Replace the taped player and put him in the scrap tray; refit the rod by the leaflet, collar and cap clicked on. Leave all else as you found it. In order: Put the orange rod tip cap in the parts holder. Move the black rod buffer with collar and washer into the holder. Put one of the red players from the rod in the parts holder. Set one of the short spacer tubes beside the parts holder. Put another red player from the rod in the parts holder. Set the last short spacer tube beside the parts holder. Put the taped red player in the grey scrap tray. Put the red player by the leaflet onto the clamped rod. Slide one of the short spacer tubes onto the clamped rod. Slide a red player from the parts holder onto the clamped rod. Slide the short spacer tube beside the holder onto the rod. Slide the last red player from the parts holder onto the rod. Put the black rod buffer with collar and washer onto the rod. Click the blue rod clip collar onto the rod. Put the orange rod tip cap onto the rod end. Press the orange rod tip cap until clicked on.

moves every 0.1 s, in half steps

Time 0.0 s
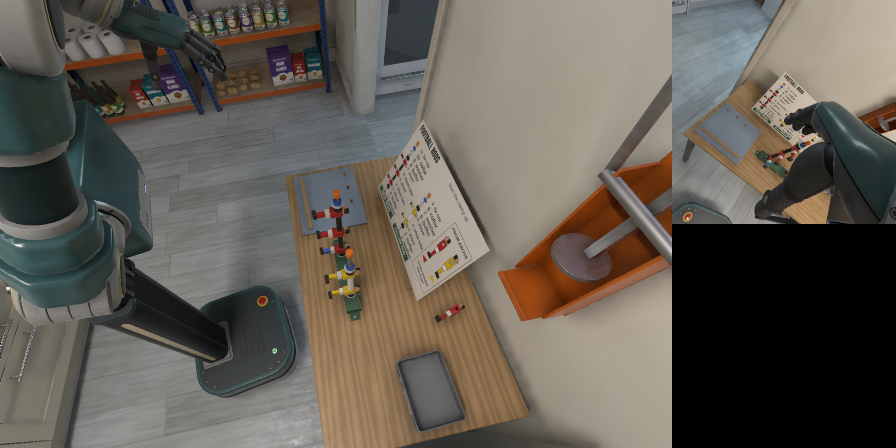C559 R428587386500600501594499534096t515488623i521606624m504606625r487607622l472604602e443518306

R497500501
E506510
E519534
E534562
E543580
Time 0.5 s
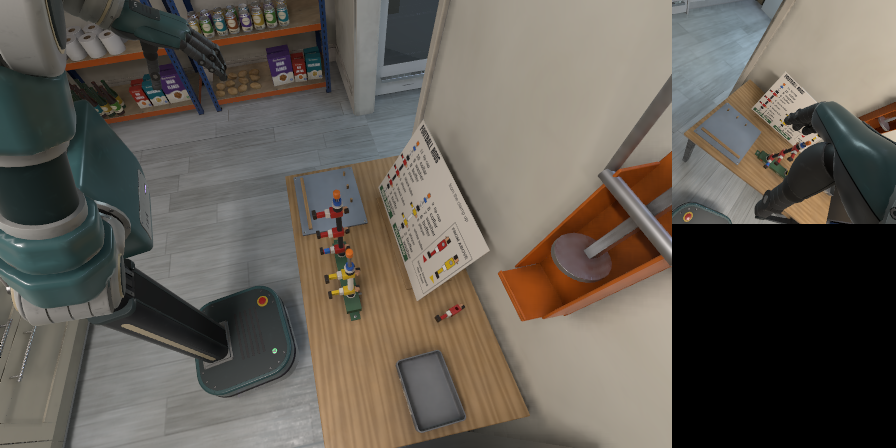C559 R428587386500600501594500534096t515488623i521606624m504606625r487607622l472604602e444519306

E541576
E528552
hold
hold
hold
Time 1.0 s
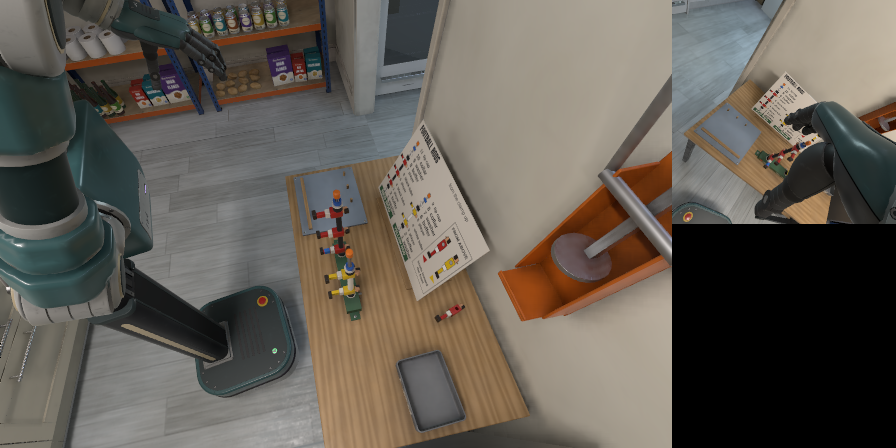C559 R428587386500600501594500534096t515488623i521606624m504606625r487607622l472604602e443519306

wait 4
Rr500499500
Ri501500500m501500500r500480501l501492504
Ri502500500m502500500r501448487l503463506
Rr502437457l507439486
Rr502457447l506445457
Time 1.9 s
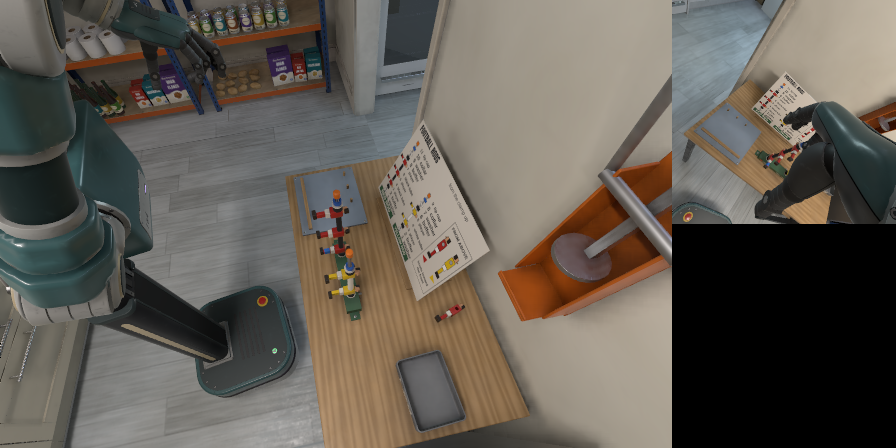C559 R428587386500600501594500534096t515488623i523605624m506606625r489545596l475553601e443519306

Ri501500500r502485460l505472453
Rr501498486l501496471
Rr500500498l500501491
Rr500500498l500501497
Rr500500498e517510506
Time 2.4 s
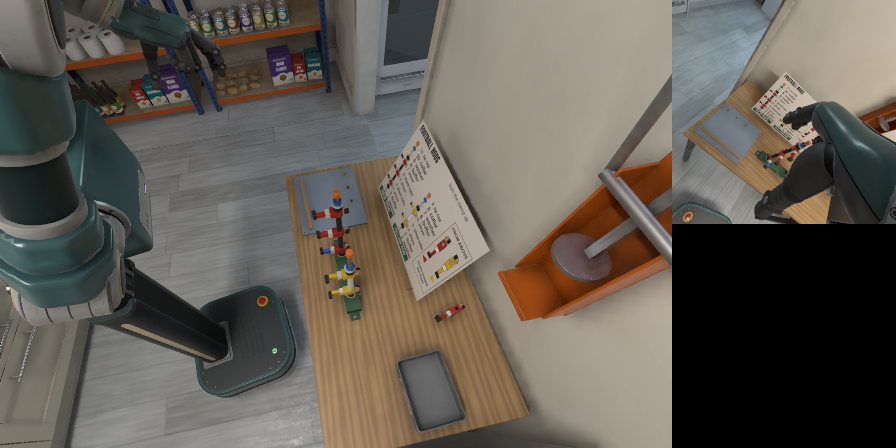C559 R428587386500600501594499534096t515488623i524605624m506606625r490540569l479539560e443519306

R496500500r500500498l500500499e535520515
Rr500500498e538524519
hold
hold
hold
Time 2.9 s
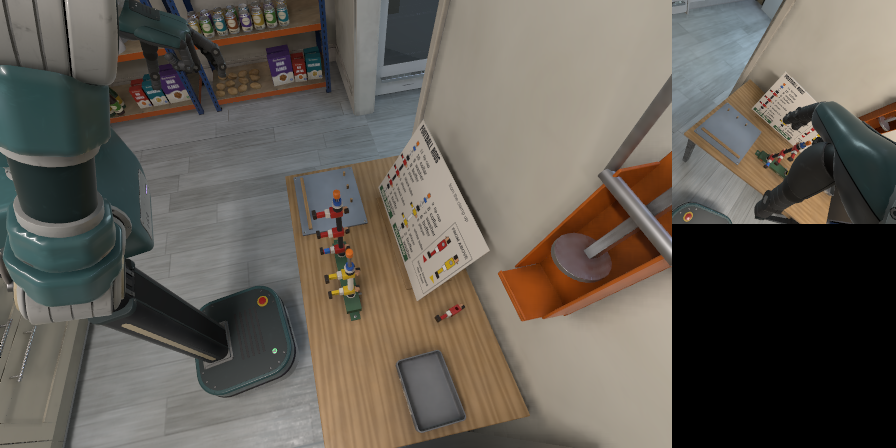C559 R428587386500600501594500534096t515488623i524605624m506606625r490540566l479539560e449522309

hold
hold
hold
B499503496
B498511485
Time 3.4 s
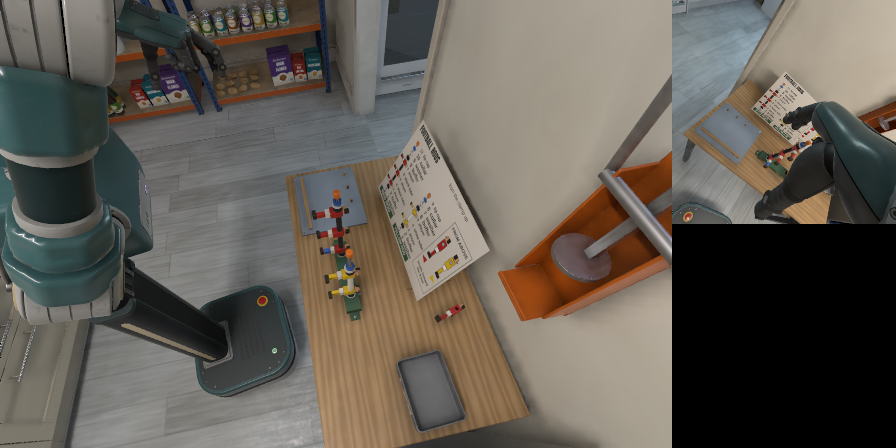C559 R429587386500600501594500533096t515488623i524605624m506606625r490540566l479539560e449522309

B497521470
B496532455
B495540443
B494547434
B494551429
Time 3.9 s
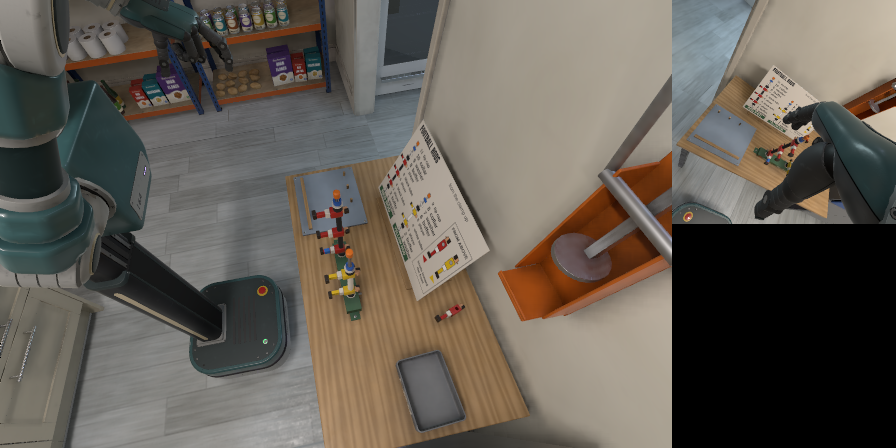C559 R431587394500600501599499514096t515488623i524605624m506606625r490540566l479539560e438522314

B494552426
B495551427
B495548432
B495542440
B495534450
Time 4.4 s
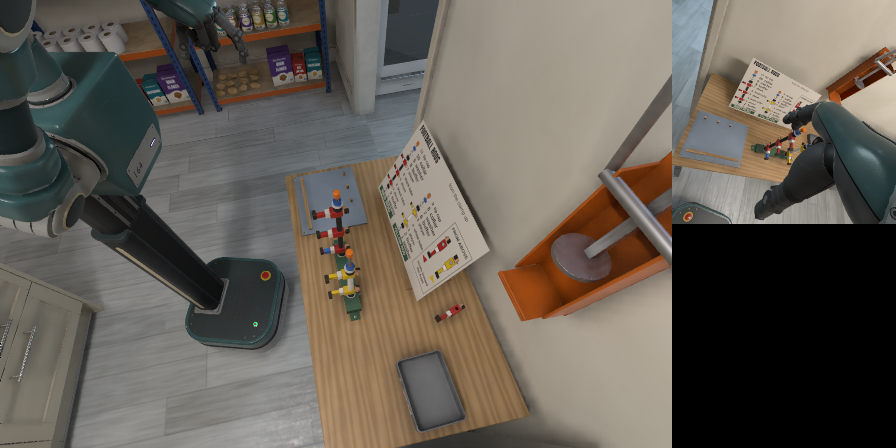C559 R438587404501600501599499489096t515488623i524605624m506606625r490540566l479539560e424522324

B496525463
B498516478
hold
hold
hold
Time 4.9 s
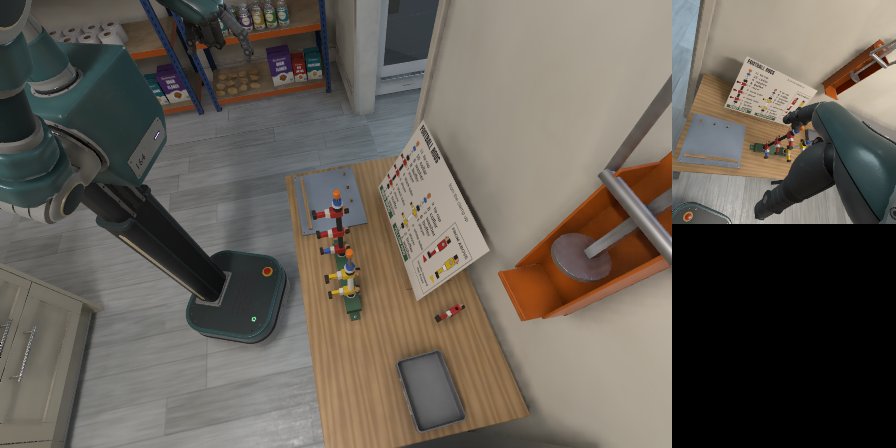C559 R440587405501600501599500484096t515488623i524605624m506606625r490540566l479539560e421522327

hold
hold
hold
hold
hold
hold
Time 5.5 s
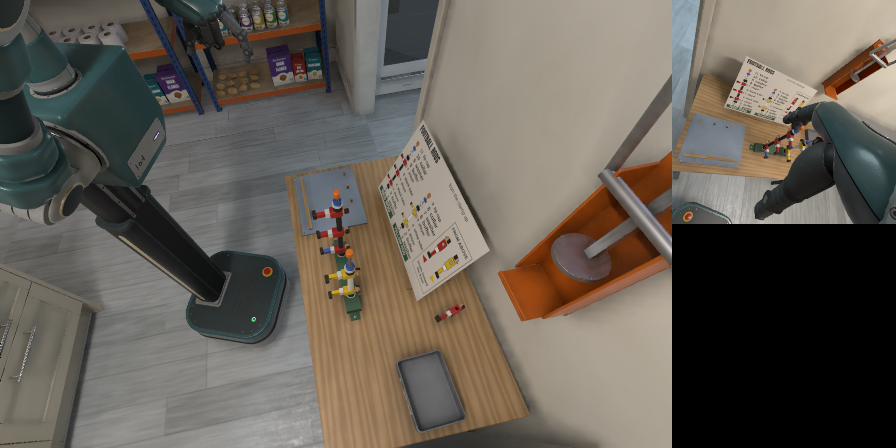C559 R439587405501600501599500484096t515488623i524605624m506606625r490540566l479539560e421522327

R496500502
R492504504502498504500
R486508505505496512500e511506488
R480514507509492520500e515510481
R471516511513488527500e521516475
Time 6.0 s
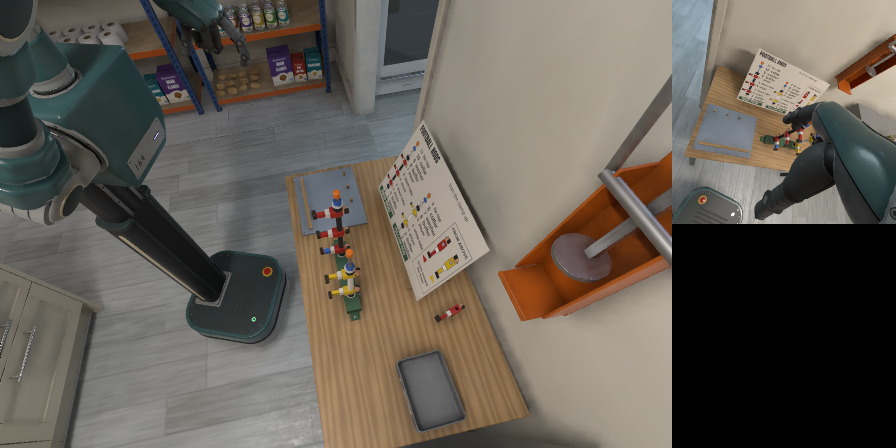C559 R436589406490599505599511488096t515488623i524605624m506606625r490540566l479539560e422523326

R461516512519486533500e527522469
R451514516522486539500e532526463
R445508520528484545500e536532458
R439498521534482552500e540540452
R437484523541482556500e543548446
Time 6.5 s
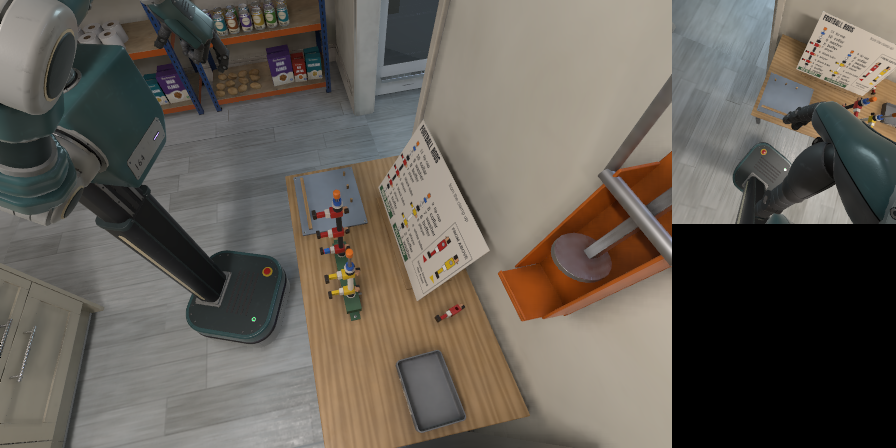C559 R421590411450583524586549510096t515488623i524605624m506606625r490540566l479539560e431531316

R437466523547486558500e543558440
R441448521553488560500e541566436
R453428518561492563500e539574434
R473410513565500565500e537584430
R498396504569510567500e531592427
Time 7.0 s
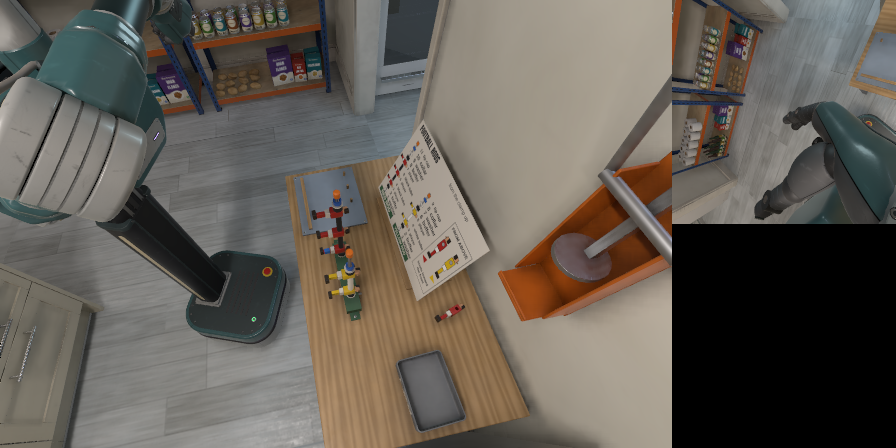C559 R408570416416523549549572550096t515488623i524605624m506606625r490540566l479539560e441548300

R530390493571518567500e523600427
R565390479569528567500e515606427
R600404465565540569500e505612428
R633426448557550573500e493614428
R653452431544556582500e479608429
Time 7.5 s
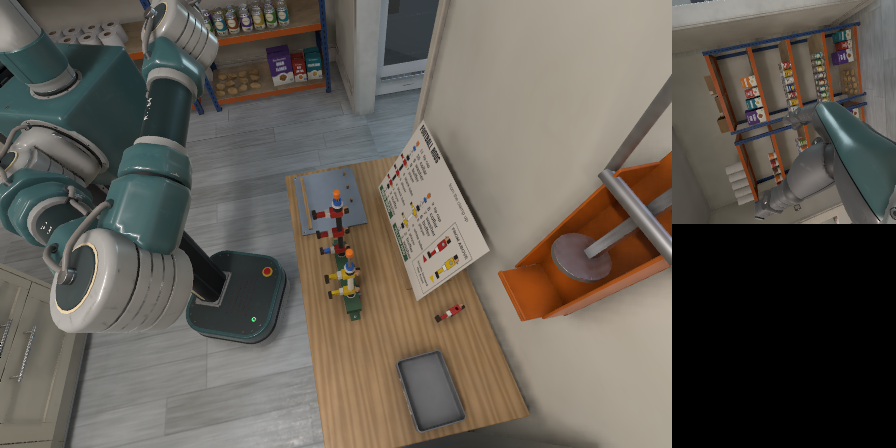C559 R434542407449442564530558576096t515488623i524605624m506606625r490540566l479539560e443574281

R652472417530548597500e463584430
R636488408523532613500
R630502410524524623500
R642514422528524631500
R651526441530526632500e492508494
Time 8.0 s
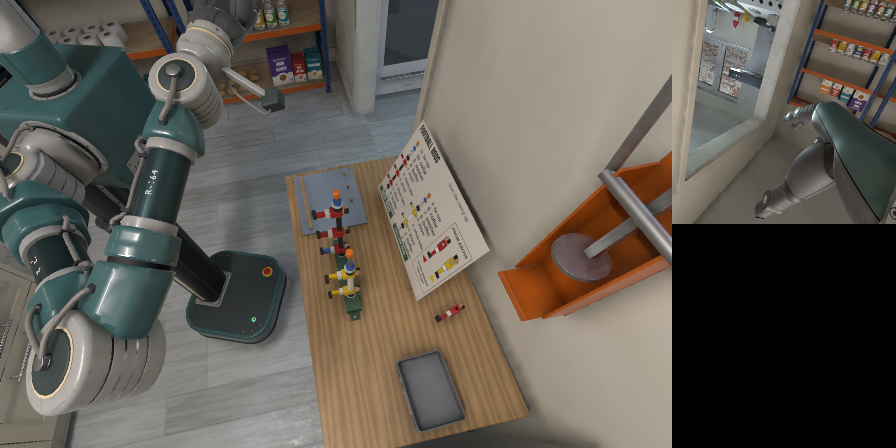C559 R477541383549427548490550586096t515488623i524605624m506606625r490540566l479539560e433588266

R644538454532528626500e510502508
R626554460535530622500e515496515
R600562458539532616500e513492513
R574568457541534610500e513490515
R552570460539534606500
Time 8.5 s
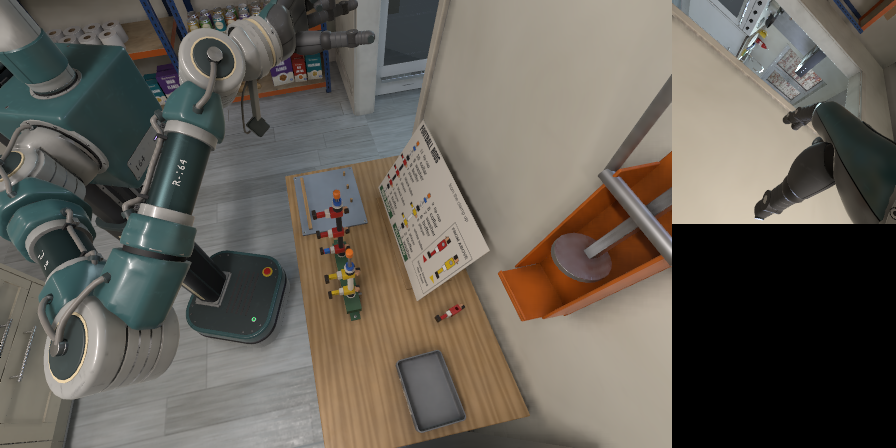C559 R507560369599505513487499599096t515488623i524605624m506606625r490540566l479539560e436587269

R532570465537536600500
R515568473536536594500
R499562476532536588500
R487554479528538581500
R479544483525538573500
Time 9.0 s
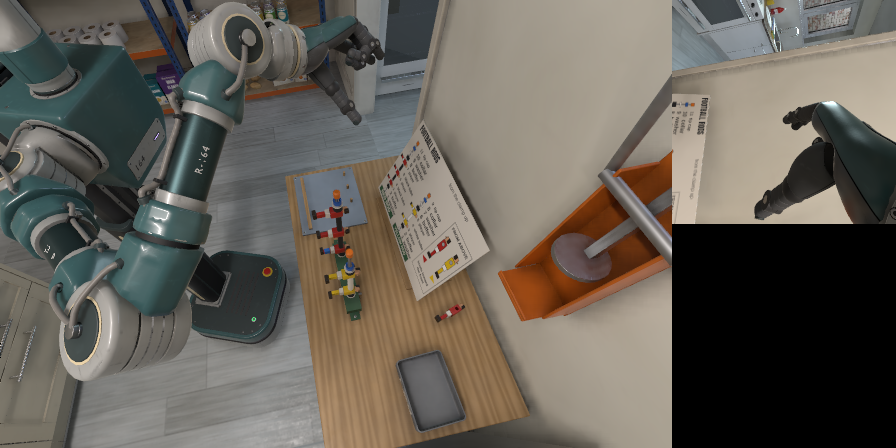C559 R508580361565576497533475591096t515488623i524605624m506606625r490540566l479539560e440585273

R475538485521534567500
R470530489517532559500
R468522491514530553500
R470516493510526546500
R472512495506522540500
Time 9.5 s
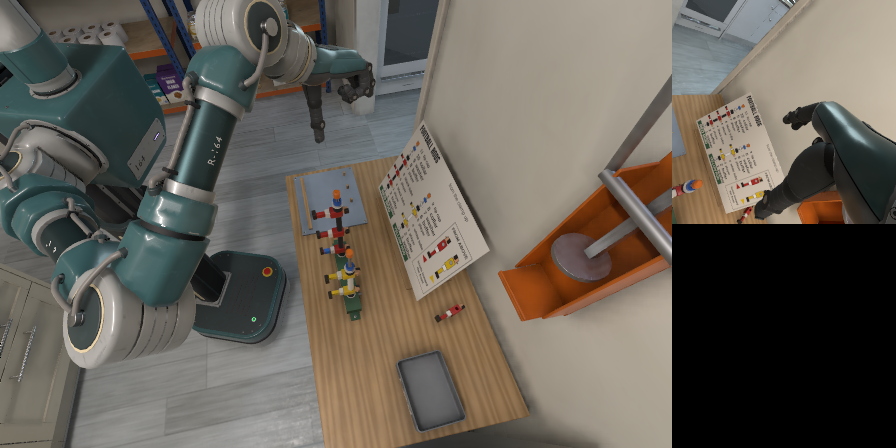C559 R500587358523597498564486576096t515488623i524605624m506606625r490540566l479539560e442583276

R476510497505520532500
R480506497503516526500
R484504497501512518500
R488502499501508512500
hold
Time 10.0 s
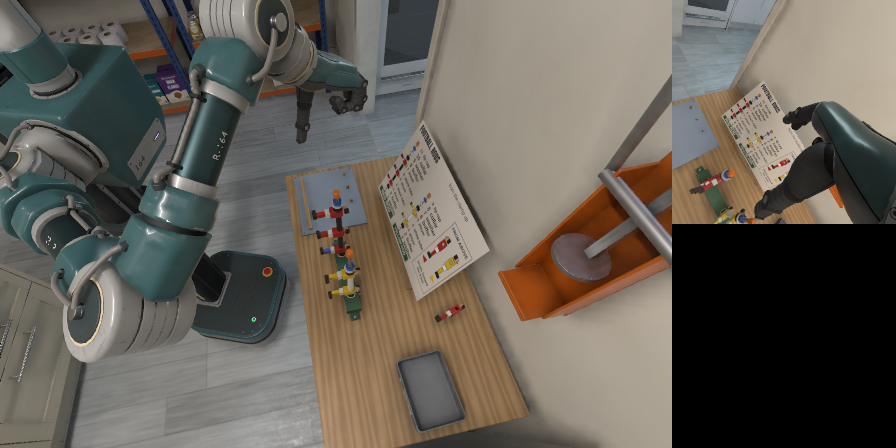C559 R494589356500600500575500566096t515488623i524605624m506606625r490540566l479539560e442581277

hold
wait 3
R496498506
hold
hold
hold
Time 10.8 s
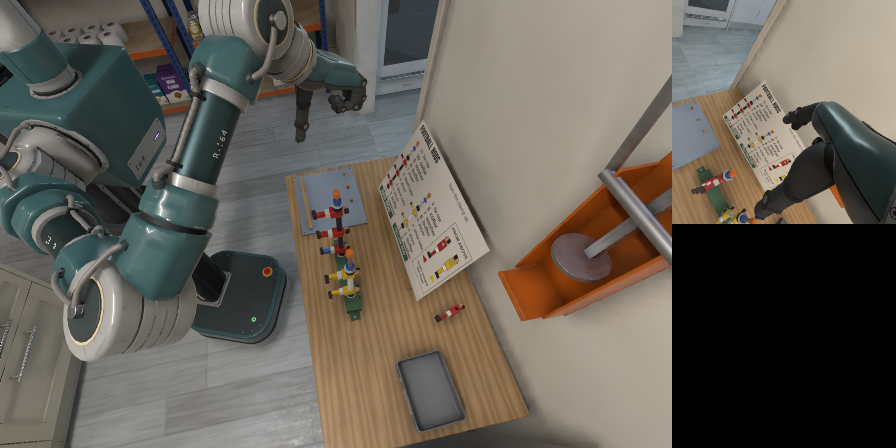C559 R494589357500600500575500566096t515488623i524605624m506606625r490540566l479539560e442581277

R498502502e504508504
R498510502e504518502
R498520504e502526502
R498532504e500534500
R498542502e500544500
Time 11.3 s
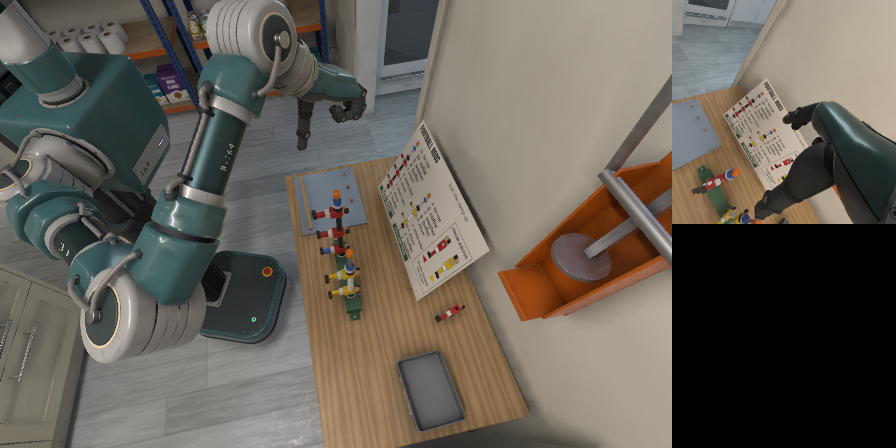C559 R494595357500600500575500566096t515488623i524605624m506606625r490540566l479539560e443586277

R498550502e500550498
R498552502e500548498
R498538504e500538500
R498534504e500538500
R496538504e500540500
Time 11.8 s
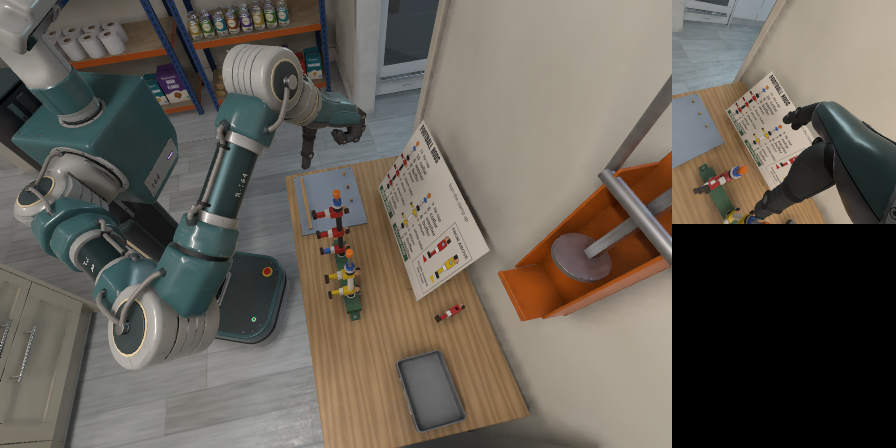C559 R494606357500600500575500566096t515488623i524605624m506606625r490540566l479539560e443598277

R498540502e500542500
R498540502e500542500
R498538502e500540500
R498540504e500540500
R498540504e500542500
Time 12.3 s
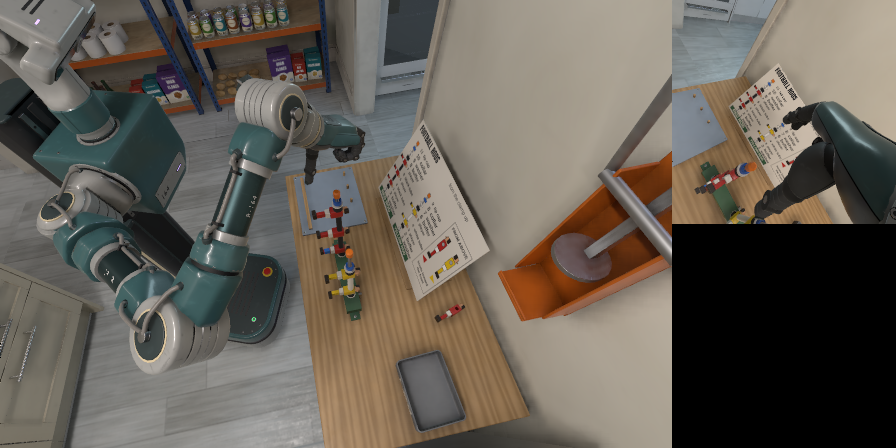C559 R494616357500600500575500566096t515488623i524605624m506606625r490540566l479539560e443608277

R498540502e500544500
R498540502e500544500
R498542502e500544500
R498542504e500544500
R498542504e500544500
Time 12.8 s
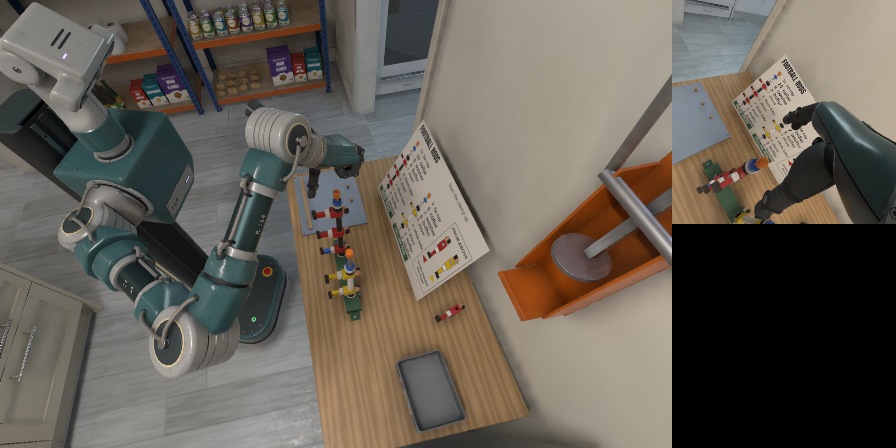C559 R494629357500600500575500566096t515488623i524605624m506606625r490540566l479539560e443620277

R498538502e502542502
R498528502e502536502
R498516502e502522504
hold
hold
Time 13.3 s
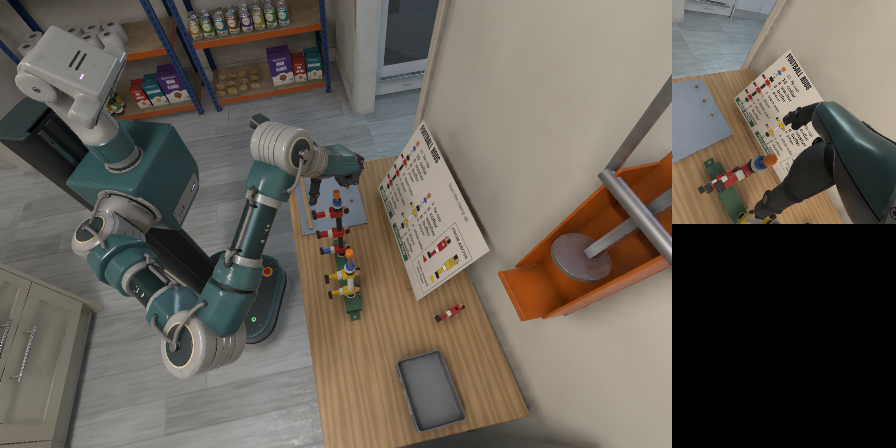C559 R494634357500600500575500566096t515488623i524605624m506606625r490540566l479539560e443627278

hold
hold
R500512502t500501500i500496501m500498500
R500522502t500507501i500490501m500493500
R498526502t500511501i500486501m500488500
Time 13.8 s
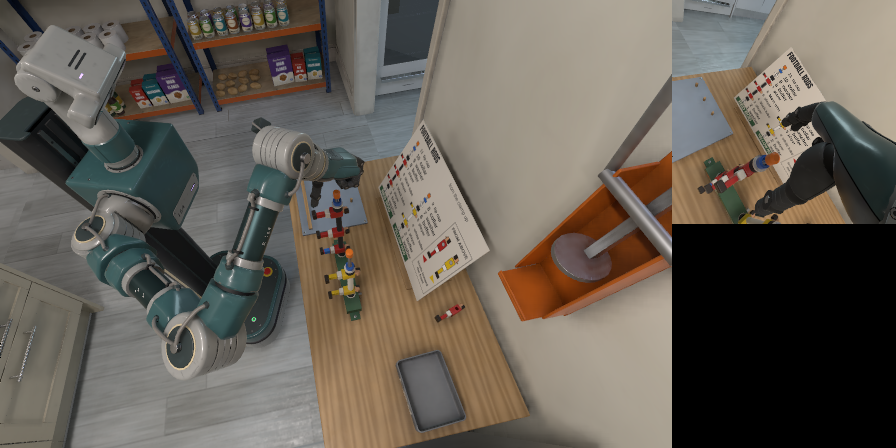C559 R494636357500600500575500566096t515490623i524601625m506604625r490540566l479539560e443628277

R498524502t500514501i500488500m500488500
R500524502t500512500i500489500m500488500
R500522502t500512500i500489500m500488500
R498514502500500502500t500513500i500488500m500488500
Rt500513500i500489500m500488500
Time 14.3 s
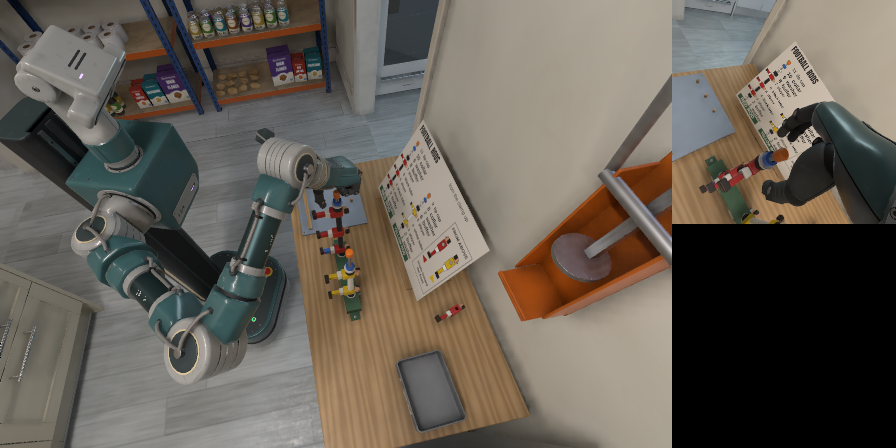C559 R494642356500600500575500566058t515509624i524581626m506584625r490540566l479539560e442632276

Rt500511500i500489500m500488500
Rt500509500i500495500m500490500
Rt500502500i500496500m501495500
Rt500502500m501497500
Rt500501500i500497500
Ri500497500m500498500
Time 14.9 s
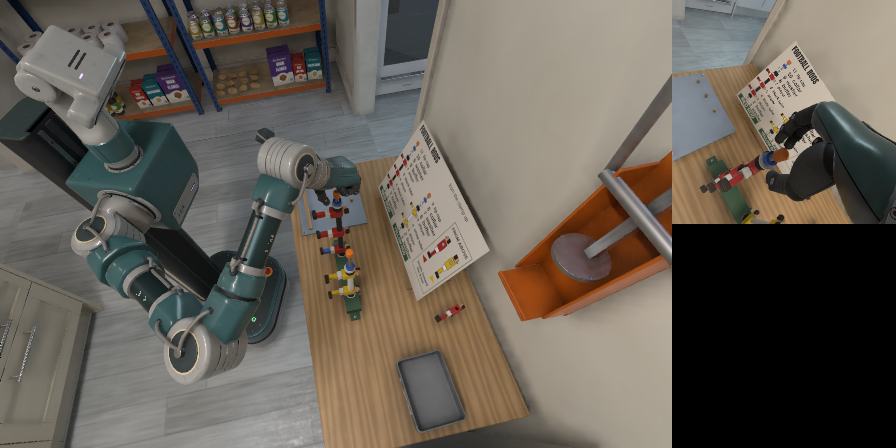C559 R494642356499600500575500566035t515521624i524571626m507571625r490540566l479539560e442632276

Rt500505500i500494500m500495500
Rt500505500i500494500m500495500
Rt500505500i500494500m500495500
Rt500505500i500494500m500495500
Rt500505500i500494500m500495500
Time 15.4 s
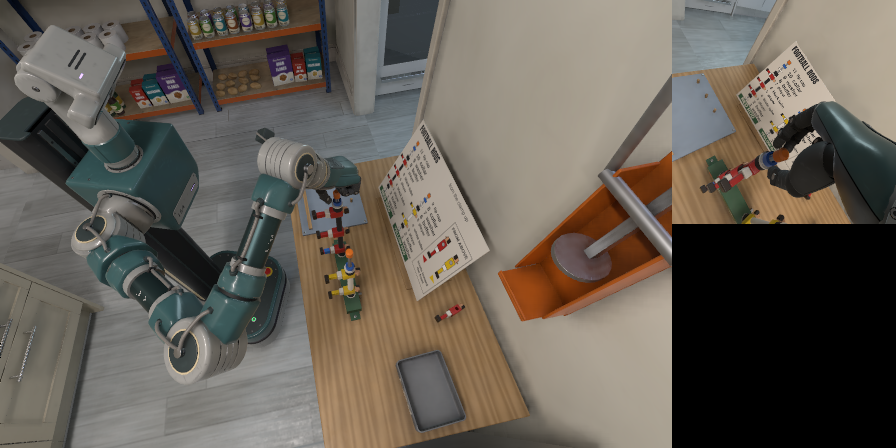C559 R494642356499600500575500566023t515526624i524563626m507565625r490540566l479539560e442632276

Rt500505500i500494500m500495500
Rt500505500m500494500
Rt500505500i500499499m500494500
Rt500505500m500500499
Rt500505500
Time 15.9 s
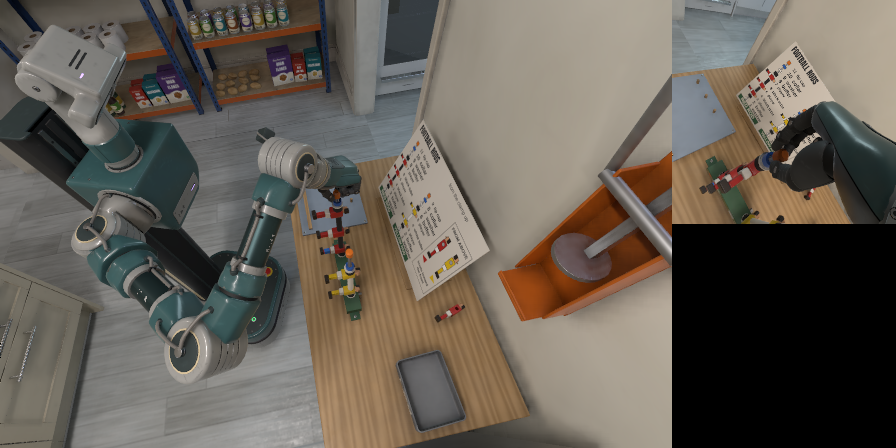C559 R494642357500600500575500566010t515534625i524559626m507559626r490540566l479539560e442632276

Rt500506498i499495499m499494498r500500499
Rt501515494i498489497m499487496r500500497l500500498
Rt502519492i497487495m499485494l501500497
Rt502520492i497487495r500500497
Rt503523490i497487495m499486493r500500497l501501497
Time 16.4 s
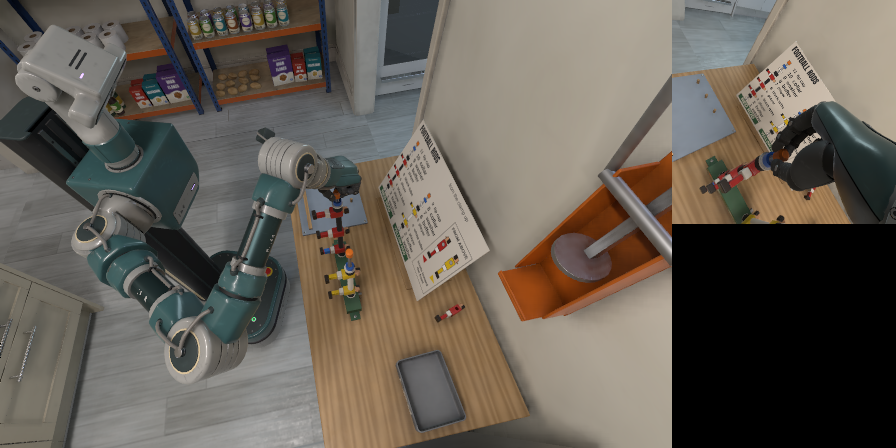C559 R494642357499600500575500566006t515536624i523557625m507558626r490540563l479539557e442632276

Rt503526489i498486495m499485493r500500497
Rt503527488i497485494m499484492r500500497l500500498
R498498502r500500497l500500498
R498494504l500500498
R496490502r500501497l500501498
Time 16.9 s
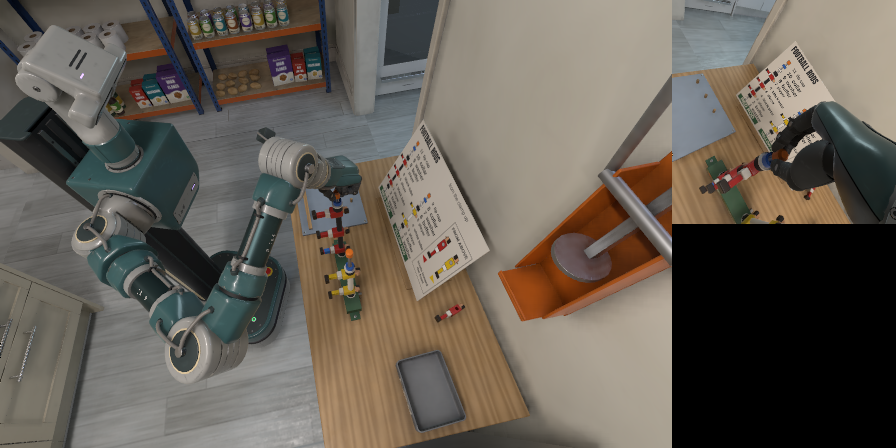C559 R495642357499600500575500566006t515536624i523557625m509558626r490540559l479540554e442632276

R496486502
R496484502
Rt504527488r500501499l500501498
Rt503524489i498487495m496486493
Rt502519492i498490496m497488494
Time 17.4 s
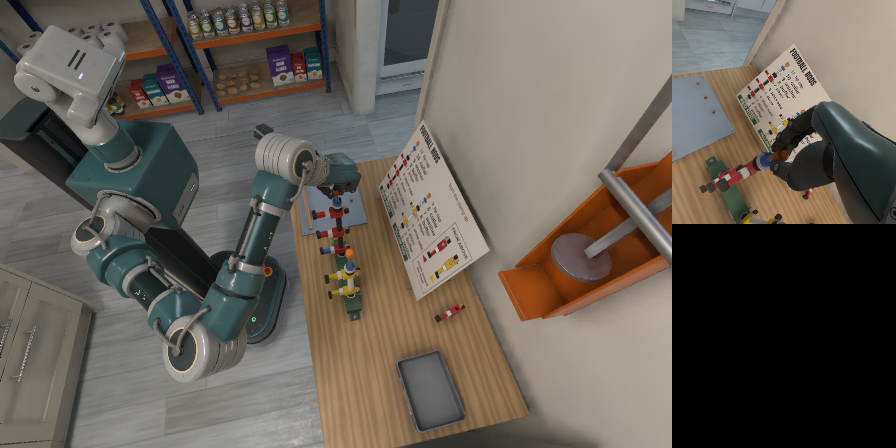C559 R494640356499600500575500566006t516536624i524557626m507557626r490541557l478541551e442630276

Ri498490496m498489495r499501499
Rt501516494i498491497m500491496
Rt501513495i499493497m499493497r499501499
R498496502t500511497i499494498m499494498r500501499
R498490502t500509498i499495498m499495498
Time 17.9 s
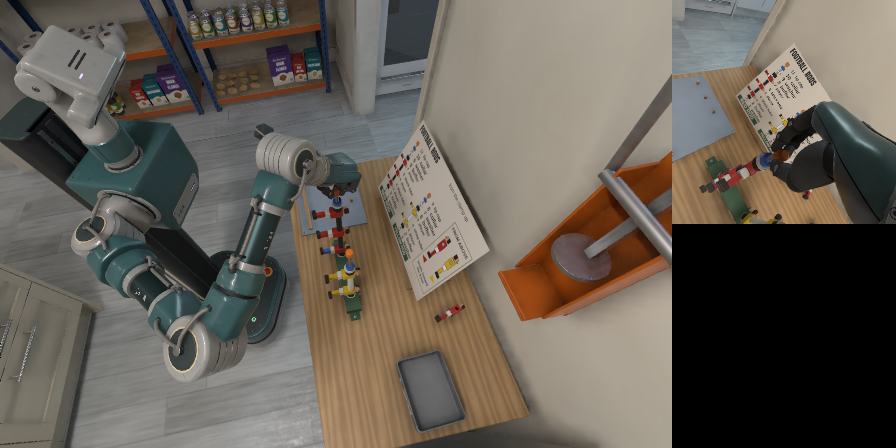C559 R494640356499600500575500566007t516535624i524557625m506557626r490542556l478542551e442630276

R500482504t500507498r500501500
R500478504t500507498i499496499m500496498
R498478506t500506498i499497499r500500501l500500501
R495484518m500497499
R492494538r500499501l501500502
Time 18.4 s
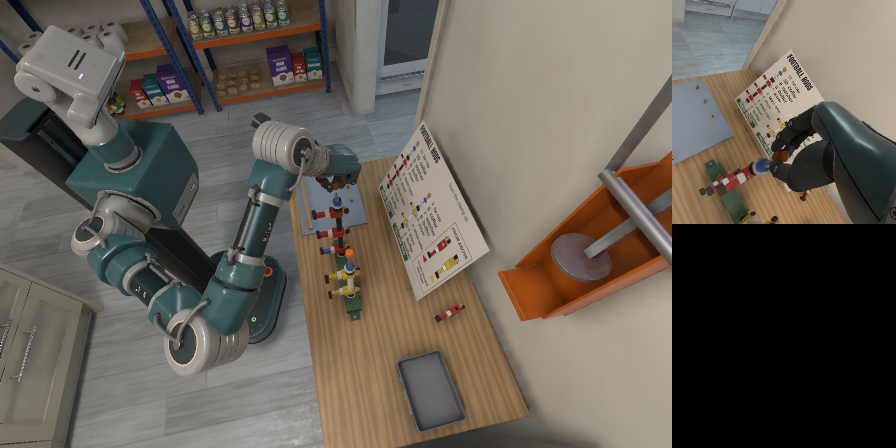C559 R494635359499600501575500566008t516534624i524557625m506557626r490543557l478542551e444628278

R487514559498500500500r500499501
R485534575t499506499m500497499r500500502l501499501
R484554583l500499501e524512535
R484570583i500497499r500500501
R484578579
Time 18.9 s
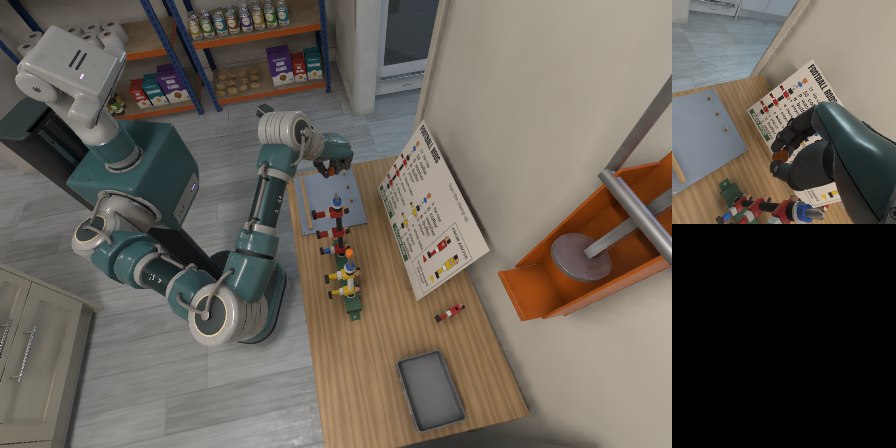C559 R491648379499600499575501566008t515534625i524557625m506558626r490542559l478540553e450629288

R484582577
R485582575t500505498i499498499l501500501
R483582575r500500501
R484582577
R484582577
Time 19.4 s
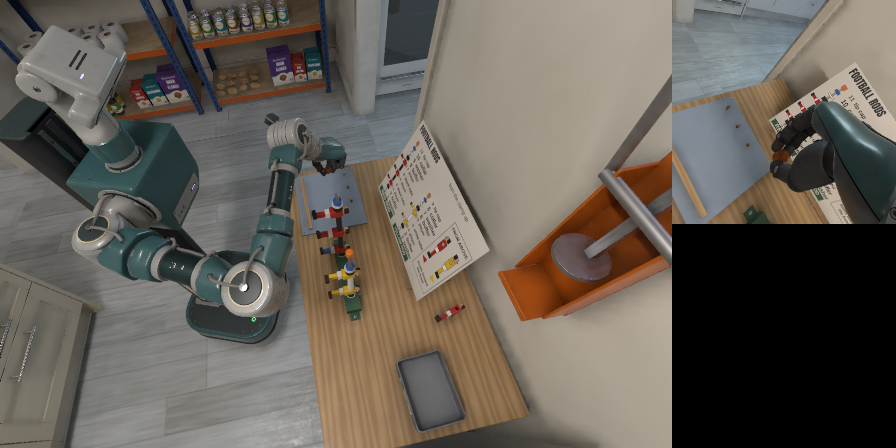C559 R487670399499600500575501566008t515534624i524557625m506558626r490542560l479540554e457639301

R484580577e517534559
R484578579
R484578579t500507498i499497499m500496498r500500499l500500499
R484580579
R484580577r500500498l500501499
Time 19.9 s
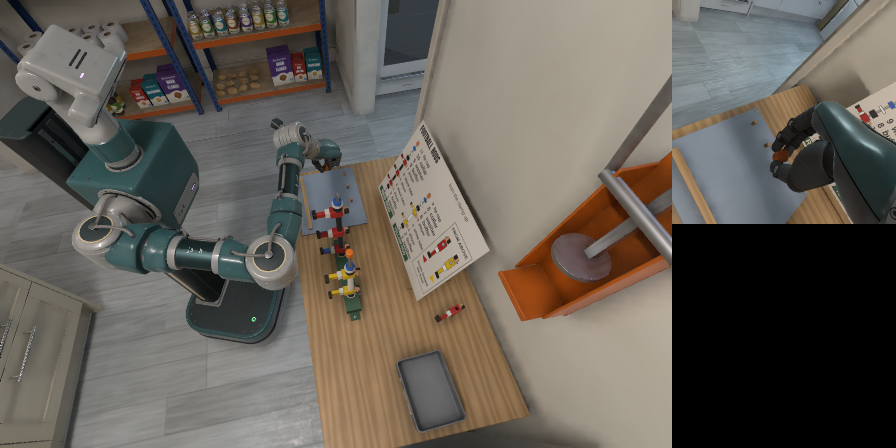C559 R484691419499600499575501566008t515534624i524557625m506558626r490542559l479540553e460649319

R484580577l500501499
R485582573
R485582567e491540562
R488574553
R492562540502500498500e484548537
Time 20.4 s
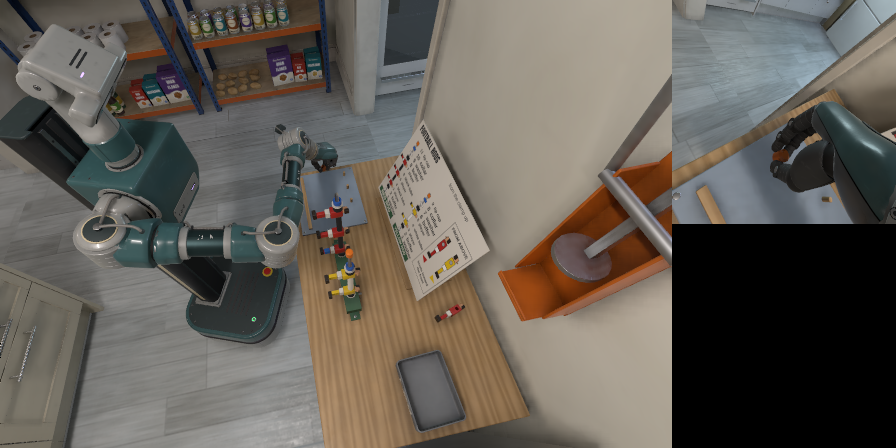C559 R481712437499600499575501566008t515534624i524557625m506558626r490542558l478541552e459660336

R495550524e481556523
R495538514e485542513
R498528506t500505499m500497499
R498522504r500500501l500499501
hold
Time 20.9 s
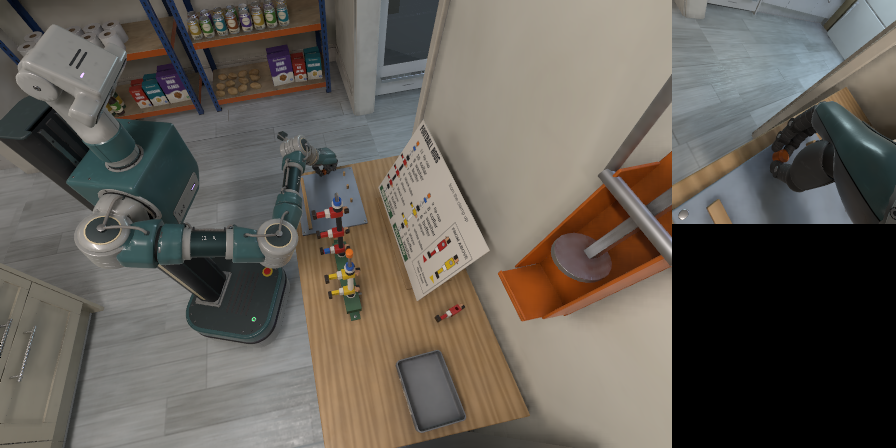C559 R480721440499600500575501566008t515534624i524557625m506558626r490542558l478541553e455670340

Ri500498500
R498500500
hold
hold
hold
R498498498
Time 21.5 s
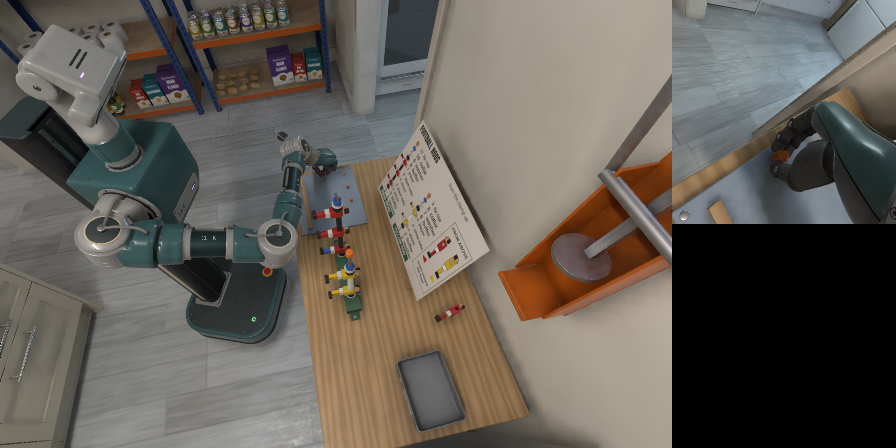C559 R480721440499600500575500566008t515534624i524557626m506558626r490542559l478540553e455670340

R498498496
hold
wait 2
R498502500
R498504500e494514502
R498506500e492520502
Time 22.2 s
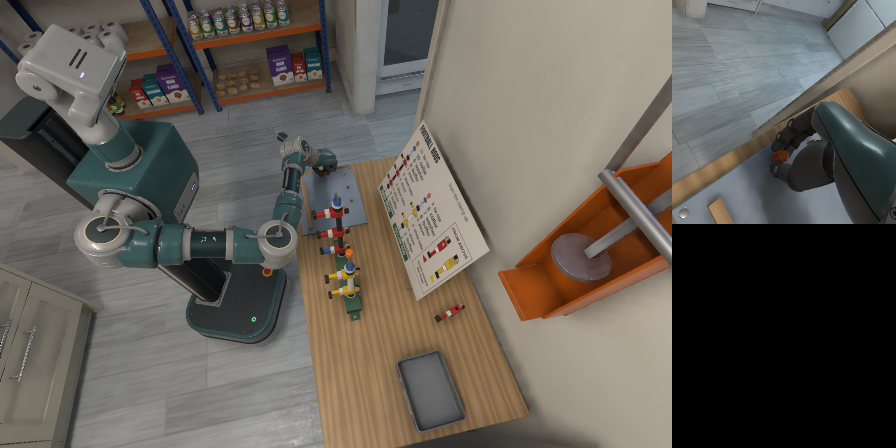C559 R480722439499600500575500566008t515534624i524557626m506558626r490542559l478540553e455671340

R498506500e490524502
R500506500e492518502
R498506500
R498498500
Rt500507498i499497499
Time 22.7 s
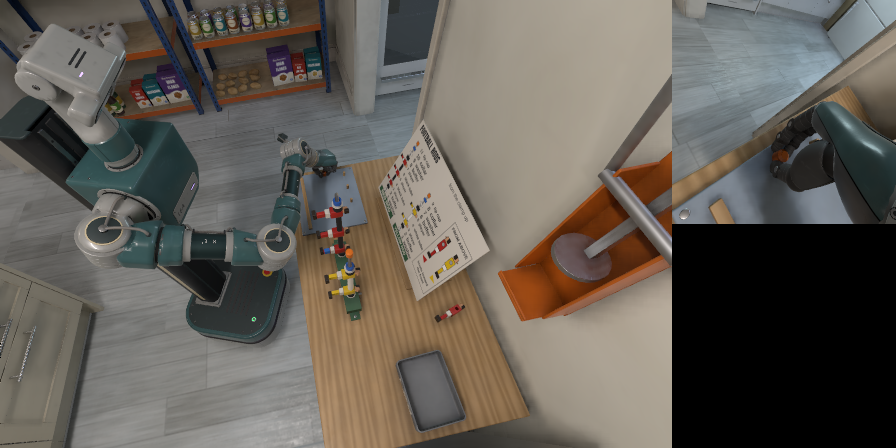C559 R480723439500600500575500566008t515534624i524557626m506558626r490542559l478540553e453674340

Rl501500500
R498500500t500506498
hold
hold
Rt500505499i500498499m500498499
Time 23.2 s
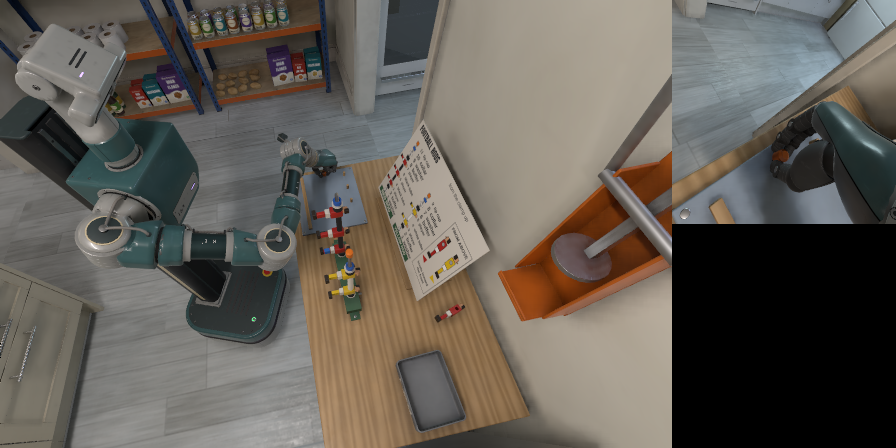C559 R480723439499600500575500566008t515534624i524557626m506558626r490542559l479540553e454674340

R500500498t500502500i500499500m500499500
Rt500499500i500501500m500501500
Rt500499500i500502500m500502500
R498500500t500498500i500502500m500503500
Rt500498500i500503500m500503500
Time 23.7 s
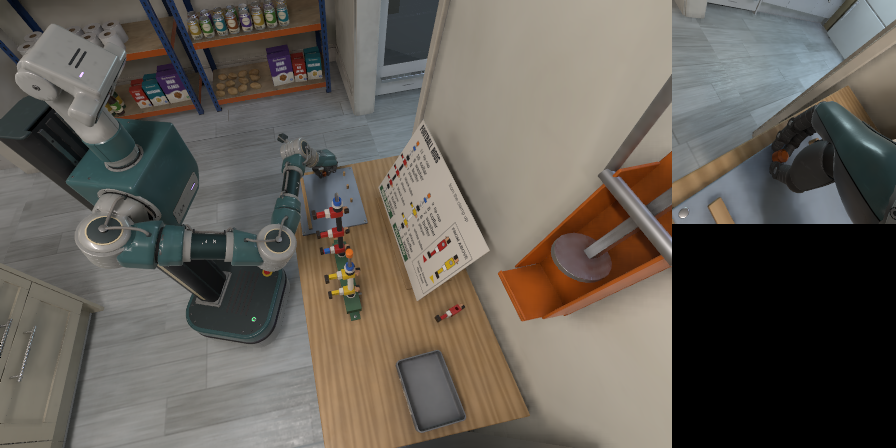C559 R480723439499600500575500566012t515532625i524559626m506559626r490542559l479540553e454674340

Rt500495500i500507500m500508500r500500501l500500501
Rt500494500i500508500m500510500r500500502l500499503
Rt500496500i500506500m500509499r500501503l500499504
Rr499501503l500499504
R498496500m500500499r500500502
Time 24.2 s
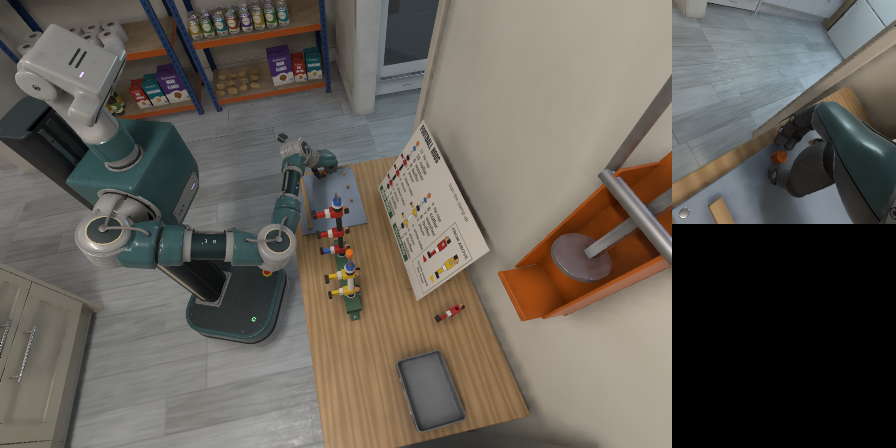C559 R480723439499600500575500566027t515527625i524567626m506570625r490543562l478539557e454674340

R498480500m500497500r500500502l500500502
R500462500
R500458500r500499501
R498464500r500499501
R498478500
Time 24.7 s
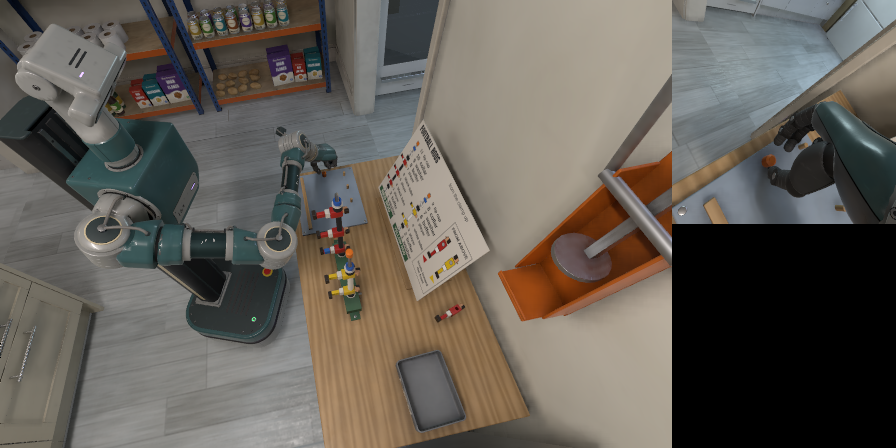C559 R480715439499600500575500566026t515526625i524567626m506567625r490542564l478539559e455671340

Rr500499501
hold
Rr500499501
hold
Rt500496501i499505501m500496498
Rt500485502i497518502m499484486
Rt500471501i497530501m499477468
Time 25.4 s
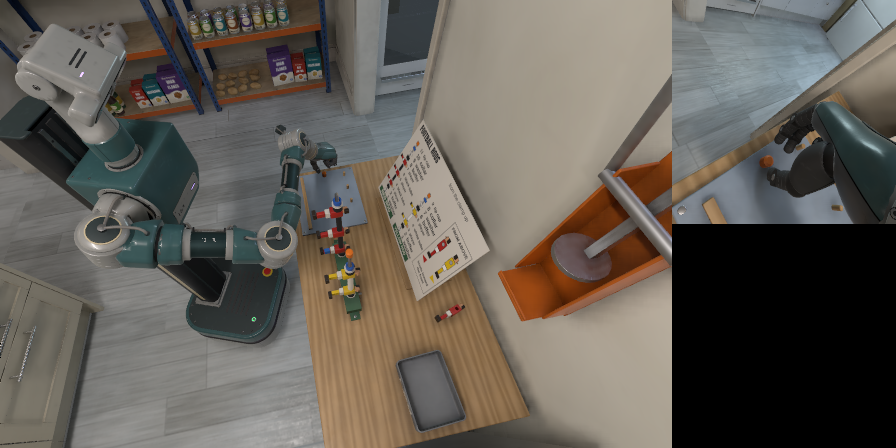C559 R480714439499600500575500566030t515522626i523573627m506561621r490540565l478539559e455671340

Rt500467498i494531497m500481456
Rt500475496i494521495m501493466
Ri495509497m501499482
Rm500501494
Rm500500497
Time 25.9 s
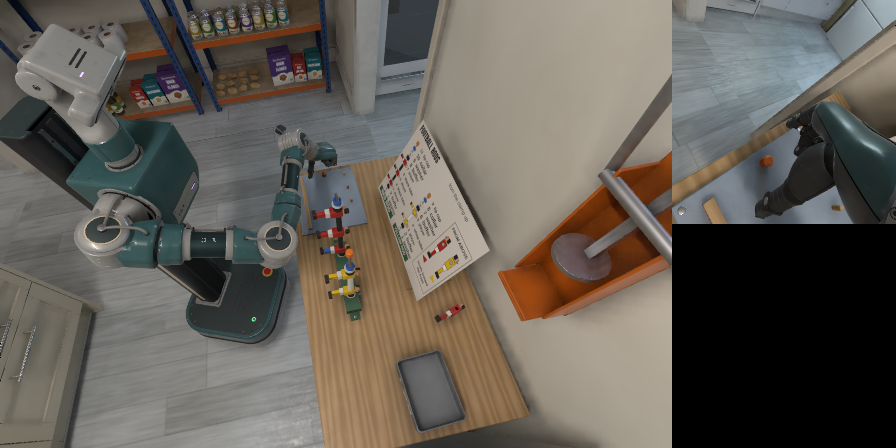C559 R480714439499600500575500566069t515489623i516603625m506543576r490540565l478539559e455671340

hold
hold
R496478494
R497454484e513470483
R496434462502496500500e524440457
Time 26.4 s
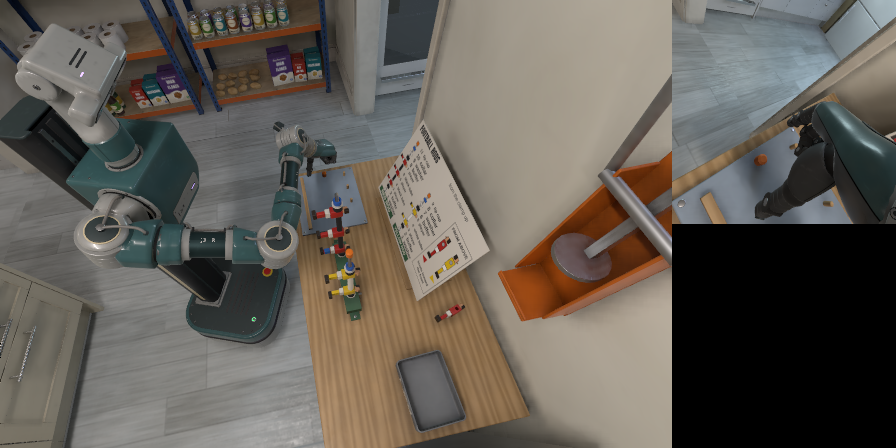C559 R480708437500600500575500566072t515488623i516605624m506544574r490540566l478539559e456668338

R495426440502492502500t500508502i499498501e525426431
R493424426498482500500t500514502i499492502e518430421
R492426422492474494500t500516501i499489501e508444418
R489434425490468490500t500512500i500487501e501452424
R489442431489466487500t500509500i500489500
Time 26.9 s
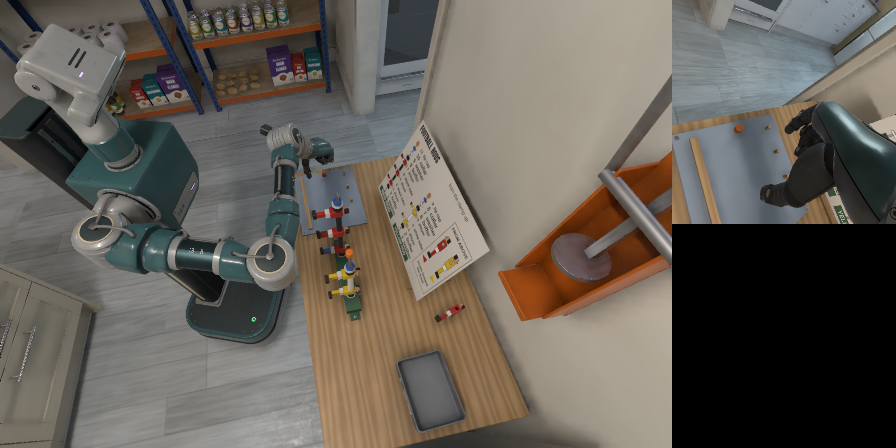C559 R478689418506600497560499580047t515505624i515592626m506544574r490540566l478539559e460651319

R493448438489466485500t500511500i500489500
R493452442489468485500t500507500i500489500
R492456446489470483500i500489500
R492456448491470480500t500503500i500496500
R492458450491470480500i500497500
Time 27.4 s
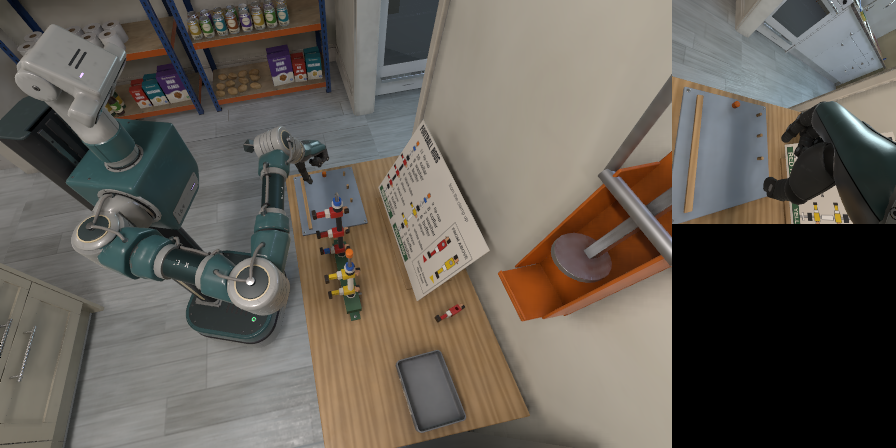C559 R477676402524597491534500594032t515514625i515578626m506544574r490540566l478539559e457642303

R492460452491472478500t500503500
R494460454493472476500t500499500
R494460454495472476500t501504499i501493499m500500499r500500499
R494460452495474476500t500502500i500499500m500500501r500500501
R494460452497476474500t500504500i500497500m501500500r500500501
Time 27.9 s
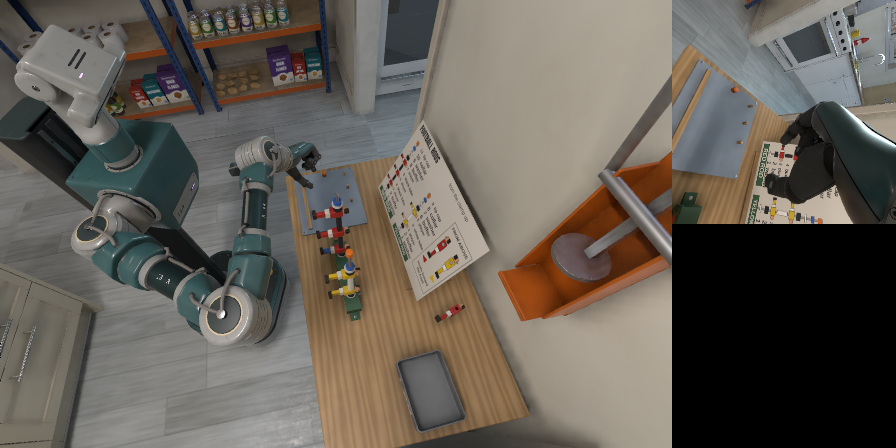C559 R477666390545589495512500599026t515517624i515574625m506543574r490540565l478539559e451637288

R494462450497476472500t500500501i500503500m500500501e459488436
R496462450499476472500e453492434
R498460446501478472500t500499500i500502500e445500429
R503460442501478470500e437506427
R507462436503478470500
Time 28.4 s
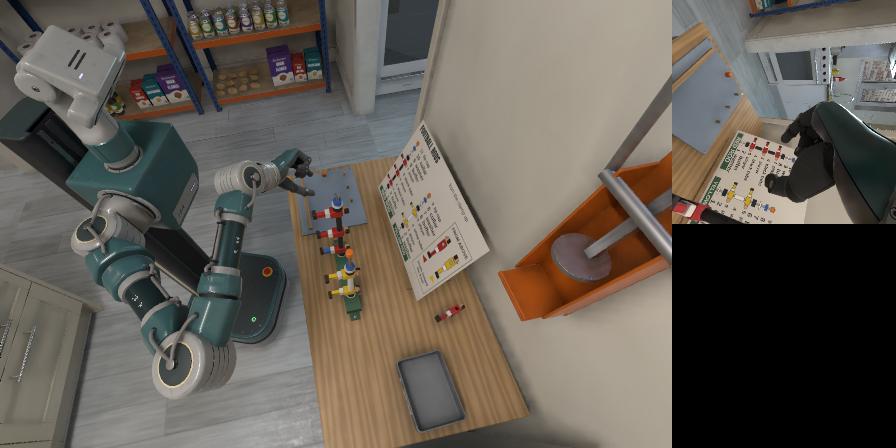C559 R477654374569571508488500599028t515517625i515577625m506543574r490540566l478539559e438635270

R513464433503482470500
R529472427503488474500
R543484430503492480500
R548502450503498488500
R545516474
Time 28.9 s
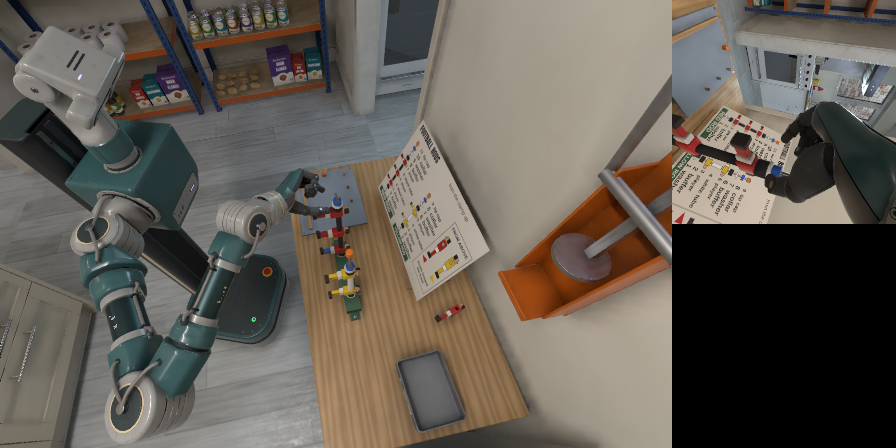C559 R486649358580558516480500598028t515517625i515577625m506543574r490540566l478539559e421640257

R536522494
R526520501
R518516503
R512512503
hold
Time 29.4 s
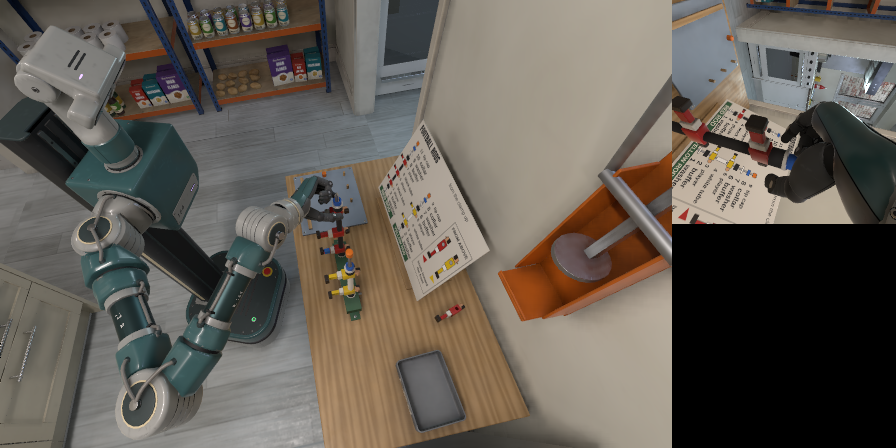C559 R493654357580558516480500598028t515517625i515577625m506543574r490540566l478539559e422644258

hold
hold
R500500502
hold
R500500504
R500502506t500504500i500497500
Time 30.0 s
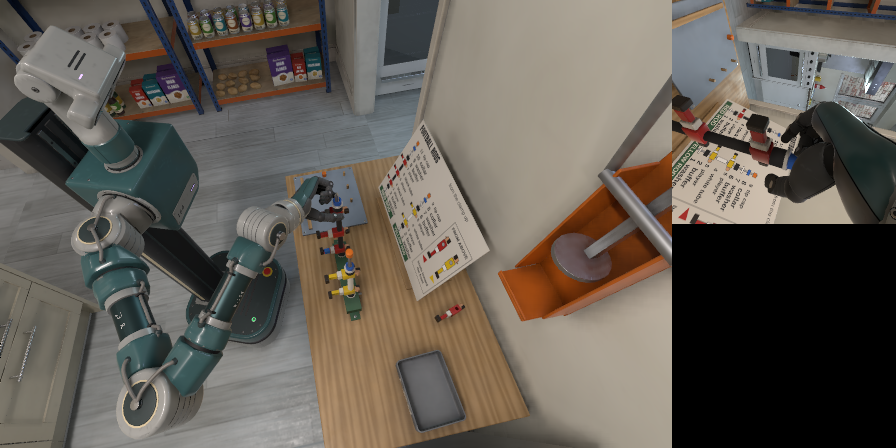C559 R494654357580558516481500598028t515517625i515577625m506543574r490540566l478539559e423644258

R500502506t500506500i500495500
Ri500495500
Rt500505500i500495500
Rt500505500i500495500
Ri500495500
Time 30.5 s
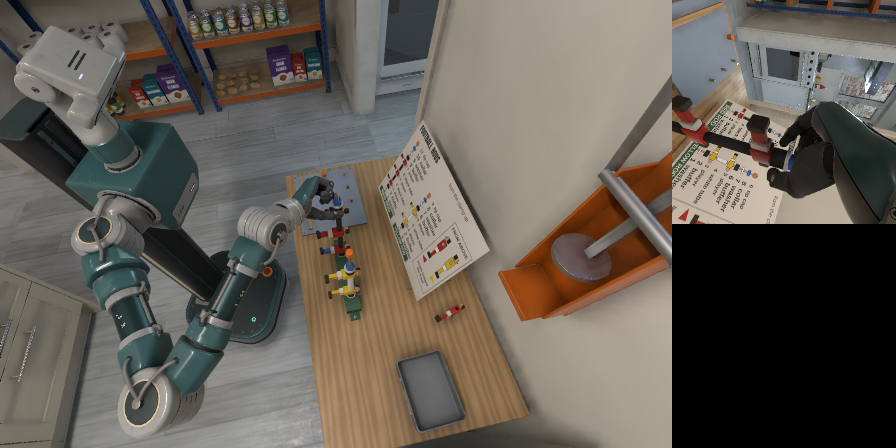C559 R494654357580558516481500598016t515525625i515569626m506543574r490540566l478539559e423644258

Rt500505500i500495500
Rt500505500i500494500
Rt500501500i500494500
Ri500494500
Rt500503499i500498499
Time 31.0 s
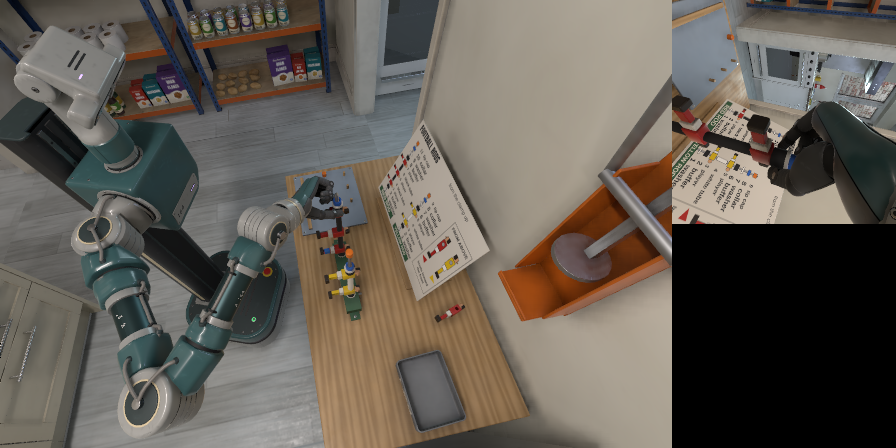C559 R494654357580558516481500598011t515527625i515563626m506543574r490540566l478539559e423644258

Rt501518495i502486495m500500498r500500498l501500499
Rt503529490i504476490m500500497r500500497l501500497
Rt503533487i505472487
Rt504532487i506472487m500500497r500500497
Rt505535484i507468484m500500497r500500497l501500498
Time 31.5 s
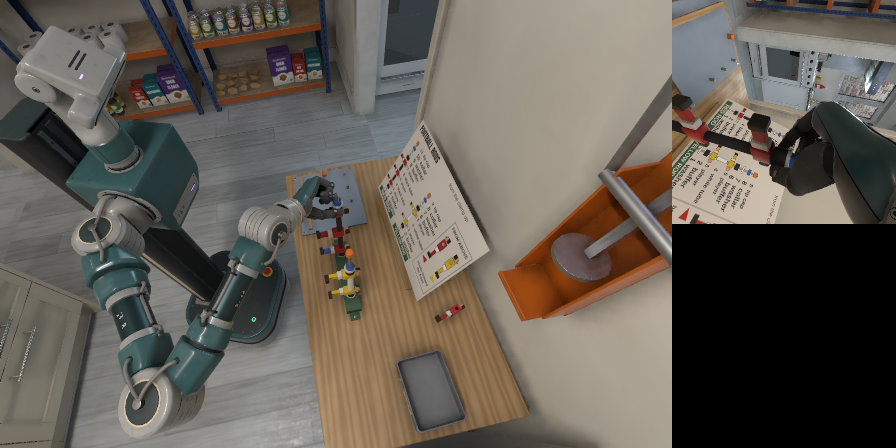C559 R494654357580558516481500598007t514530624i515561625m506544571r490540563l479539556e423644258

Rt505538482i507465481m500500497l501501498
Rt506540480i508463479m500500497r500500497l500501498
Rm500500497r500500497l500500498
Rm500500497l500500498
R494494504m500500497r500501497l500501498
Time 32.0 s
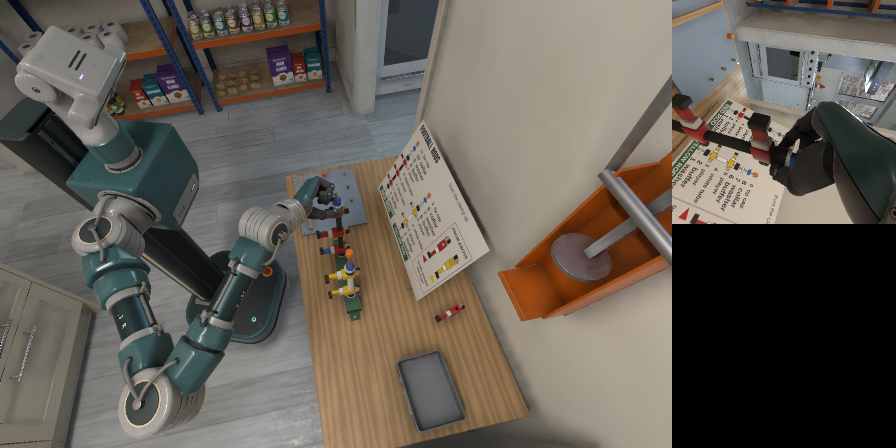C559 R494654357580558516481500598006t515531624i516561625m506544566r491540559l479540553e423644258

R494488504
R494484504m500500497l500501499
R494482504
R494486506m500501498r499501499l500501499
R494486506e500488500
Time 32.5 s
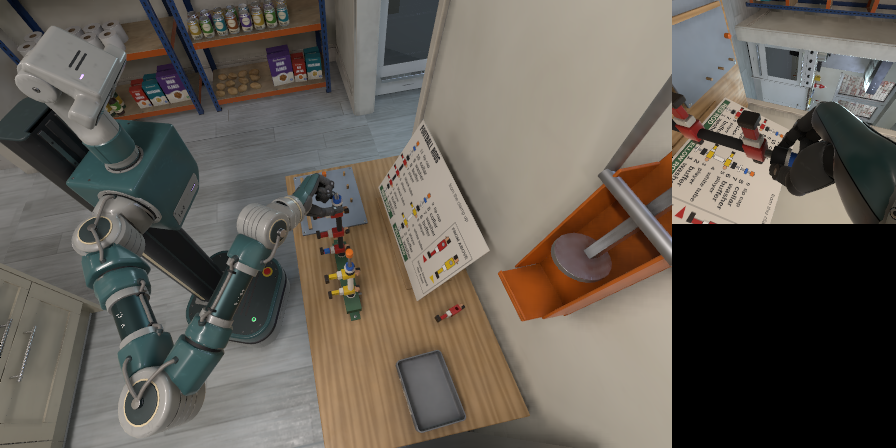C559 R494652357580558516481500598007t515531624i516561625m506545563r490542557l478542551e423643258

R494488504
R494494504r500502499
hold
hold
R494504506t504533486i506469485
R494508506t504526490i505475489
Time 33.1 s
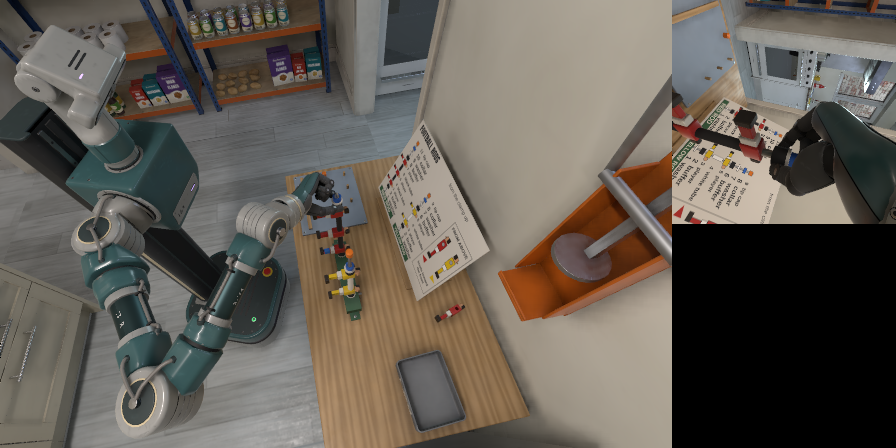C559 R494651357580558516481500598007t515531624i516561625m506545563r490543556l478542551e423642258

R494514504t504522492i504479491
R496516504t503516495i503485495
R496510504t501506499i501495499
R494506504t499500500i499500500
Rt499500500i499501500
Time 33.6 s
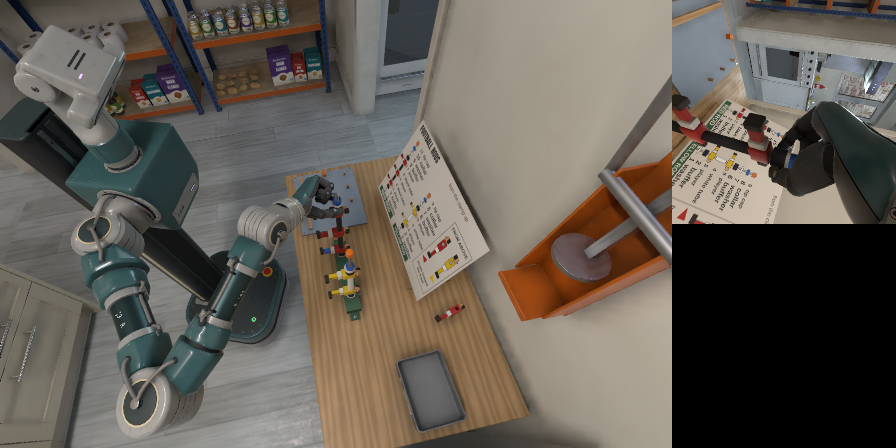C559 R494654357580557516481500598010t514528625i516562625m506545563r490543556l478542551e423643258

Rt500500499i499502499
Rt502505499i501498499m500499512r500497510l501497509
Rt502509498i501493498m500499510r500497509l501497508
Rt502514497i502489497m500499505r500498505l500499504
Rt502515497i502488497m500500497r500500497l500500498
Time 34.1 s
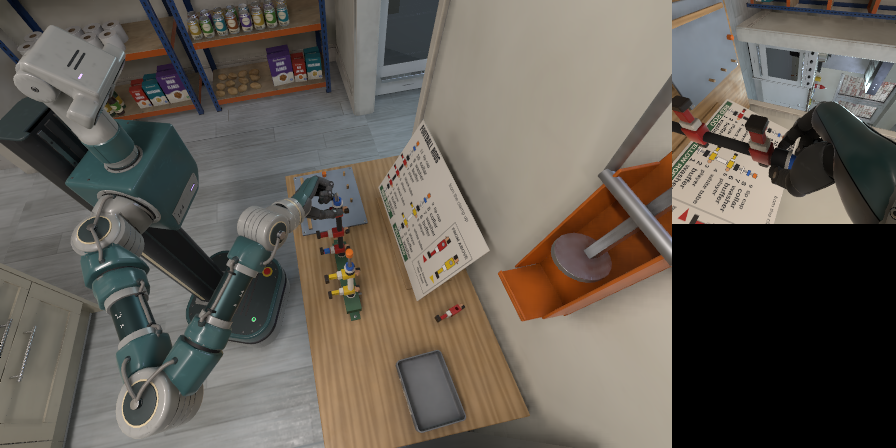C559 R494654357580558516481500598010t514528624i516562625m507544572r490540564l479539558e423643258

R498496504t501510498i501492498m500500497r500500497
R498478504t501507499i500495499m500500497r500500497l501501498
R500458504m500500497r500501498l500501498
R500438504
R498432502m500500499
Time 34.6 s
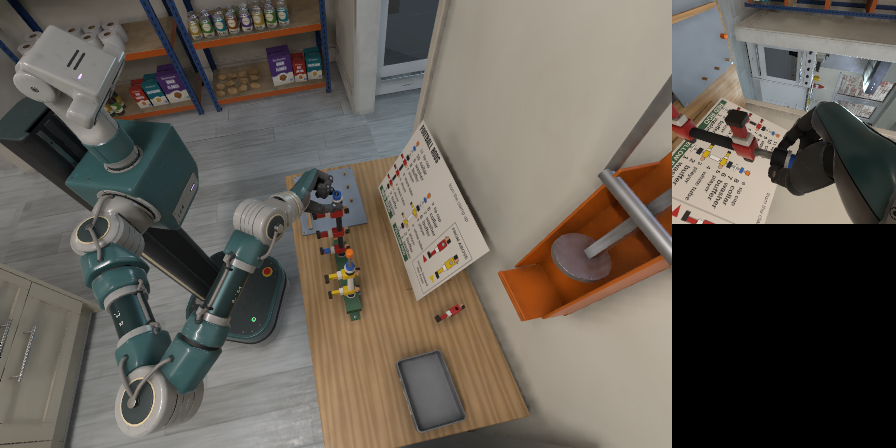C559 R494646357580558516481500598009t515528625i515562625m507544566r490541559l478540554e424640259

R498436502t500509498i501493499
R500448504t500507498i501494499
R499460514
R495472526i501493498e515480513
R492492548500498498500e523484519
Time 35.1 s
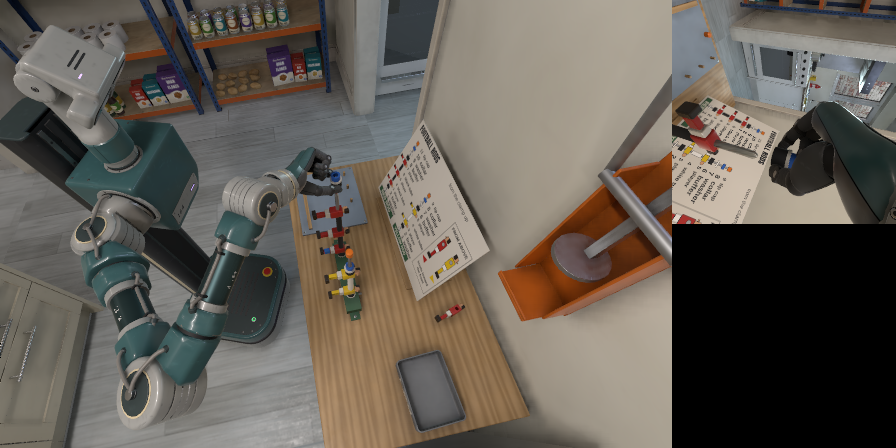C559 R494634359580558516480500598009t515529624i515563626m507544566r490541559l478540554e428633262

R489512566500494498500e533494528
R488534582500490500500e542506536
R488550588500488500500
R486564585500486500500
R486572579500486500500
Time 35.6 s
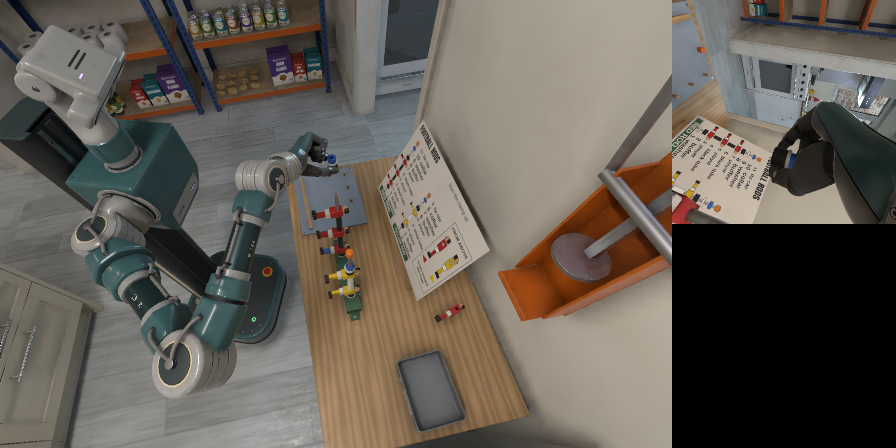C559 R491644380579558523472500596009t514529624i515563626m507544566r490541559l478540554e439635272

R489578572500488498500
R489584566500490498500
R489590558500492500500
R492594552
R494596548
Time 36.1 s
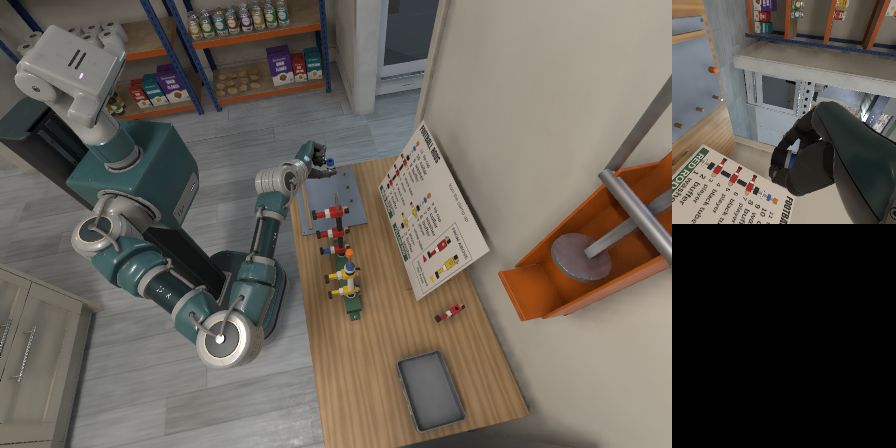C559 R489664395577557529464501593009t514529624i515563626m507544566r490541559l478540554e447649282

R494596550500502500500
R492596552500506500500
R492596554500510498500t500507499i501493498
R491594556500512498500t500508498i501491497
R491592558500512500500t500509498i501490497m500501499r500501499l500501499
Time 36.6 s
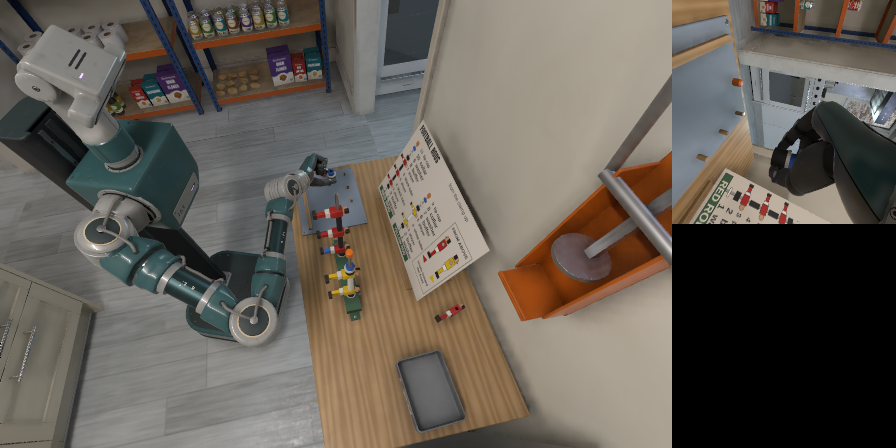C559 R488693410578557524470501595009t514529625i515562626m507544566r490541559l478540554e448672296

R491590556500514500500t501511498i502489497m500501498r500501498l500501498
R492588552500514498500t501512497i502489497
R492578542500510498500t501513497i502487496m500501498r499501498
R495564530500506498500l500500499
R497548518t501511497i502489496
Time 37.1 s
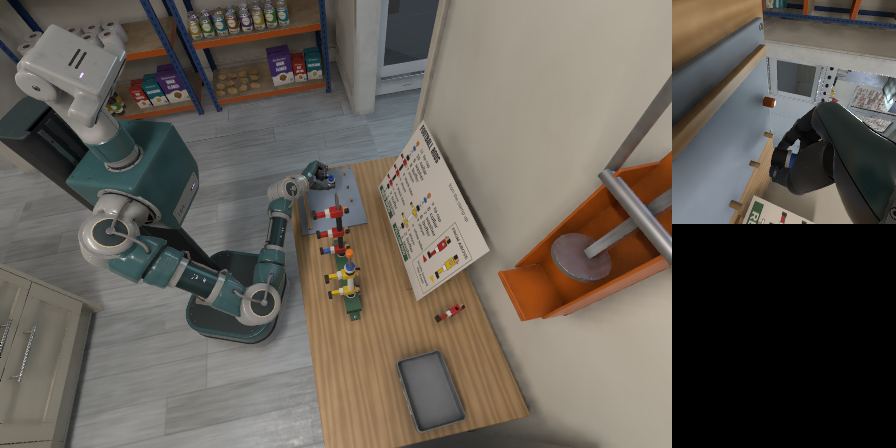C559 R487713421580557517479501598009t514529625i516562626m507545564r490543557l478541552e442691310

R498538510t500507498i501492498
R498530504500500500500t501506498i501494498m500499501r500500501l501500501
R498522502m500499502r500499502
R498512502t501506499l501499502
Rm500500502r500499502
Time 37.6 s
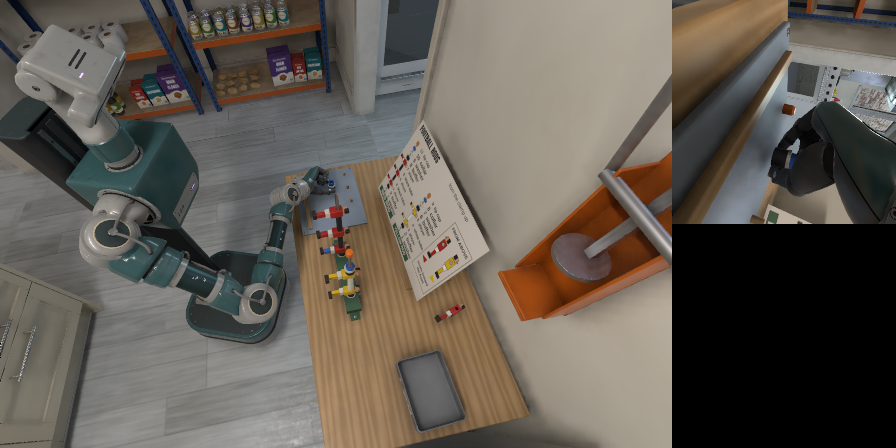C559 R487722423581557516480500598010t514529624i516563625m507544565r490542558l478541553e439695312

hold
hold
hold
hold
R500500502
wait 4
R500504502
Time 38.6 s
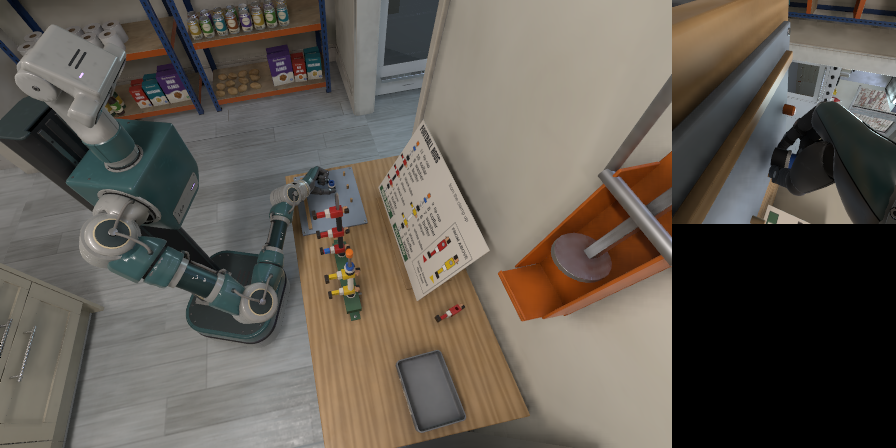C559 R487722423581557516480500598010t514529625i516562625m507544566r490542559l478540553e439695312

R500506502
R498508502
R498506500
R498506500
R498508500
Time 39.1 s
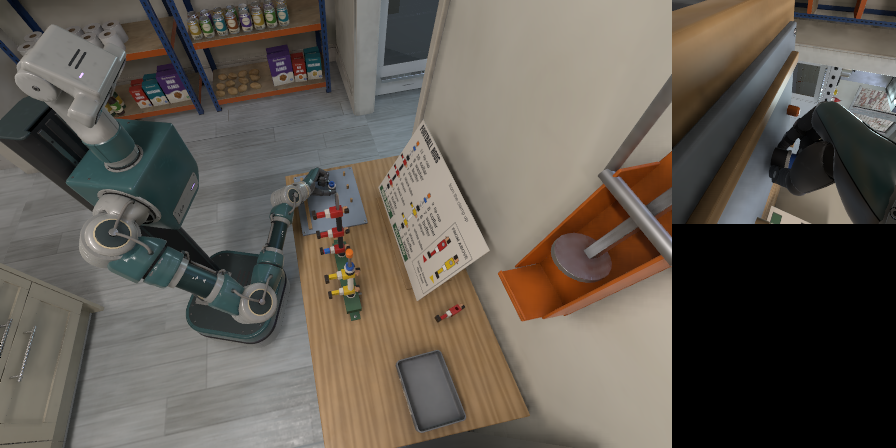C559 R487724423581557516480500598010t514529625i516562625m507544566r490542559l478540553e438696312

R498508502
R498500502t501508498i501493498
Rt501509498i501492498
Rm500500499r500501499
Rl500501499
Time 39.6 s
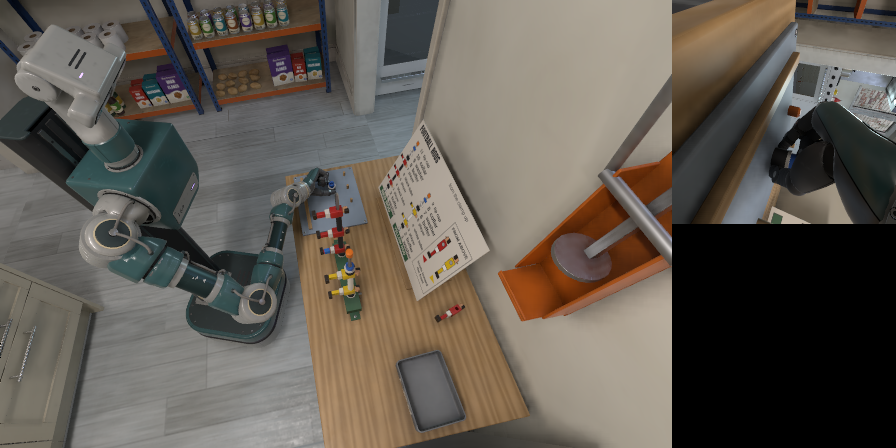C559 R487724423581557516480500598009t514529625i515562625m507544565r490542559l478541553e438696312

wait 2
Rt501507498i501493498
Rt500503499i500497499
Rt500499500i500501500
Rt500499500
Rt500498500i500502500
Rt500498500i500502500
Rt500496500i500505500m500500501l500500501
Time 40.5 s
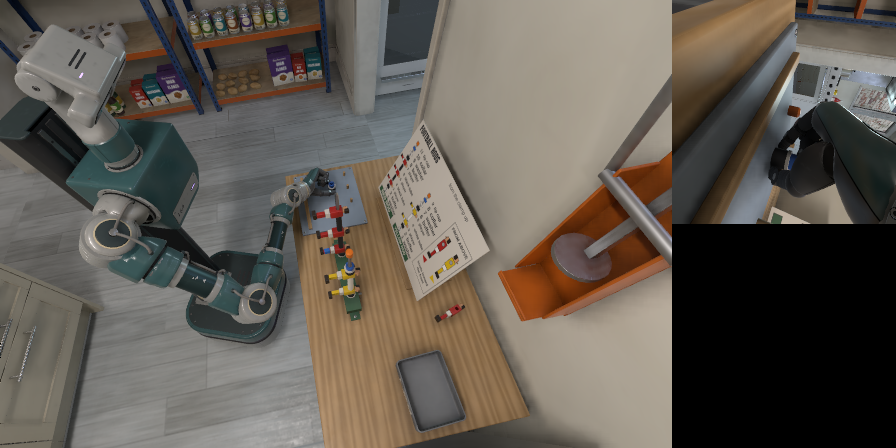C559 R487724423581557516480500598013t514526625i515564625m507544565r490542558l478541553e438696312

Rt501492500i500512500m500500502r500500502
Rt501492500i500515500r500501504l501497503
Ri500513500m499500506r500498506l501498504
Ri500508500m499500506l500500503
Ri500499500r500500502l500500503
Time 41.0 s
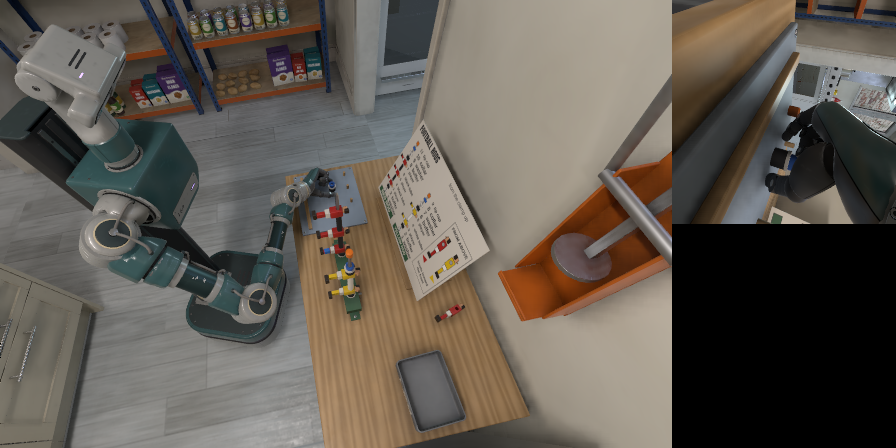C559 R487724423581557516480500598030t515518625i515581625m506544571r490541564l478539557e438696312

R498498500i500496500m500499503r500500502
R488486495t500502500i500498500r500499502l501499502
R474470491t501507499i501495500m500499500r500499500l501500500
R463446482500502502500t500499500i500498500m500500501r500499501l501500501
R459424470500506502500t500501500i500499500
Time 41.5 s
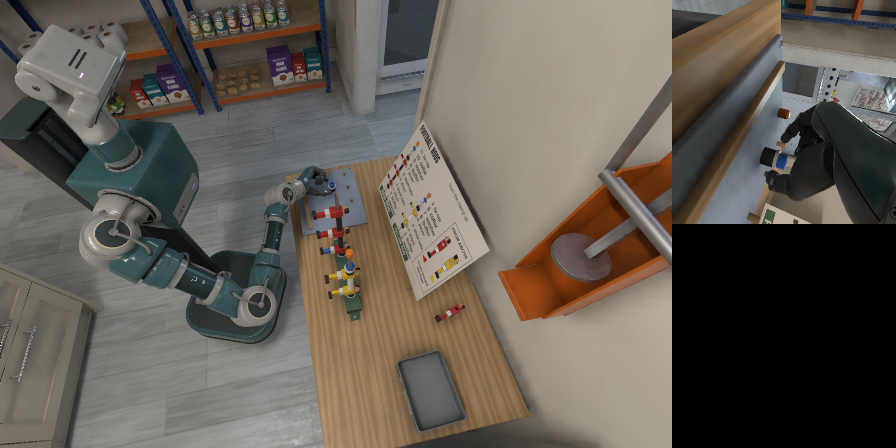C559 R482718421580557516481500598023t515521624i516576625m506543574r490540565l479539559e438695309

R470412457498510504500t500501500i500496500l500500501
R486406447498512506500t500504500m500500499r500500499
R499406442498512506500t500501500i500499500m500500499r500501500
R505406438500512504500i499500500m500501500
R507408434500510504500t500504499i500495499m500500499r500500499l500500499
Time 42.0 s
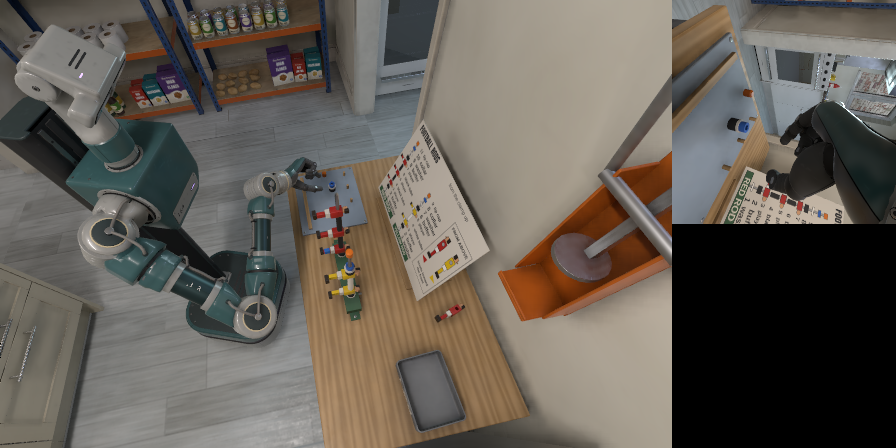C559 R478693406579561508490500600022t515522624i515574625m506543574r490541566l479539560e443686301

R507408432498508504500t500501500i500499500m500500501r500499500l501500500
R509410432t500505499i500496499m500500499r500500499
R509412432t500498500i500501500m500500501r500500501l500500501
R509412430500500500500
R509412430500498500500t500497501
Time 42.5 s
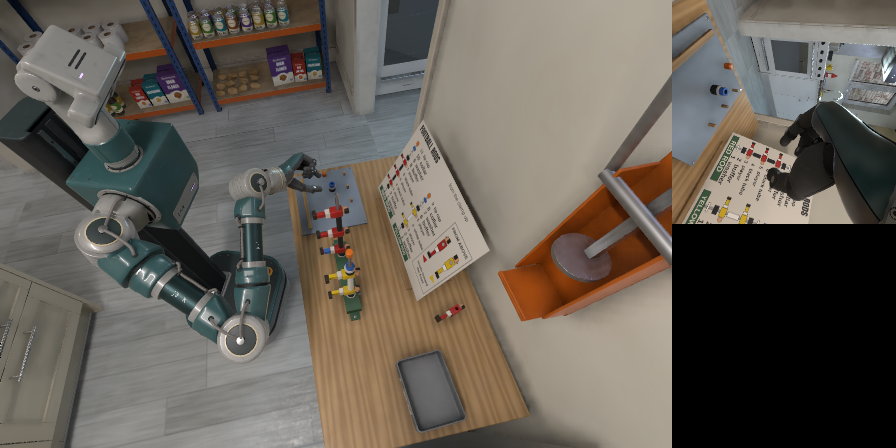C559 R481670387578562505493500600019t515523624i516571625m506543574r490540566l479539560e444669286

R511416428500494498500
R511420424500490496500
R514430419500490496500
R518444417500490496500
R523476427500490496500
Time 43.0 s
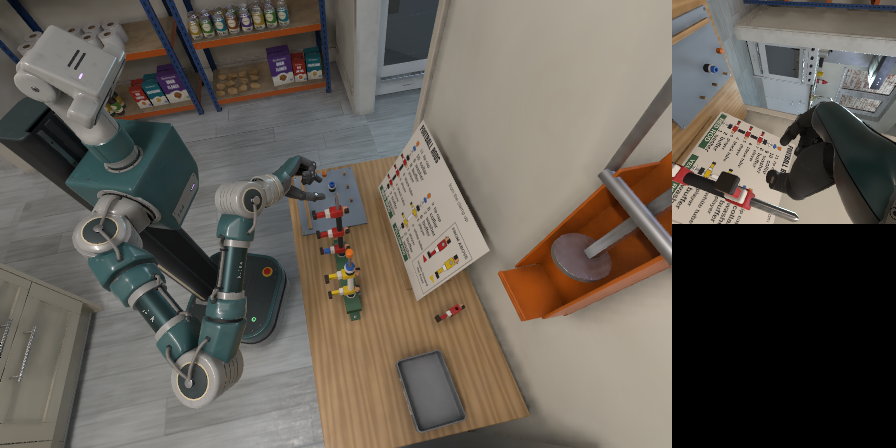C559 R484650366580559512485500599020t515522625i516572625m506543574r490540566l478539560e433656268

R529508441500492496500
R532530463500494498500
R529540483
R522540497
R516532503500500498500
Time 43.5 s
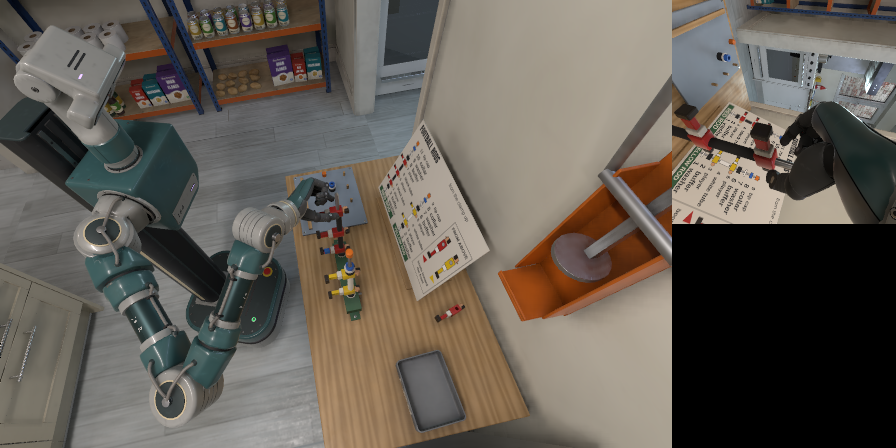C559 R491655357580558516481500598020t515522625i516572625m506543574r490540566l478539560e425661262

R512522503
R508518502500500500500
R504510504
R500504504
hold
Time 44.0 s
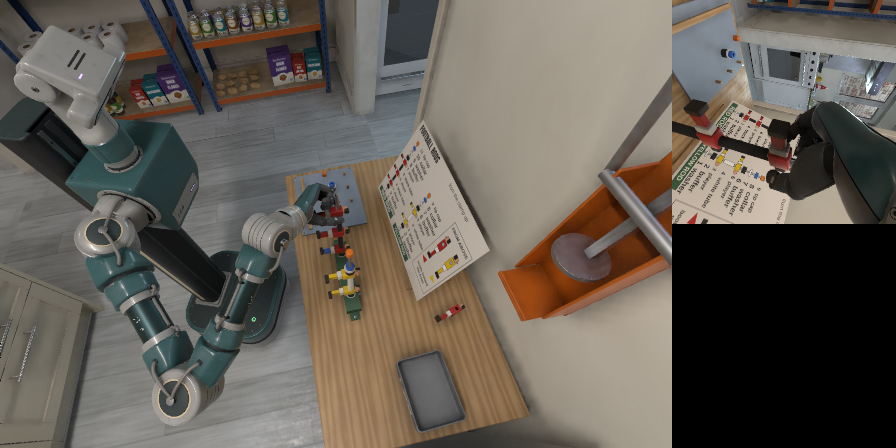C559 R494660357580558516481500598020t515522625i516572625m506543574r490540566l478539560e424663263

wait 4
R498500504
hold
hold
hold
R498498502
R496498502500502500500t500504500i499499501
Rt500506500i499497501
Rt500506500i500496500
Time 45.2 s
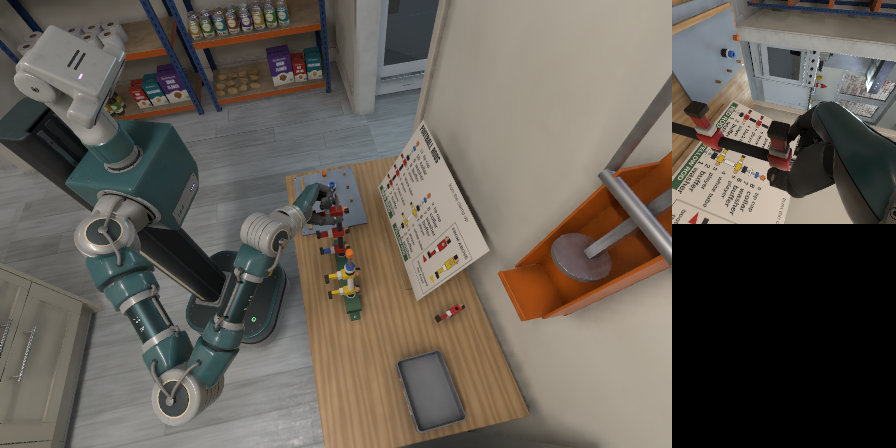C559 R494660357580558515481500598017t515525625i515571626m506543574r490540566l478539560e424663263

Rt500506500i500493500
Rt500505500i500493500
Rt500505500
Rt500499500i501493500
R498498504i501493499
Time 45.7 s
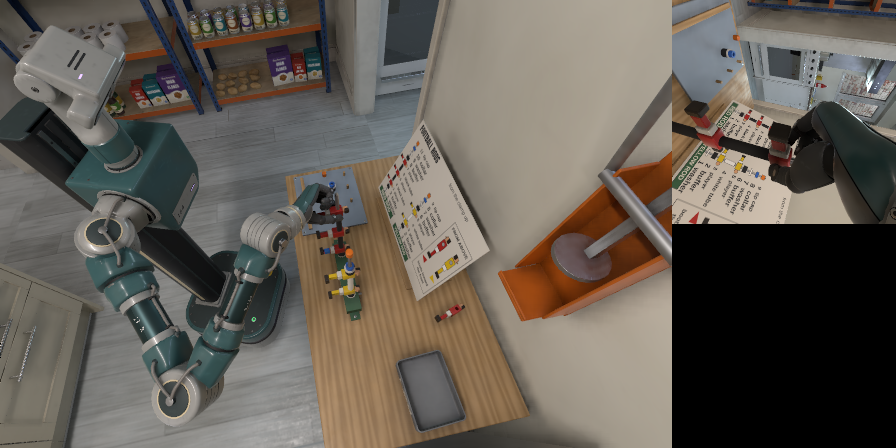C559 R494660357580558515482500598008t515529625i516562626m506543574r490540566l478539560e424663263

Ri501493499
Rt500507499i500496499r500500499
Rt501515496i501492497m500500498r500500498l501500498
Rt502521494i502486495m500500497r500500497
R498496502t502520493i503483493r500500497l501500497
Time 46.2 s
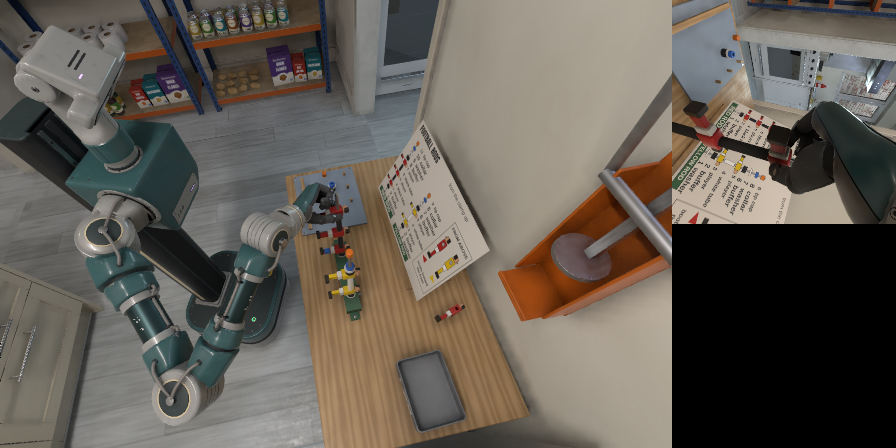C559 R494660357580558515481500598005t515531625i516559626m506544572r490540564l479539558e424663263

R498482504t502519494m500500497r500500497l501500497
R498462504m500500497r500500497
R498442502i503483494m500500497r500500497l501500498
R498428502m500500497r500500497l500500498
R500426502e522456507
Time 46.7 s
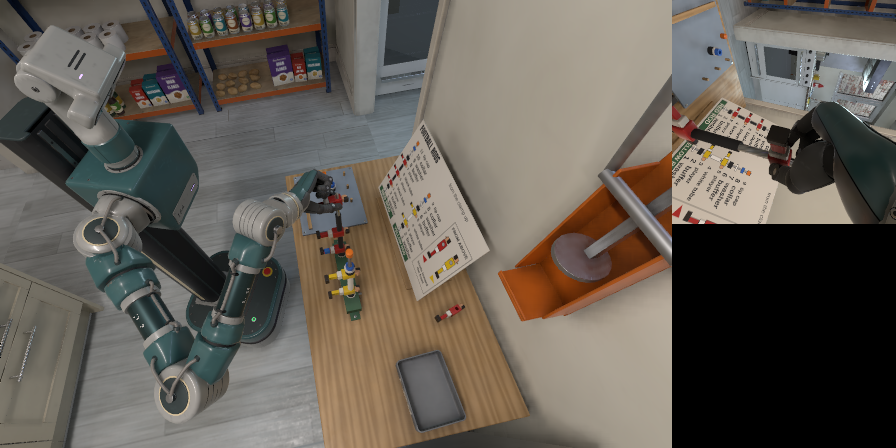C559 R494647357580558515481500598005t515531625i516559626m506544568r490540560l479539554e428658264

R500432504m500500497r500501497l500500498
R500442504
R500452504m500500497l500501498
R497460512
R493468526m500501497r499501499
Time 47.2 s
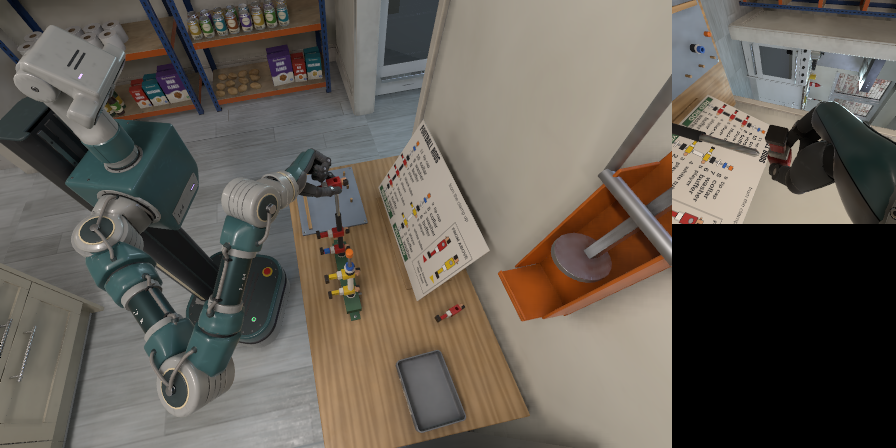C559 R494634358580558515481499598005t515531625i516559626m506544564r490541557l479540552e433649266

R490488550500498498500
R487514567500496498500l500501499
R482544581500492498500r500501499
R482564583500490498500
R483580573500490498500
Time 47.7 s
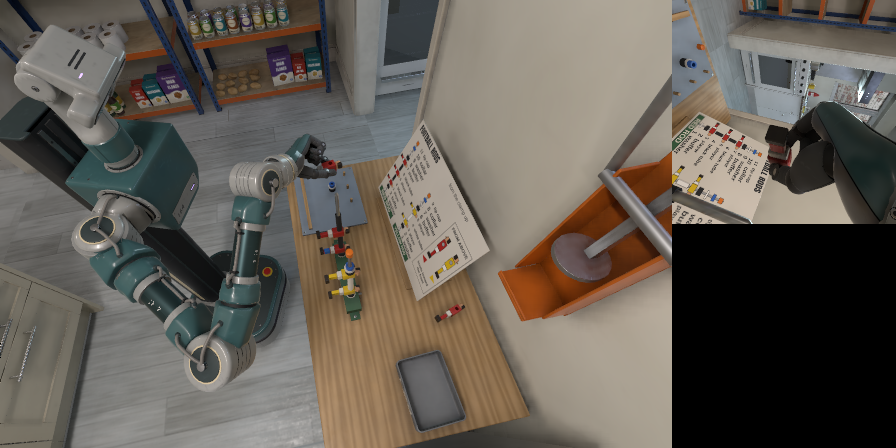C559 R490643377580557520476500597006t515531625i516559626m506545563r490542556l478541551e441651275

R485590561500490498500
R488598551500492498500
R490602544500494498500
R490606538500496500500
R490606534
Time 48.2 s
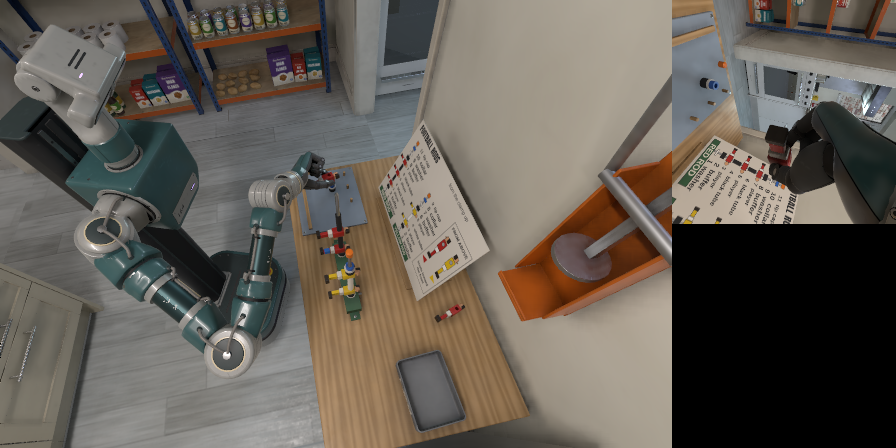C559 R488670389579556524470500596006t515531625i516559626m506545563r490542556l478541551e441668281

R490606536
R488606538500504500500
R488606540500508500500
R488602544500508500500
R488600544500508502500
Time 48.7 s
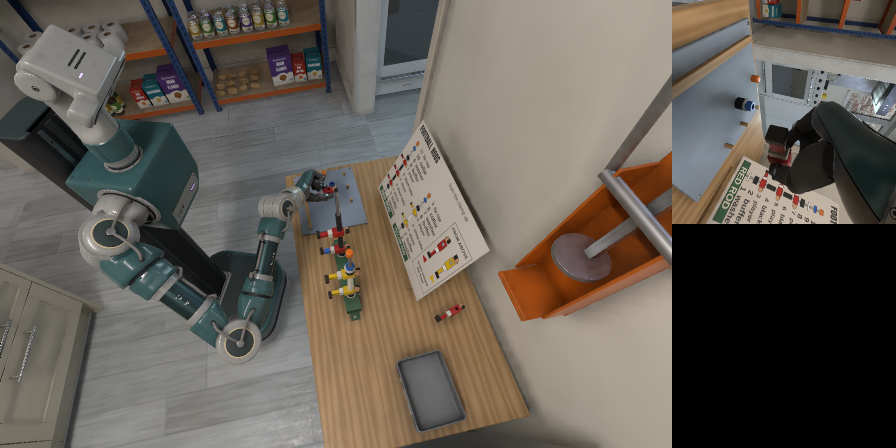C559 R486696398580557521474500597006t515531625i516559626m506545563r490542556l478541551e435687289

R488596542500510502500
R490584534500508500500
R493566524500506500500
R495550514
R496536508
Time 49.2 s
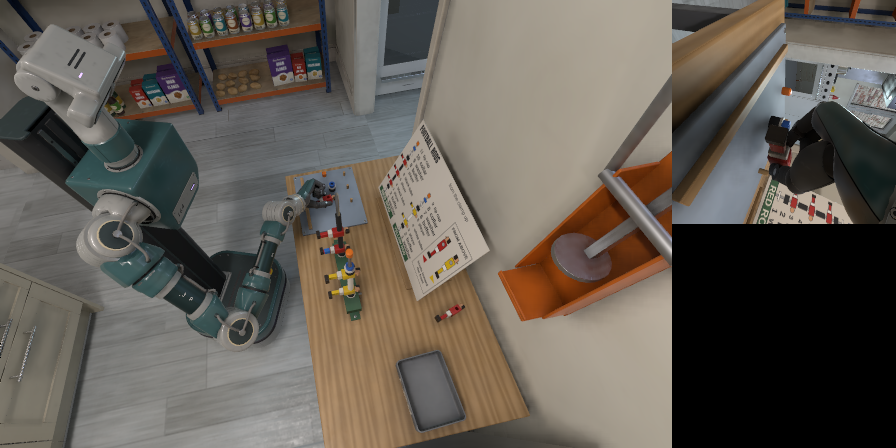C559 R484717405580558516480500598006t515531625i516559626m506545563r490542556l478541551e427701298

R498528506
R498520504
R498514504
R498512502
R498510502
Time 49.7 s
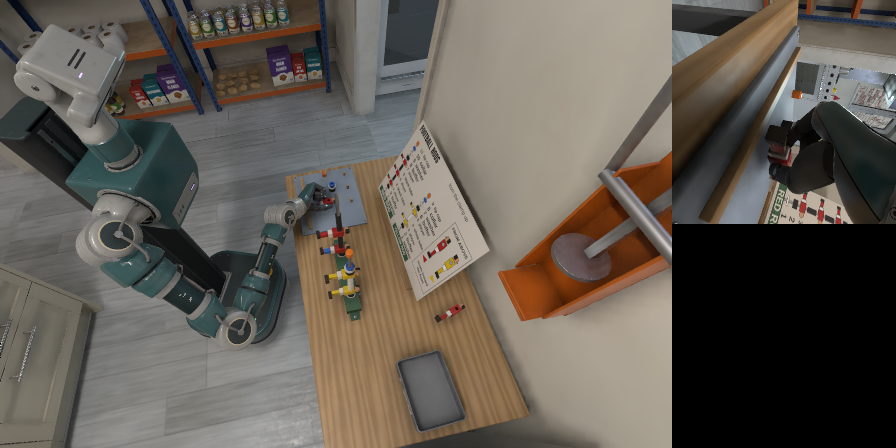C559 R484722406580558516480500598006t515531625i516559626m506545563r490542556l478541551e425703299

R500508502
R500504502
hold
hold
Rt501510497i501491497
Rt500501500i500499500
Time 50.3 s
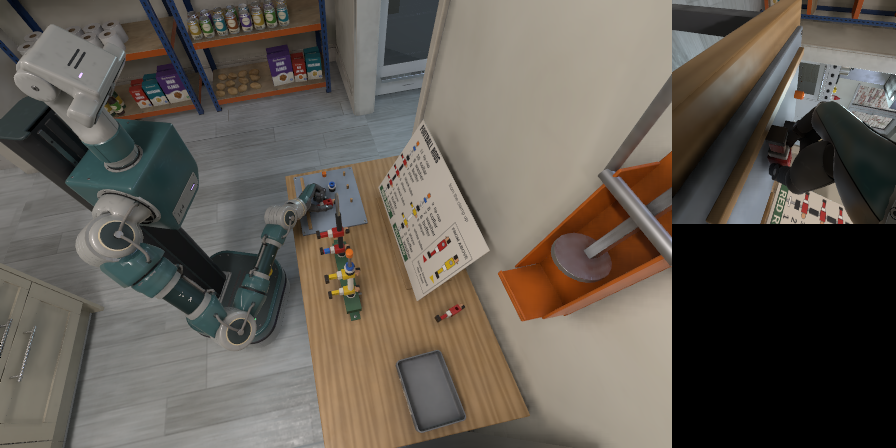C559 R484723406580558516480500598006t515531625i516559626m506545563r490542556l478541551e425703299

Rt500499500i500501500
Rt500498500i500502500
Rt500498500
Rt500498500i500502500
Rt500493500i499509500m500499504r500500503l500500502
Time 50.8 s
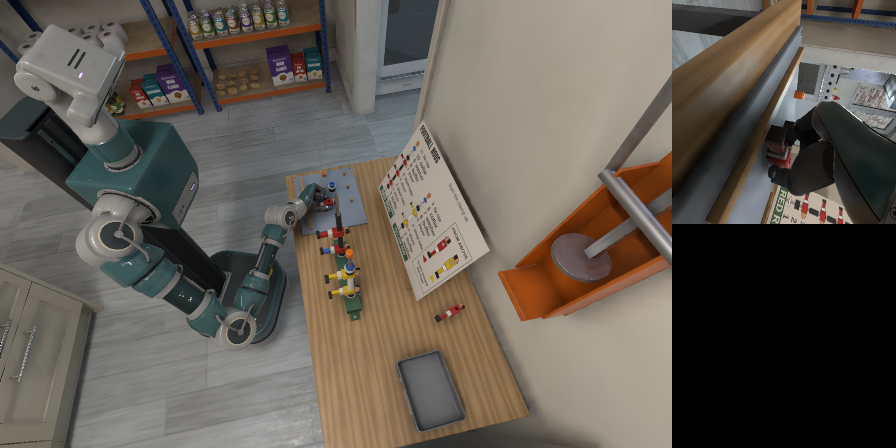C559 R484723406580558516480500598011t515528625i516562626m506545563r490542556l478541551e425703299

Rt500495500i499508500r500499504l500499503
Rt500497500m500499508r500497505l501498506
Rm500500505r500499506
Rm500500504l500500503
Rm500500502r500501503l500500502
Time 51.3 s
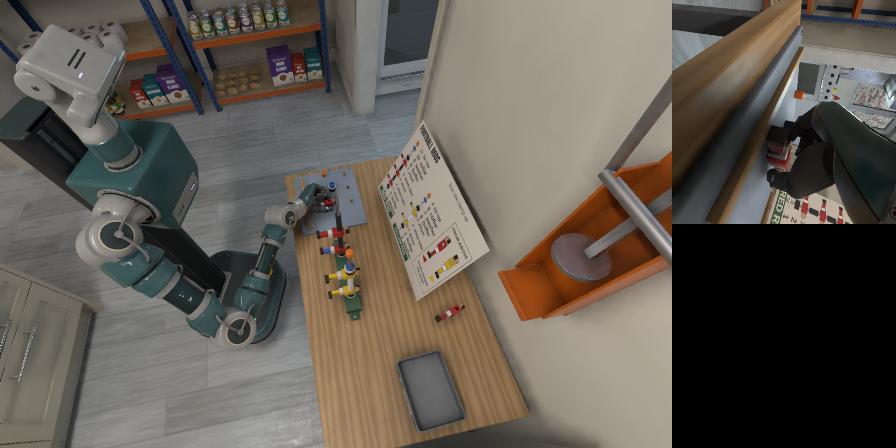C559 R484723406580558516480500598018t515523625i515570626m507544570r490540564l479539557e425703299

Rm500500502r500500502l500500502
Rm500500502
R494490500m500500502r500500501
R484474497m500500502
R477452487
R471432477498504502500
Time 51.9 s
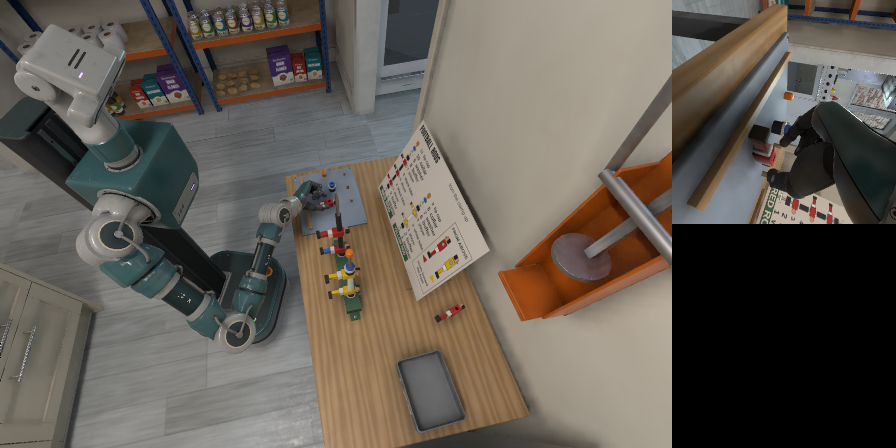C559 R481715404580558516481500598018t515523625i515570626m507543574r490540566l478539559e425702297

R472422461498506504500t500502500i500498500
R476418445500506504500
R483420433500504504500
R491422428498504502500
R497424426
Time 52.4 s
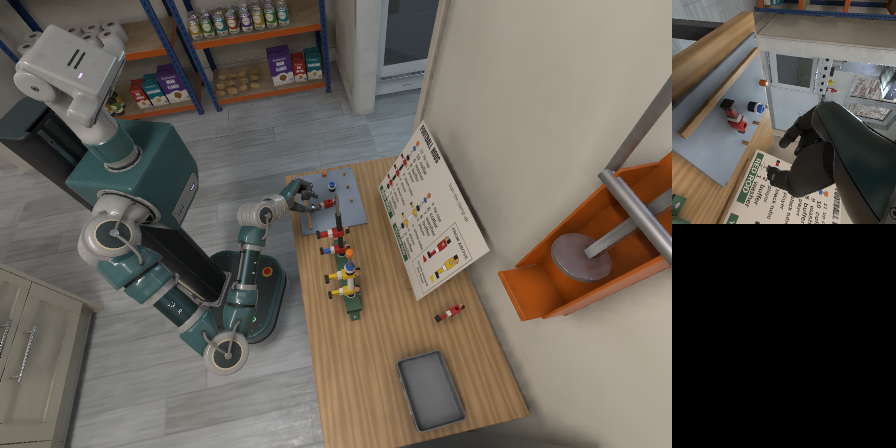C559 R476696389579560513485500599015t515525625i515569626m507543574r490540566l478539559e427692285

R503424426
R509424424
R518428423500498500500
R528436423500496498500
R539446426500494496500
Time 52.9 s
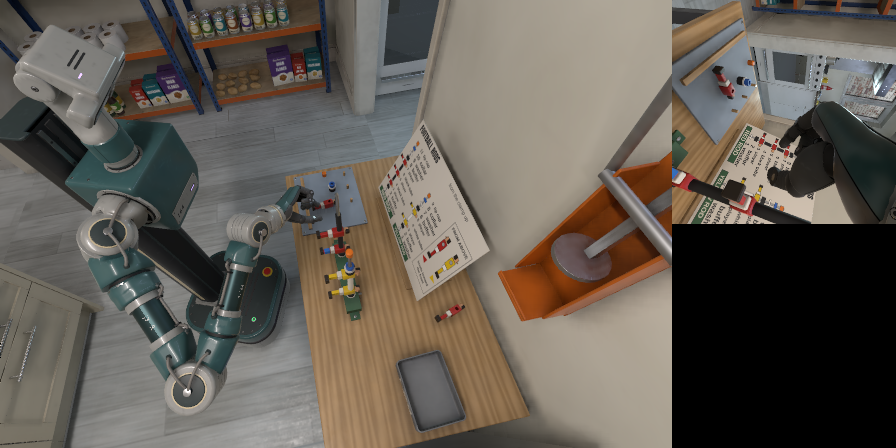C559 R481676366580559514483500599015t515525625i515569626m507543574r490540566l478539559e423674266

R545462438
R546480456500496498500
R541496474
R535506488
R524512497
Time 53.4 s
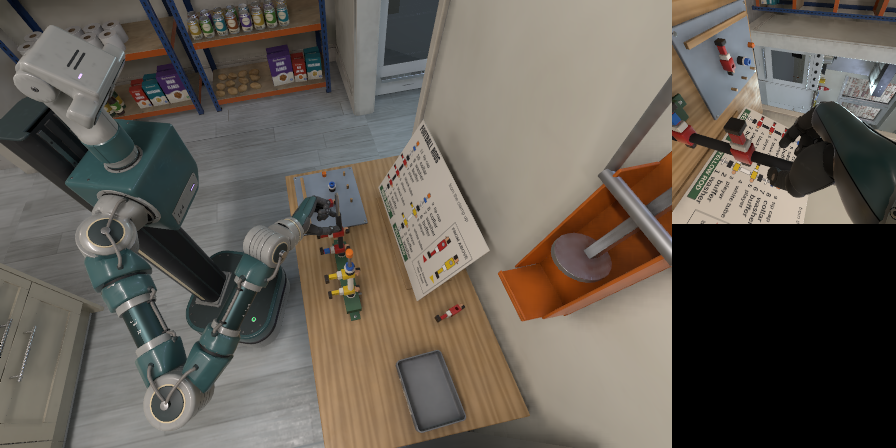C559 R491672357580558516480500598015t515525625i515569626m507543574r490540566l478539559e419667260

R516512503
R508508504
R504504502
hold
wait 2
Rt500506500i500493500
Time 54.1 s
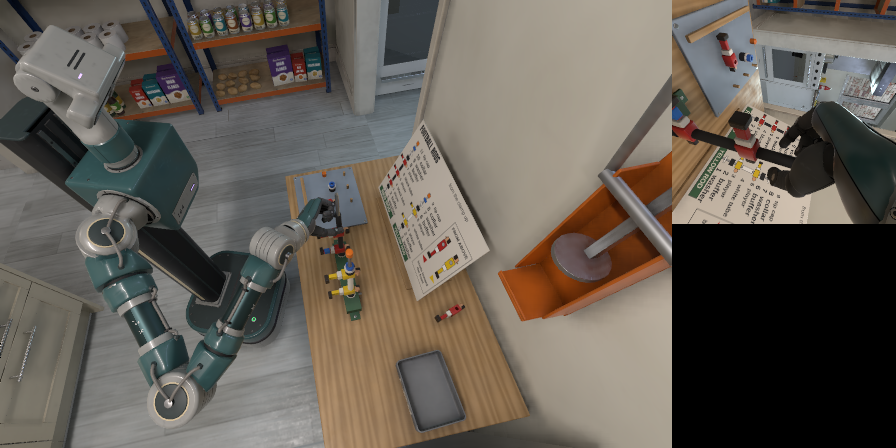C559 R494674357580558516481500598015t515525625i515569626m507543574r490540566l478539559e420668261

hold
Rt500506500i501492500
Rt500506499i501492499
Rt500503500i501493500
Rt500500499i501493500
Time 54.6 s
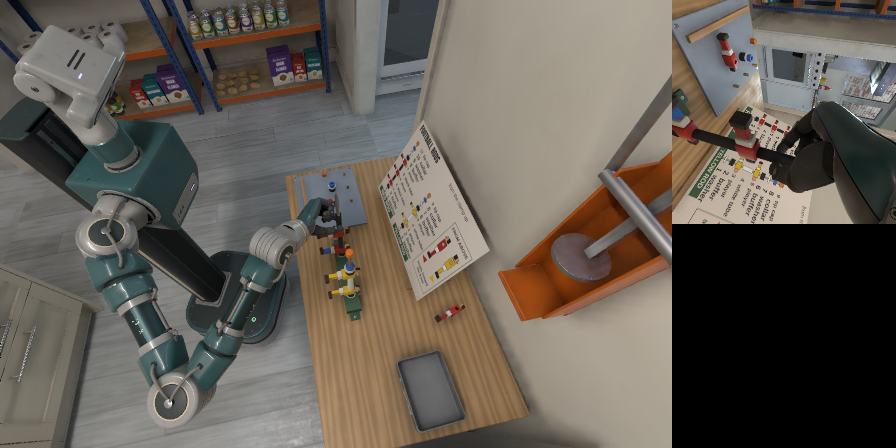C559 R494674357580558516481500598004t515532625i516559626m507543574r490540566l478539559e419668261

Rt501505498i501495498
Rt501510497i501492496m500500497r500500497l501500498
R498486502t501512497
R498462502i501492497m500500497r500500497l501501497
R498434504m500500497r500500497
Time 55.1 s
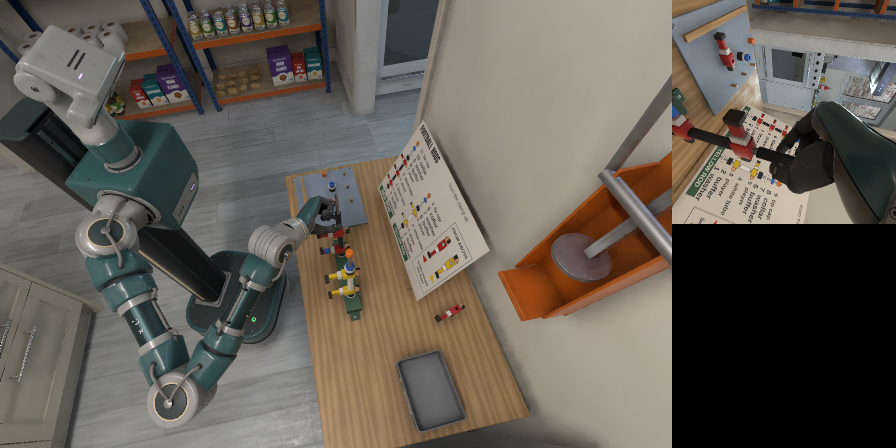C559 R494671357580558516481500598003t515533624i516558625m507544571r490540563l479540557e420666261

R498412504t500509498m500500497l500500498
R498400504i502491497m500500497r500500497l500500498
R498396504
R500400504m500500497r500501497l500501498
R500404504
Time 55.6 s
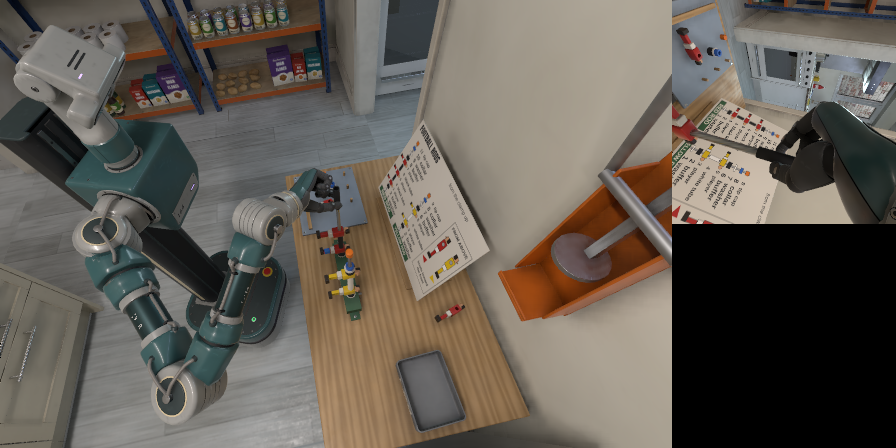C559 R494646357580558516480500598003t515533625i517557625m507544567r490541559l479540554e429654264

R498416502m500500497r500501497l500501498
R498436502
R498456508m500501498r500501498l500501498
R495474520
R488496536
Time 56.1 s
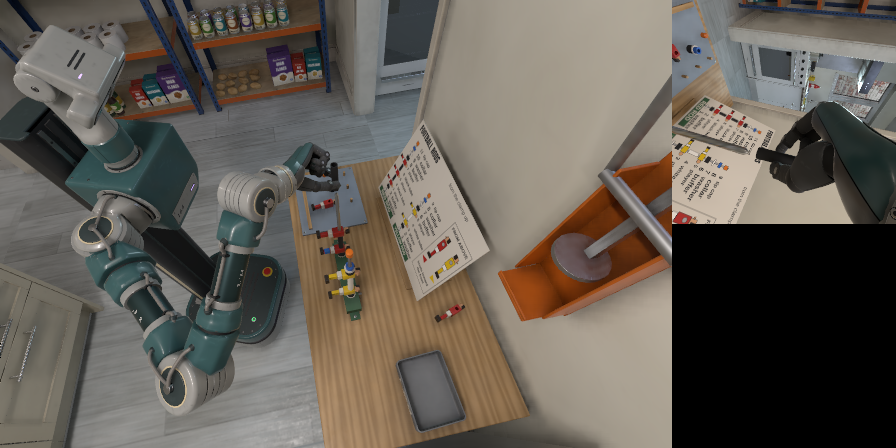C559 R493630359580558516480500598003t515533625i517557625m507545564r490542556l478542551e434646267

R484518547500500498500
R479540561500498498500
R475558571500496498500
R472568577502494496500
R472574579502494496500
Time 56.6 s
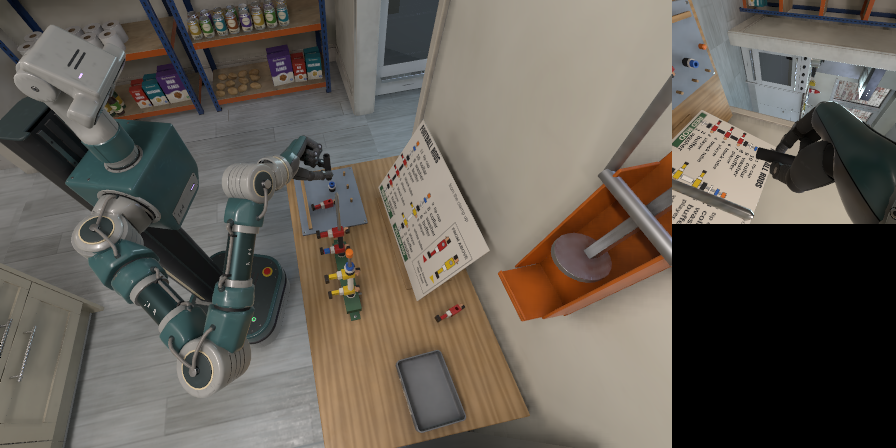C559 R488642375580557518478500598003t515533625i517557625m507545564r490542556l478542551e440651274

R472576577500494496500
R473576575500494498500t502510497m500500499r499501500
R475574575500494498500
R475574575500496498500
R472576577
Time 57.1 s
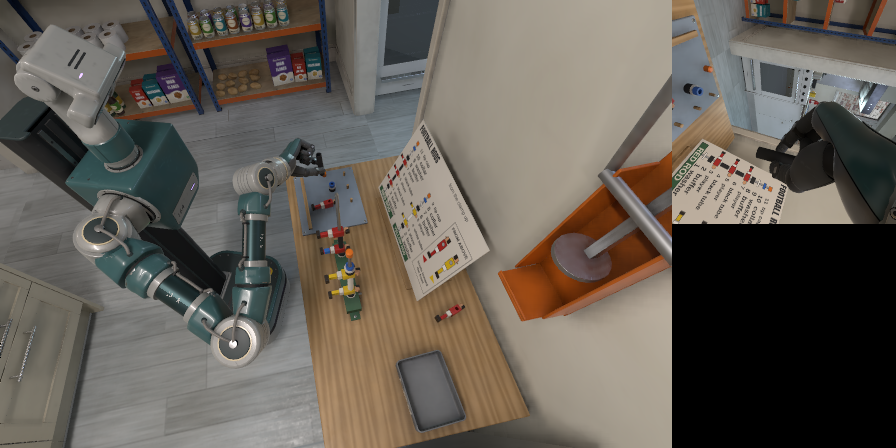C559 R482662395581555522474500596003t516533624i517558626m507545563r490543556l478542551e446664287

R473576575
R475576575
R475578573
R475578571500504500500
R475578571500506502500
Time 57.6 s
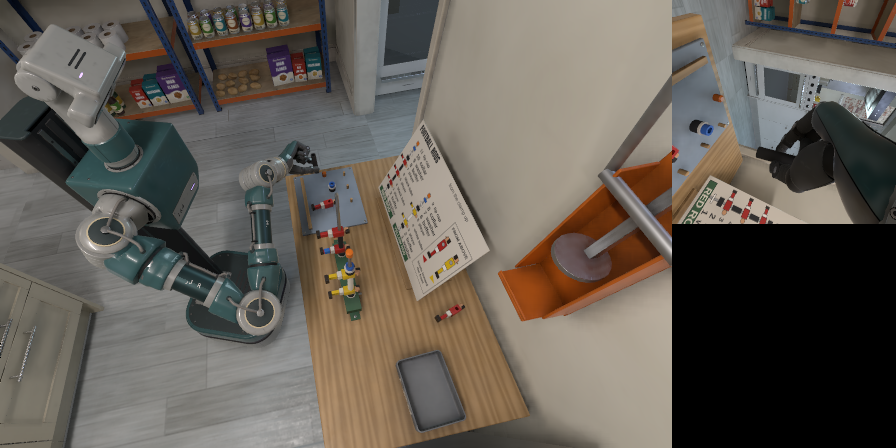C559 R476683414581555521475500597003t516533624i517558626m507545563r490543556l478542551e447681304

R477580571500504502500
R477582569500504502500
R477580563500506502500
R479574555500506502500
R484564543500504502500
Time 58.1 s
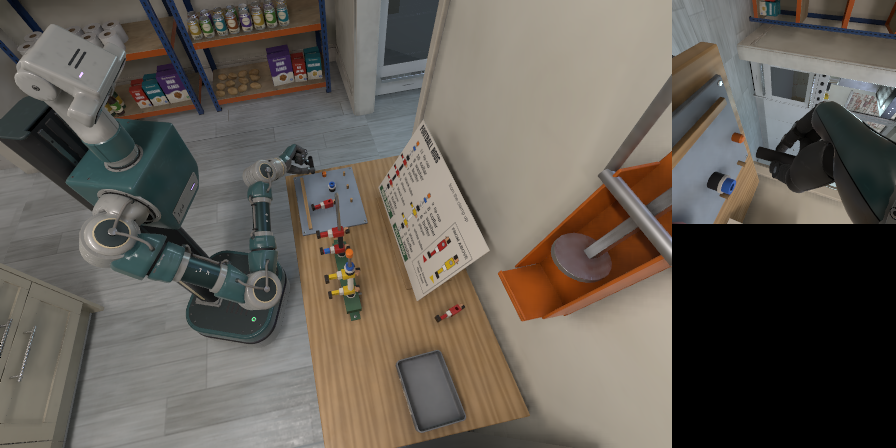C559 R471702430581557517479500598003t516533624i517558626m507545563r490543556l478542551e440696321

R489552532
R491540520
R493532512
R496522508
R498516506
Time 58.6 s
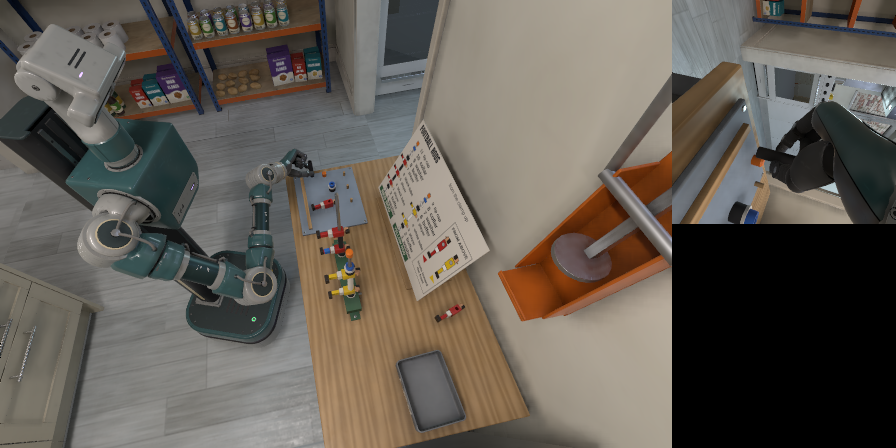C559 R468715436580557516481500598003t516533624i517558626m507545563r490543556l478542551e436701325

R498512504
R498510502
R498508500
R498508500
R498508502
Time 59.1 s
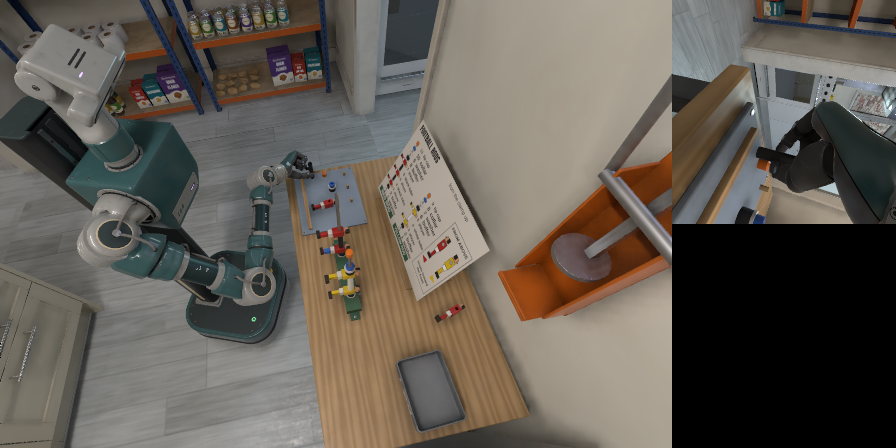C559 R468717437580557516480500598003t516533624i517558626m507545563r490543556l478542551e435702325

hold
hold
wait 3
R500498498
hold
hold
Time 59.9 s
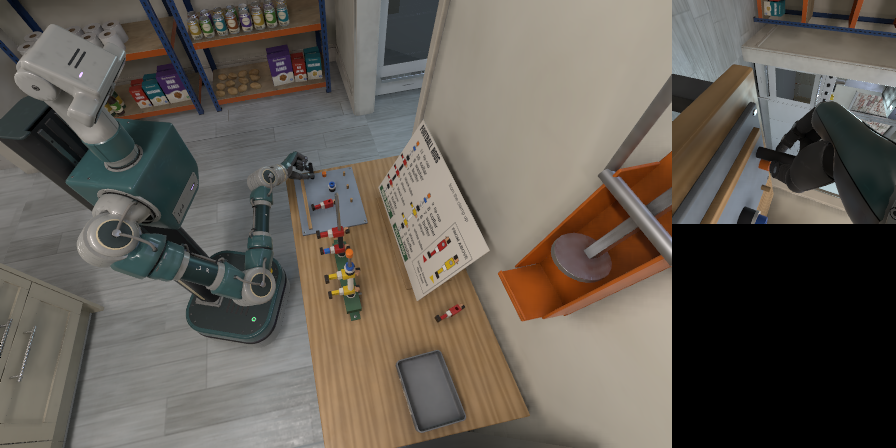C559 R469718436580557516480500598003t516533624i517558626m507545563r490543556l478542551e434702325

hold
Rt501504499i500495499
Rt500499500i500499500
Ri500501500
Rt500498500i501501500
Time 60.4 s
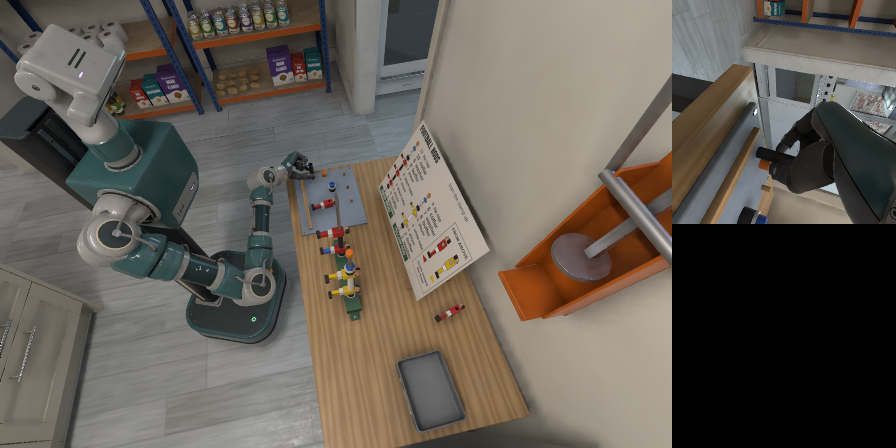C559 R469718436580557516480500598005t516532624i516559626m507545563r490543556l478542551e434702325

Rt500498500i500502500
Rt500497500i500503500
Rt500495500i499507500m500499504r500498503l501498502
Rt500497500r501497504l501498503
Rm499499508r500498506l501498506
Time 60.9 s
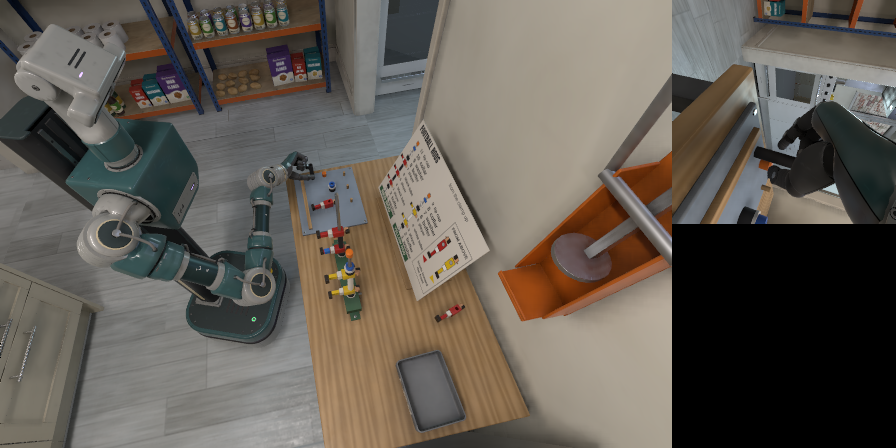C559 R469718436580557516480500598012t516527624i516566626m507544566r490541558l479540553e434702325

Ri499501499m499499507
Rm500500506
Rm500500502r500500502l500500502
R490492498m500501502r500500502l500500502
R476478493r500500502
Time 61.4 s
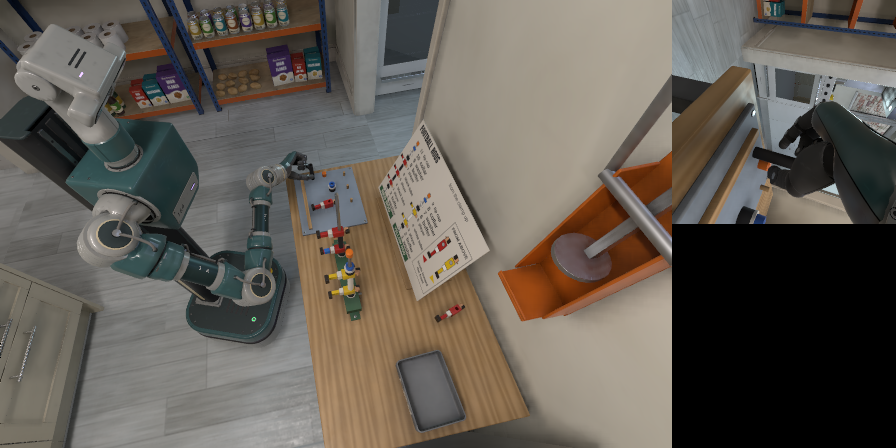C559 R467717436580557516480500598013t515527624i515567625m506543573r490540564l479539558e434702325

R465458478500502502500r500500502
R462440460498502504500m500500501l500500501
R469432441498504506500t500495500i500504500
R483432425498506508500e520472451
R500438414498506510500i500504500e523464437
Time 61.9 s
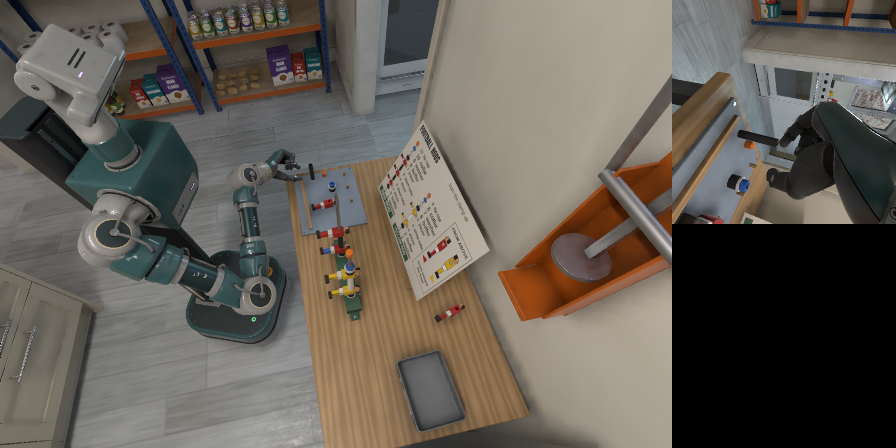C559 R460703424578561514483499599018t515524625i515570625m506544574r490540566l478539559e437699318

R514442407498506510500
R522448405498506508500
R528450405498504506500
R532452405498504504500
R534456405
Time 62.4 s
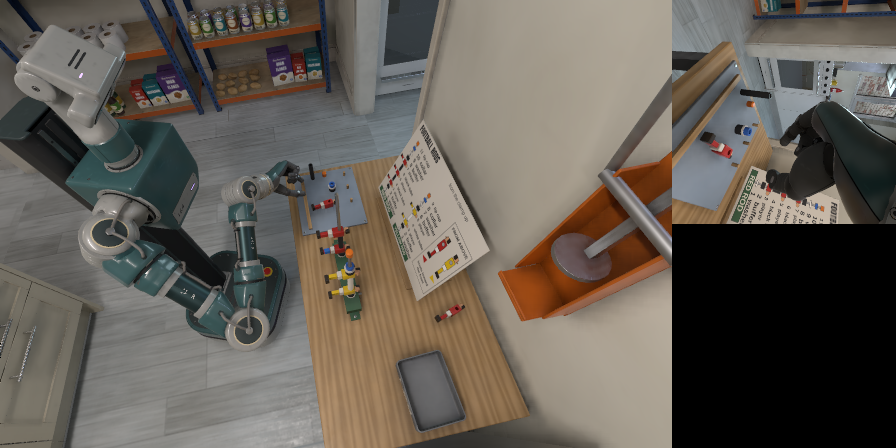C559 R466689398575566510487500599020t515522624i515571625m506544574r490540566l478539559e439688296

R536458406500500500500
R536460406500498498500
R538460406500496494500
R540462406500496492500
R542468410500496492500
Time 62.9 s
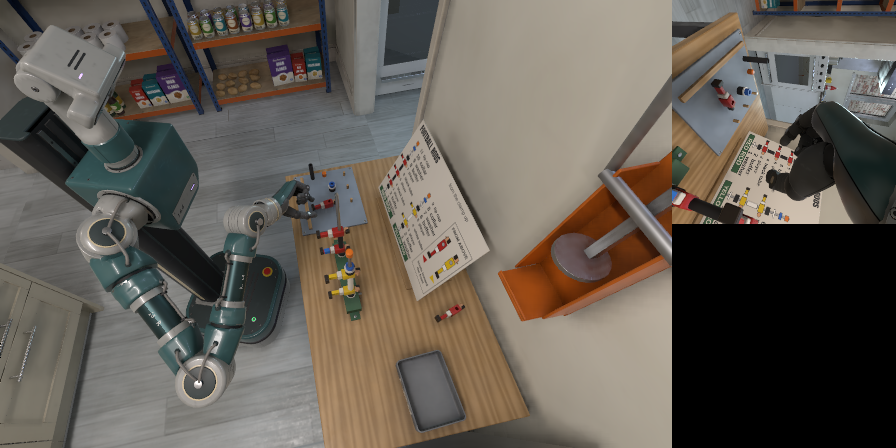C559 R477677370577563513484500599020t515522624i515571625m506544574r490540566l478539559e427673269

R544472416500496492500
R545488432500496492500
R546508454500496494500
R543526476500496496500
R534536492500498496500
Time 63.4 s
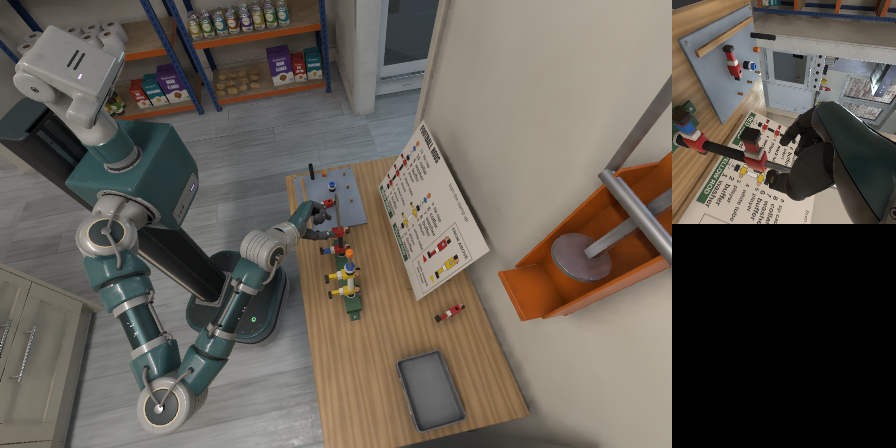C559 R489678356580558516480500598020t515522624i515571625m506544574r490540566l478539559e416667259

R526538501
R518532505
R512524505500500500500
R508518502
R504512502
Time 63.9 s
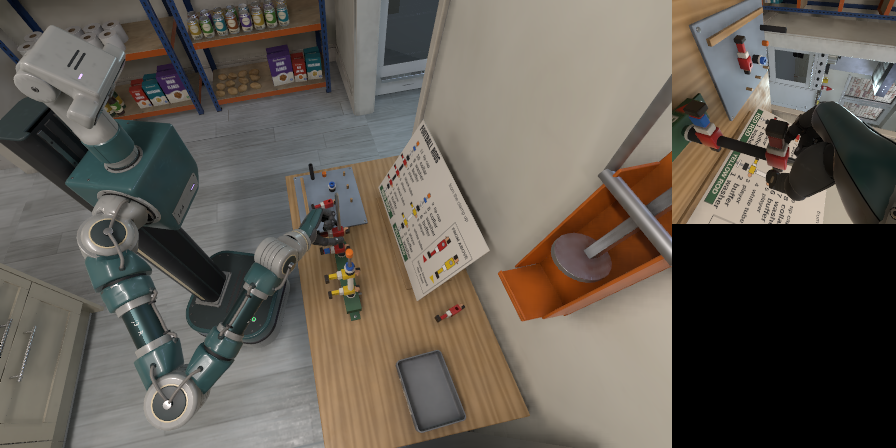C559 R494685356580558516480500598020t515522624i515571625m506544574r490540566l478539559e416671260

hold
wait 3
Rt500504500i500498500
Rt500506500i500496500
Rt500506500
Rt500505500i500496500
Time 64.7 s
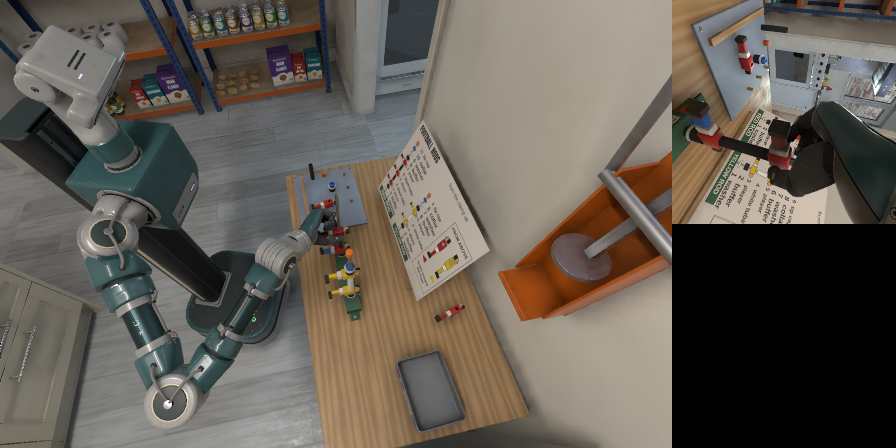C559 R494685356580558516480500598014t515527624i516568625m506544574r490540566l478539559e416671260

Rt500504500i500496500
Rt500504500i500496500
Rt500504500i500496500
Rt499500500i500496500
Ri500496500
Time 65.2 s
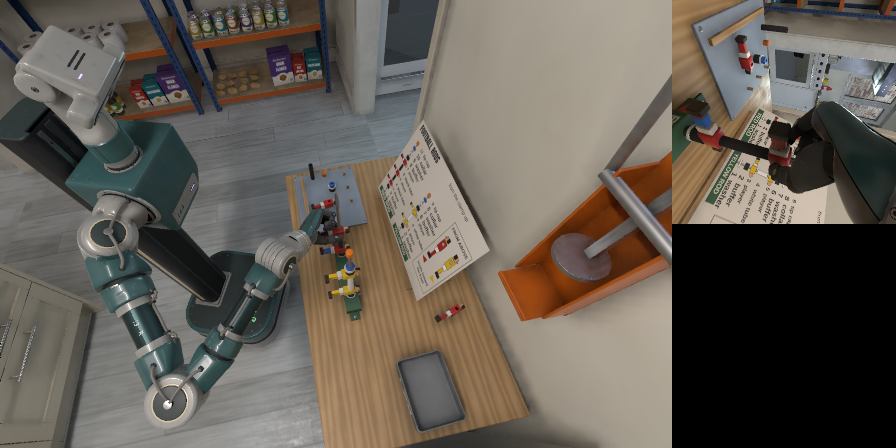C559 R494685356580558516480500598007t515531625i516563625m506544574r490540566l478539559e416671260

Ri500496500
Rt500506499i500497499
Rt501513496i501492497m500500498r500500498l501500498
Rt502519494i502486495m500500497r500500497
Rt502519494i503485495l501500497
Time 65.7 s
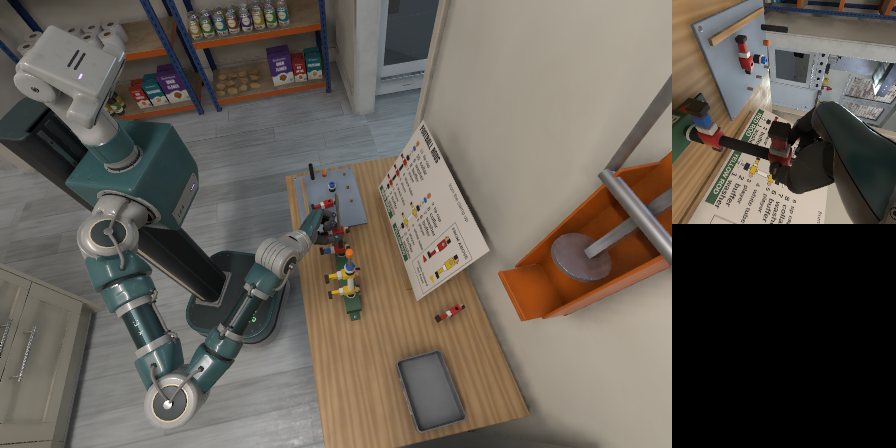C559 R494685356580558516480500598005t515533624i515561625m506544572r490540564l479539558e416671260

R500496504m500500497r500500497
R500478504m500500497r500500497l501500498
R498454504t501517494m500500497l501500498
R498430504i501485494m500500497r500500497l500500498
R500416504
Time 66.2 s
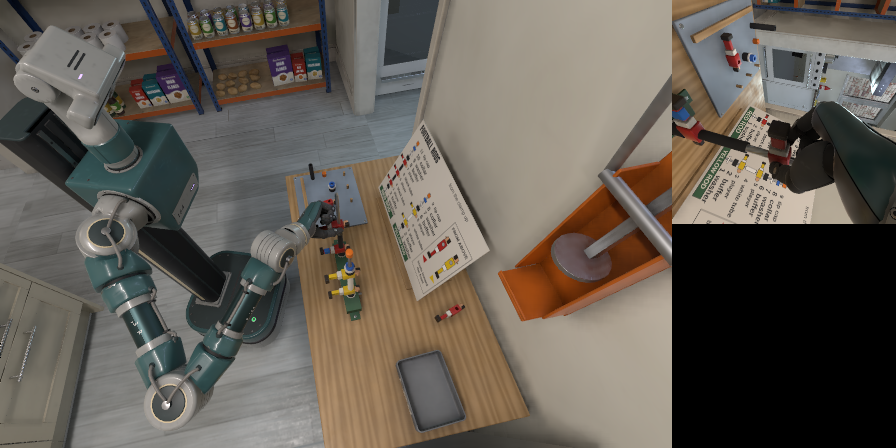C559 R494677356580558516481500598004t516533624i516561625m506544568r490540560l479539555e418667260

R500408504m500500497r500501497l500500498
R500404504
R500404504m500500497r500501498l500501498
R500406504
R500410504
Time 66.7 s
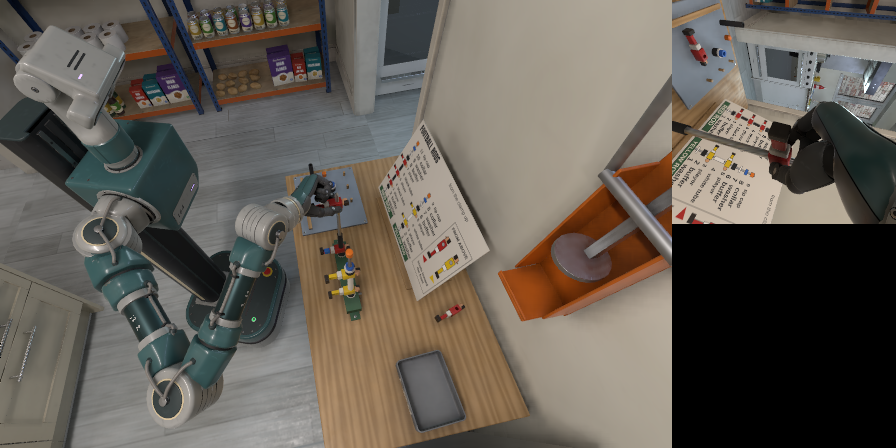C559 R494650357580558516480500598005t516532624i516560625m507544564r490541557l478540552e426656262

R500414504i502486495m500501498r500501499l500501499
R500428504
R500442506
R499452512r499502499l500501499
R497460522
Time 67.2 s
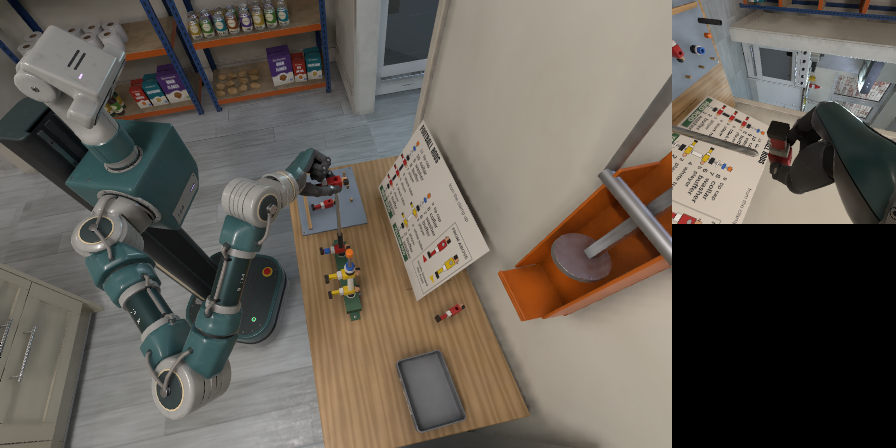C559 R494633358580558516480500598005t515533624i516561625m507545563r490543556l478542551e432647265

R494484544500498500500
R491510564500494500500
R491544572500488498500
R491570570500486498500e517534523
R489588556500484498500e503550512
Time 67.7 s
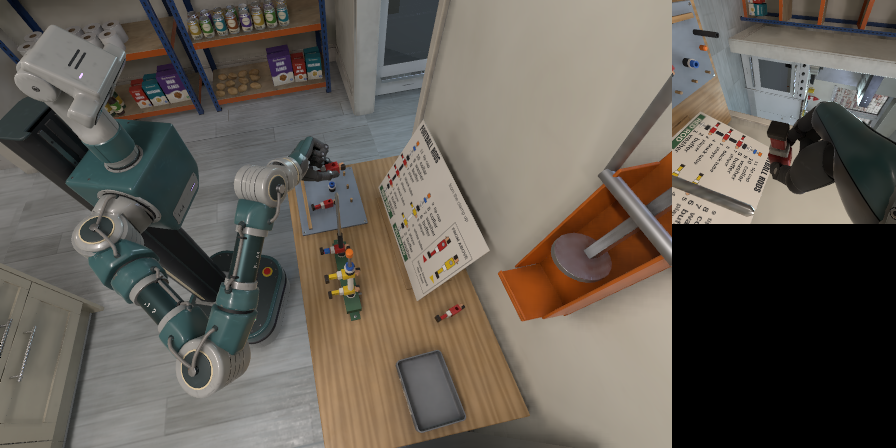C559 R492643374579557523472500596005t515533624i516561625m507545563r490543555l478542551e439649273

R490598540500486498500
R493604528502488500500
R493606522500490500500
R493608518
R493608516500500500500
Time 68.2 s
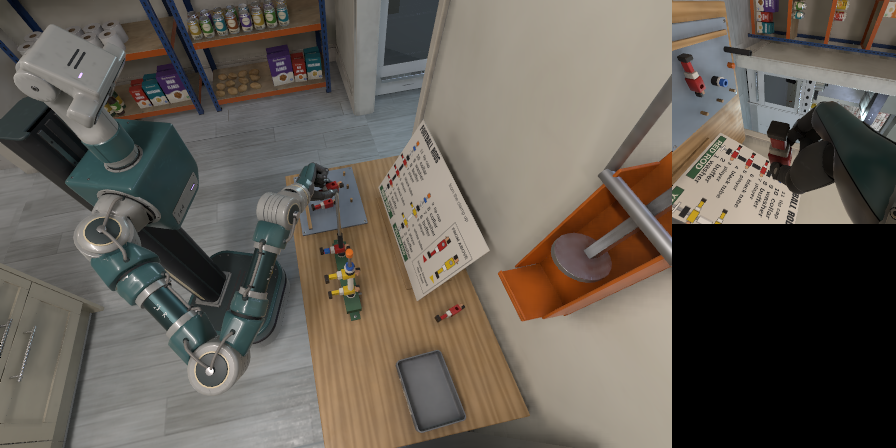C559 R491671381577557529464500593005t515533624i516561625m507545563r490543555l478542551e436665274

R493608516500504500500
R493608516500508500500
R493608520500512500500
R491606520500514500500
R491602522500514500500
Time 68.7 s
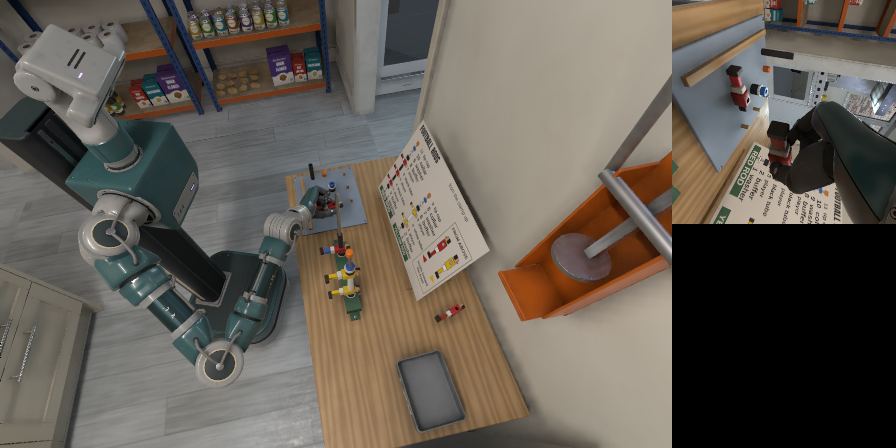C559 R489700385579557522473500596005t515533624i516561625m507545563r490543555l478542551e428684278

R489596520500514500500
R491578518500512500500
R493560512498508500500
R496544508
R498534504500502500500
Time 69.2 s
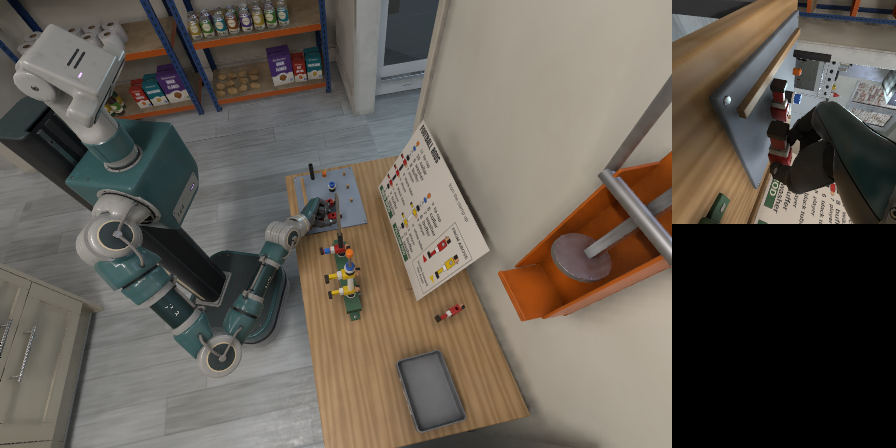C559 R488717387580558516480500598005t515533624i516561625m507545563r490543555l478542551e421697284

R498524502
R498518502
R498512502
R498508502
R498508502
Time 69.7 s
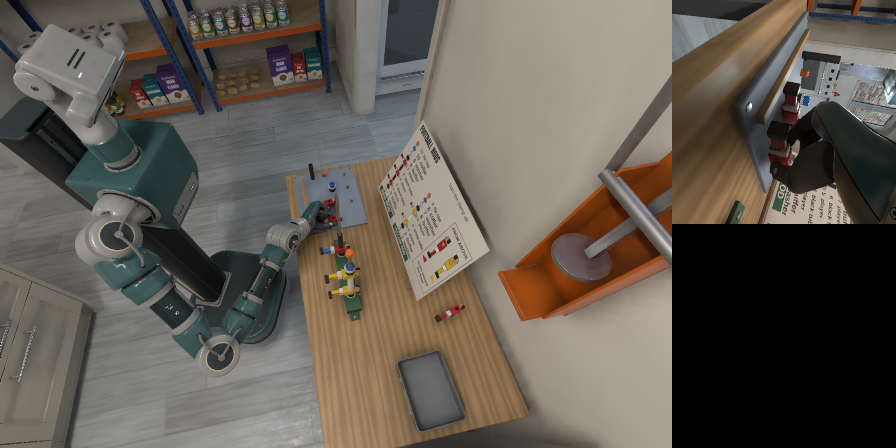C559 R488721388580558516481500598005t515533624i516561625m507545563r490543555l478542551e419699285

R500508502
hold
hold
R498500502
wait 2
Rt503517495
Rt501509498i501492498
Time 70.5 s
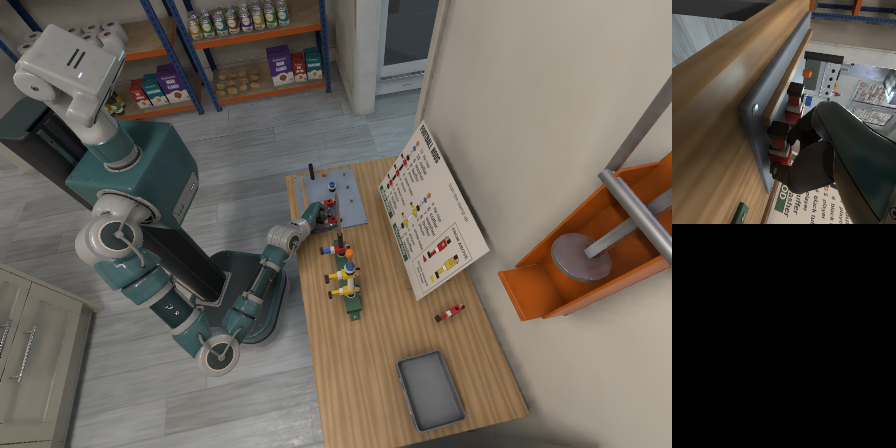C559 R488723388580558516481500598005t515533624i516561625m507545563r490543555l478542551e418699285

Rt499500500i500499500
Rt500499500i500501500
Rt500498500i500501500
Rt500498500i500502500
Rt500498500i500502500
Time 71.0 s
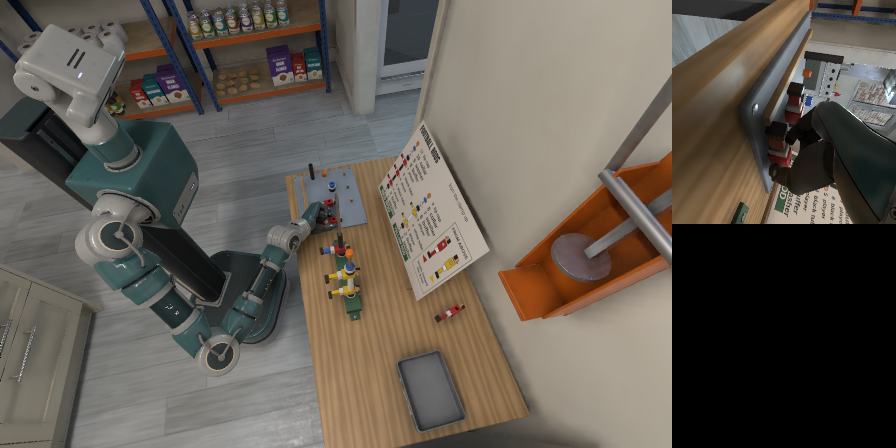C559 R488723388580558516481500598009t515530625i515563625m507545563r490543555l478542551e418699285

Rt500494500i500506500m500499504r500498504l501498503
Rl500499503
Rm500499508r500498507l501498506
Rm500499507r500500504l500499503
Rm500500506r500500504
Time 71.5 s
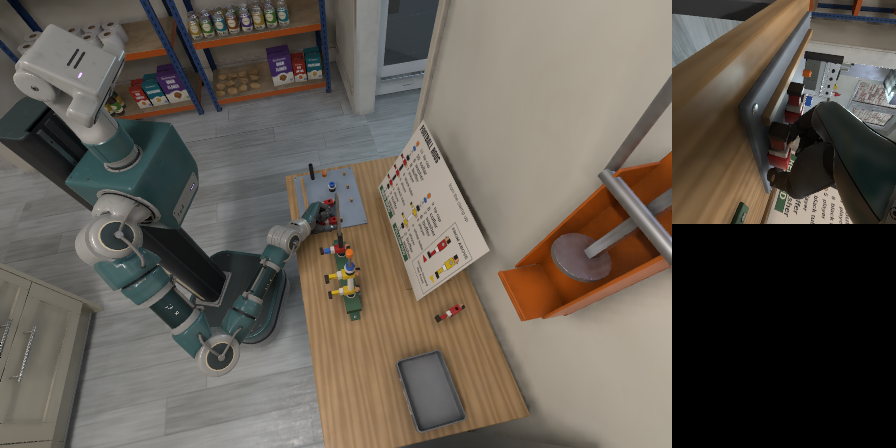C559 R488723388580558516481500598017t515524625i515569625m507543571r490541562l478540556e418699285

Rm500500502l500500502
R494490500m500500502r500500502
R484470497r500500502
R475450487l501500502
R469432475r500499501
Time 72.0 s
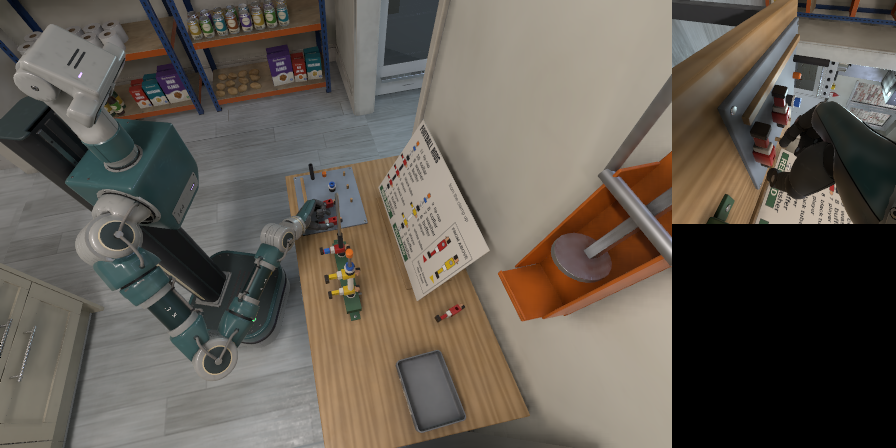C559 R485717386580558516481500598017t515524625i515569625m507543574r490541565l478540558e418698283

R470426455t500503500i500498500r500499501
R477430431t501508499i501494499m500501499r500499499l501500499
R492438412t500503500i500498500m500501501r500500501l500499500
R508444404t500499500i499501500
R526458415r500500501l500500501
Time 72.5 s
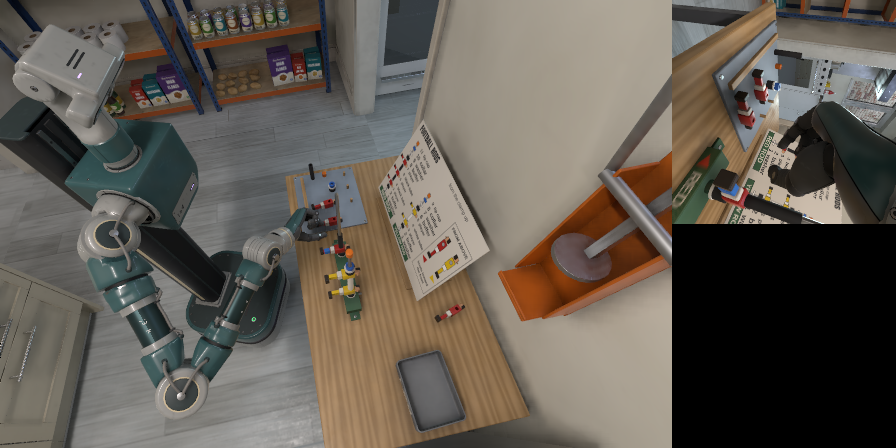C559 R482698364580557516481500598013t515527624i515567625m507544574r490540566l478539559e413681264

R543474436
R548492460
R543508480
R530516493
R520514501
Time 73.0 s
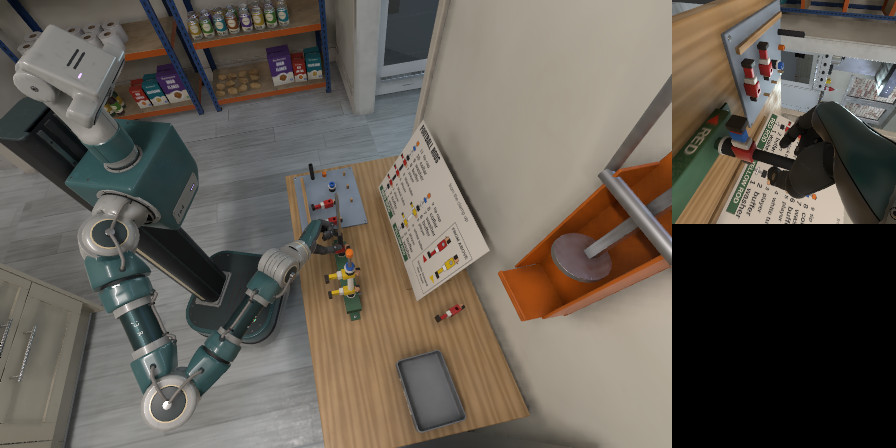C559 R493698356580558516481500598015t515526624i515568625m507544575r490540566l479539559e413673260

R512510503
hold
hold
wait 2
Rt500503500i500498500
Rt500506500i500495500
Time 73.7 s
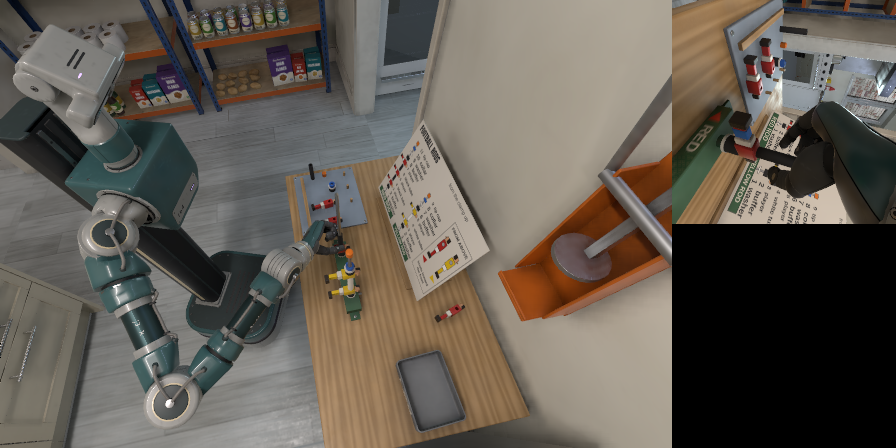C559 R494699356580558516481500598014t515527624i515567625m507544575r490540566l479539559e413673260

hold
Rt500505500i500495500
Rt500504500i501495500
Rt500504500i501495500
Rt500499500i501495500
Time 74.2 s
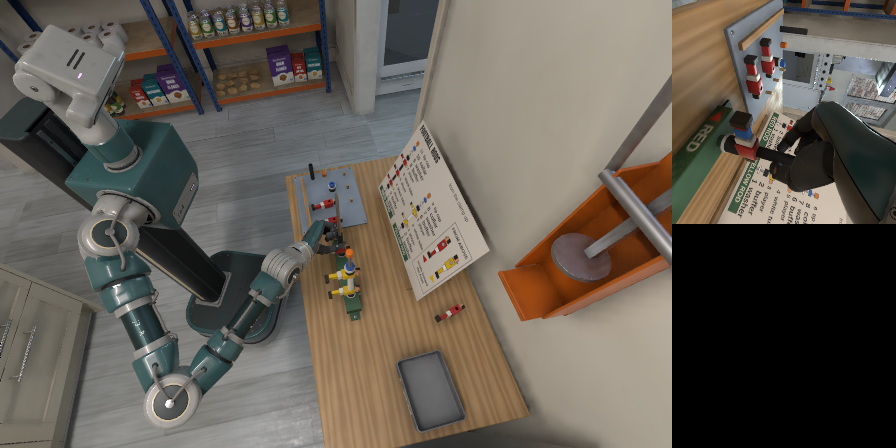C559 R494699356580558516481500598004t515533625i516561626m507544575r490540566l479539559e413673260

Rt500501500i500498500
Rt500506498i500496498m500500499r500500499
Rt501512497i501493497m500500497r500500497l501500497
R500496504t501511497
R500478504i501493498m500500497r500500497
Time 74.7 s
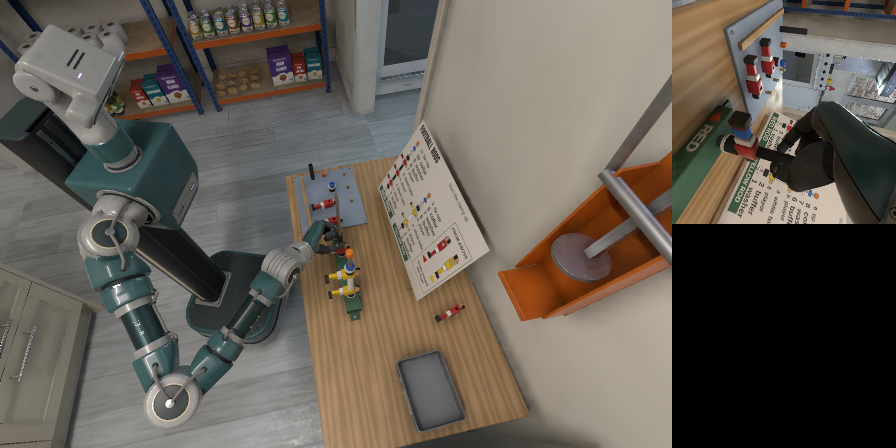C559 R494699356580558516481500598003t515534624i516559625m507544572r490540564l479539557e414673260

R498456504m500500497r500500497l501500498
R498432504m500500497l501500498
R500416504m500500497r500500497l500500498
R500408504m500500497r500500497l500500498
R500404504
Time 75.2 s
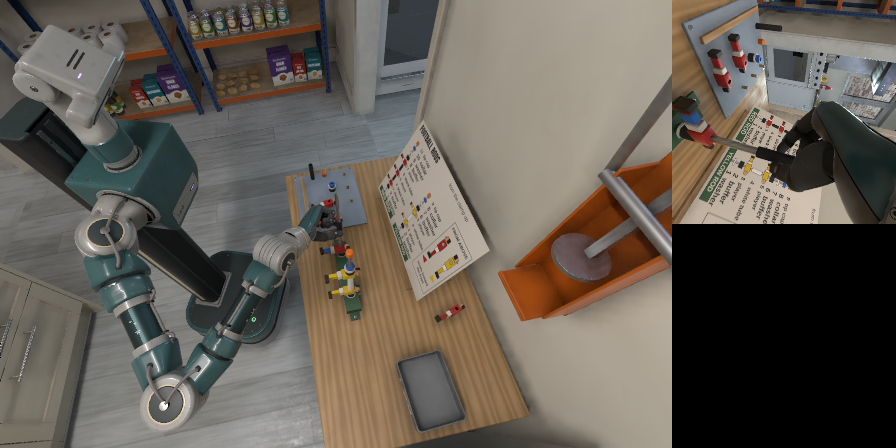C559 R494681356580558516481500598003t515534625i516559625m507544568r490540560l479539554e417666259

R500404504t500509497m500500497r500501497l500501498
R500406504
R500406504m500500497l500501498
R500404504
R500404504m500501498r500501499l500501499
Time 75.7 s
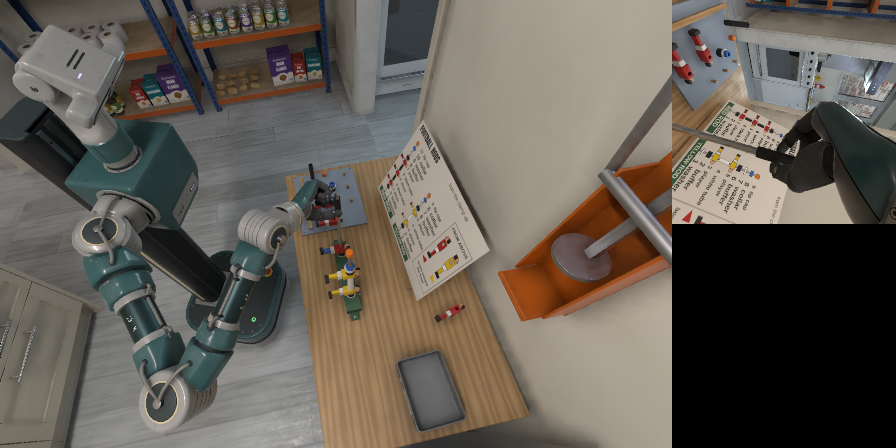C559 R494654357580558516481500598003t515533624i516559625m507544564r490541557l478541552e424655260

R500406504
R500410504
R500418504r500501499
R500432504
R498448504
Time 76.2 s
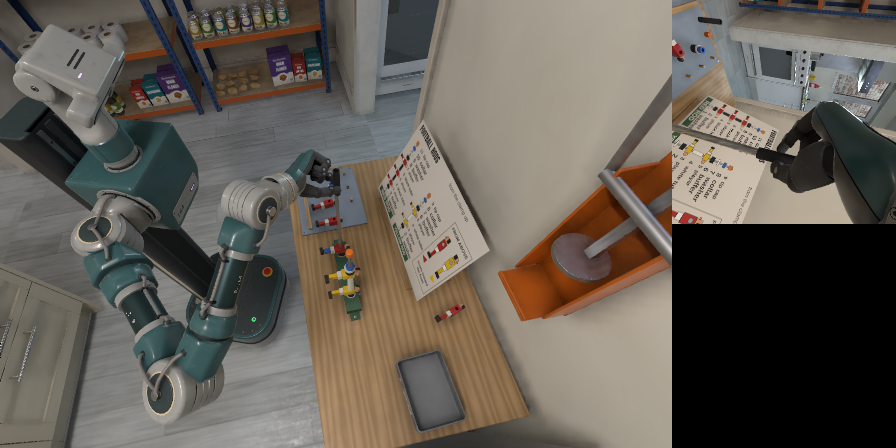C559 R494633357580558516481499598003t514534624i516559625m507545563r490542556l478541551e430645263

R495460512
R491472524
R484494543498498500500t502506499i501496499
R477516561498496498500t501504499i500497499m499499502r500500502l501500501
R471538575500492496500m499499503r500500503l501499502
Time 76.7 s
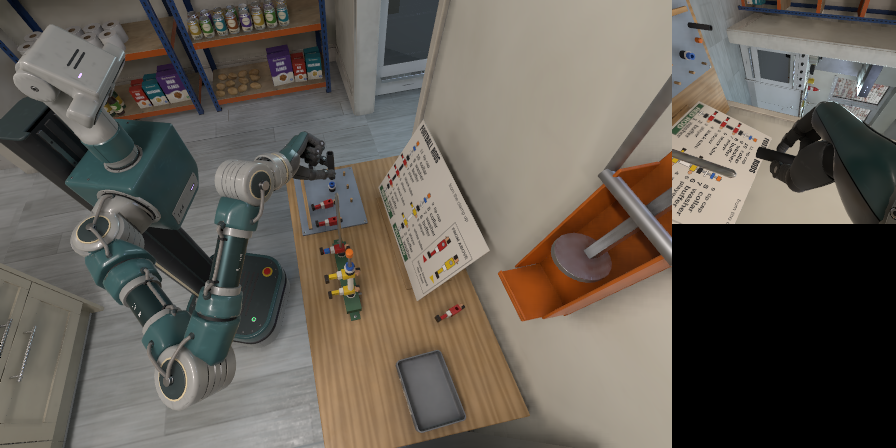C559 R490631367580557518479500598003t515534624i516560625m506545564r490542557l478541552e436641268

R466556583502488496500m500499503r500499503l501499503
R464566582502486496500m500499503e525534529
R466570581502486496500e525538533
R469576575500486496500e522542535
R471582571500488496500
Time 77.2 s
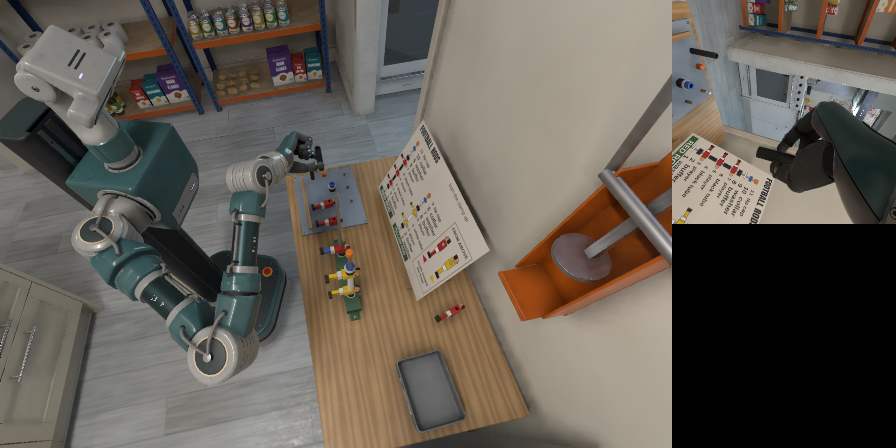C559 R483648386580554527468500595003t515534624i516560625m506543567r490541559l479540554e443650277

R473588563502492498500
R475594555
R478596549
R480598547500502500500
R480598547498506500500
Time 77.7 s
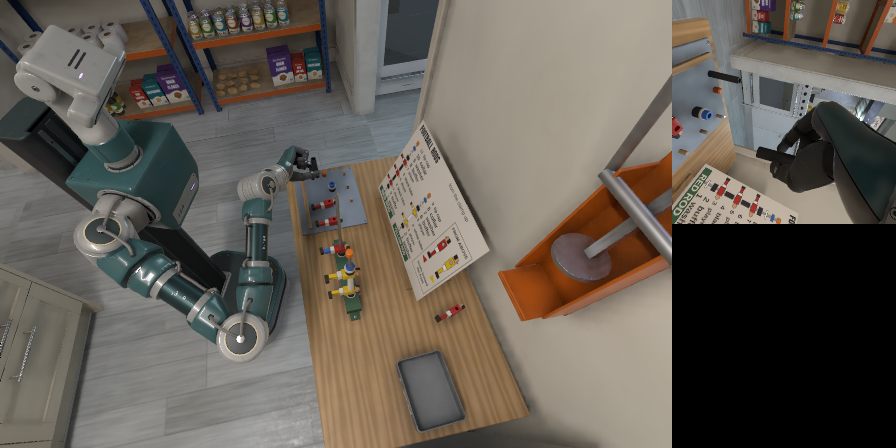C559 R477676402579554529466500594003t515534624i516560625m506543568r490541559l479540554e445668287

R480598551498510502500
R478596553500512504500
R478596551500512504500
R480592547498512504500t500505499i501494499
R482586543498512502500t500506499m500501499
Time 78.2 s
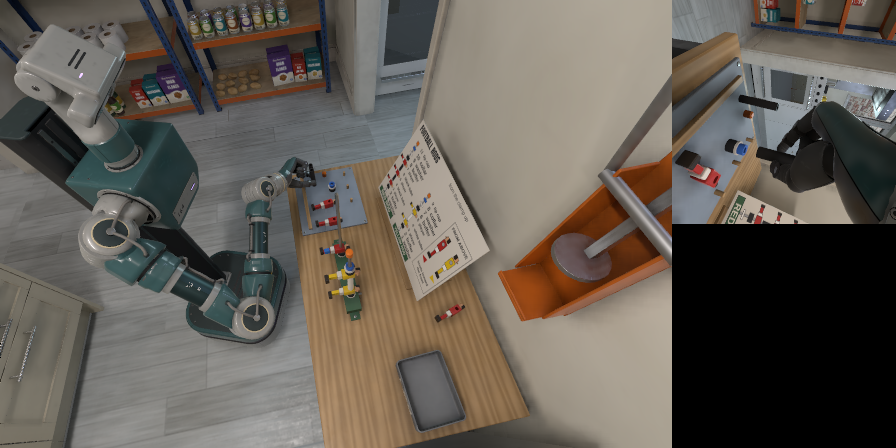C559 R472701414580557519476500597002t515534624i516560626m506543568r490541559l479540554e440690302

R486572535500510502500i501493498l500500499
R489558526500506502500t501508498i501493497m500501498r499501499
R491544516i501492497m500500498r499501498l500501498
R496532510t501507498i501494498
R498524506
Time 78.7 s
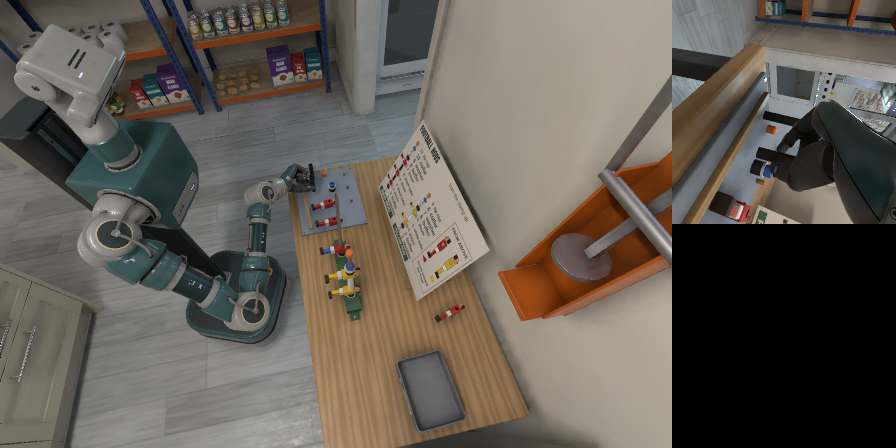C559 R470714419580558516480500598002t515534624i516559625m506544565r490542558l478541552e433700308

R498518504
R498512502
R498510502
R498510502
R498508502
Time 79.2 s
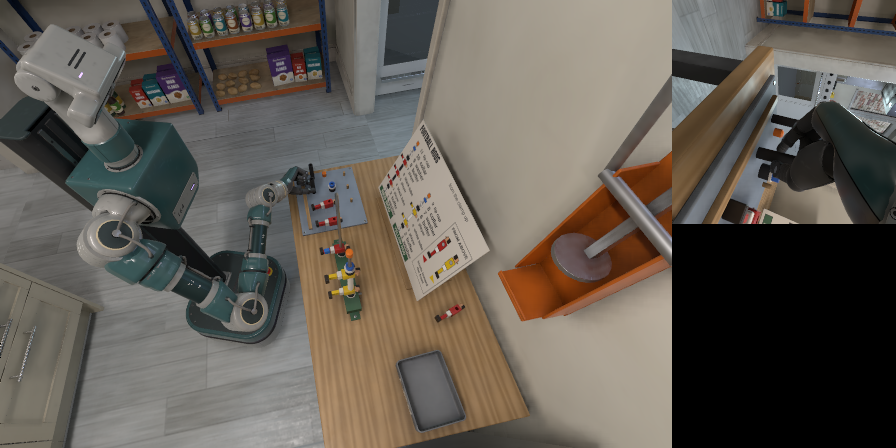C559 R470718420580558516480500598002t515534624i516559625m506544565r490542558l478541552e431702308

R498504502
hold
hold
Rt501505499i500496499
Rt500502500i500499500
Rt500499500i500501500
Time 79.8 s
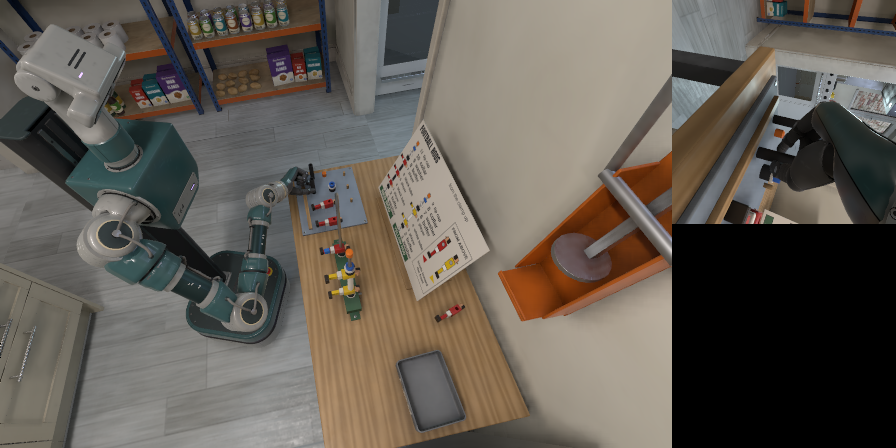C559 R470718420580558516480500598003t515534625i516560625m506544565r490542558l478541552e431702308

R500500502t500499500i500501500
Rt500498500i500502500
Rt500497500i500502500
Rt500494500i500505500m500500501r500500501l500499501
Rm500501503r500500503l500499504
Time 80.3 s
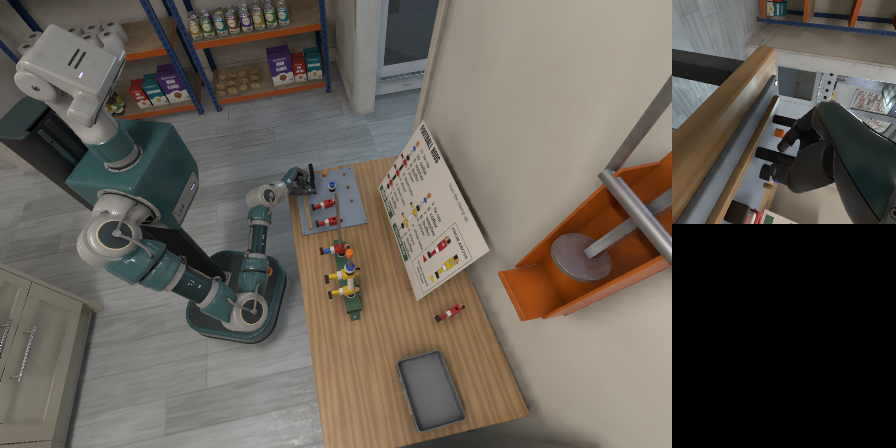C559 R470718420580558516480500598008t515530625i516563625m506544565r490542558l478541552e431702309

Ri499504500m500500504r500500504
Rm500500504r500499503
Rm500500504r500500502l500500502
Rm500500502r500500502
R496498500m500500502r500500502l500500502
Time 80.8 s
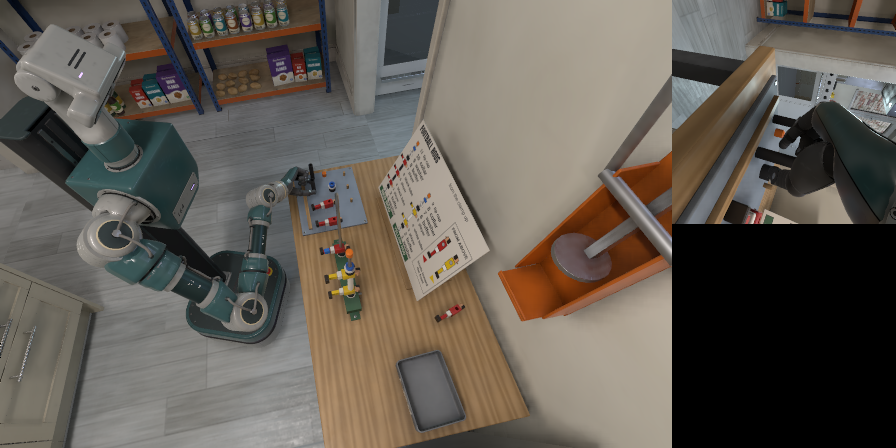C559 R470718420580558516480500598014t515527625i515567626m507544571r490542563l478540557e431702309

R486486493m500500502r500500502
R475474483r500500502l501500501
R472462461498502506500m500500502l501500501
R475456437498504510500t500498500i500502500r500499501
R486458417497504514500t500496500i500504500l500499501
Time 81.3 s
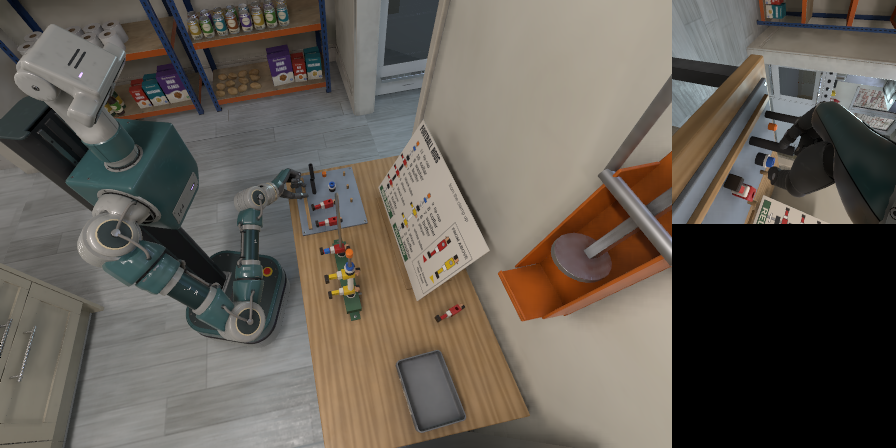C559 R464710409577562515482499598015t514526625i515568626m507544573r490541565l478540559e431699302

R498464406495504516500m500500501r500499501
R514468403495504516500
R526474403497504514500l501500500
R534478405
R538482406
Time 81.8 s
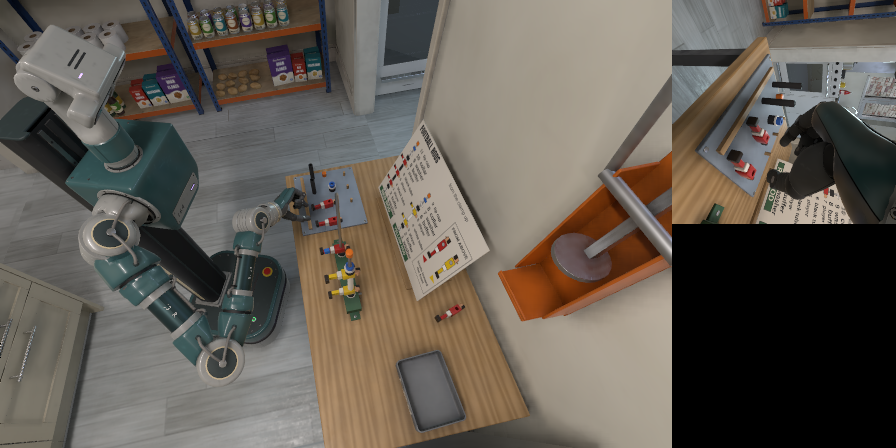C559 R468703385571570512484500599020t514523625i515571626m507544574r490541566l479539559e428685278

R544484406500500498500
R546488408500498494500
R548490414501496488500
R552496420503496484500
R551506440503498486500
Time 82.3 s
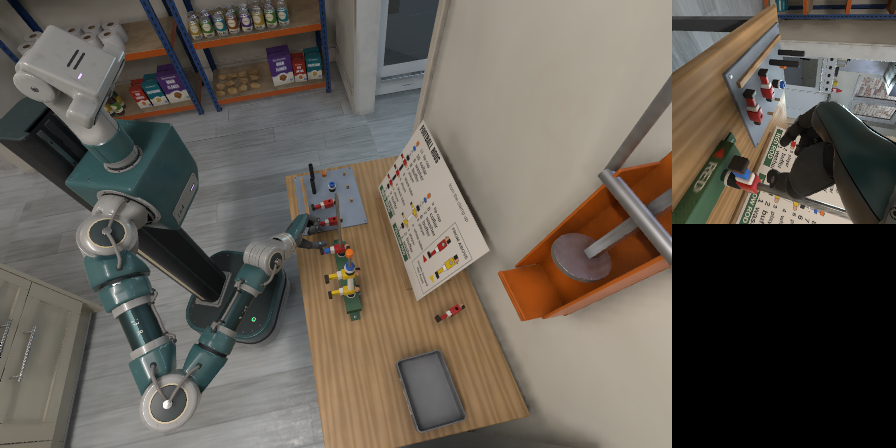C559 R483700359577563514482500598020t514523625i515571626m507544574r490541566l479539559e414669259

R548518464503498488500
R543528486500498490500
R534536498500498494500
R524534505500500496500
R516528505
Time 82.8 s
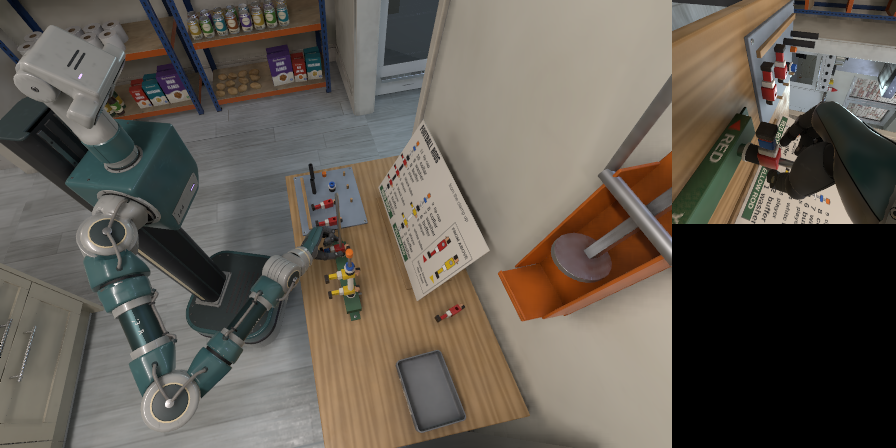C559 R493707357580558516481500598020t514523625i515571626m507544574r490541566l479539559e414669259

R510520504
R508516502
R504508504
hold
hold
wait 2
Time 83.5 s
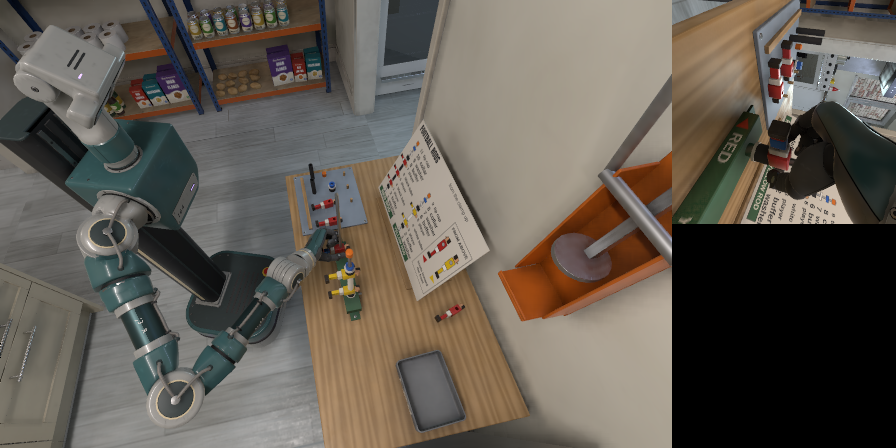C559 R494710357580558516481500598020t514523625i515571626m507544574r490541566l479539559e415671260

Rt501505500i500497500
Rt501507500i500494500
hold
Rt500506500i500494500
Rt500505500i501494500
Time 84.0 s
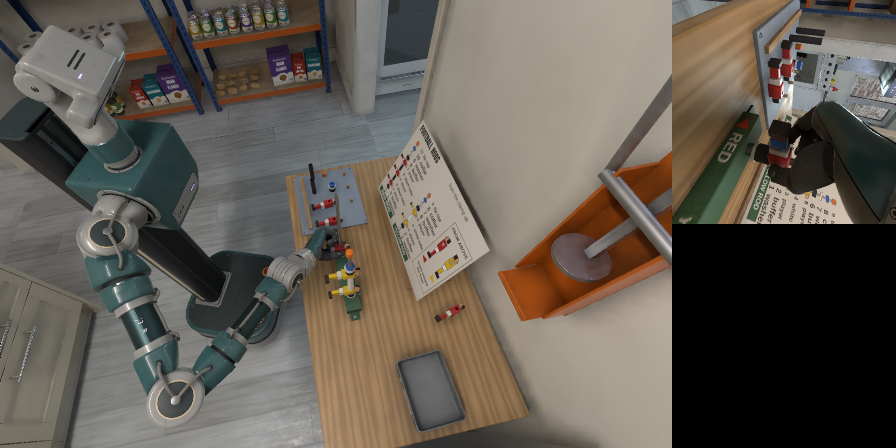C559 R494710357580558516481500598010t515529625i515565626m507544574r490541566l479539559e415671260

Rt500500499i501494500
Rt500499499i501494500
Rt500505499i500497499
Rt501513497i501492497m500499498r500500499l500500499
Rt502520495i502487495m500500497r500500497l500500497
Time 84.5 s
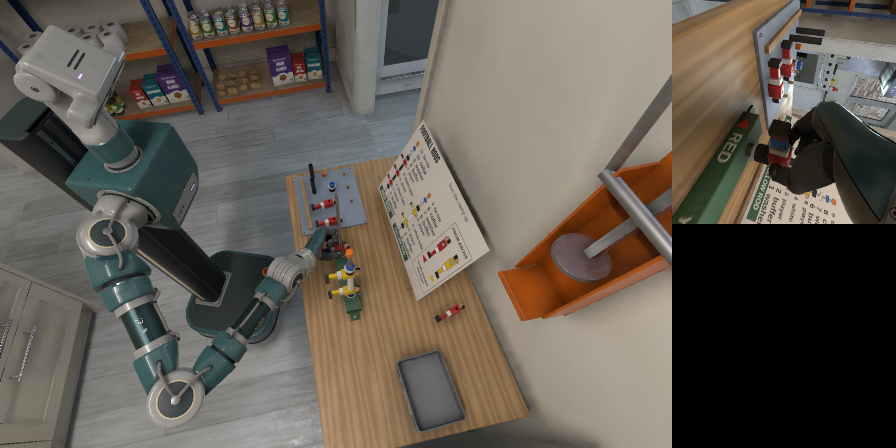C559 R494710357580558516481500598006t515531625i516560625m507544573r490541565l479539559e415671260

R498496502t502520494i503484494
R498476504m500500497r500500497
R496452504m500500497r500500497l501501498
R496426504m500500497l501501498
R498410504m500500497r500500497l501501498
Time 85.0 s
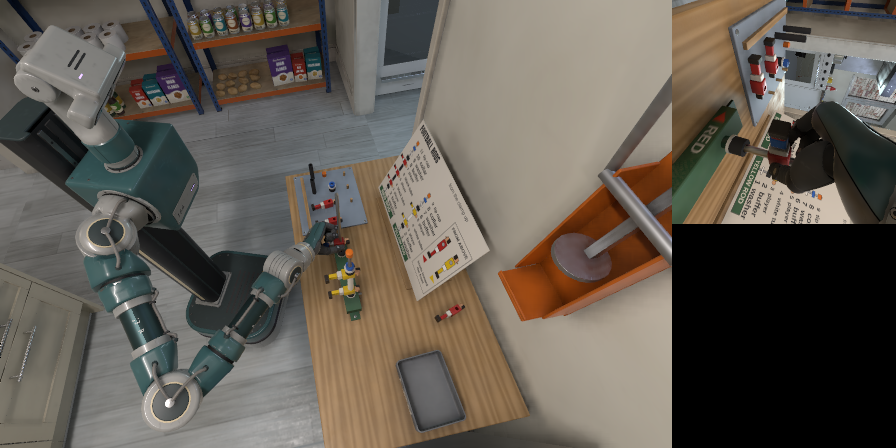C559 R494699357580558516481500598005t515532625i517560625m507544568r490540561l479540555e416667259

R498402502m500500497r500501497l500500498
R498400504
R498400504m500500497r500501497l500500498
R498400504
R498400504e514446499
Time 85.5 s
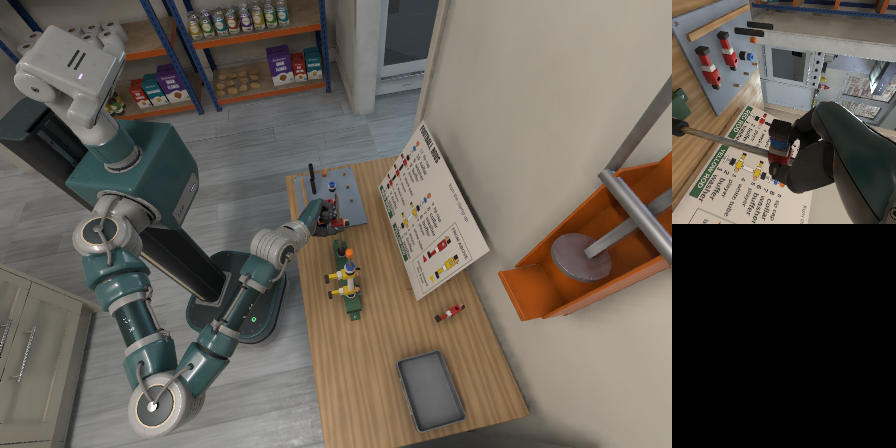C559 R494672357580558516481500598005t515532625i517560625m507544564r490541557l478540552e420655258

R500400504m500501498r500501499l500501499
R500400504
R498402504
R500404504
R500408504
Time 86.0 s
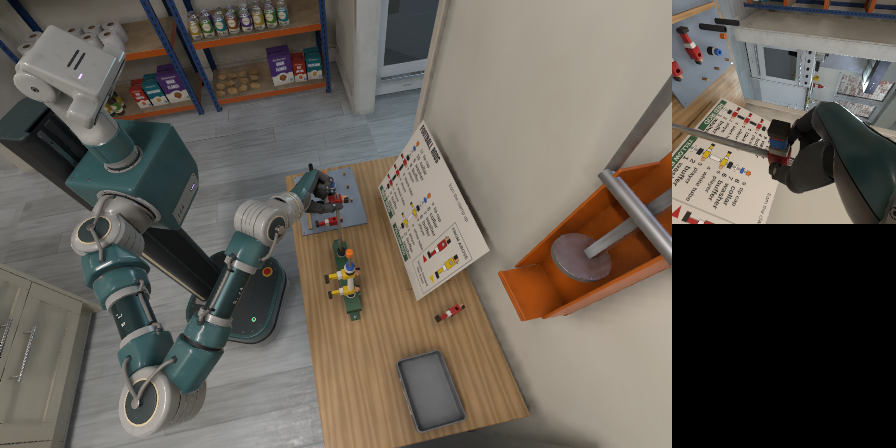C559 R494646357580558516481500598006t516532625i517560625m507545563r490542556l478541551e424642259

R500420504
R498432504
R494444504e502470502
R486454499
R470466497
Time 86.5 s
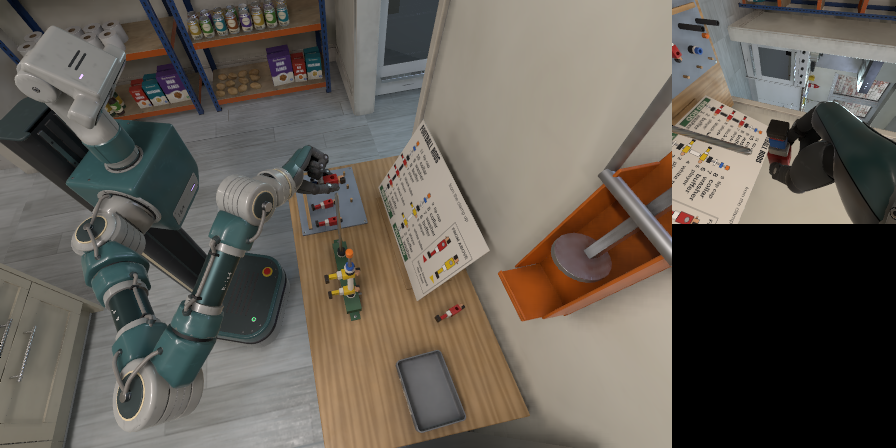C559 R492631357580558516481500598005t515532625i517560625m507545563r490542556l478541551e426634261

R456478496
R456478498
R464476498t503518494r499501499
R478474501
R490474504
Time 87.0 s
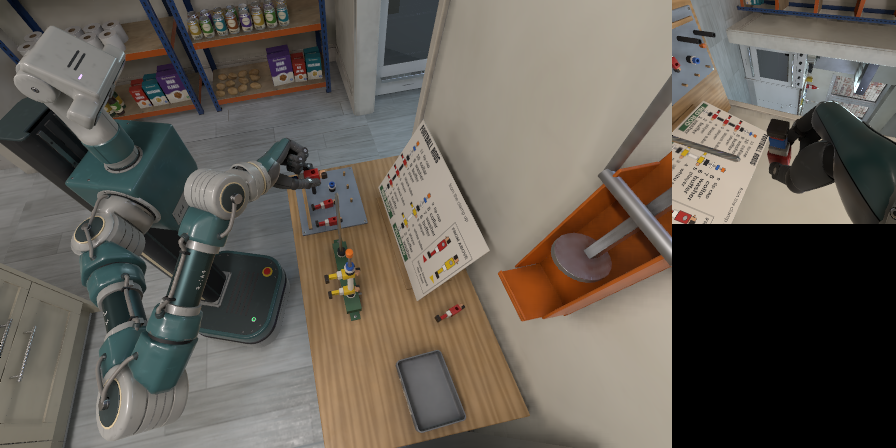C559 R483624356580557516481499598005t516532624i517560625m507545563r490543556l478542551e423631258

R496484504
hold
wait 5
R500500504
hold
hold
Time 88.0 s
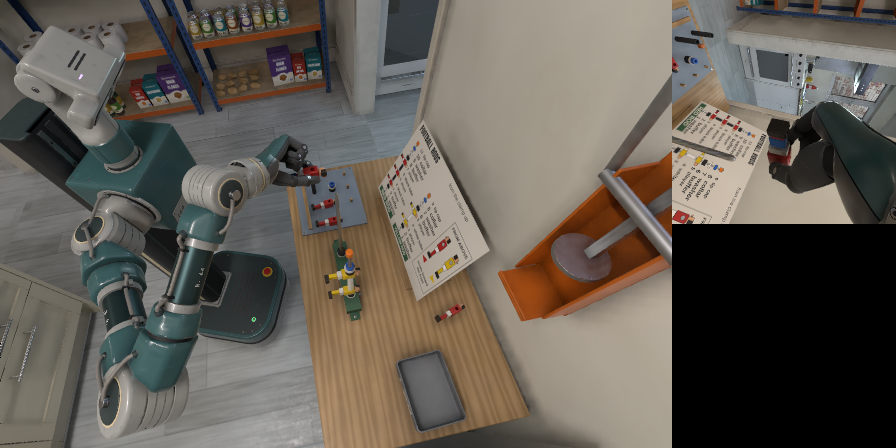C559 R483623356580558516481499598005t516532624i517560625m507545563r489543556l478542551e423630259

hold
hold
Rt503518494 B506495500
B515487500
B527477499
B536469499
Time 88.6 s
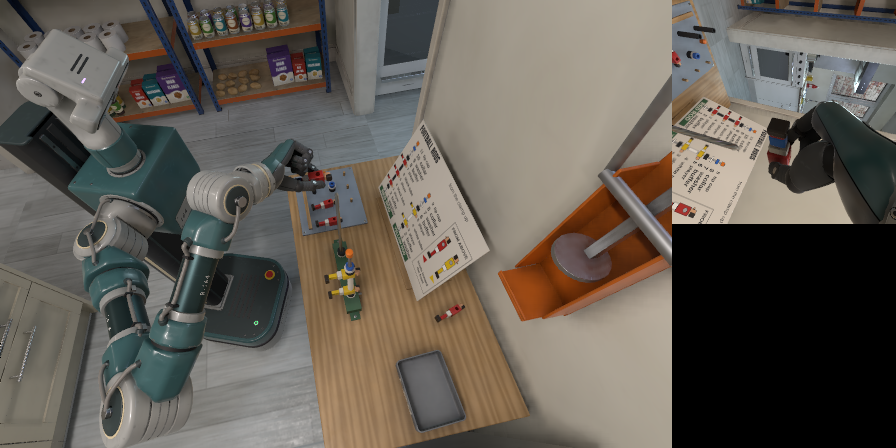C559 R486623353580557516481500598005t516532624i517560625m507545563r489543556l478542551e428630253

B543463499
B546460500
B546460499
B543462499
B538467499
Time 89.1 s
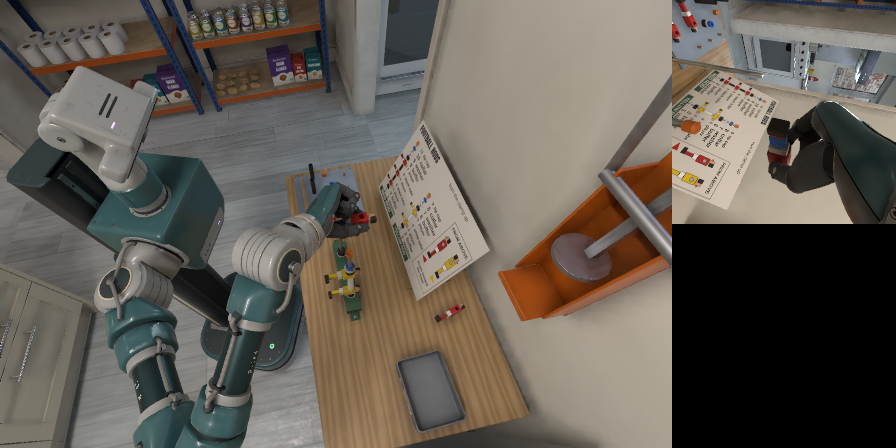C559 R508623325580558516481499598005t516532624i517560625m507545563r489543556l478542551e447630229

B530474500
B520483500
B509492500
hold
R496498506
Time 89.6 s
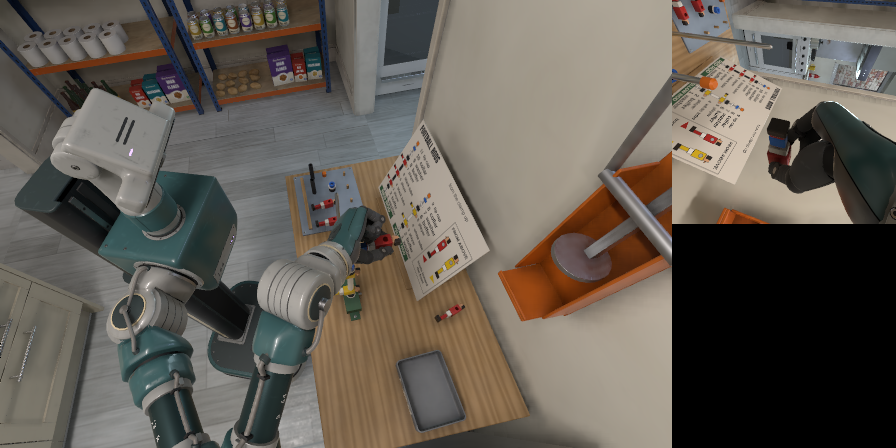C559 R516623316580558516481499598005t516532624i517560625m507545563r489543556l478542551e456629219

hold
hold
hold
hold
hold
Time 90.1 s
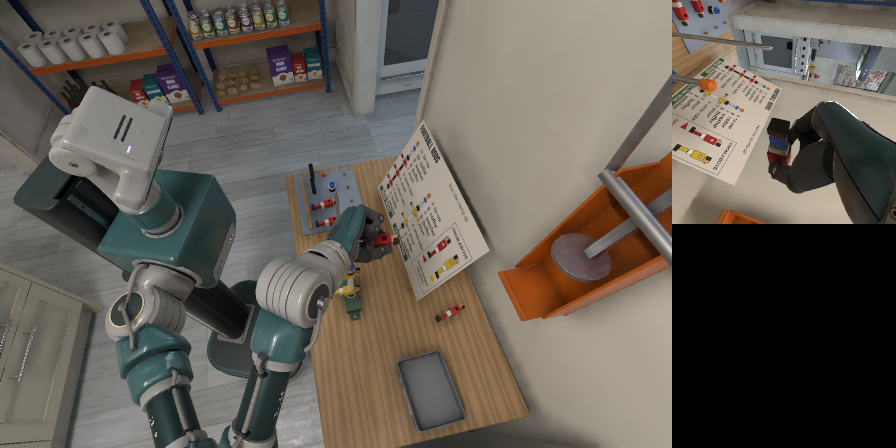C559 R516623316580558516481499598005t516532624i517560625m507545563r489543556l478542551e455630219

R504516494
R511534482
R517552469
R522564459500502500500
R526576453500510502500
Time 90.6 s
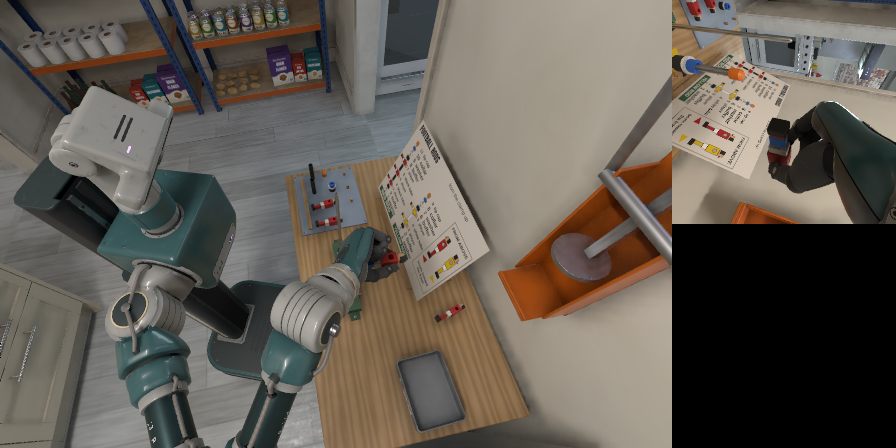C559 R519631311580558516481499598005t516532624i517560625m507545563r489543556l478542551e450637216

R530582451498516506500
R532582449498522508500
R532582449500528508500e467520485
R530582449500532508500
R530580449500534508500
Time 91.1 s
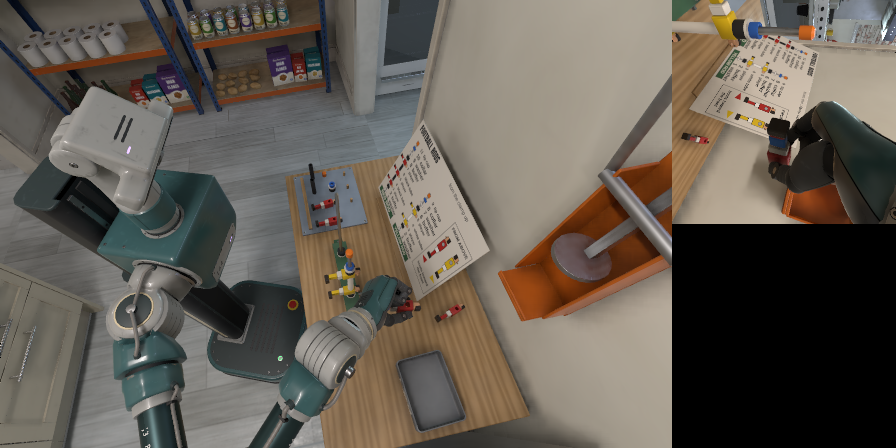C559 R529656295578563498503499600005t516532624i517560625m507545563r489543556l478542551e442644212

R532578449500534508500
R532578449500534510500
R534576449500534510500
R534576449502534508500
R534578447502532508500
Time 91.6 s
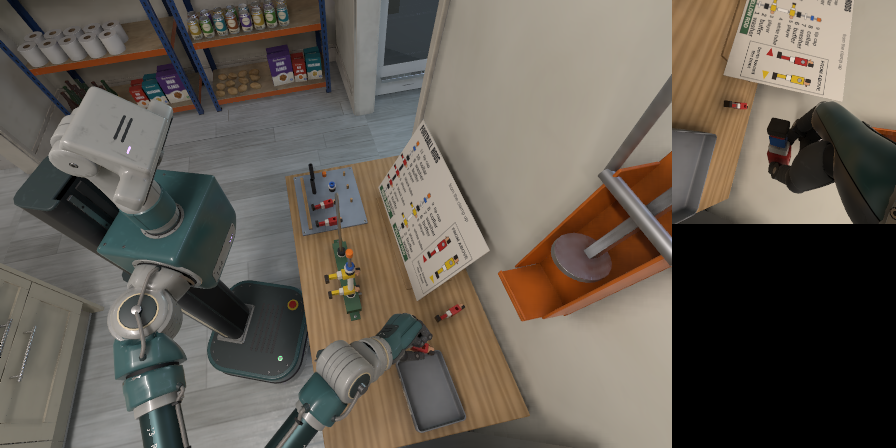C559 R537675281569569478531500595005t516532624i517560625m507545563r489543556l478542551e441651212

R534578443502530508500
R534578441502528506500
R534578443504524504500
R532578449502516502500e502522506
R530576455500508502500
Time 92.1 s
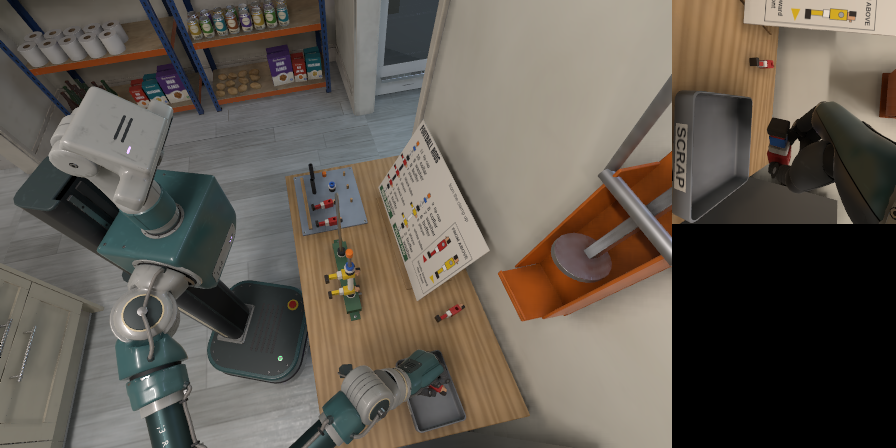C559 R546697265557574464554500584005t516532624i517560625m507545563r489543556l478542551e441658213

R525568467
R519558481
R512544492
R508530498
R504514502
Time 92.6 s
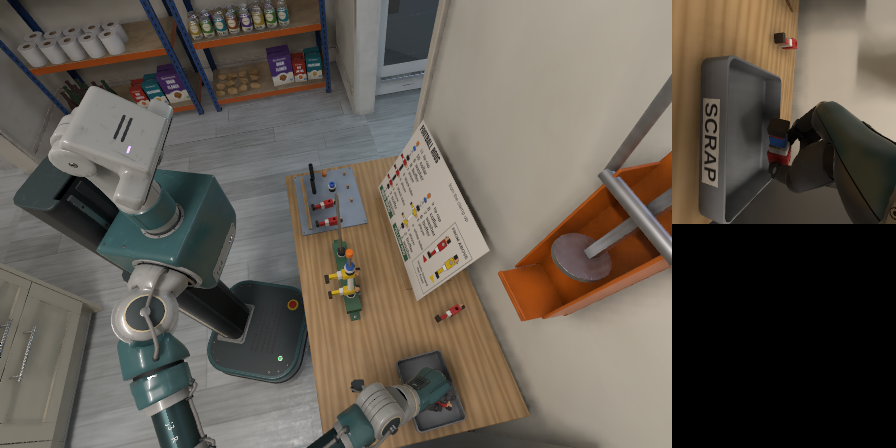C559 R552713258555575463555500583005t516532624i517560625m507545563r489543556l478542551e443663215

hold
hold
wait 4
R498498500
hold
R498498502
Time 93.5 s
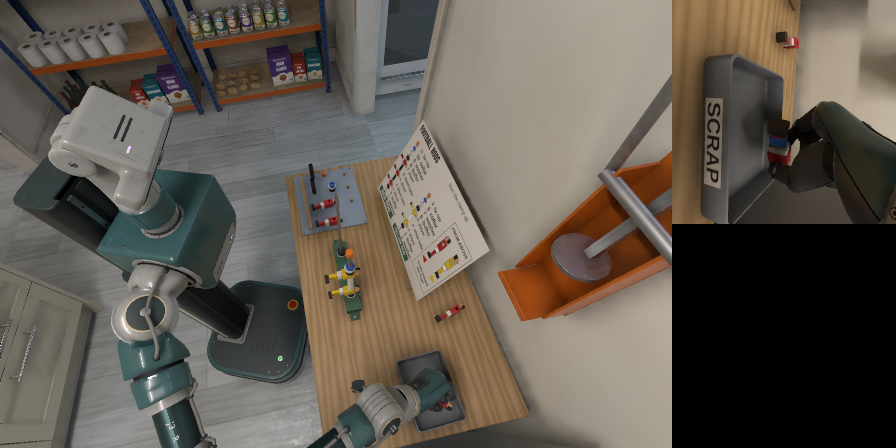C559 R552714258556574463555500583005t516532624i517560625m507545563r489543556l478542551e443663216

hold
R498500504
R498514502
R498528502
R498534502
R498528504
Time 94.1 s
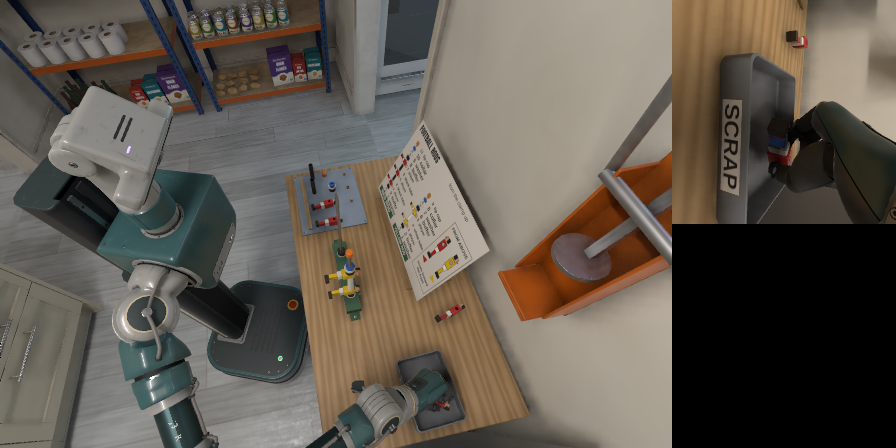C559 R552720258555574463555500583005t516532624i517560625m507545563r489543556l478542551e443666216

R498522502
R498516502
R500508502
hold
hold
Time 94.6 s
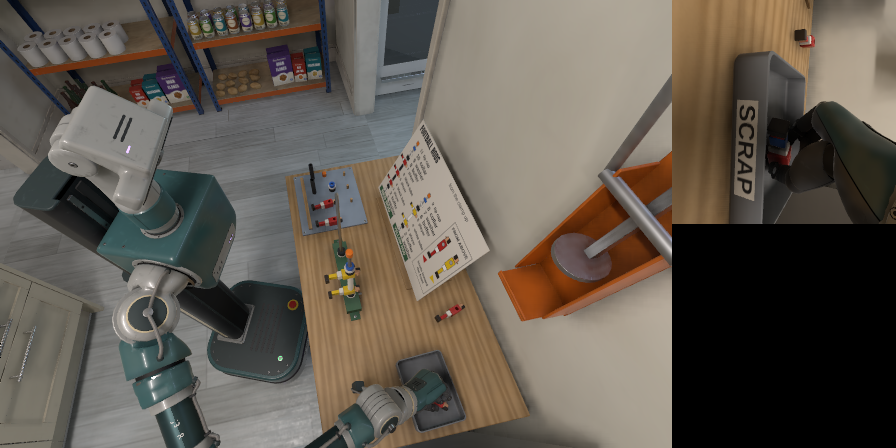C559 R552723258556574463555500583005t516532624i517560625m507545563r489543556l478542551e443668217

Rt503514496i501488496
Rt501505499i500496499
Rt500499500i500501500
Rt499499500i500501500
Rt499498500i500501500
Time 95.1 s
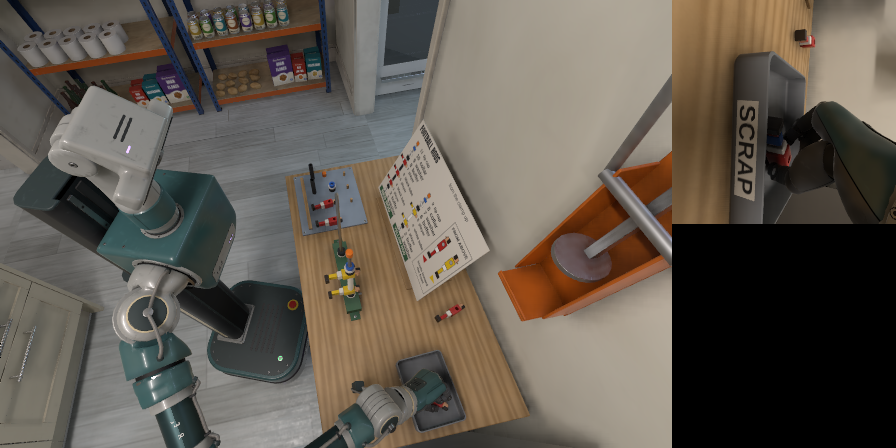C559 R552723258555574463555500583008t516530625i517562626m507545563r489543556l478542551e444668217

Rt500498500i500502500
Rt500494500i500505500m500499502r500499501l500499501
Rt499494500i499507500m500499506r500499502l500499504
Rm500498507r500498506l500499503
Rm499499507r500499504l501499505
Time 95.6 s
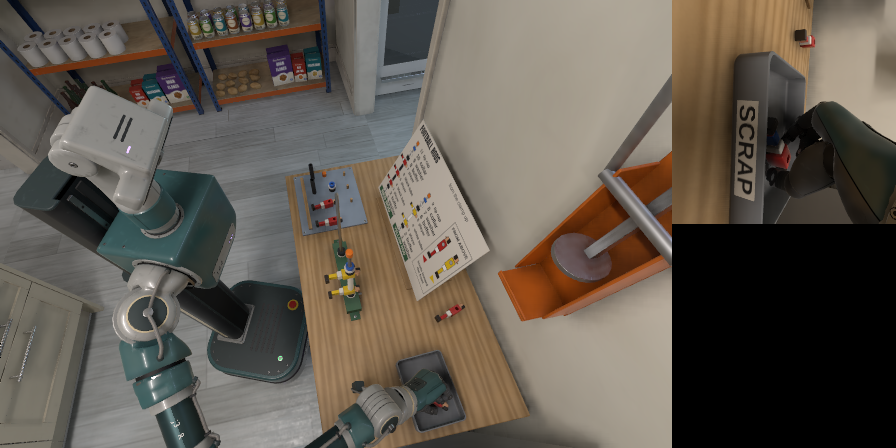C559 R553723258556574463555500583017t516524625i516569626m507543569r490541560l478540554e444668217

Rm499500506r501497504l501499504
Rm500500502r501498503l501499504
R498496502m500500502r500499503
R498478504m500500502r500500502
R500456508l500500501
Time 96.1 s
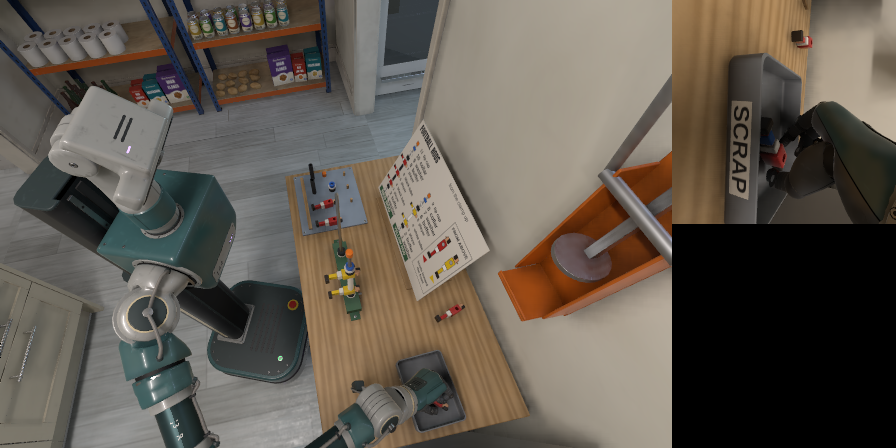C559 R552720258556574463555500583018t515523625i516570626m506543574r490539564l478539559e443667217

R501440520500490498500m500501501r500501502
R503440534498480498500t499499500i499501500
R506452546498472496500
R510470554498466496500t500499500
R512486555498464496500
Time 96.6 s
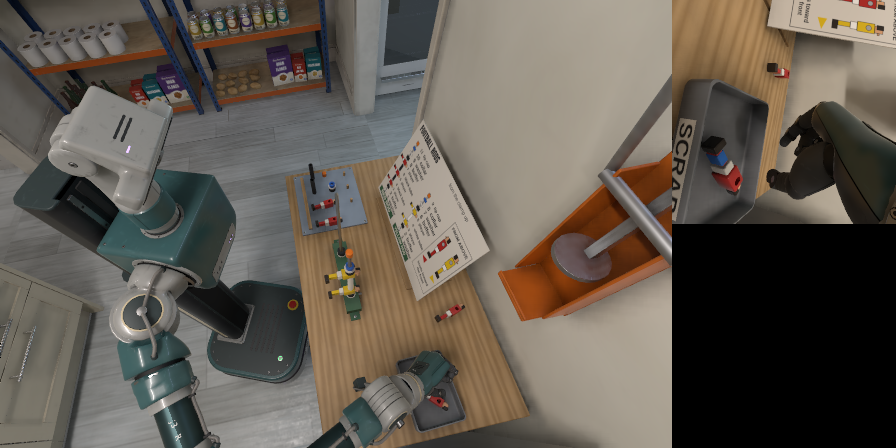C559 R555708269565572475535500594019t515523625i515571626m506544574r490540566l478539560e447660216

R512496553498462496500
R512500549500462496500e529488513
R512500545500464496500e527504517
R512500545500464494500e525522521
R510504546500462494500e527534527
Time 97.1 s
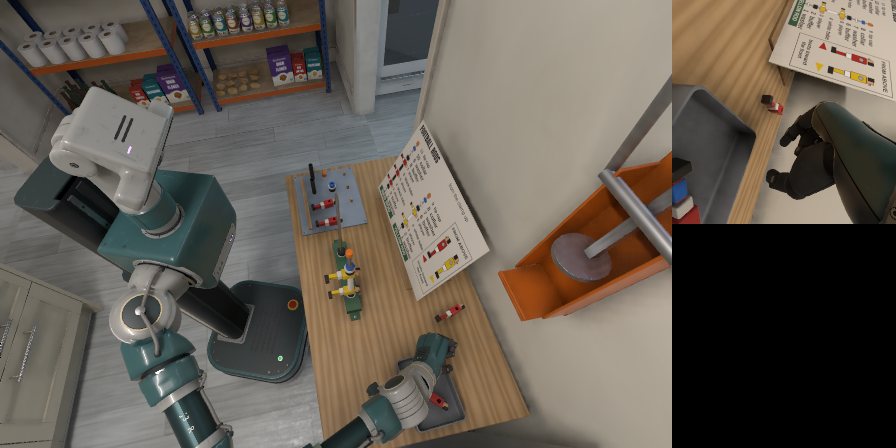C559 R559708282572569498502500600020t515522625i515571626m506544574r490540566l478539560e454660220

R512504547500462494500e529536531
R514504549500462494500e535534537
R514504549500462496500
R516506551502462496500
R520508557502462494500
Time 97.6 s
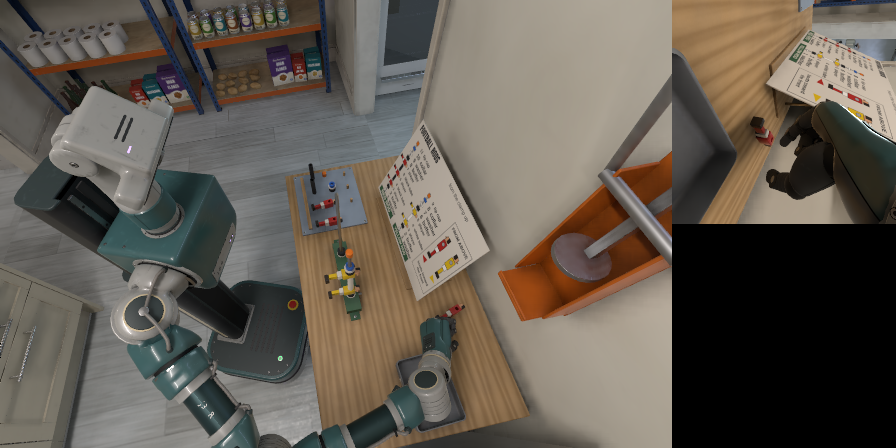C559 R563710296571566524468500595020t515522625i515571626m506544574r490540566l478539560e463668230

R521514563502464494500
R525520567500474496500
R527528565500486498500e545510566
R524528549
R517526529
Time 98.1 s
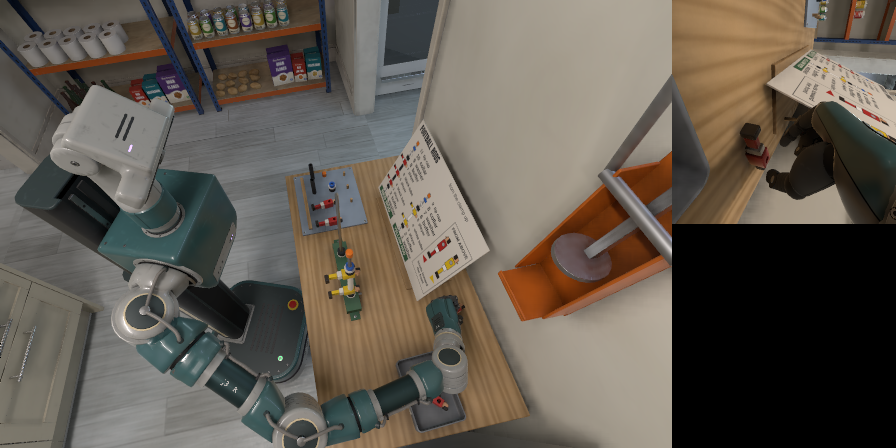C559 R570716311567564537452500588020t515522625i515571626m506544574r490540566l478539560e475672247

R507516512
R502504504
hold
hold
R504510504
R508522506
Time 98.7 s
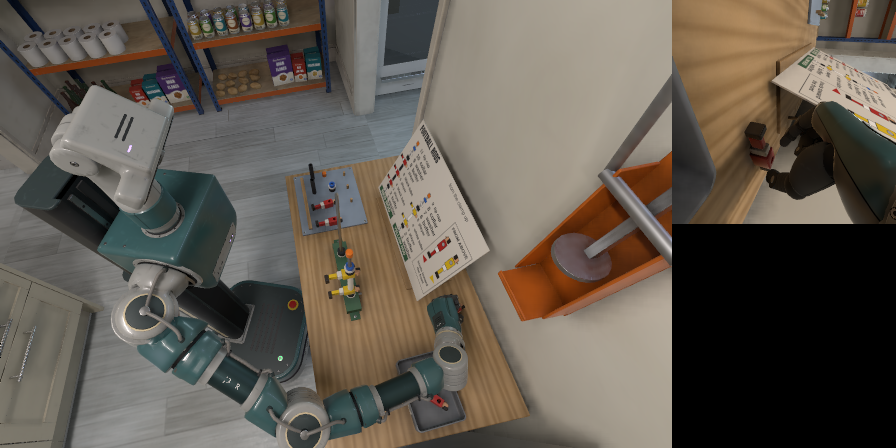C559 R571719312568564536453500588020t515522625i515571626m506544574r490540566l478539560e476674250

R508524508
R508520508
R506516506
R504514504
R502506504
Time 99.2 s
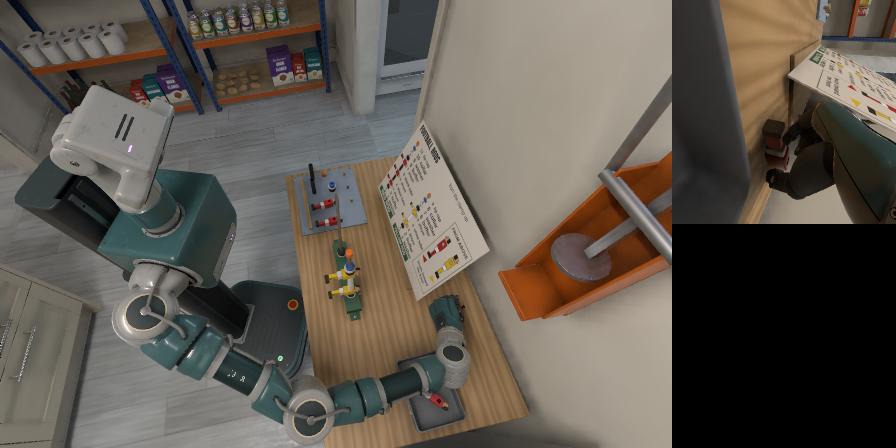C559 R573724313567564536453500588020t515522625i515571626m506544574r490540566l478539560e478676255

hold
hold
Rt500504500i500495500
Rt500507500i500493500
Ri500493500
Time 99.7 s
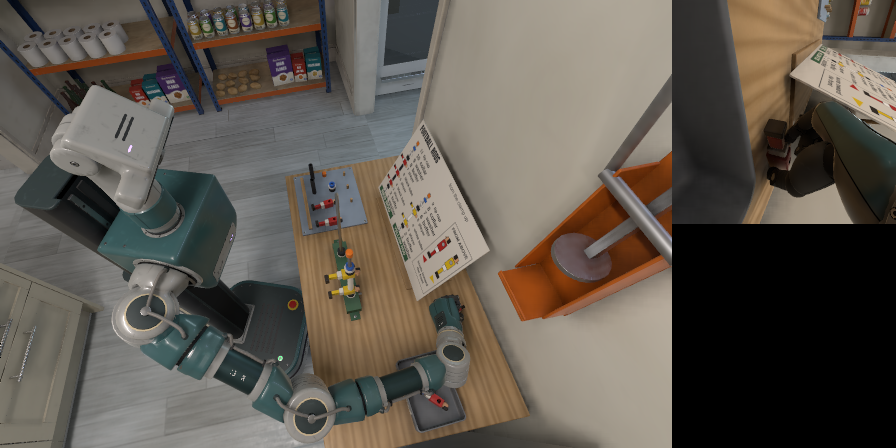C559 R574724313568564536453500588013t515527625i515566626m506544574r490540566l478539560e478676256

Rt500506500i501493500
Rt500505500i501493500
Rt500505500i501493500
Rt500502499i500496499
Rt500508497i501491497m500500499r500500499l501500499
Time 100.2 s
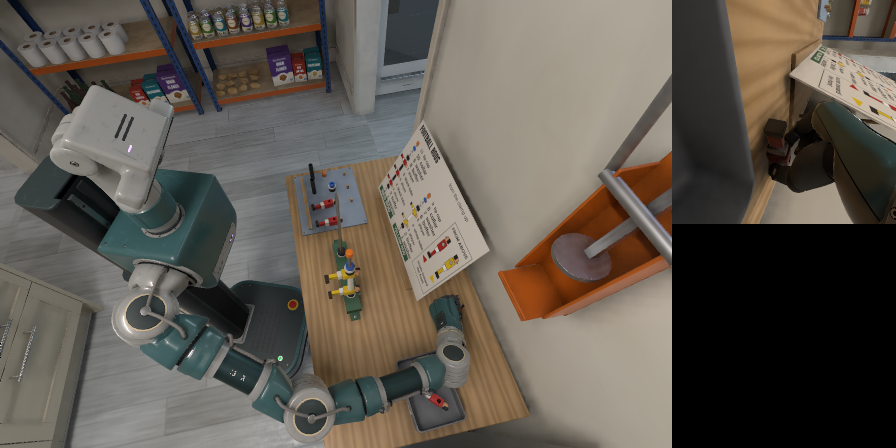C559 R574724313568564536453500588007t515530625i515560626m506544574r490540566l478539560e478676256

Rt501515495i502485494m500500497r500500497l501500497
Rt502519494i503483493
R498496500m500500497r500500497
R496480498t502519494m500500497r500500497l501500498
R494460494m500500497l501501498
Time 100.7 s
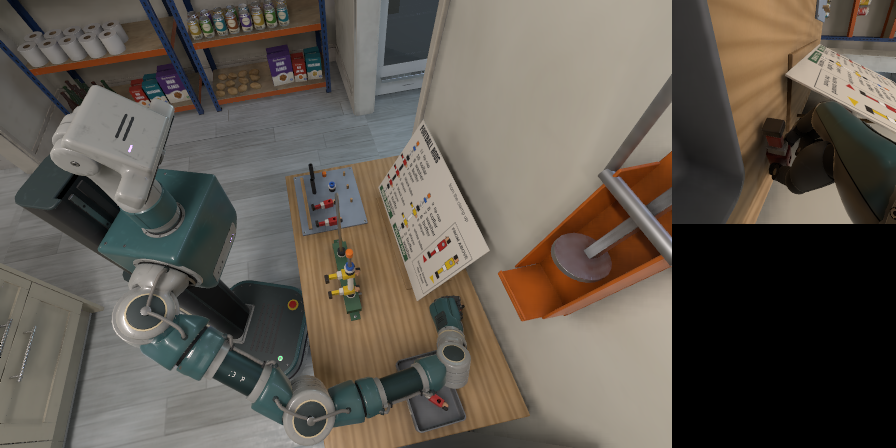C559 R573722313568564536453500588005t515532624i516559625m506544570r490540561l479539556e478676255

R485438483i503483494m500500497r500500497l501501498
R473426473m500500497r500500497l500500498e482468443
R461418464500502500500e471460429
R451416464500506500500m500500497r500501497l500500498
R445412478500508500500
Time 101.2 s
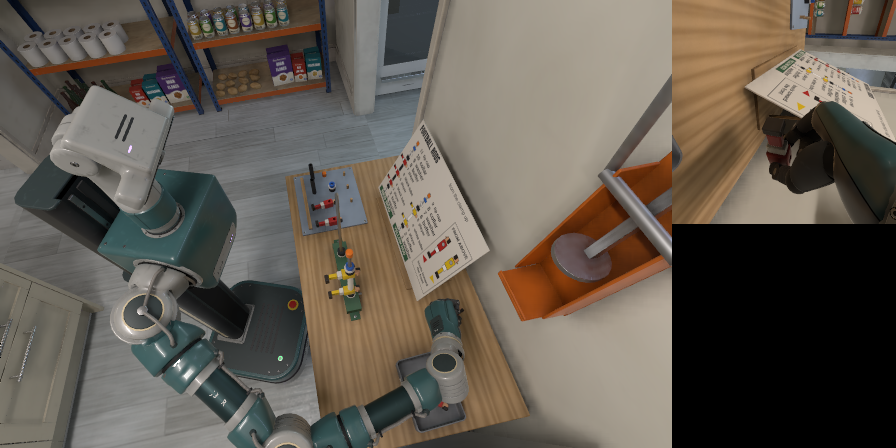C559 R564702304569564534456500590005t515532624i516559626m507544566r491540558l479540553e471667238

R442410494500508500500
R442408508500510500500m500501497r499501499l500501499e470452451
R443410514500512502500e470444455
R443410520500512502500
R443410524500512500500r500502499l500501499
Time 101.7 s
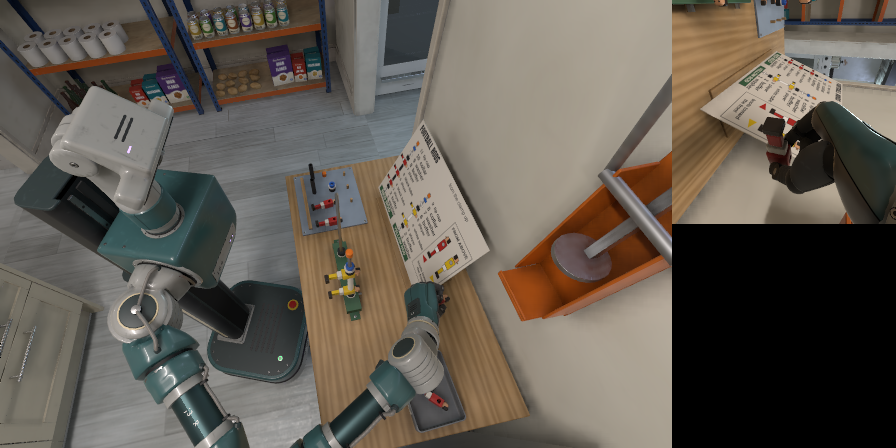C559 R551680306572564527464500593005t515532624i516559626m507545563r490541556l478541552e462654225

R441410526500512500500
R441410526500512500500
R443410526500512500500e483444483
R443412524500512502500
R443410524500510502500
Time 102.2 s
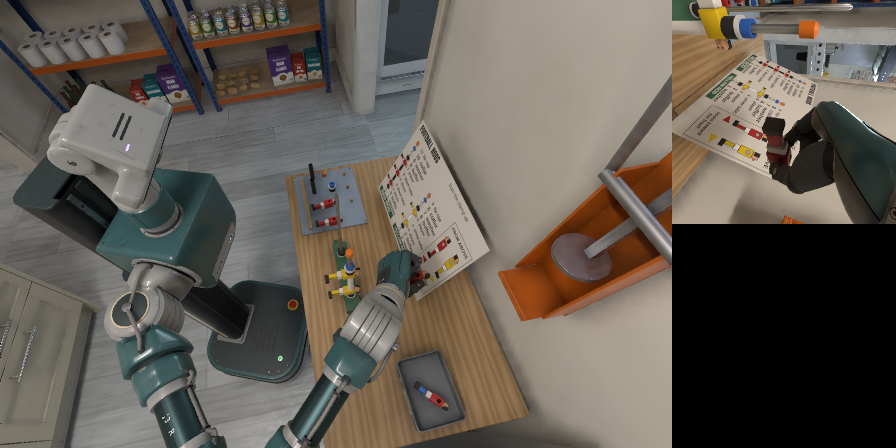C559 R534654313574564518476500597005t515532624i516559626m507545562r490543556l478542551e457639220

R443410522500508500500
R443408520500506500500e488448498
R445410518500504500500e488448500
R449414514e490454502
R456424510
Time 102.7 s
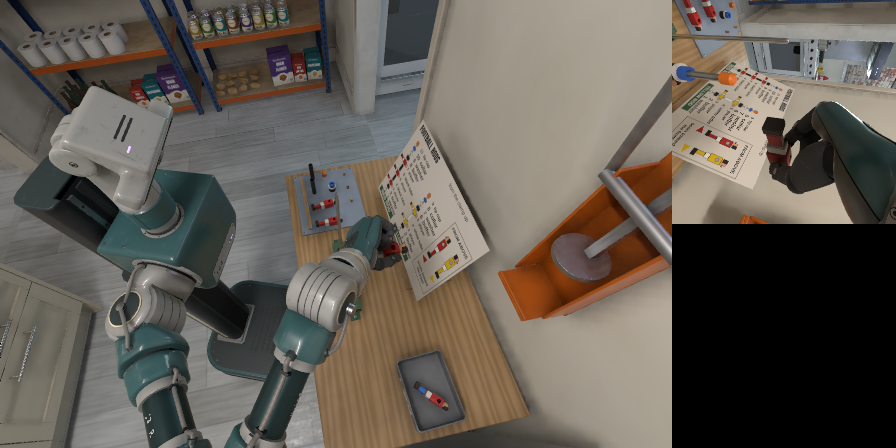C559 R520630316575564515480500598005t515532624i516559626m507545562r490543556l478542551e454626219

R466442507
R476460505
R488478504
hold
hold
R498500504500502500500
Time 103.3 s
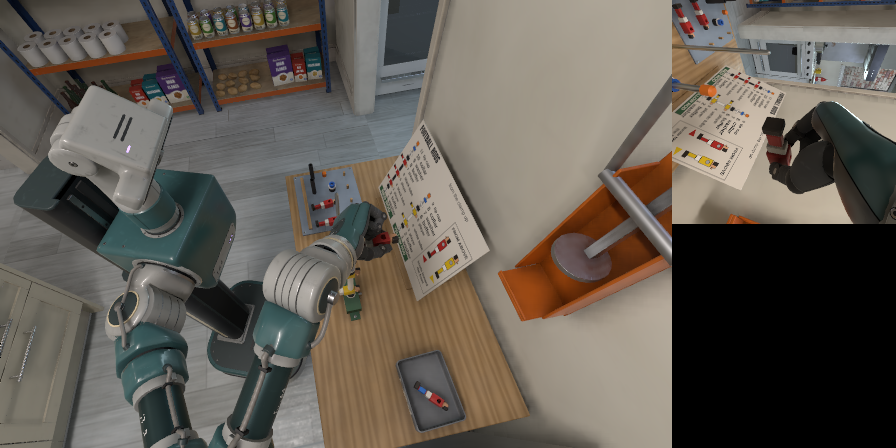C559 R516623317575564515480500598005t515532624i516559626m507545562r490543556l478542551e454622220

R498500504
B497503500
B489509500
B478518500
B468528500
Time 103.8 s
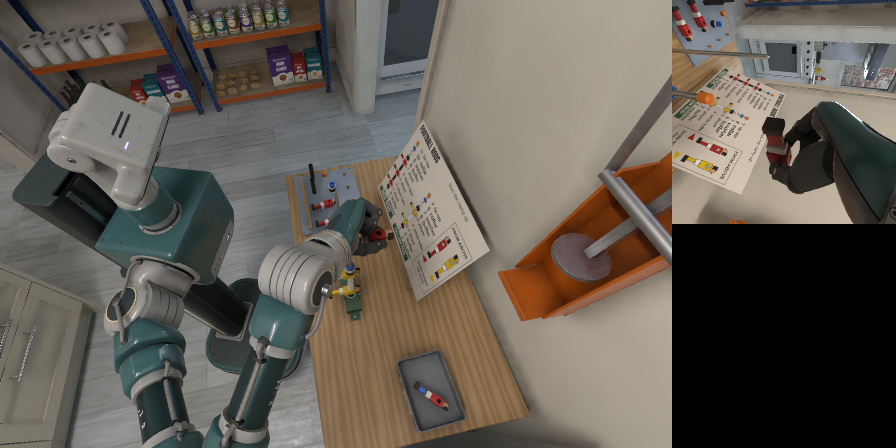C559 R513623320575564515481500598005t515532624i516559626m507545562r490543556l478542551e450621224

B460535501
B455539501
B454539501
B456537500
B461533500
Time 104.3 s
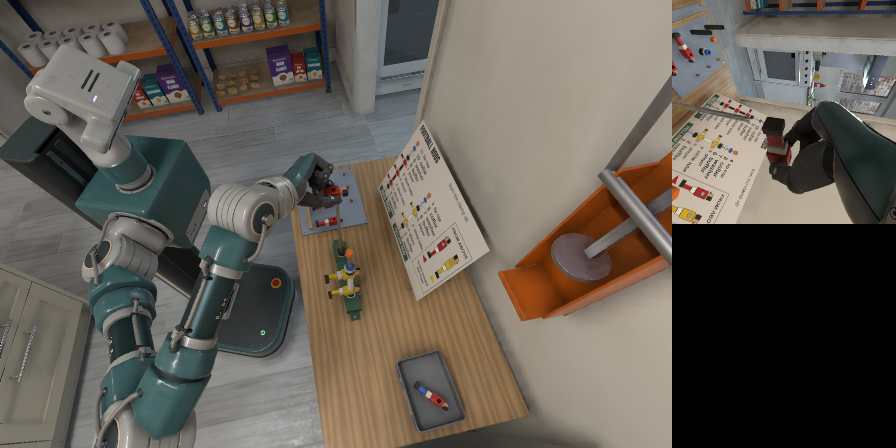C559 R492623345575564515480500598005t515532624i516559626m507545562r490543556l478542551e431621247

B469527500
B480518500
B491508500
hold
hold
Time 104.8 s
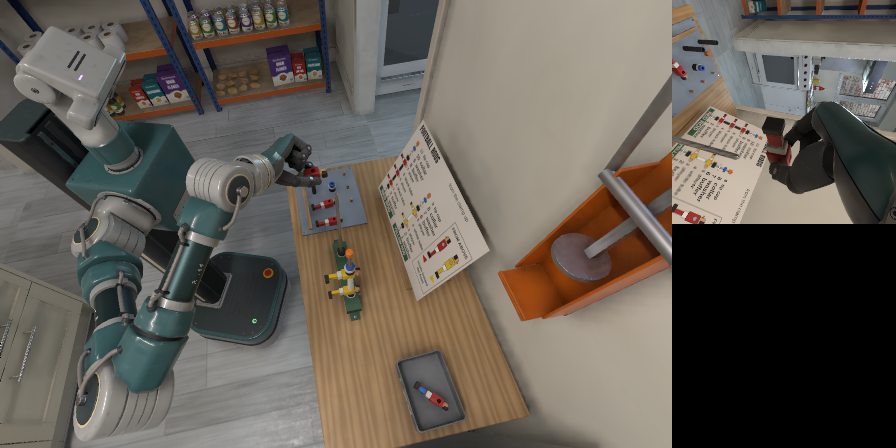C559 R484623355575564515481500598005t515532624i516559626m507545562r490543556l478542551e422622257

hold
hold
hold
hold
hold
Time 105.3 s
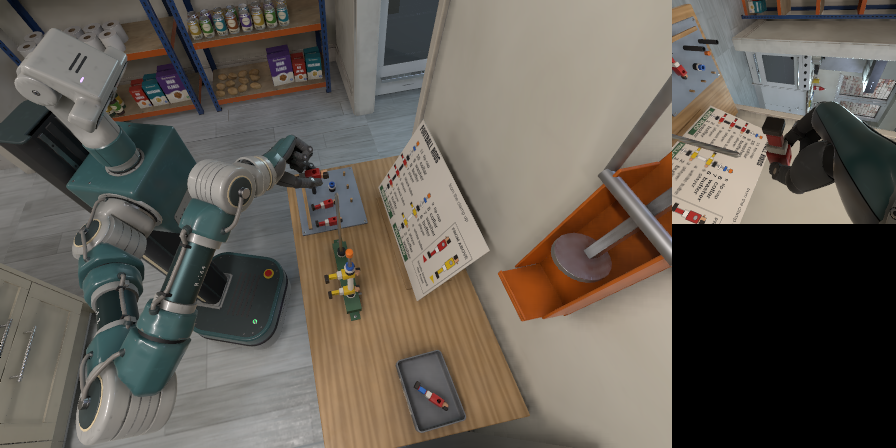C559 R485623354575564515481500598005t515532624i516559626m507545562r490543556l478542551e423621257

R502484504
R508470506
R524476511
R535496516
R532528511
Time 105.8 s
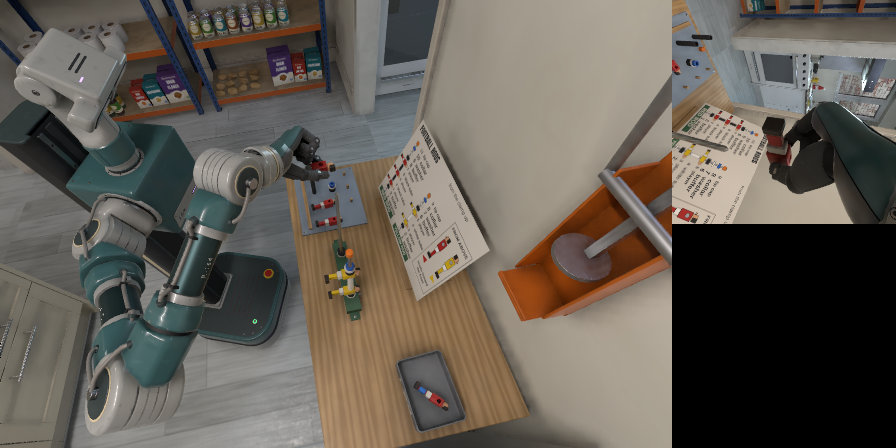C559 R489619356575564515481500598005t515532624i516559626m507545562r490543556l478542551e427620260

R518556507
R504568502e493528488
R498562504
R504544506
R512528509
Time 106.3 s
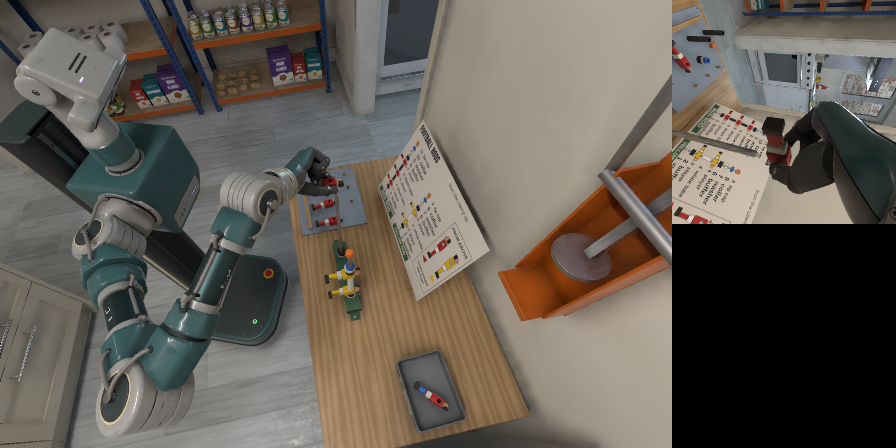C559 R492634357575564515481500598005t515532624i516559626m507545562r490543556l478542551e427626259

R510514506
hold
Rt503518494
R498498502
R500500502500500502500
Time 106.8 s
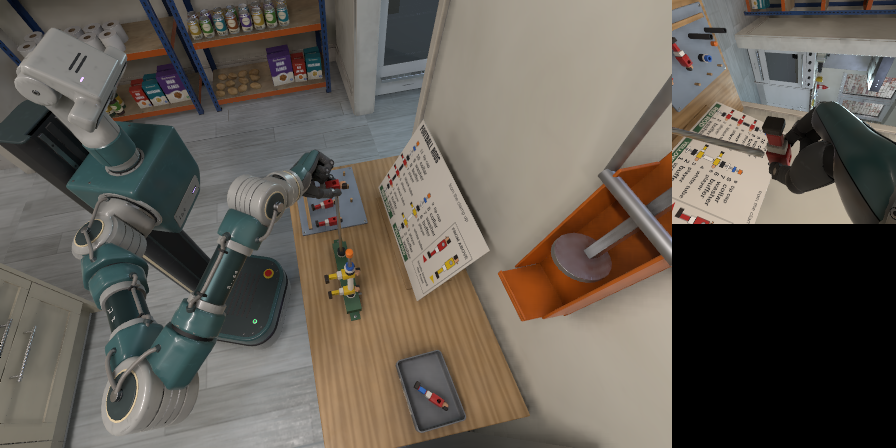C559 R494636357575564515481500598005t516532624i516559626m507545562r490543556l478542551e428627259

R502502502502498506500
R502506502504494510500
R500508500504496510500
R498508500
R498508502
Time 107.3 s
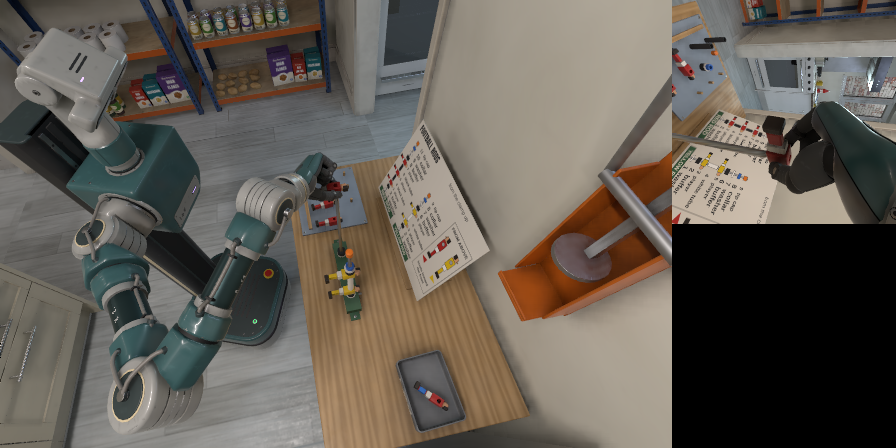C559 R494637357570569518478496598005t516532624i516559626m507545562r490543556l478542551e428629259

R498510504500500500500
R500510504
R500510502
R498510502
R496510502
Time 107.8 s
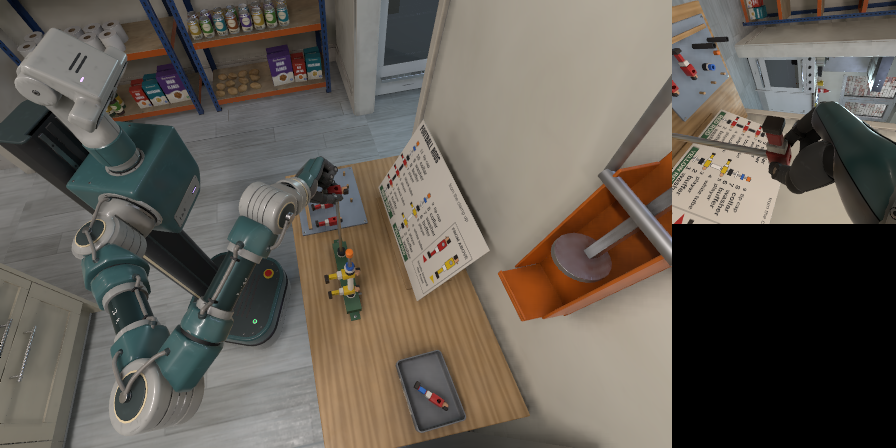C559 R495640357570569518478496598005t516532624i516559626m507545562r490543556l478542551e428630259

R498508504
R498508504
R498506504
hold
hold
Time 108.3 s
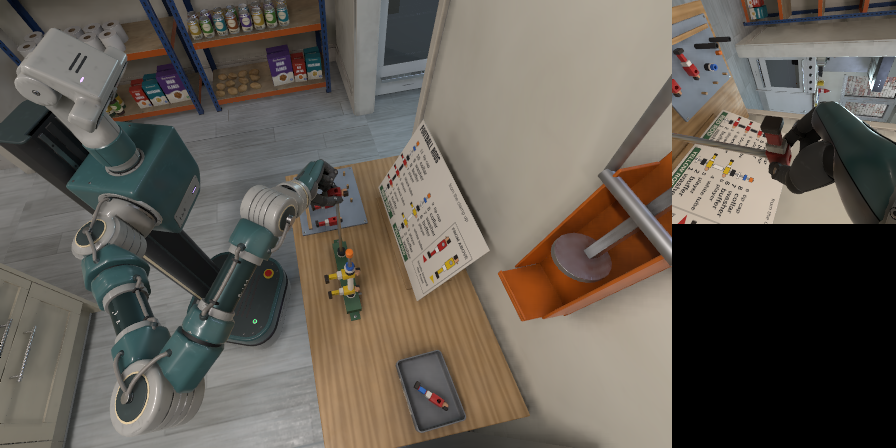C559 R495642357570569518478496598005t516532624i516559626m507545562r490543556l478542551e428631259

hold
R498522502
R498550502e490522490
R498576502e489534487
R498590502e490540492
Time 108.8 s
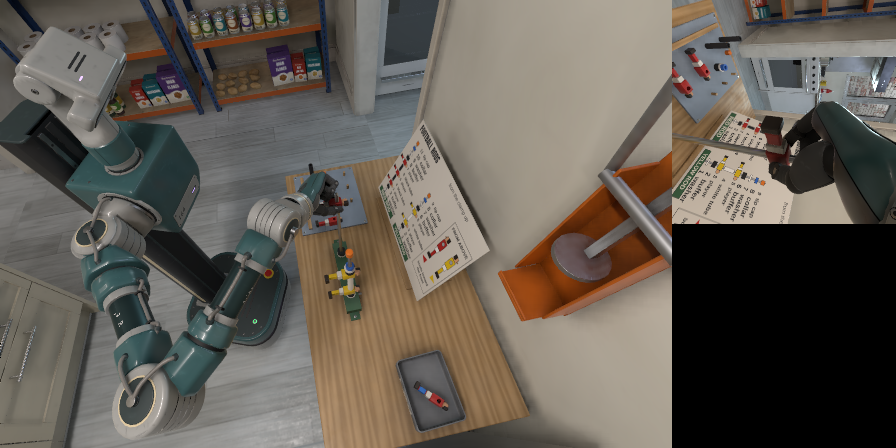C559 R495654357570569518478496598005t516532624i516559626m507545562r490543556l478542551e427635258

R498600502e488544489
R498604500e488548493
R504620498t503519494i503483493e490552494
R502610498e490550496
R502610498502500506500e492550500
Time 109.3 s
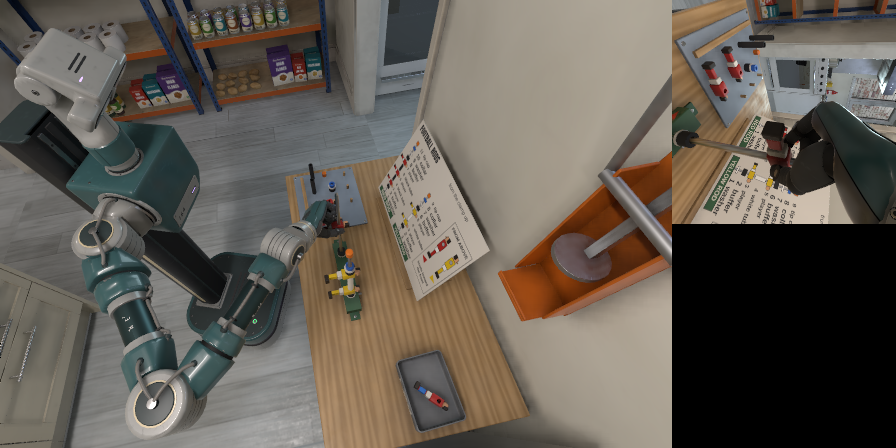C559 R494680357572567518478497597006t513530625i516558625m507545562r490543556l478542551e425647256

R502608498e494546502
R502608498e494544502
R502604498
R500588496
R500568496
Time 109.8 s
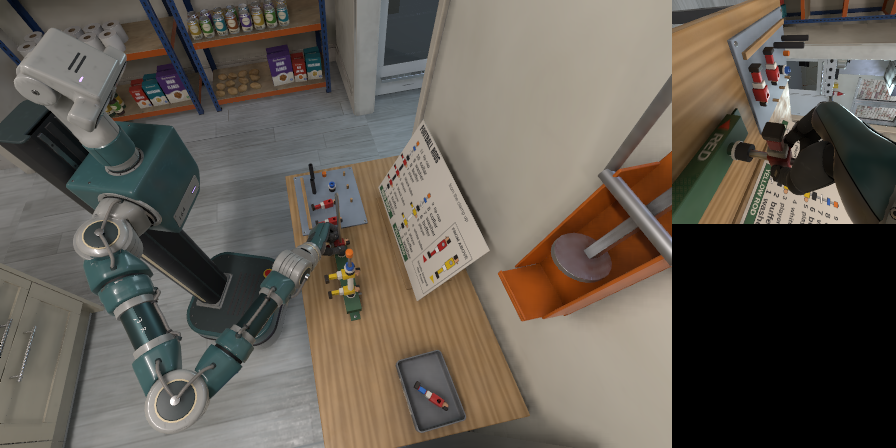C559 R494703357572567519477497597006t513530624i516558625m507545562r490543556l478542551e424658258

R502546498
R502532498
hold
hold
Rt506519494
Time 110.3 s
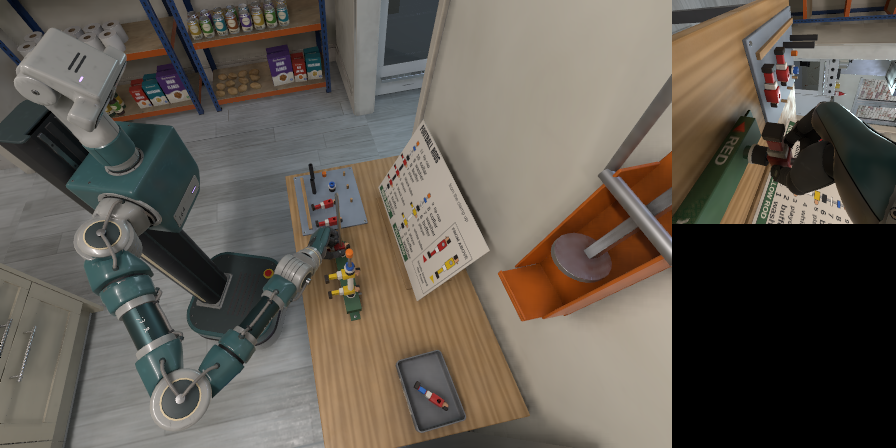C559 R494709357572567519477497597006t512530624i516558625m507545562r490543556l478542551e423661258

hold
R502508498
R500512498500510506500
R500516500500518506500
R502514500502516506500
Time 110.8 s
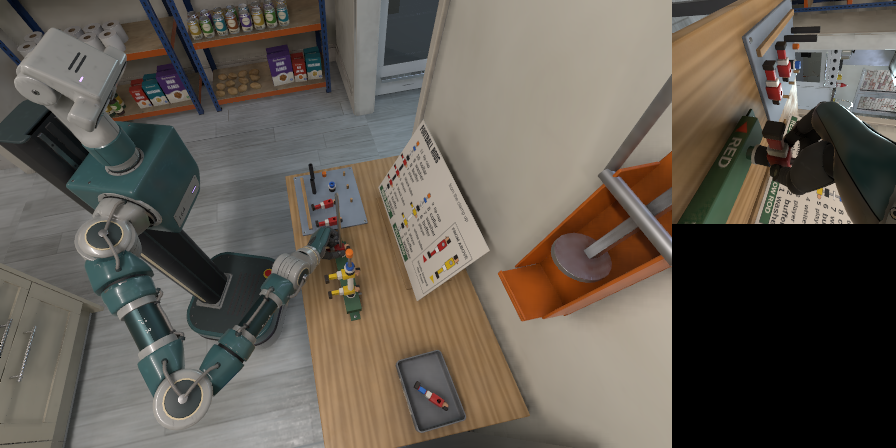C559 R494710357573567514484497599006t513530624i516558625m507545562r490543556l478542550e422665259

hold
hold
hold
R500500502500500500500
hold
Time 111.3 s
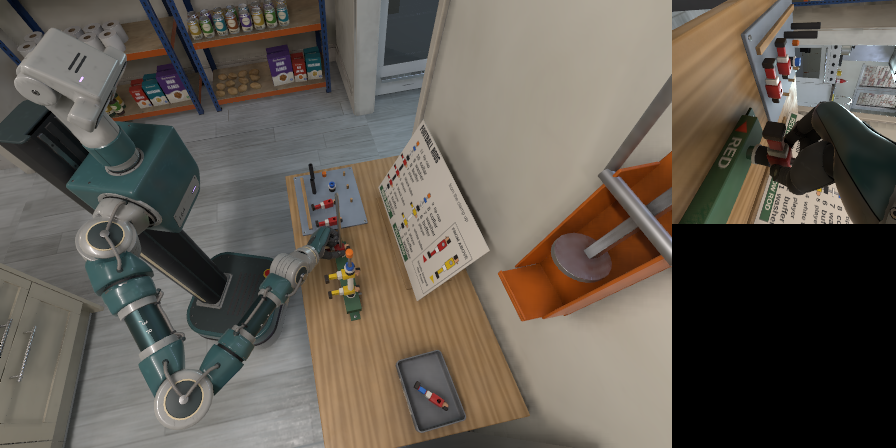C559 R495710357574566513485497599006t514530625i516558625m507545562r490543556l478542551e422667259

hold
hold
R498498502500500500500
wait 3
Rt503514496i502488496
Rt501504499i501497499
Rt500499500i500501500
Rt500499500i500501500
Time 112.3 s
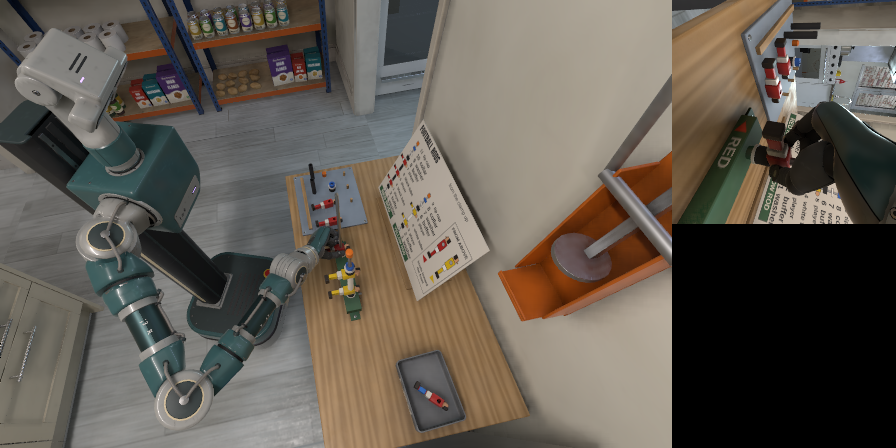C559 R495710357574566513485497599007t514529625i516559625m507545562r490543556l478542551e421667259

Rt500498500i499502500
Rt500498500i499502500
Rt501495500i500507500m500500502r500499502l500499501
Rt501494500i500509500m500499505r500498504l500498504
Rt501497500m500497506r500497505l501497504
Rm500499504r500499506l501499505
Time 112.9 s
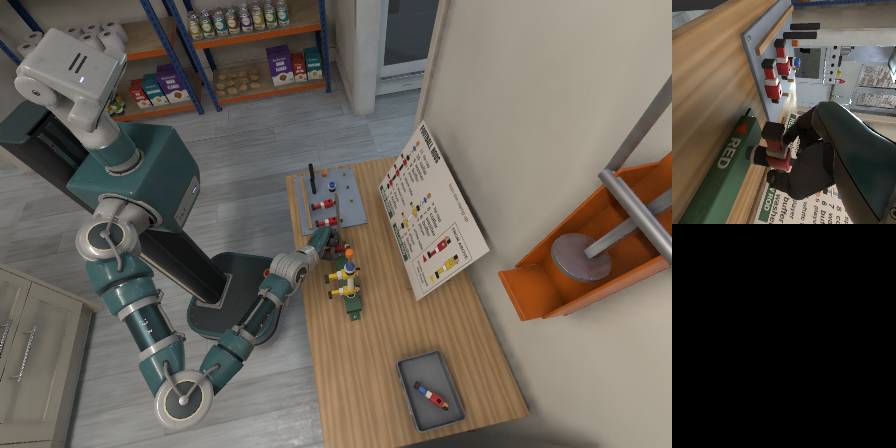C559 R494710357574566513485497599018t515523625i515569626m507543568r490540560l479539554e421667259

Rt500501500m500500506l500500504
Rm500501506r500500504l500499504
R498498502500500502500m500500502l500500504
R492486498500502508500m500500502r500500502l500500504
R480472491l500501504
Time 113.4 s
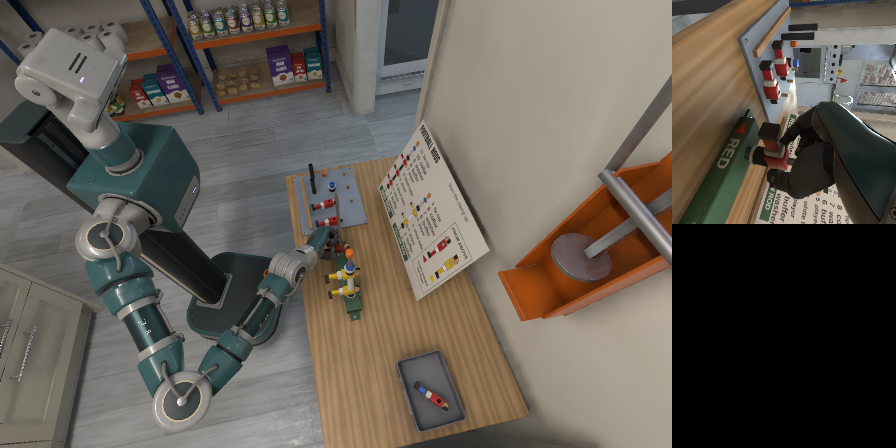C559 R494709357573567513486497599018t515523625i515570626m507544572r490540565l479539560e421666259

R466450489500500502500r500500501l500500503
R454440488500498496500t501503500i500498500l501500500
R450446494500496494500t500502500l500500499
R452462504500496494500l500500498
R453478532500496492500i499500500
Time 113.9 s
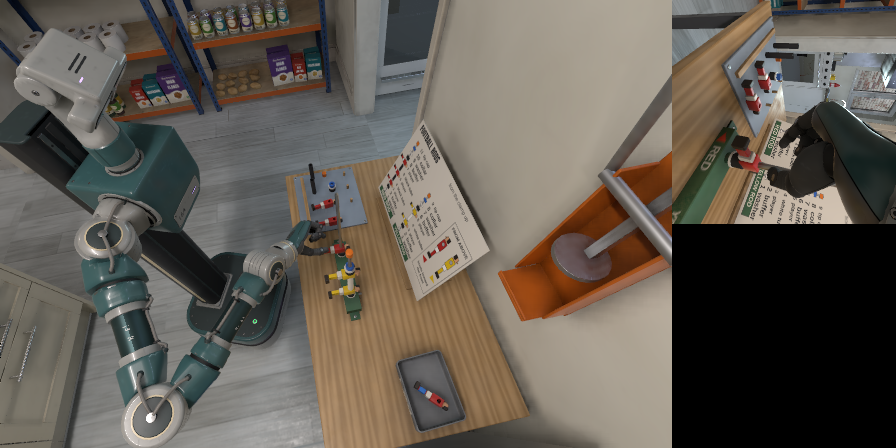C559 R482696355575565514484497599015t515525625i516568626m507543574r490540566l479539561e414660253

R453492560500496490500
R454500582501494488500m499500501
R456506594501494488500
R458510598500496490500
R460512598500498492500
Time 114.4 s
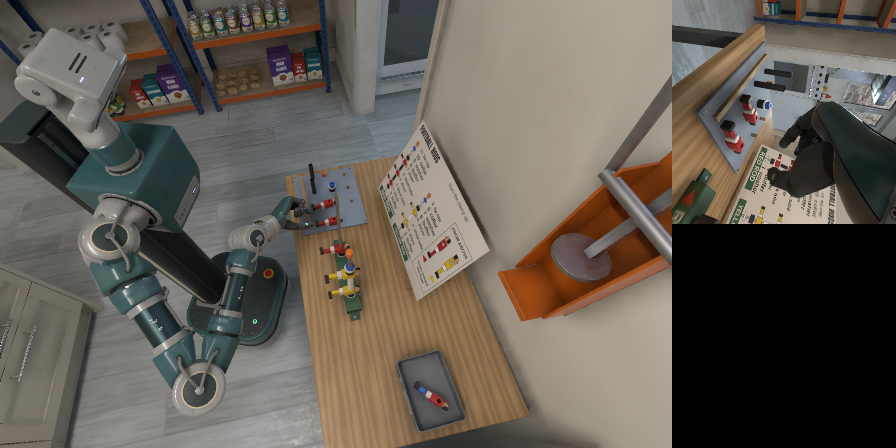C559 R471697378580558518479498598016t515525625i515568626m506543574r490540566l479539560e423677265

R462514598500498492500
R464516601498498494500
R466520601
R470524599498500500500
R474530597498502502500
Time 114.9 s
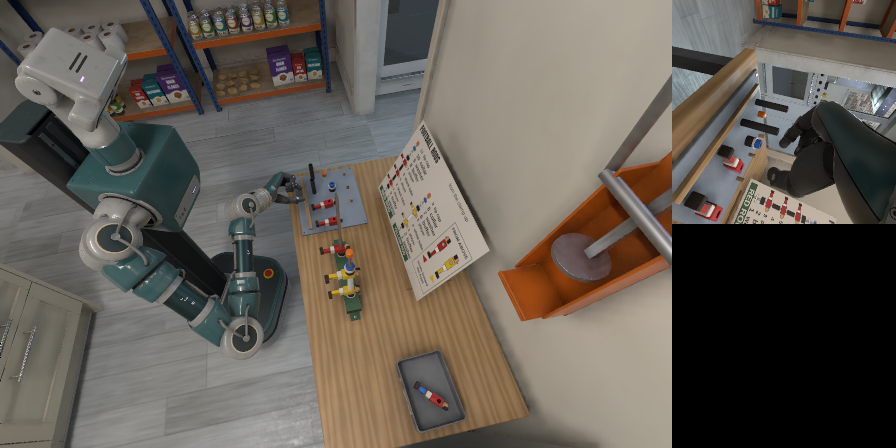C559 R462702404581556518479500598016t515525625i515568626m506543574r490540566l479539560e432695292

R482536591498502502500
R497540574500502502500e505524570
R512542553500500502500e504512544
R519536531500500502500
R517524517
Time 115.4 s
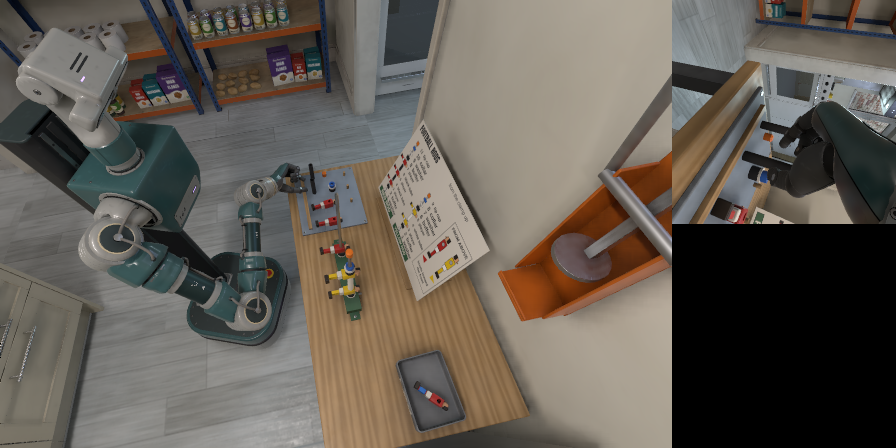C559 R464713419580558516481500598016t515525625i515568626m506543574r490540566l479539560e434702309

R510512506
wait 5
R500500500
hold
hold
R500502502
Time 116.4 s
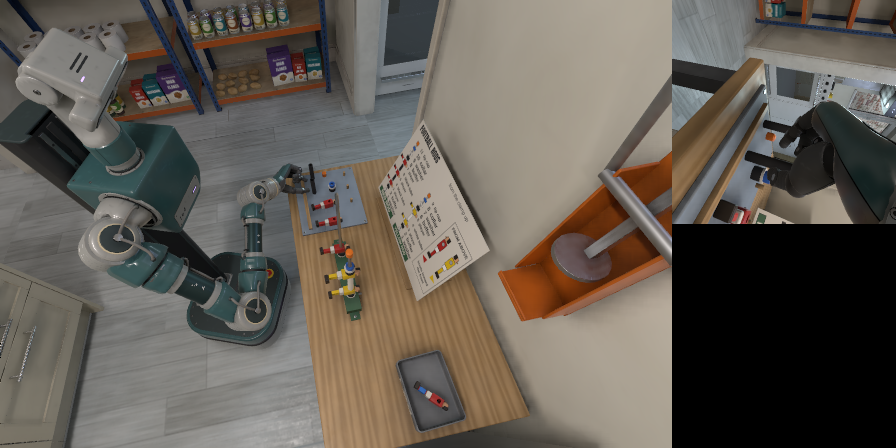C559 R465713419580557516480500598016t515525625i515568626m506543574r490540566l479539560e433702309

R508510502
R516518505
R520520505
R516516505
R514514505
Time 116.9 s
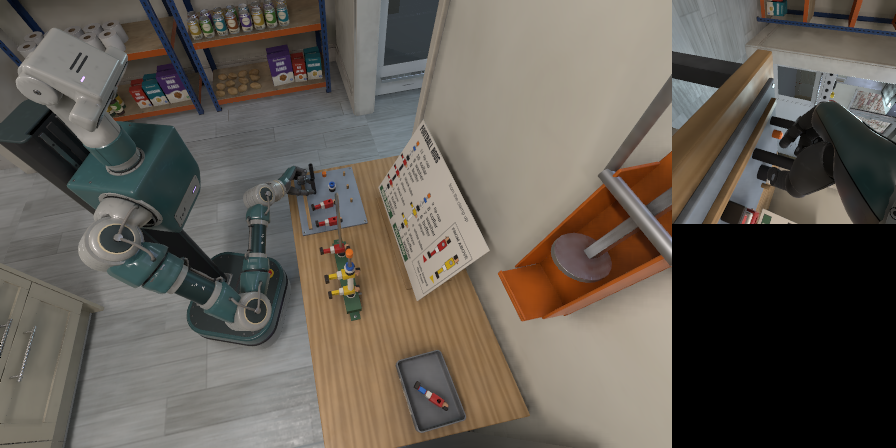C559 R468717420580557516480500598016t515525625i515568626m506543574r490540566l479539560e433702309

R512512505
hold
hold
hold
Rt500506500i500494500
hold
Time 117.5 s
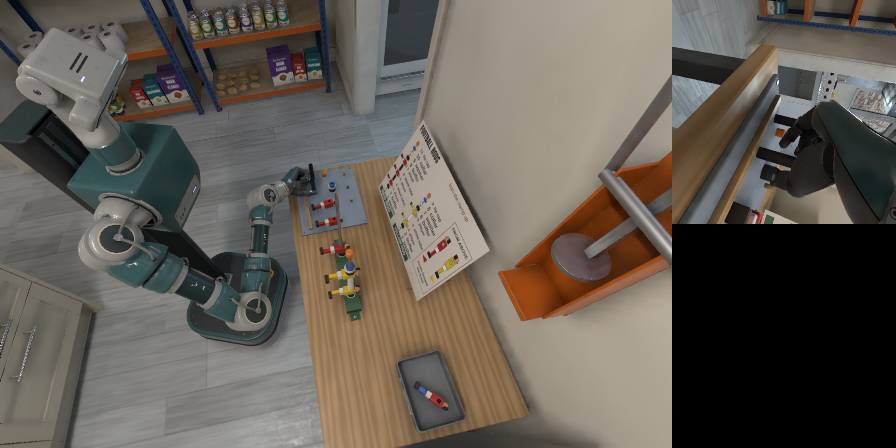C559 R470719420580557516480500598014t515526625i515568626m506543574r490540566l479539560e433702309

Rt500506500i500494500
Rt500506500i501493500
Rt500506500i501494500
Rt500506500i501493500
Rt500504498i500496498l500500499
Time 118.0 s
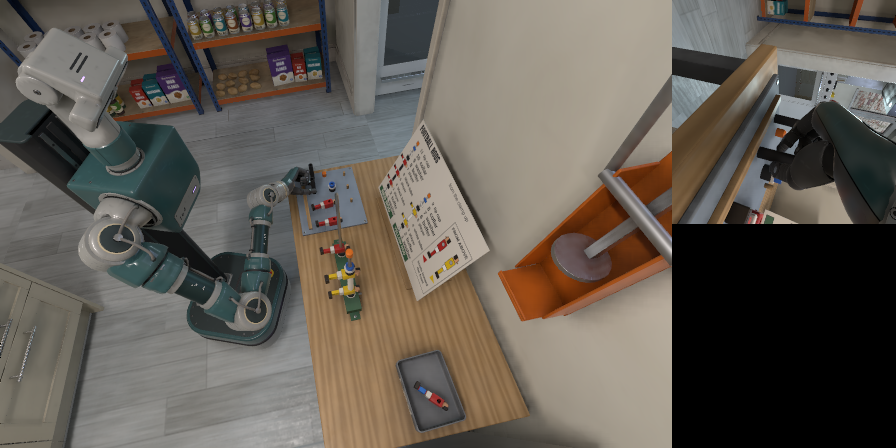C559 R470719420580557516480500598004t515533625i516560626m506543574r490540566l479539560e433702309

Rt501508497i501491497m500500497r500500498l500500498
Rt501510496i501490496r500500497l501500497
Rt501511497
R500492500m501500497r500500497l501501497
R502474496m501500497r500500497
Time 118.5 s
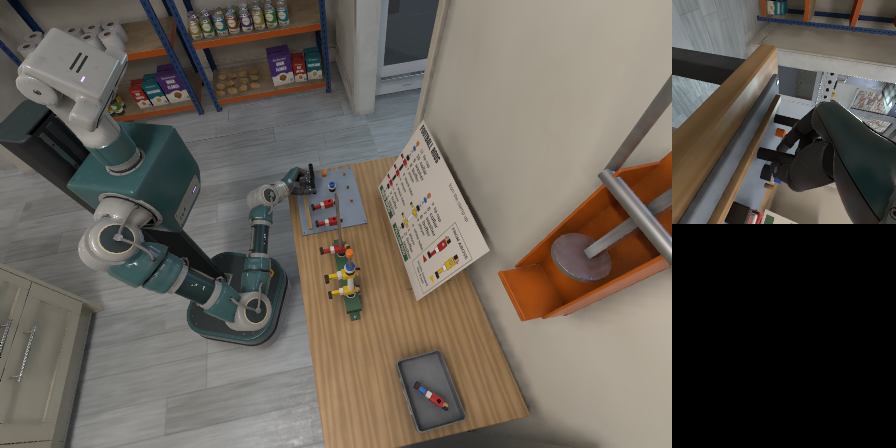C559 R471718420580557516480500598002t515534625i516558626m506544571r490540563l479539557e434702309

R505452486t502510497m500500497l500500498
R507434476m500500497r500500497l500500498
R514422465500502502500
R518412455500504502500m500500497r500500497l500501498
R520408449498504502500
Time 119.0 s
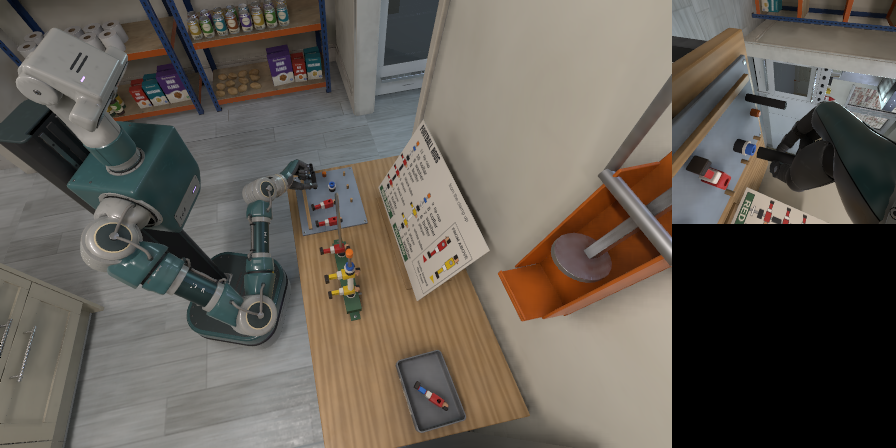C559 R474700412580558515482499598002t515534625i516558626m507544567r491540559l479540554e440693303

R520410445498504502500m500500497r499501498l500501498
R522410443
R522410443500504500500
R522410443m500501498r500501499l500501499
R522412443
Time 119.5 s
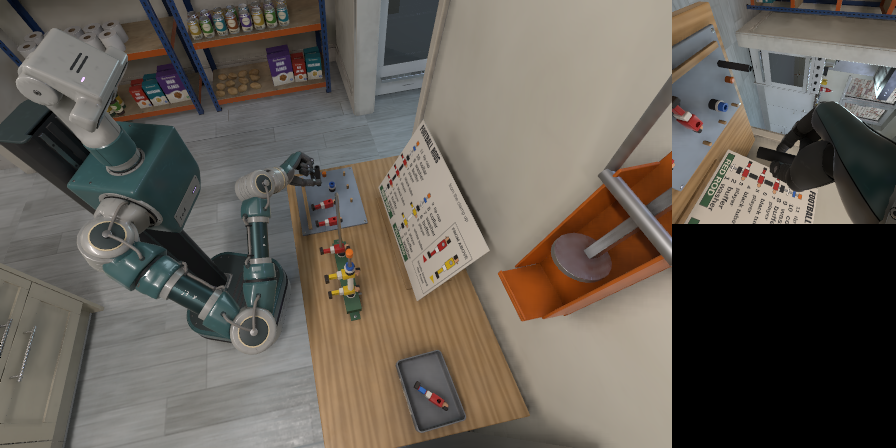C559 R479676396580559513484500599002t515534625i516558626m507544564r490541557l478541552e446676292

R522412443
R522412443r500502499
R522410443498498500500
R523412441
R523412441500496498500
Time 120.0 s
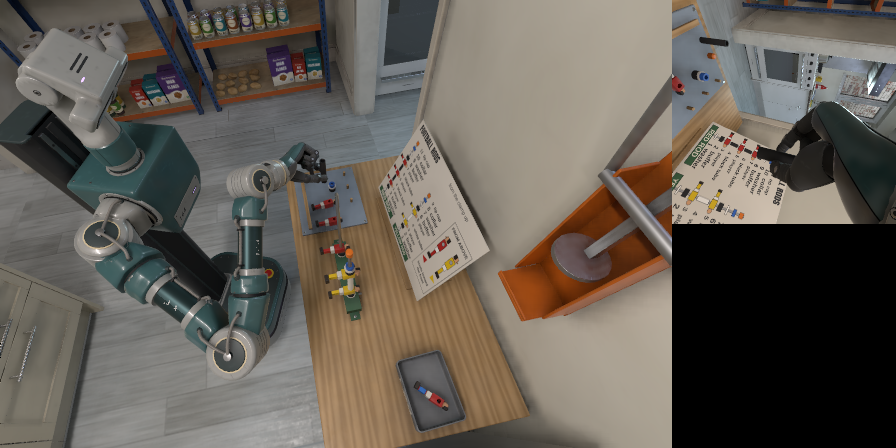C559 R485652380580559513483500599003t515534625i516558626m507545563r490543556l478542551e446659279

R523414439
R523420439500496498500
R523432441
R522450447500498500500
R518470455
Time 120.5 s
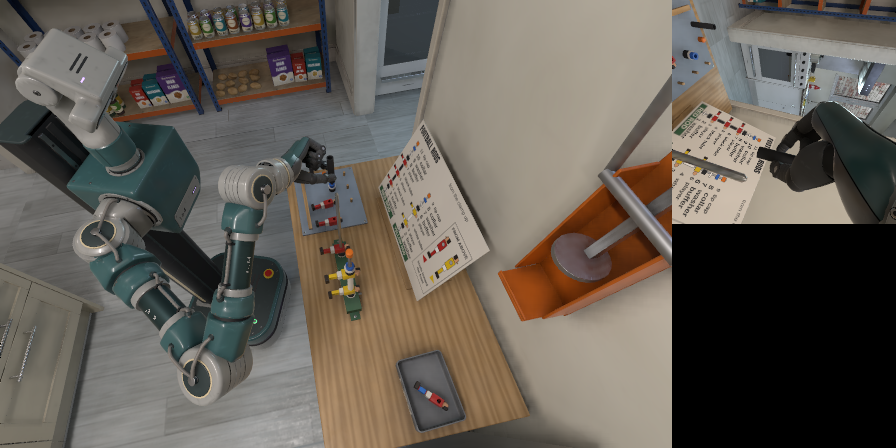C559 R492633364580558516480500598003t515534625i516558626m507545563r490543556l478542551e440649270

R514486463
R509496472
R507502484
hold
R500500500
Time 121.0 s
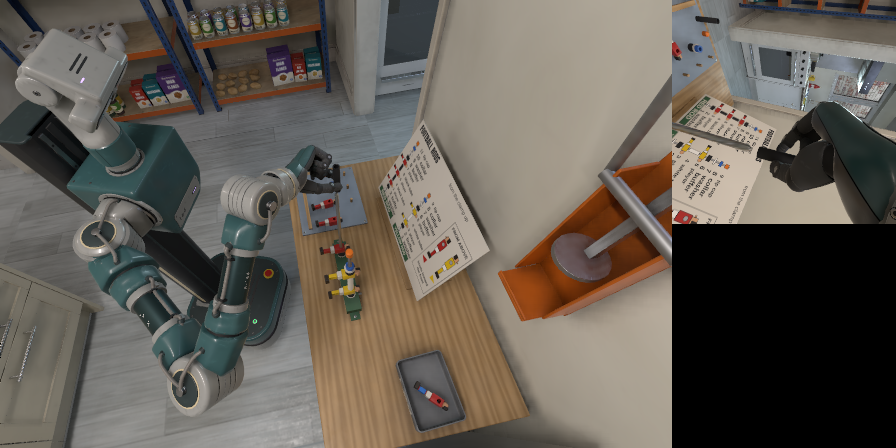C559 R494632357580558516480500598003t515534625i516558626m507545563r490543556l478542551e437649267

hold
hold
R498502502
R496504502502500504500
R496508500504500506500
R498510500
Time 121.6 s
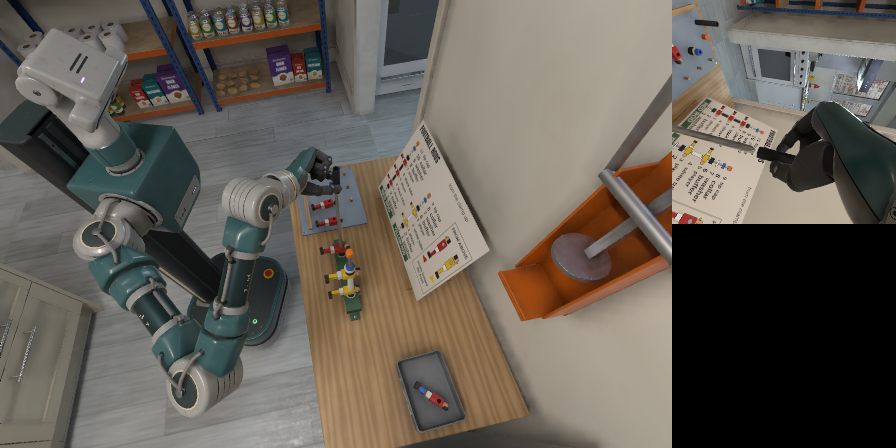C559 R494633356578560517480498598003t515534625i516558626m507545563r490543556l478542551e436650266

R498510502502500502500
R498508504
R498510504
R498510502
R498510502
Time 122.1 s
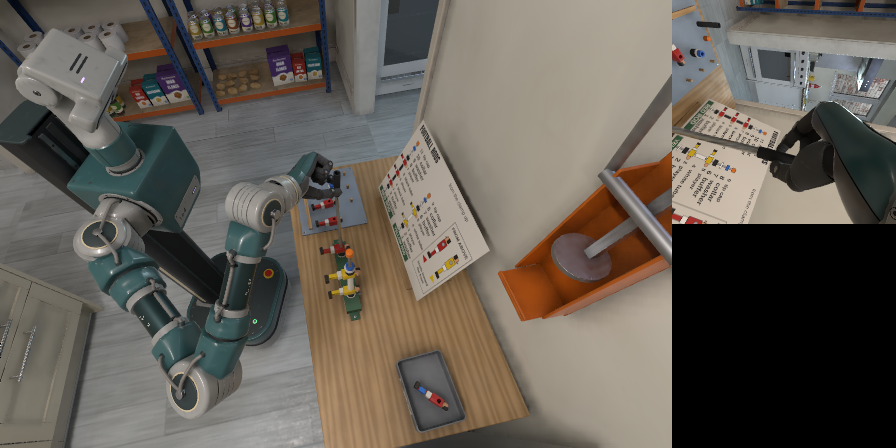C559 R494636356578560517480497598003t515534625i516558626m507545563r490543556l478542551e436652266

R498510504
R498510504
R498508502
R498506502
R498504502
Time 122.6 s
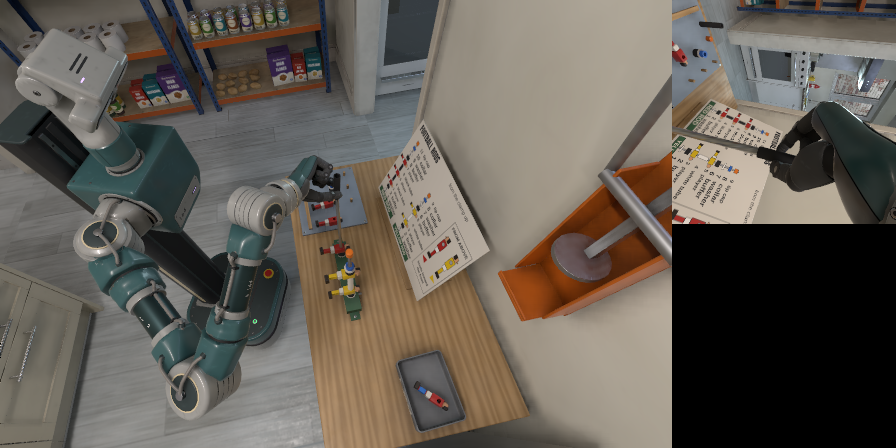C559 R494638357578560518480497598003t515534625i516558626m507545563r490543556l478542551e435653265

hold
hold
hold
R498520504
R498544502
R498568502
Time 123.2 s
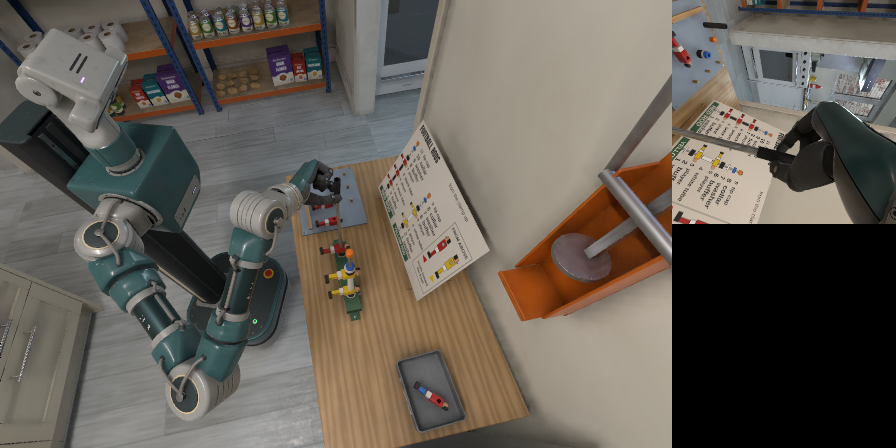C559 R494643357578560517480497598003t515534625i516558626m507545563r490543556l478542551e433656264

R498584502
R498592502e464546488
R498592502e463542486
R498594504
R498594502
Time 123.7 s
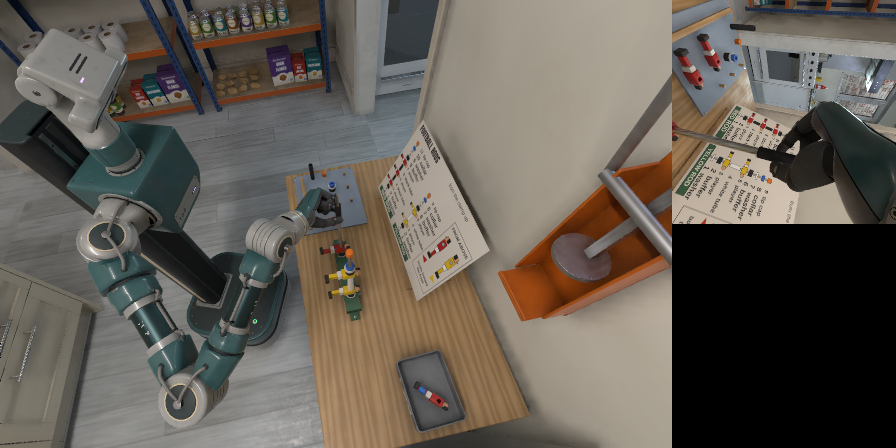C559 R494667356578560517480497598003t515534624i516559626m507545563r490543556l478542551e424668262

R498592502
R498592502
R498592502
R498586502
R498568502
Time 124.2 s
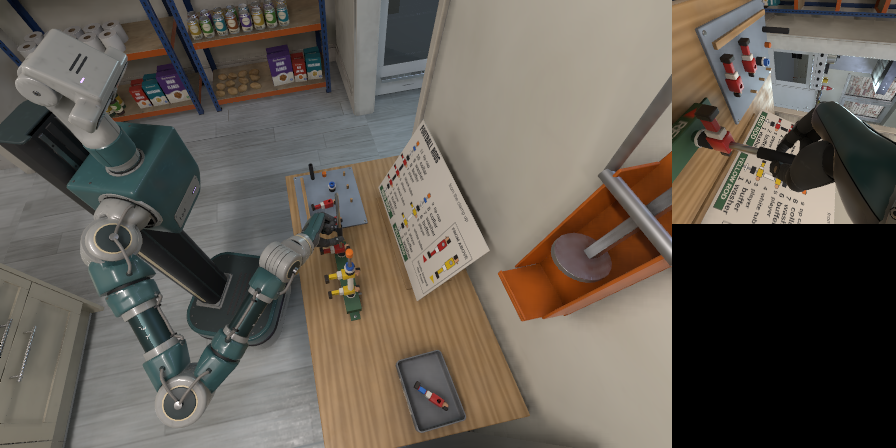C559 R494691356578560517480497598003t515534624i516559626m507545563r490543556l478542551e416679261

R498548502
R498532502
R498520502
R498508502
hold
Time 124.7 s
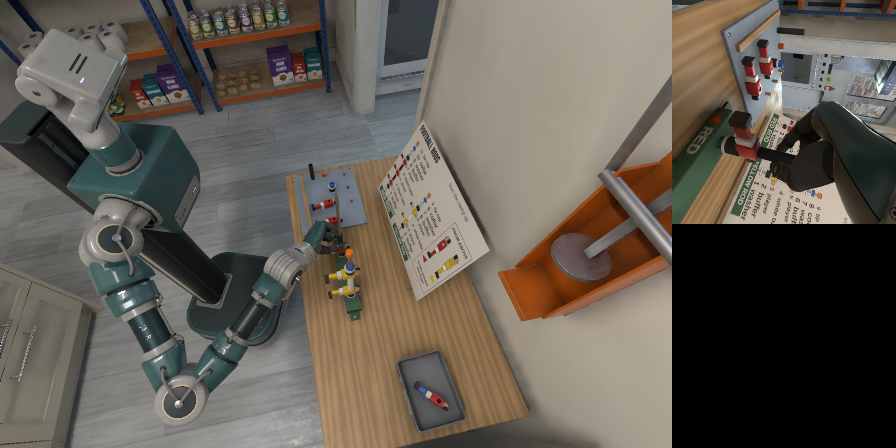C559 R494699356578560517480497598003t515534624i516559626m507545563r490543556l478542551e413682262

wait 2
Rt501505499i501496499
Rt500499500i500499500
Ri500501500
Rt500499500i500502500
Rt500498500
Rt500497500i499503500
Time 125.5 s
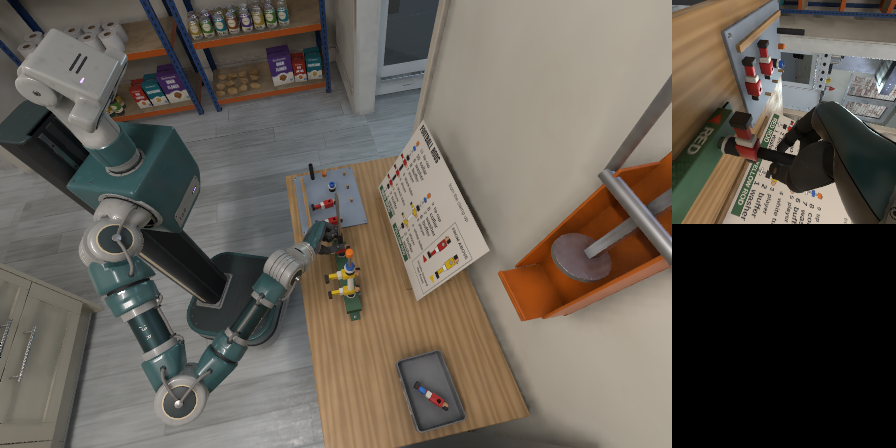C559 R494699356578560517480497598006t515532625i516561626m507545563r490543556l478542551e413682262

Rt500494500i499506500m500498503r500498504l501498502
Rt500496500m500498505l500499503
Rm500499508r500498507l501498506
Rr500500504l500499504
Rm500500504r500500504
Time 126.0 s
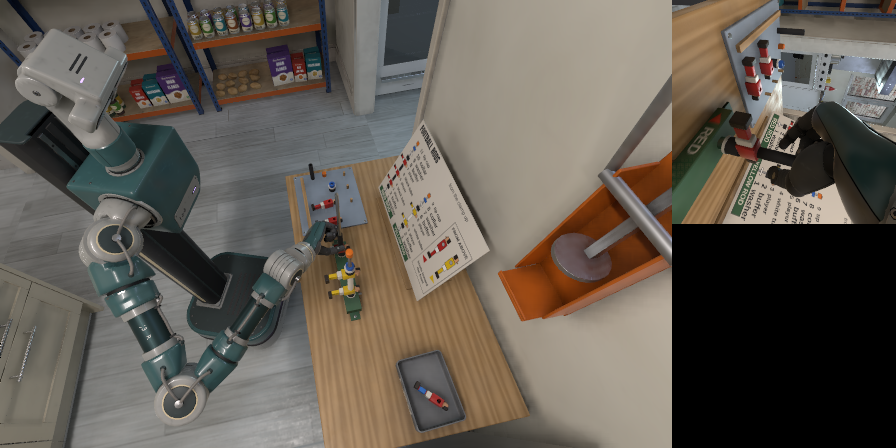C559 R494699356578560517480497598013t515527625i515567626m507543570r490541562l479540556e413682262

Rm500500502l500500502
R490494502m499500502r500500502
R476482503m499500502r500500502l500500502
R459478512m500500502
R447486530r500499501
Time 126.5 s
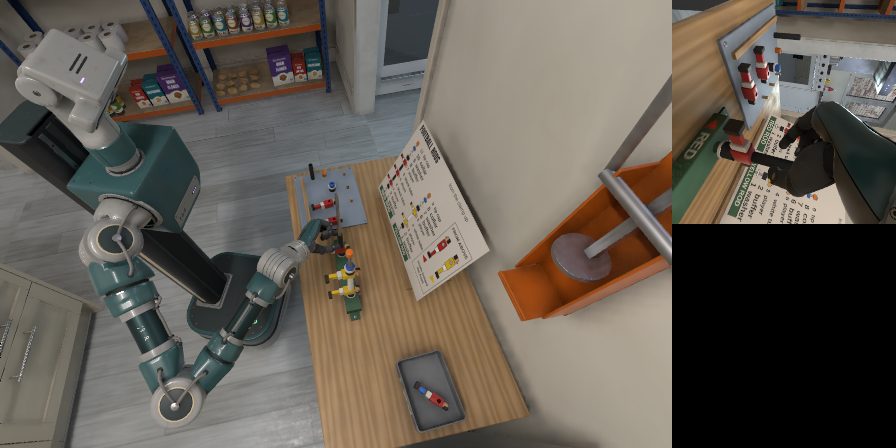C559 R489697357578560517480497598013t515527625i515567626m506543573r490541565l478540559e412682261

R448506552498500498500t500496500i500504500m500501501r500499501
R457524576498500496500l501499501
R472540593498500496500
R488548596498500496500
R502554586
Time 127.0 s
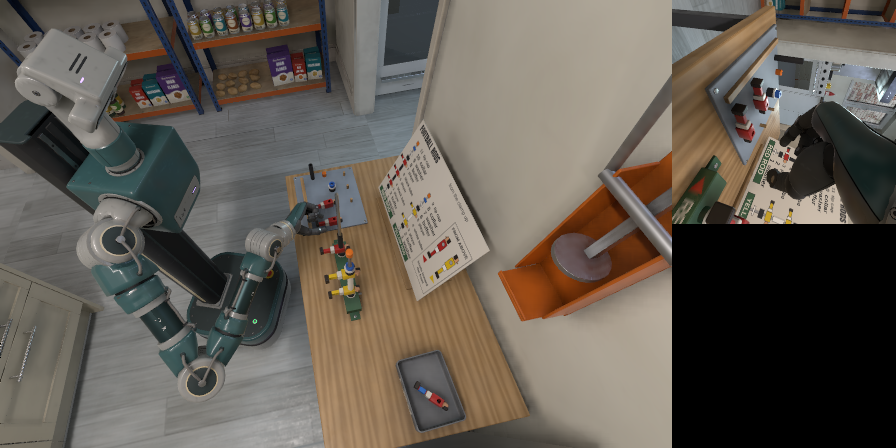C559 R481704376580558516480499598019t515523625i515571626m506544574r490540566l479539560e415696275

R511556569498500498500
R514552545
R515542525
R510528510
R504512504
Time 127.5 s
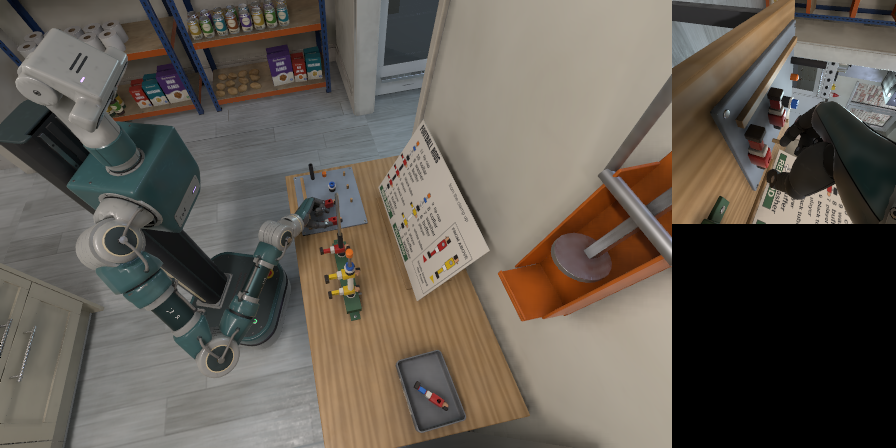C559 R484716387580558516481500598020t515523625i515571626m506544574r490540566l479539560e417703285

hold
hold
hold
R506512502500498500500
R512522505500496500500
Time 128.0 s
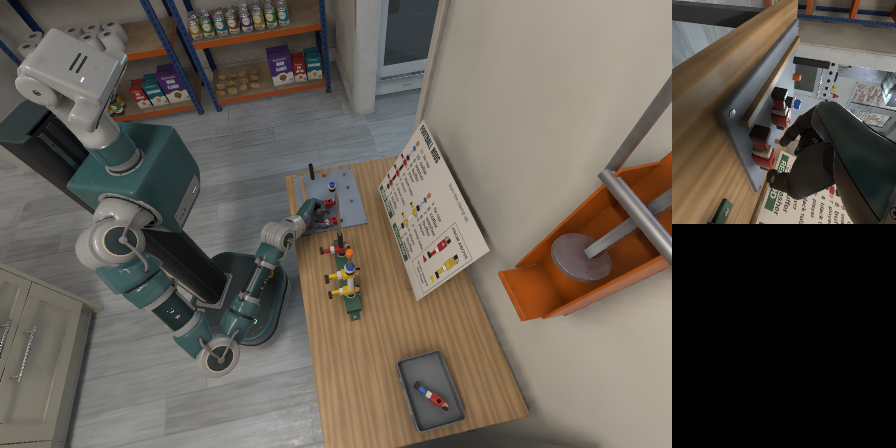C559 R485718387580558517480500598020t515523625i515571626m506544574r490540566l479539560e417703285

R514524505500496500500
R510522504
R508518504
R508514504
R504508502
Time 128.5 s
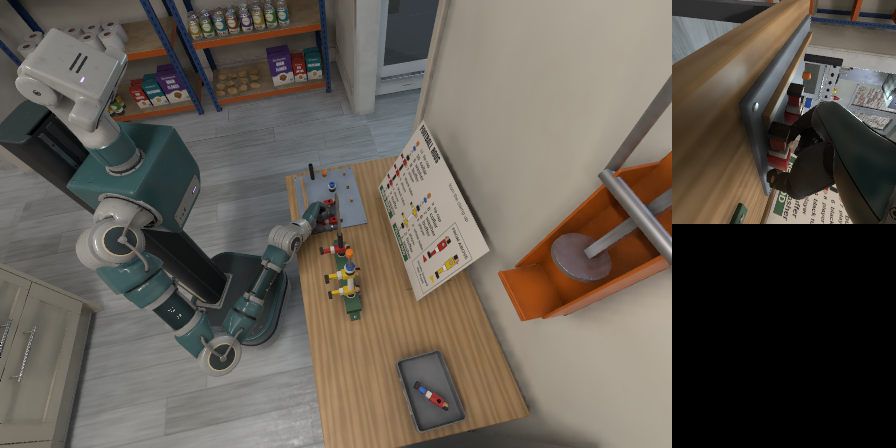C559 R488723388580558518478500598020t515523625i515571626m506544574r490540566l479539560e418703286

hold
R498500502500498500500
Rt500505500i500495500
Rt500507500i500493500
Rt500507500i500493500
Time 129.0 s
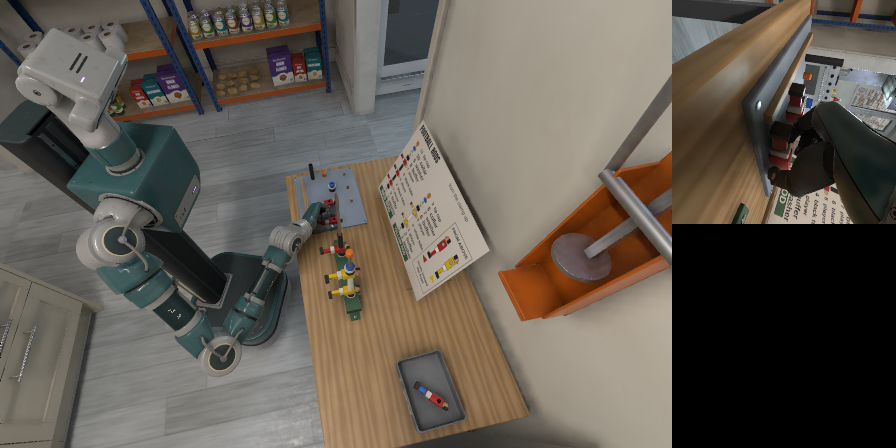C559 R488723388580558519477500597012t515527625i515566626m506544574r490540566l479539560e418703285

Rt500506499i500493499
Rt500505500i500493500
Rt500505500i501493500
Rt501503499i501496499
Rt501510497i502490496m500500498r500500498l500501498
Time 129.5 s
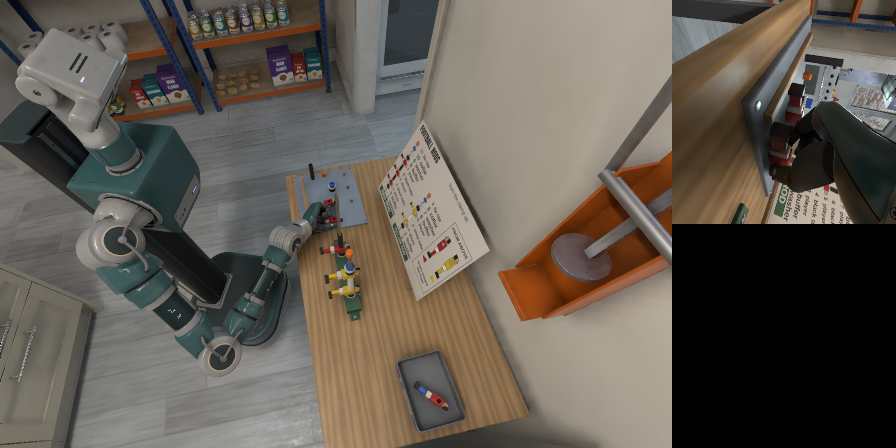C559 R488723388580558519477500597007t515531625i516561626m506544574r490540566l479539560e418703285

Rt502517494i503485493m500500497r500500497l501500497
Rt502518494i503484494
R498496502t502519494i502483494m500500497r500500497l501500497
R498482502t502518494m500500497r500500497
R500462500m500500497l500500498
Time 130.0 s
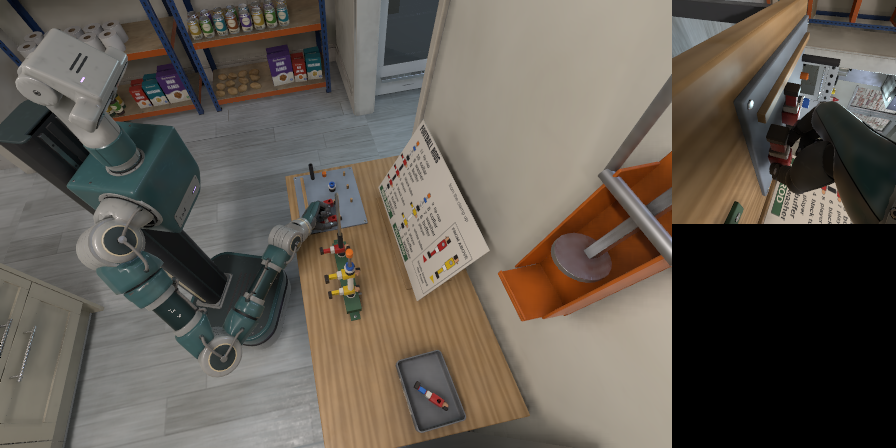C559 R488720388580558519477500597005t515532624i516560625m506544569r490540561l479539555e419702285

R500438496m500500497r500500497l500500498
R500420494e522478495
R500406490m500500497r500500497l500501498
R501396488500502500500
R501392486m500500497r499501498l500501498
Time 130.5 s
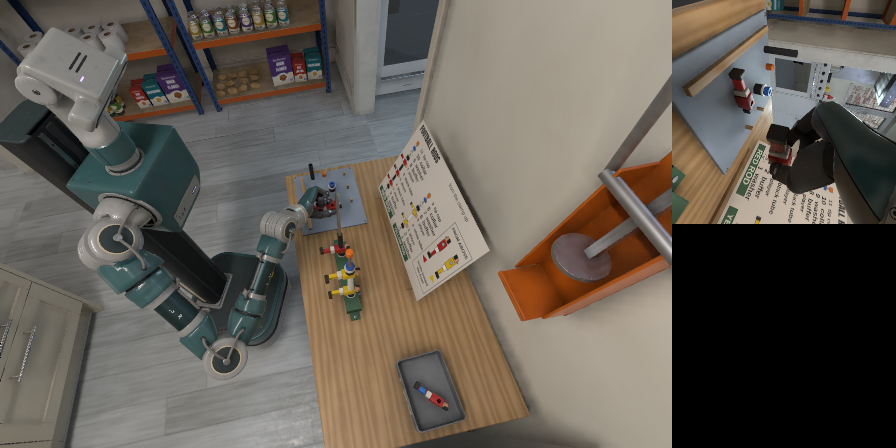C559 R489700385580557518478500598005t515532624i515560625m506544566r491540558l479540553e426695283

R501390486
R501390486
R501392486498502500500m500501498r500501499l500501499
R501392488
R501390486
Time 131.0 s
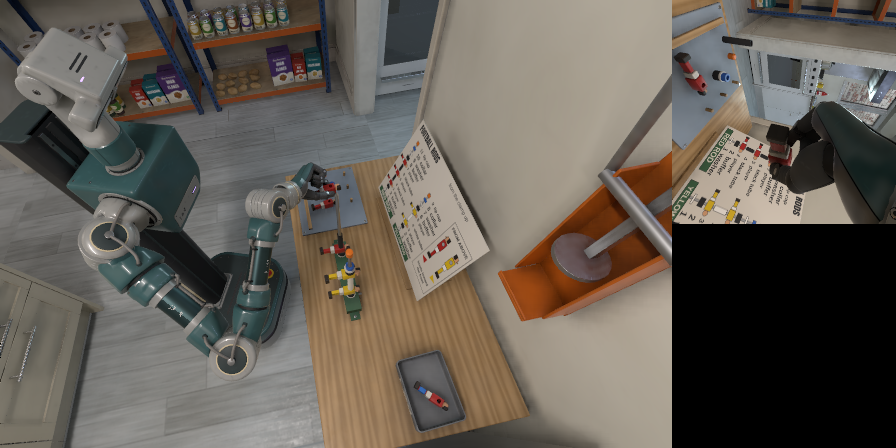C559 R489671381580558517479500598005t515532624i515560625m506545563r490541557l478541551e438680282

R501392480500502500500r500502499
R505394474
R510398464e520440491
R512404456
R512420446
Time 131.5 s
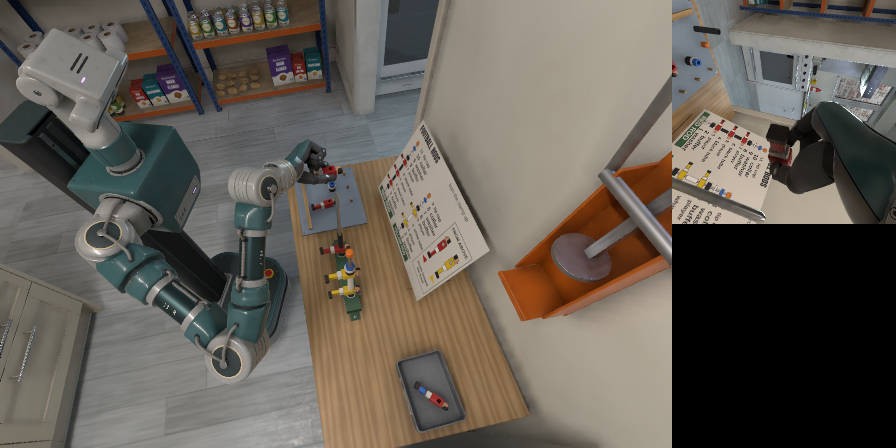C559 R491641371580557517480500598005t515532624i515560625m506545562r490543556l478541551e445663279

R515438441
R512468444
R510490454
R507504466
R505508476
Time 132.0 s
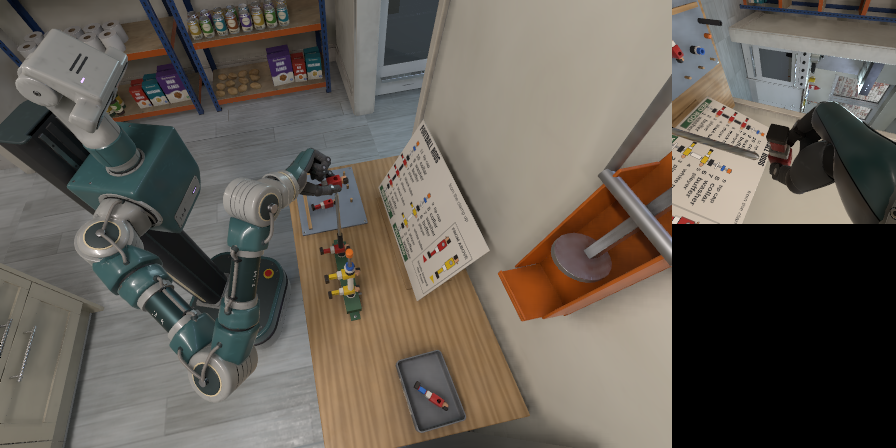C559 R494635358580558517480500598005t515532624i515560625m506545562r490543556l478541551e440659272

hold
hold
R498500504
hold
R498500502500502500500
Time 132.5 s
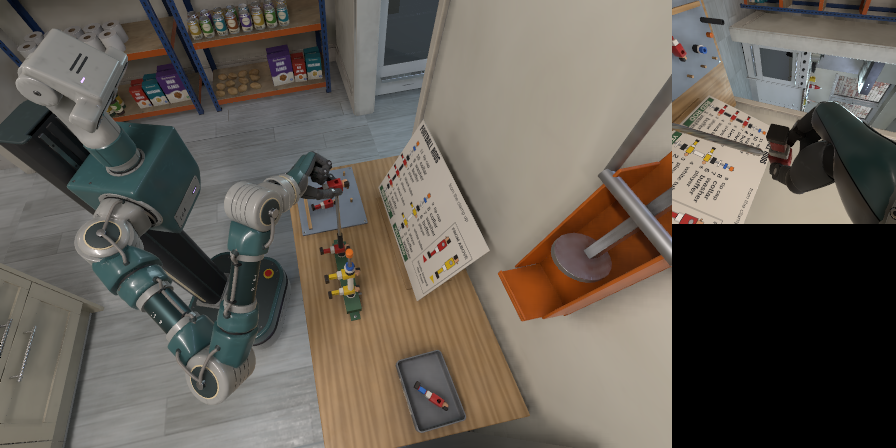C559 R494636357580557517480500598005t515532624i515560625m506545562r490543556l478541551e439660271

R498502502502508504500
R498506504502514506500
R498508504502514506500
R498510504502510504500
R498510502502506502500
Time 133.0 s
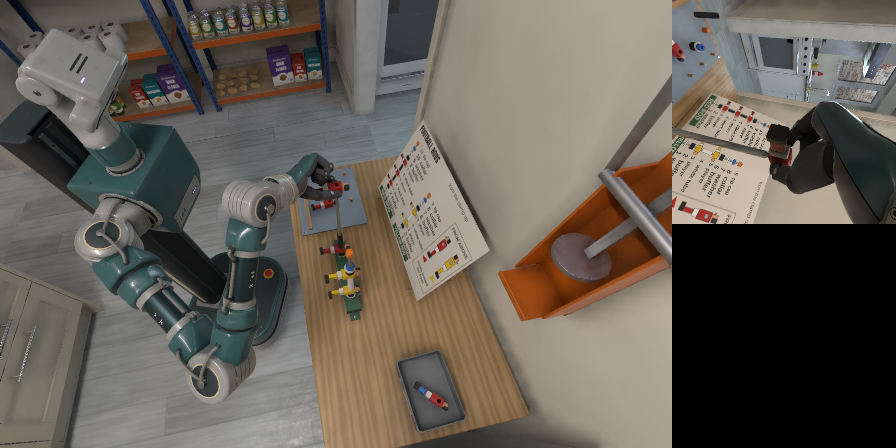C559 R494638357579561510490497599005t515532624i515560625m506545562r490543556l478541551e439660271

R498510502
R498510502
R498512504
R498512504
R498510502
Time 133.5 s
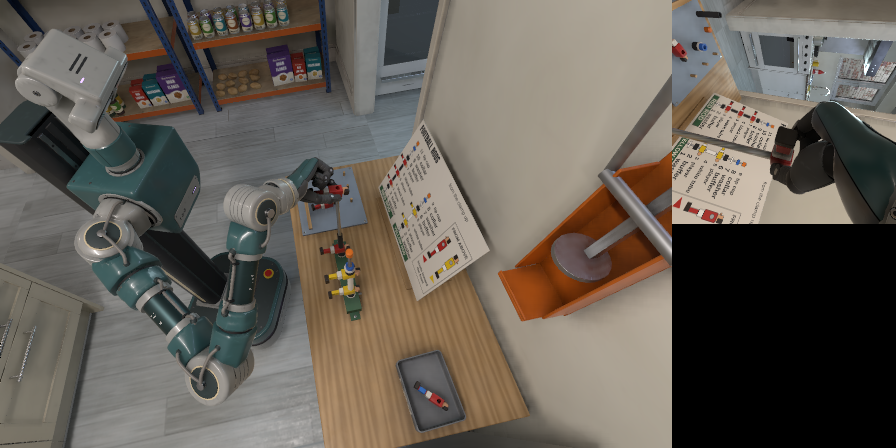C559 R494641357579561510490497599005t514532624i516560625m506545562r490543556l478541551e438662271

R498510502
R500510504
hold
hold
R500502504
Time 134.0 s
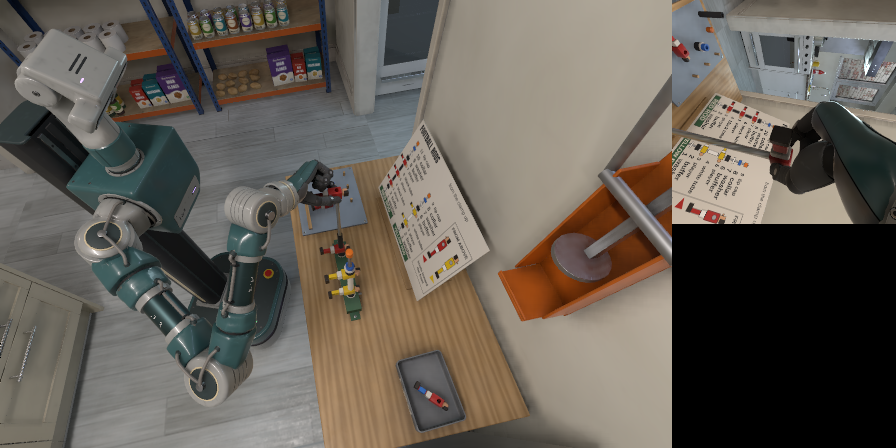C559 R494642357579561510490497599006t514532624i516560625m506545562r490543556l478541551e437663270

hold
R500504502
R500522502t504518494i503484494
R500546502
R500570502
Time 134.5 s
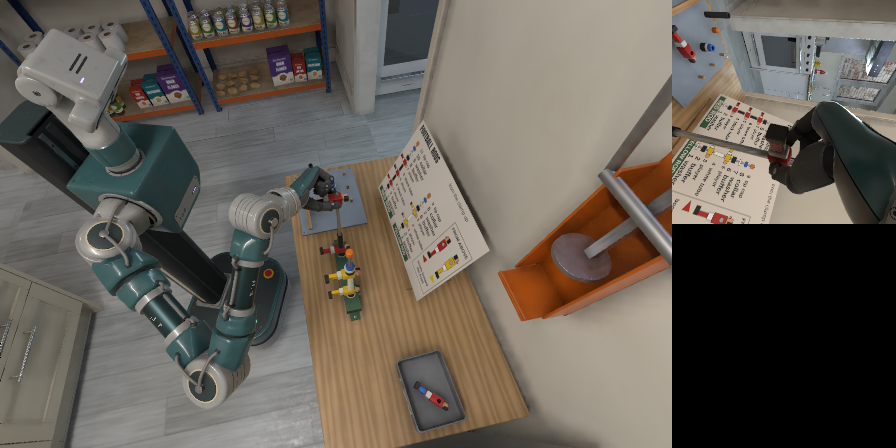C559 R494649357579561510490497599006t516532624i516560625m506545562r490543556l478541551e435666270

R498586502
R498594502
R498594502
R498594502
R498590502
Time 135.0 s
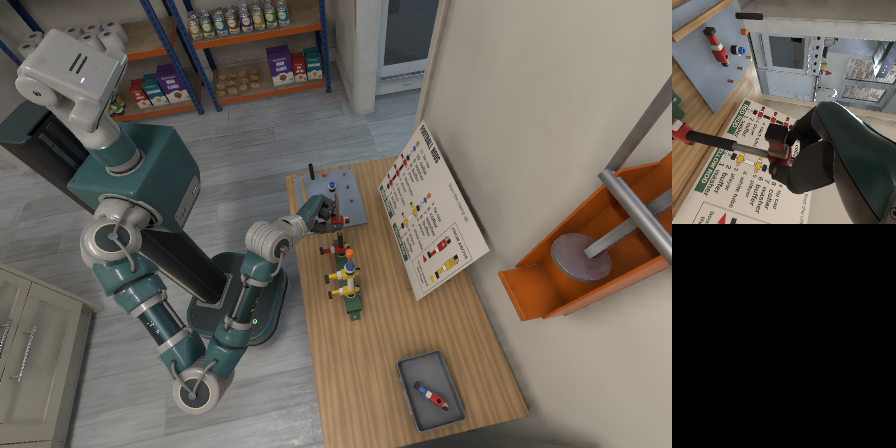C559 R494674357579561510490497599006t516532624i516560625m506545562r490543556l478541551e424680267

R496574502
R498552502
R498534502
R498520502
R498508502
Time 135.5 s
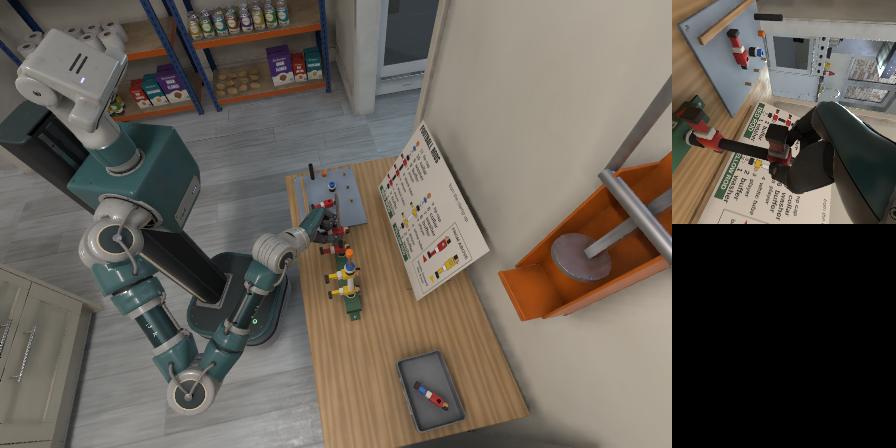C559 R494685356579561510490497599006t516532624i516560625m506545562r490543556l478541551e417685267

R498502502
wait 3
Rt502509498i501492498
Rt501500500i500499500
Rt500499500i500501500
Rt500498500i500501500
Rt500498500i500502500
Rt501498500i500502500
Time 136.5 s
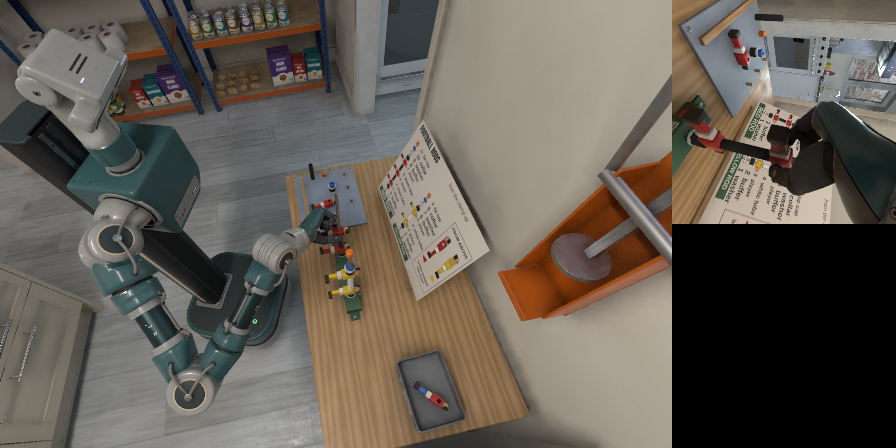C559 R494686356579561510490497599010t515529625i516563626m506545562r490543556l478541551e417685267

Rt500494500i499508500m500499504r500499504l500500502
Rt500495500l500499503
Rm500499508r500498507l501498506
Rm500500505
Rm500500504r500500503l500500503
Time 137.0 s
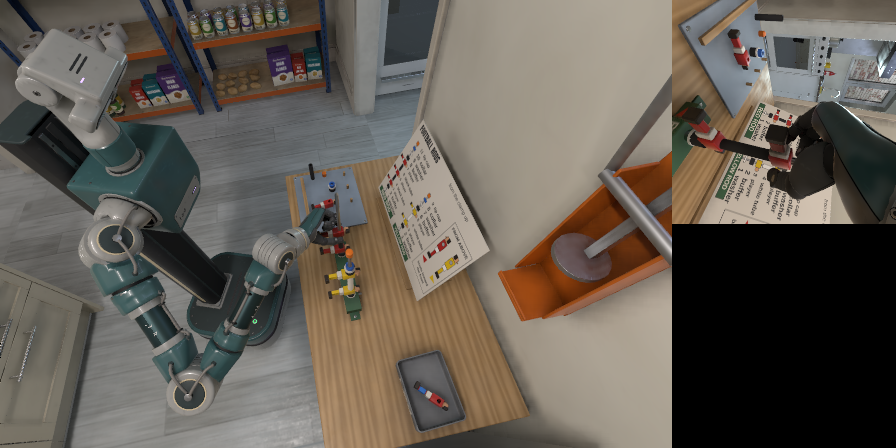C559 R494686356579561510490497599018t515524624i515571626m506544570r490541563l479540557e417685267

Rm500500502r500500502l500500502
R494490502m500500502r500500502l500500502
R484472501m500500502
R474456503m500500502r500500502
R464446506m500500502r500499501
R459452518500502502500t500502500i500498500
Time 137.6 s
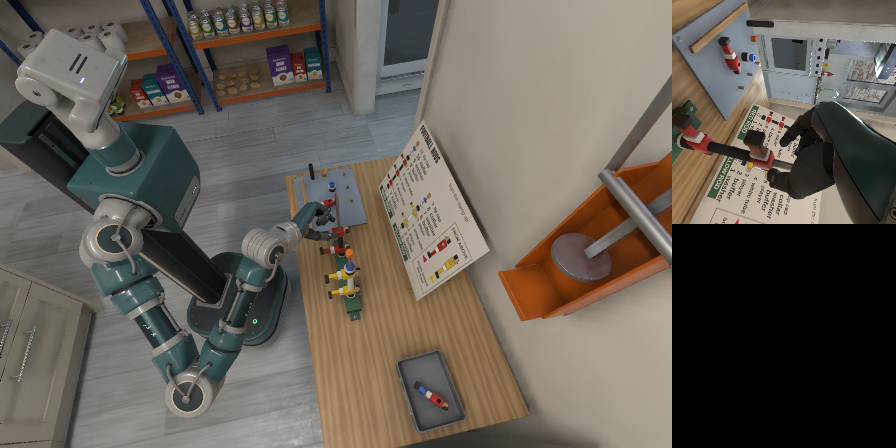C559 R489677357579561510490497599018t515524625i515571626m507544573r490541566l479540559e419682265

R458468538
R459488564498500504500t500501500
R458508582498500504500i500499499e549530566
R458522592498500502500
R458532594498500502500
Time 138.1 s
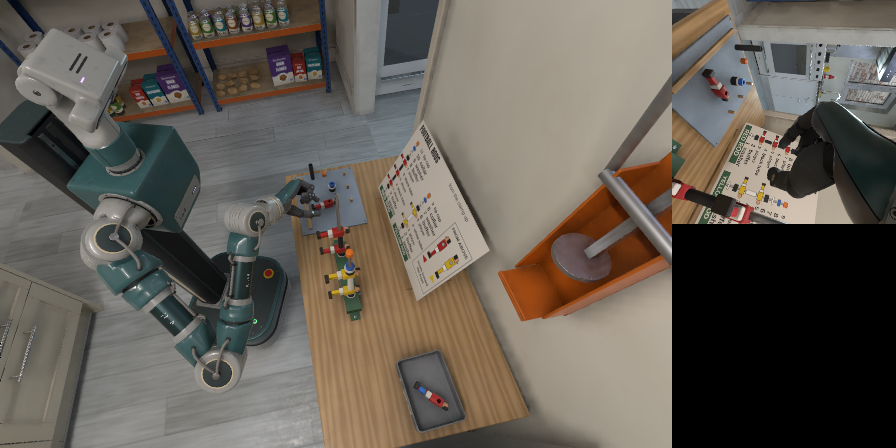C559 R478676374577563509491497600016t515525625i515568625m507544574r490540566l479540559e430687279

R458536592498498502500
R458538592498496500500
R460540592500496498500
R460542590500496498500
R460544590500494496500
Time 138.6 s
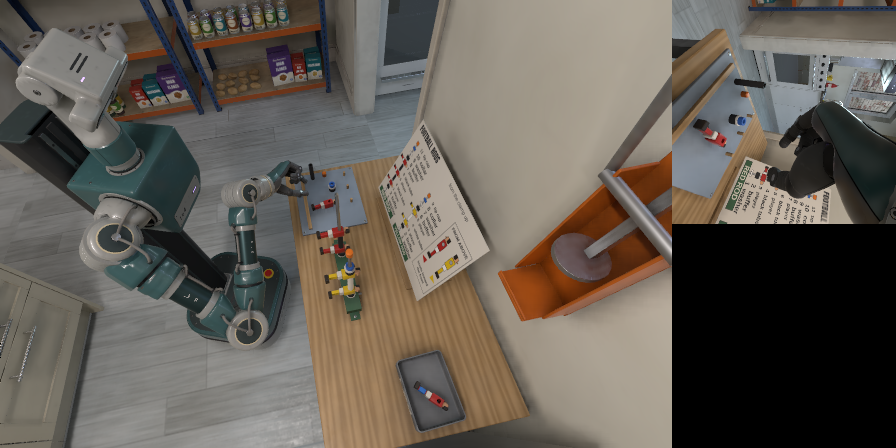C559 R468687398577563510489499599016t515525625i515568625m507544574r490540566l479540559e435697301

R462544590498492494500
R464546591500492494500
R466548589500492494500
R474552587500494494500
R482558585500494496500
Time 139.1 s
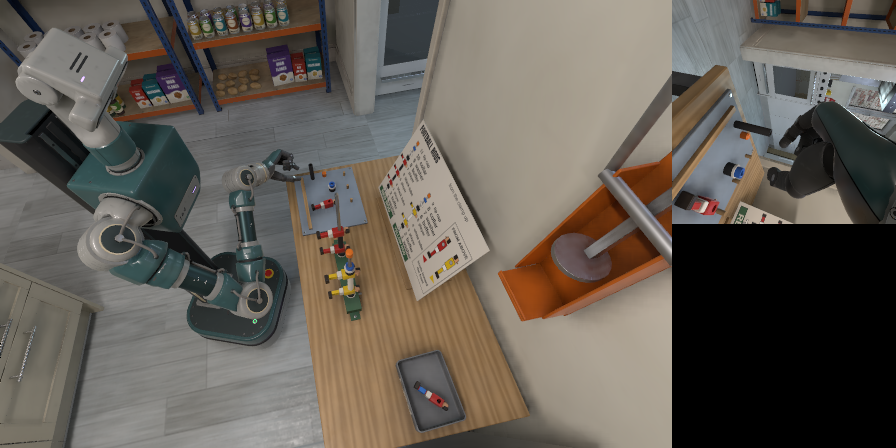C559 R460698419579559514483500599016t515525625i515568625m507544574r490540566l479540559e432705319

R495558574502494496500
R508552556
R516544537e509492512
R519534521e522482501
R516520511
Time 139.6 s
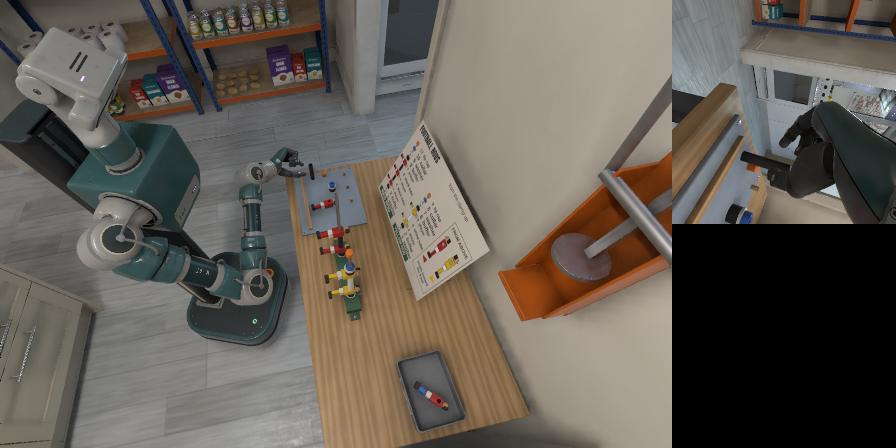C559 R462712435580557516480500598016t515525625i515568625m507544574r490540566l479540559e432706326

R506508504500500500500
hold
hold
R508510500
R518518501
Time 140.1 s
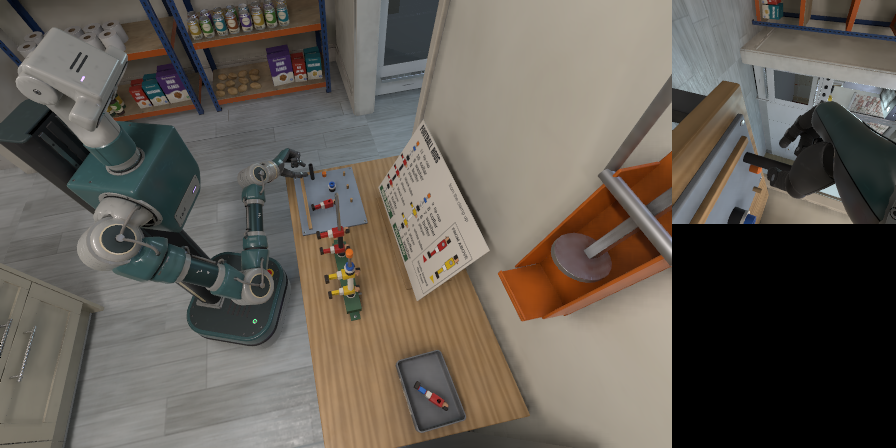C559 R463714436580557516480500598016t515525625i515568625m507544574r490540566l479540559e432706326

R520520501
R516516503
R514514503
R512512503
hold
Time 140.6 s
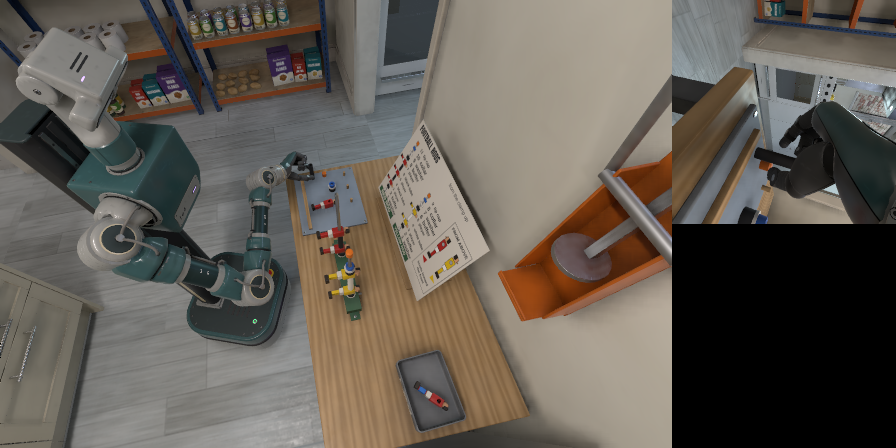C559 R468718436580558516480500598016t515525625i515568625m507544574r490540566l479540559e433705326

R500502502
hold
Rt500505500i500497500
hold
Rt500505500i500497500
Rt500505500i500496500
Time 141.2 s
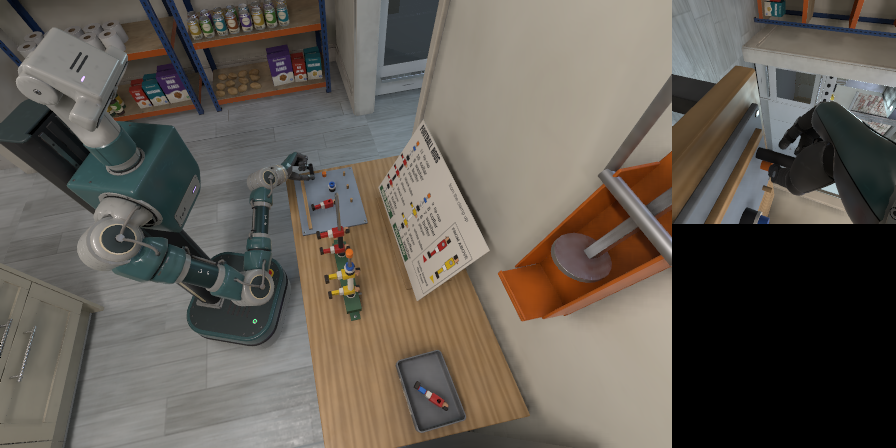C559 R468719436580558516480500598010t515530625i515566625m507544574r490540566l479540559e433705326

Rt500504500
Rt500505500i500496500
Rt500505500i500496500
Rt500505500i500496500
Rt500501500i500499500
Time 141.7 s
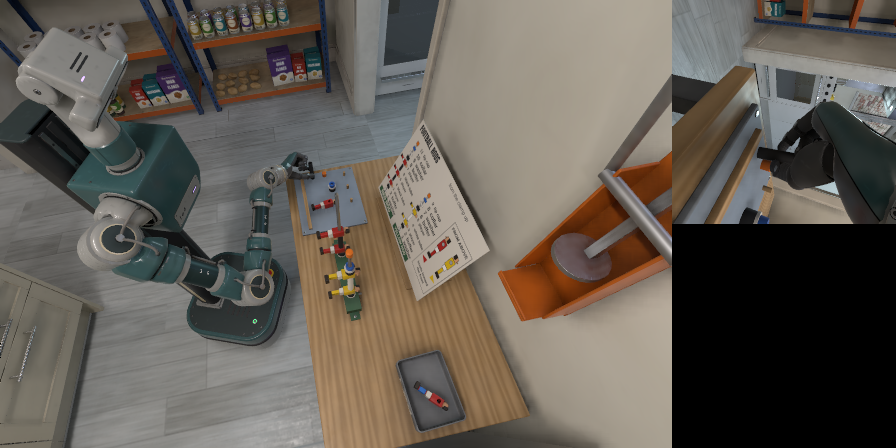C559 R468719436580558516480500598003t515535625i515562626m507544574r490540566l479540559e433705326

Rt501505498i501495498m500500499r500501499
Rt501509497i502492497m500500497r500500497l500500497
Rl501500497
R500490498t500509497i501492498m500500497r500500497
R500472494m500500497r500500497l501501498
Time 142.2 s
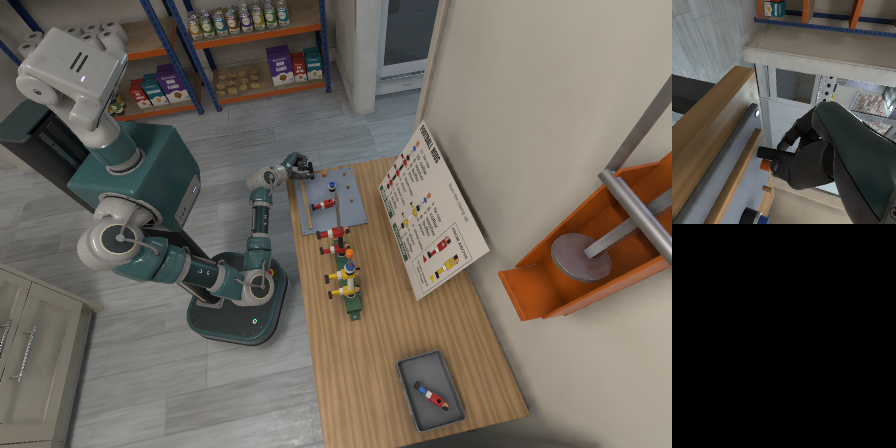C559 R468718436580558516480500598001t515536624i516561625m507544571r490540563l479540556e433705326

R505452486m500500497r500500497l500500498
R509436472m500500497r500500497l500500498
R514424459m500500497r500500497l500500498
R516418445
R521416437m500500497r500501498l500501498
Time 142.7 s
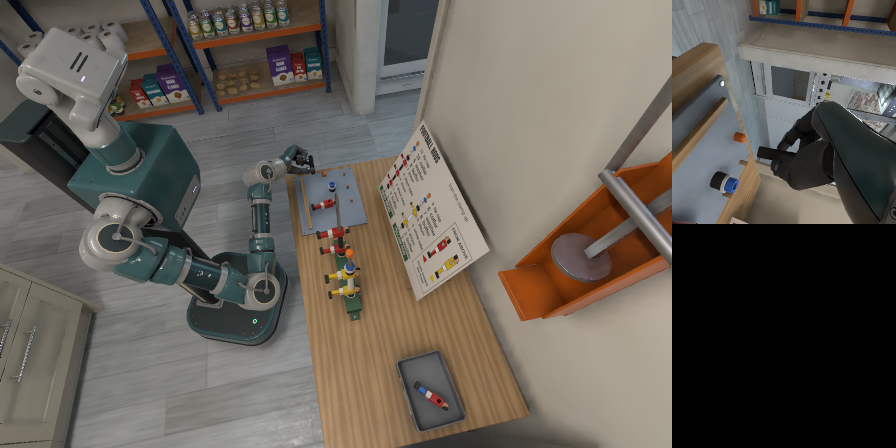C559 R471701427580557517480500598001t515537624i516561625m507544566r491540559l479540553e440698320

R523418431
R523420431
R521420431m500501498r499501499l500501499
R521420431
R523418431
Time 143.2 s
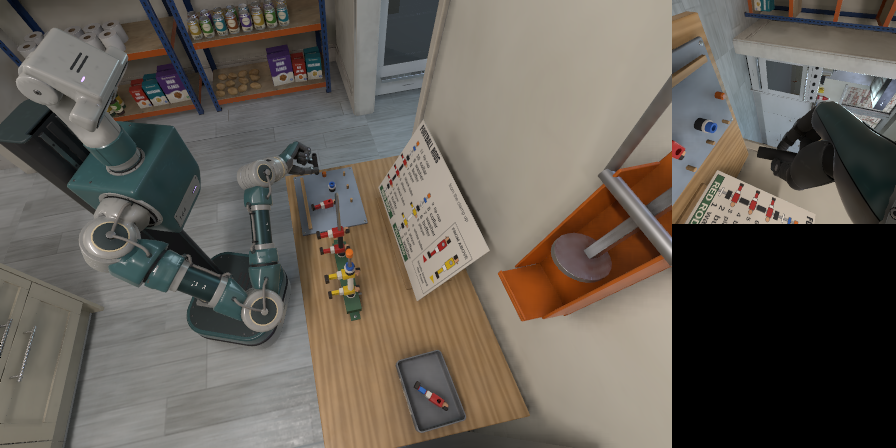C559 R477679409580557517480499598001t515537624i516561625m507545563r490541557l478542551e447685305

R523418433t501507498r500501499
R523418435
R521418435498500500500
R523418433
R523418433
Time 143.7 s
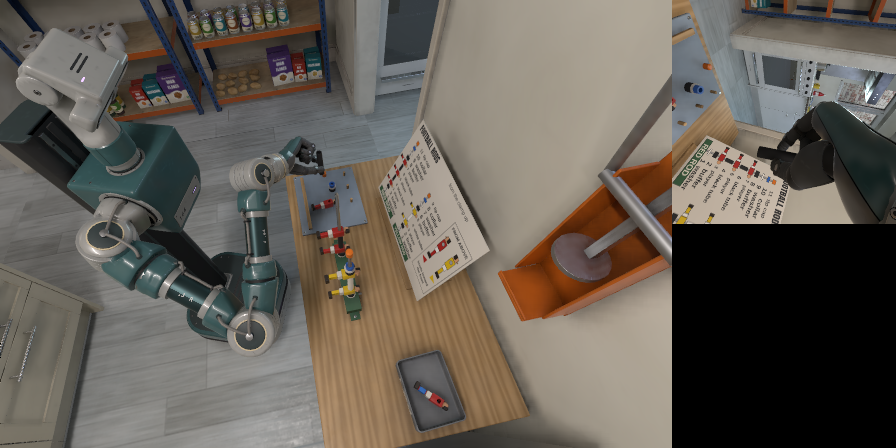C559 R483657390580557517480500598002t515536624i516561625m507545563r490542556l478542551e449669290

R523420433
R523422431
R525424429
R525432429
R523444433
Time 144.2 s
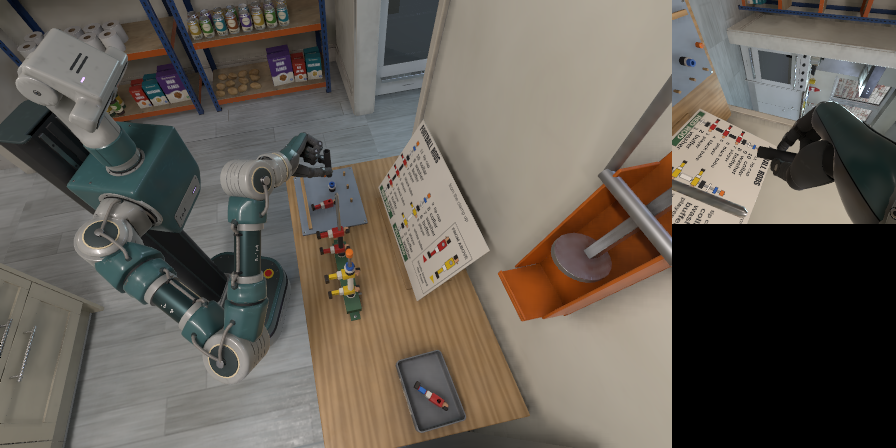C559 R490636371580557517480500598002t515536624i516561625m507545563r490542556l478542551e445657278

R521462441
R516480453
R512494464
R509500472
R505502484
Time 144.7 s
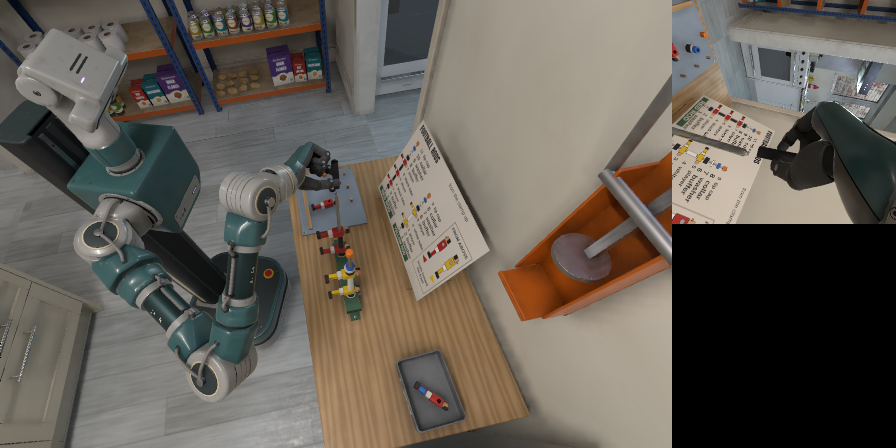C559 R494631358580557517480500598002t515536624i516561625m507545563r490542556l478542551e441655272

R500502494
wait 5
R498498504
hold
hold
hold
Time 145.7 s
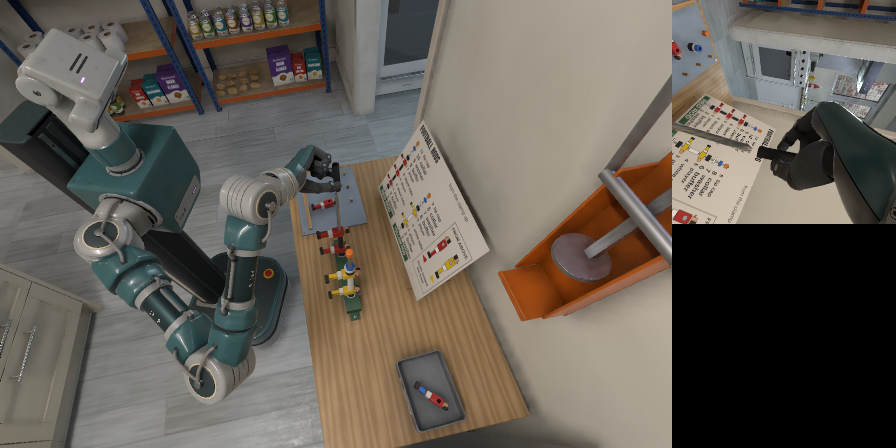C559 R494631357580557516480500598002t515536624i516561625m507545563r490542556l478542551e440656271

R498502502504500502500
R498504500508500504500
R498508496510500504500
R498510496510500504500
R498510500
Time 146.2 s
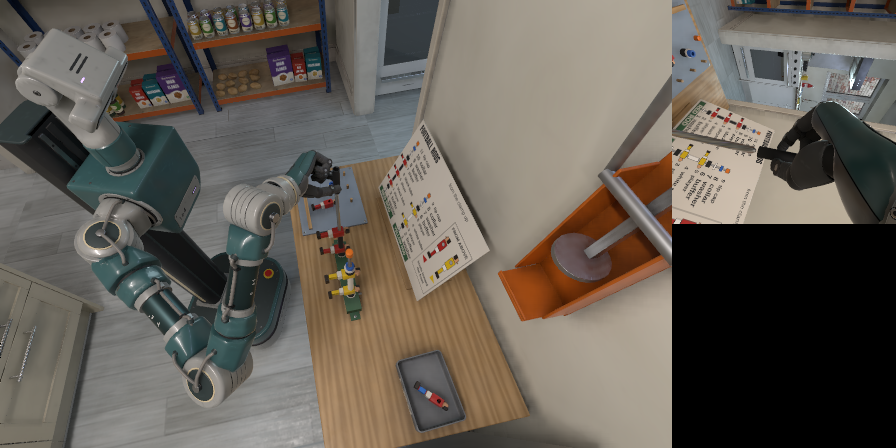C559 R494633356578559521480492598002t515536624i516561625m507545563r490542556l478542551e438659270

R498510502502500502500
R498510504
R498510502
R498512502
R498512502
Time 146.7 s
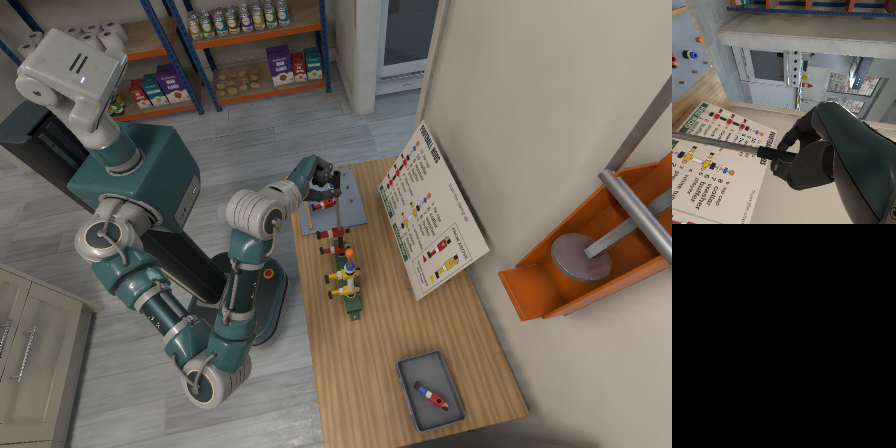C559 R494636356578559521480492598002t515536624i516561625m507545563r490542556l478542551e437661269

R500510504
R500508504
R498508504
hold
hold
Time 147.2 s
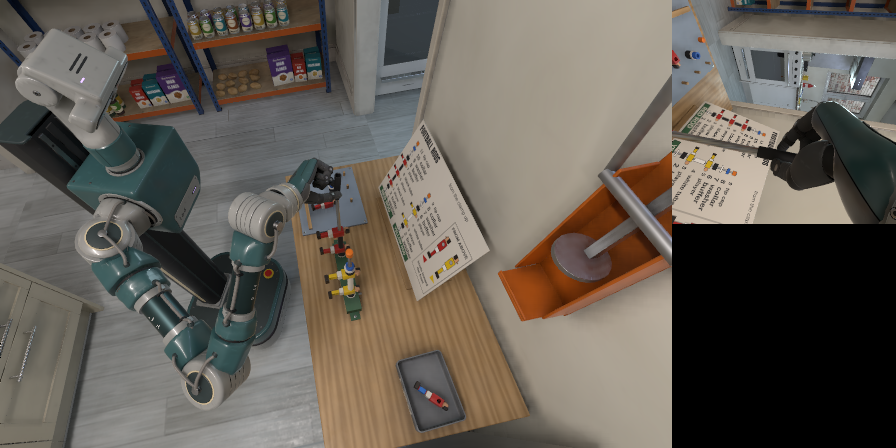C559 R494638356578559521480492598002t515536624i516561625m507545563r490542556l478542551e436663269

hold
R498518502
R498540502
R498562502
R500576504
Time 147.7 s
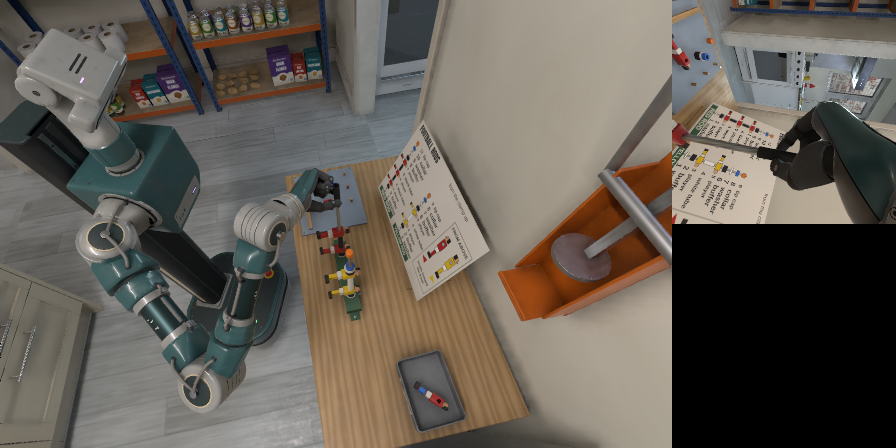C559 R494648356578559521480492598002t515536624i516561625m507545563r490542556l478542551e433667268

R500584504
R500584502
R500582502
R498576502
R498558502
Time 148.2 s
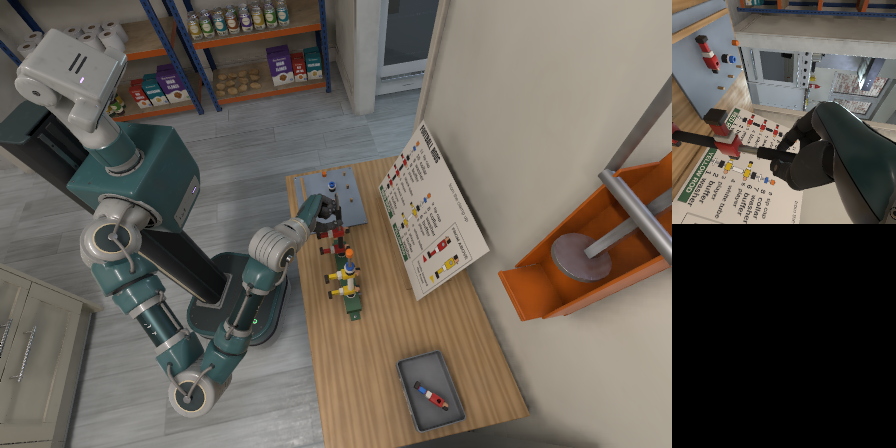C559 R494669356578559521480492598002t516536624i516561625m507545563r490542556l478542551e423679266

R500540502
R500526504
R498518502
R500508502
hold
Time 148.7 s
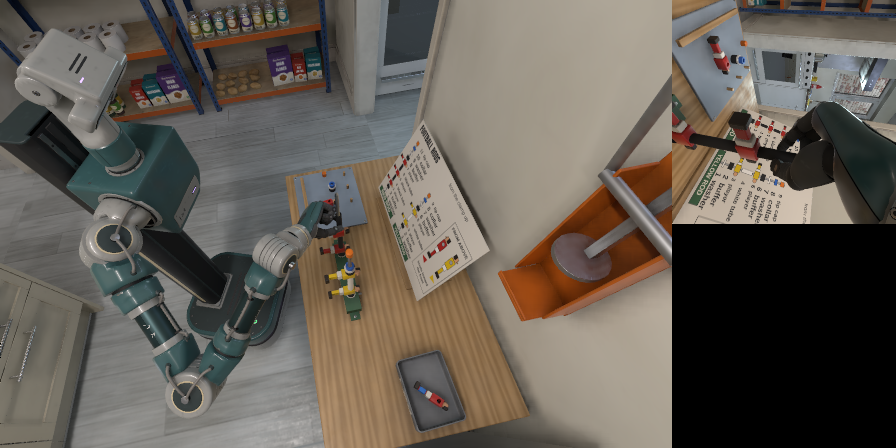C559 R494674356578559521480492598002t515536624i516561625m507545563r490542556l478542551e419682266

hold
Rt501506498i501494498r500501500
Rt500502499i500498499
Rt500499500i500501500r500499500
Rt500499500i500501500r500499500
Rt500498500i500502500
R498500504t500497500i500502500
Rt500493500i500505500m500500502r500500501l500499501
Rm500501504r500498503l500499503
Ri500502500m500500506r500499506l500499503
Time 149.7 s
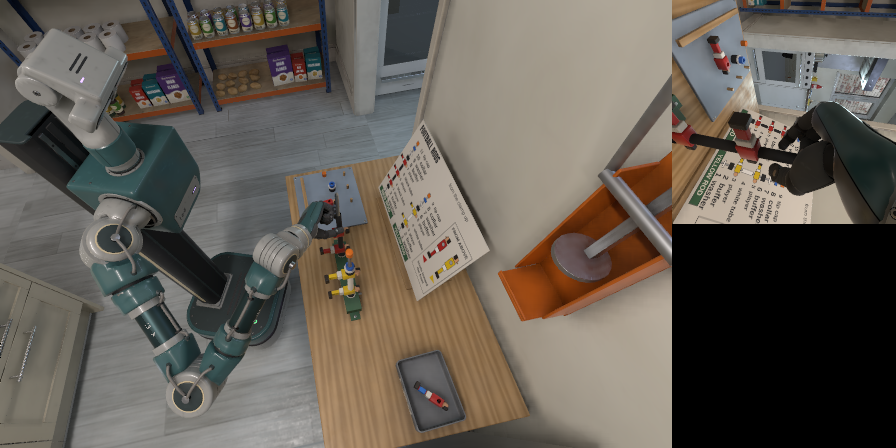C559 R494675356578559521480492598012t515529624i516566625m507545565r490541558l478541552e419682266

Rm499500506l501498504
R496498502r500500503l501499505
R484488501i499500500r500500502
R468480505m500500502r500500502l500500503
R451482518r500500502
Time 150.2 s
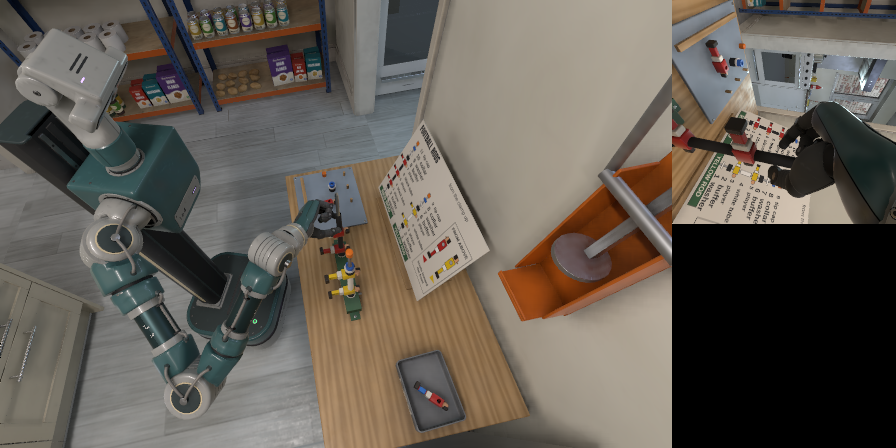C559 R491673356578559521480492598014t515527624i515567625m506545571r490540563l479539558e419682265

R445494534t500496500i500503500m500500502r500500502
R446516556498496498500t500495500i500504500r500500502
R453536572
R465552581496494498500m500499501
R477560581496494498500
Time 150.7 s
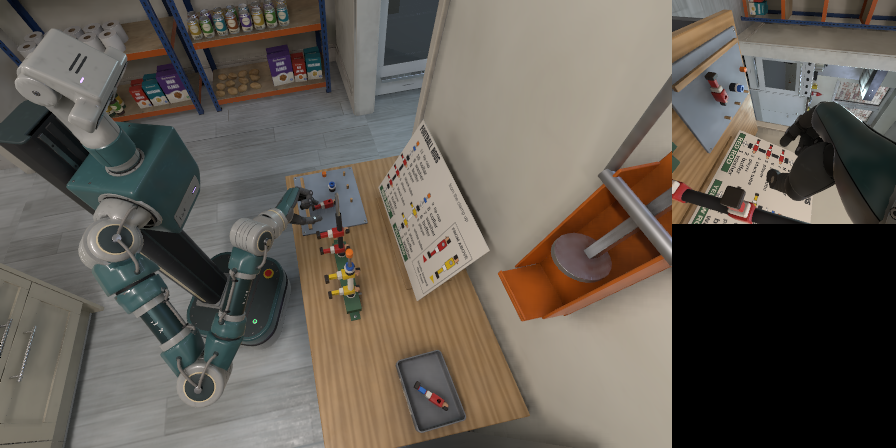C559 R479678371578559522477494597020t515523624i515571625m506545573r490540566l479539559e421688272

R489566580496492498500m500499501
R493570578494492498500m500499501
R497572576494494496500e499548560
R497572574496494496500e493546560
R499574572498494498500e492540556
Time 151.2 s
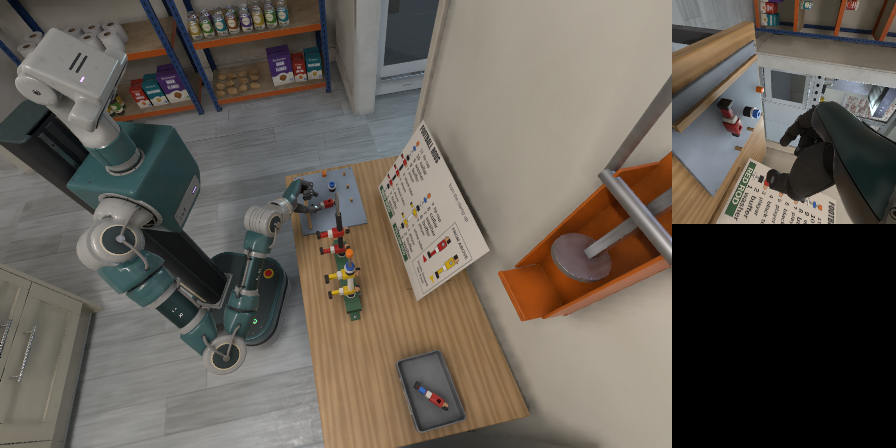C559 R477697391578558524472499596020t515522624i515571625m506543574r490540566l479539559e423701288

R501574566498496498500e492534552
R506568554e490528542
R510558540e493520532
R511544526e495512520
R511532515e498506510
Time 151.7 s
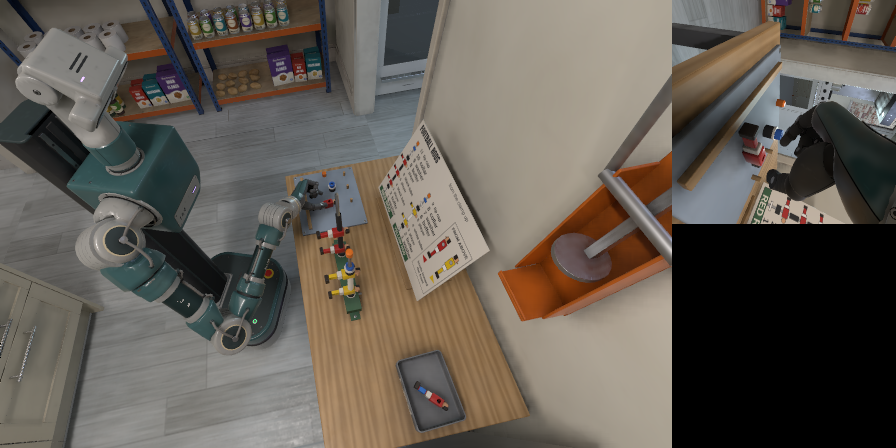C559 R480714404578557524470500595020t515522624i515571625m506543574r490540566l479539559e421708298

R506518508e498502504
Re500500502
hold
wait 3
R500498500
hold
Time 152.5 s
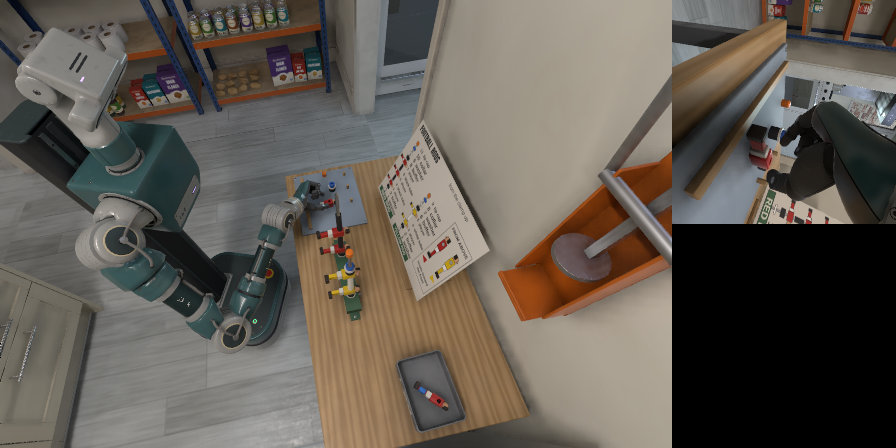C559 R481716405578557525470500595020t515522624i515571625m506543574r490540566l479539559e420708299

R500500500
hold
hold
R504512504500498500500
R510522506
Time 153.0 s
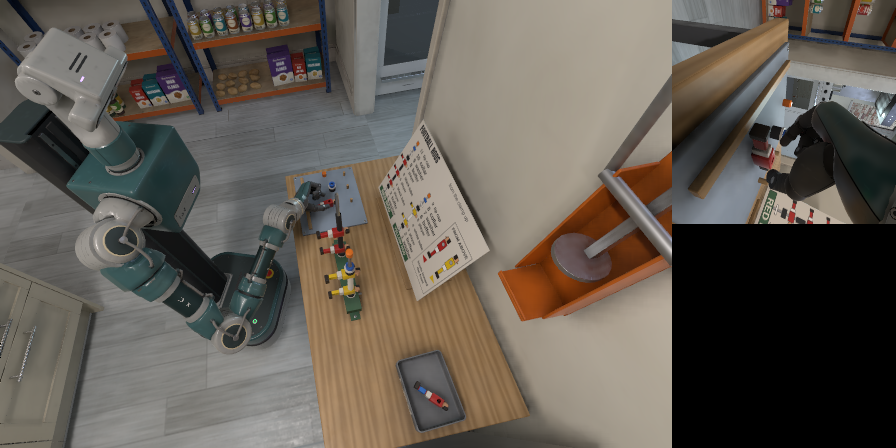C559 R481717405578557525470500595020t515522624i515571625m506543574r490540566l479539559e421708299

R512526505
R508522504
R506518504
R506514504
R504510504
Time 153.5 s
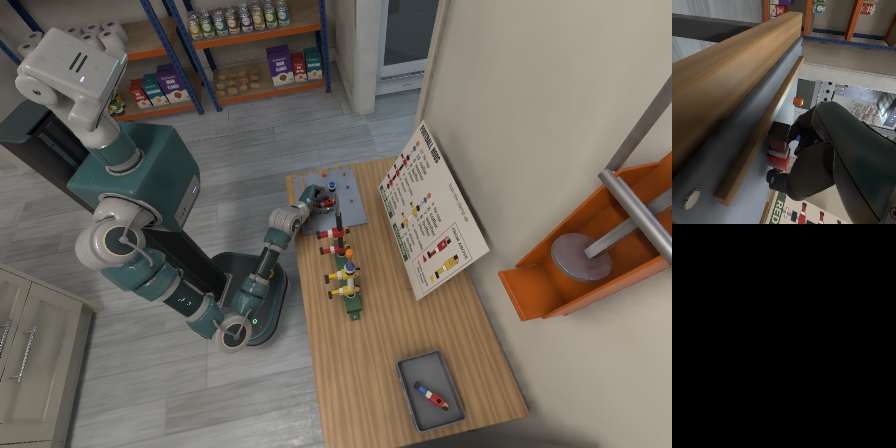C559 R484723405578557525469500595020t515522624i515571625m506543574r490540566l479539559e421708299

hold
hold
Rt500503500i500498500
Rt500505500i500496500
Ri500496500
Rt500504500i500495500
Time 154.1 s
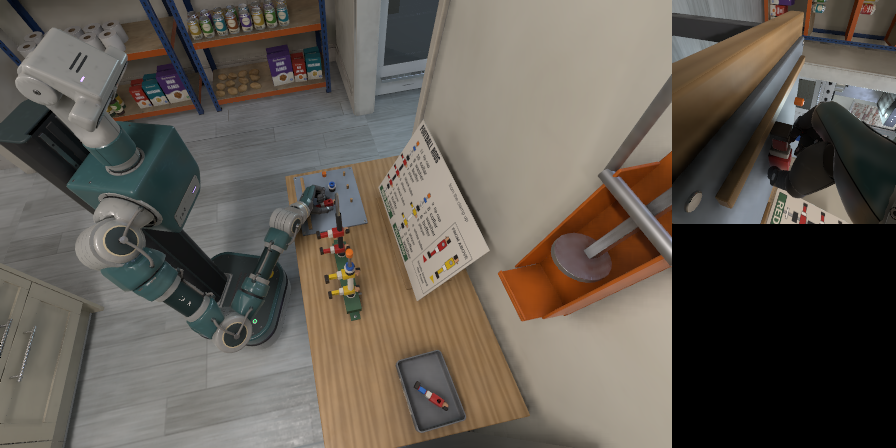C559 R484723406578557525469500595013t515527624i515568625m506543574r490540566l479539559e421708299

Rt500504500i500495500
Ri500495500
Rt500504500i500495500
Rt500504500i501495500
Rt500504500i501495500
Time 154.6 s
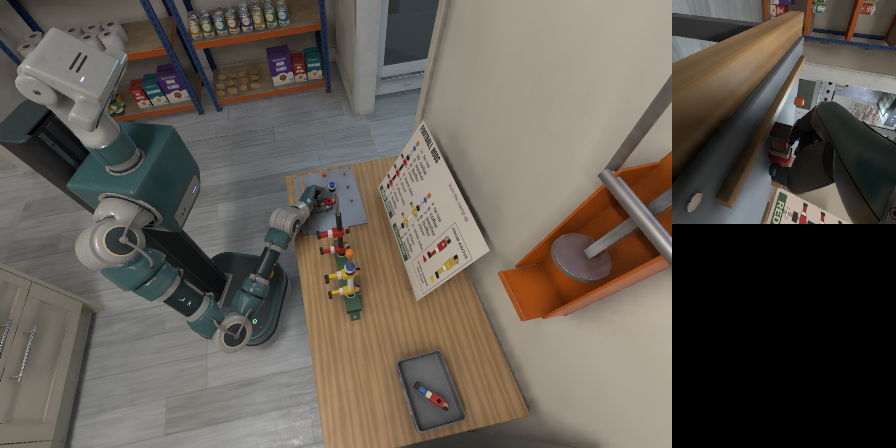C559 R484723406578557525469500595007t515531624i515562626m506543574r490540566l479539559e421708299

Rt500503499i500495499
Rt501510497i501490496m500500498r500500498l500500498
Rt501516494i502484493m500500497r500500497l501500497
R500496502t502517494m500500497
R500482500t502517494i503484494m500500497r500500497l501501498
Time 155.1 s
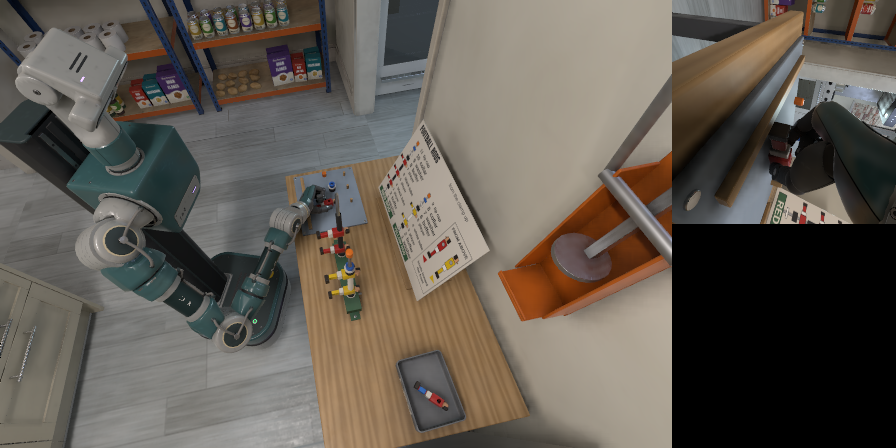C559 R484723406578557525469500595005t515532624i516560625m506543571r490540563l479539556e421708299

R500464498i503484495m500500497r500500497l500500498
R500444492500498500500m500500497l500500498
R501428486t501516495m500500497r500500497l500500498e527476487
R503414476498496500500e531468483
R503406472m500500497r500501497l500501498e537460478
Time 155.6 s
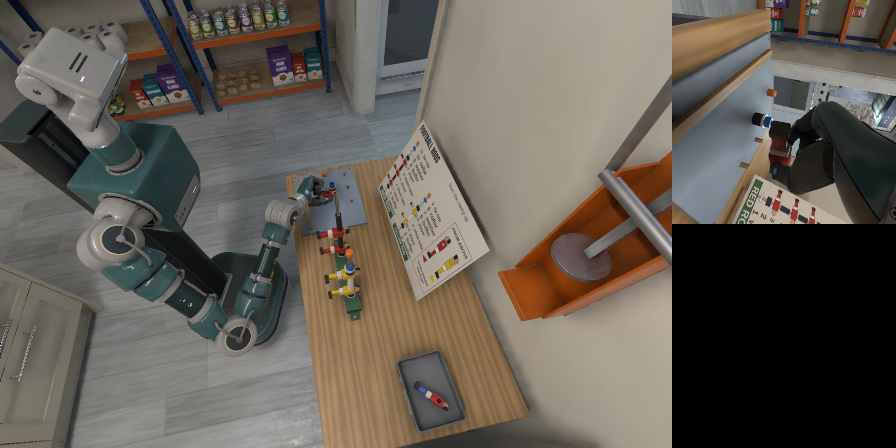C559 R485704401578557527467500594004t515532624i517560626m506544567r491540559l479540554e426703296

R505402466500498500500
R506402464500498500500t502516495m500500497l500501498
R506402462r499501498
R506404462500502500500
R506404462m500501499r499501499l500501499
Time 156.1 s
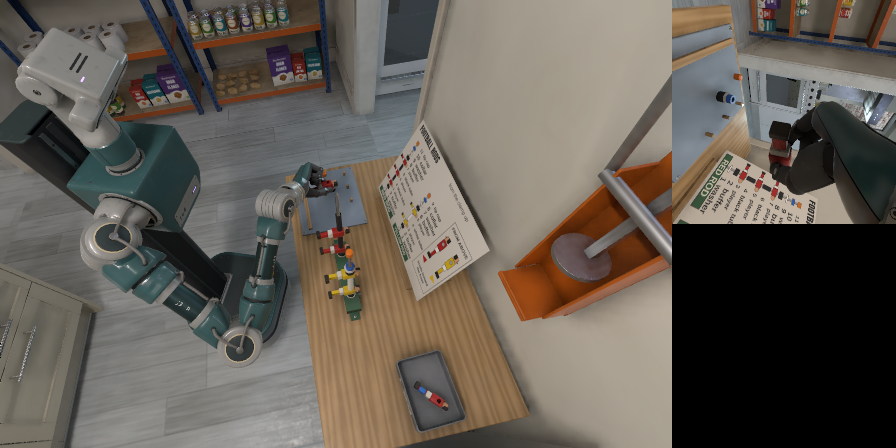C559 R486678391578557527467500594004t515532624i517560626m506544564r490542556l478541551e436689289

R506404462500504500500
R508402462498506500500
R508404462498508500500e528444489
R510406460500510500500
R510408456500510500500
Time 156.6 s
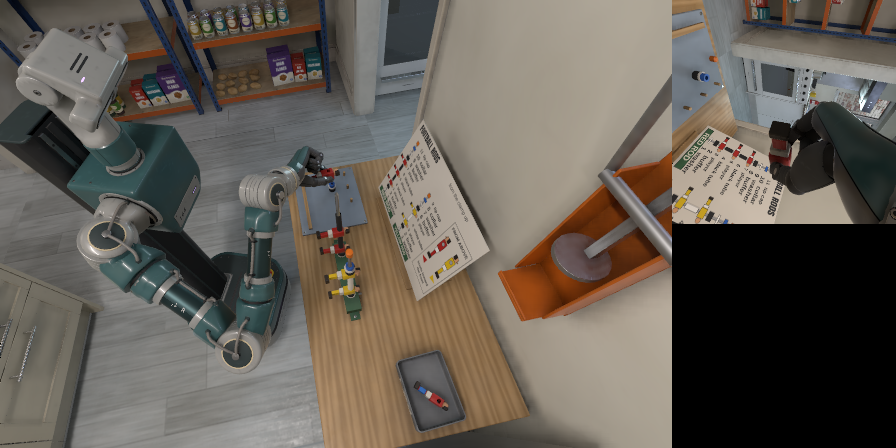C559 R489653380579557522473500596005t515532624i517560626m506545563r490542556l478542551e443674285

R514410449500510500500
R514418445498510500500
R515434441498508500500t504516495r500501499
R515452441500506500500
R512476448
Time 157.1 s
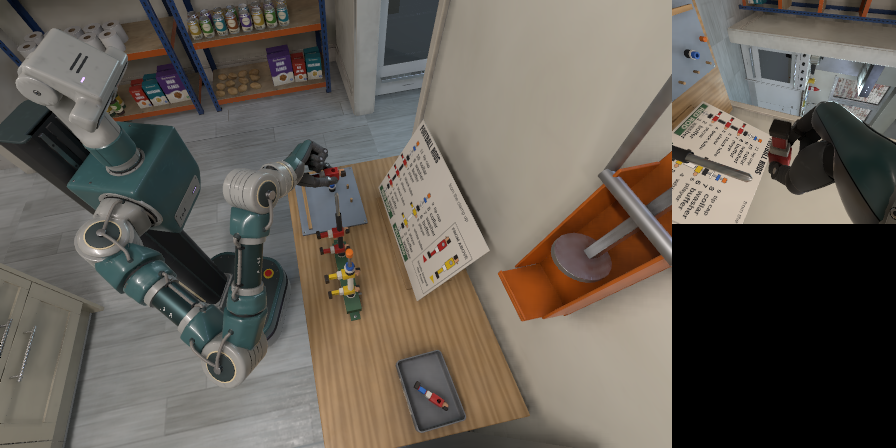C559 R492636365580557517479500598005t517532624i517560626m506545563r490542556l478542551e444661278

R510494458500502500500
R507504470
R503506478
R500504490
hold
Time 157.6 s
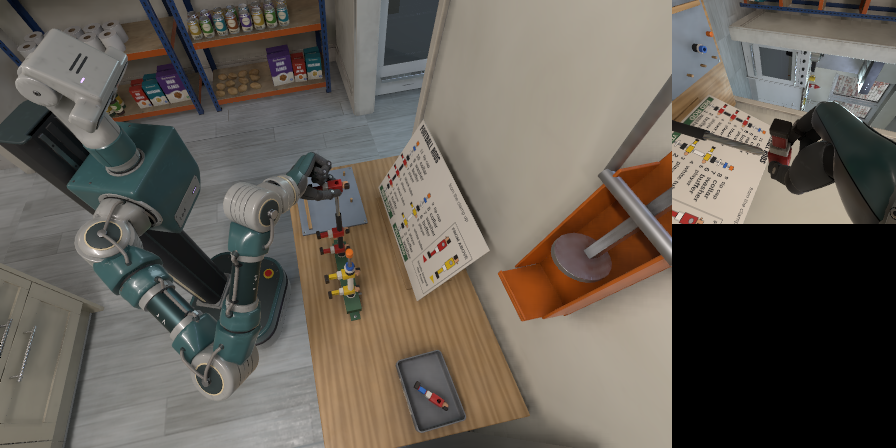C559 R494636357580557517480500598005t517532624i517560626m506545563r490543556l478542551e440662273

Rt500516495
hold
R498500502
hold
R498502502500498502500
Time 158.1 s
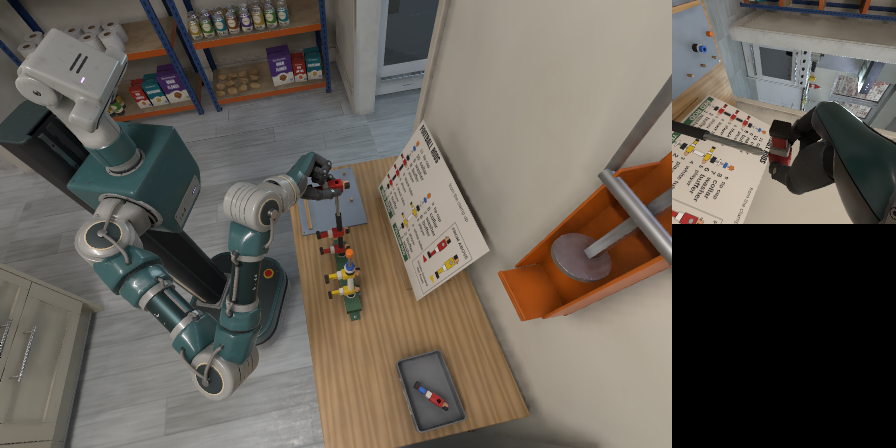C559 R494636357580557517480500598005t516532624i517560626m506545563r490543556l478542551e440662273

R500504500502496502500
R500508500504496502500
R498510500504496502500
R498510502
R498510502
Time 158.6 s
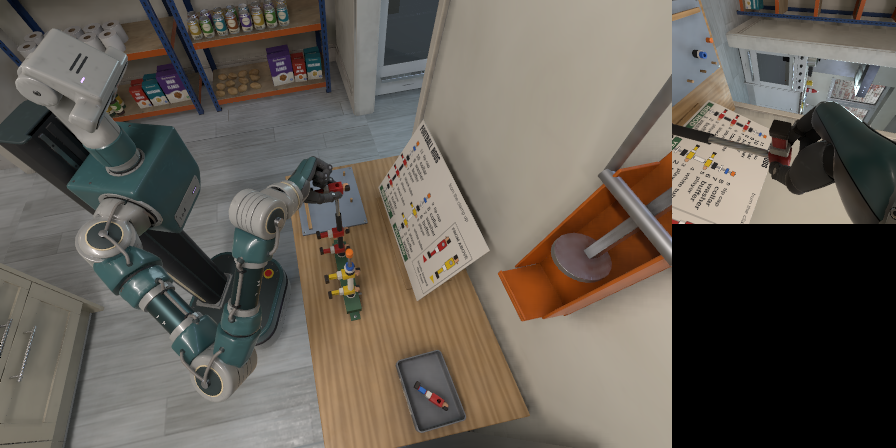C559 R494638357579558520477497597005t516532624i517560626m506545563r490543556l478542551e438665272

R498510504
R498510502
R500510502
R500510504
R500510504
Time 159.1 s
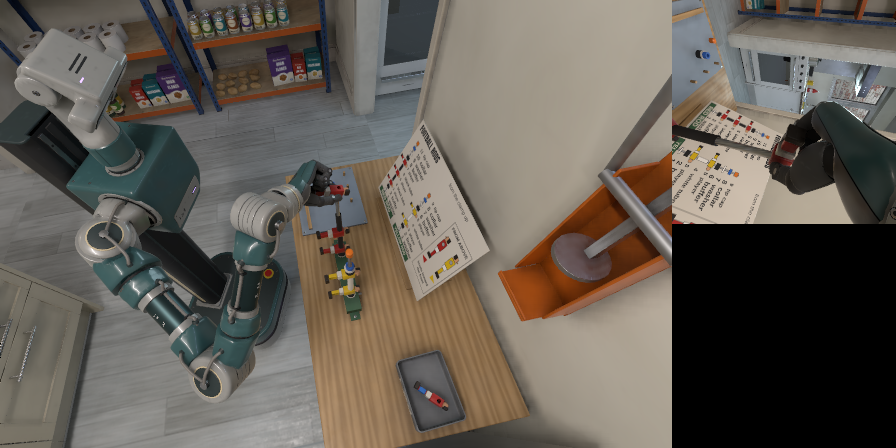C559 R494641357579558520477497597005t515532624i517560626m506545563r490543556l478542551e437666272

R500512504
R500512504t504516495i502483493
R500498502
hold
R502498504
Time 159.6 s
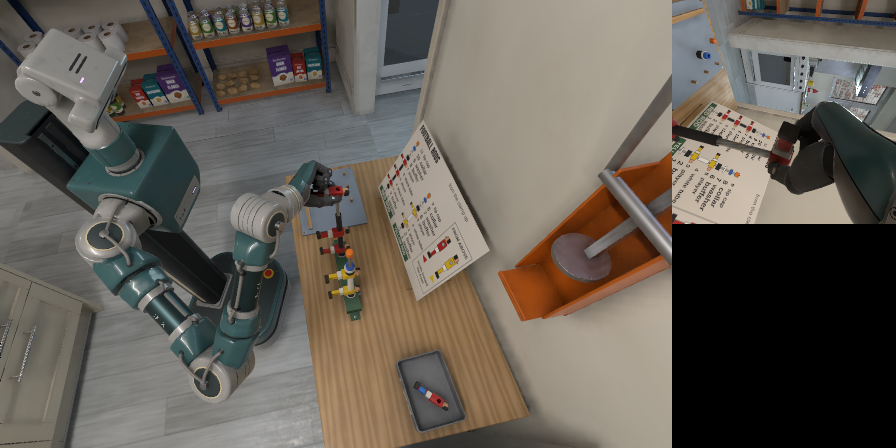C559 R494641356579558520477497597005t518532624i516560625m506545563r490543556l478542551e437667272

hold
hold
hold
R500518504
R500540504
R502566504
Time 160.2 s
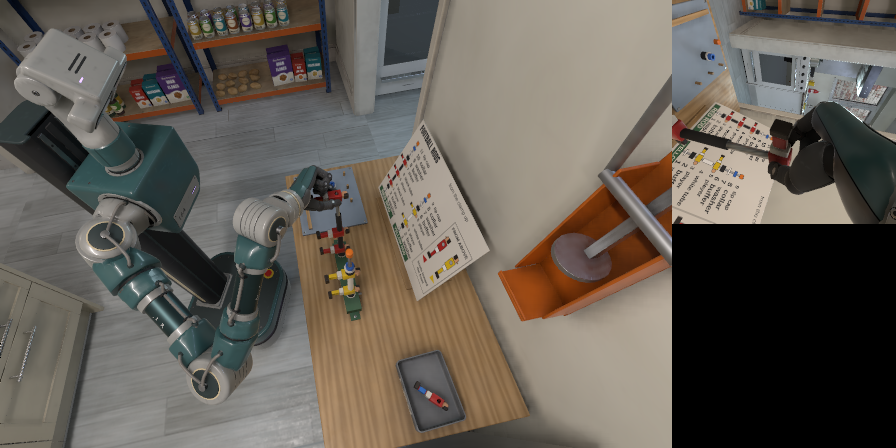C559 R494646357579558520477497597005t517532624i516560625m506545563r490543555l478542551e435669271

R502572504
R502564504
R502548504t500516495i503484495
R502532504
R502522502
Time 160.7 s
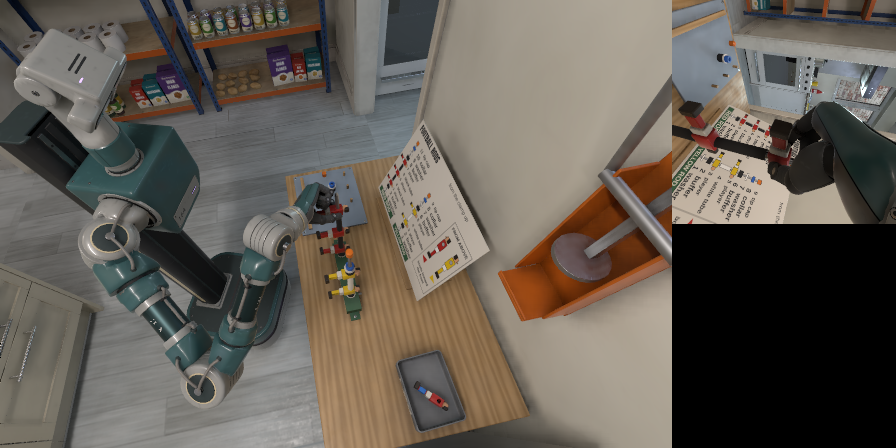C559 R494659357579558520477497597005t517532624i517560626m506545563r490543556l478542551e429678270

hold
R502504504
hold
hold
R498500502
hold
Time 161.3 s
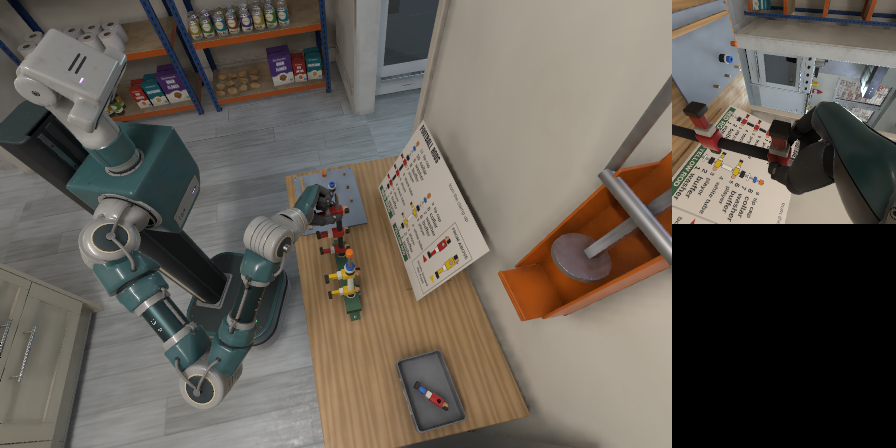C559 R494660356579558520477497597005t517532624i517560626m506545563r490543555l478542551e428678270

hold
R500498504
R498500502
R498500502
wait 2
Rt501512497i501488496
Rt500503499i500497499
Rt500499500i500501500
Rt500499500i500501500
Rt500498500i500502500
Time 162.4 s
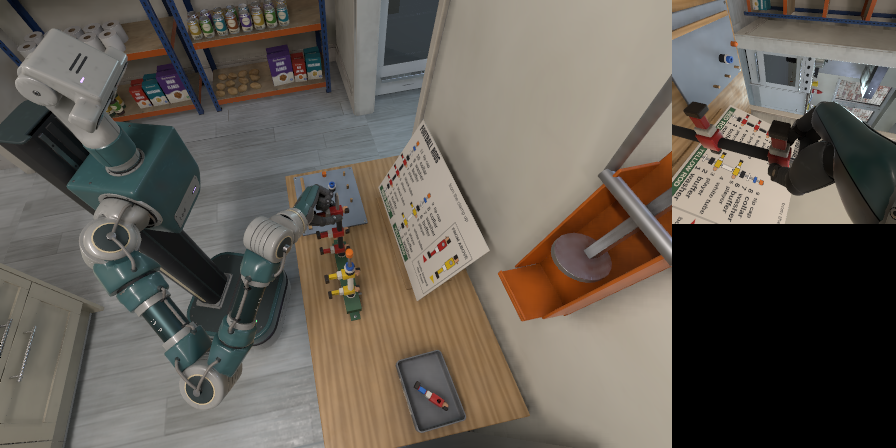C559 R494660356579558520477497597008t516530624i517562626m506545563r490543555l478542551e428678269

Rt500498500i500502500
Rt500494500i500508500m500500502r500499502l500499501
Rt499494500i499508500r500499504l500498504
Rt499496500i499506500m500500506r500498507l501497504
Rm500500506l501498505
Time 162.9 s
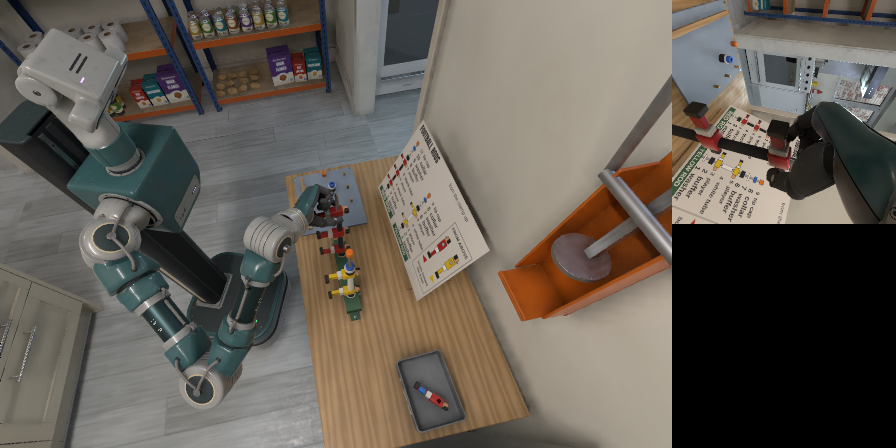C559 R494660356579558520477497597018t515524624i516570626m506544567r490541561l478539554e428678269

R496494504m500500506
R488478503m500499505r500500502
R478460503r500500502l500500502
R462444510m500500502r500500502
R449438520t500497500i500502499m500500501r500500502
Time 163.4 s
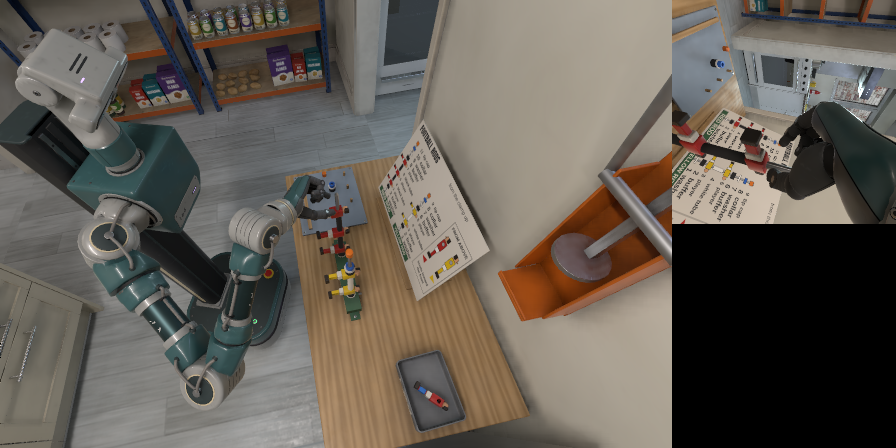C559 R488651358579558520477497597018t515524624i516570626m507544573r490540565l478539558e430674269

R448458538t500494500i499506499r500500502l501500502
R456490554
R467526569498502500500
R475552577
R481570579
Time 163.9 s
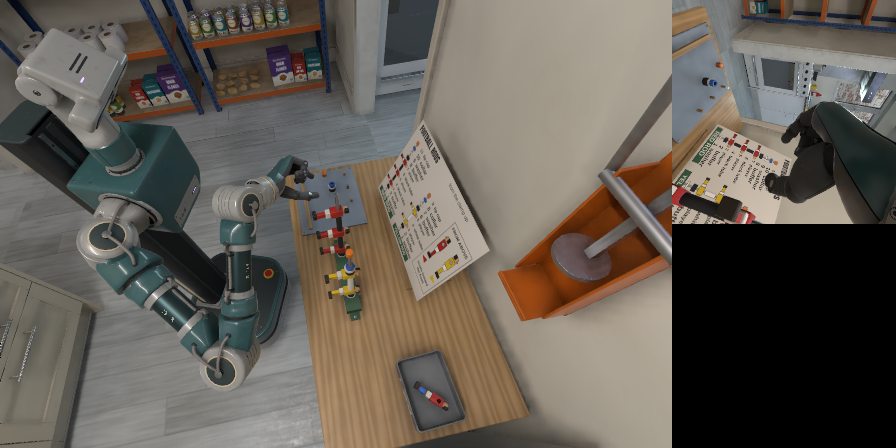C559 R478655374579558519478498598027t515518624i515576625m507543574r490540566l479539560e438673277

R485578579
R489582576500502498500
R491584576e494566558
R491584574e488564558
R491584574498500498500e484560555
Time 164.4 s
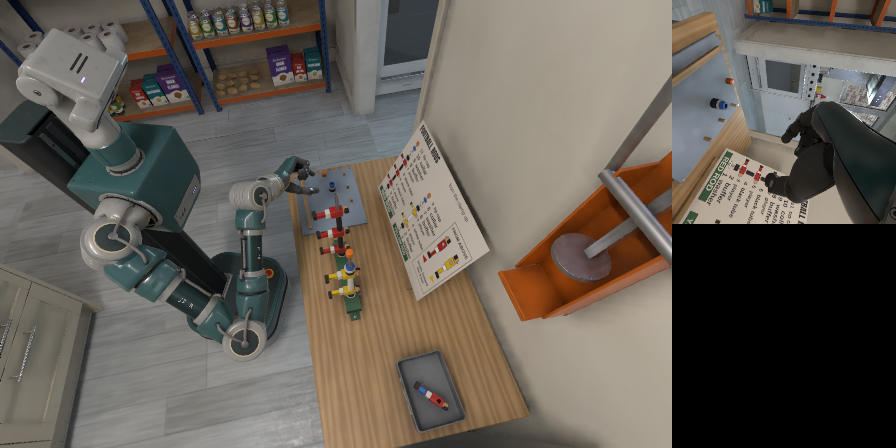C559 R477675391579558518479498598027t515518624i515576625m507543574r490540566l479539560e438689292

R493586572
R493586574
R493586572498502500500
R493586570
R495586568
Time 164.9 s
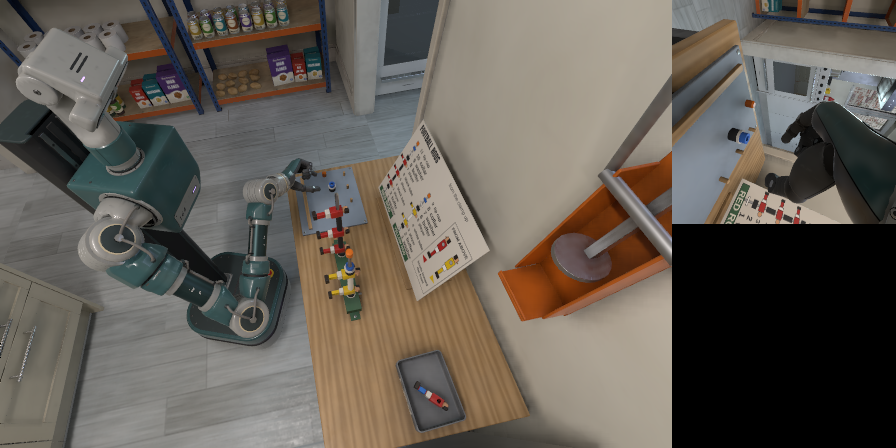C559 R475701412580558516481500598027t515518624i515576625m507543574r490540566l479539560e433702307

R501586562
R514576549
R523562533
R525544519
R522528511
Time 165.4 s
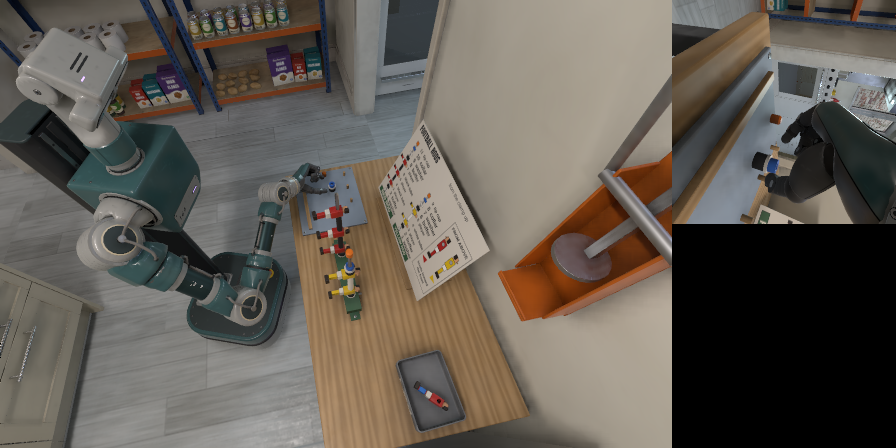C559 R480717422580558516481500598027t515518624i515576625m507543574r490540566l479539560e428708315

R512512505
R504504502500500498500
hold
hold
R508508502
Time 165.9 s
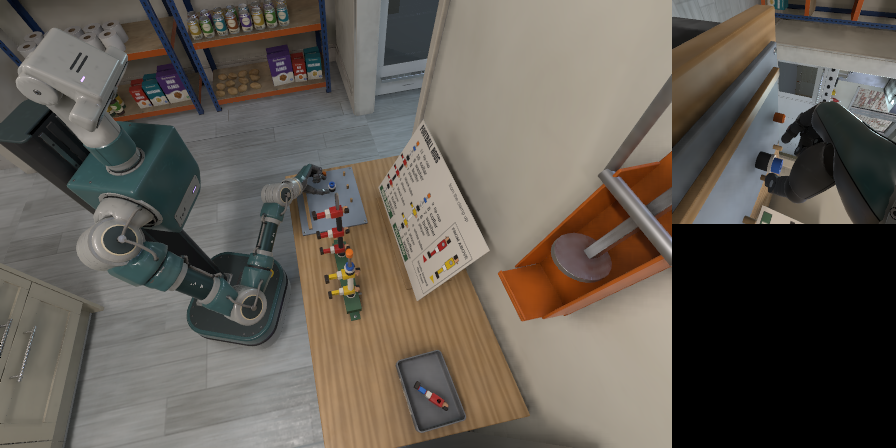C559 R481718422580557516480500598027t515518624i515576625m507543574r490540566l479539560e428708315

R516518503
R518520503
R514516505
R512514505
R512512503
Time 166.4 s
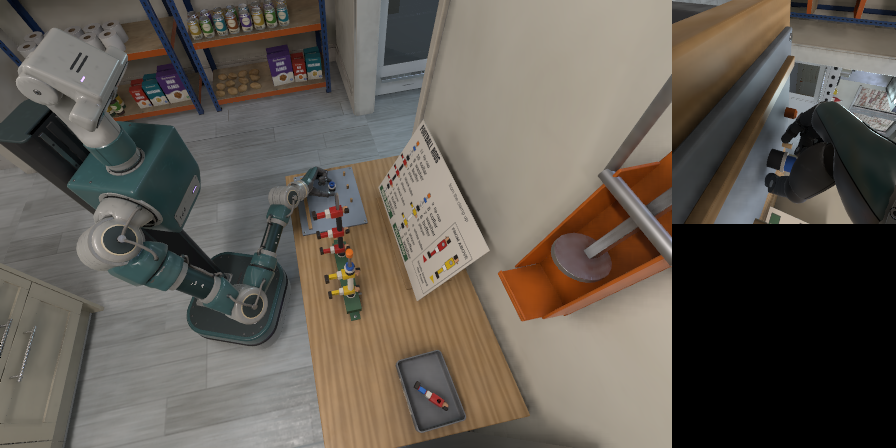C559 R486723423580557516481500598027t515518624i515576625m507543574r490540566l479539560e429707316

hold
hold
R498500502
Rt500506500i500496500
hold
Ri500496500
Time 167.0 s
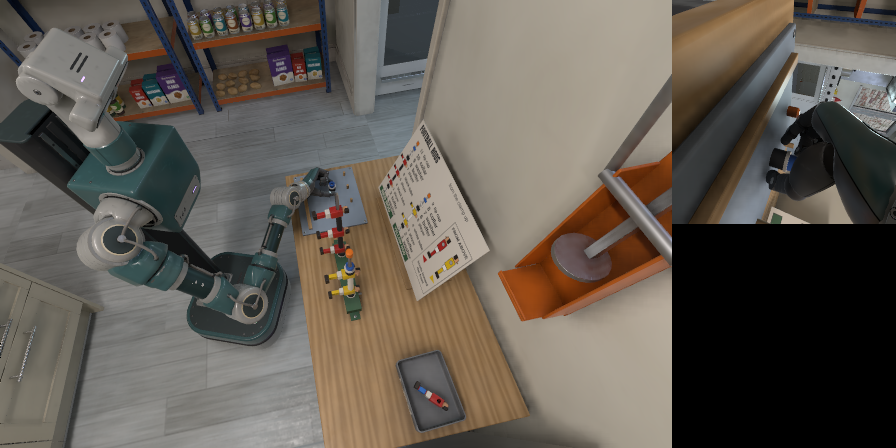C559 R486724423580557516481500598021t515523624i515573625m507543574r490540566l479539560e429707316

Rt500504500i500496500
Rt500504500i500496500
Rt500504500i500496500
Rt500504500i500496500
Rt500504500i500496500
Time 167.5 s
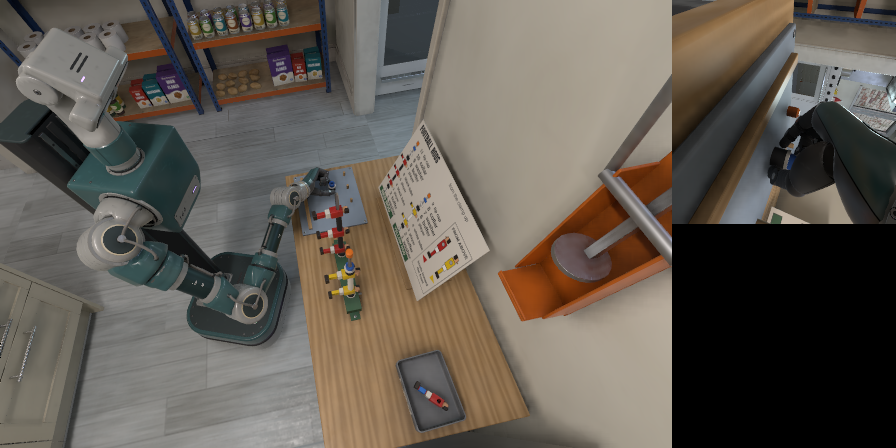C559 R486724423580557516481500598013t515528624i515568625m507543574r490540566l479539560e429707316

Rt500504500i500496500
Rt500504500i500496500
Rt499504500i500496500
Rt500503499i501497499
Rt500507498i501493498m500500498r500500498l500501498
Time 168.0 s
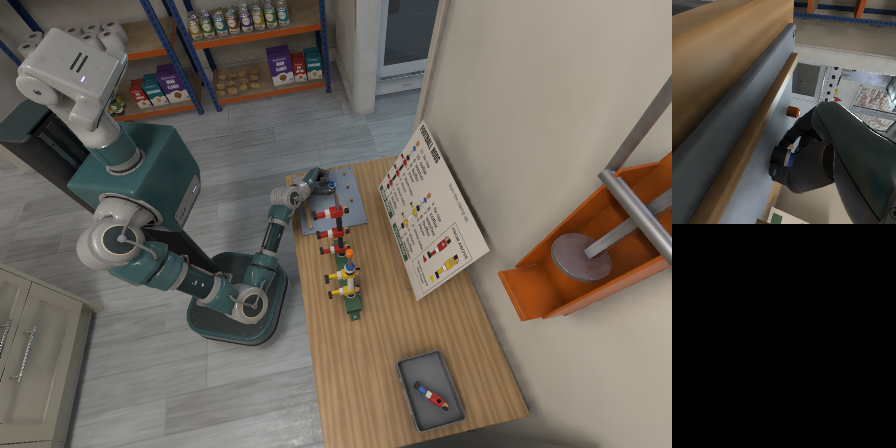C559 R486724423580557516481500598009t515530625i515565625m507543574r490540566l479539560e429707316

Rt501511497i502489497m500500497r500500497l500500497
R500490500t501510497i501490497m500500497l501500497
R500472496t501511497i501489497m500500497r500500497l501500497
R501448488m500500497r500500497
R501430478m500500497l500500498
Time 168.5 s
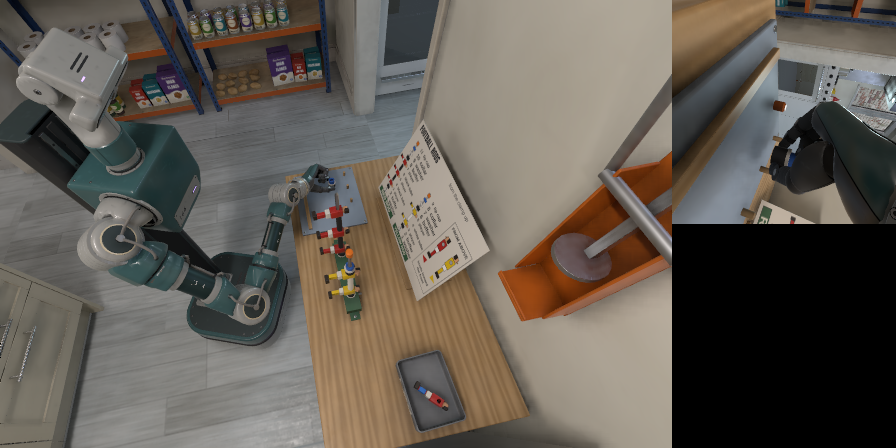C559 R487718422580557516481500598008t515531624i515564625m507544570r490540562l479539556e431706315

R501416466m500500497r500500497l500500498
R504406456
R504402448m500500497r500501497l500501498
R504404444
R504406442m500500497r500501498l500501498
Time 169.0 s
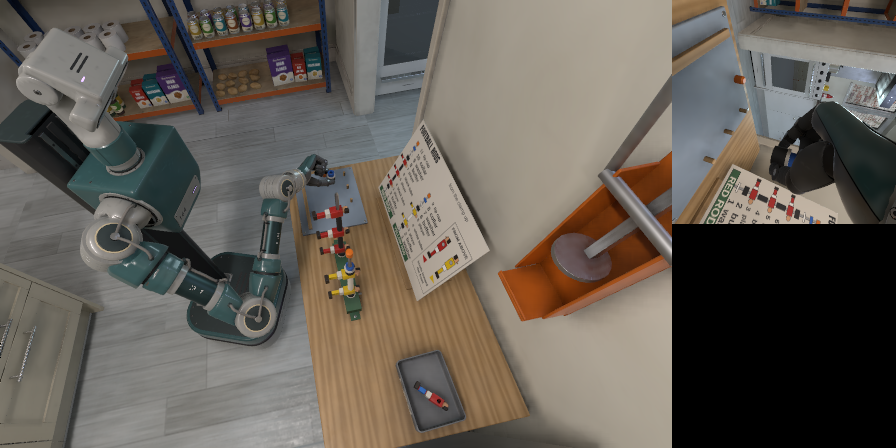C559 R488691408581557516480500598008t515531624i515564625m507544565r490541558l479540553e440695305

R504406442
R506406442m500501498r500501498l500501499
R506406442
R506406442e518444463
R506406442r499501499e514444465
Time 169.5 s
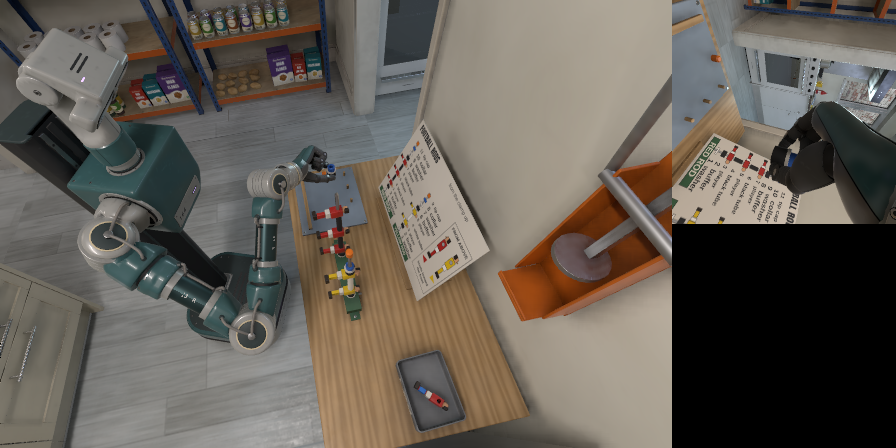C559 R489666392581557516480500598008t515531624i515564625m507545563r490542556l478541551e446680294

R506406442e512442462
R507406440e508440462
R509410436
R511412432
R509424430
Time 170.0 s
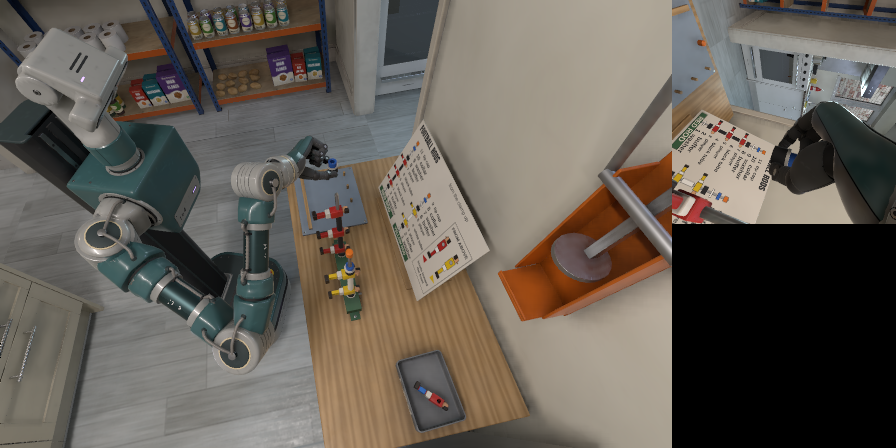C559 R492641374581557516480500598008t515531624i515564625m507545563r490543556l478541551e447664284

R509440430
R509464434
R506486444
R504500458
R503506472
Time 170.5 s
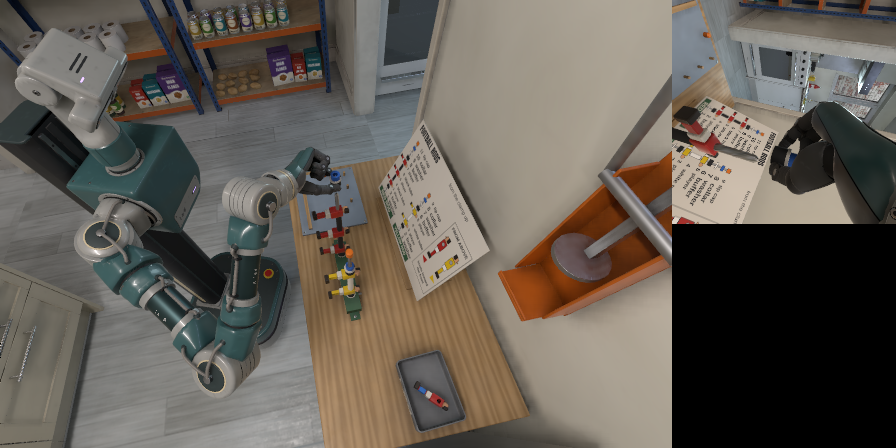C559 R493635359580557516480500598008t515531624i515564625m507545563r490543556l478541551e441661274

R503506484
R500504494
hold
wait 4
R498500504
R496500506
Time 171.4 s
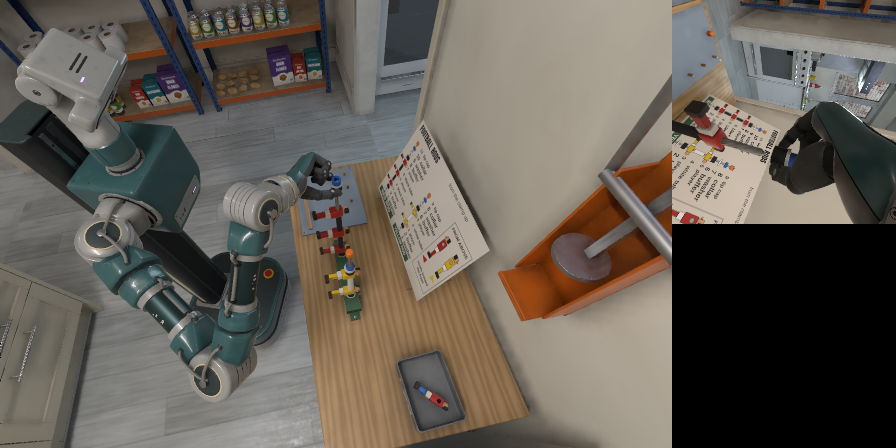C559 R494636357581557516481500598008t515531624i515564625m507545563r490543556l478541551e439661272

hold
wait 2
R500500502
R498504500t502511497l500501500
R498510498
R498510500
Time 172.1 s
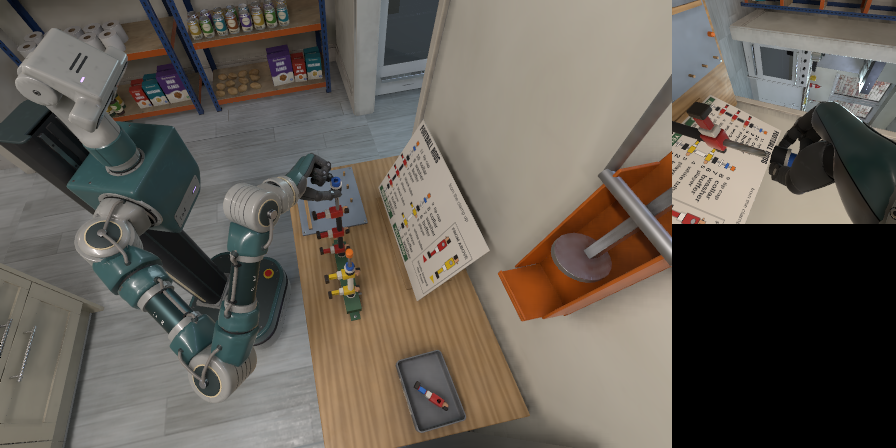C559 R494637357581557516481500598008t516531624i515564625m507545563r489543556l478542551e439662272

R498510502
R498510502
R498510502
R498510502
R498510504
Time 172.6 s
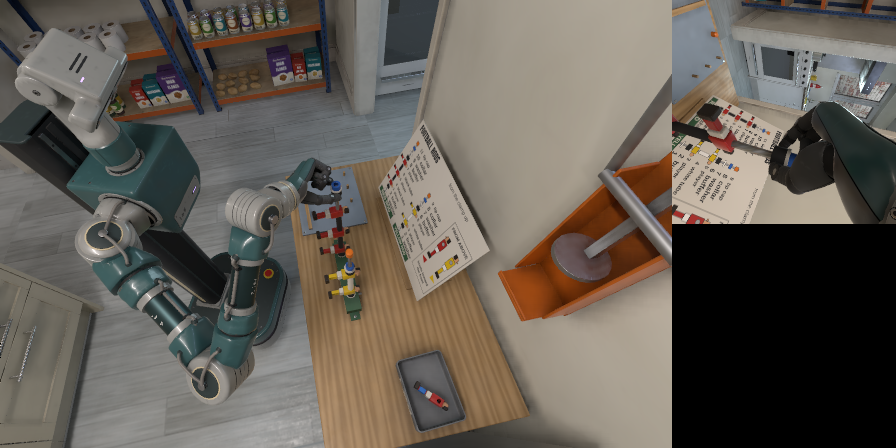C559 R494640356581557516481500598008t516531624i515564625m507545563r489543556l478542551e437664271

R498512504
R498512504
R498512504
R498508504
hold
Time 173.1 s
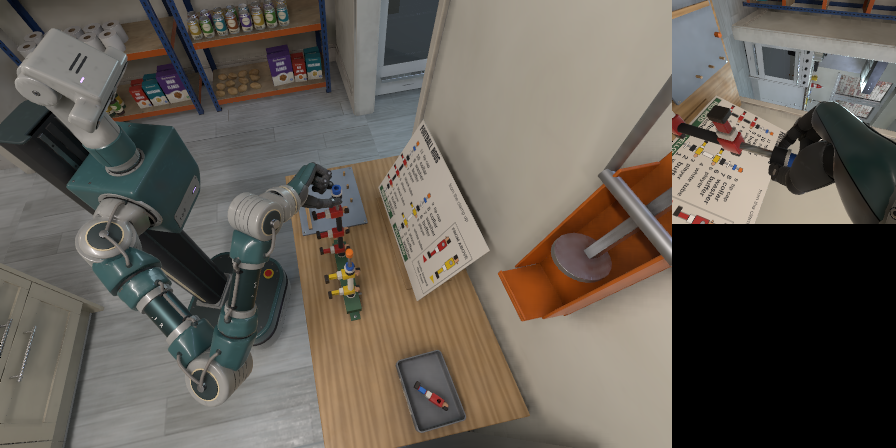C559 R494643356581557516481500598008t516531624i515564625m507545563r489543556l478542551e436666271

hold
R498520504
R498540504
R500546504
R500542504
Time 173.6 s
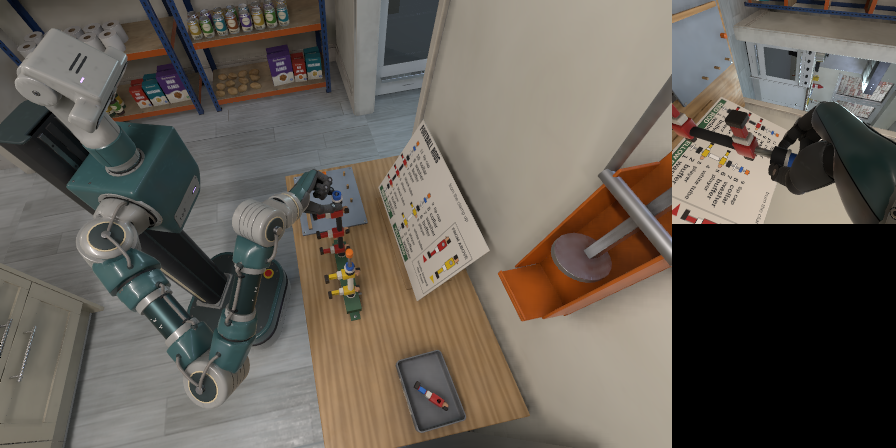C559 R494650356581557516481500598008t516531624i515564625m507545563r489543556l478542551e433670270

R498530504
R498520504
R498510504
hold
hold
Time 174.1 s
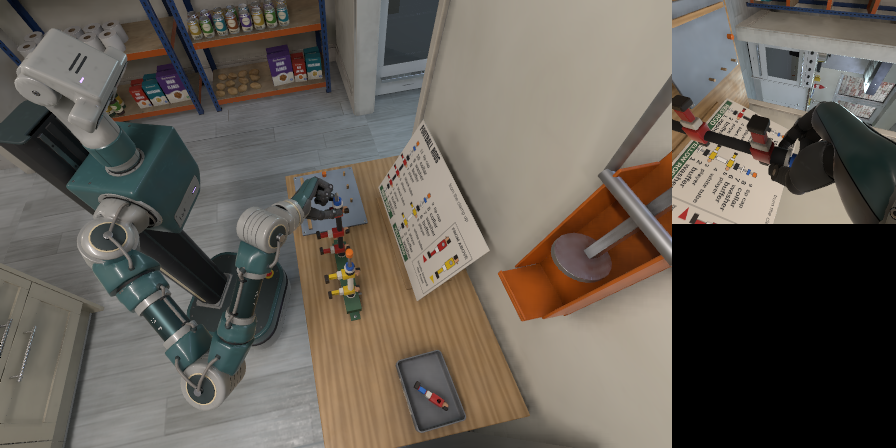C559 R494654356581557516481500598008t516530624i515564625m507545563r489543556l478542551e431673269

hold
Rt501506498i501496499
Rt500501500i500500501
Rt500499500i500501500
R500500502t500499500i500502500
Rt500499500i500502500
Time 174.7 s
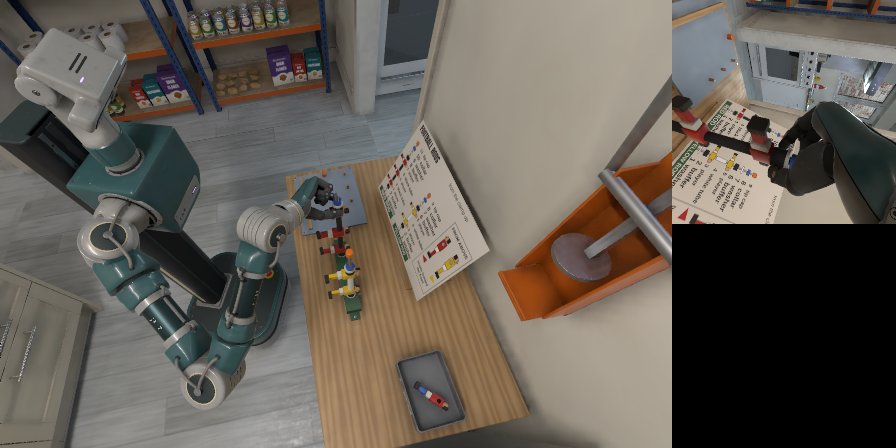C559 R494654357581557516480500598011t515528625i515565625m507545563r489543556l478542551e431673269

Rt500498500i500503500
Rt500490500i500509500m500499504r500500503l501498502
R498498502t500489500i500510500m500498507r500499504l500499503
Rm500498508r500498507l501498505
Rt500497500m499500506l500499503
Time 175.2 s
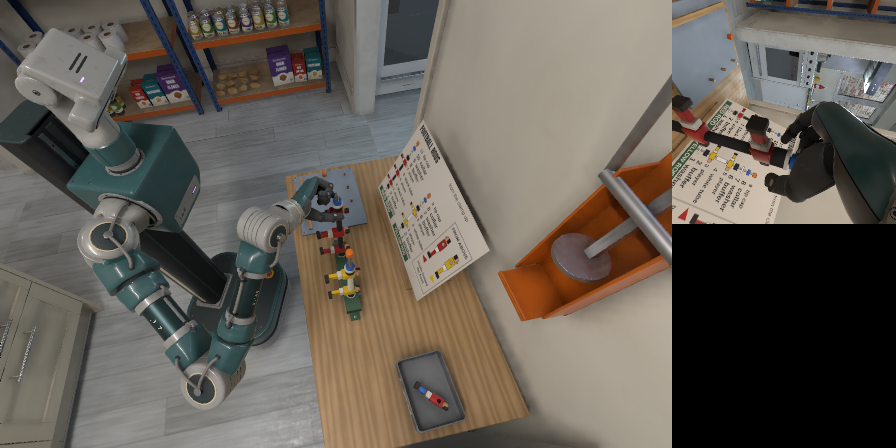C559 R494654357581557516481500598027t515517625i515576625m507542570r490541561l478540555e431673269

Rm499501505r500501504l501498504
Rr500500502
R498492502t500507500i500495500r500499503l501500503
R498480504i500490500
R498470506i500495500
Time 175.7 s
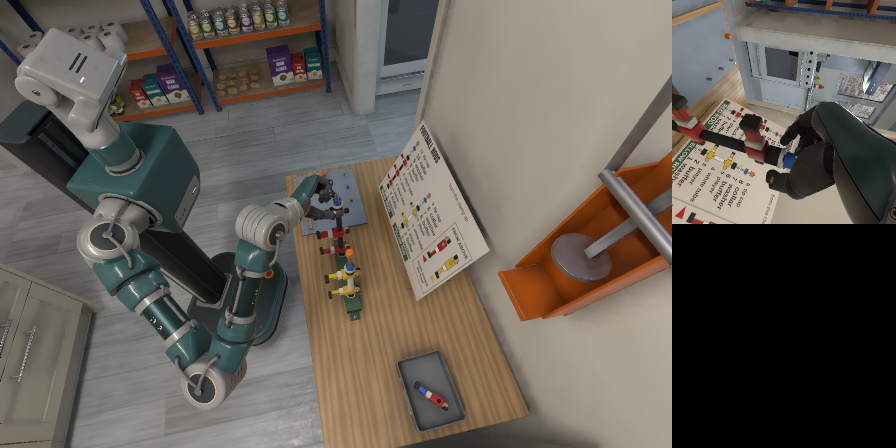C559 R494652357581557516481500598019t515523625i515570625m506544574r490540566l479539559e432672269

R498468506t500505500i500495500l500500501
R498468504t500504499i500497499
R498472504t500507498i500492498m500500498r500501498l500500499
R498480504t500501500i500499500m500500501r501500500l501500500
Rt500503500i500497500m501500500r500500499l501500499
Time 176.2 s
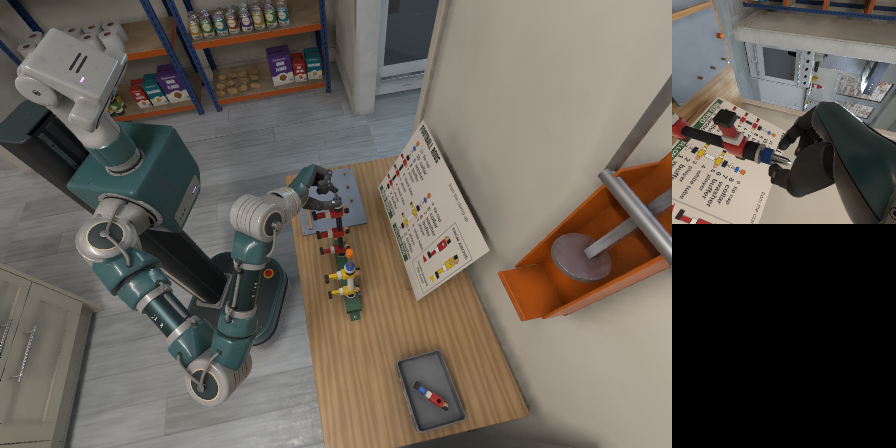C559 R494645357581557516481500598011t515529624i516565625m506543573r490540565l479539559e435667271

Rt500498501i500502501m500500502r500500501l500500501
Rt500502500i500498500m500501500
Rt500506499i500494499m500500498r500500498l500500499
Rt500504500i500497500m500500501r500500501l501500500
Rt500504500i500497500m500500501
R498498502t500498501i500498501r500500501
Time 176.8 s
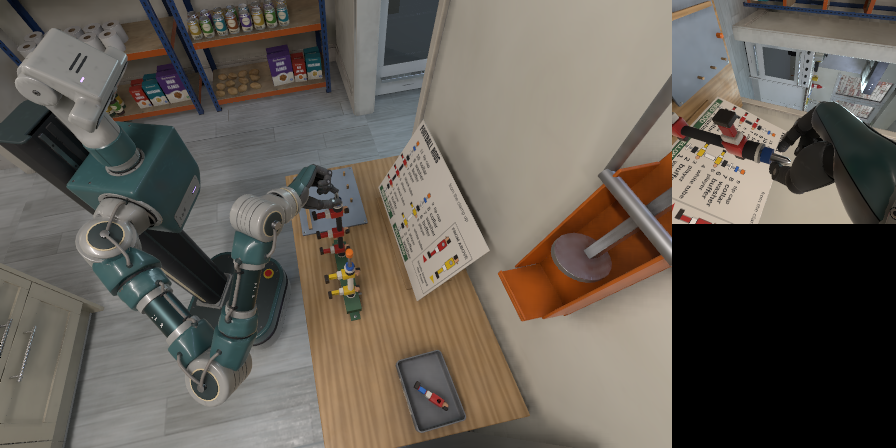C559 R494645357581557516481500598005t515532624i516562625m506543574r490540565l479539559e435667271

hold
Ri500496500
Ri501495500
Ri501495500
Ri501495500
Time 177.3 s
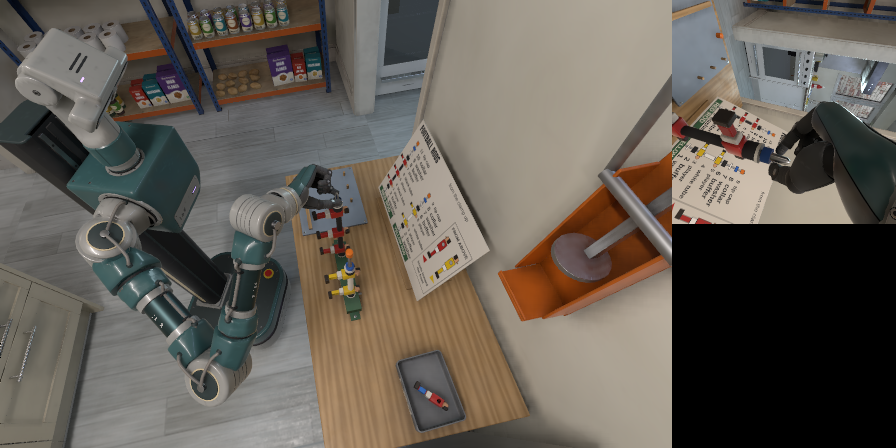C559 R494645357581557516481500598005t515531625i516557626m506544574r490540566l479539559e435667271

Ri500495500
Rt500504499i500498499
Rt500509498i501494497m500500498r500500499l500500499
R500500502t501512496i502490495m500500497r500500497l500500497
Rt501512497i502489495m500500497
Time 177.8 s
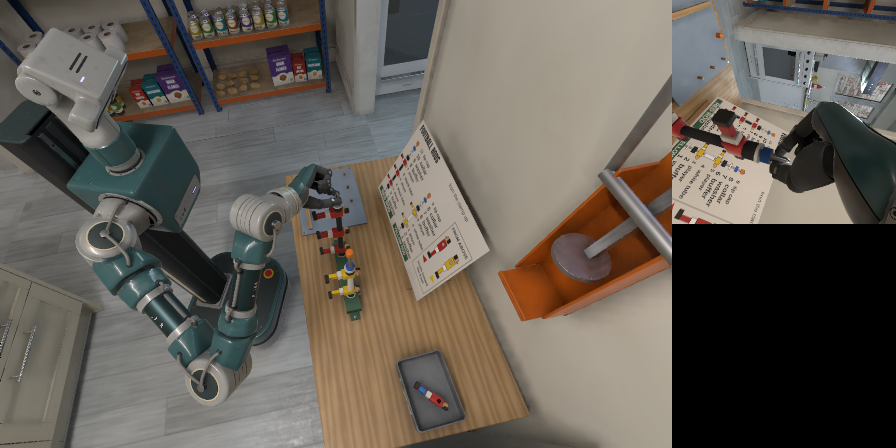C559 R494645357581557516481500598000t515534624i516554626m506544573r490540565l479539558e435667271

Rt501512497i502488495m500500497r500500497
Rt501511497m500500497r500500497l501501498
R496504504m500500497l501501498
R496510504m500500497r500500497l501501498
R498514502m500500497r500500497l500500498
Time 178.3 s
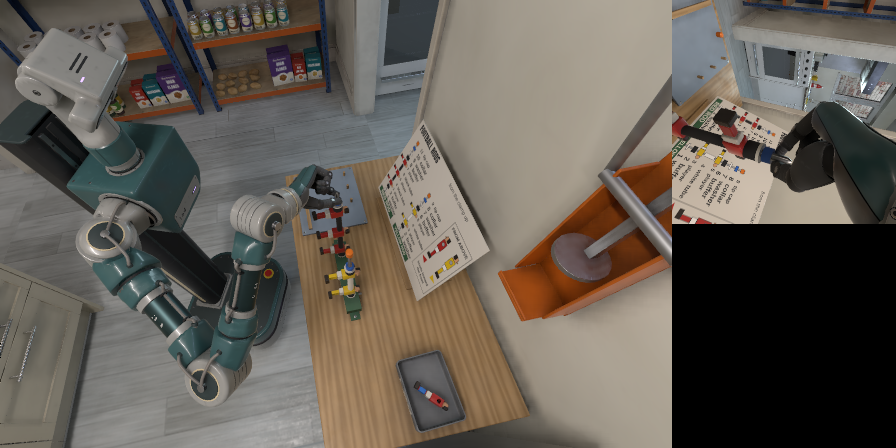C559 R494646357581557516481500598000t514534624i516554625m506544568r490540561l479540555e435668270

R498518502
R498520502i502489496m500500497r500501497l500500498
R498524502
R498528504
R500532504t504511497i502488496m500501498r500501499l500501499
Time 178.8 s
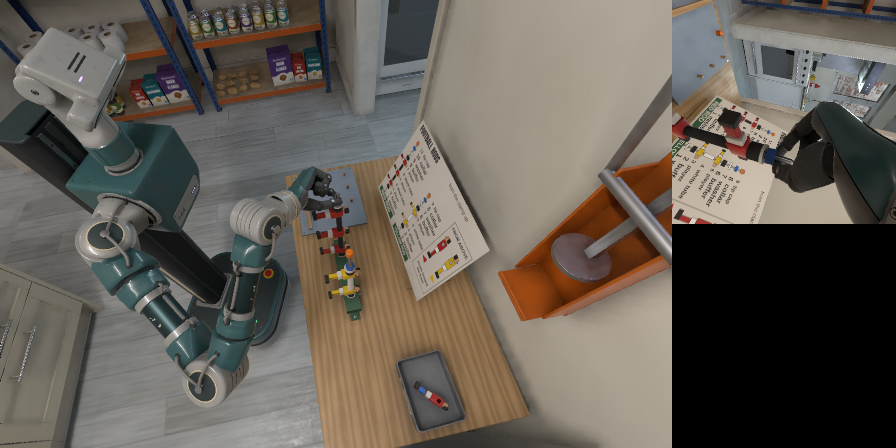C559 R494647357582555516481499598000t512534624i516554625m506544565r490541557l479540552e434669270

hold
hold
Rr499501499l500501499
hold
R500532502
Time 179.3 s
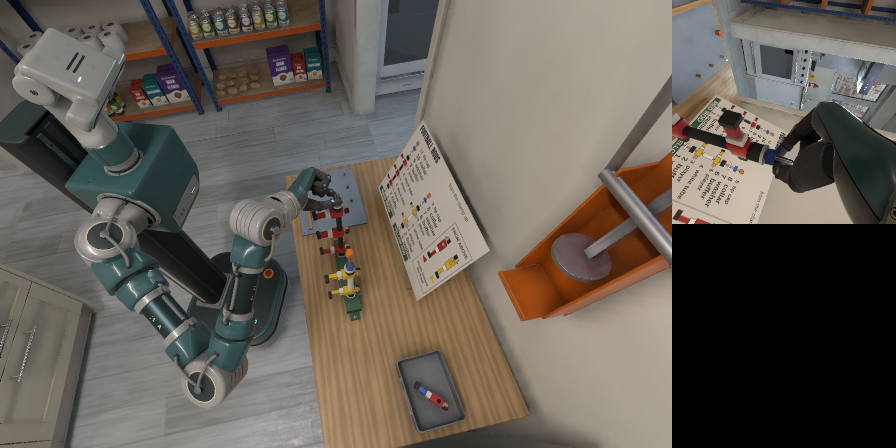C559 R494647357582555517481499598001t512534624i516554625m506545563r490542556l478542551e434670270

R500534502
R500538502
R502538504496500508500
hold
hold
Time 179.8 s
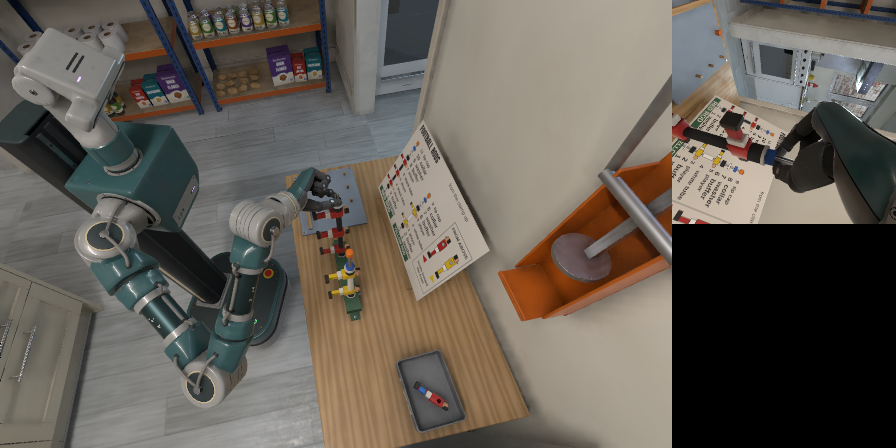C559 R493647357582554517481499598001t511534624i516554625m506545563r490542556l478542551e433670270

R502522502
R502508502
R502496504
R500488502t503509498i502491497r500501500
R500488502t500503499i501497499
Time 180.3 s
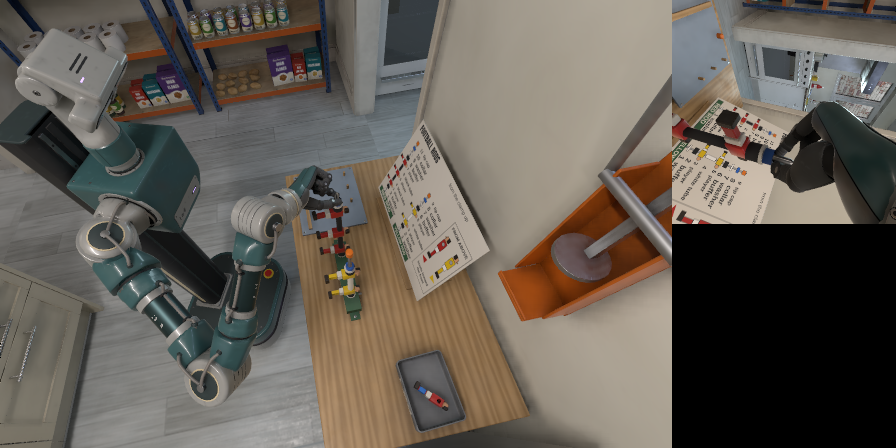C559 R494646357580558516481500598001t514534624i516554626m506545563r490542556l478542551e435668270

Rt498499500i500501500r500499500
Rt497498500i499501500r500499500
Rt498498500i499502500
Rt499497500i499502500
R498500502t500495500i499507500m500500502r500500501l500499501
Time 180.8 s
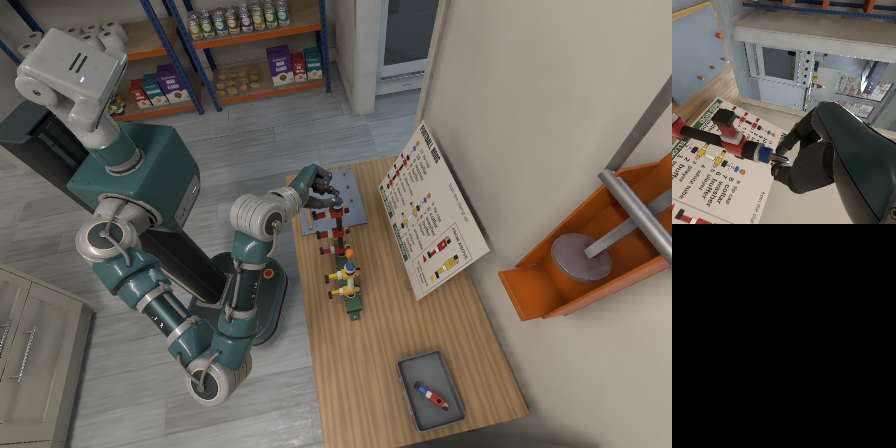C559 R494645357580557516481500598004t512531625i516556626m507545563r490542556l478542551e436667271

Rt501491500i499512500m500501504r500499504
Rt502495500m500499506r500499507l501498505
Rt502498500m500499504l501499503
Rt502501500m500497505l501498506
Rm500499504r500500502
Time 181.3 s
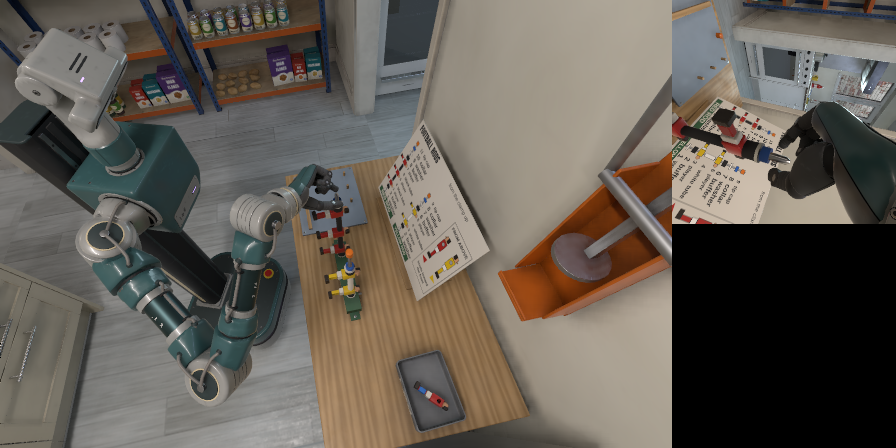C559 R494645357580557516481500598016t514525625i515568626m507544569r490540562l478540555e436667270

Rm500499504r500500502l500499504
Rr500500502
R496498504m500501502r500500502
R480492505
R463488512e502500500
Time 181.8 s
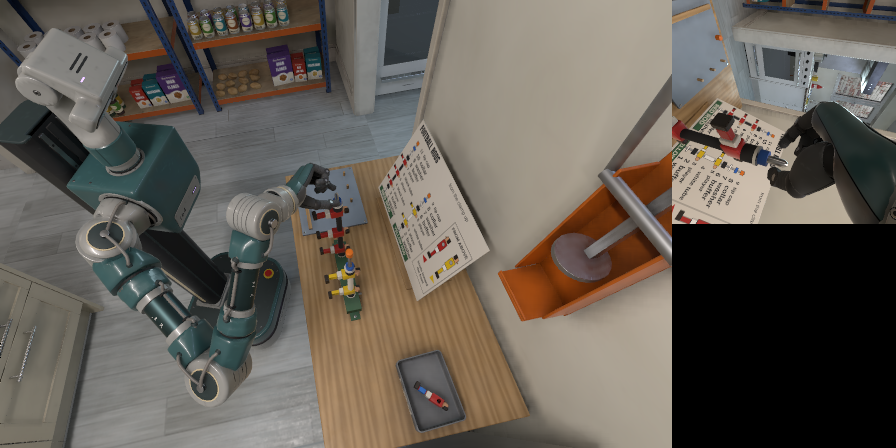C559 R491644357580557516481500598015t515525625i515568626m507544574r490540566l478539559e436667270

R449502530
R442524550
R443546568
R451560576
R459568578
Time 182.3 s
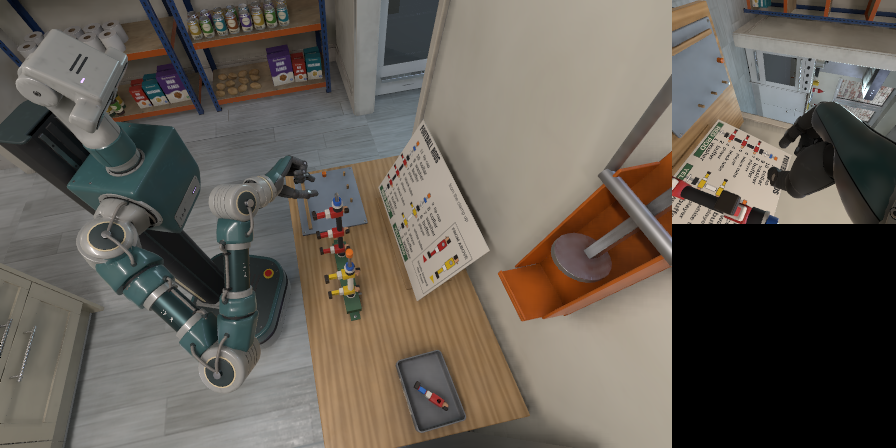C559 R479652370580557516481500598015t515525625i515568626m507544574r490540566l478539559e439671276

R463572580
R472572581
R480574583e505560566
R486574583e499562568
R488574584
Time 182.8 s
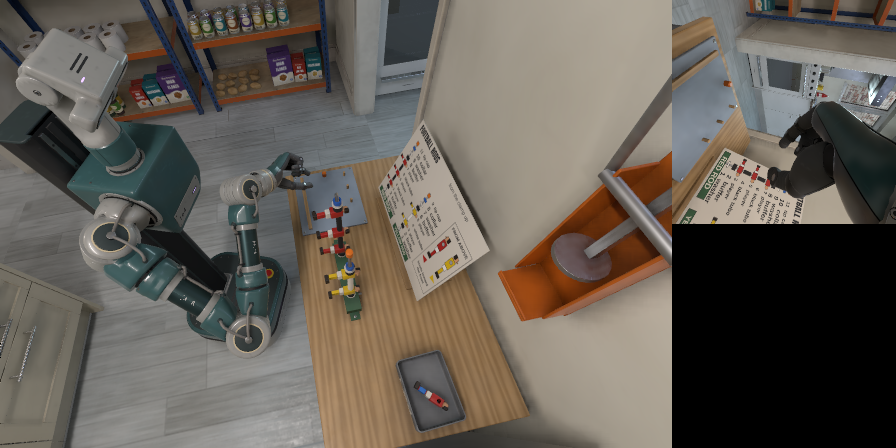C559 R473672392580558516481500598015t515525625i515568626m507544574r490540566l478539559e441686293

R488572584
R486574585
R486572585
R486572585
R488574584
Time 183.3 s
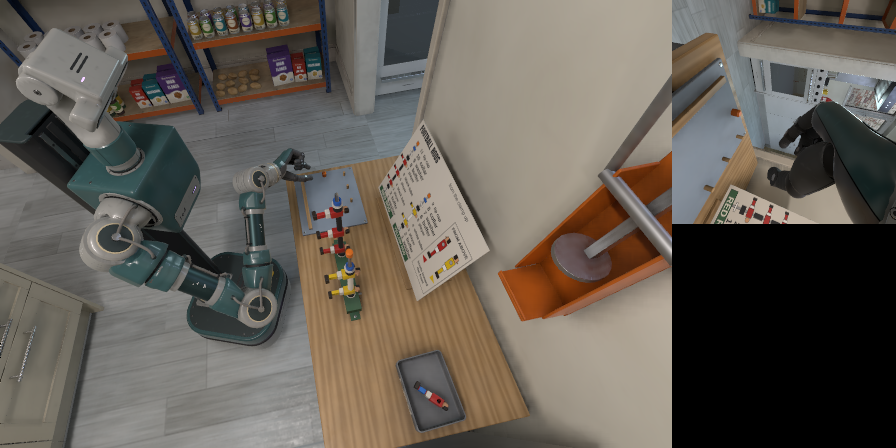C559 R470694416580558515481500598015t515525625i515568626m507544574r490540566l478539559e438698311

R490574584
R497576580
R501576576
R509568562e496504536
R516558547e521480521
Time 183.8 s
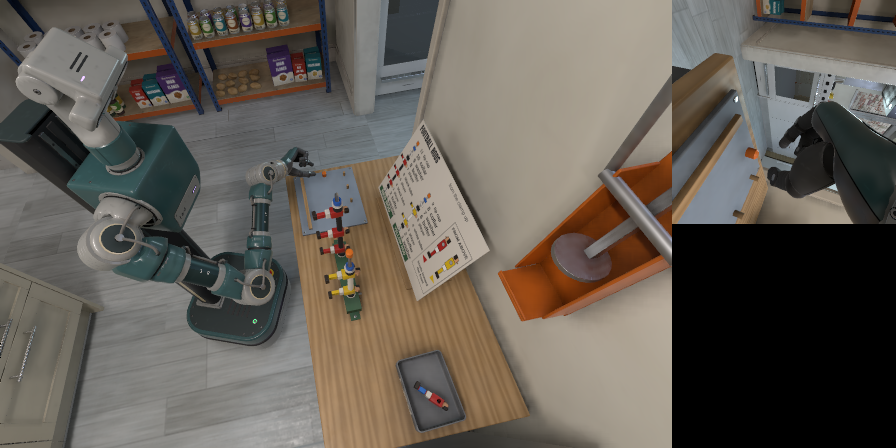C559 R470713436580558515481500598015t515525625i515568626m507544574r490540566l478539559e433705326

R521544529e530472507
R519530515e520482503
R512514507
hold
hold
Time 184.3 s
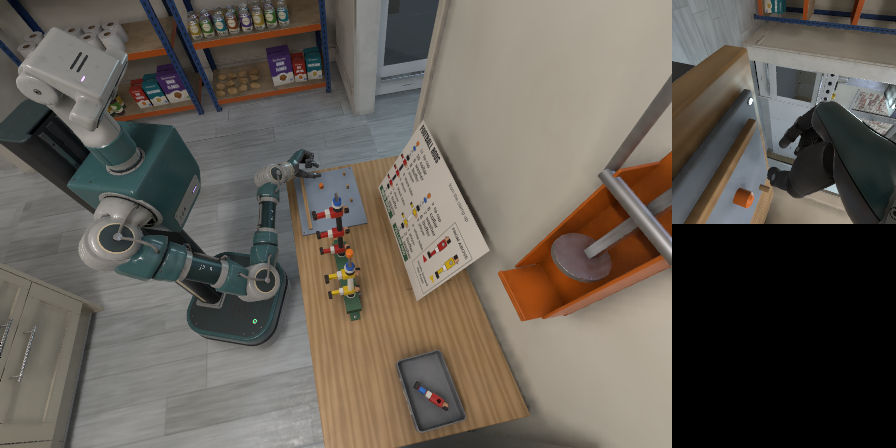C559 R474718439580558516481500598015t515525625i515568626m507544574r490540566l478539559e437701328

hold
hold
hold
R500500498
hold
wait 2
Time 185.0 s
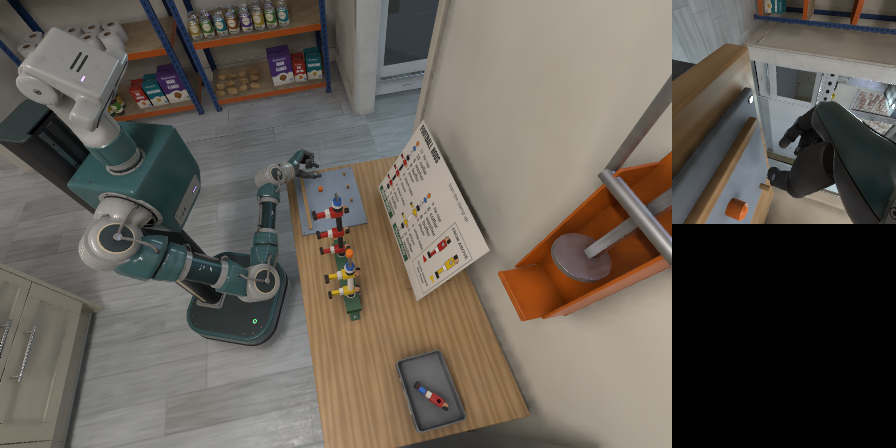C559 R474718439580558516481500598015t515525625i515568626m507544574r490540566l478539559e437701327

R496482496
R492466492
R483458477
R472464459
R468482445
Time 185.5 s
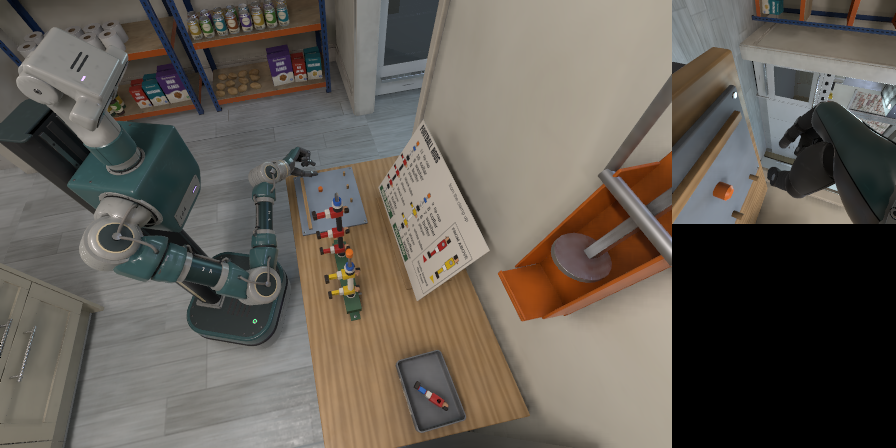C559 R471711434580558516481500598015t515525625i515568626m507544574r490540566l478539559e439700323

R473504439
R486526445
R502536458
R513536477
R518528493
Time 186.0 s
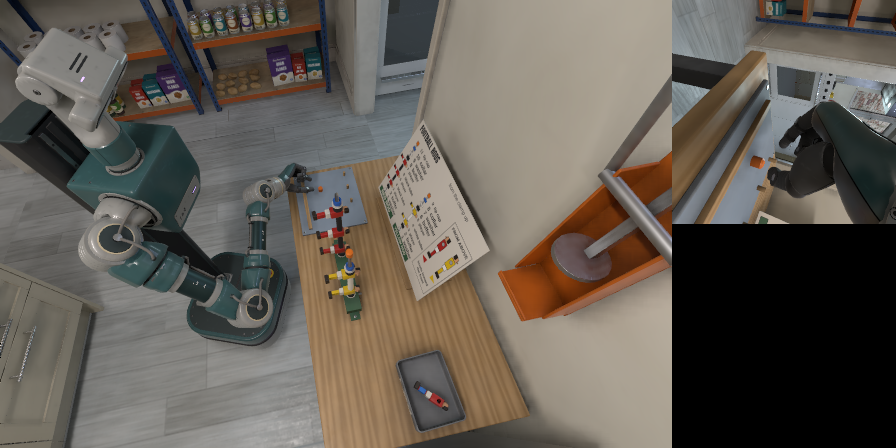C559 R468715421580558516481500598015t515525625i515568626m507544574r490540566l478539559e434702310

R512516501
hold
hold
hold
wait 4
R508508506
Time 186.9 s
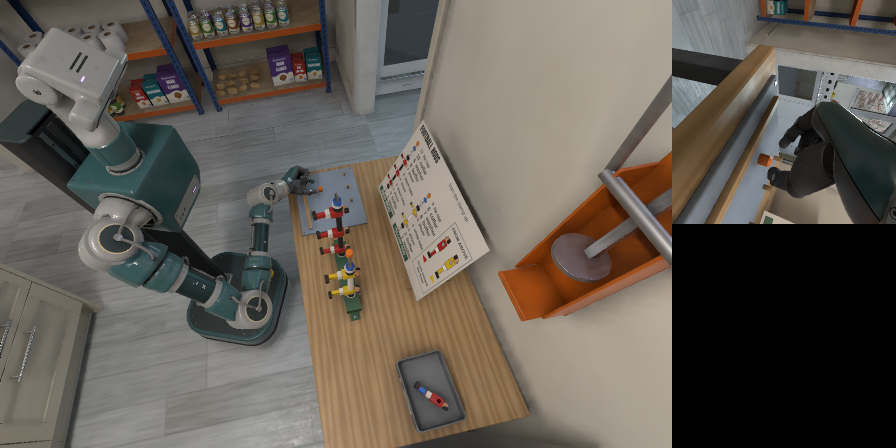C559 R470718421580558516481500598015t515525625i515568626m507544574r490540566l478539559e434702310

R518518509
R520520507
R516518505
R512514505
R510512504
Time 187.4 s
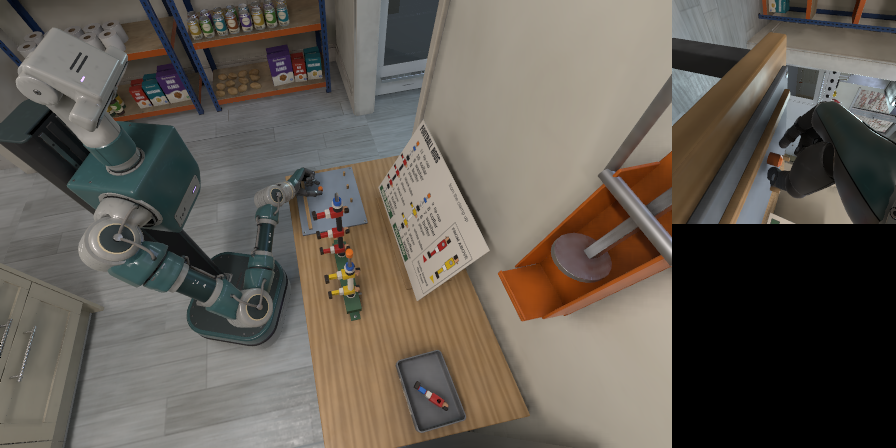C559 R475723422580558516481500598015t515525625i515568626m507544574r490540566l478539559e434702311

R506506502
hold
R500500500
Rt500503500i500496500
Rt500506500i500493500
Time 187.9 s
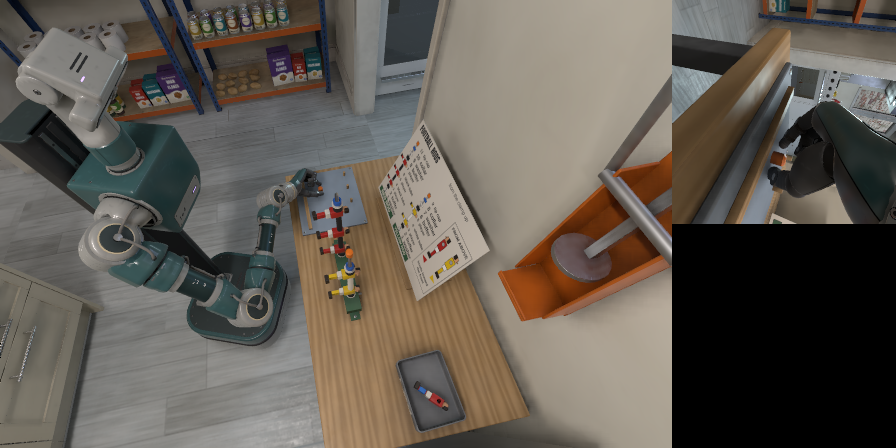C559 R476724422580558516481500598013t515527625i515567626m507544574r490540566l478539559e434702311

hold
Rt500505500i501493500
Rt500505500i501493500
Rt500505500i501493500
Rt500503499i500495498
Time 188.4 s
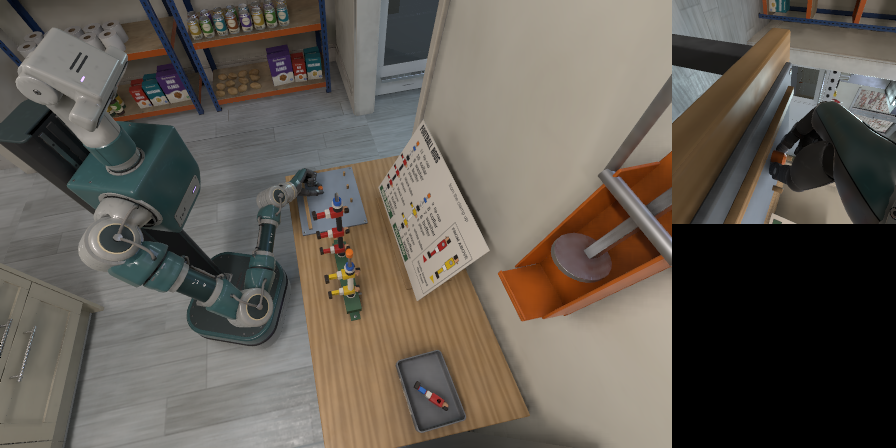C559 R476724422580558516481500598005t515532625i516559627m507544574r490540566l478539559e434702311

Rt501505498i501495497m500500497r500500498l501501498
R498498500r500500497
R500482498m500500497l501500497
R502460492m500500497r500500497l500500498
R505438482500502500500
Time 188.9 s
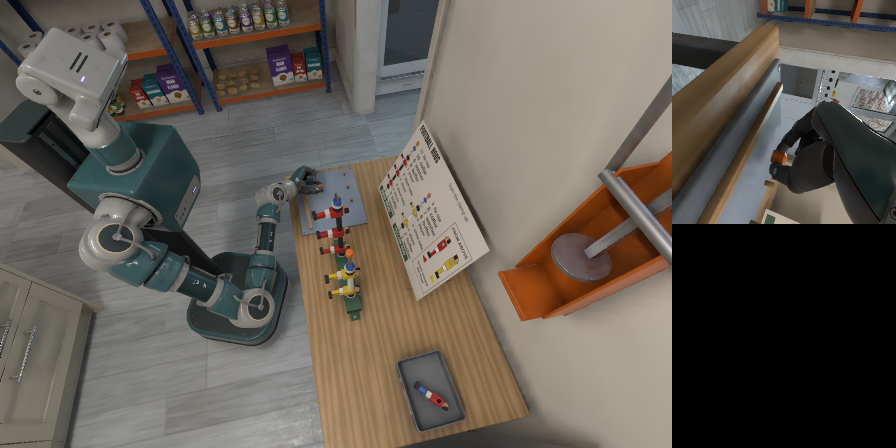C559 R476718421580558516481500598004t515532624i516559625m507544570r490540562l479539556e436700310

R507424470
R510412460500506502500
R512406452498508504500e535446467
R514404447498508504500e534442463
R516404445500508502500e530440461
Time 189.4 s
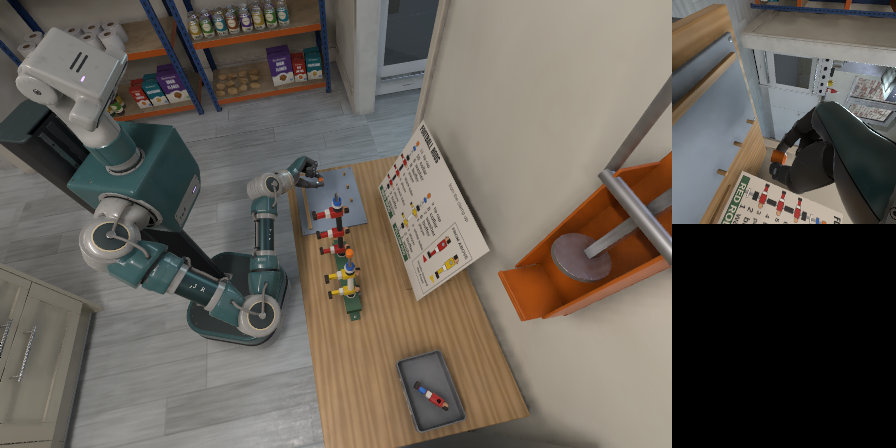C559 R480694409580559511486500599004t515532624i516559625m507544569r490540561l479540556e444688303

R516406443500506502500e524440459
R514406443498504502500
R514406443498504500500
R514406445
R516406445500500500500
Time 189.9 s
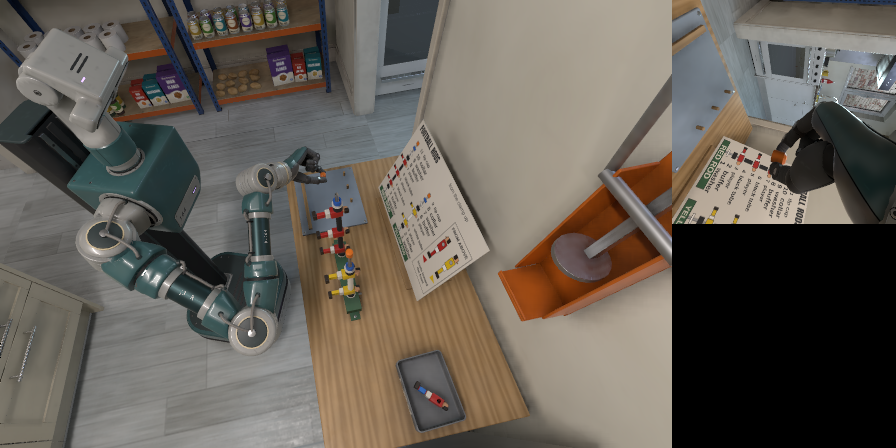C559 R484669393580560509489500599004t515532624i516559625m507544569r490540561l479540556e449671291

R516406443500498500500
R517406441500496498500
R517410439500494498500
R519412437500492498500
R519416433500492498500
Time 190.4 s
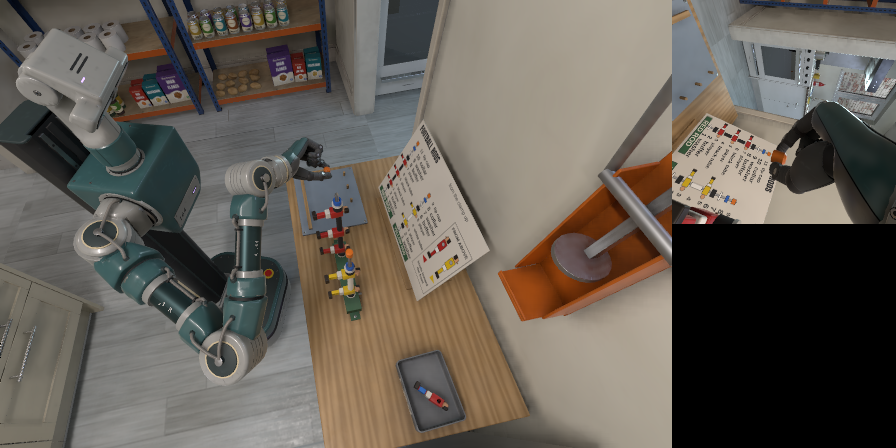C559 R488644376580558513484500599004t515532624i516559625m507544569r490540561l479540556e446655278

R521432431500494498500
R519450433500494498500
R516474443t501505499i500497500m500500499r500501499l500501499
R514492453
R509504466
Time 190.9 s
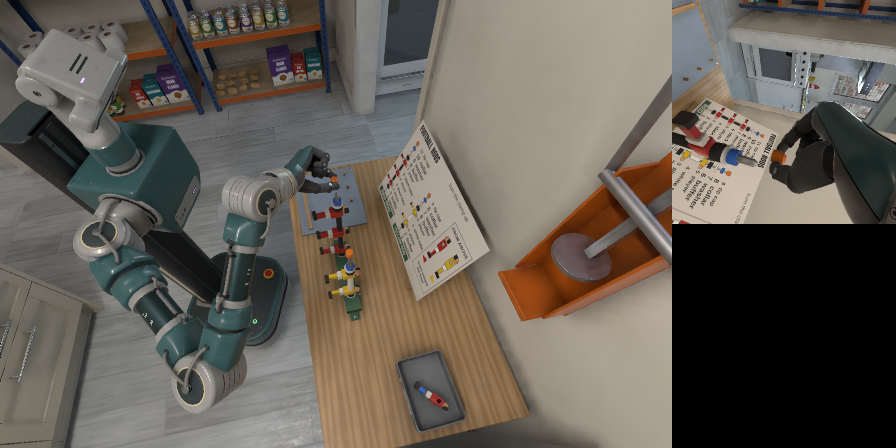C559 R493635359580558516480499598004t515533624i516560626m507544569r490541561l478540555e438651268

R505508476
R502506490t501504499i501495498
hold
hold
hold
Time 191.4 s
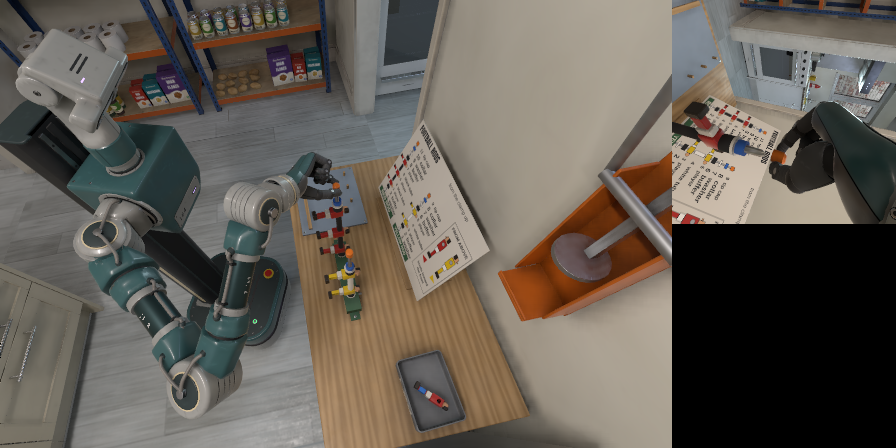C559 R494636357580558516480500598004t516532624i516559625m507544568r490541561l478541555e435652266

R498500502500500498500
R498504502500500492500
R498510500503500486500
R498510502503500488500
R498510502502500492500
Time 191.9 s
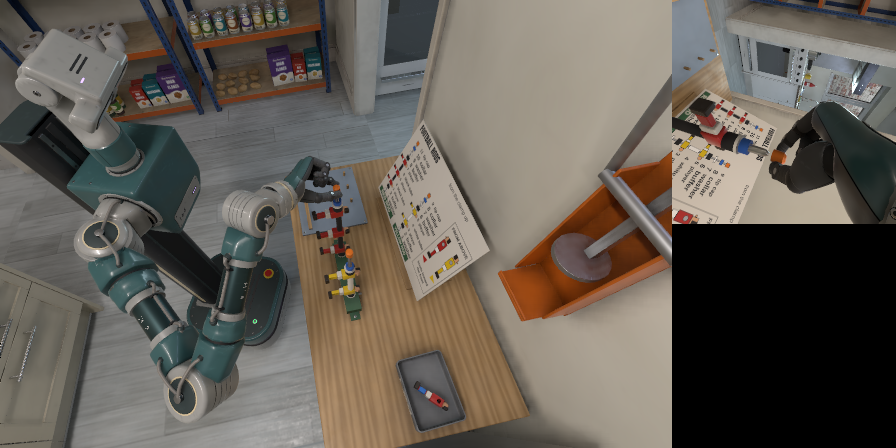C559 R494638357584551517480500598004t516532624i516559625m507544568r490541561l478541555e433655264

R500510504
R500510502
R498508502
R498508502
R498508502
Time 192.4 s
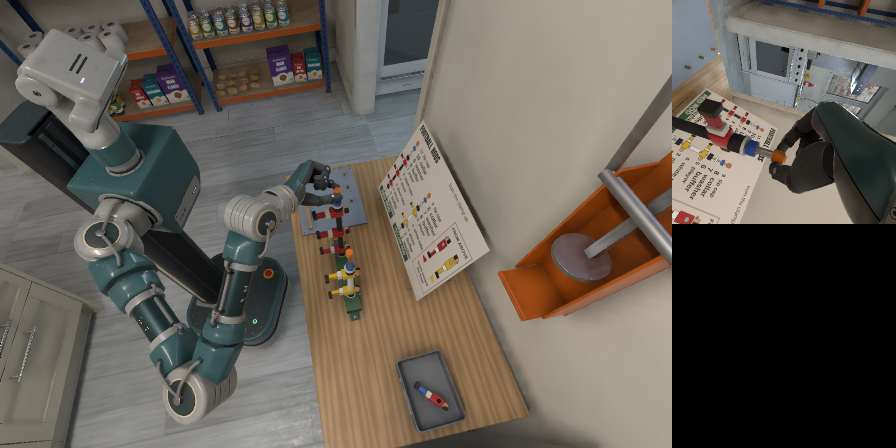C559 R494640357585550517480499598004t516532624i516559625m507544568r490541561l478541555e432657263

R498508504
R498506504
hold
hold
hold
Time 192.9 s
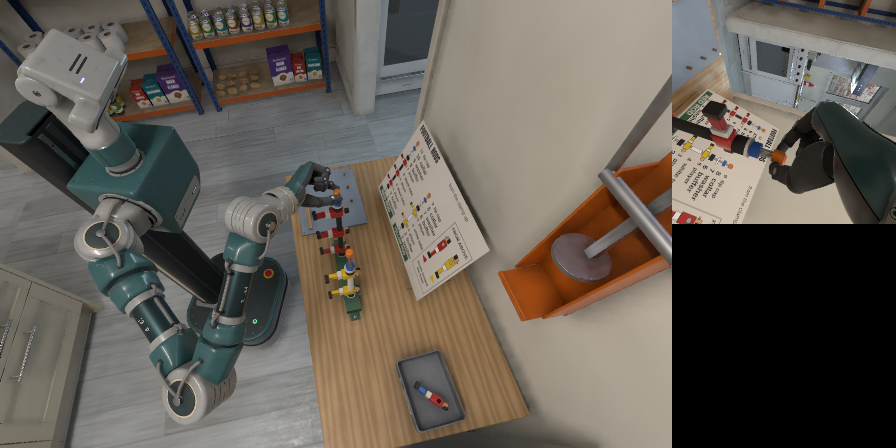C559 R494641357585550517480499598004t516532624i516559625m507544568r490541561l478541555e431658263

hold
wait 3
Rt500502500i500498500
Rt499500500i500499500
Rt500499500i500501500
R500500504t500499500i500502500
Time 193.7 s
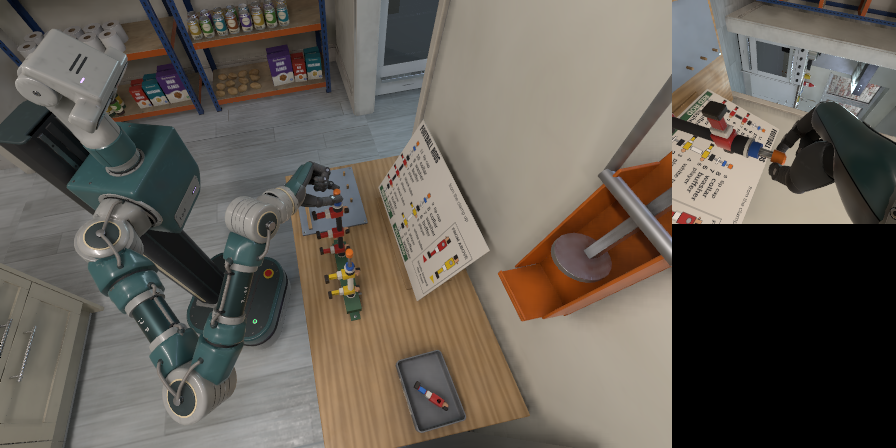C559 R494641357585550517480499598005t515531625i516559626m507544568r490541561l478541555e431658263

Rt501498500i500503500
Rt500497500i499503500
Rt500496500i499506500m500500502r500500502l500500501
Rt499498500m500499503l501499503
Rm500499504l501498503
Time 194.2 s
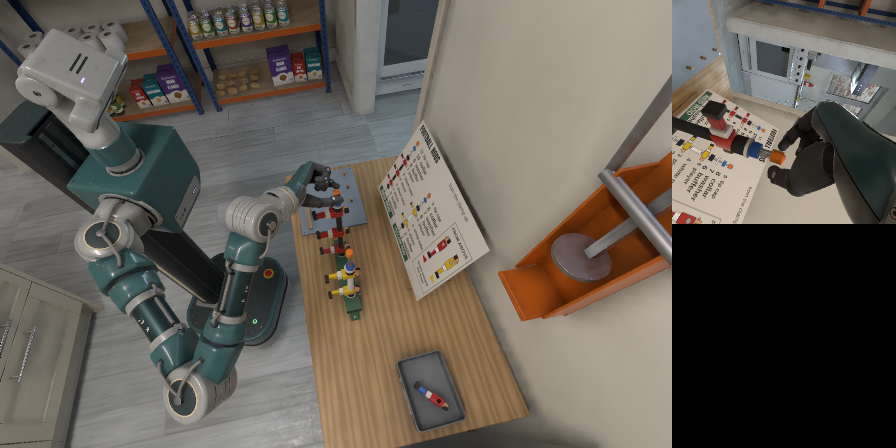C559 R494641357585550517480499598012t515527625i515565625m507544570r490541562l478540556e432658264

Rm499499503r500500502l501499503
Rm499500502r500500502l500500502
Rm499501502r500500502
R498490502l500500501
R498474502m500500501r500499501
R498468494498500504500r500499501
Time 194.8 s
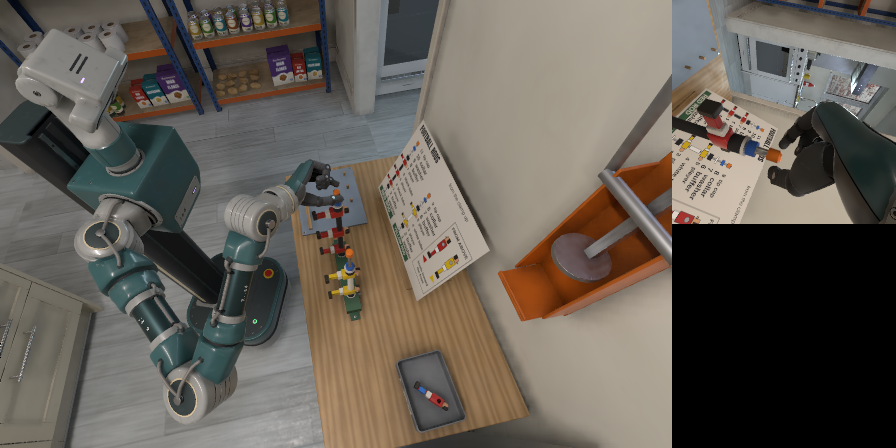C559 R494639357585550517480499598013t515527625i515567626m506544574r490541565l479539559e432657264

R501478480495500514500
R503492476495500516500
R501504486
R498512498
R496514502
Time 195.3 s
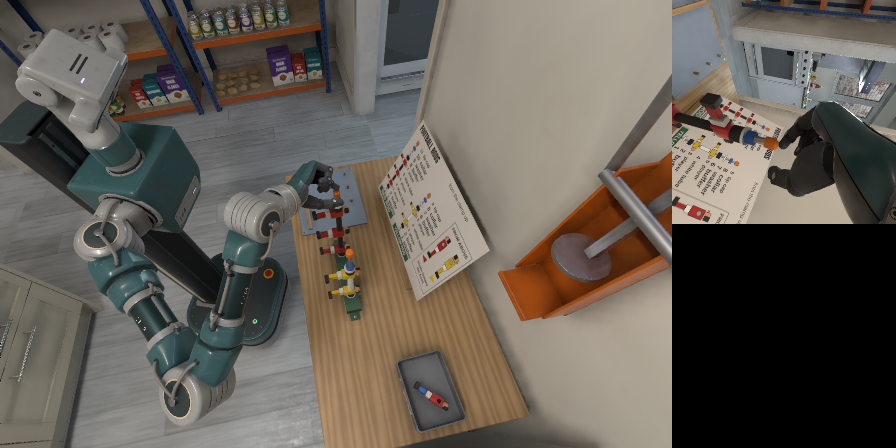C559 R494638353580557516480500598013t515527625i515567626m506543574r490540566l479539560e432654263

R496514502
R498516502
R498516502
R500514502
R500514500
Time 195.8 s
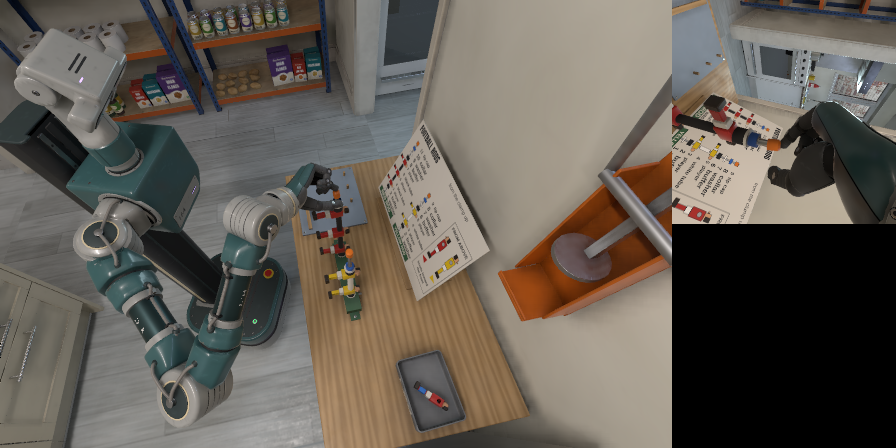C559 R494639353581556517480499598014t515527625i514568626m506543574r490540566l479539560e431655262

R500514498
R500514494i501497500
R500514494
R500514494
Ri502493499
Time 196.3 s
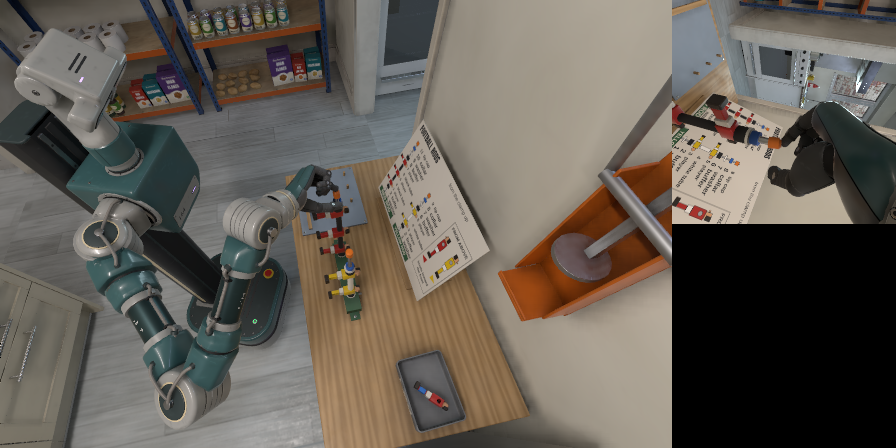C559 R494639352581556517480499598015t515527625i514571626m506543574r490540566l479539560e430656262

Ri502492498
Ri502490498
Ri502489498
R502510500i503488498
R502502502
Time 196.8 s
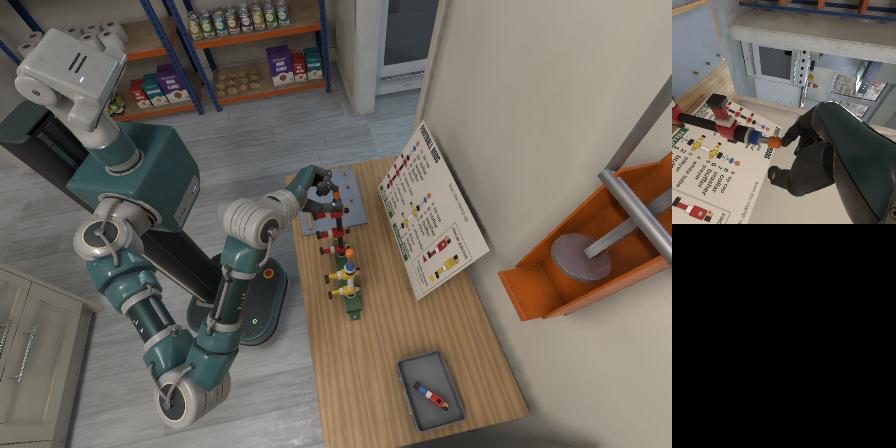C559 R494639352581556517480499598015t515527625i514571626m506543574r490540566l479539560e430656262

R502496502i503487498
R500490504i503487498
R498490504i502490498
hold
R498496504i499505501
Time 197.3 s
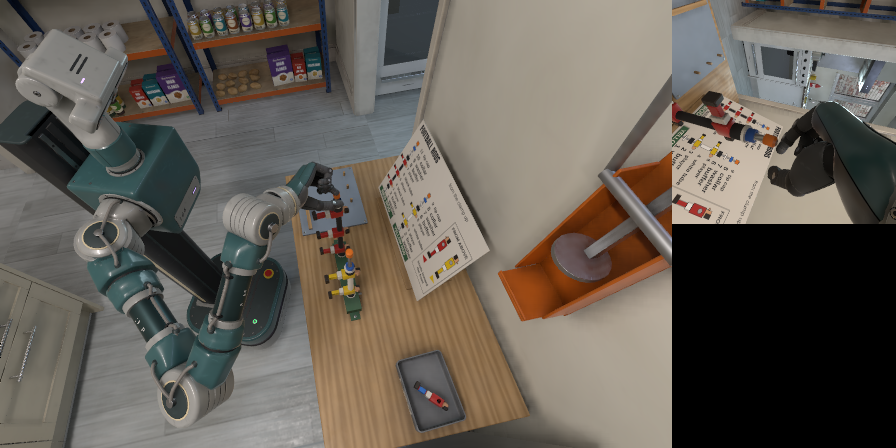C559 R494637351580557516480500598008t515527625i517558624m506543574r490540566l479539560e432654262

Ri498508502
Ri498508502
R498502504
R498506506
R498512508
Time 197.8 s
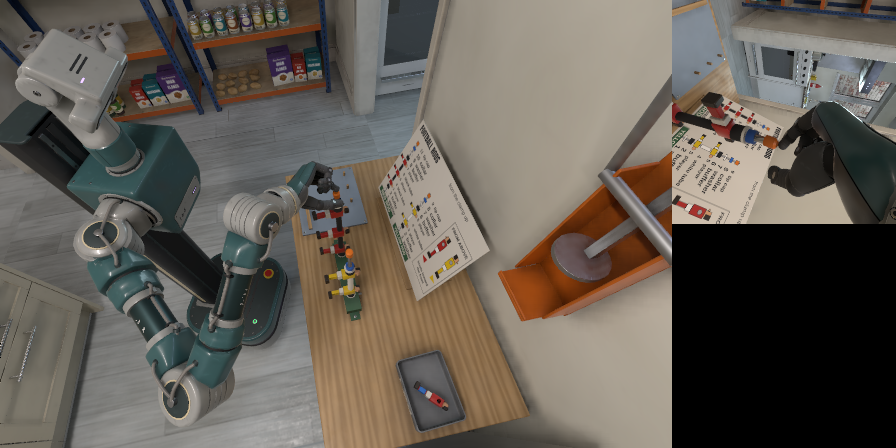C559 R494638352580557516480500598012t515527625i515566626m506543574r490540566l479539560e432654263

R496514506
R496514502
R496516502i500501500
R498518502
R498518502498500504500
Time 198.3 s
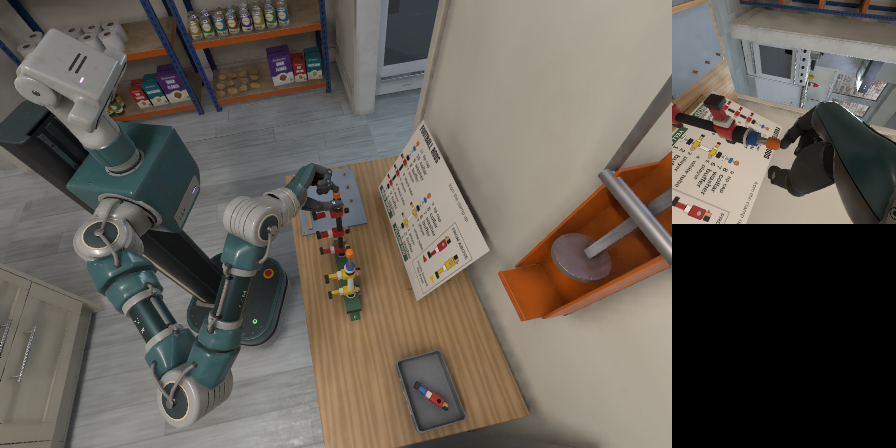C559 R494639352581556517481499598013t515527625i515567626m506543574r490540566l479539560e431655262

hold
R498518498
R498518496
R498518494i501498499
R498516496i501496499
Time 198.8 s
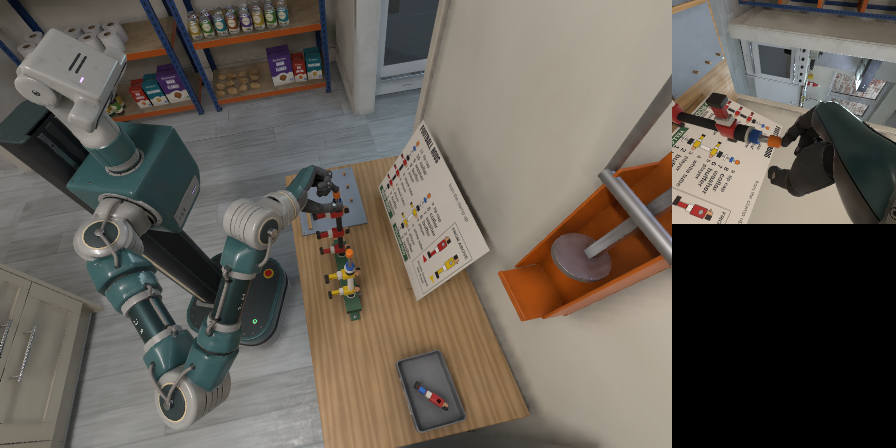C559 R494639351581556517481498598015t515527625i514572626m506543574r490540566l479539560e430656262

Ri502494499
R496516500i502492499
Ri502491499
Ri502490499
R496514500
R498508502i503489498
R498504502i503488498
R498498504i503487498
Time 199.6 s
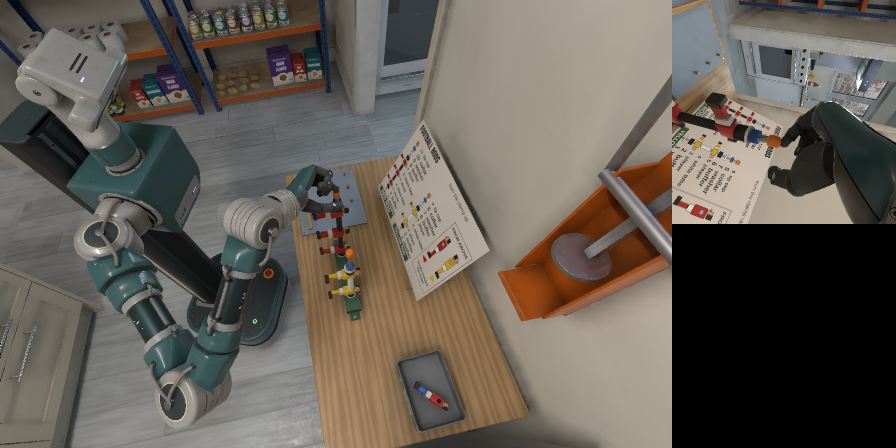C559 R494639351581557517481499598015t515527625i514570626m506543574r490540566l479539560e430655262

R496494504i503488498
R496492502i502488497
R494484502t500495500i502496498
R492472504t500489500i501507499
R480462509t500484500i499521502
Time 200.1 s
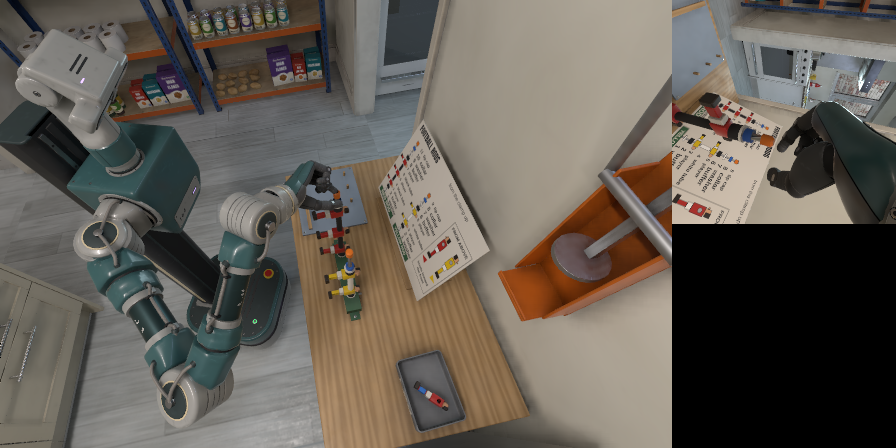C559 R494636351580558516481500598012t515525625i517560624m506543574r490540566l479539560e432652263

R463460514t500487500i498521502
R447456518
R441454520i499506500
R441454520
R443454518i500501500
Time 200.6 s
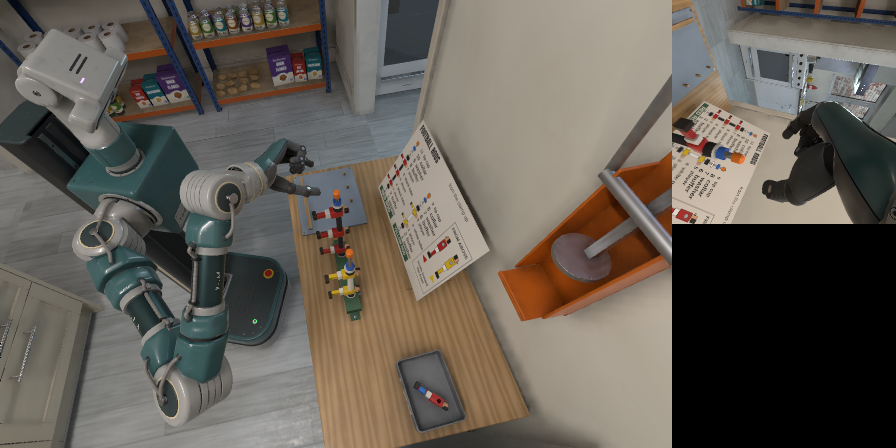C559 R482624355580557516481500598038t515510625i515583626m506543574r490540566l479539560e434644263

R449462516
R463472512
R478484509
hold
R498498502
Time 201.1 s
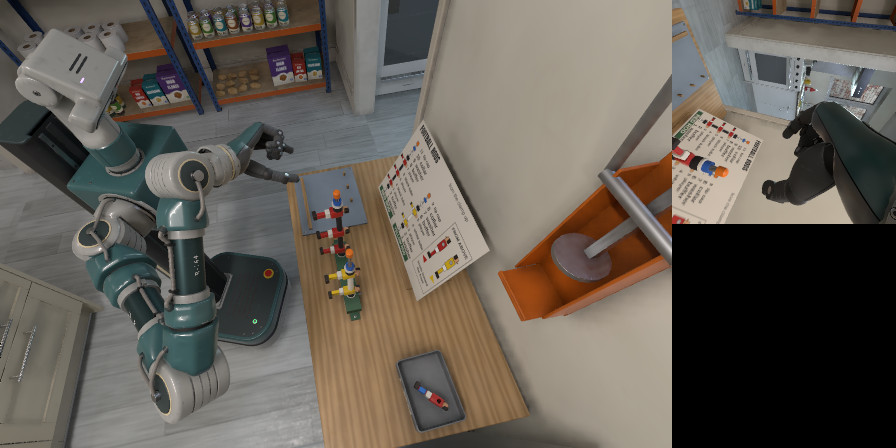C559 R473617358580558516481500598039t515510625i515584626m506543574r490540566l479539560e435638264

hold
hold
hold
hold
hold
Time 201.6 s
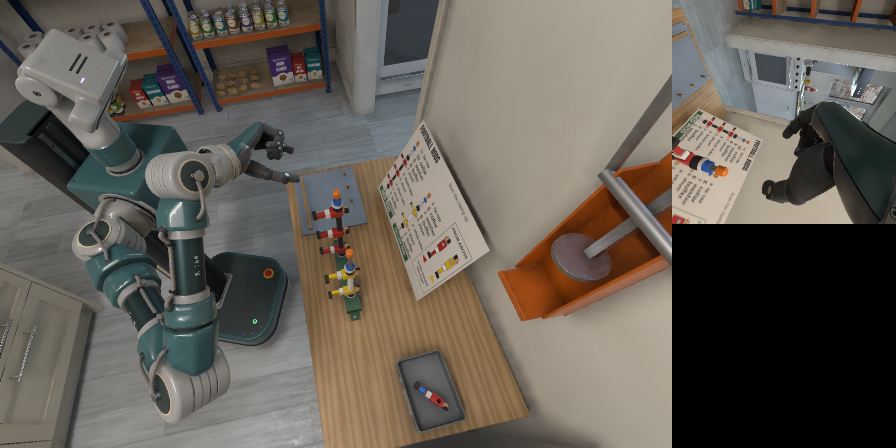C559 R473617357580558516480500598039t515510625i515584626m506543574r490540566l479539560e435638264

hold
hold
hold
hold
hold
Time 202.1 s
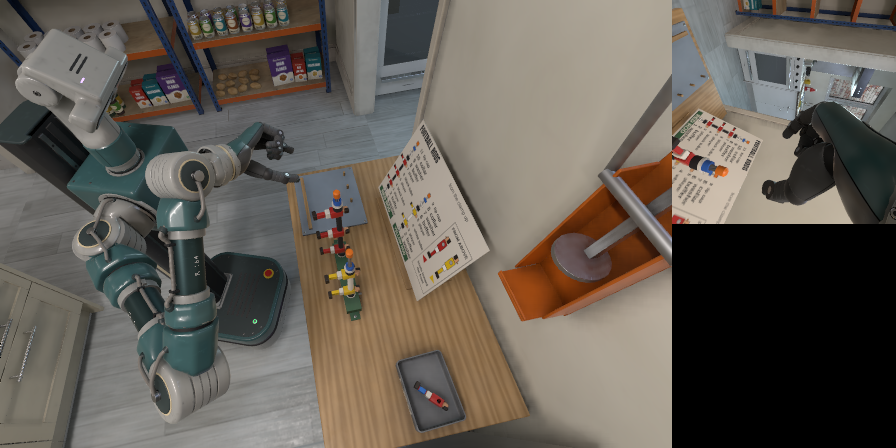C559 R473617357580558516480500598039t515510625i515584626m506543574r490540566l479539560e435638264

done
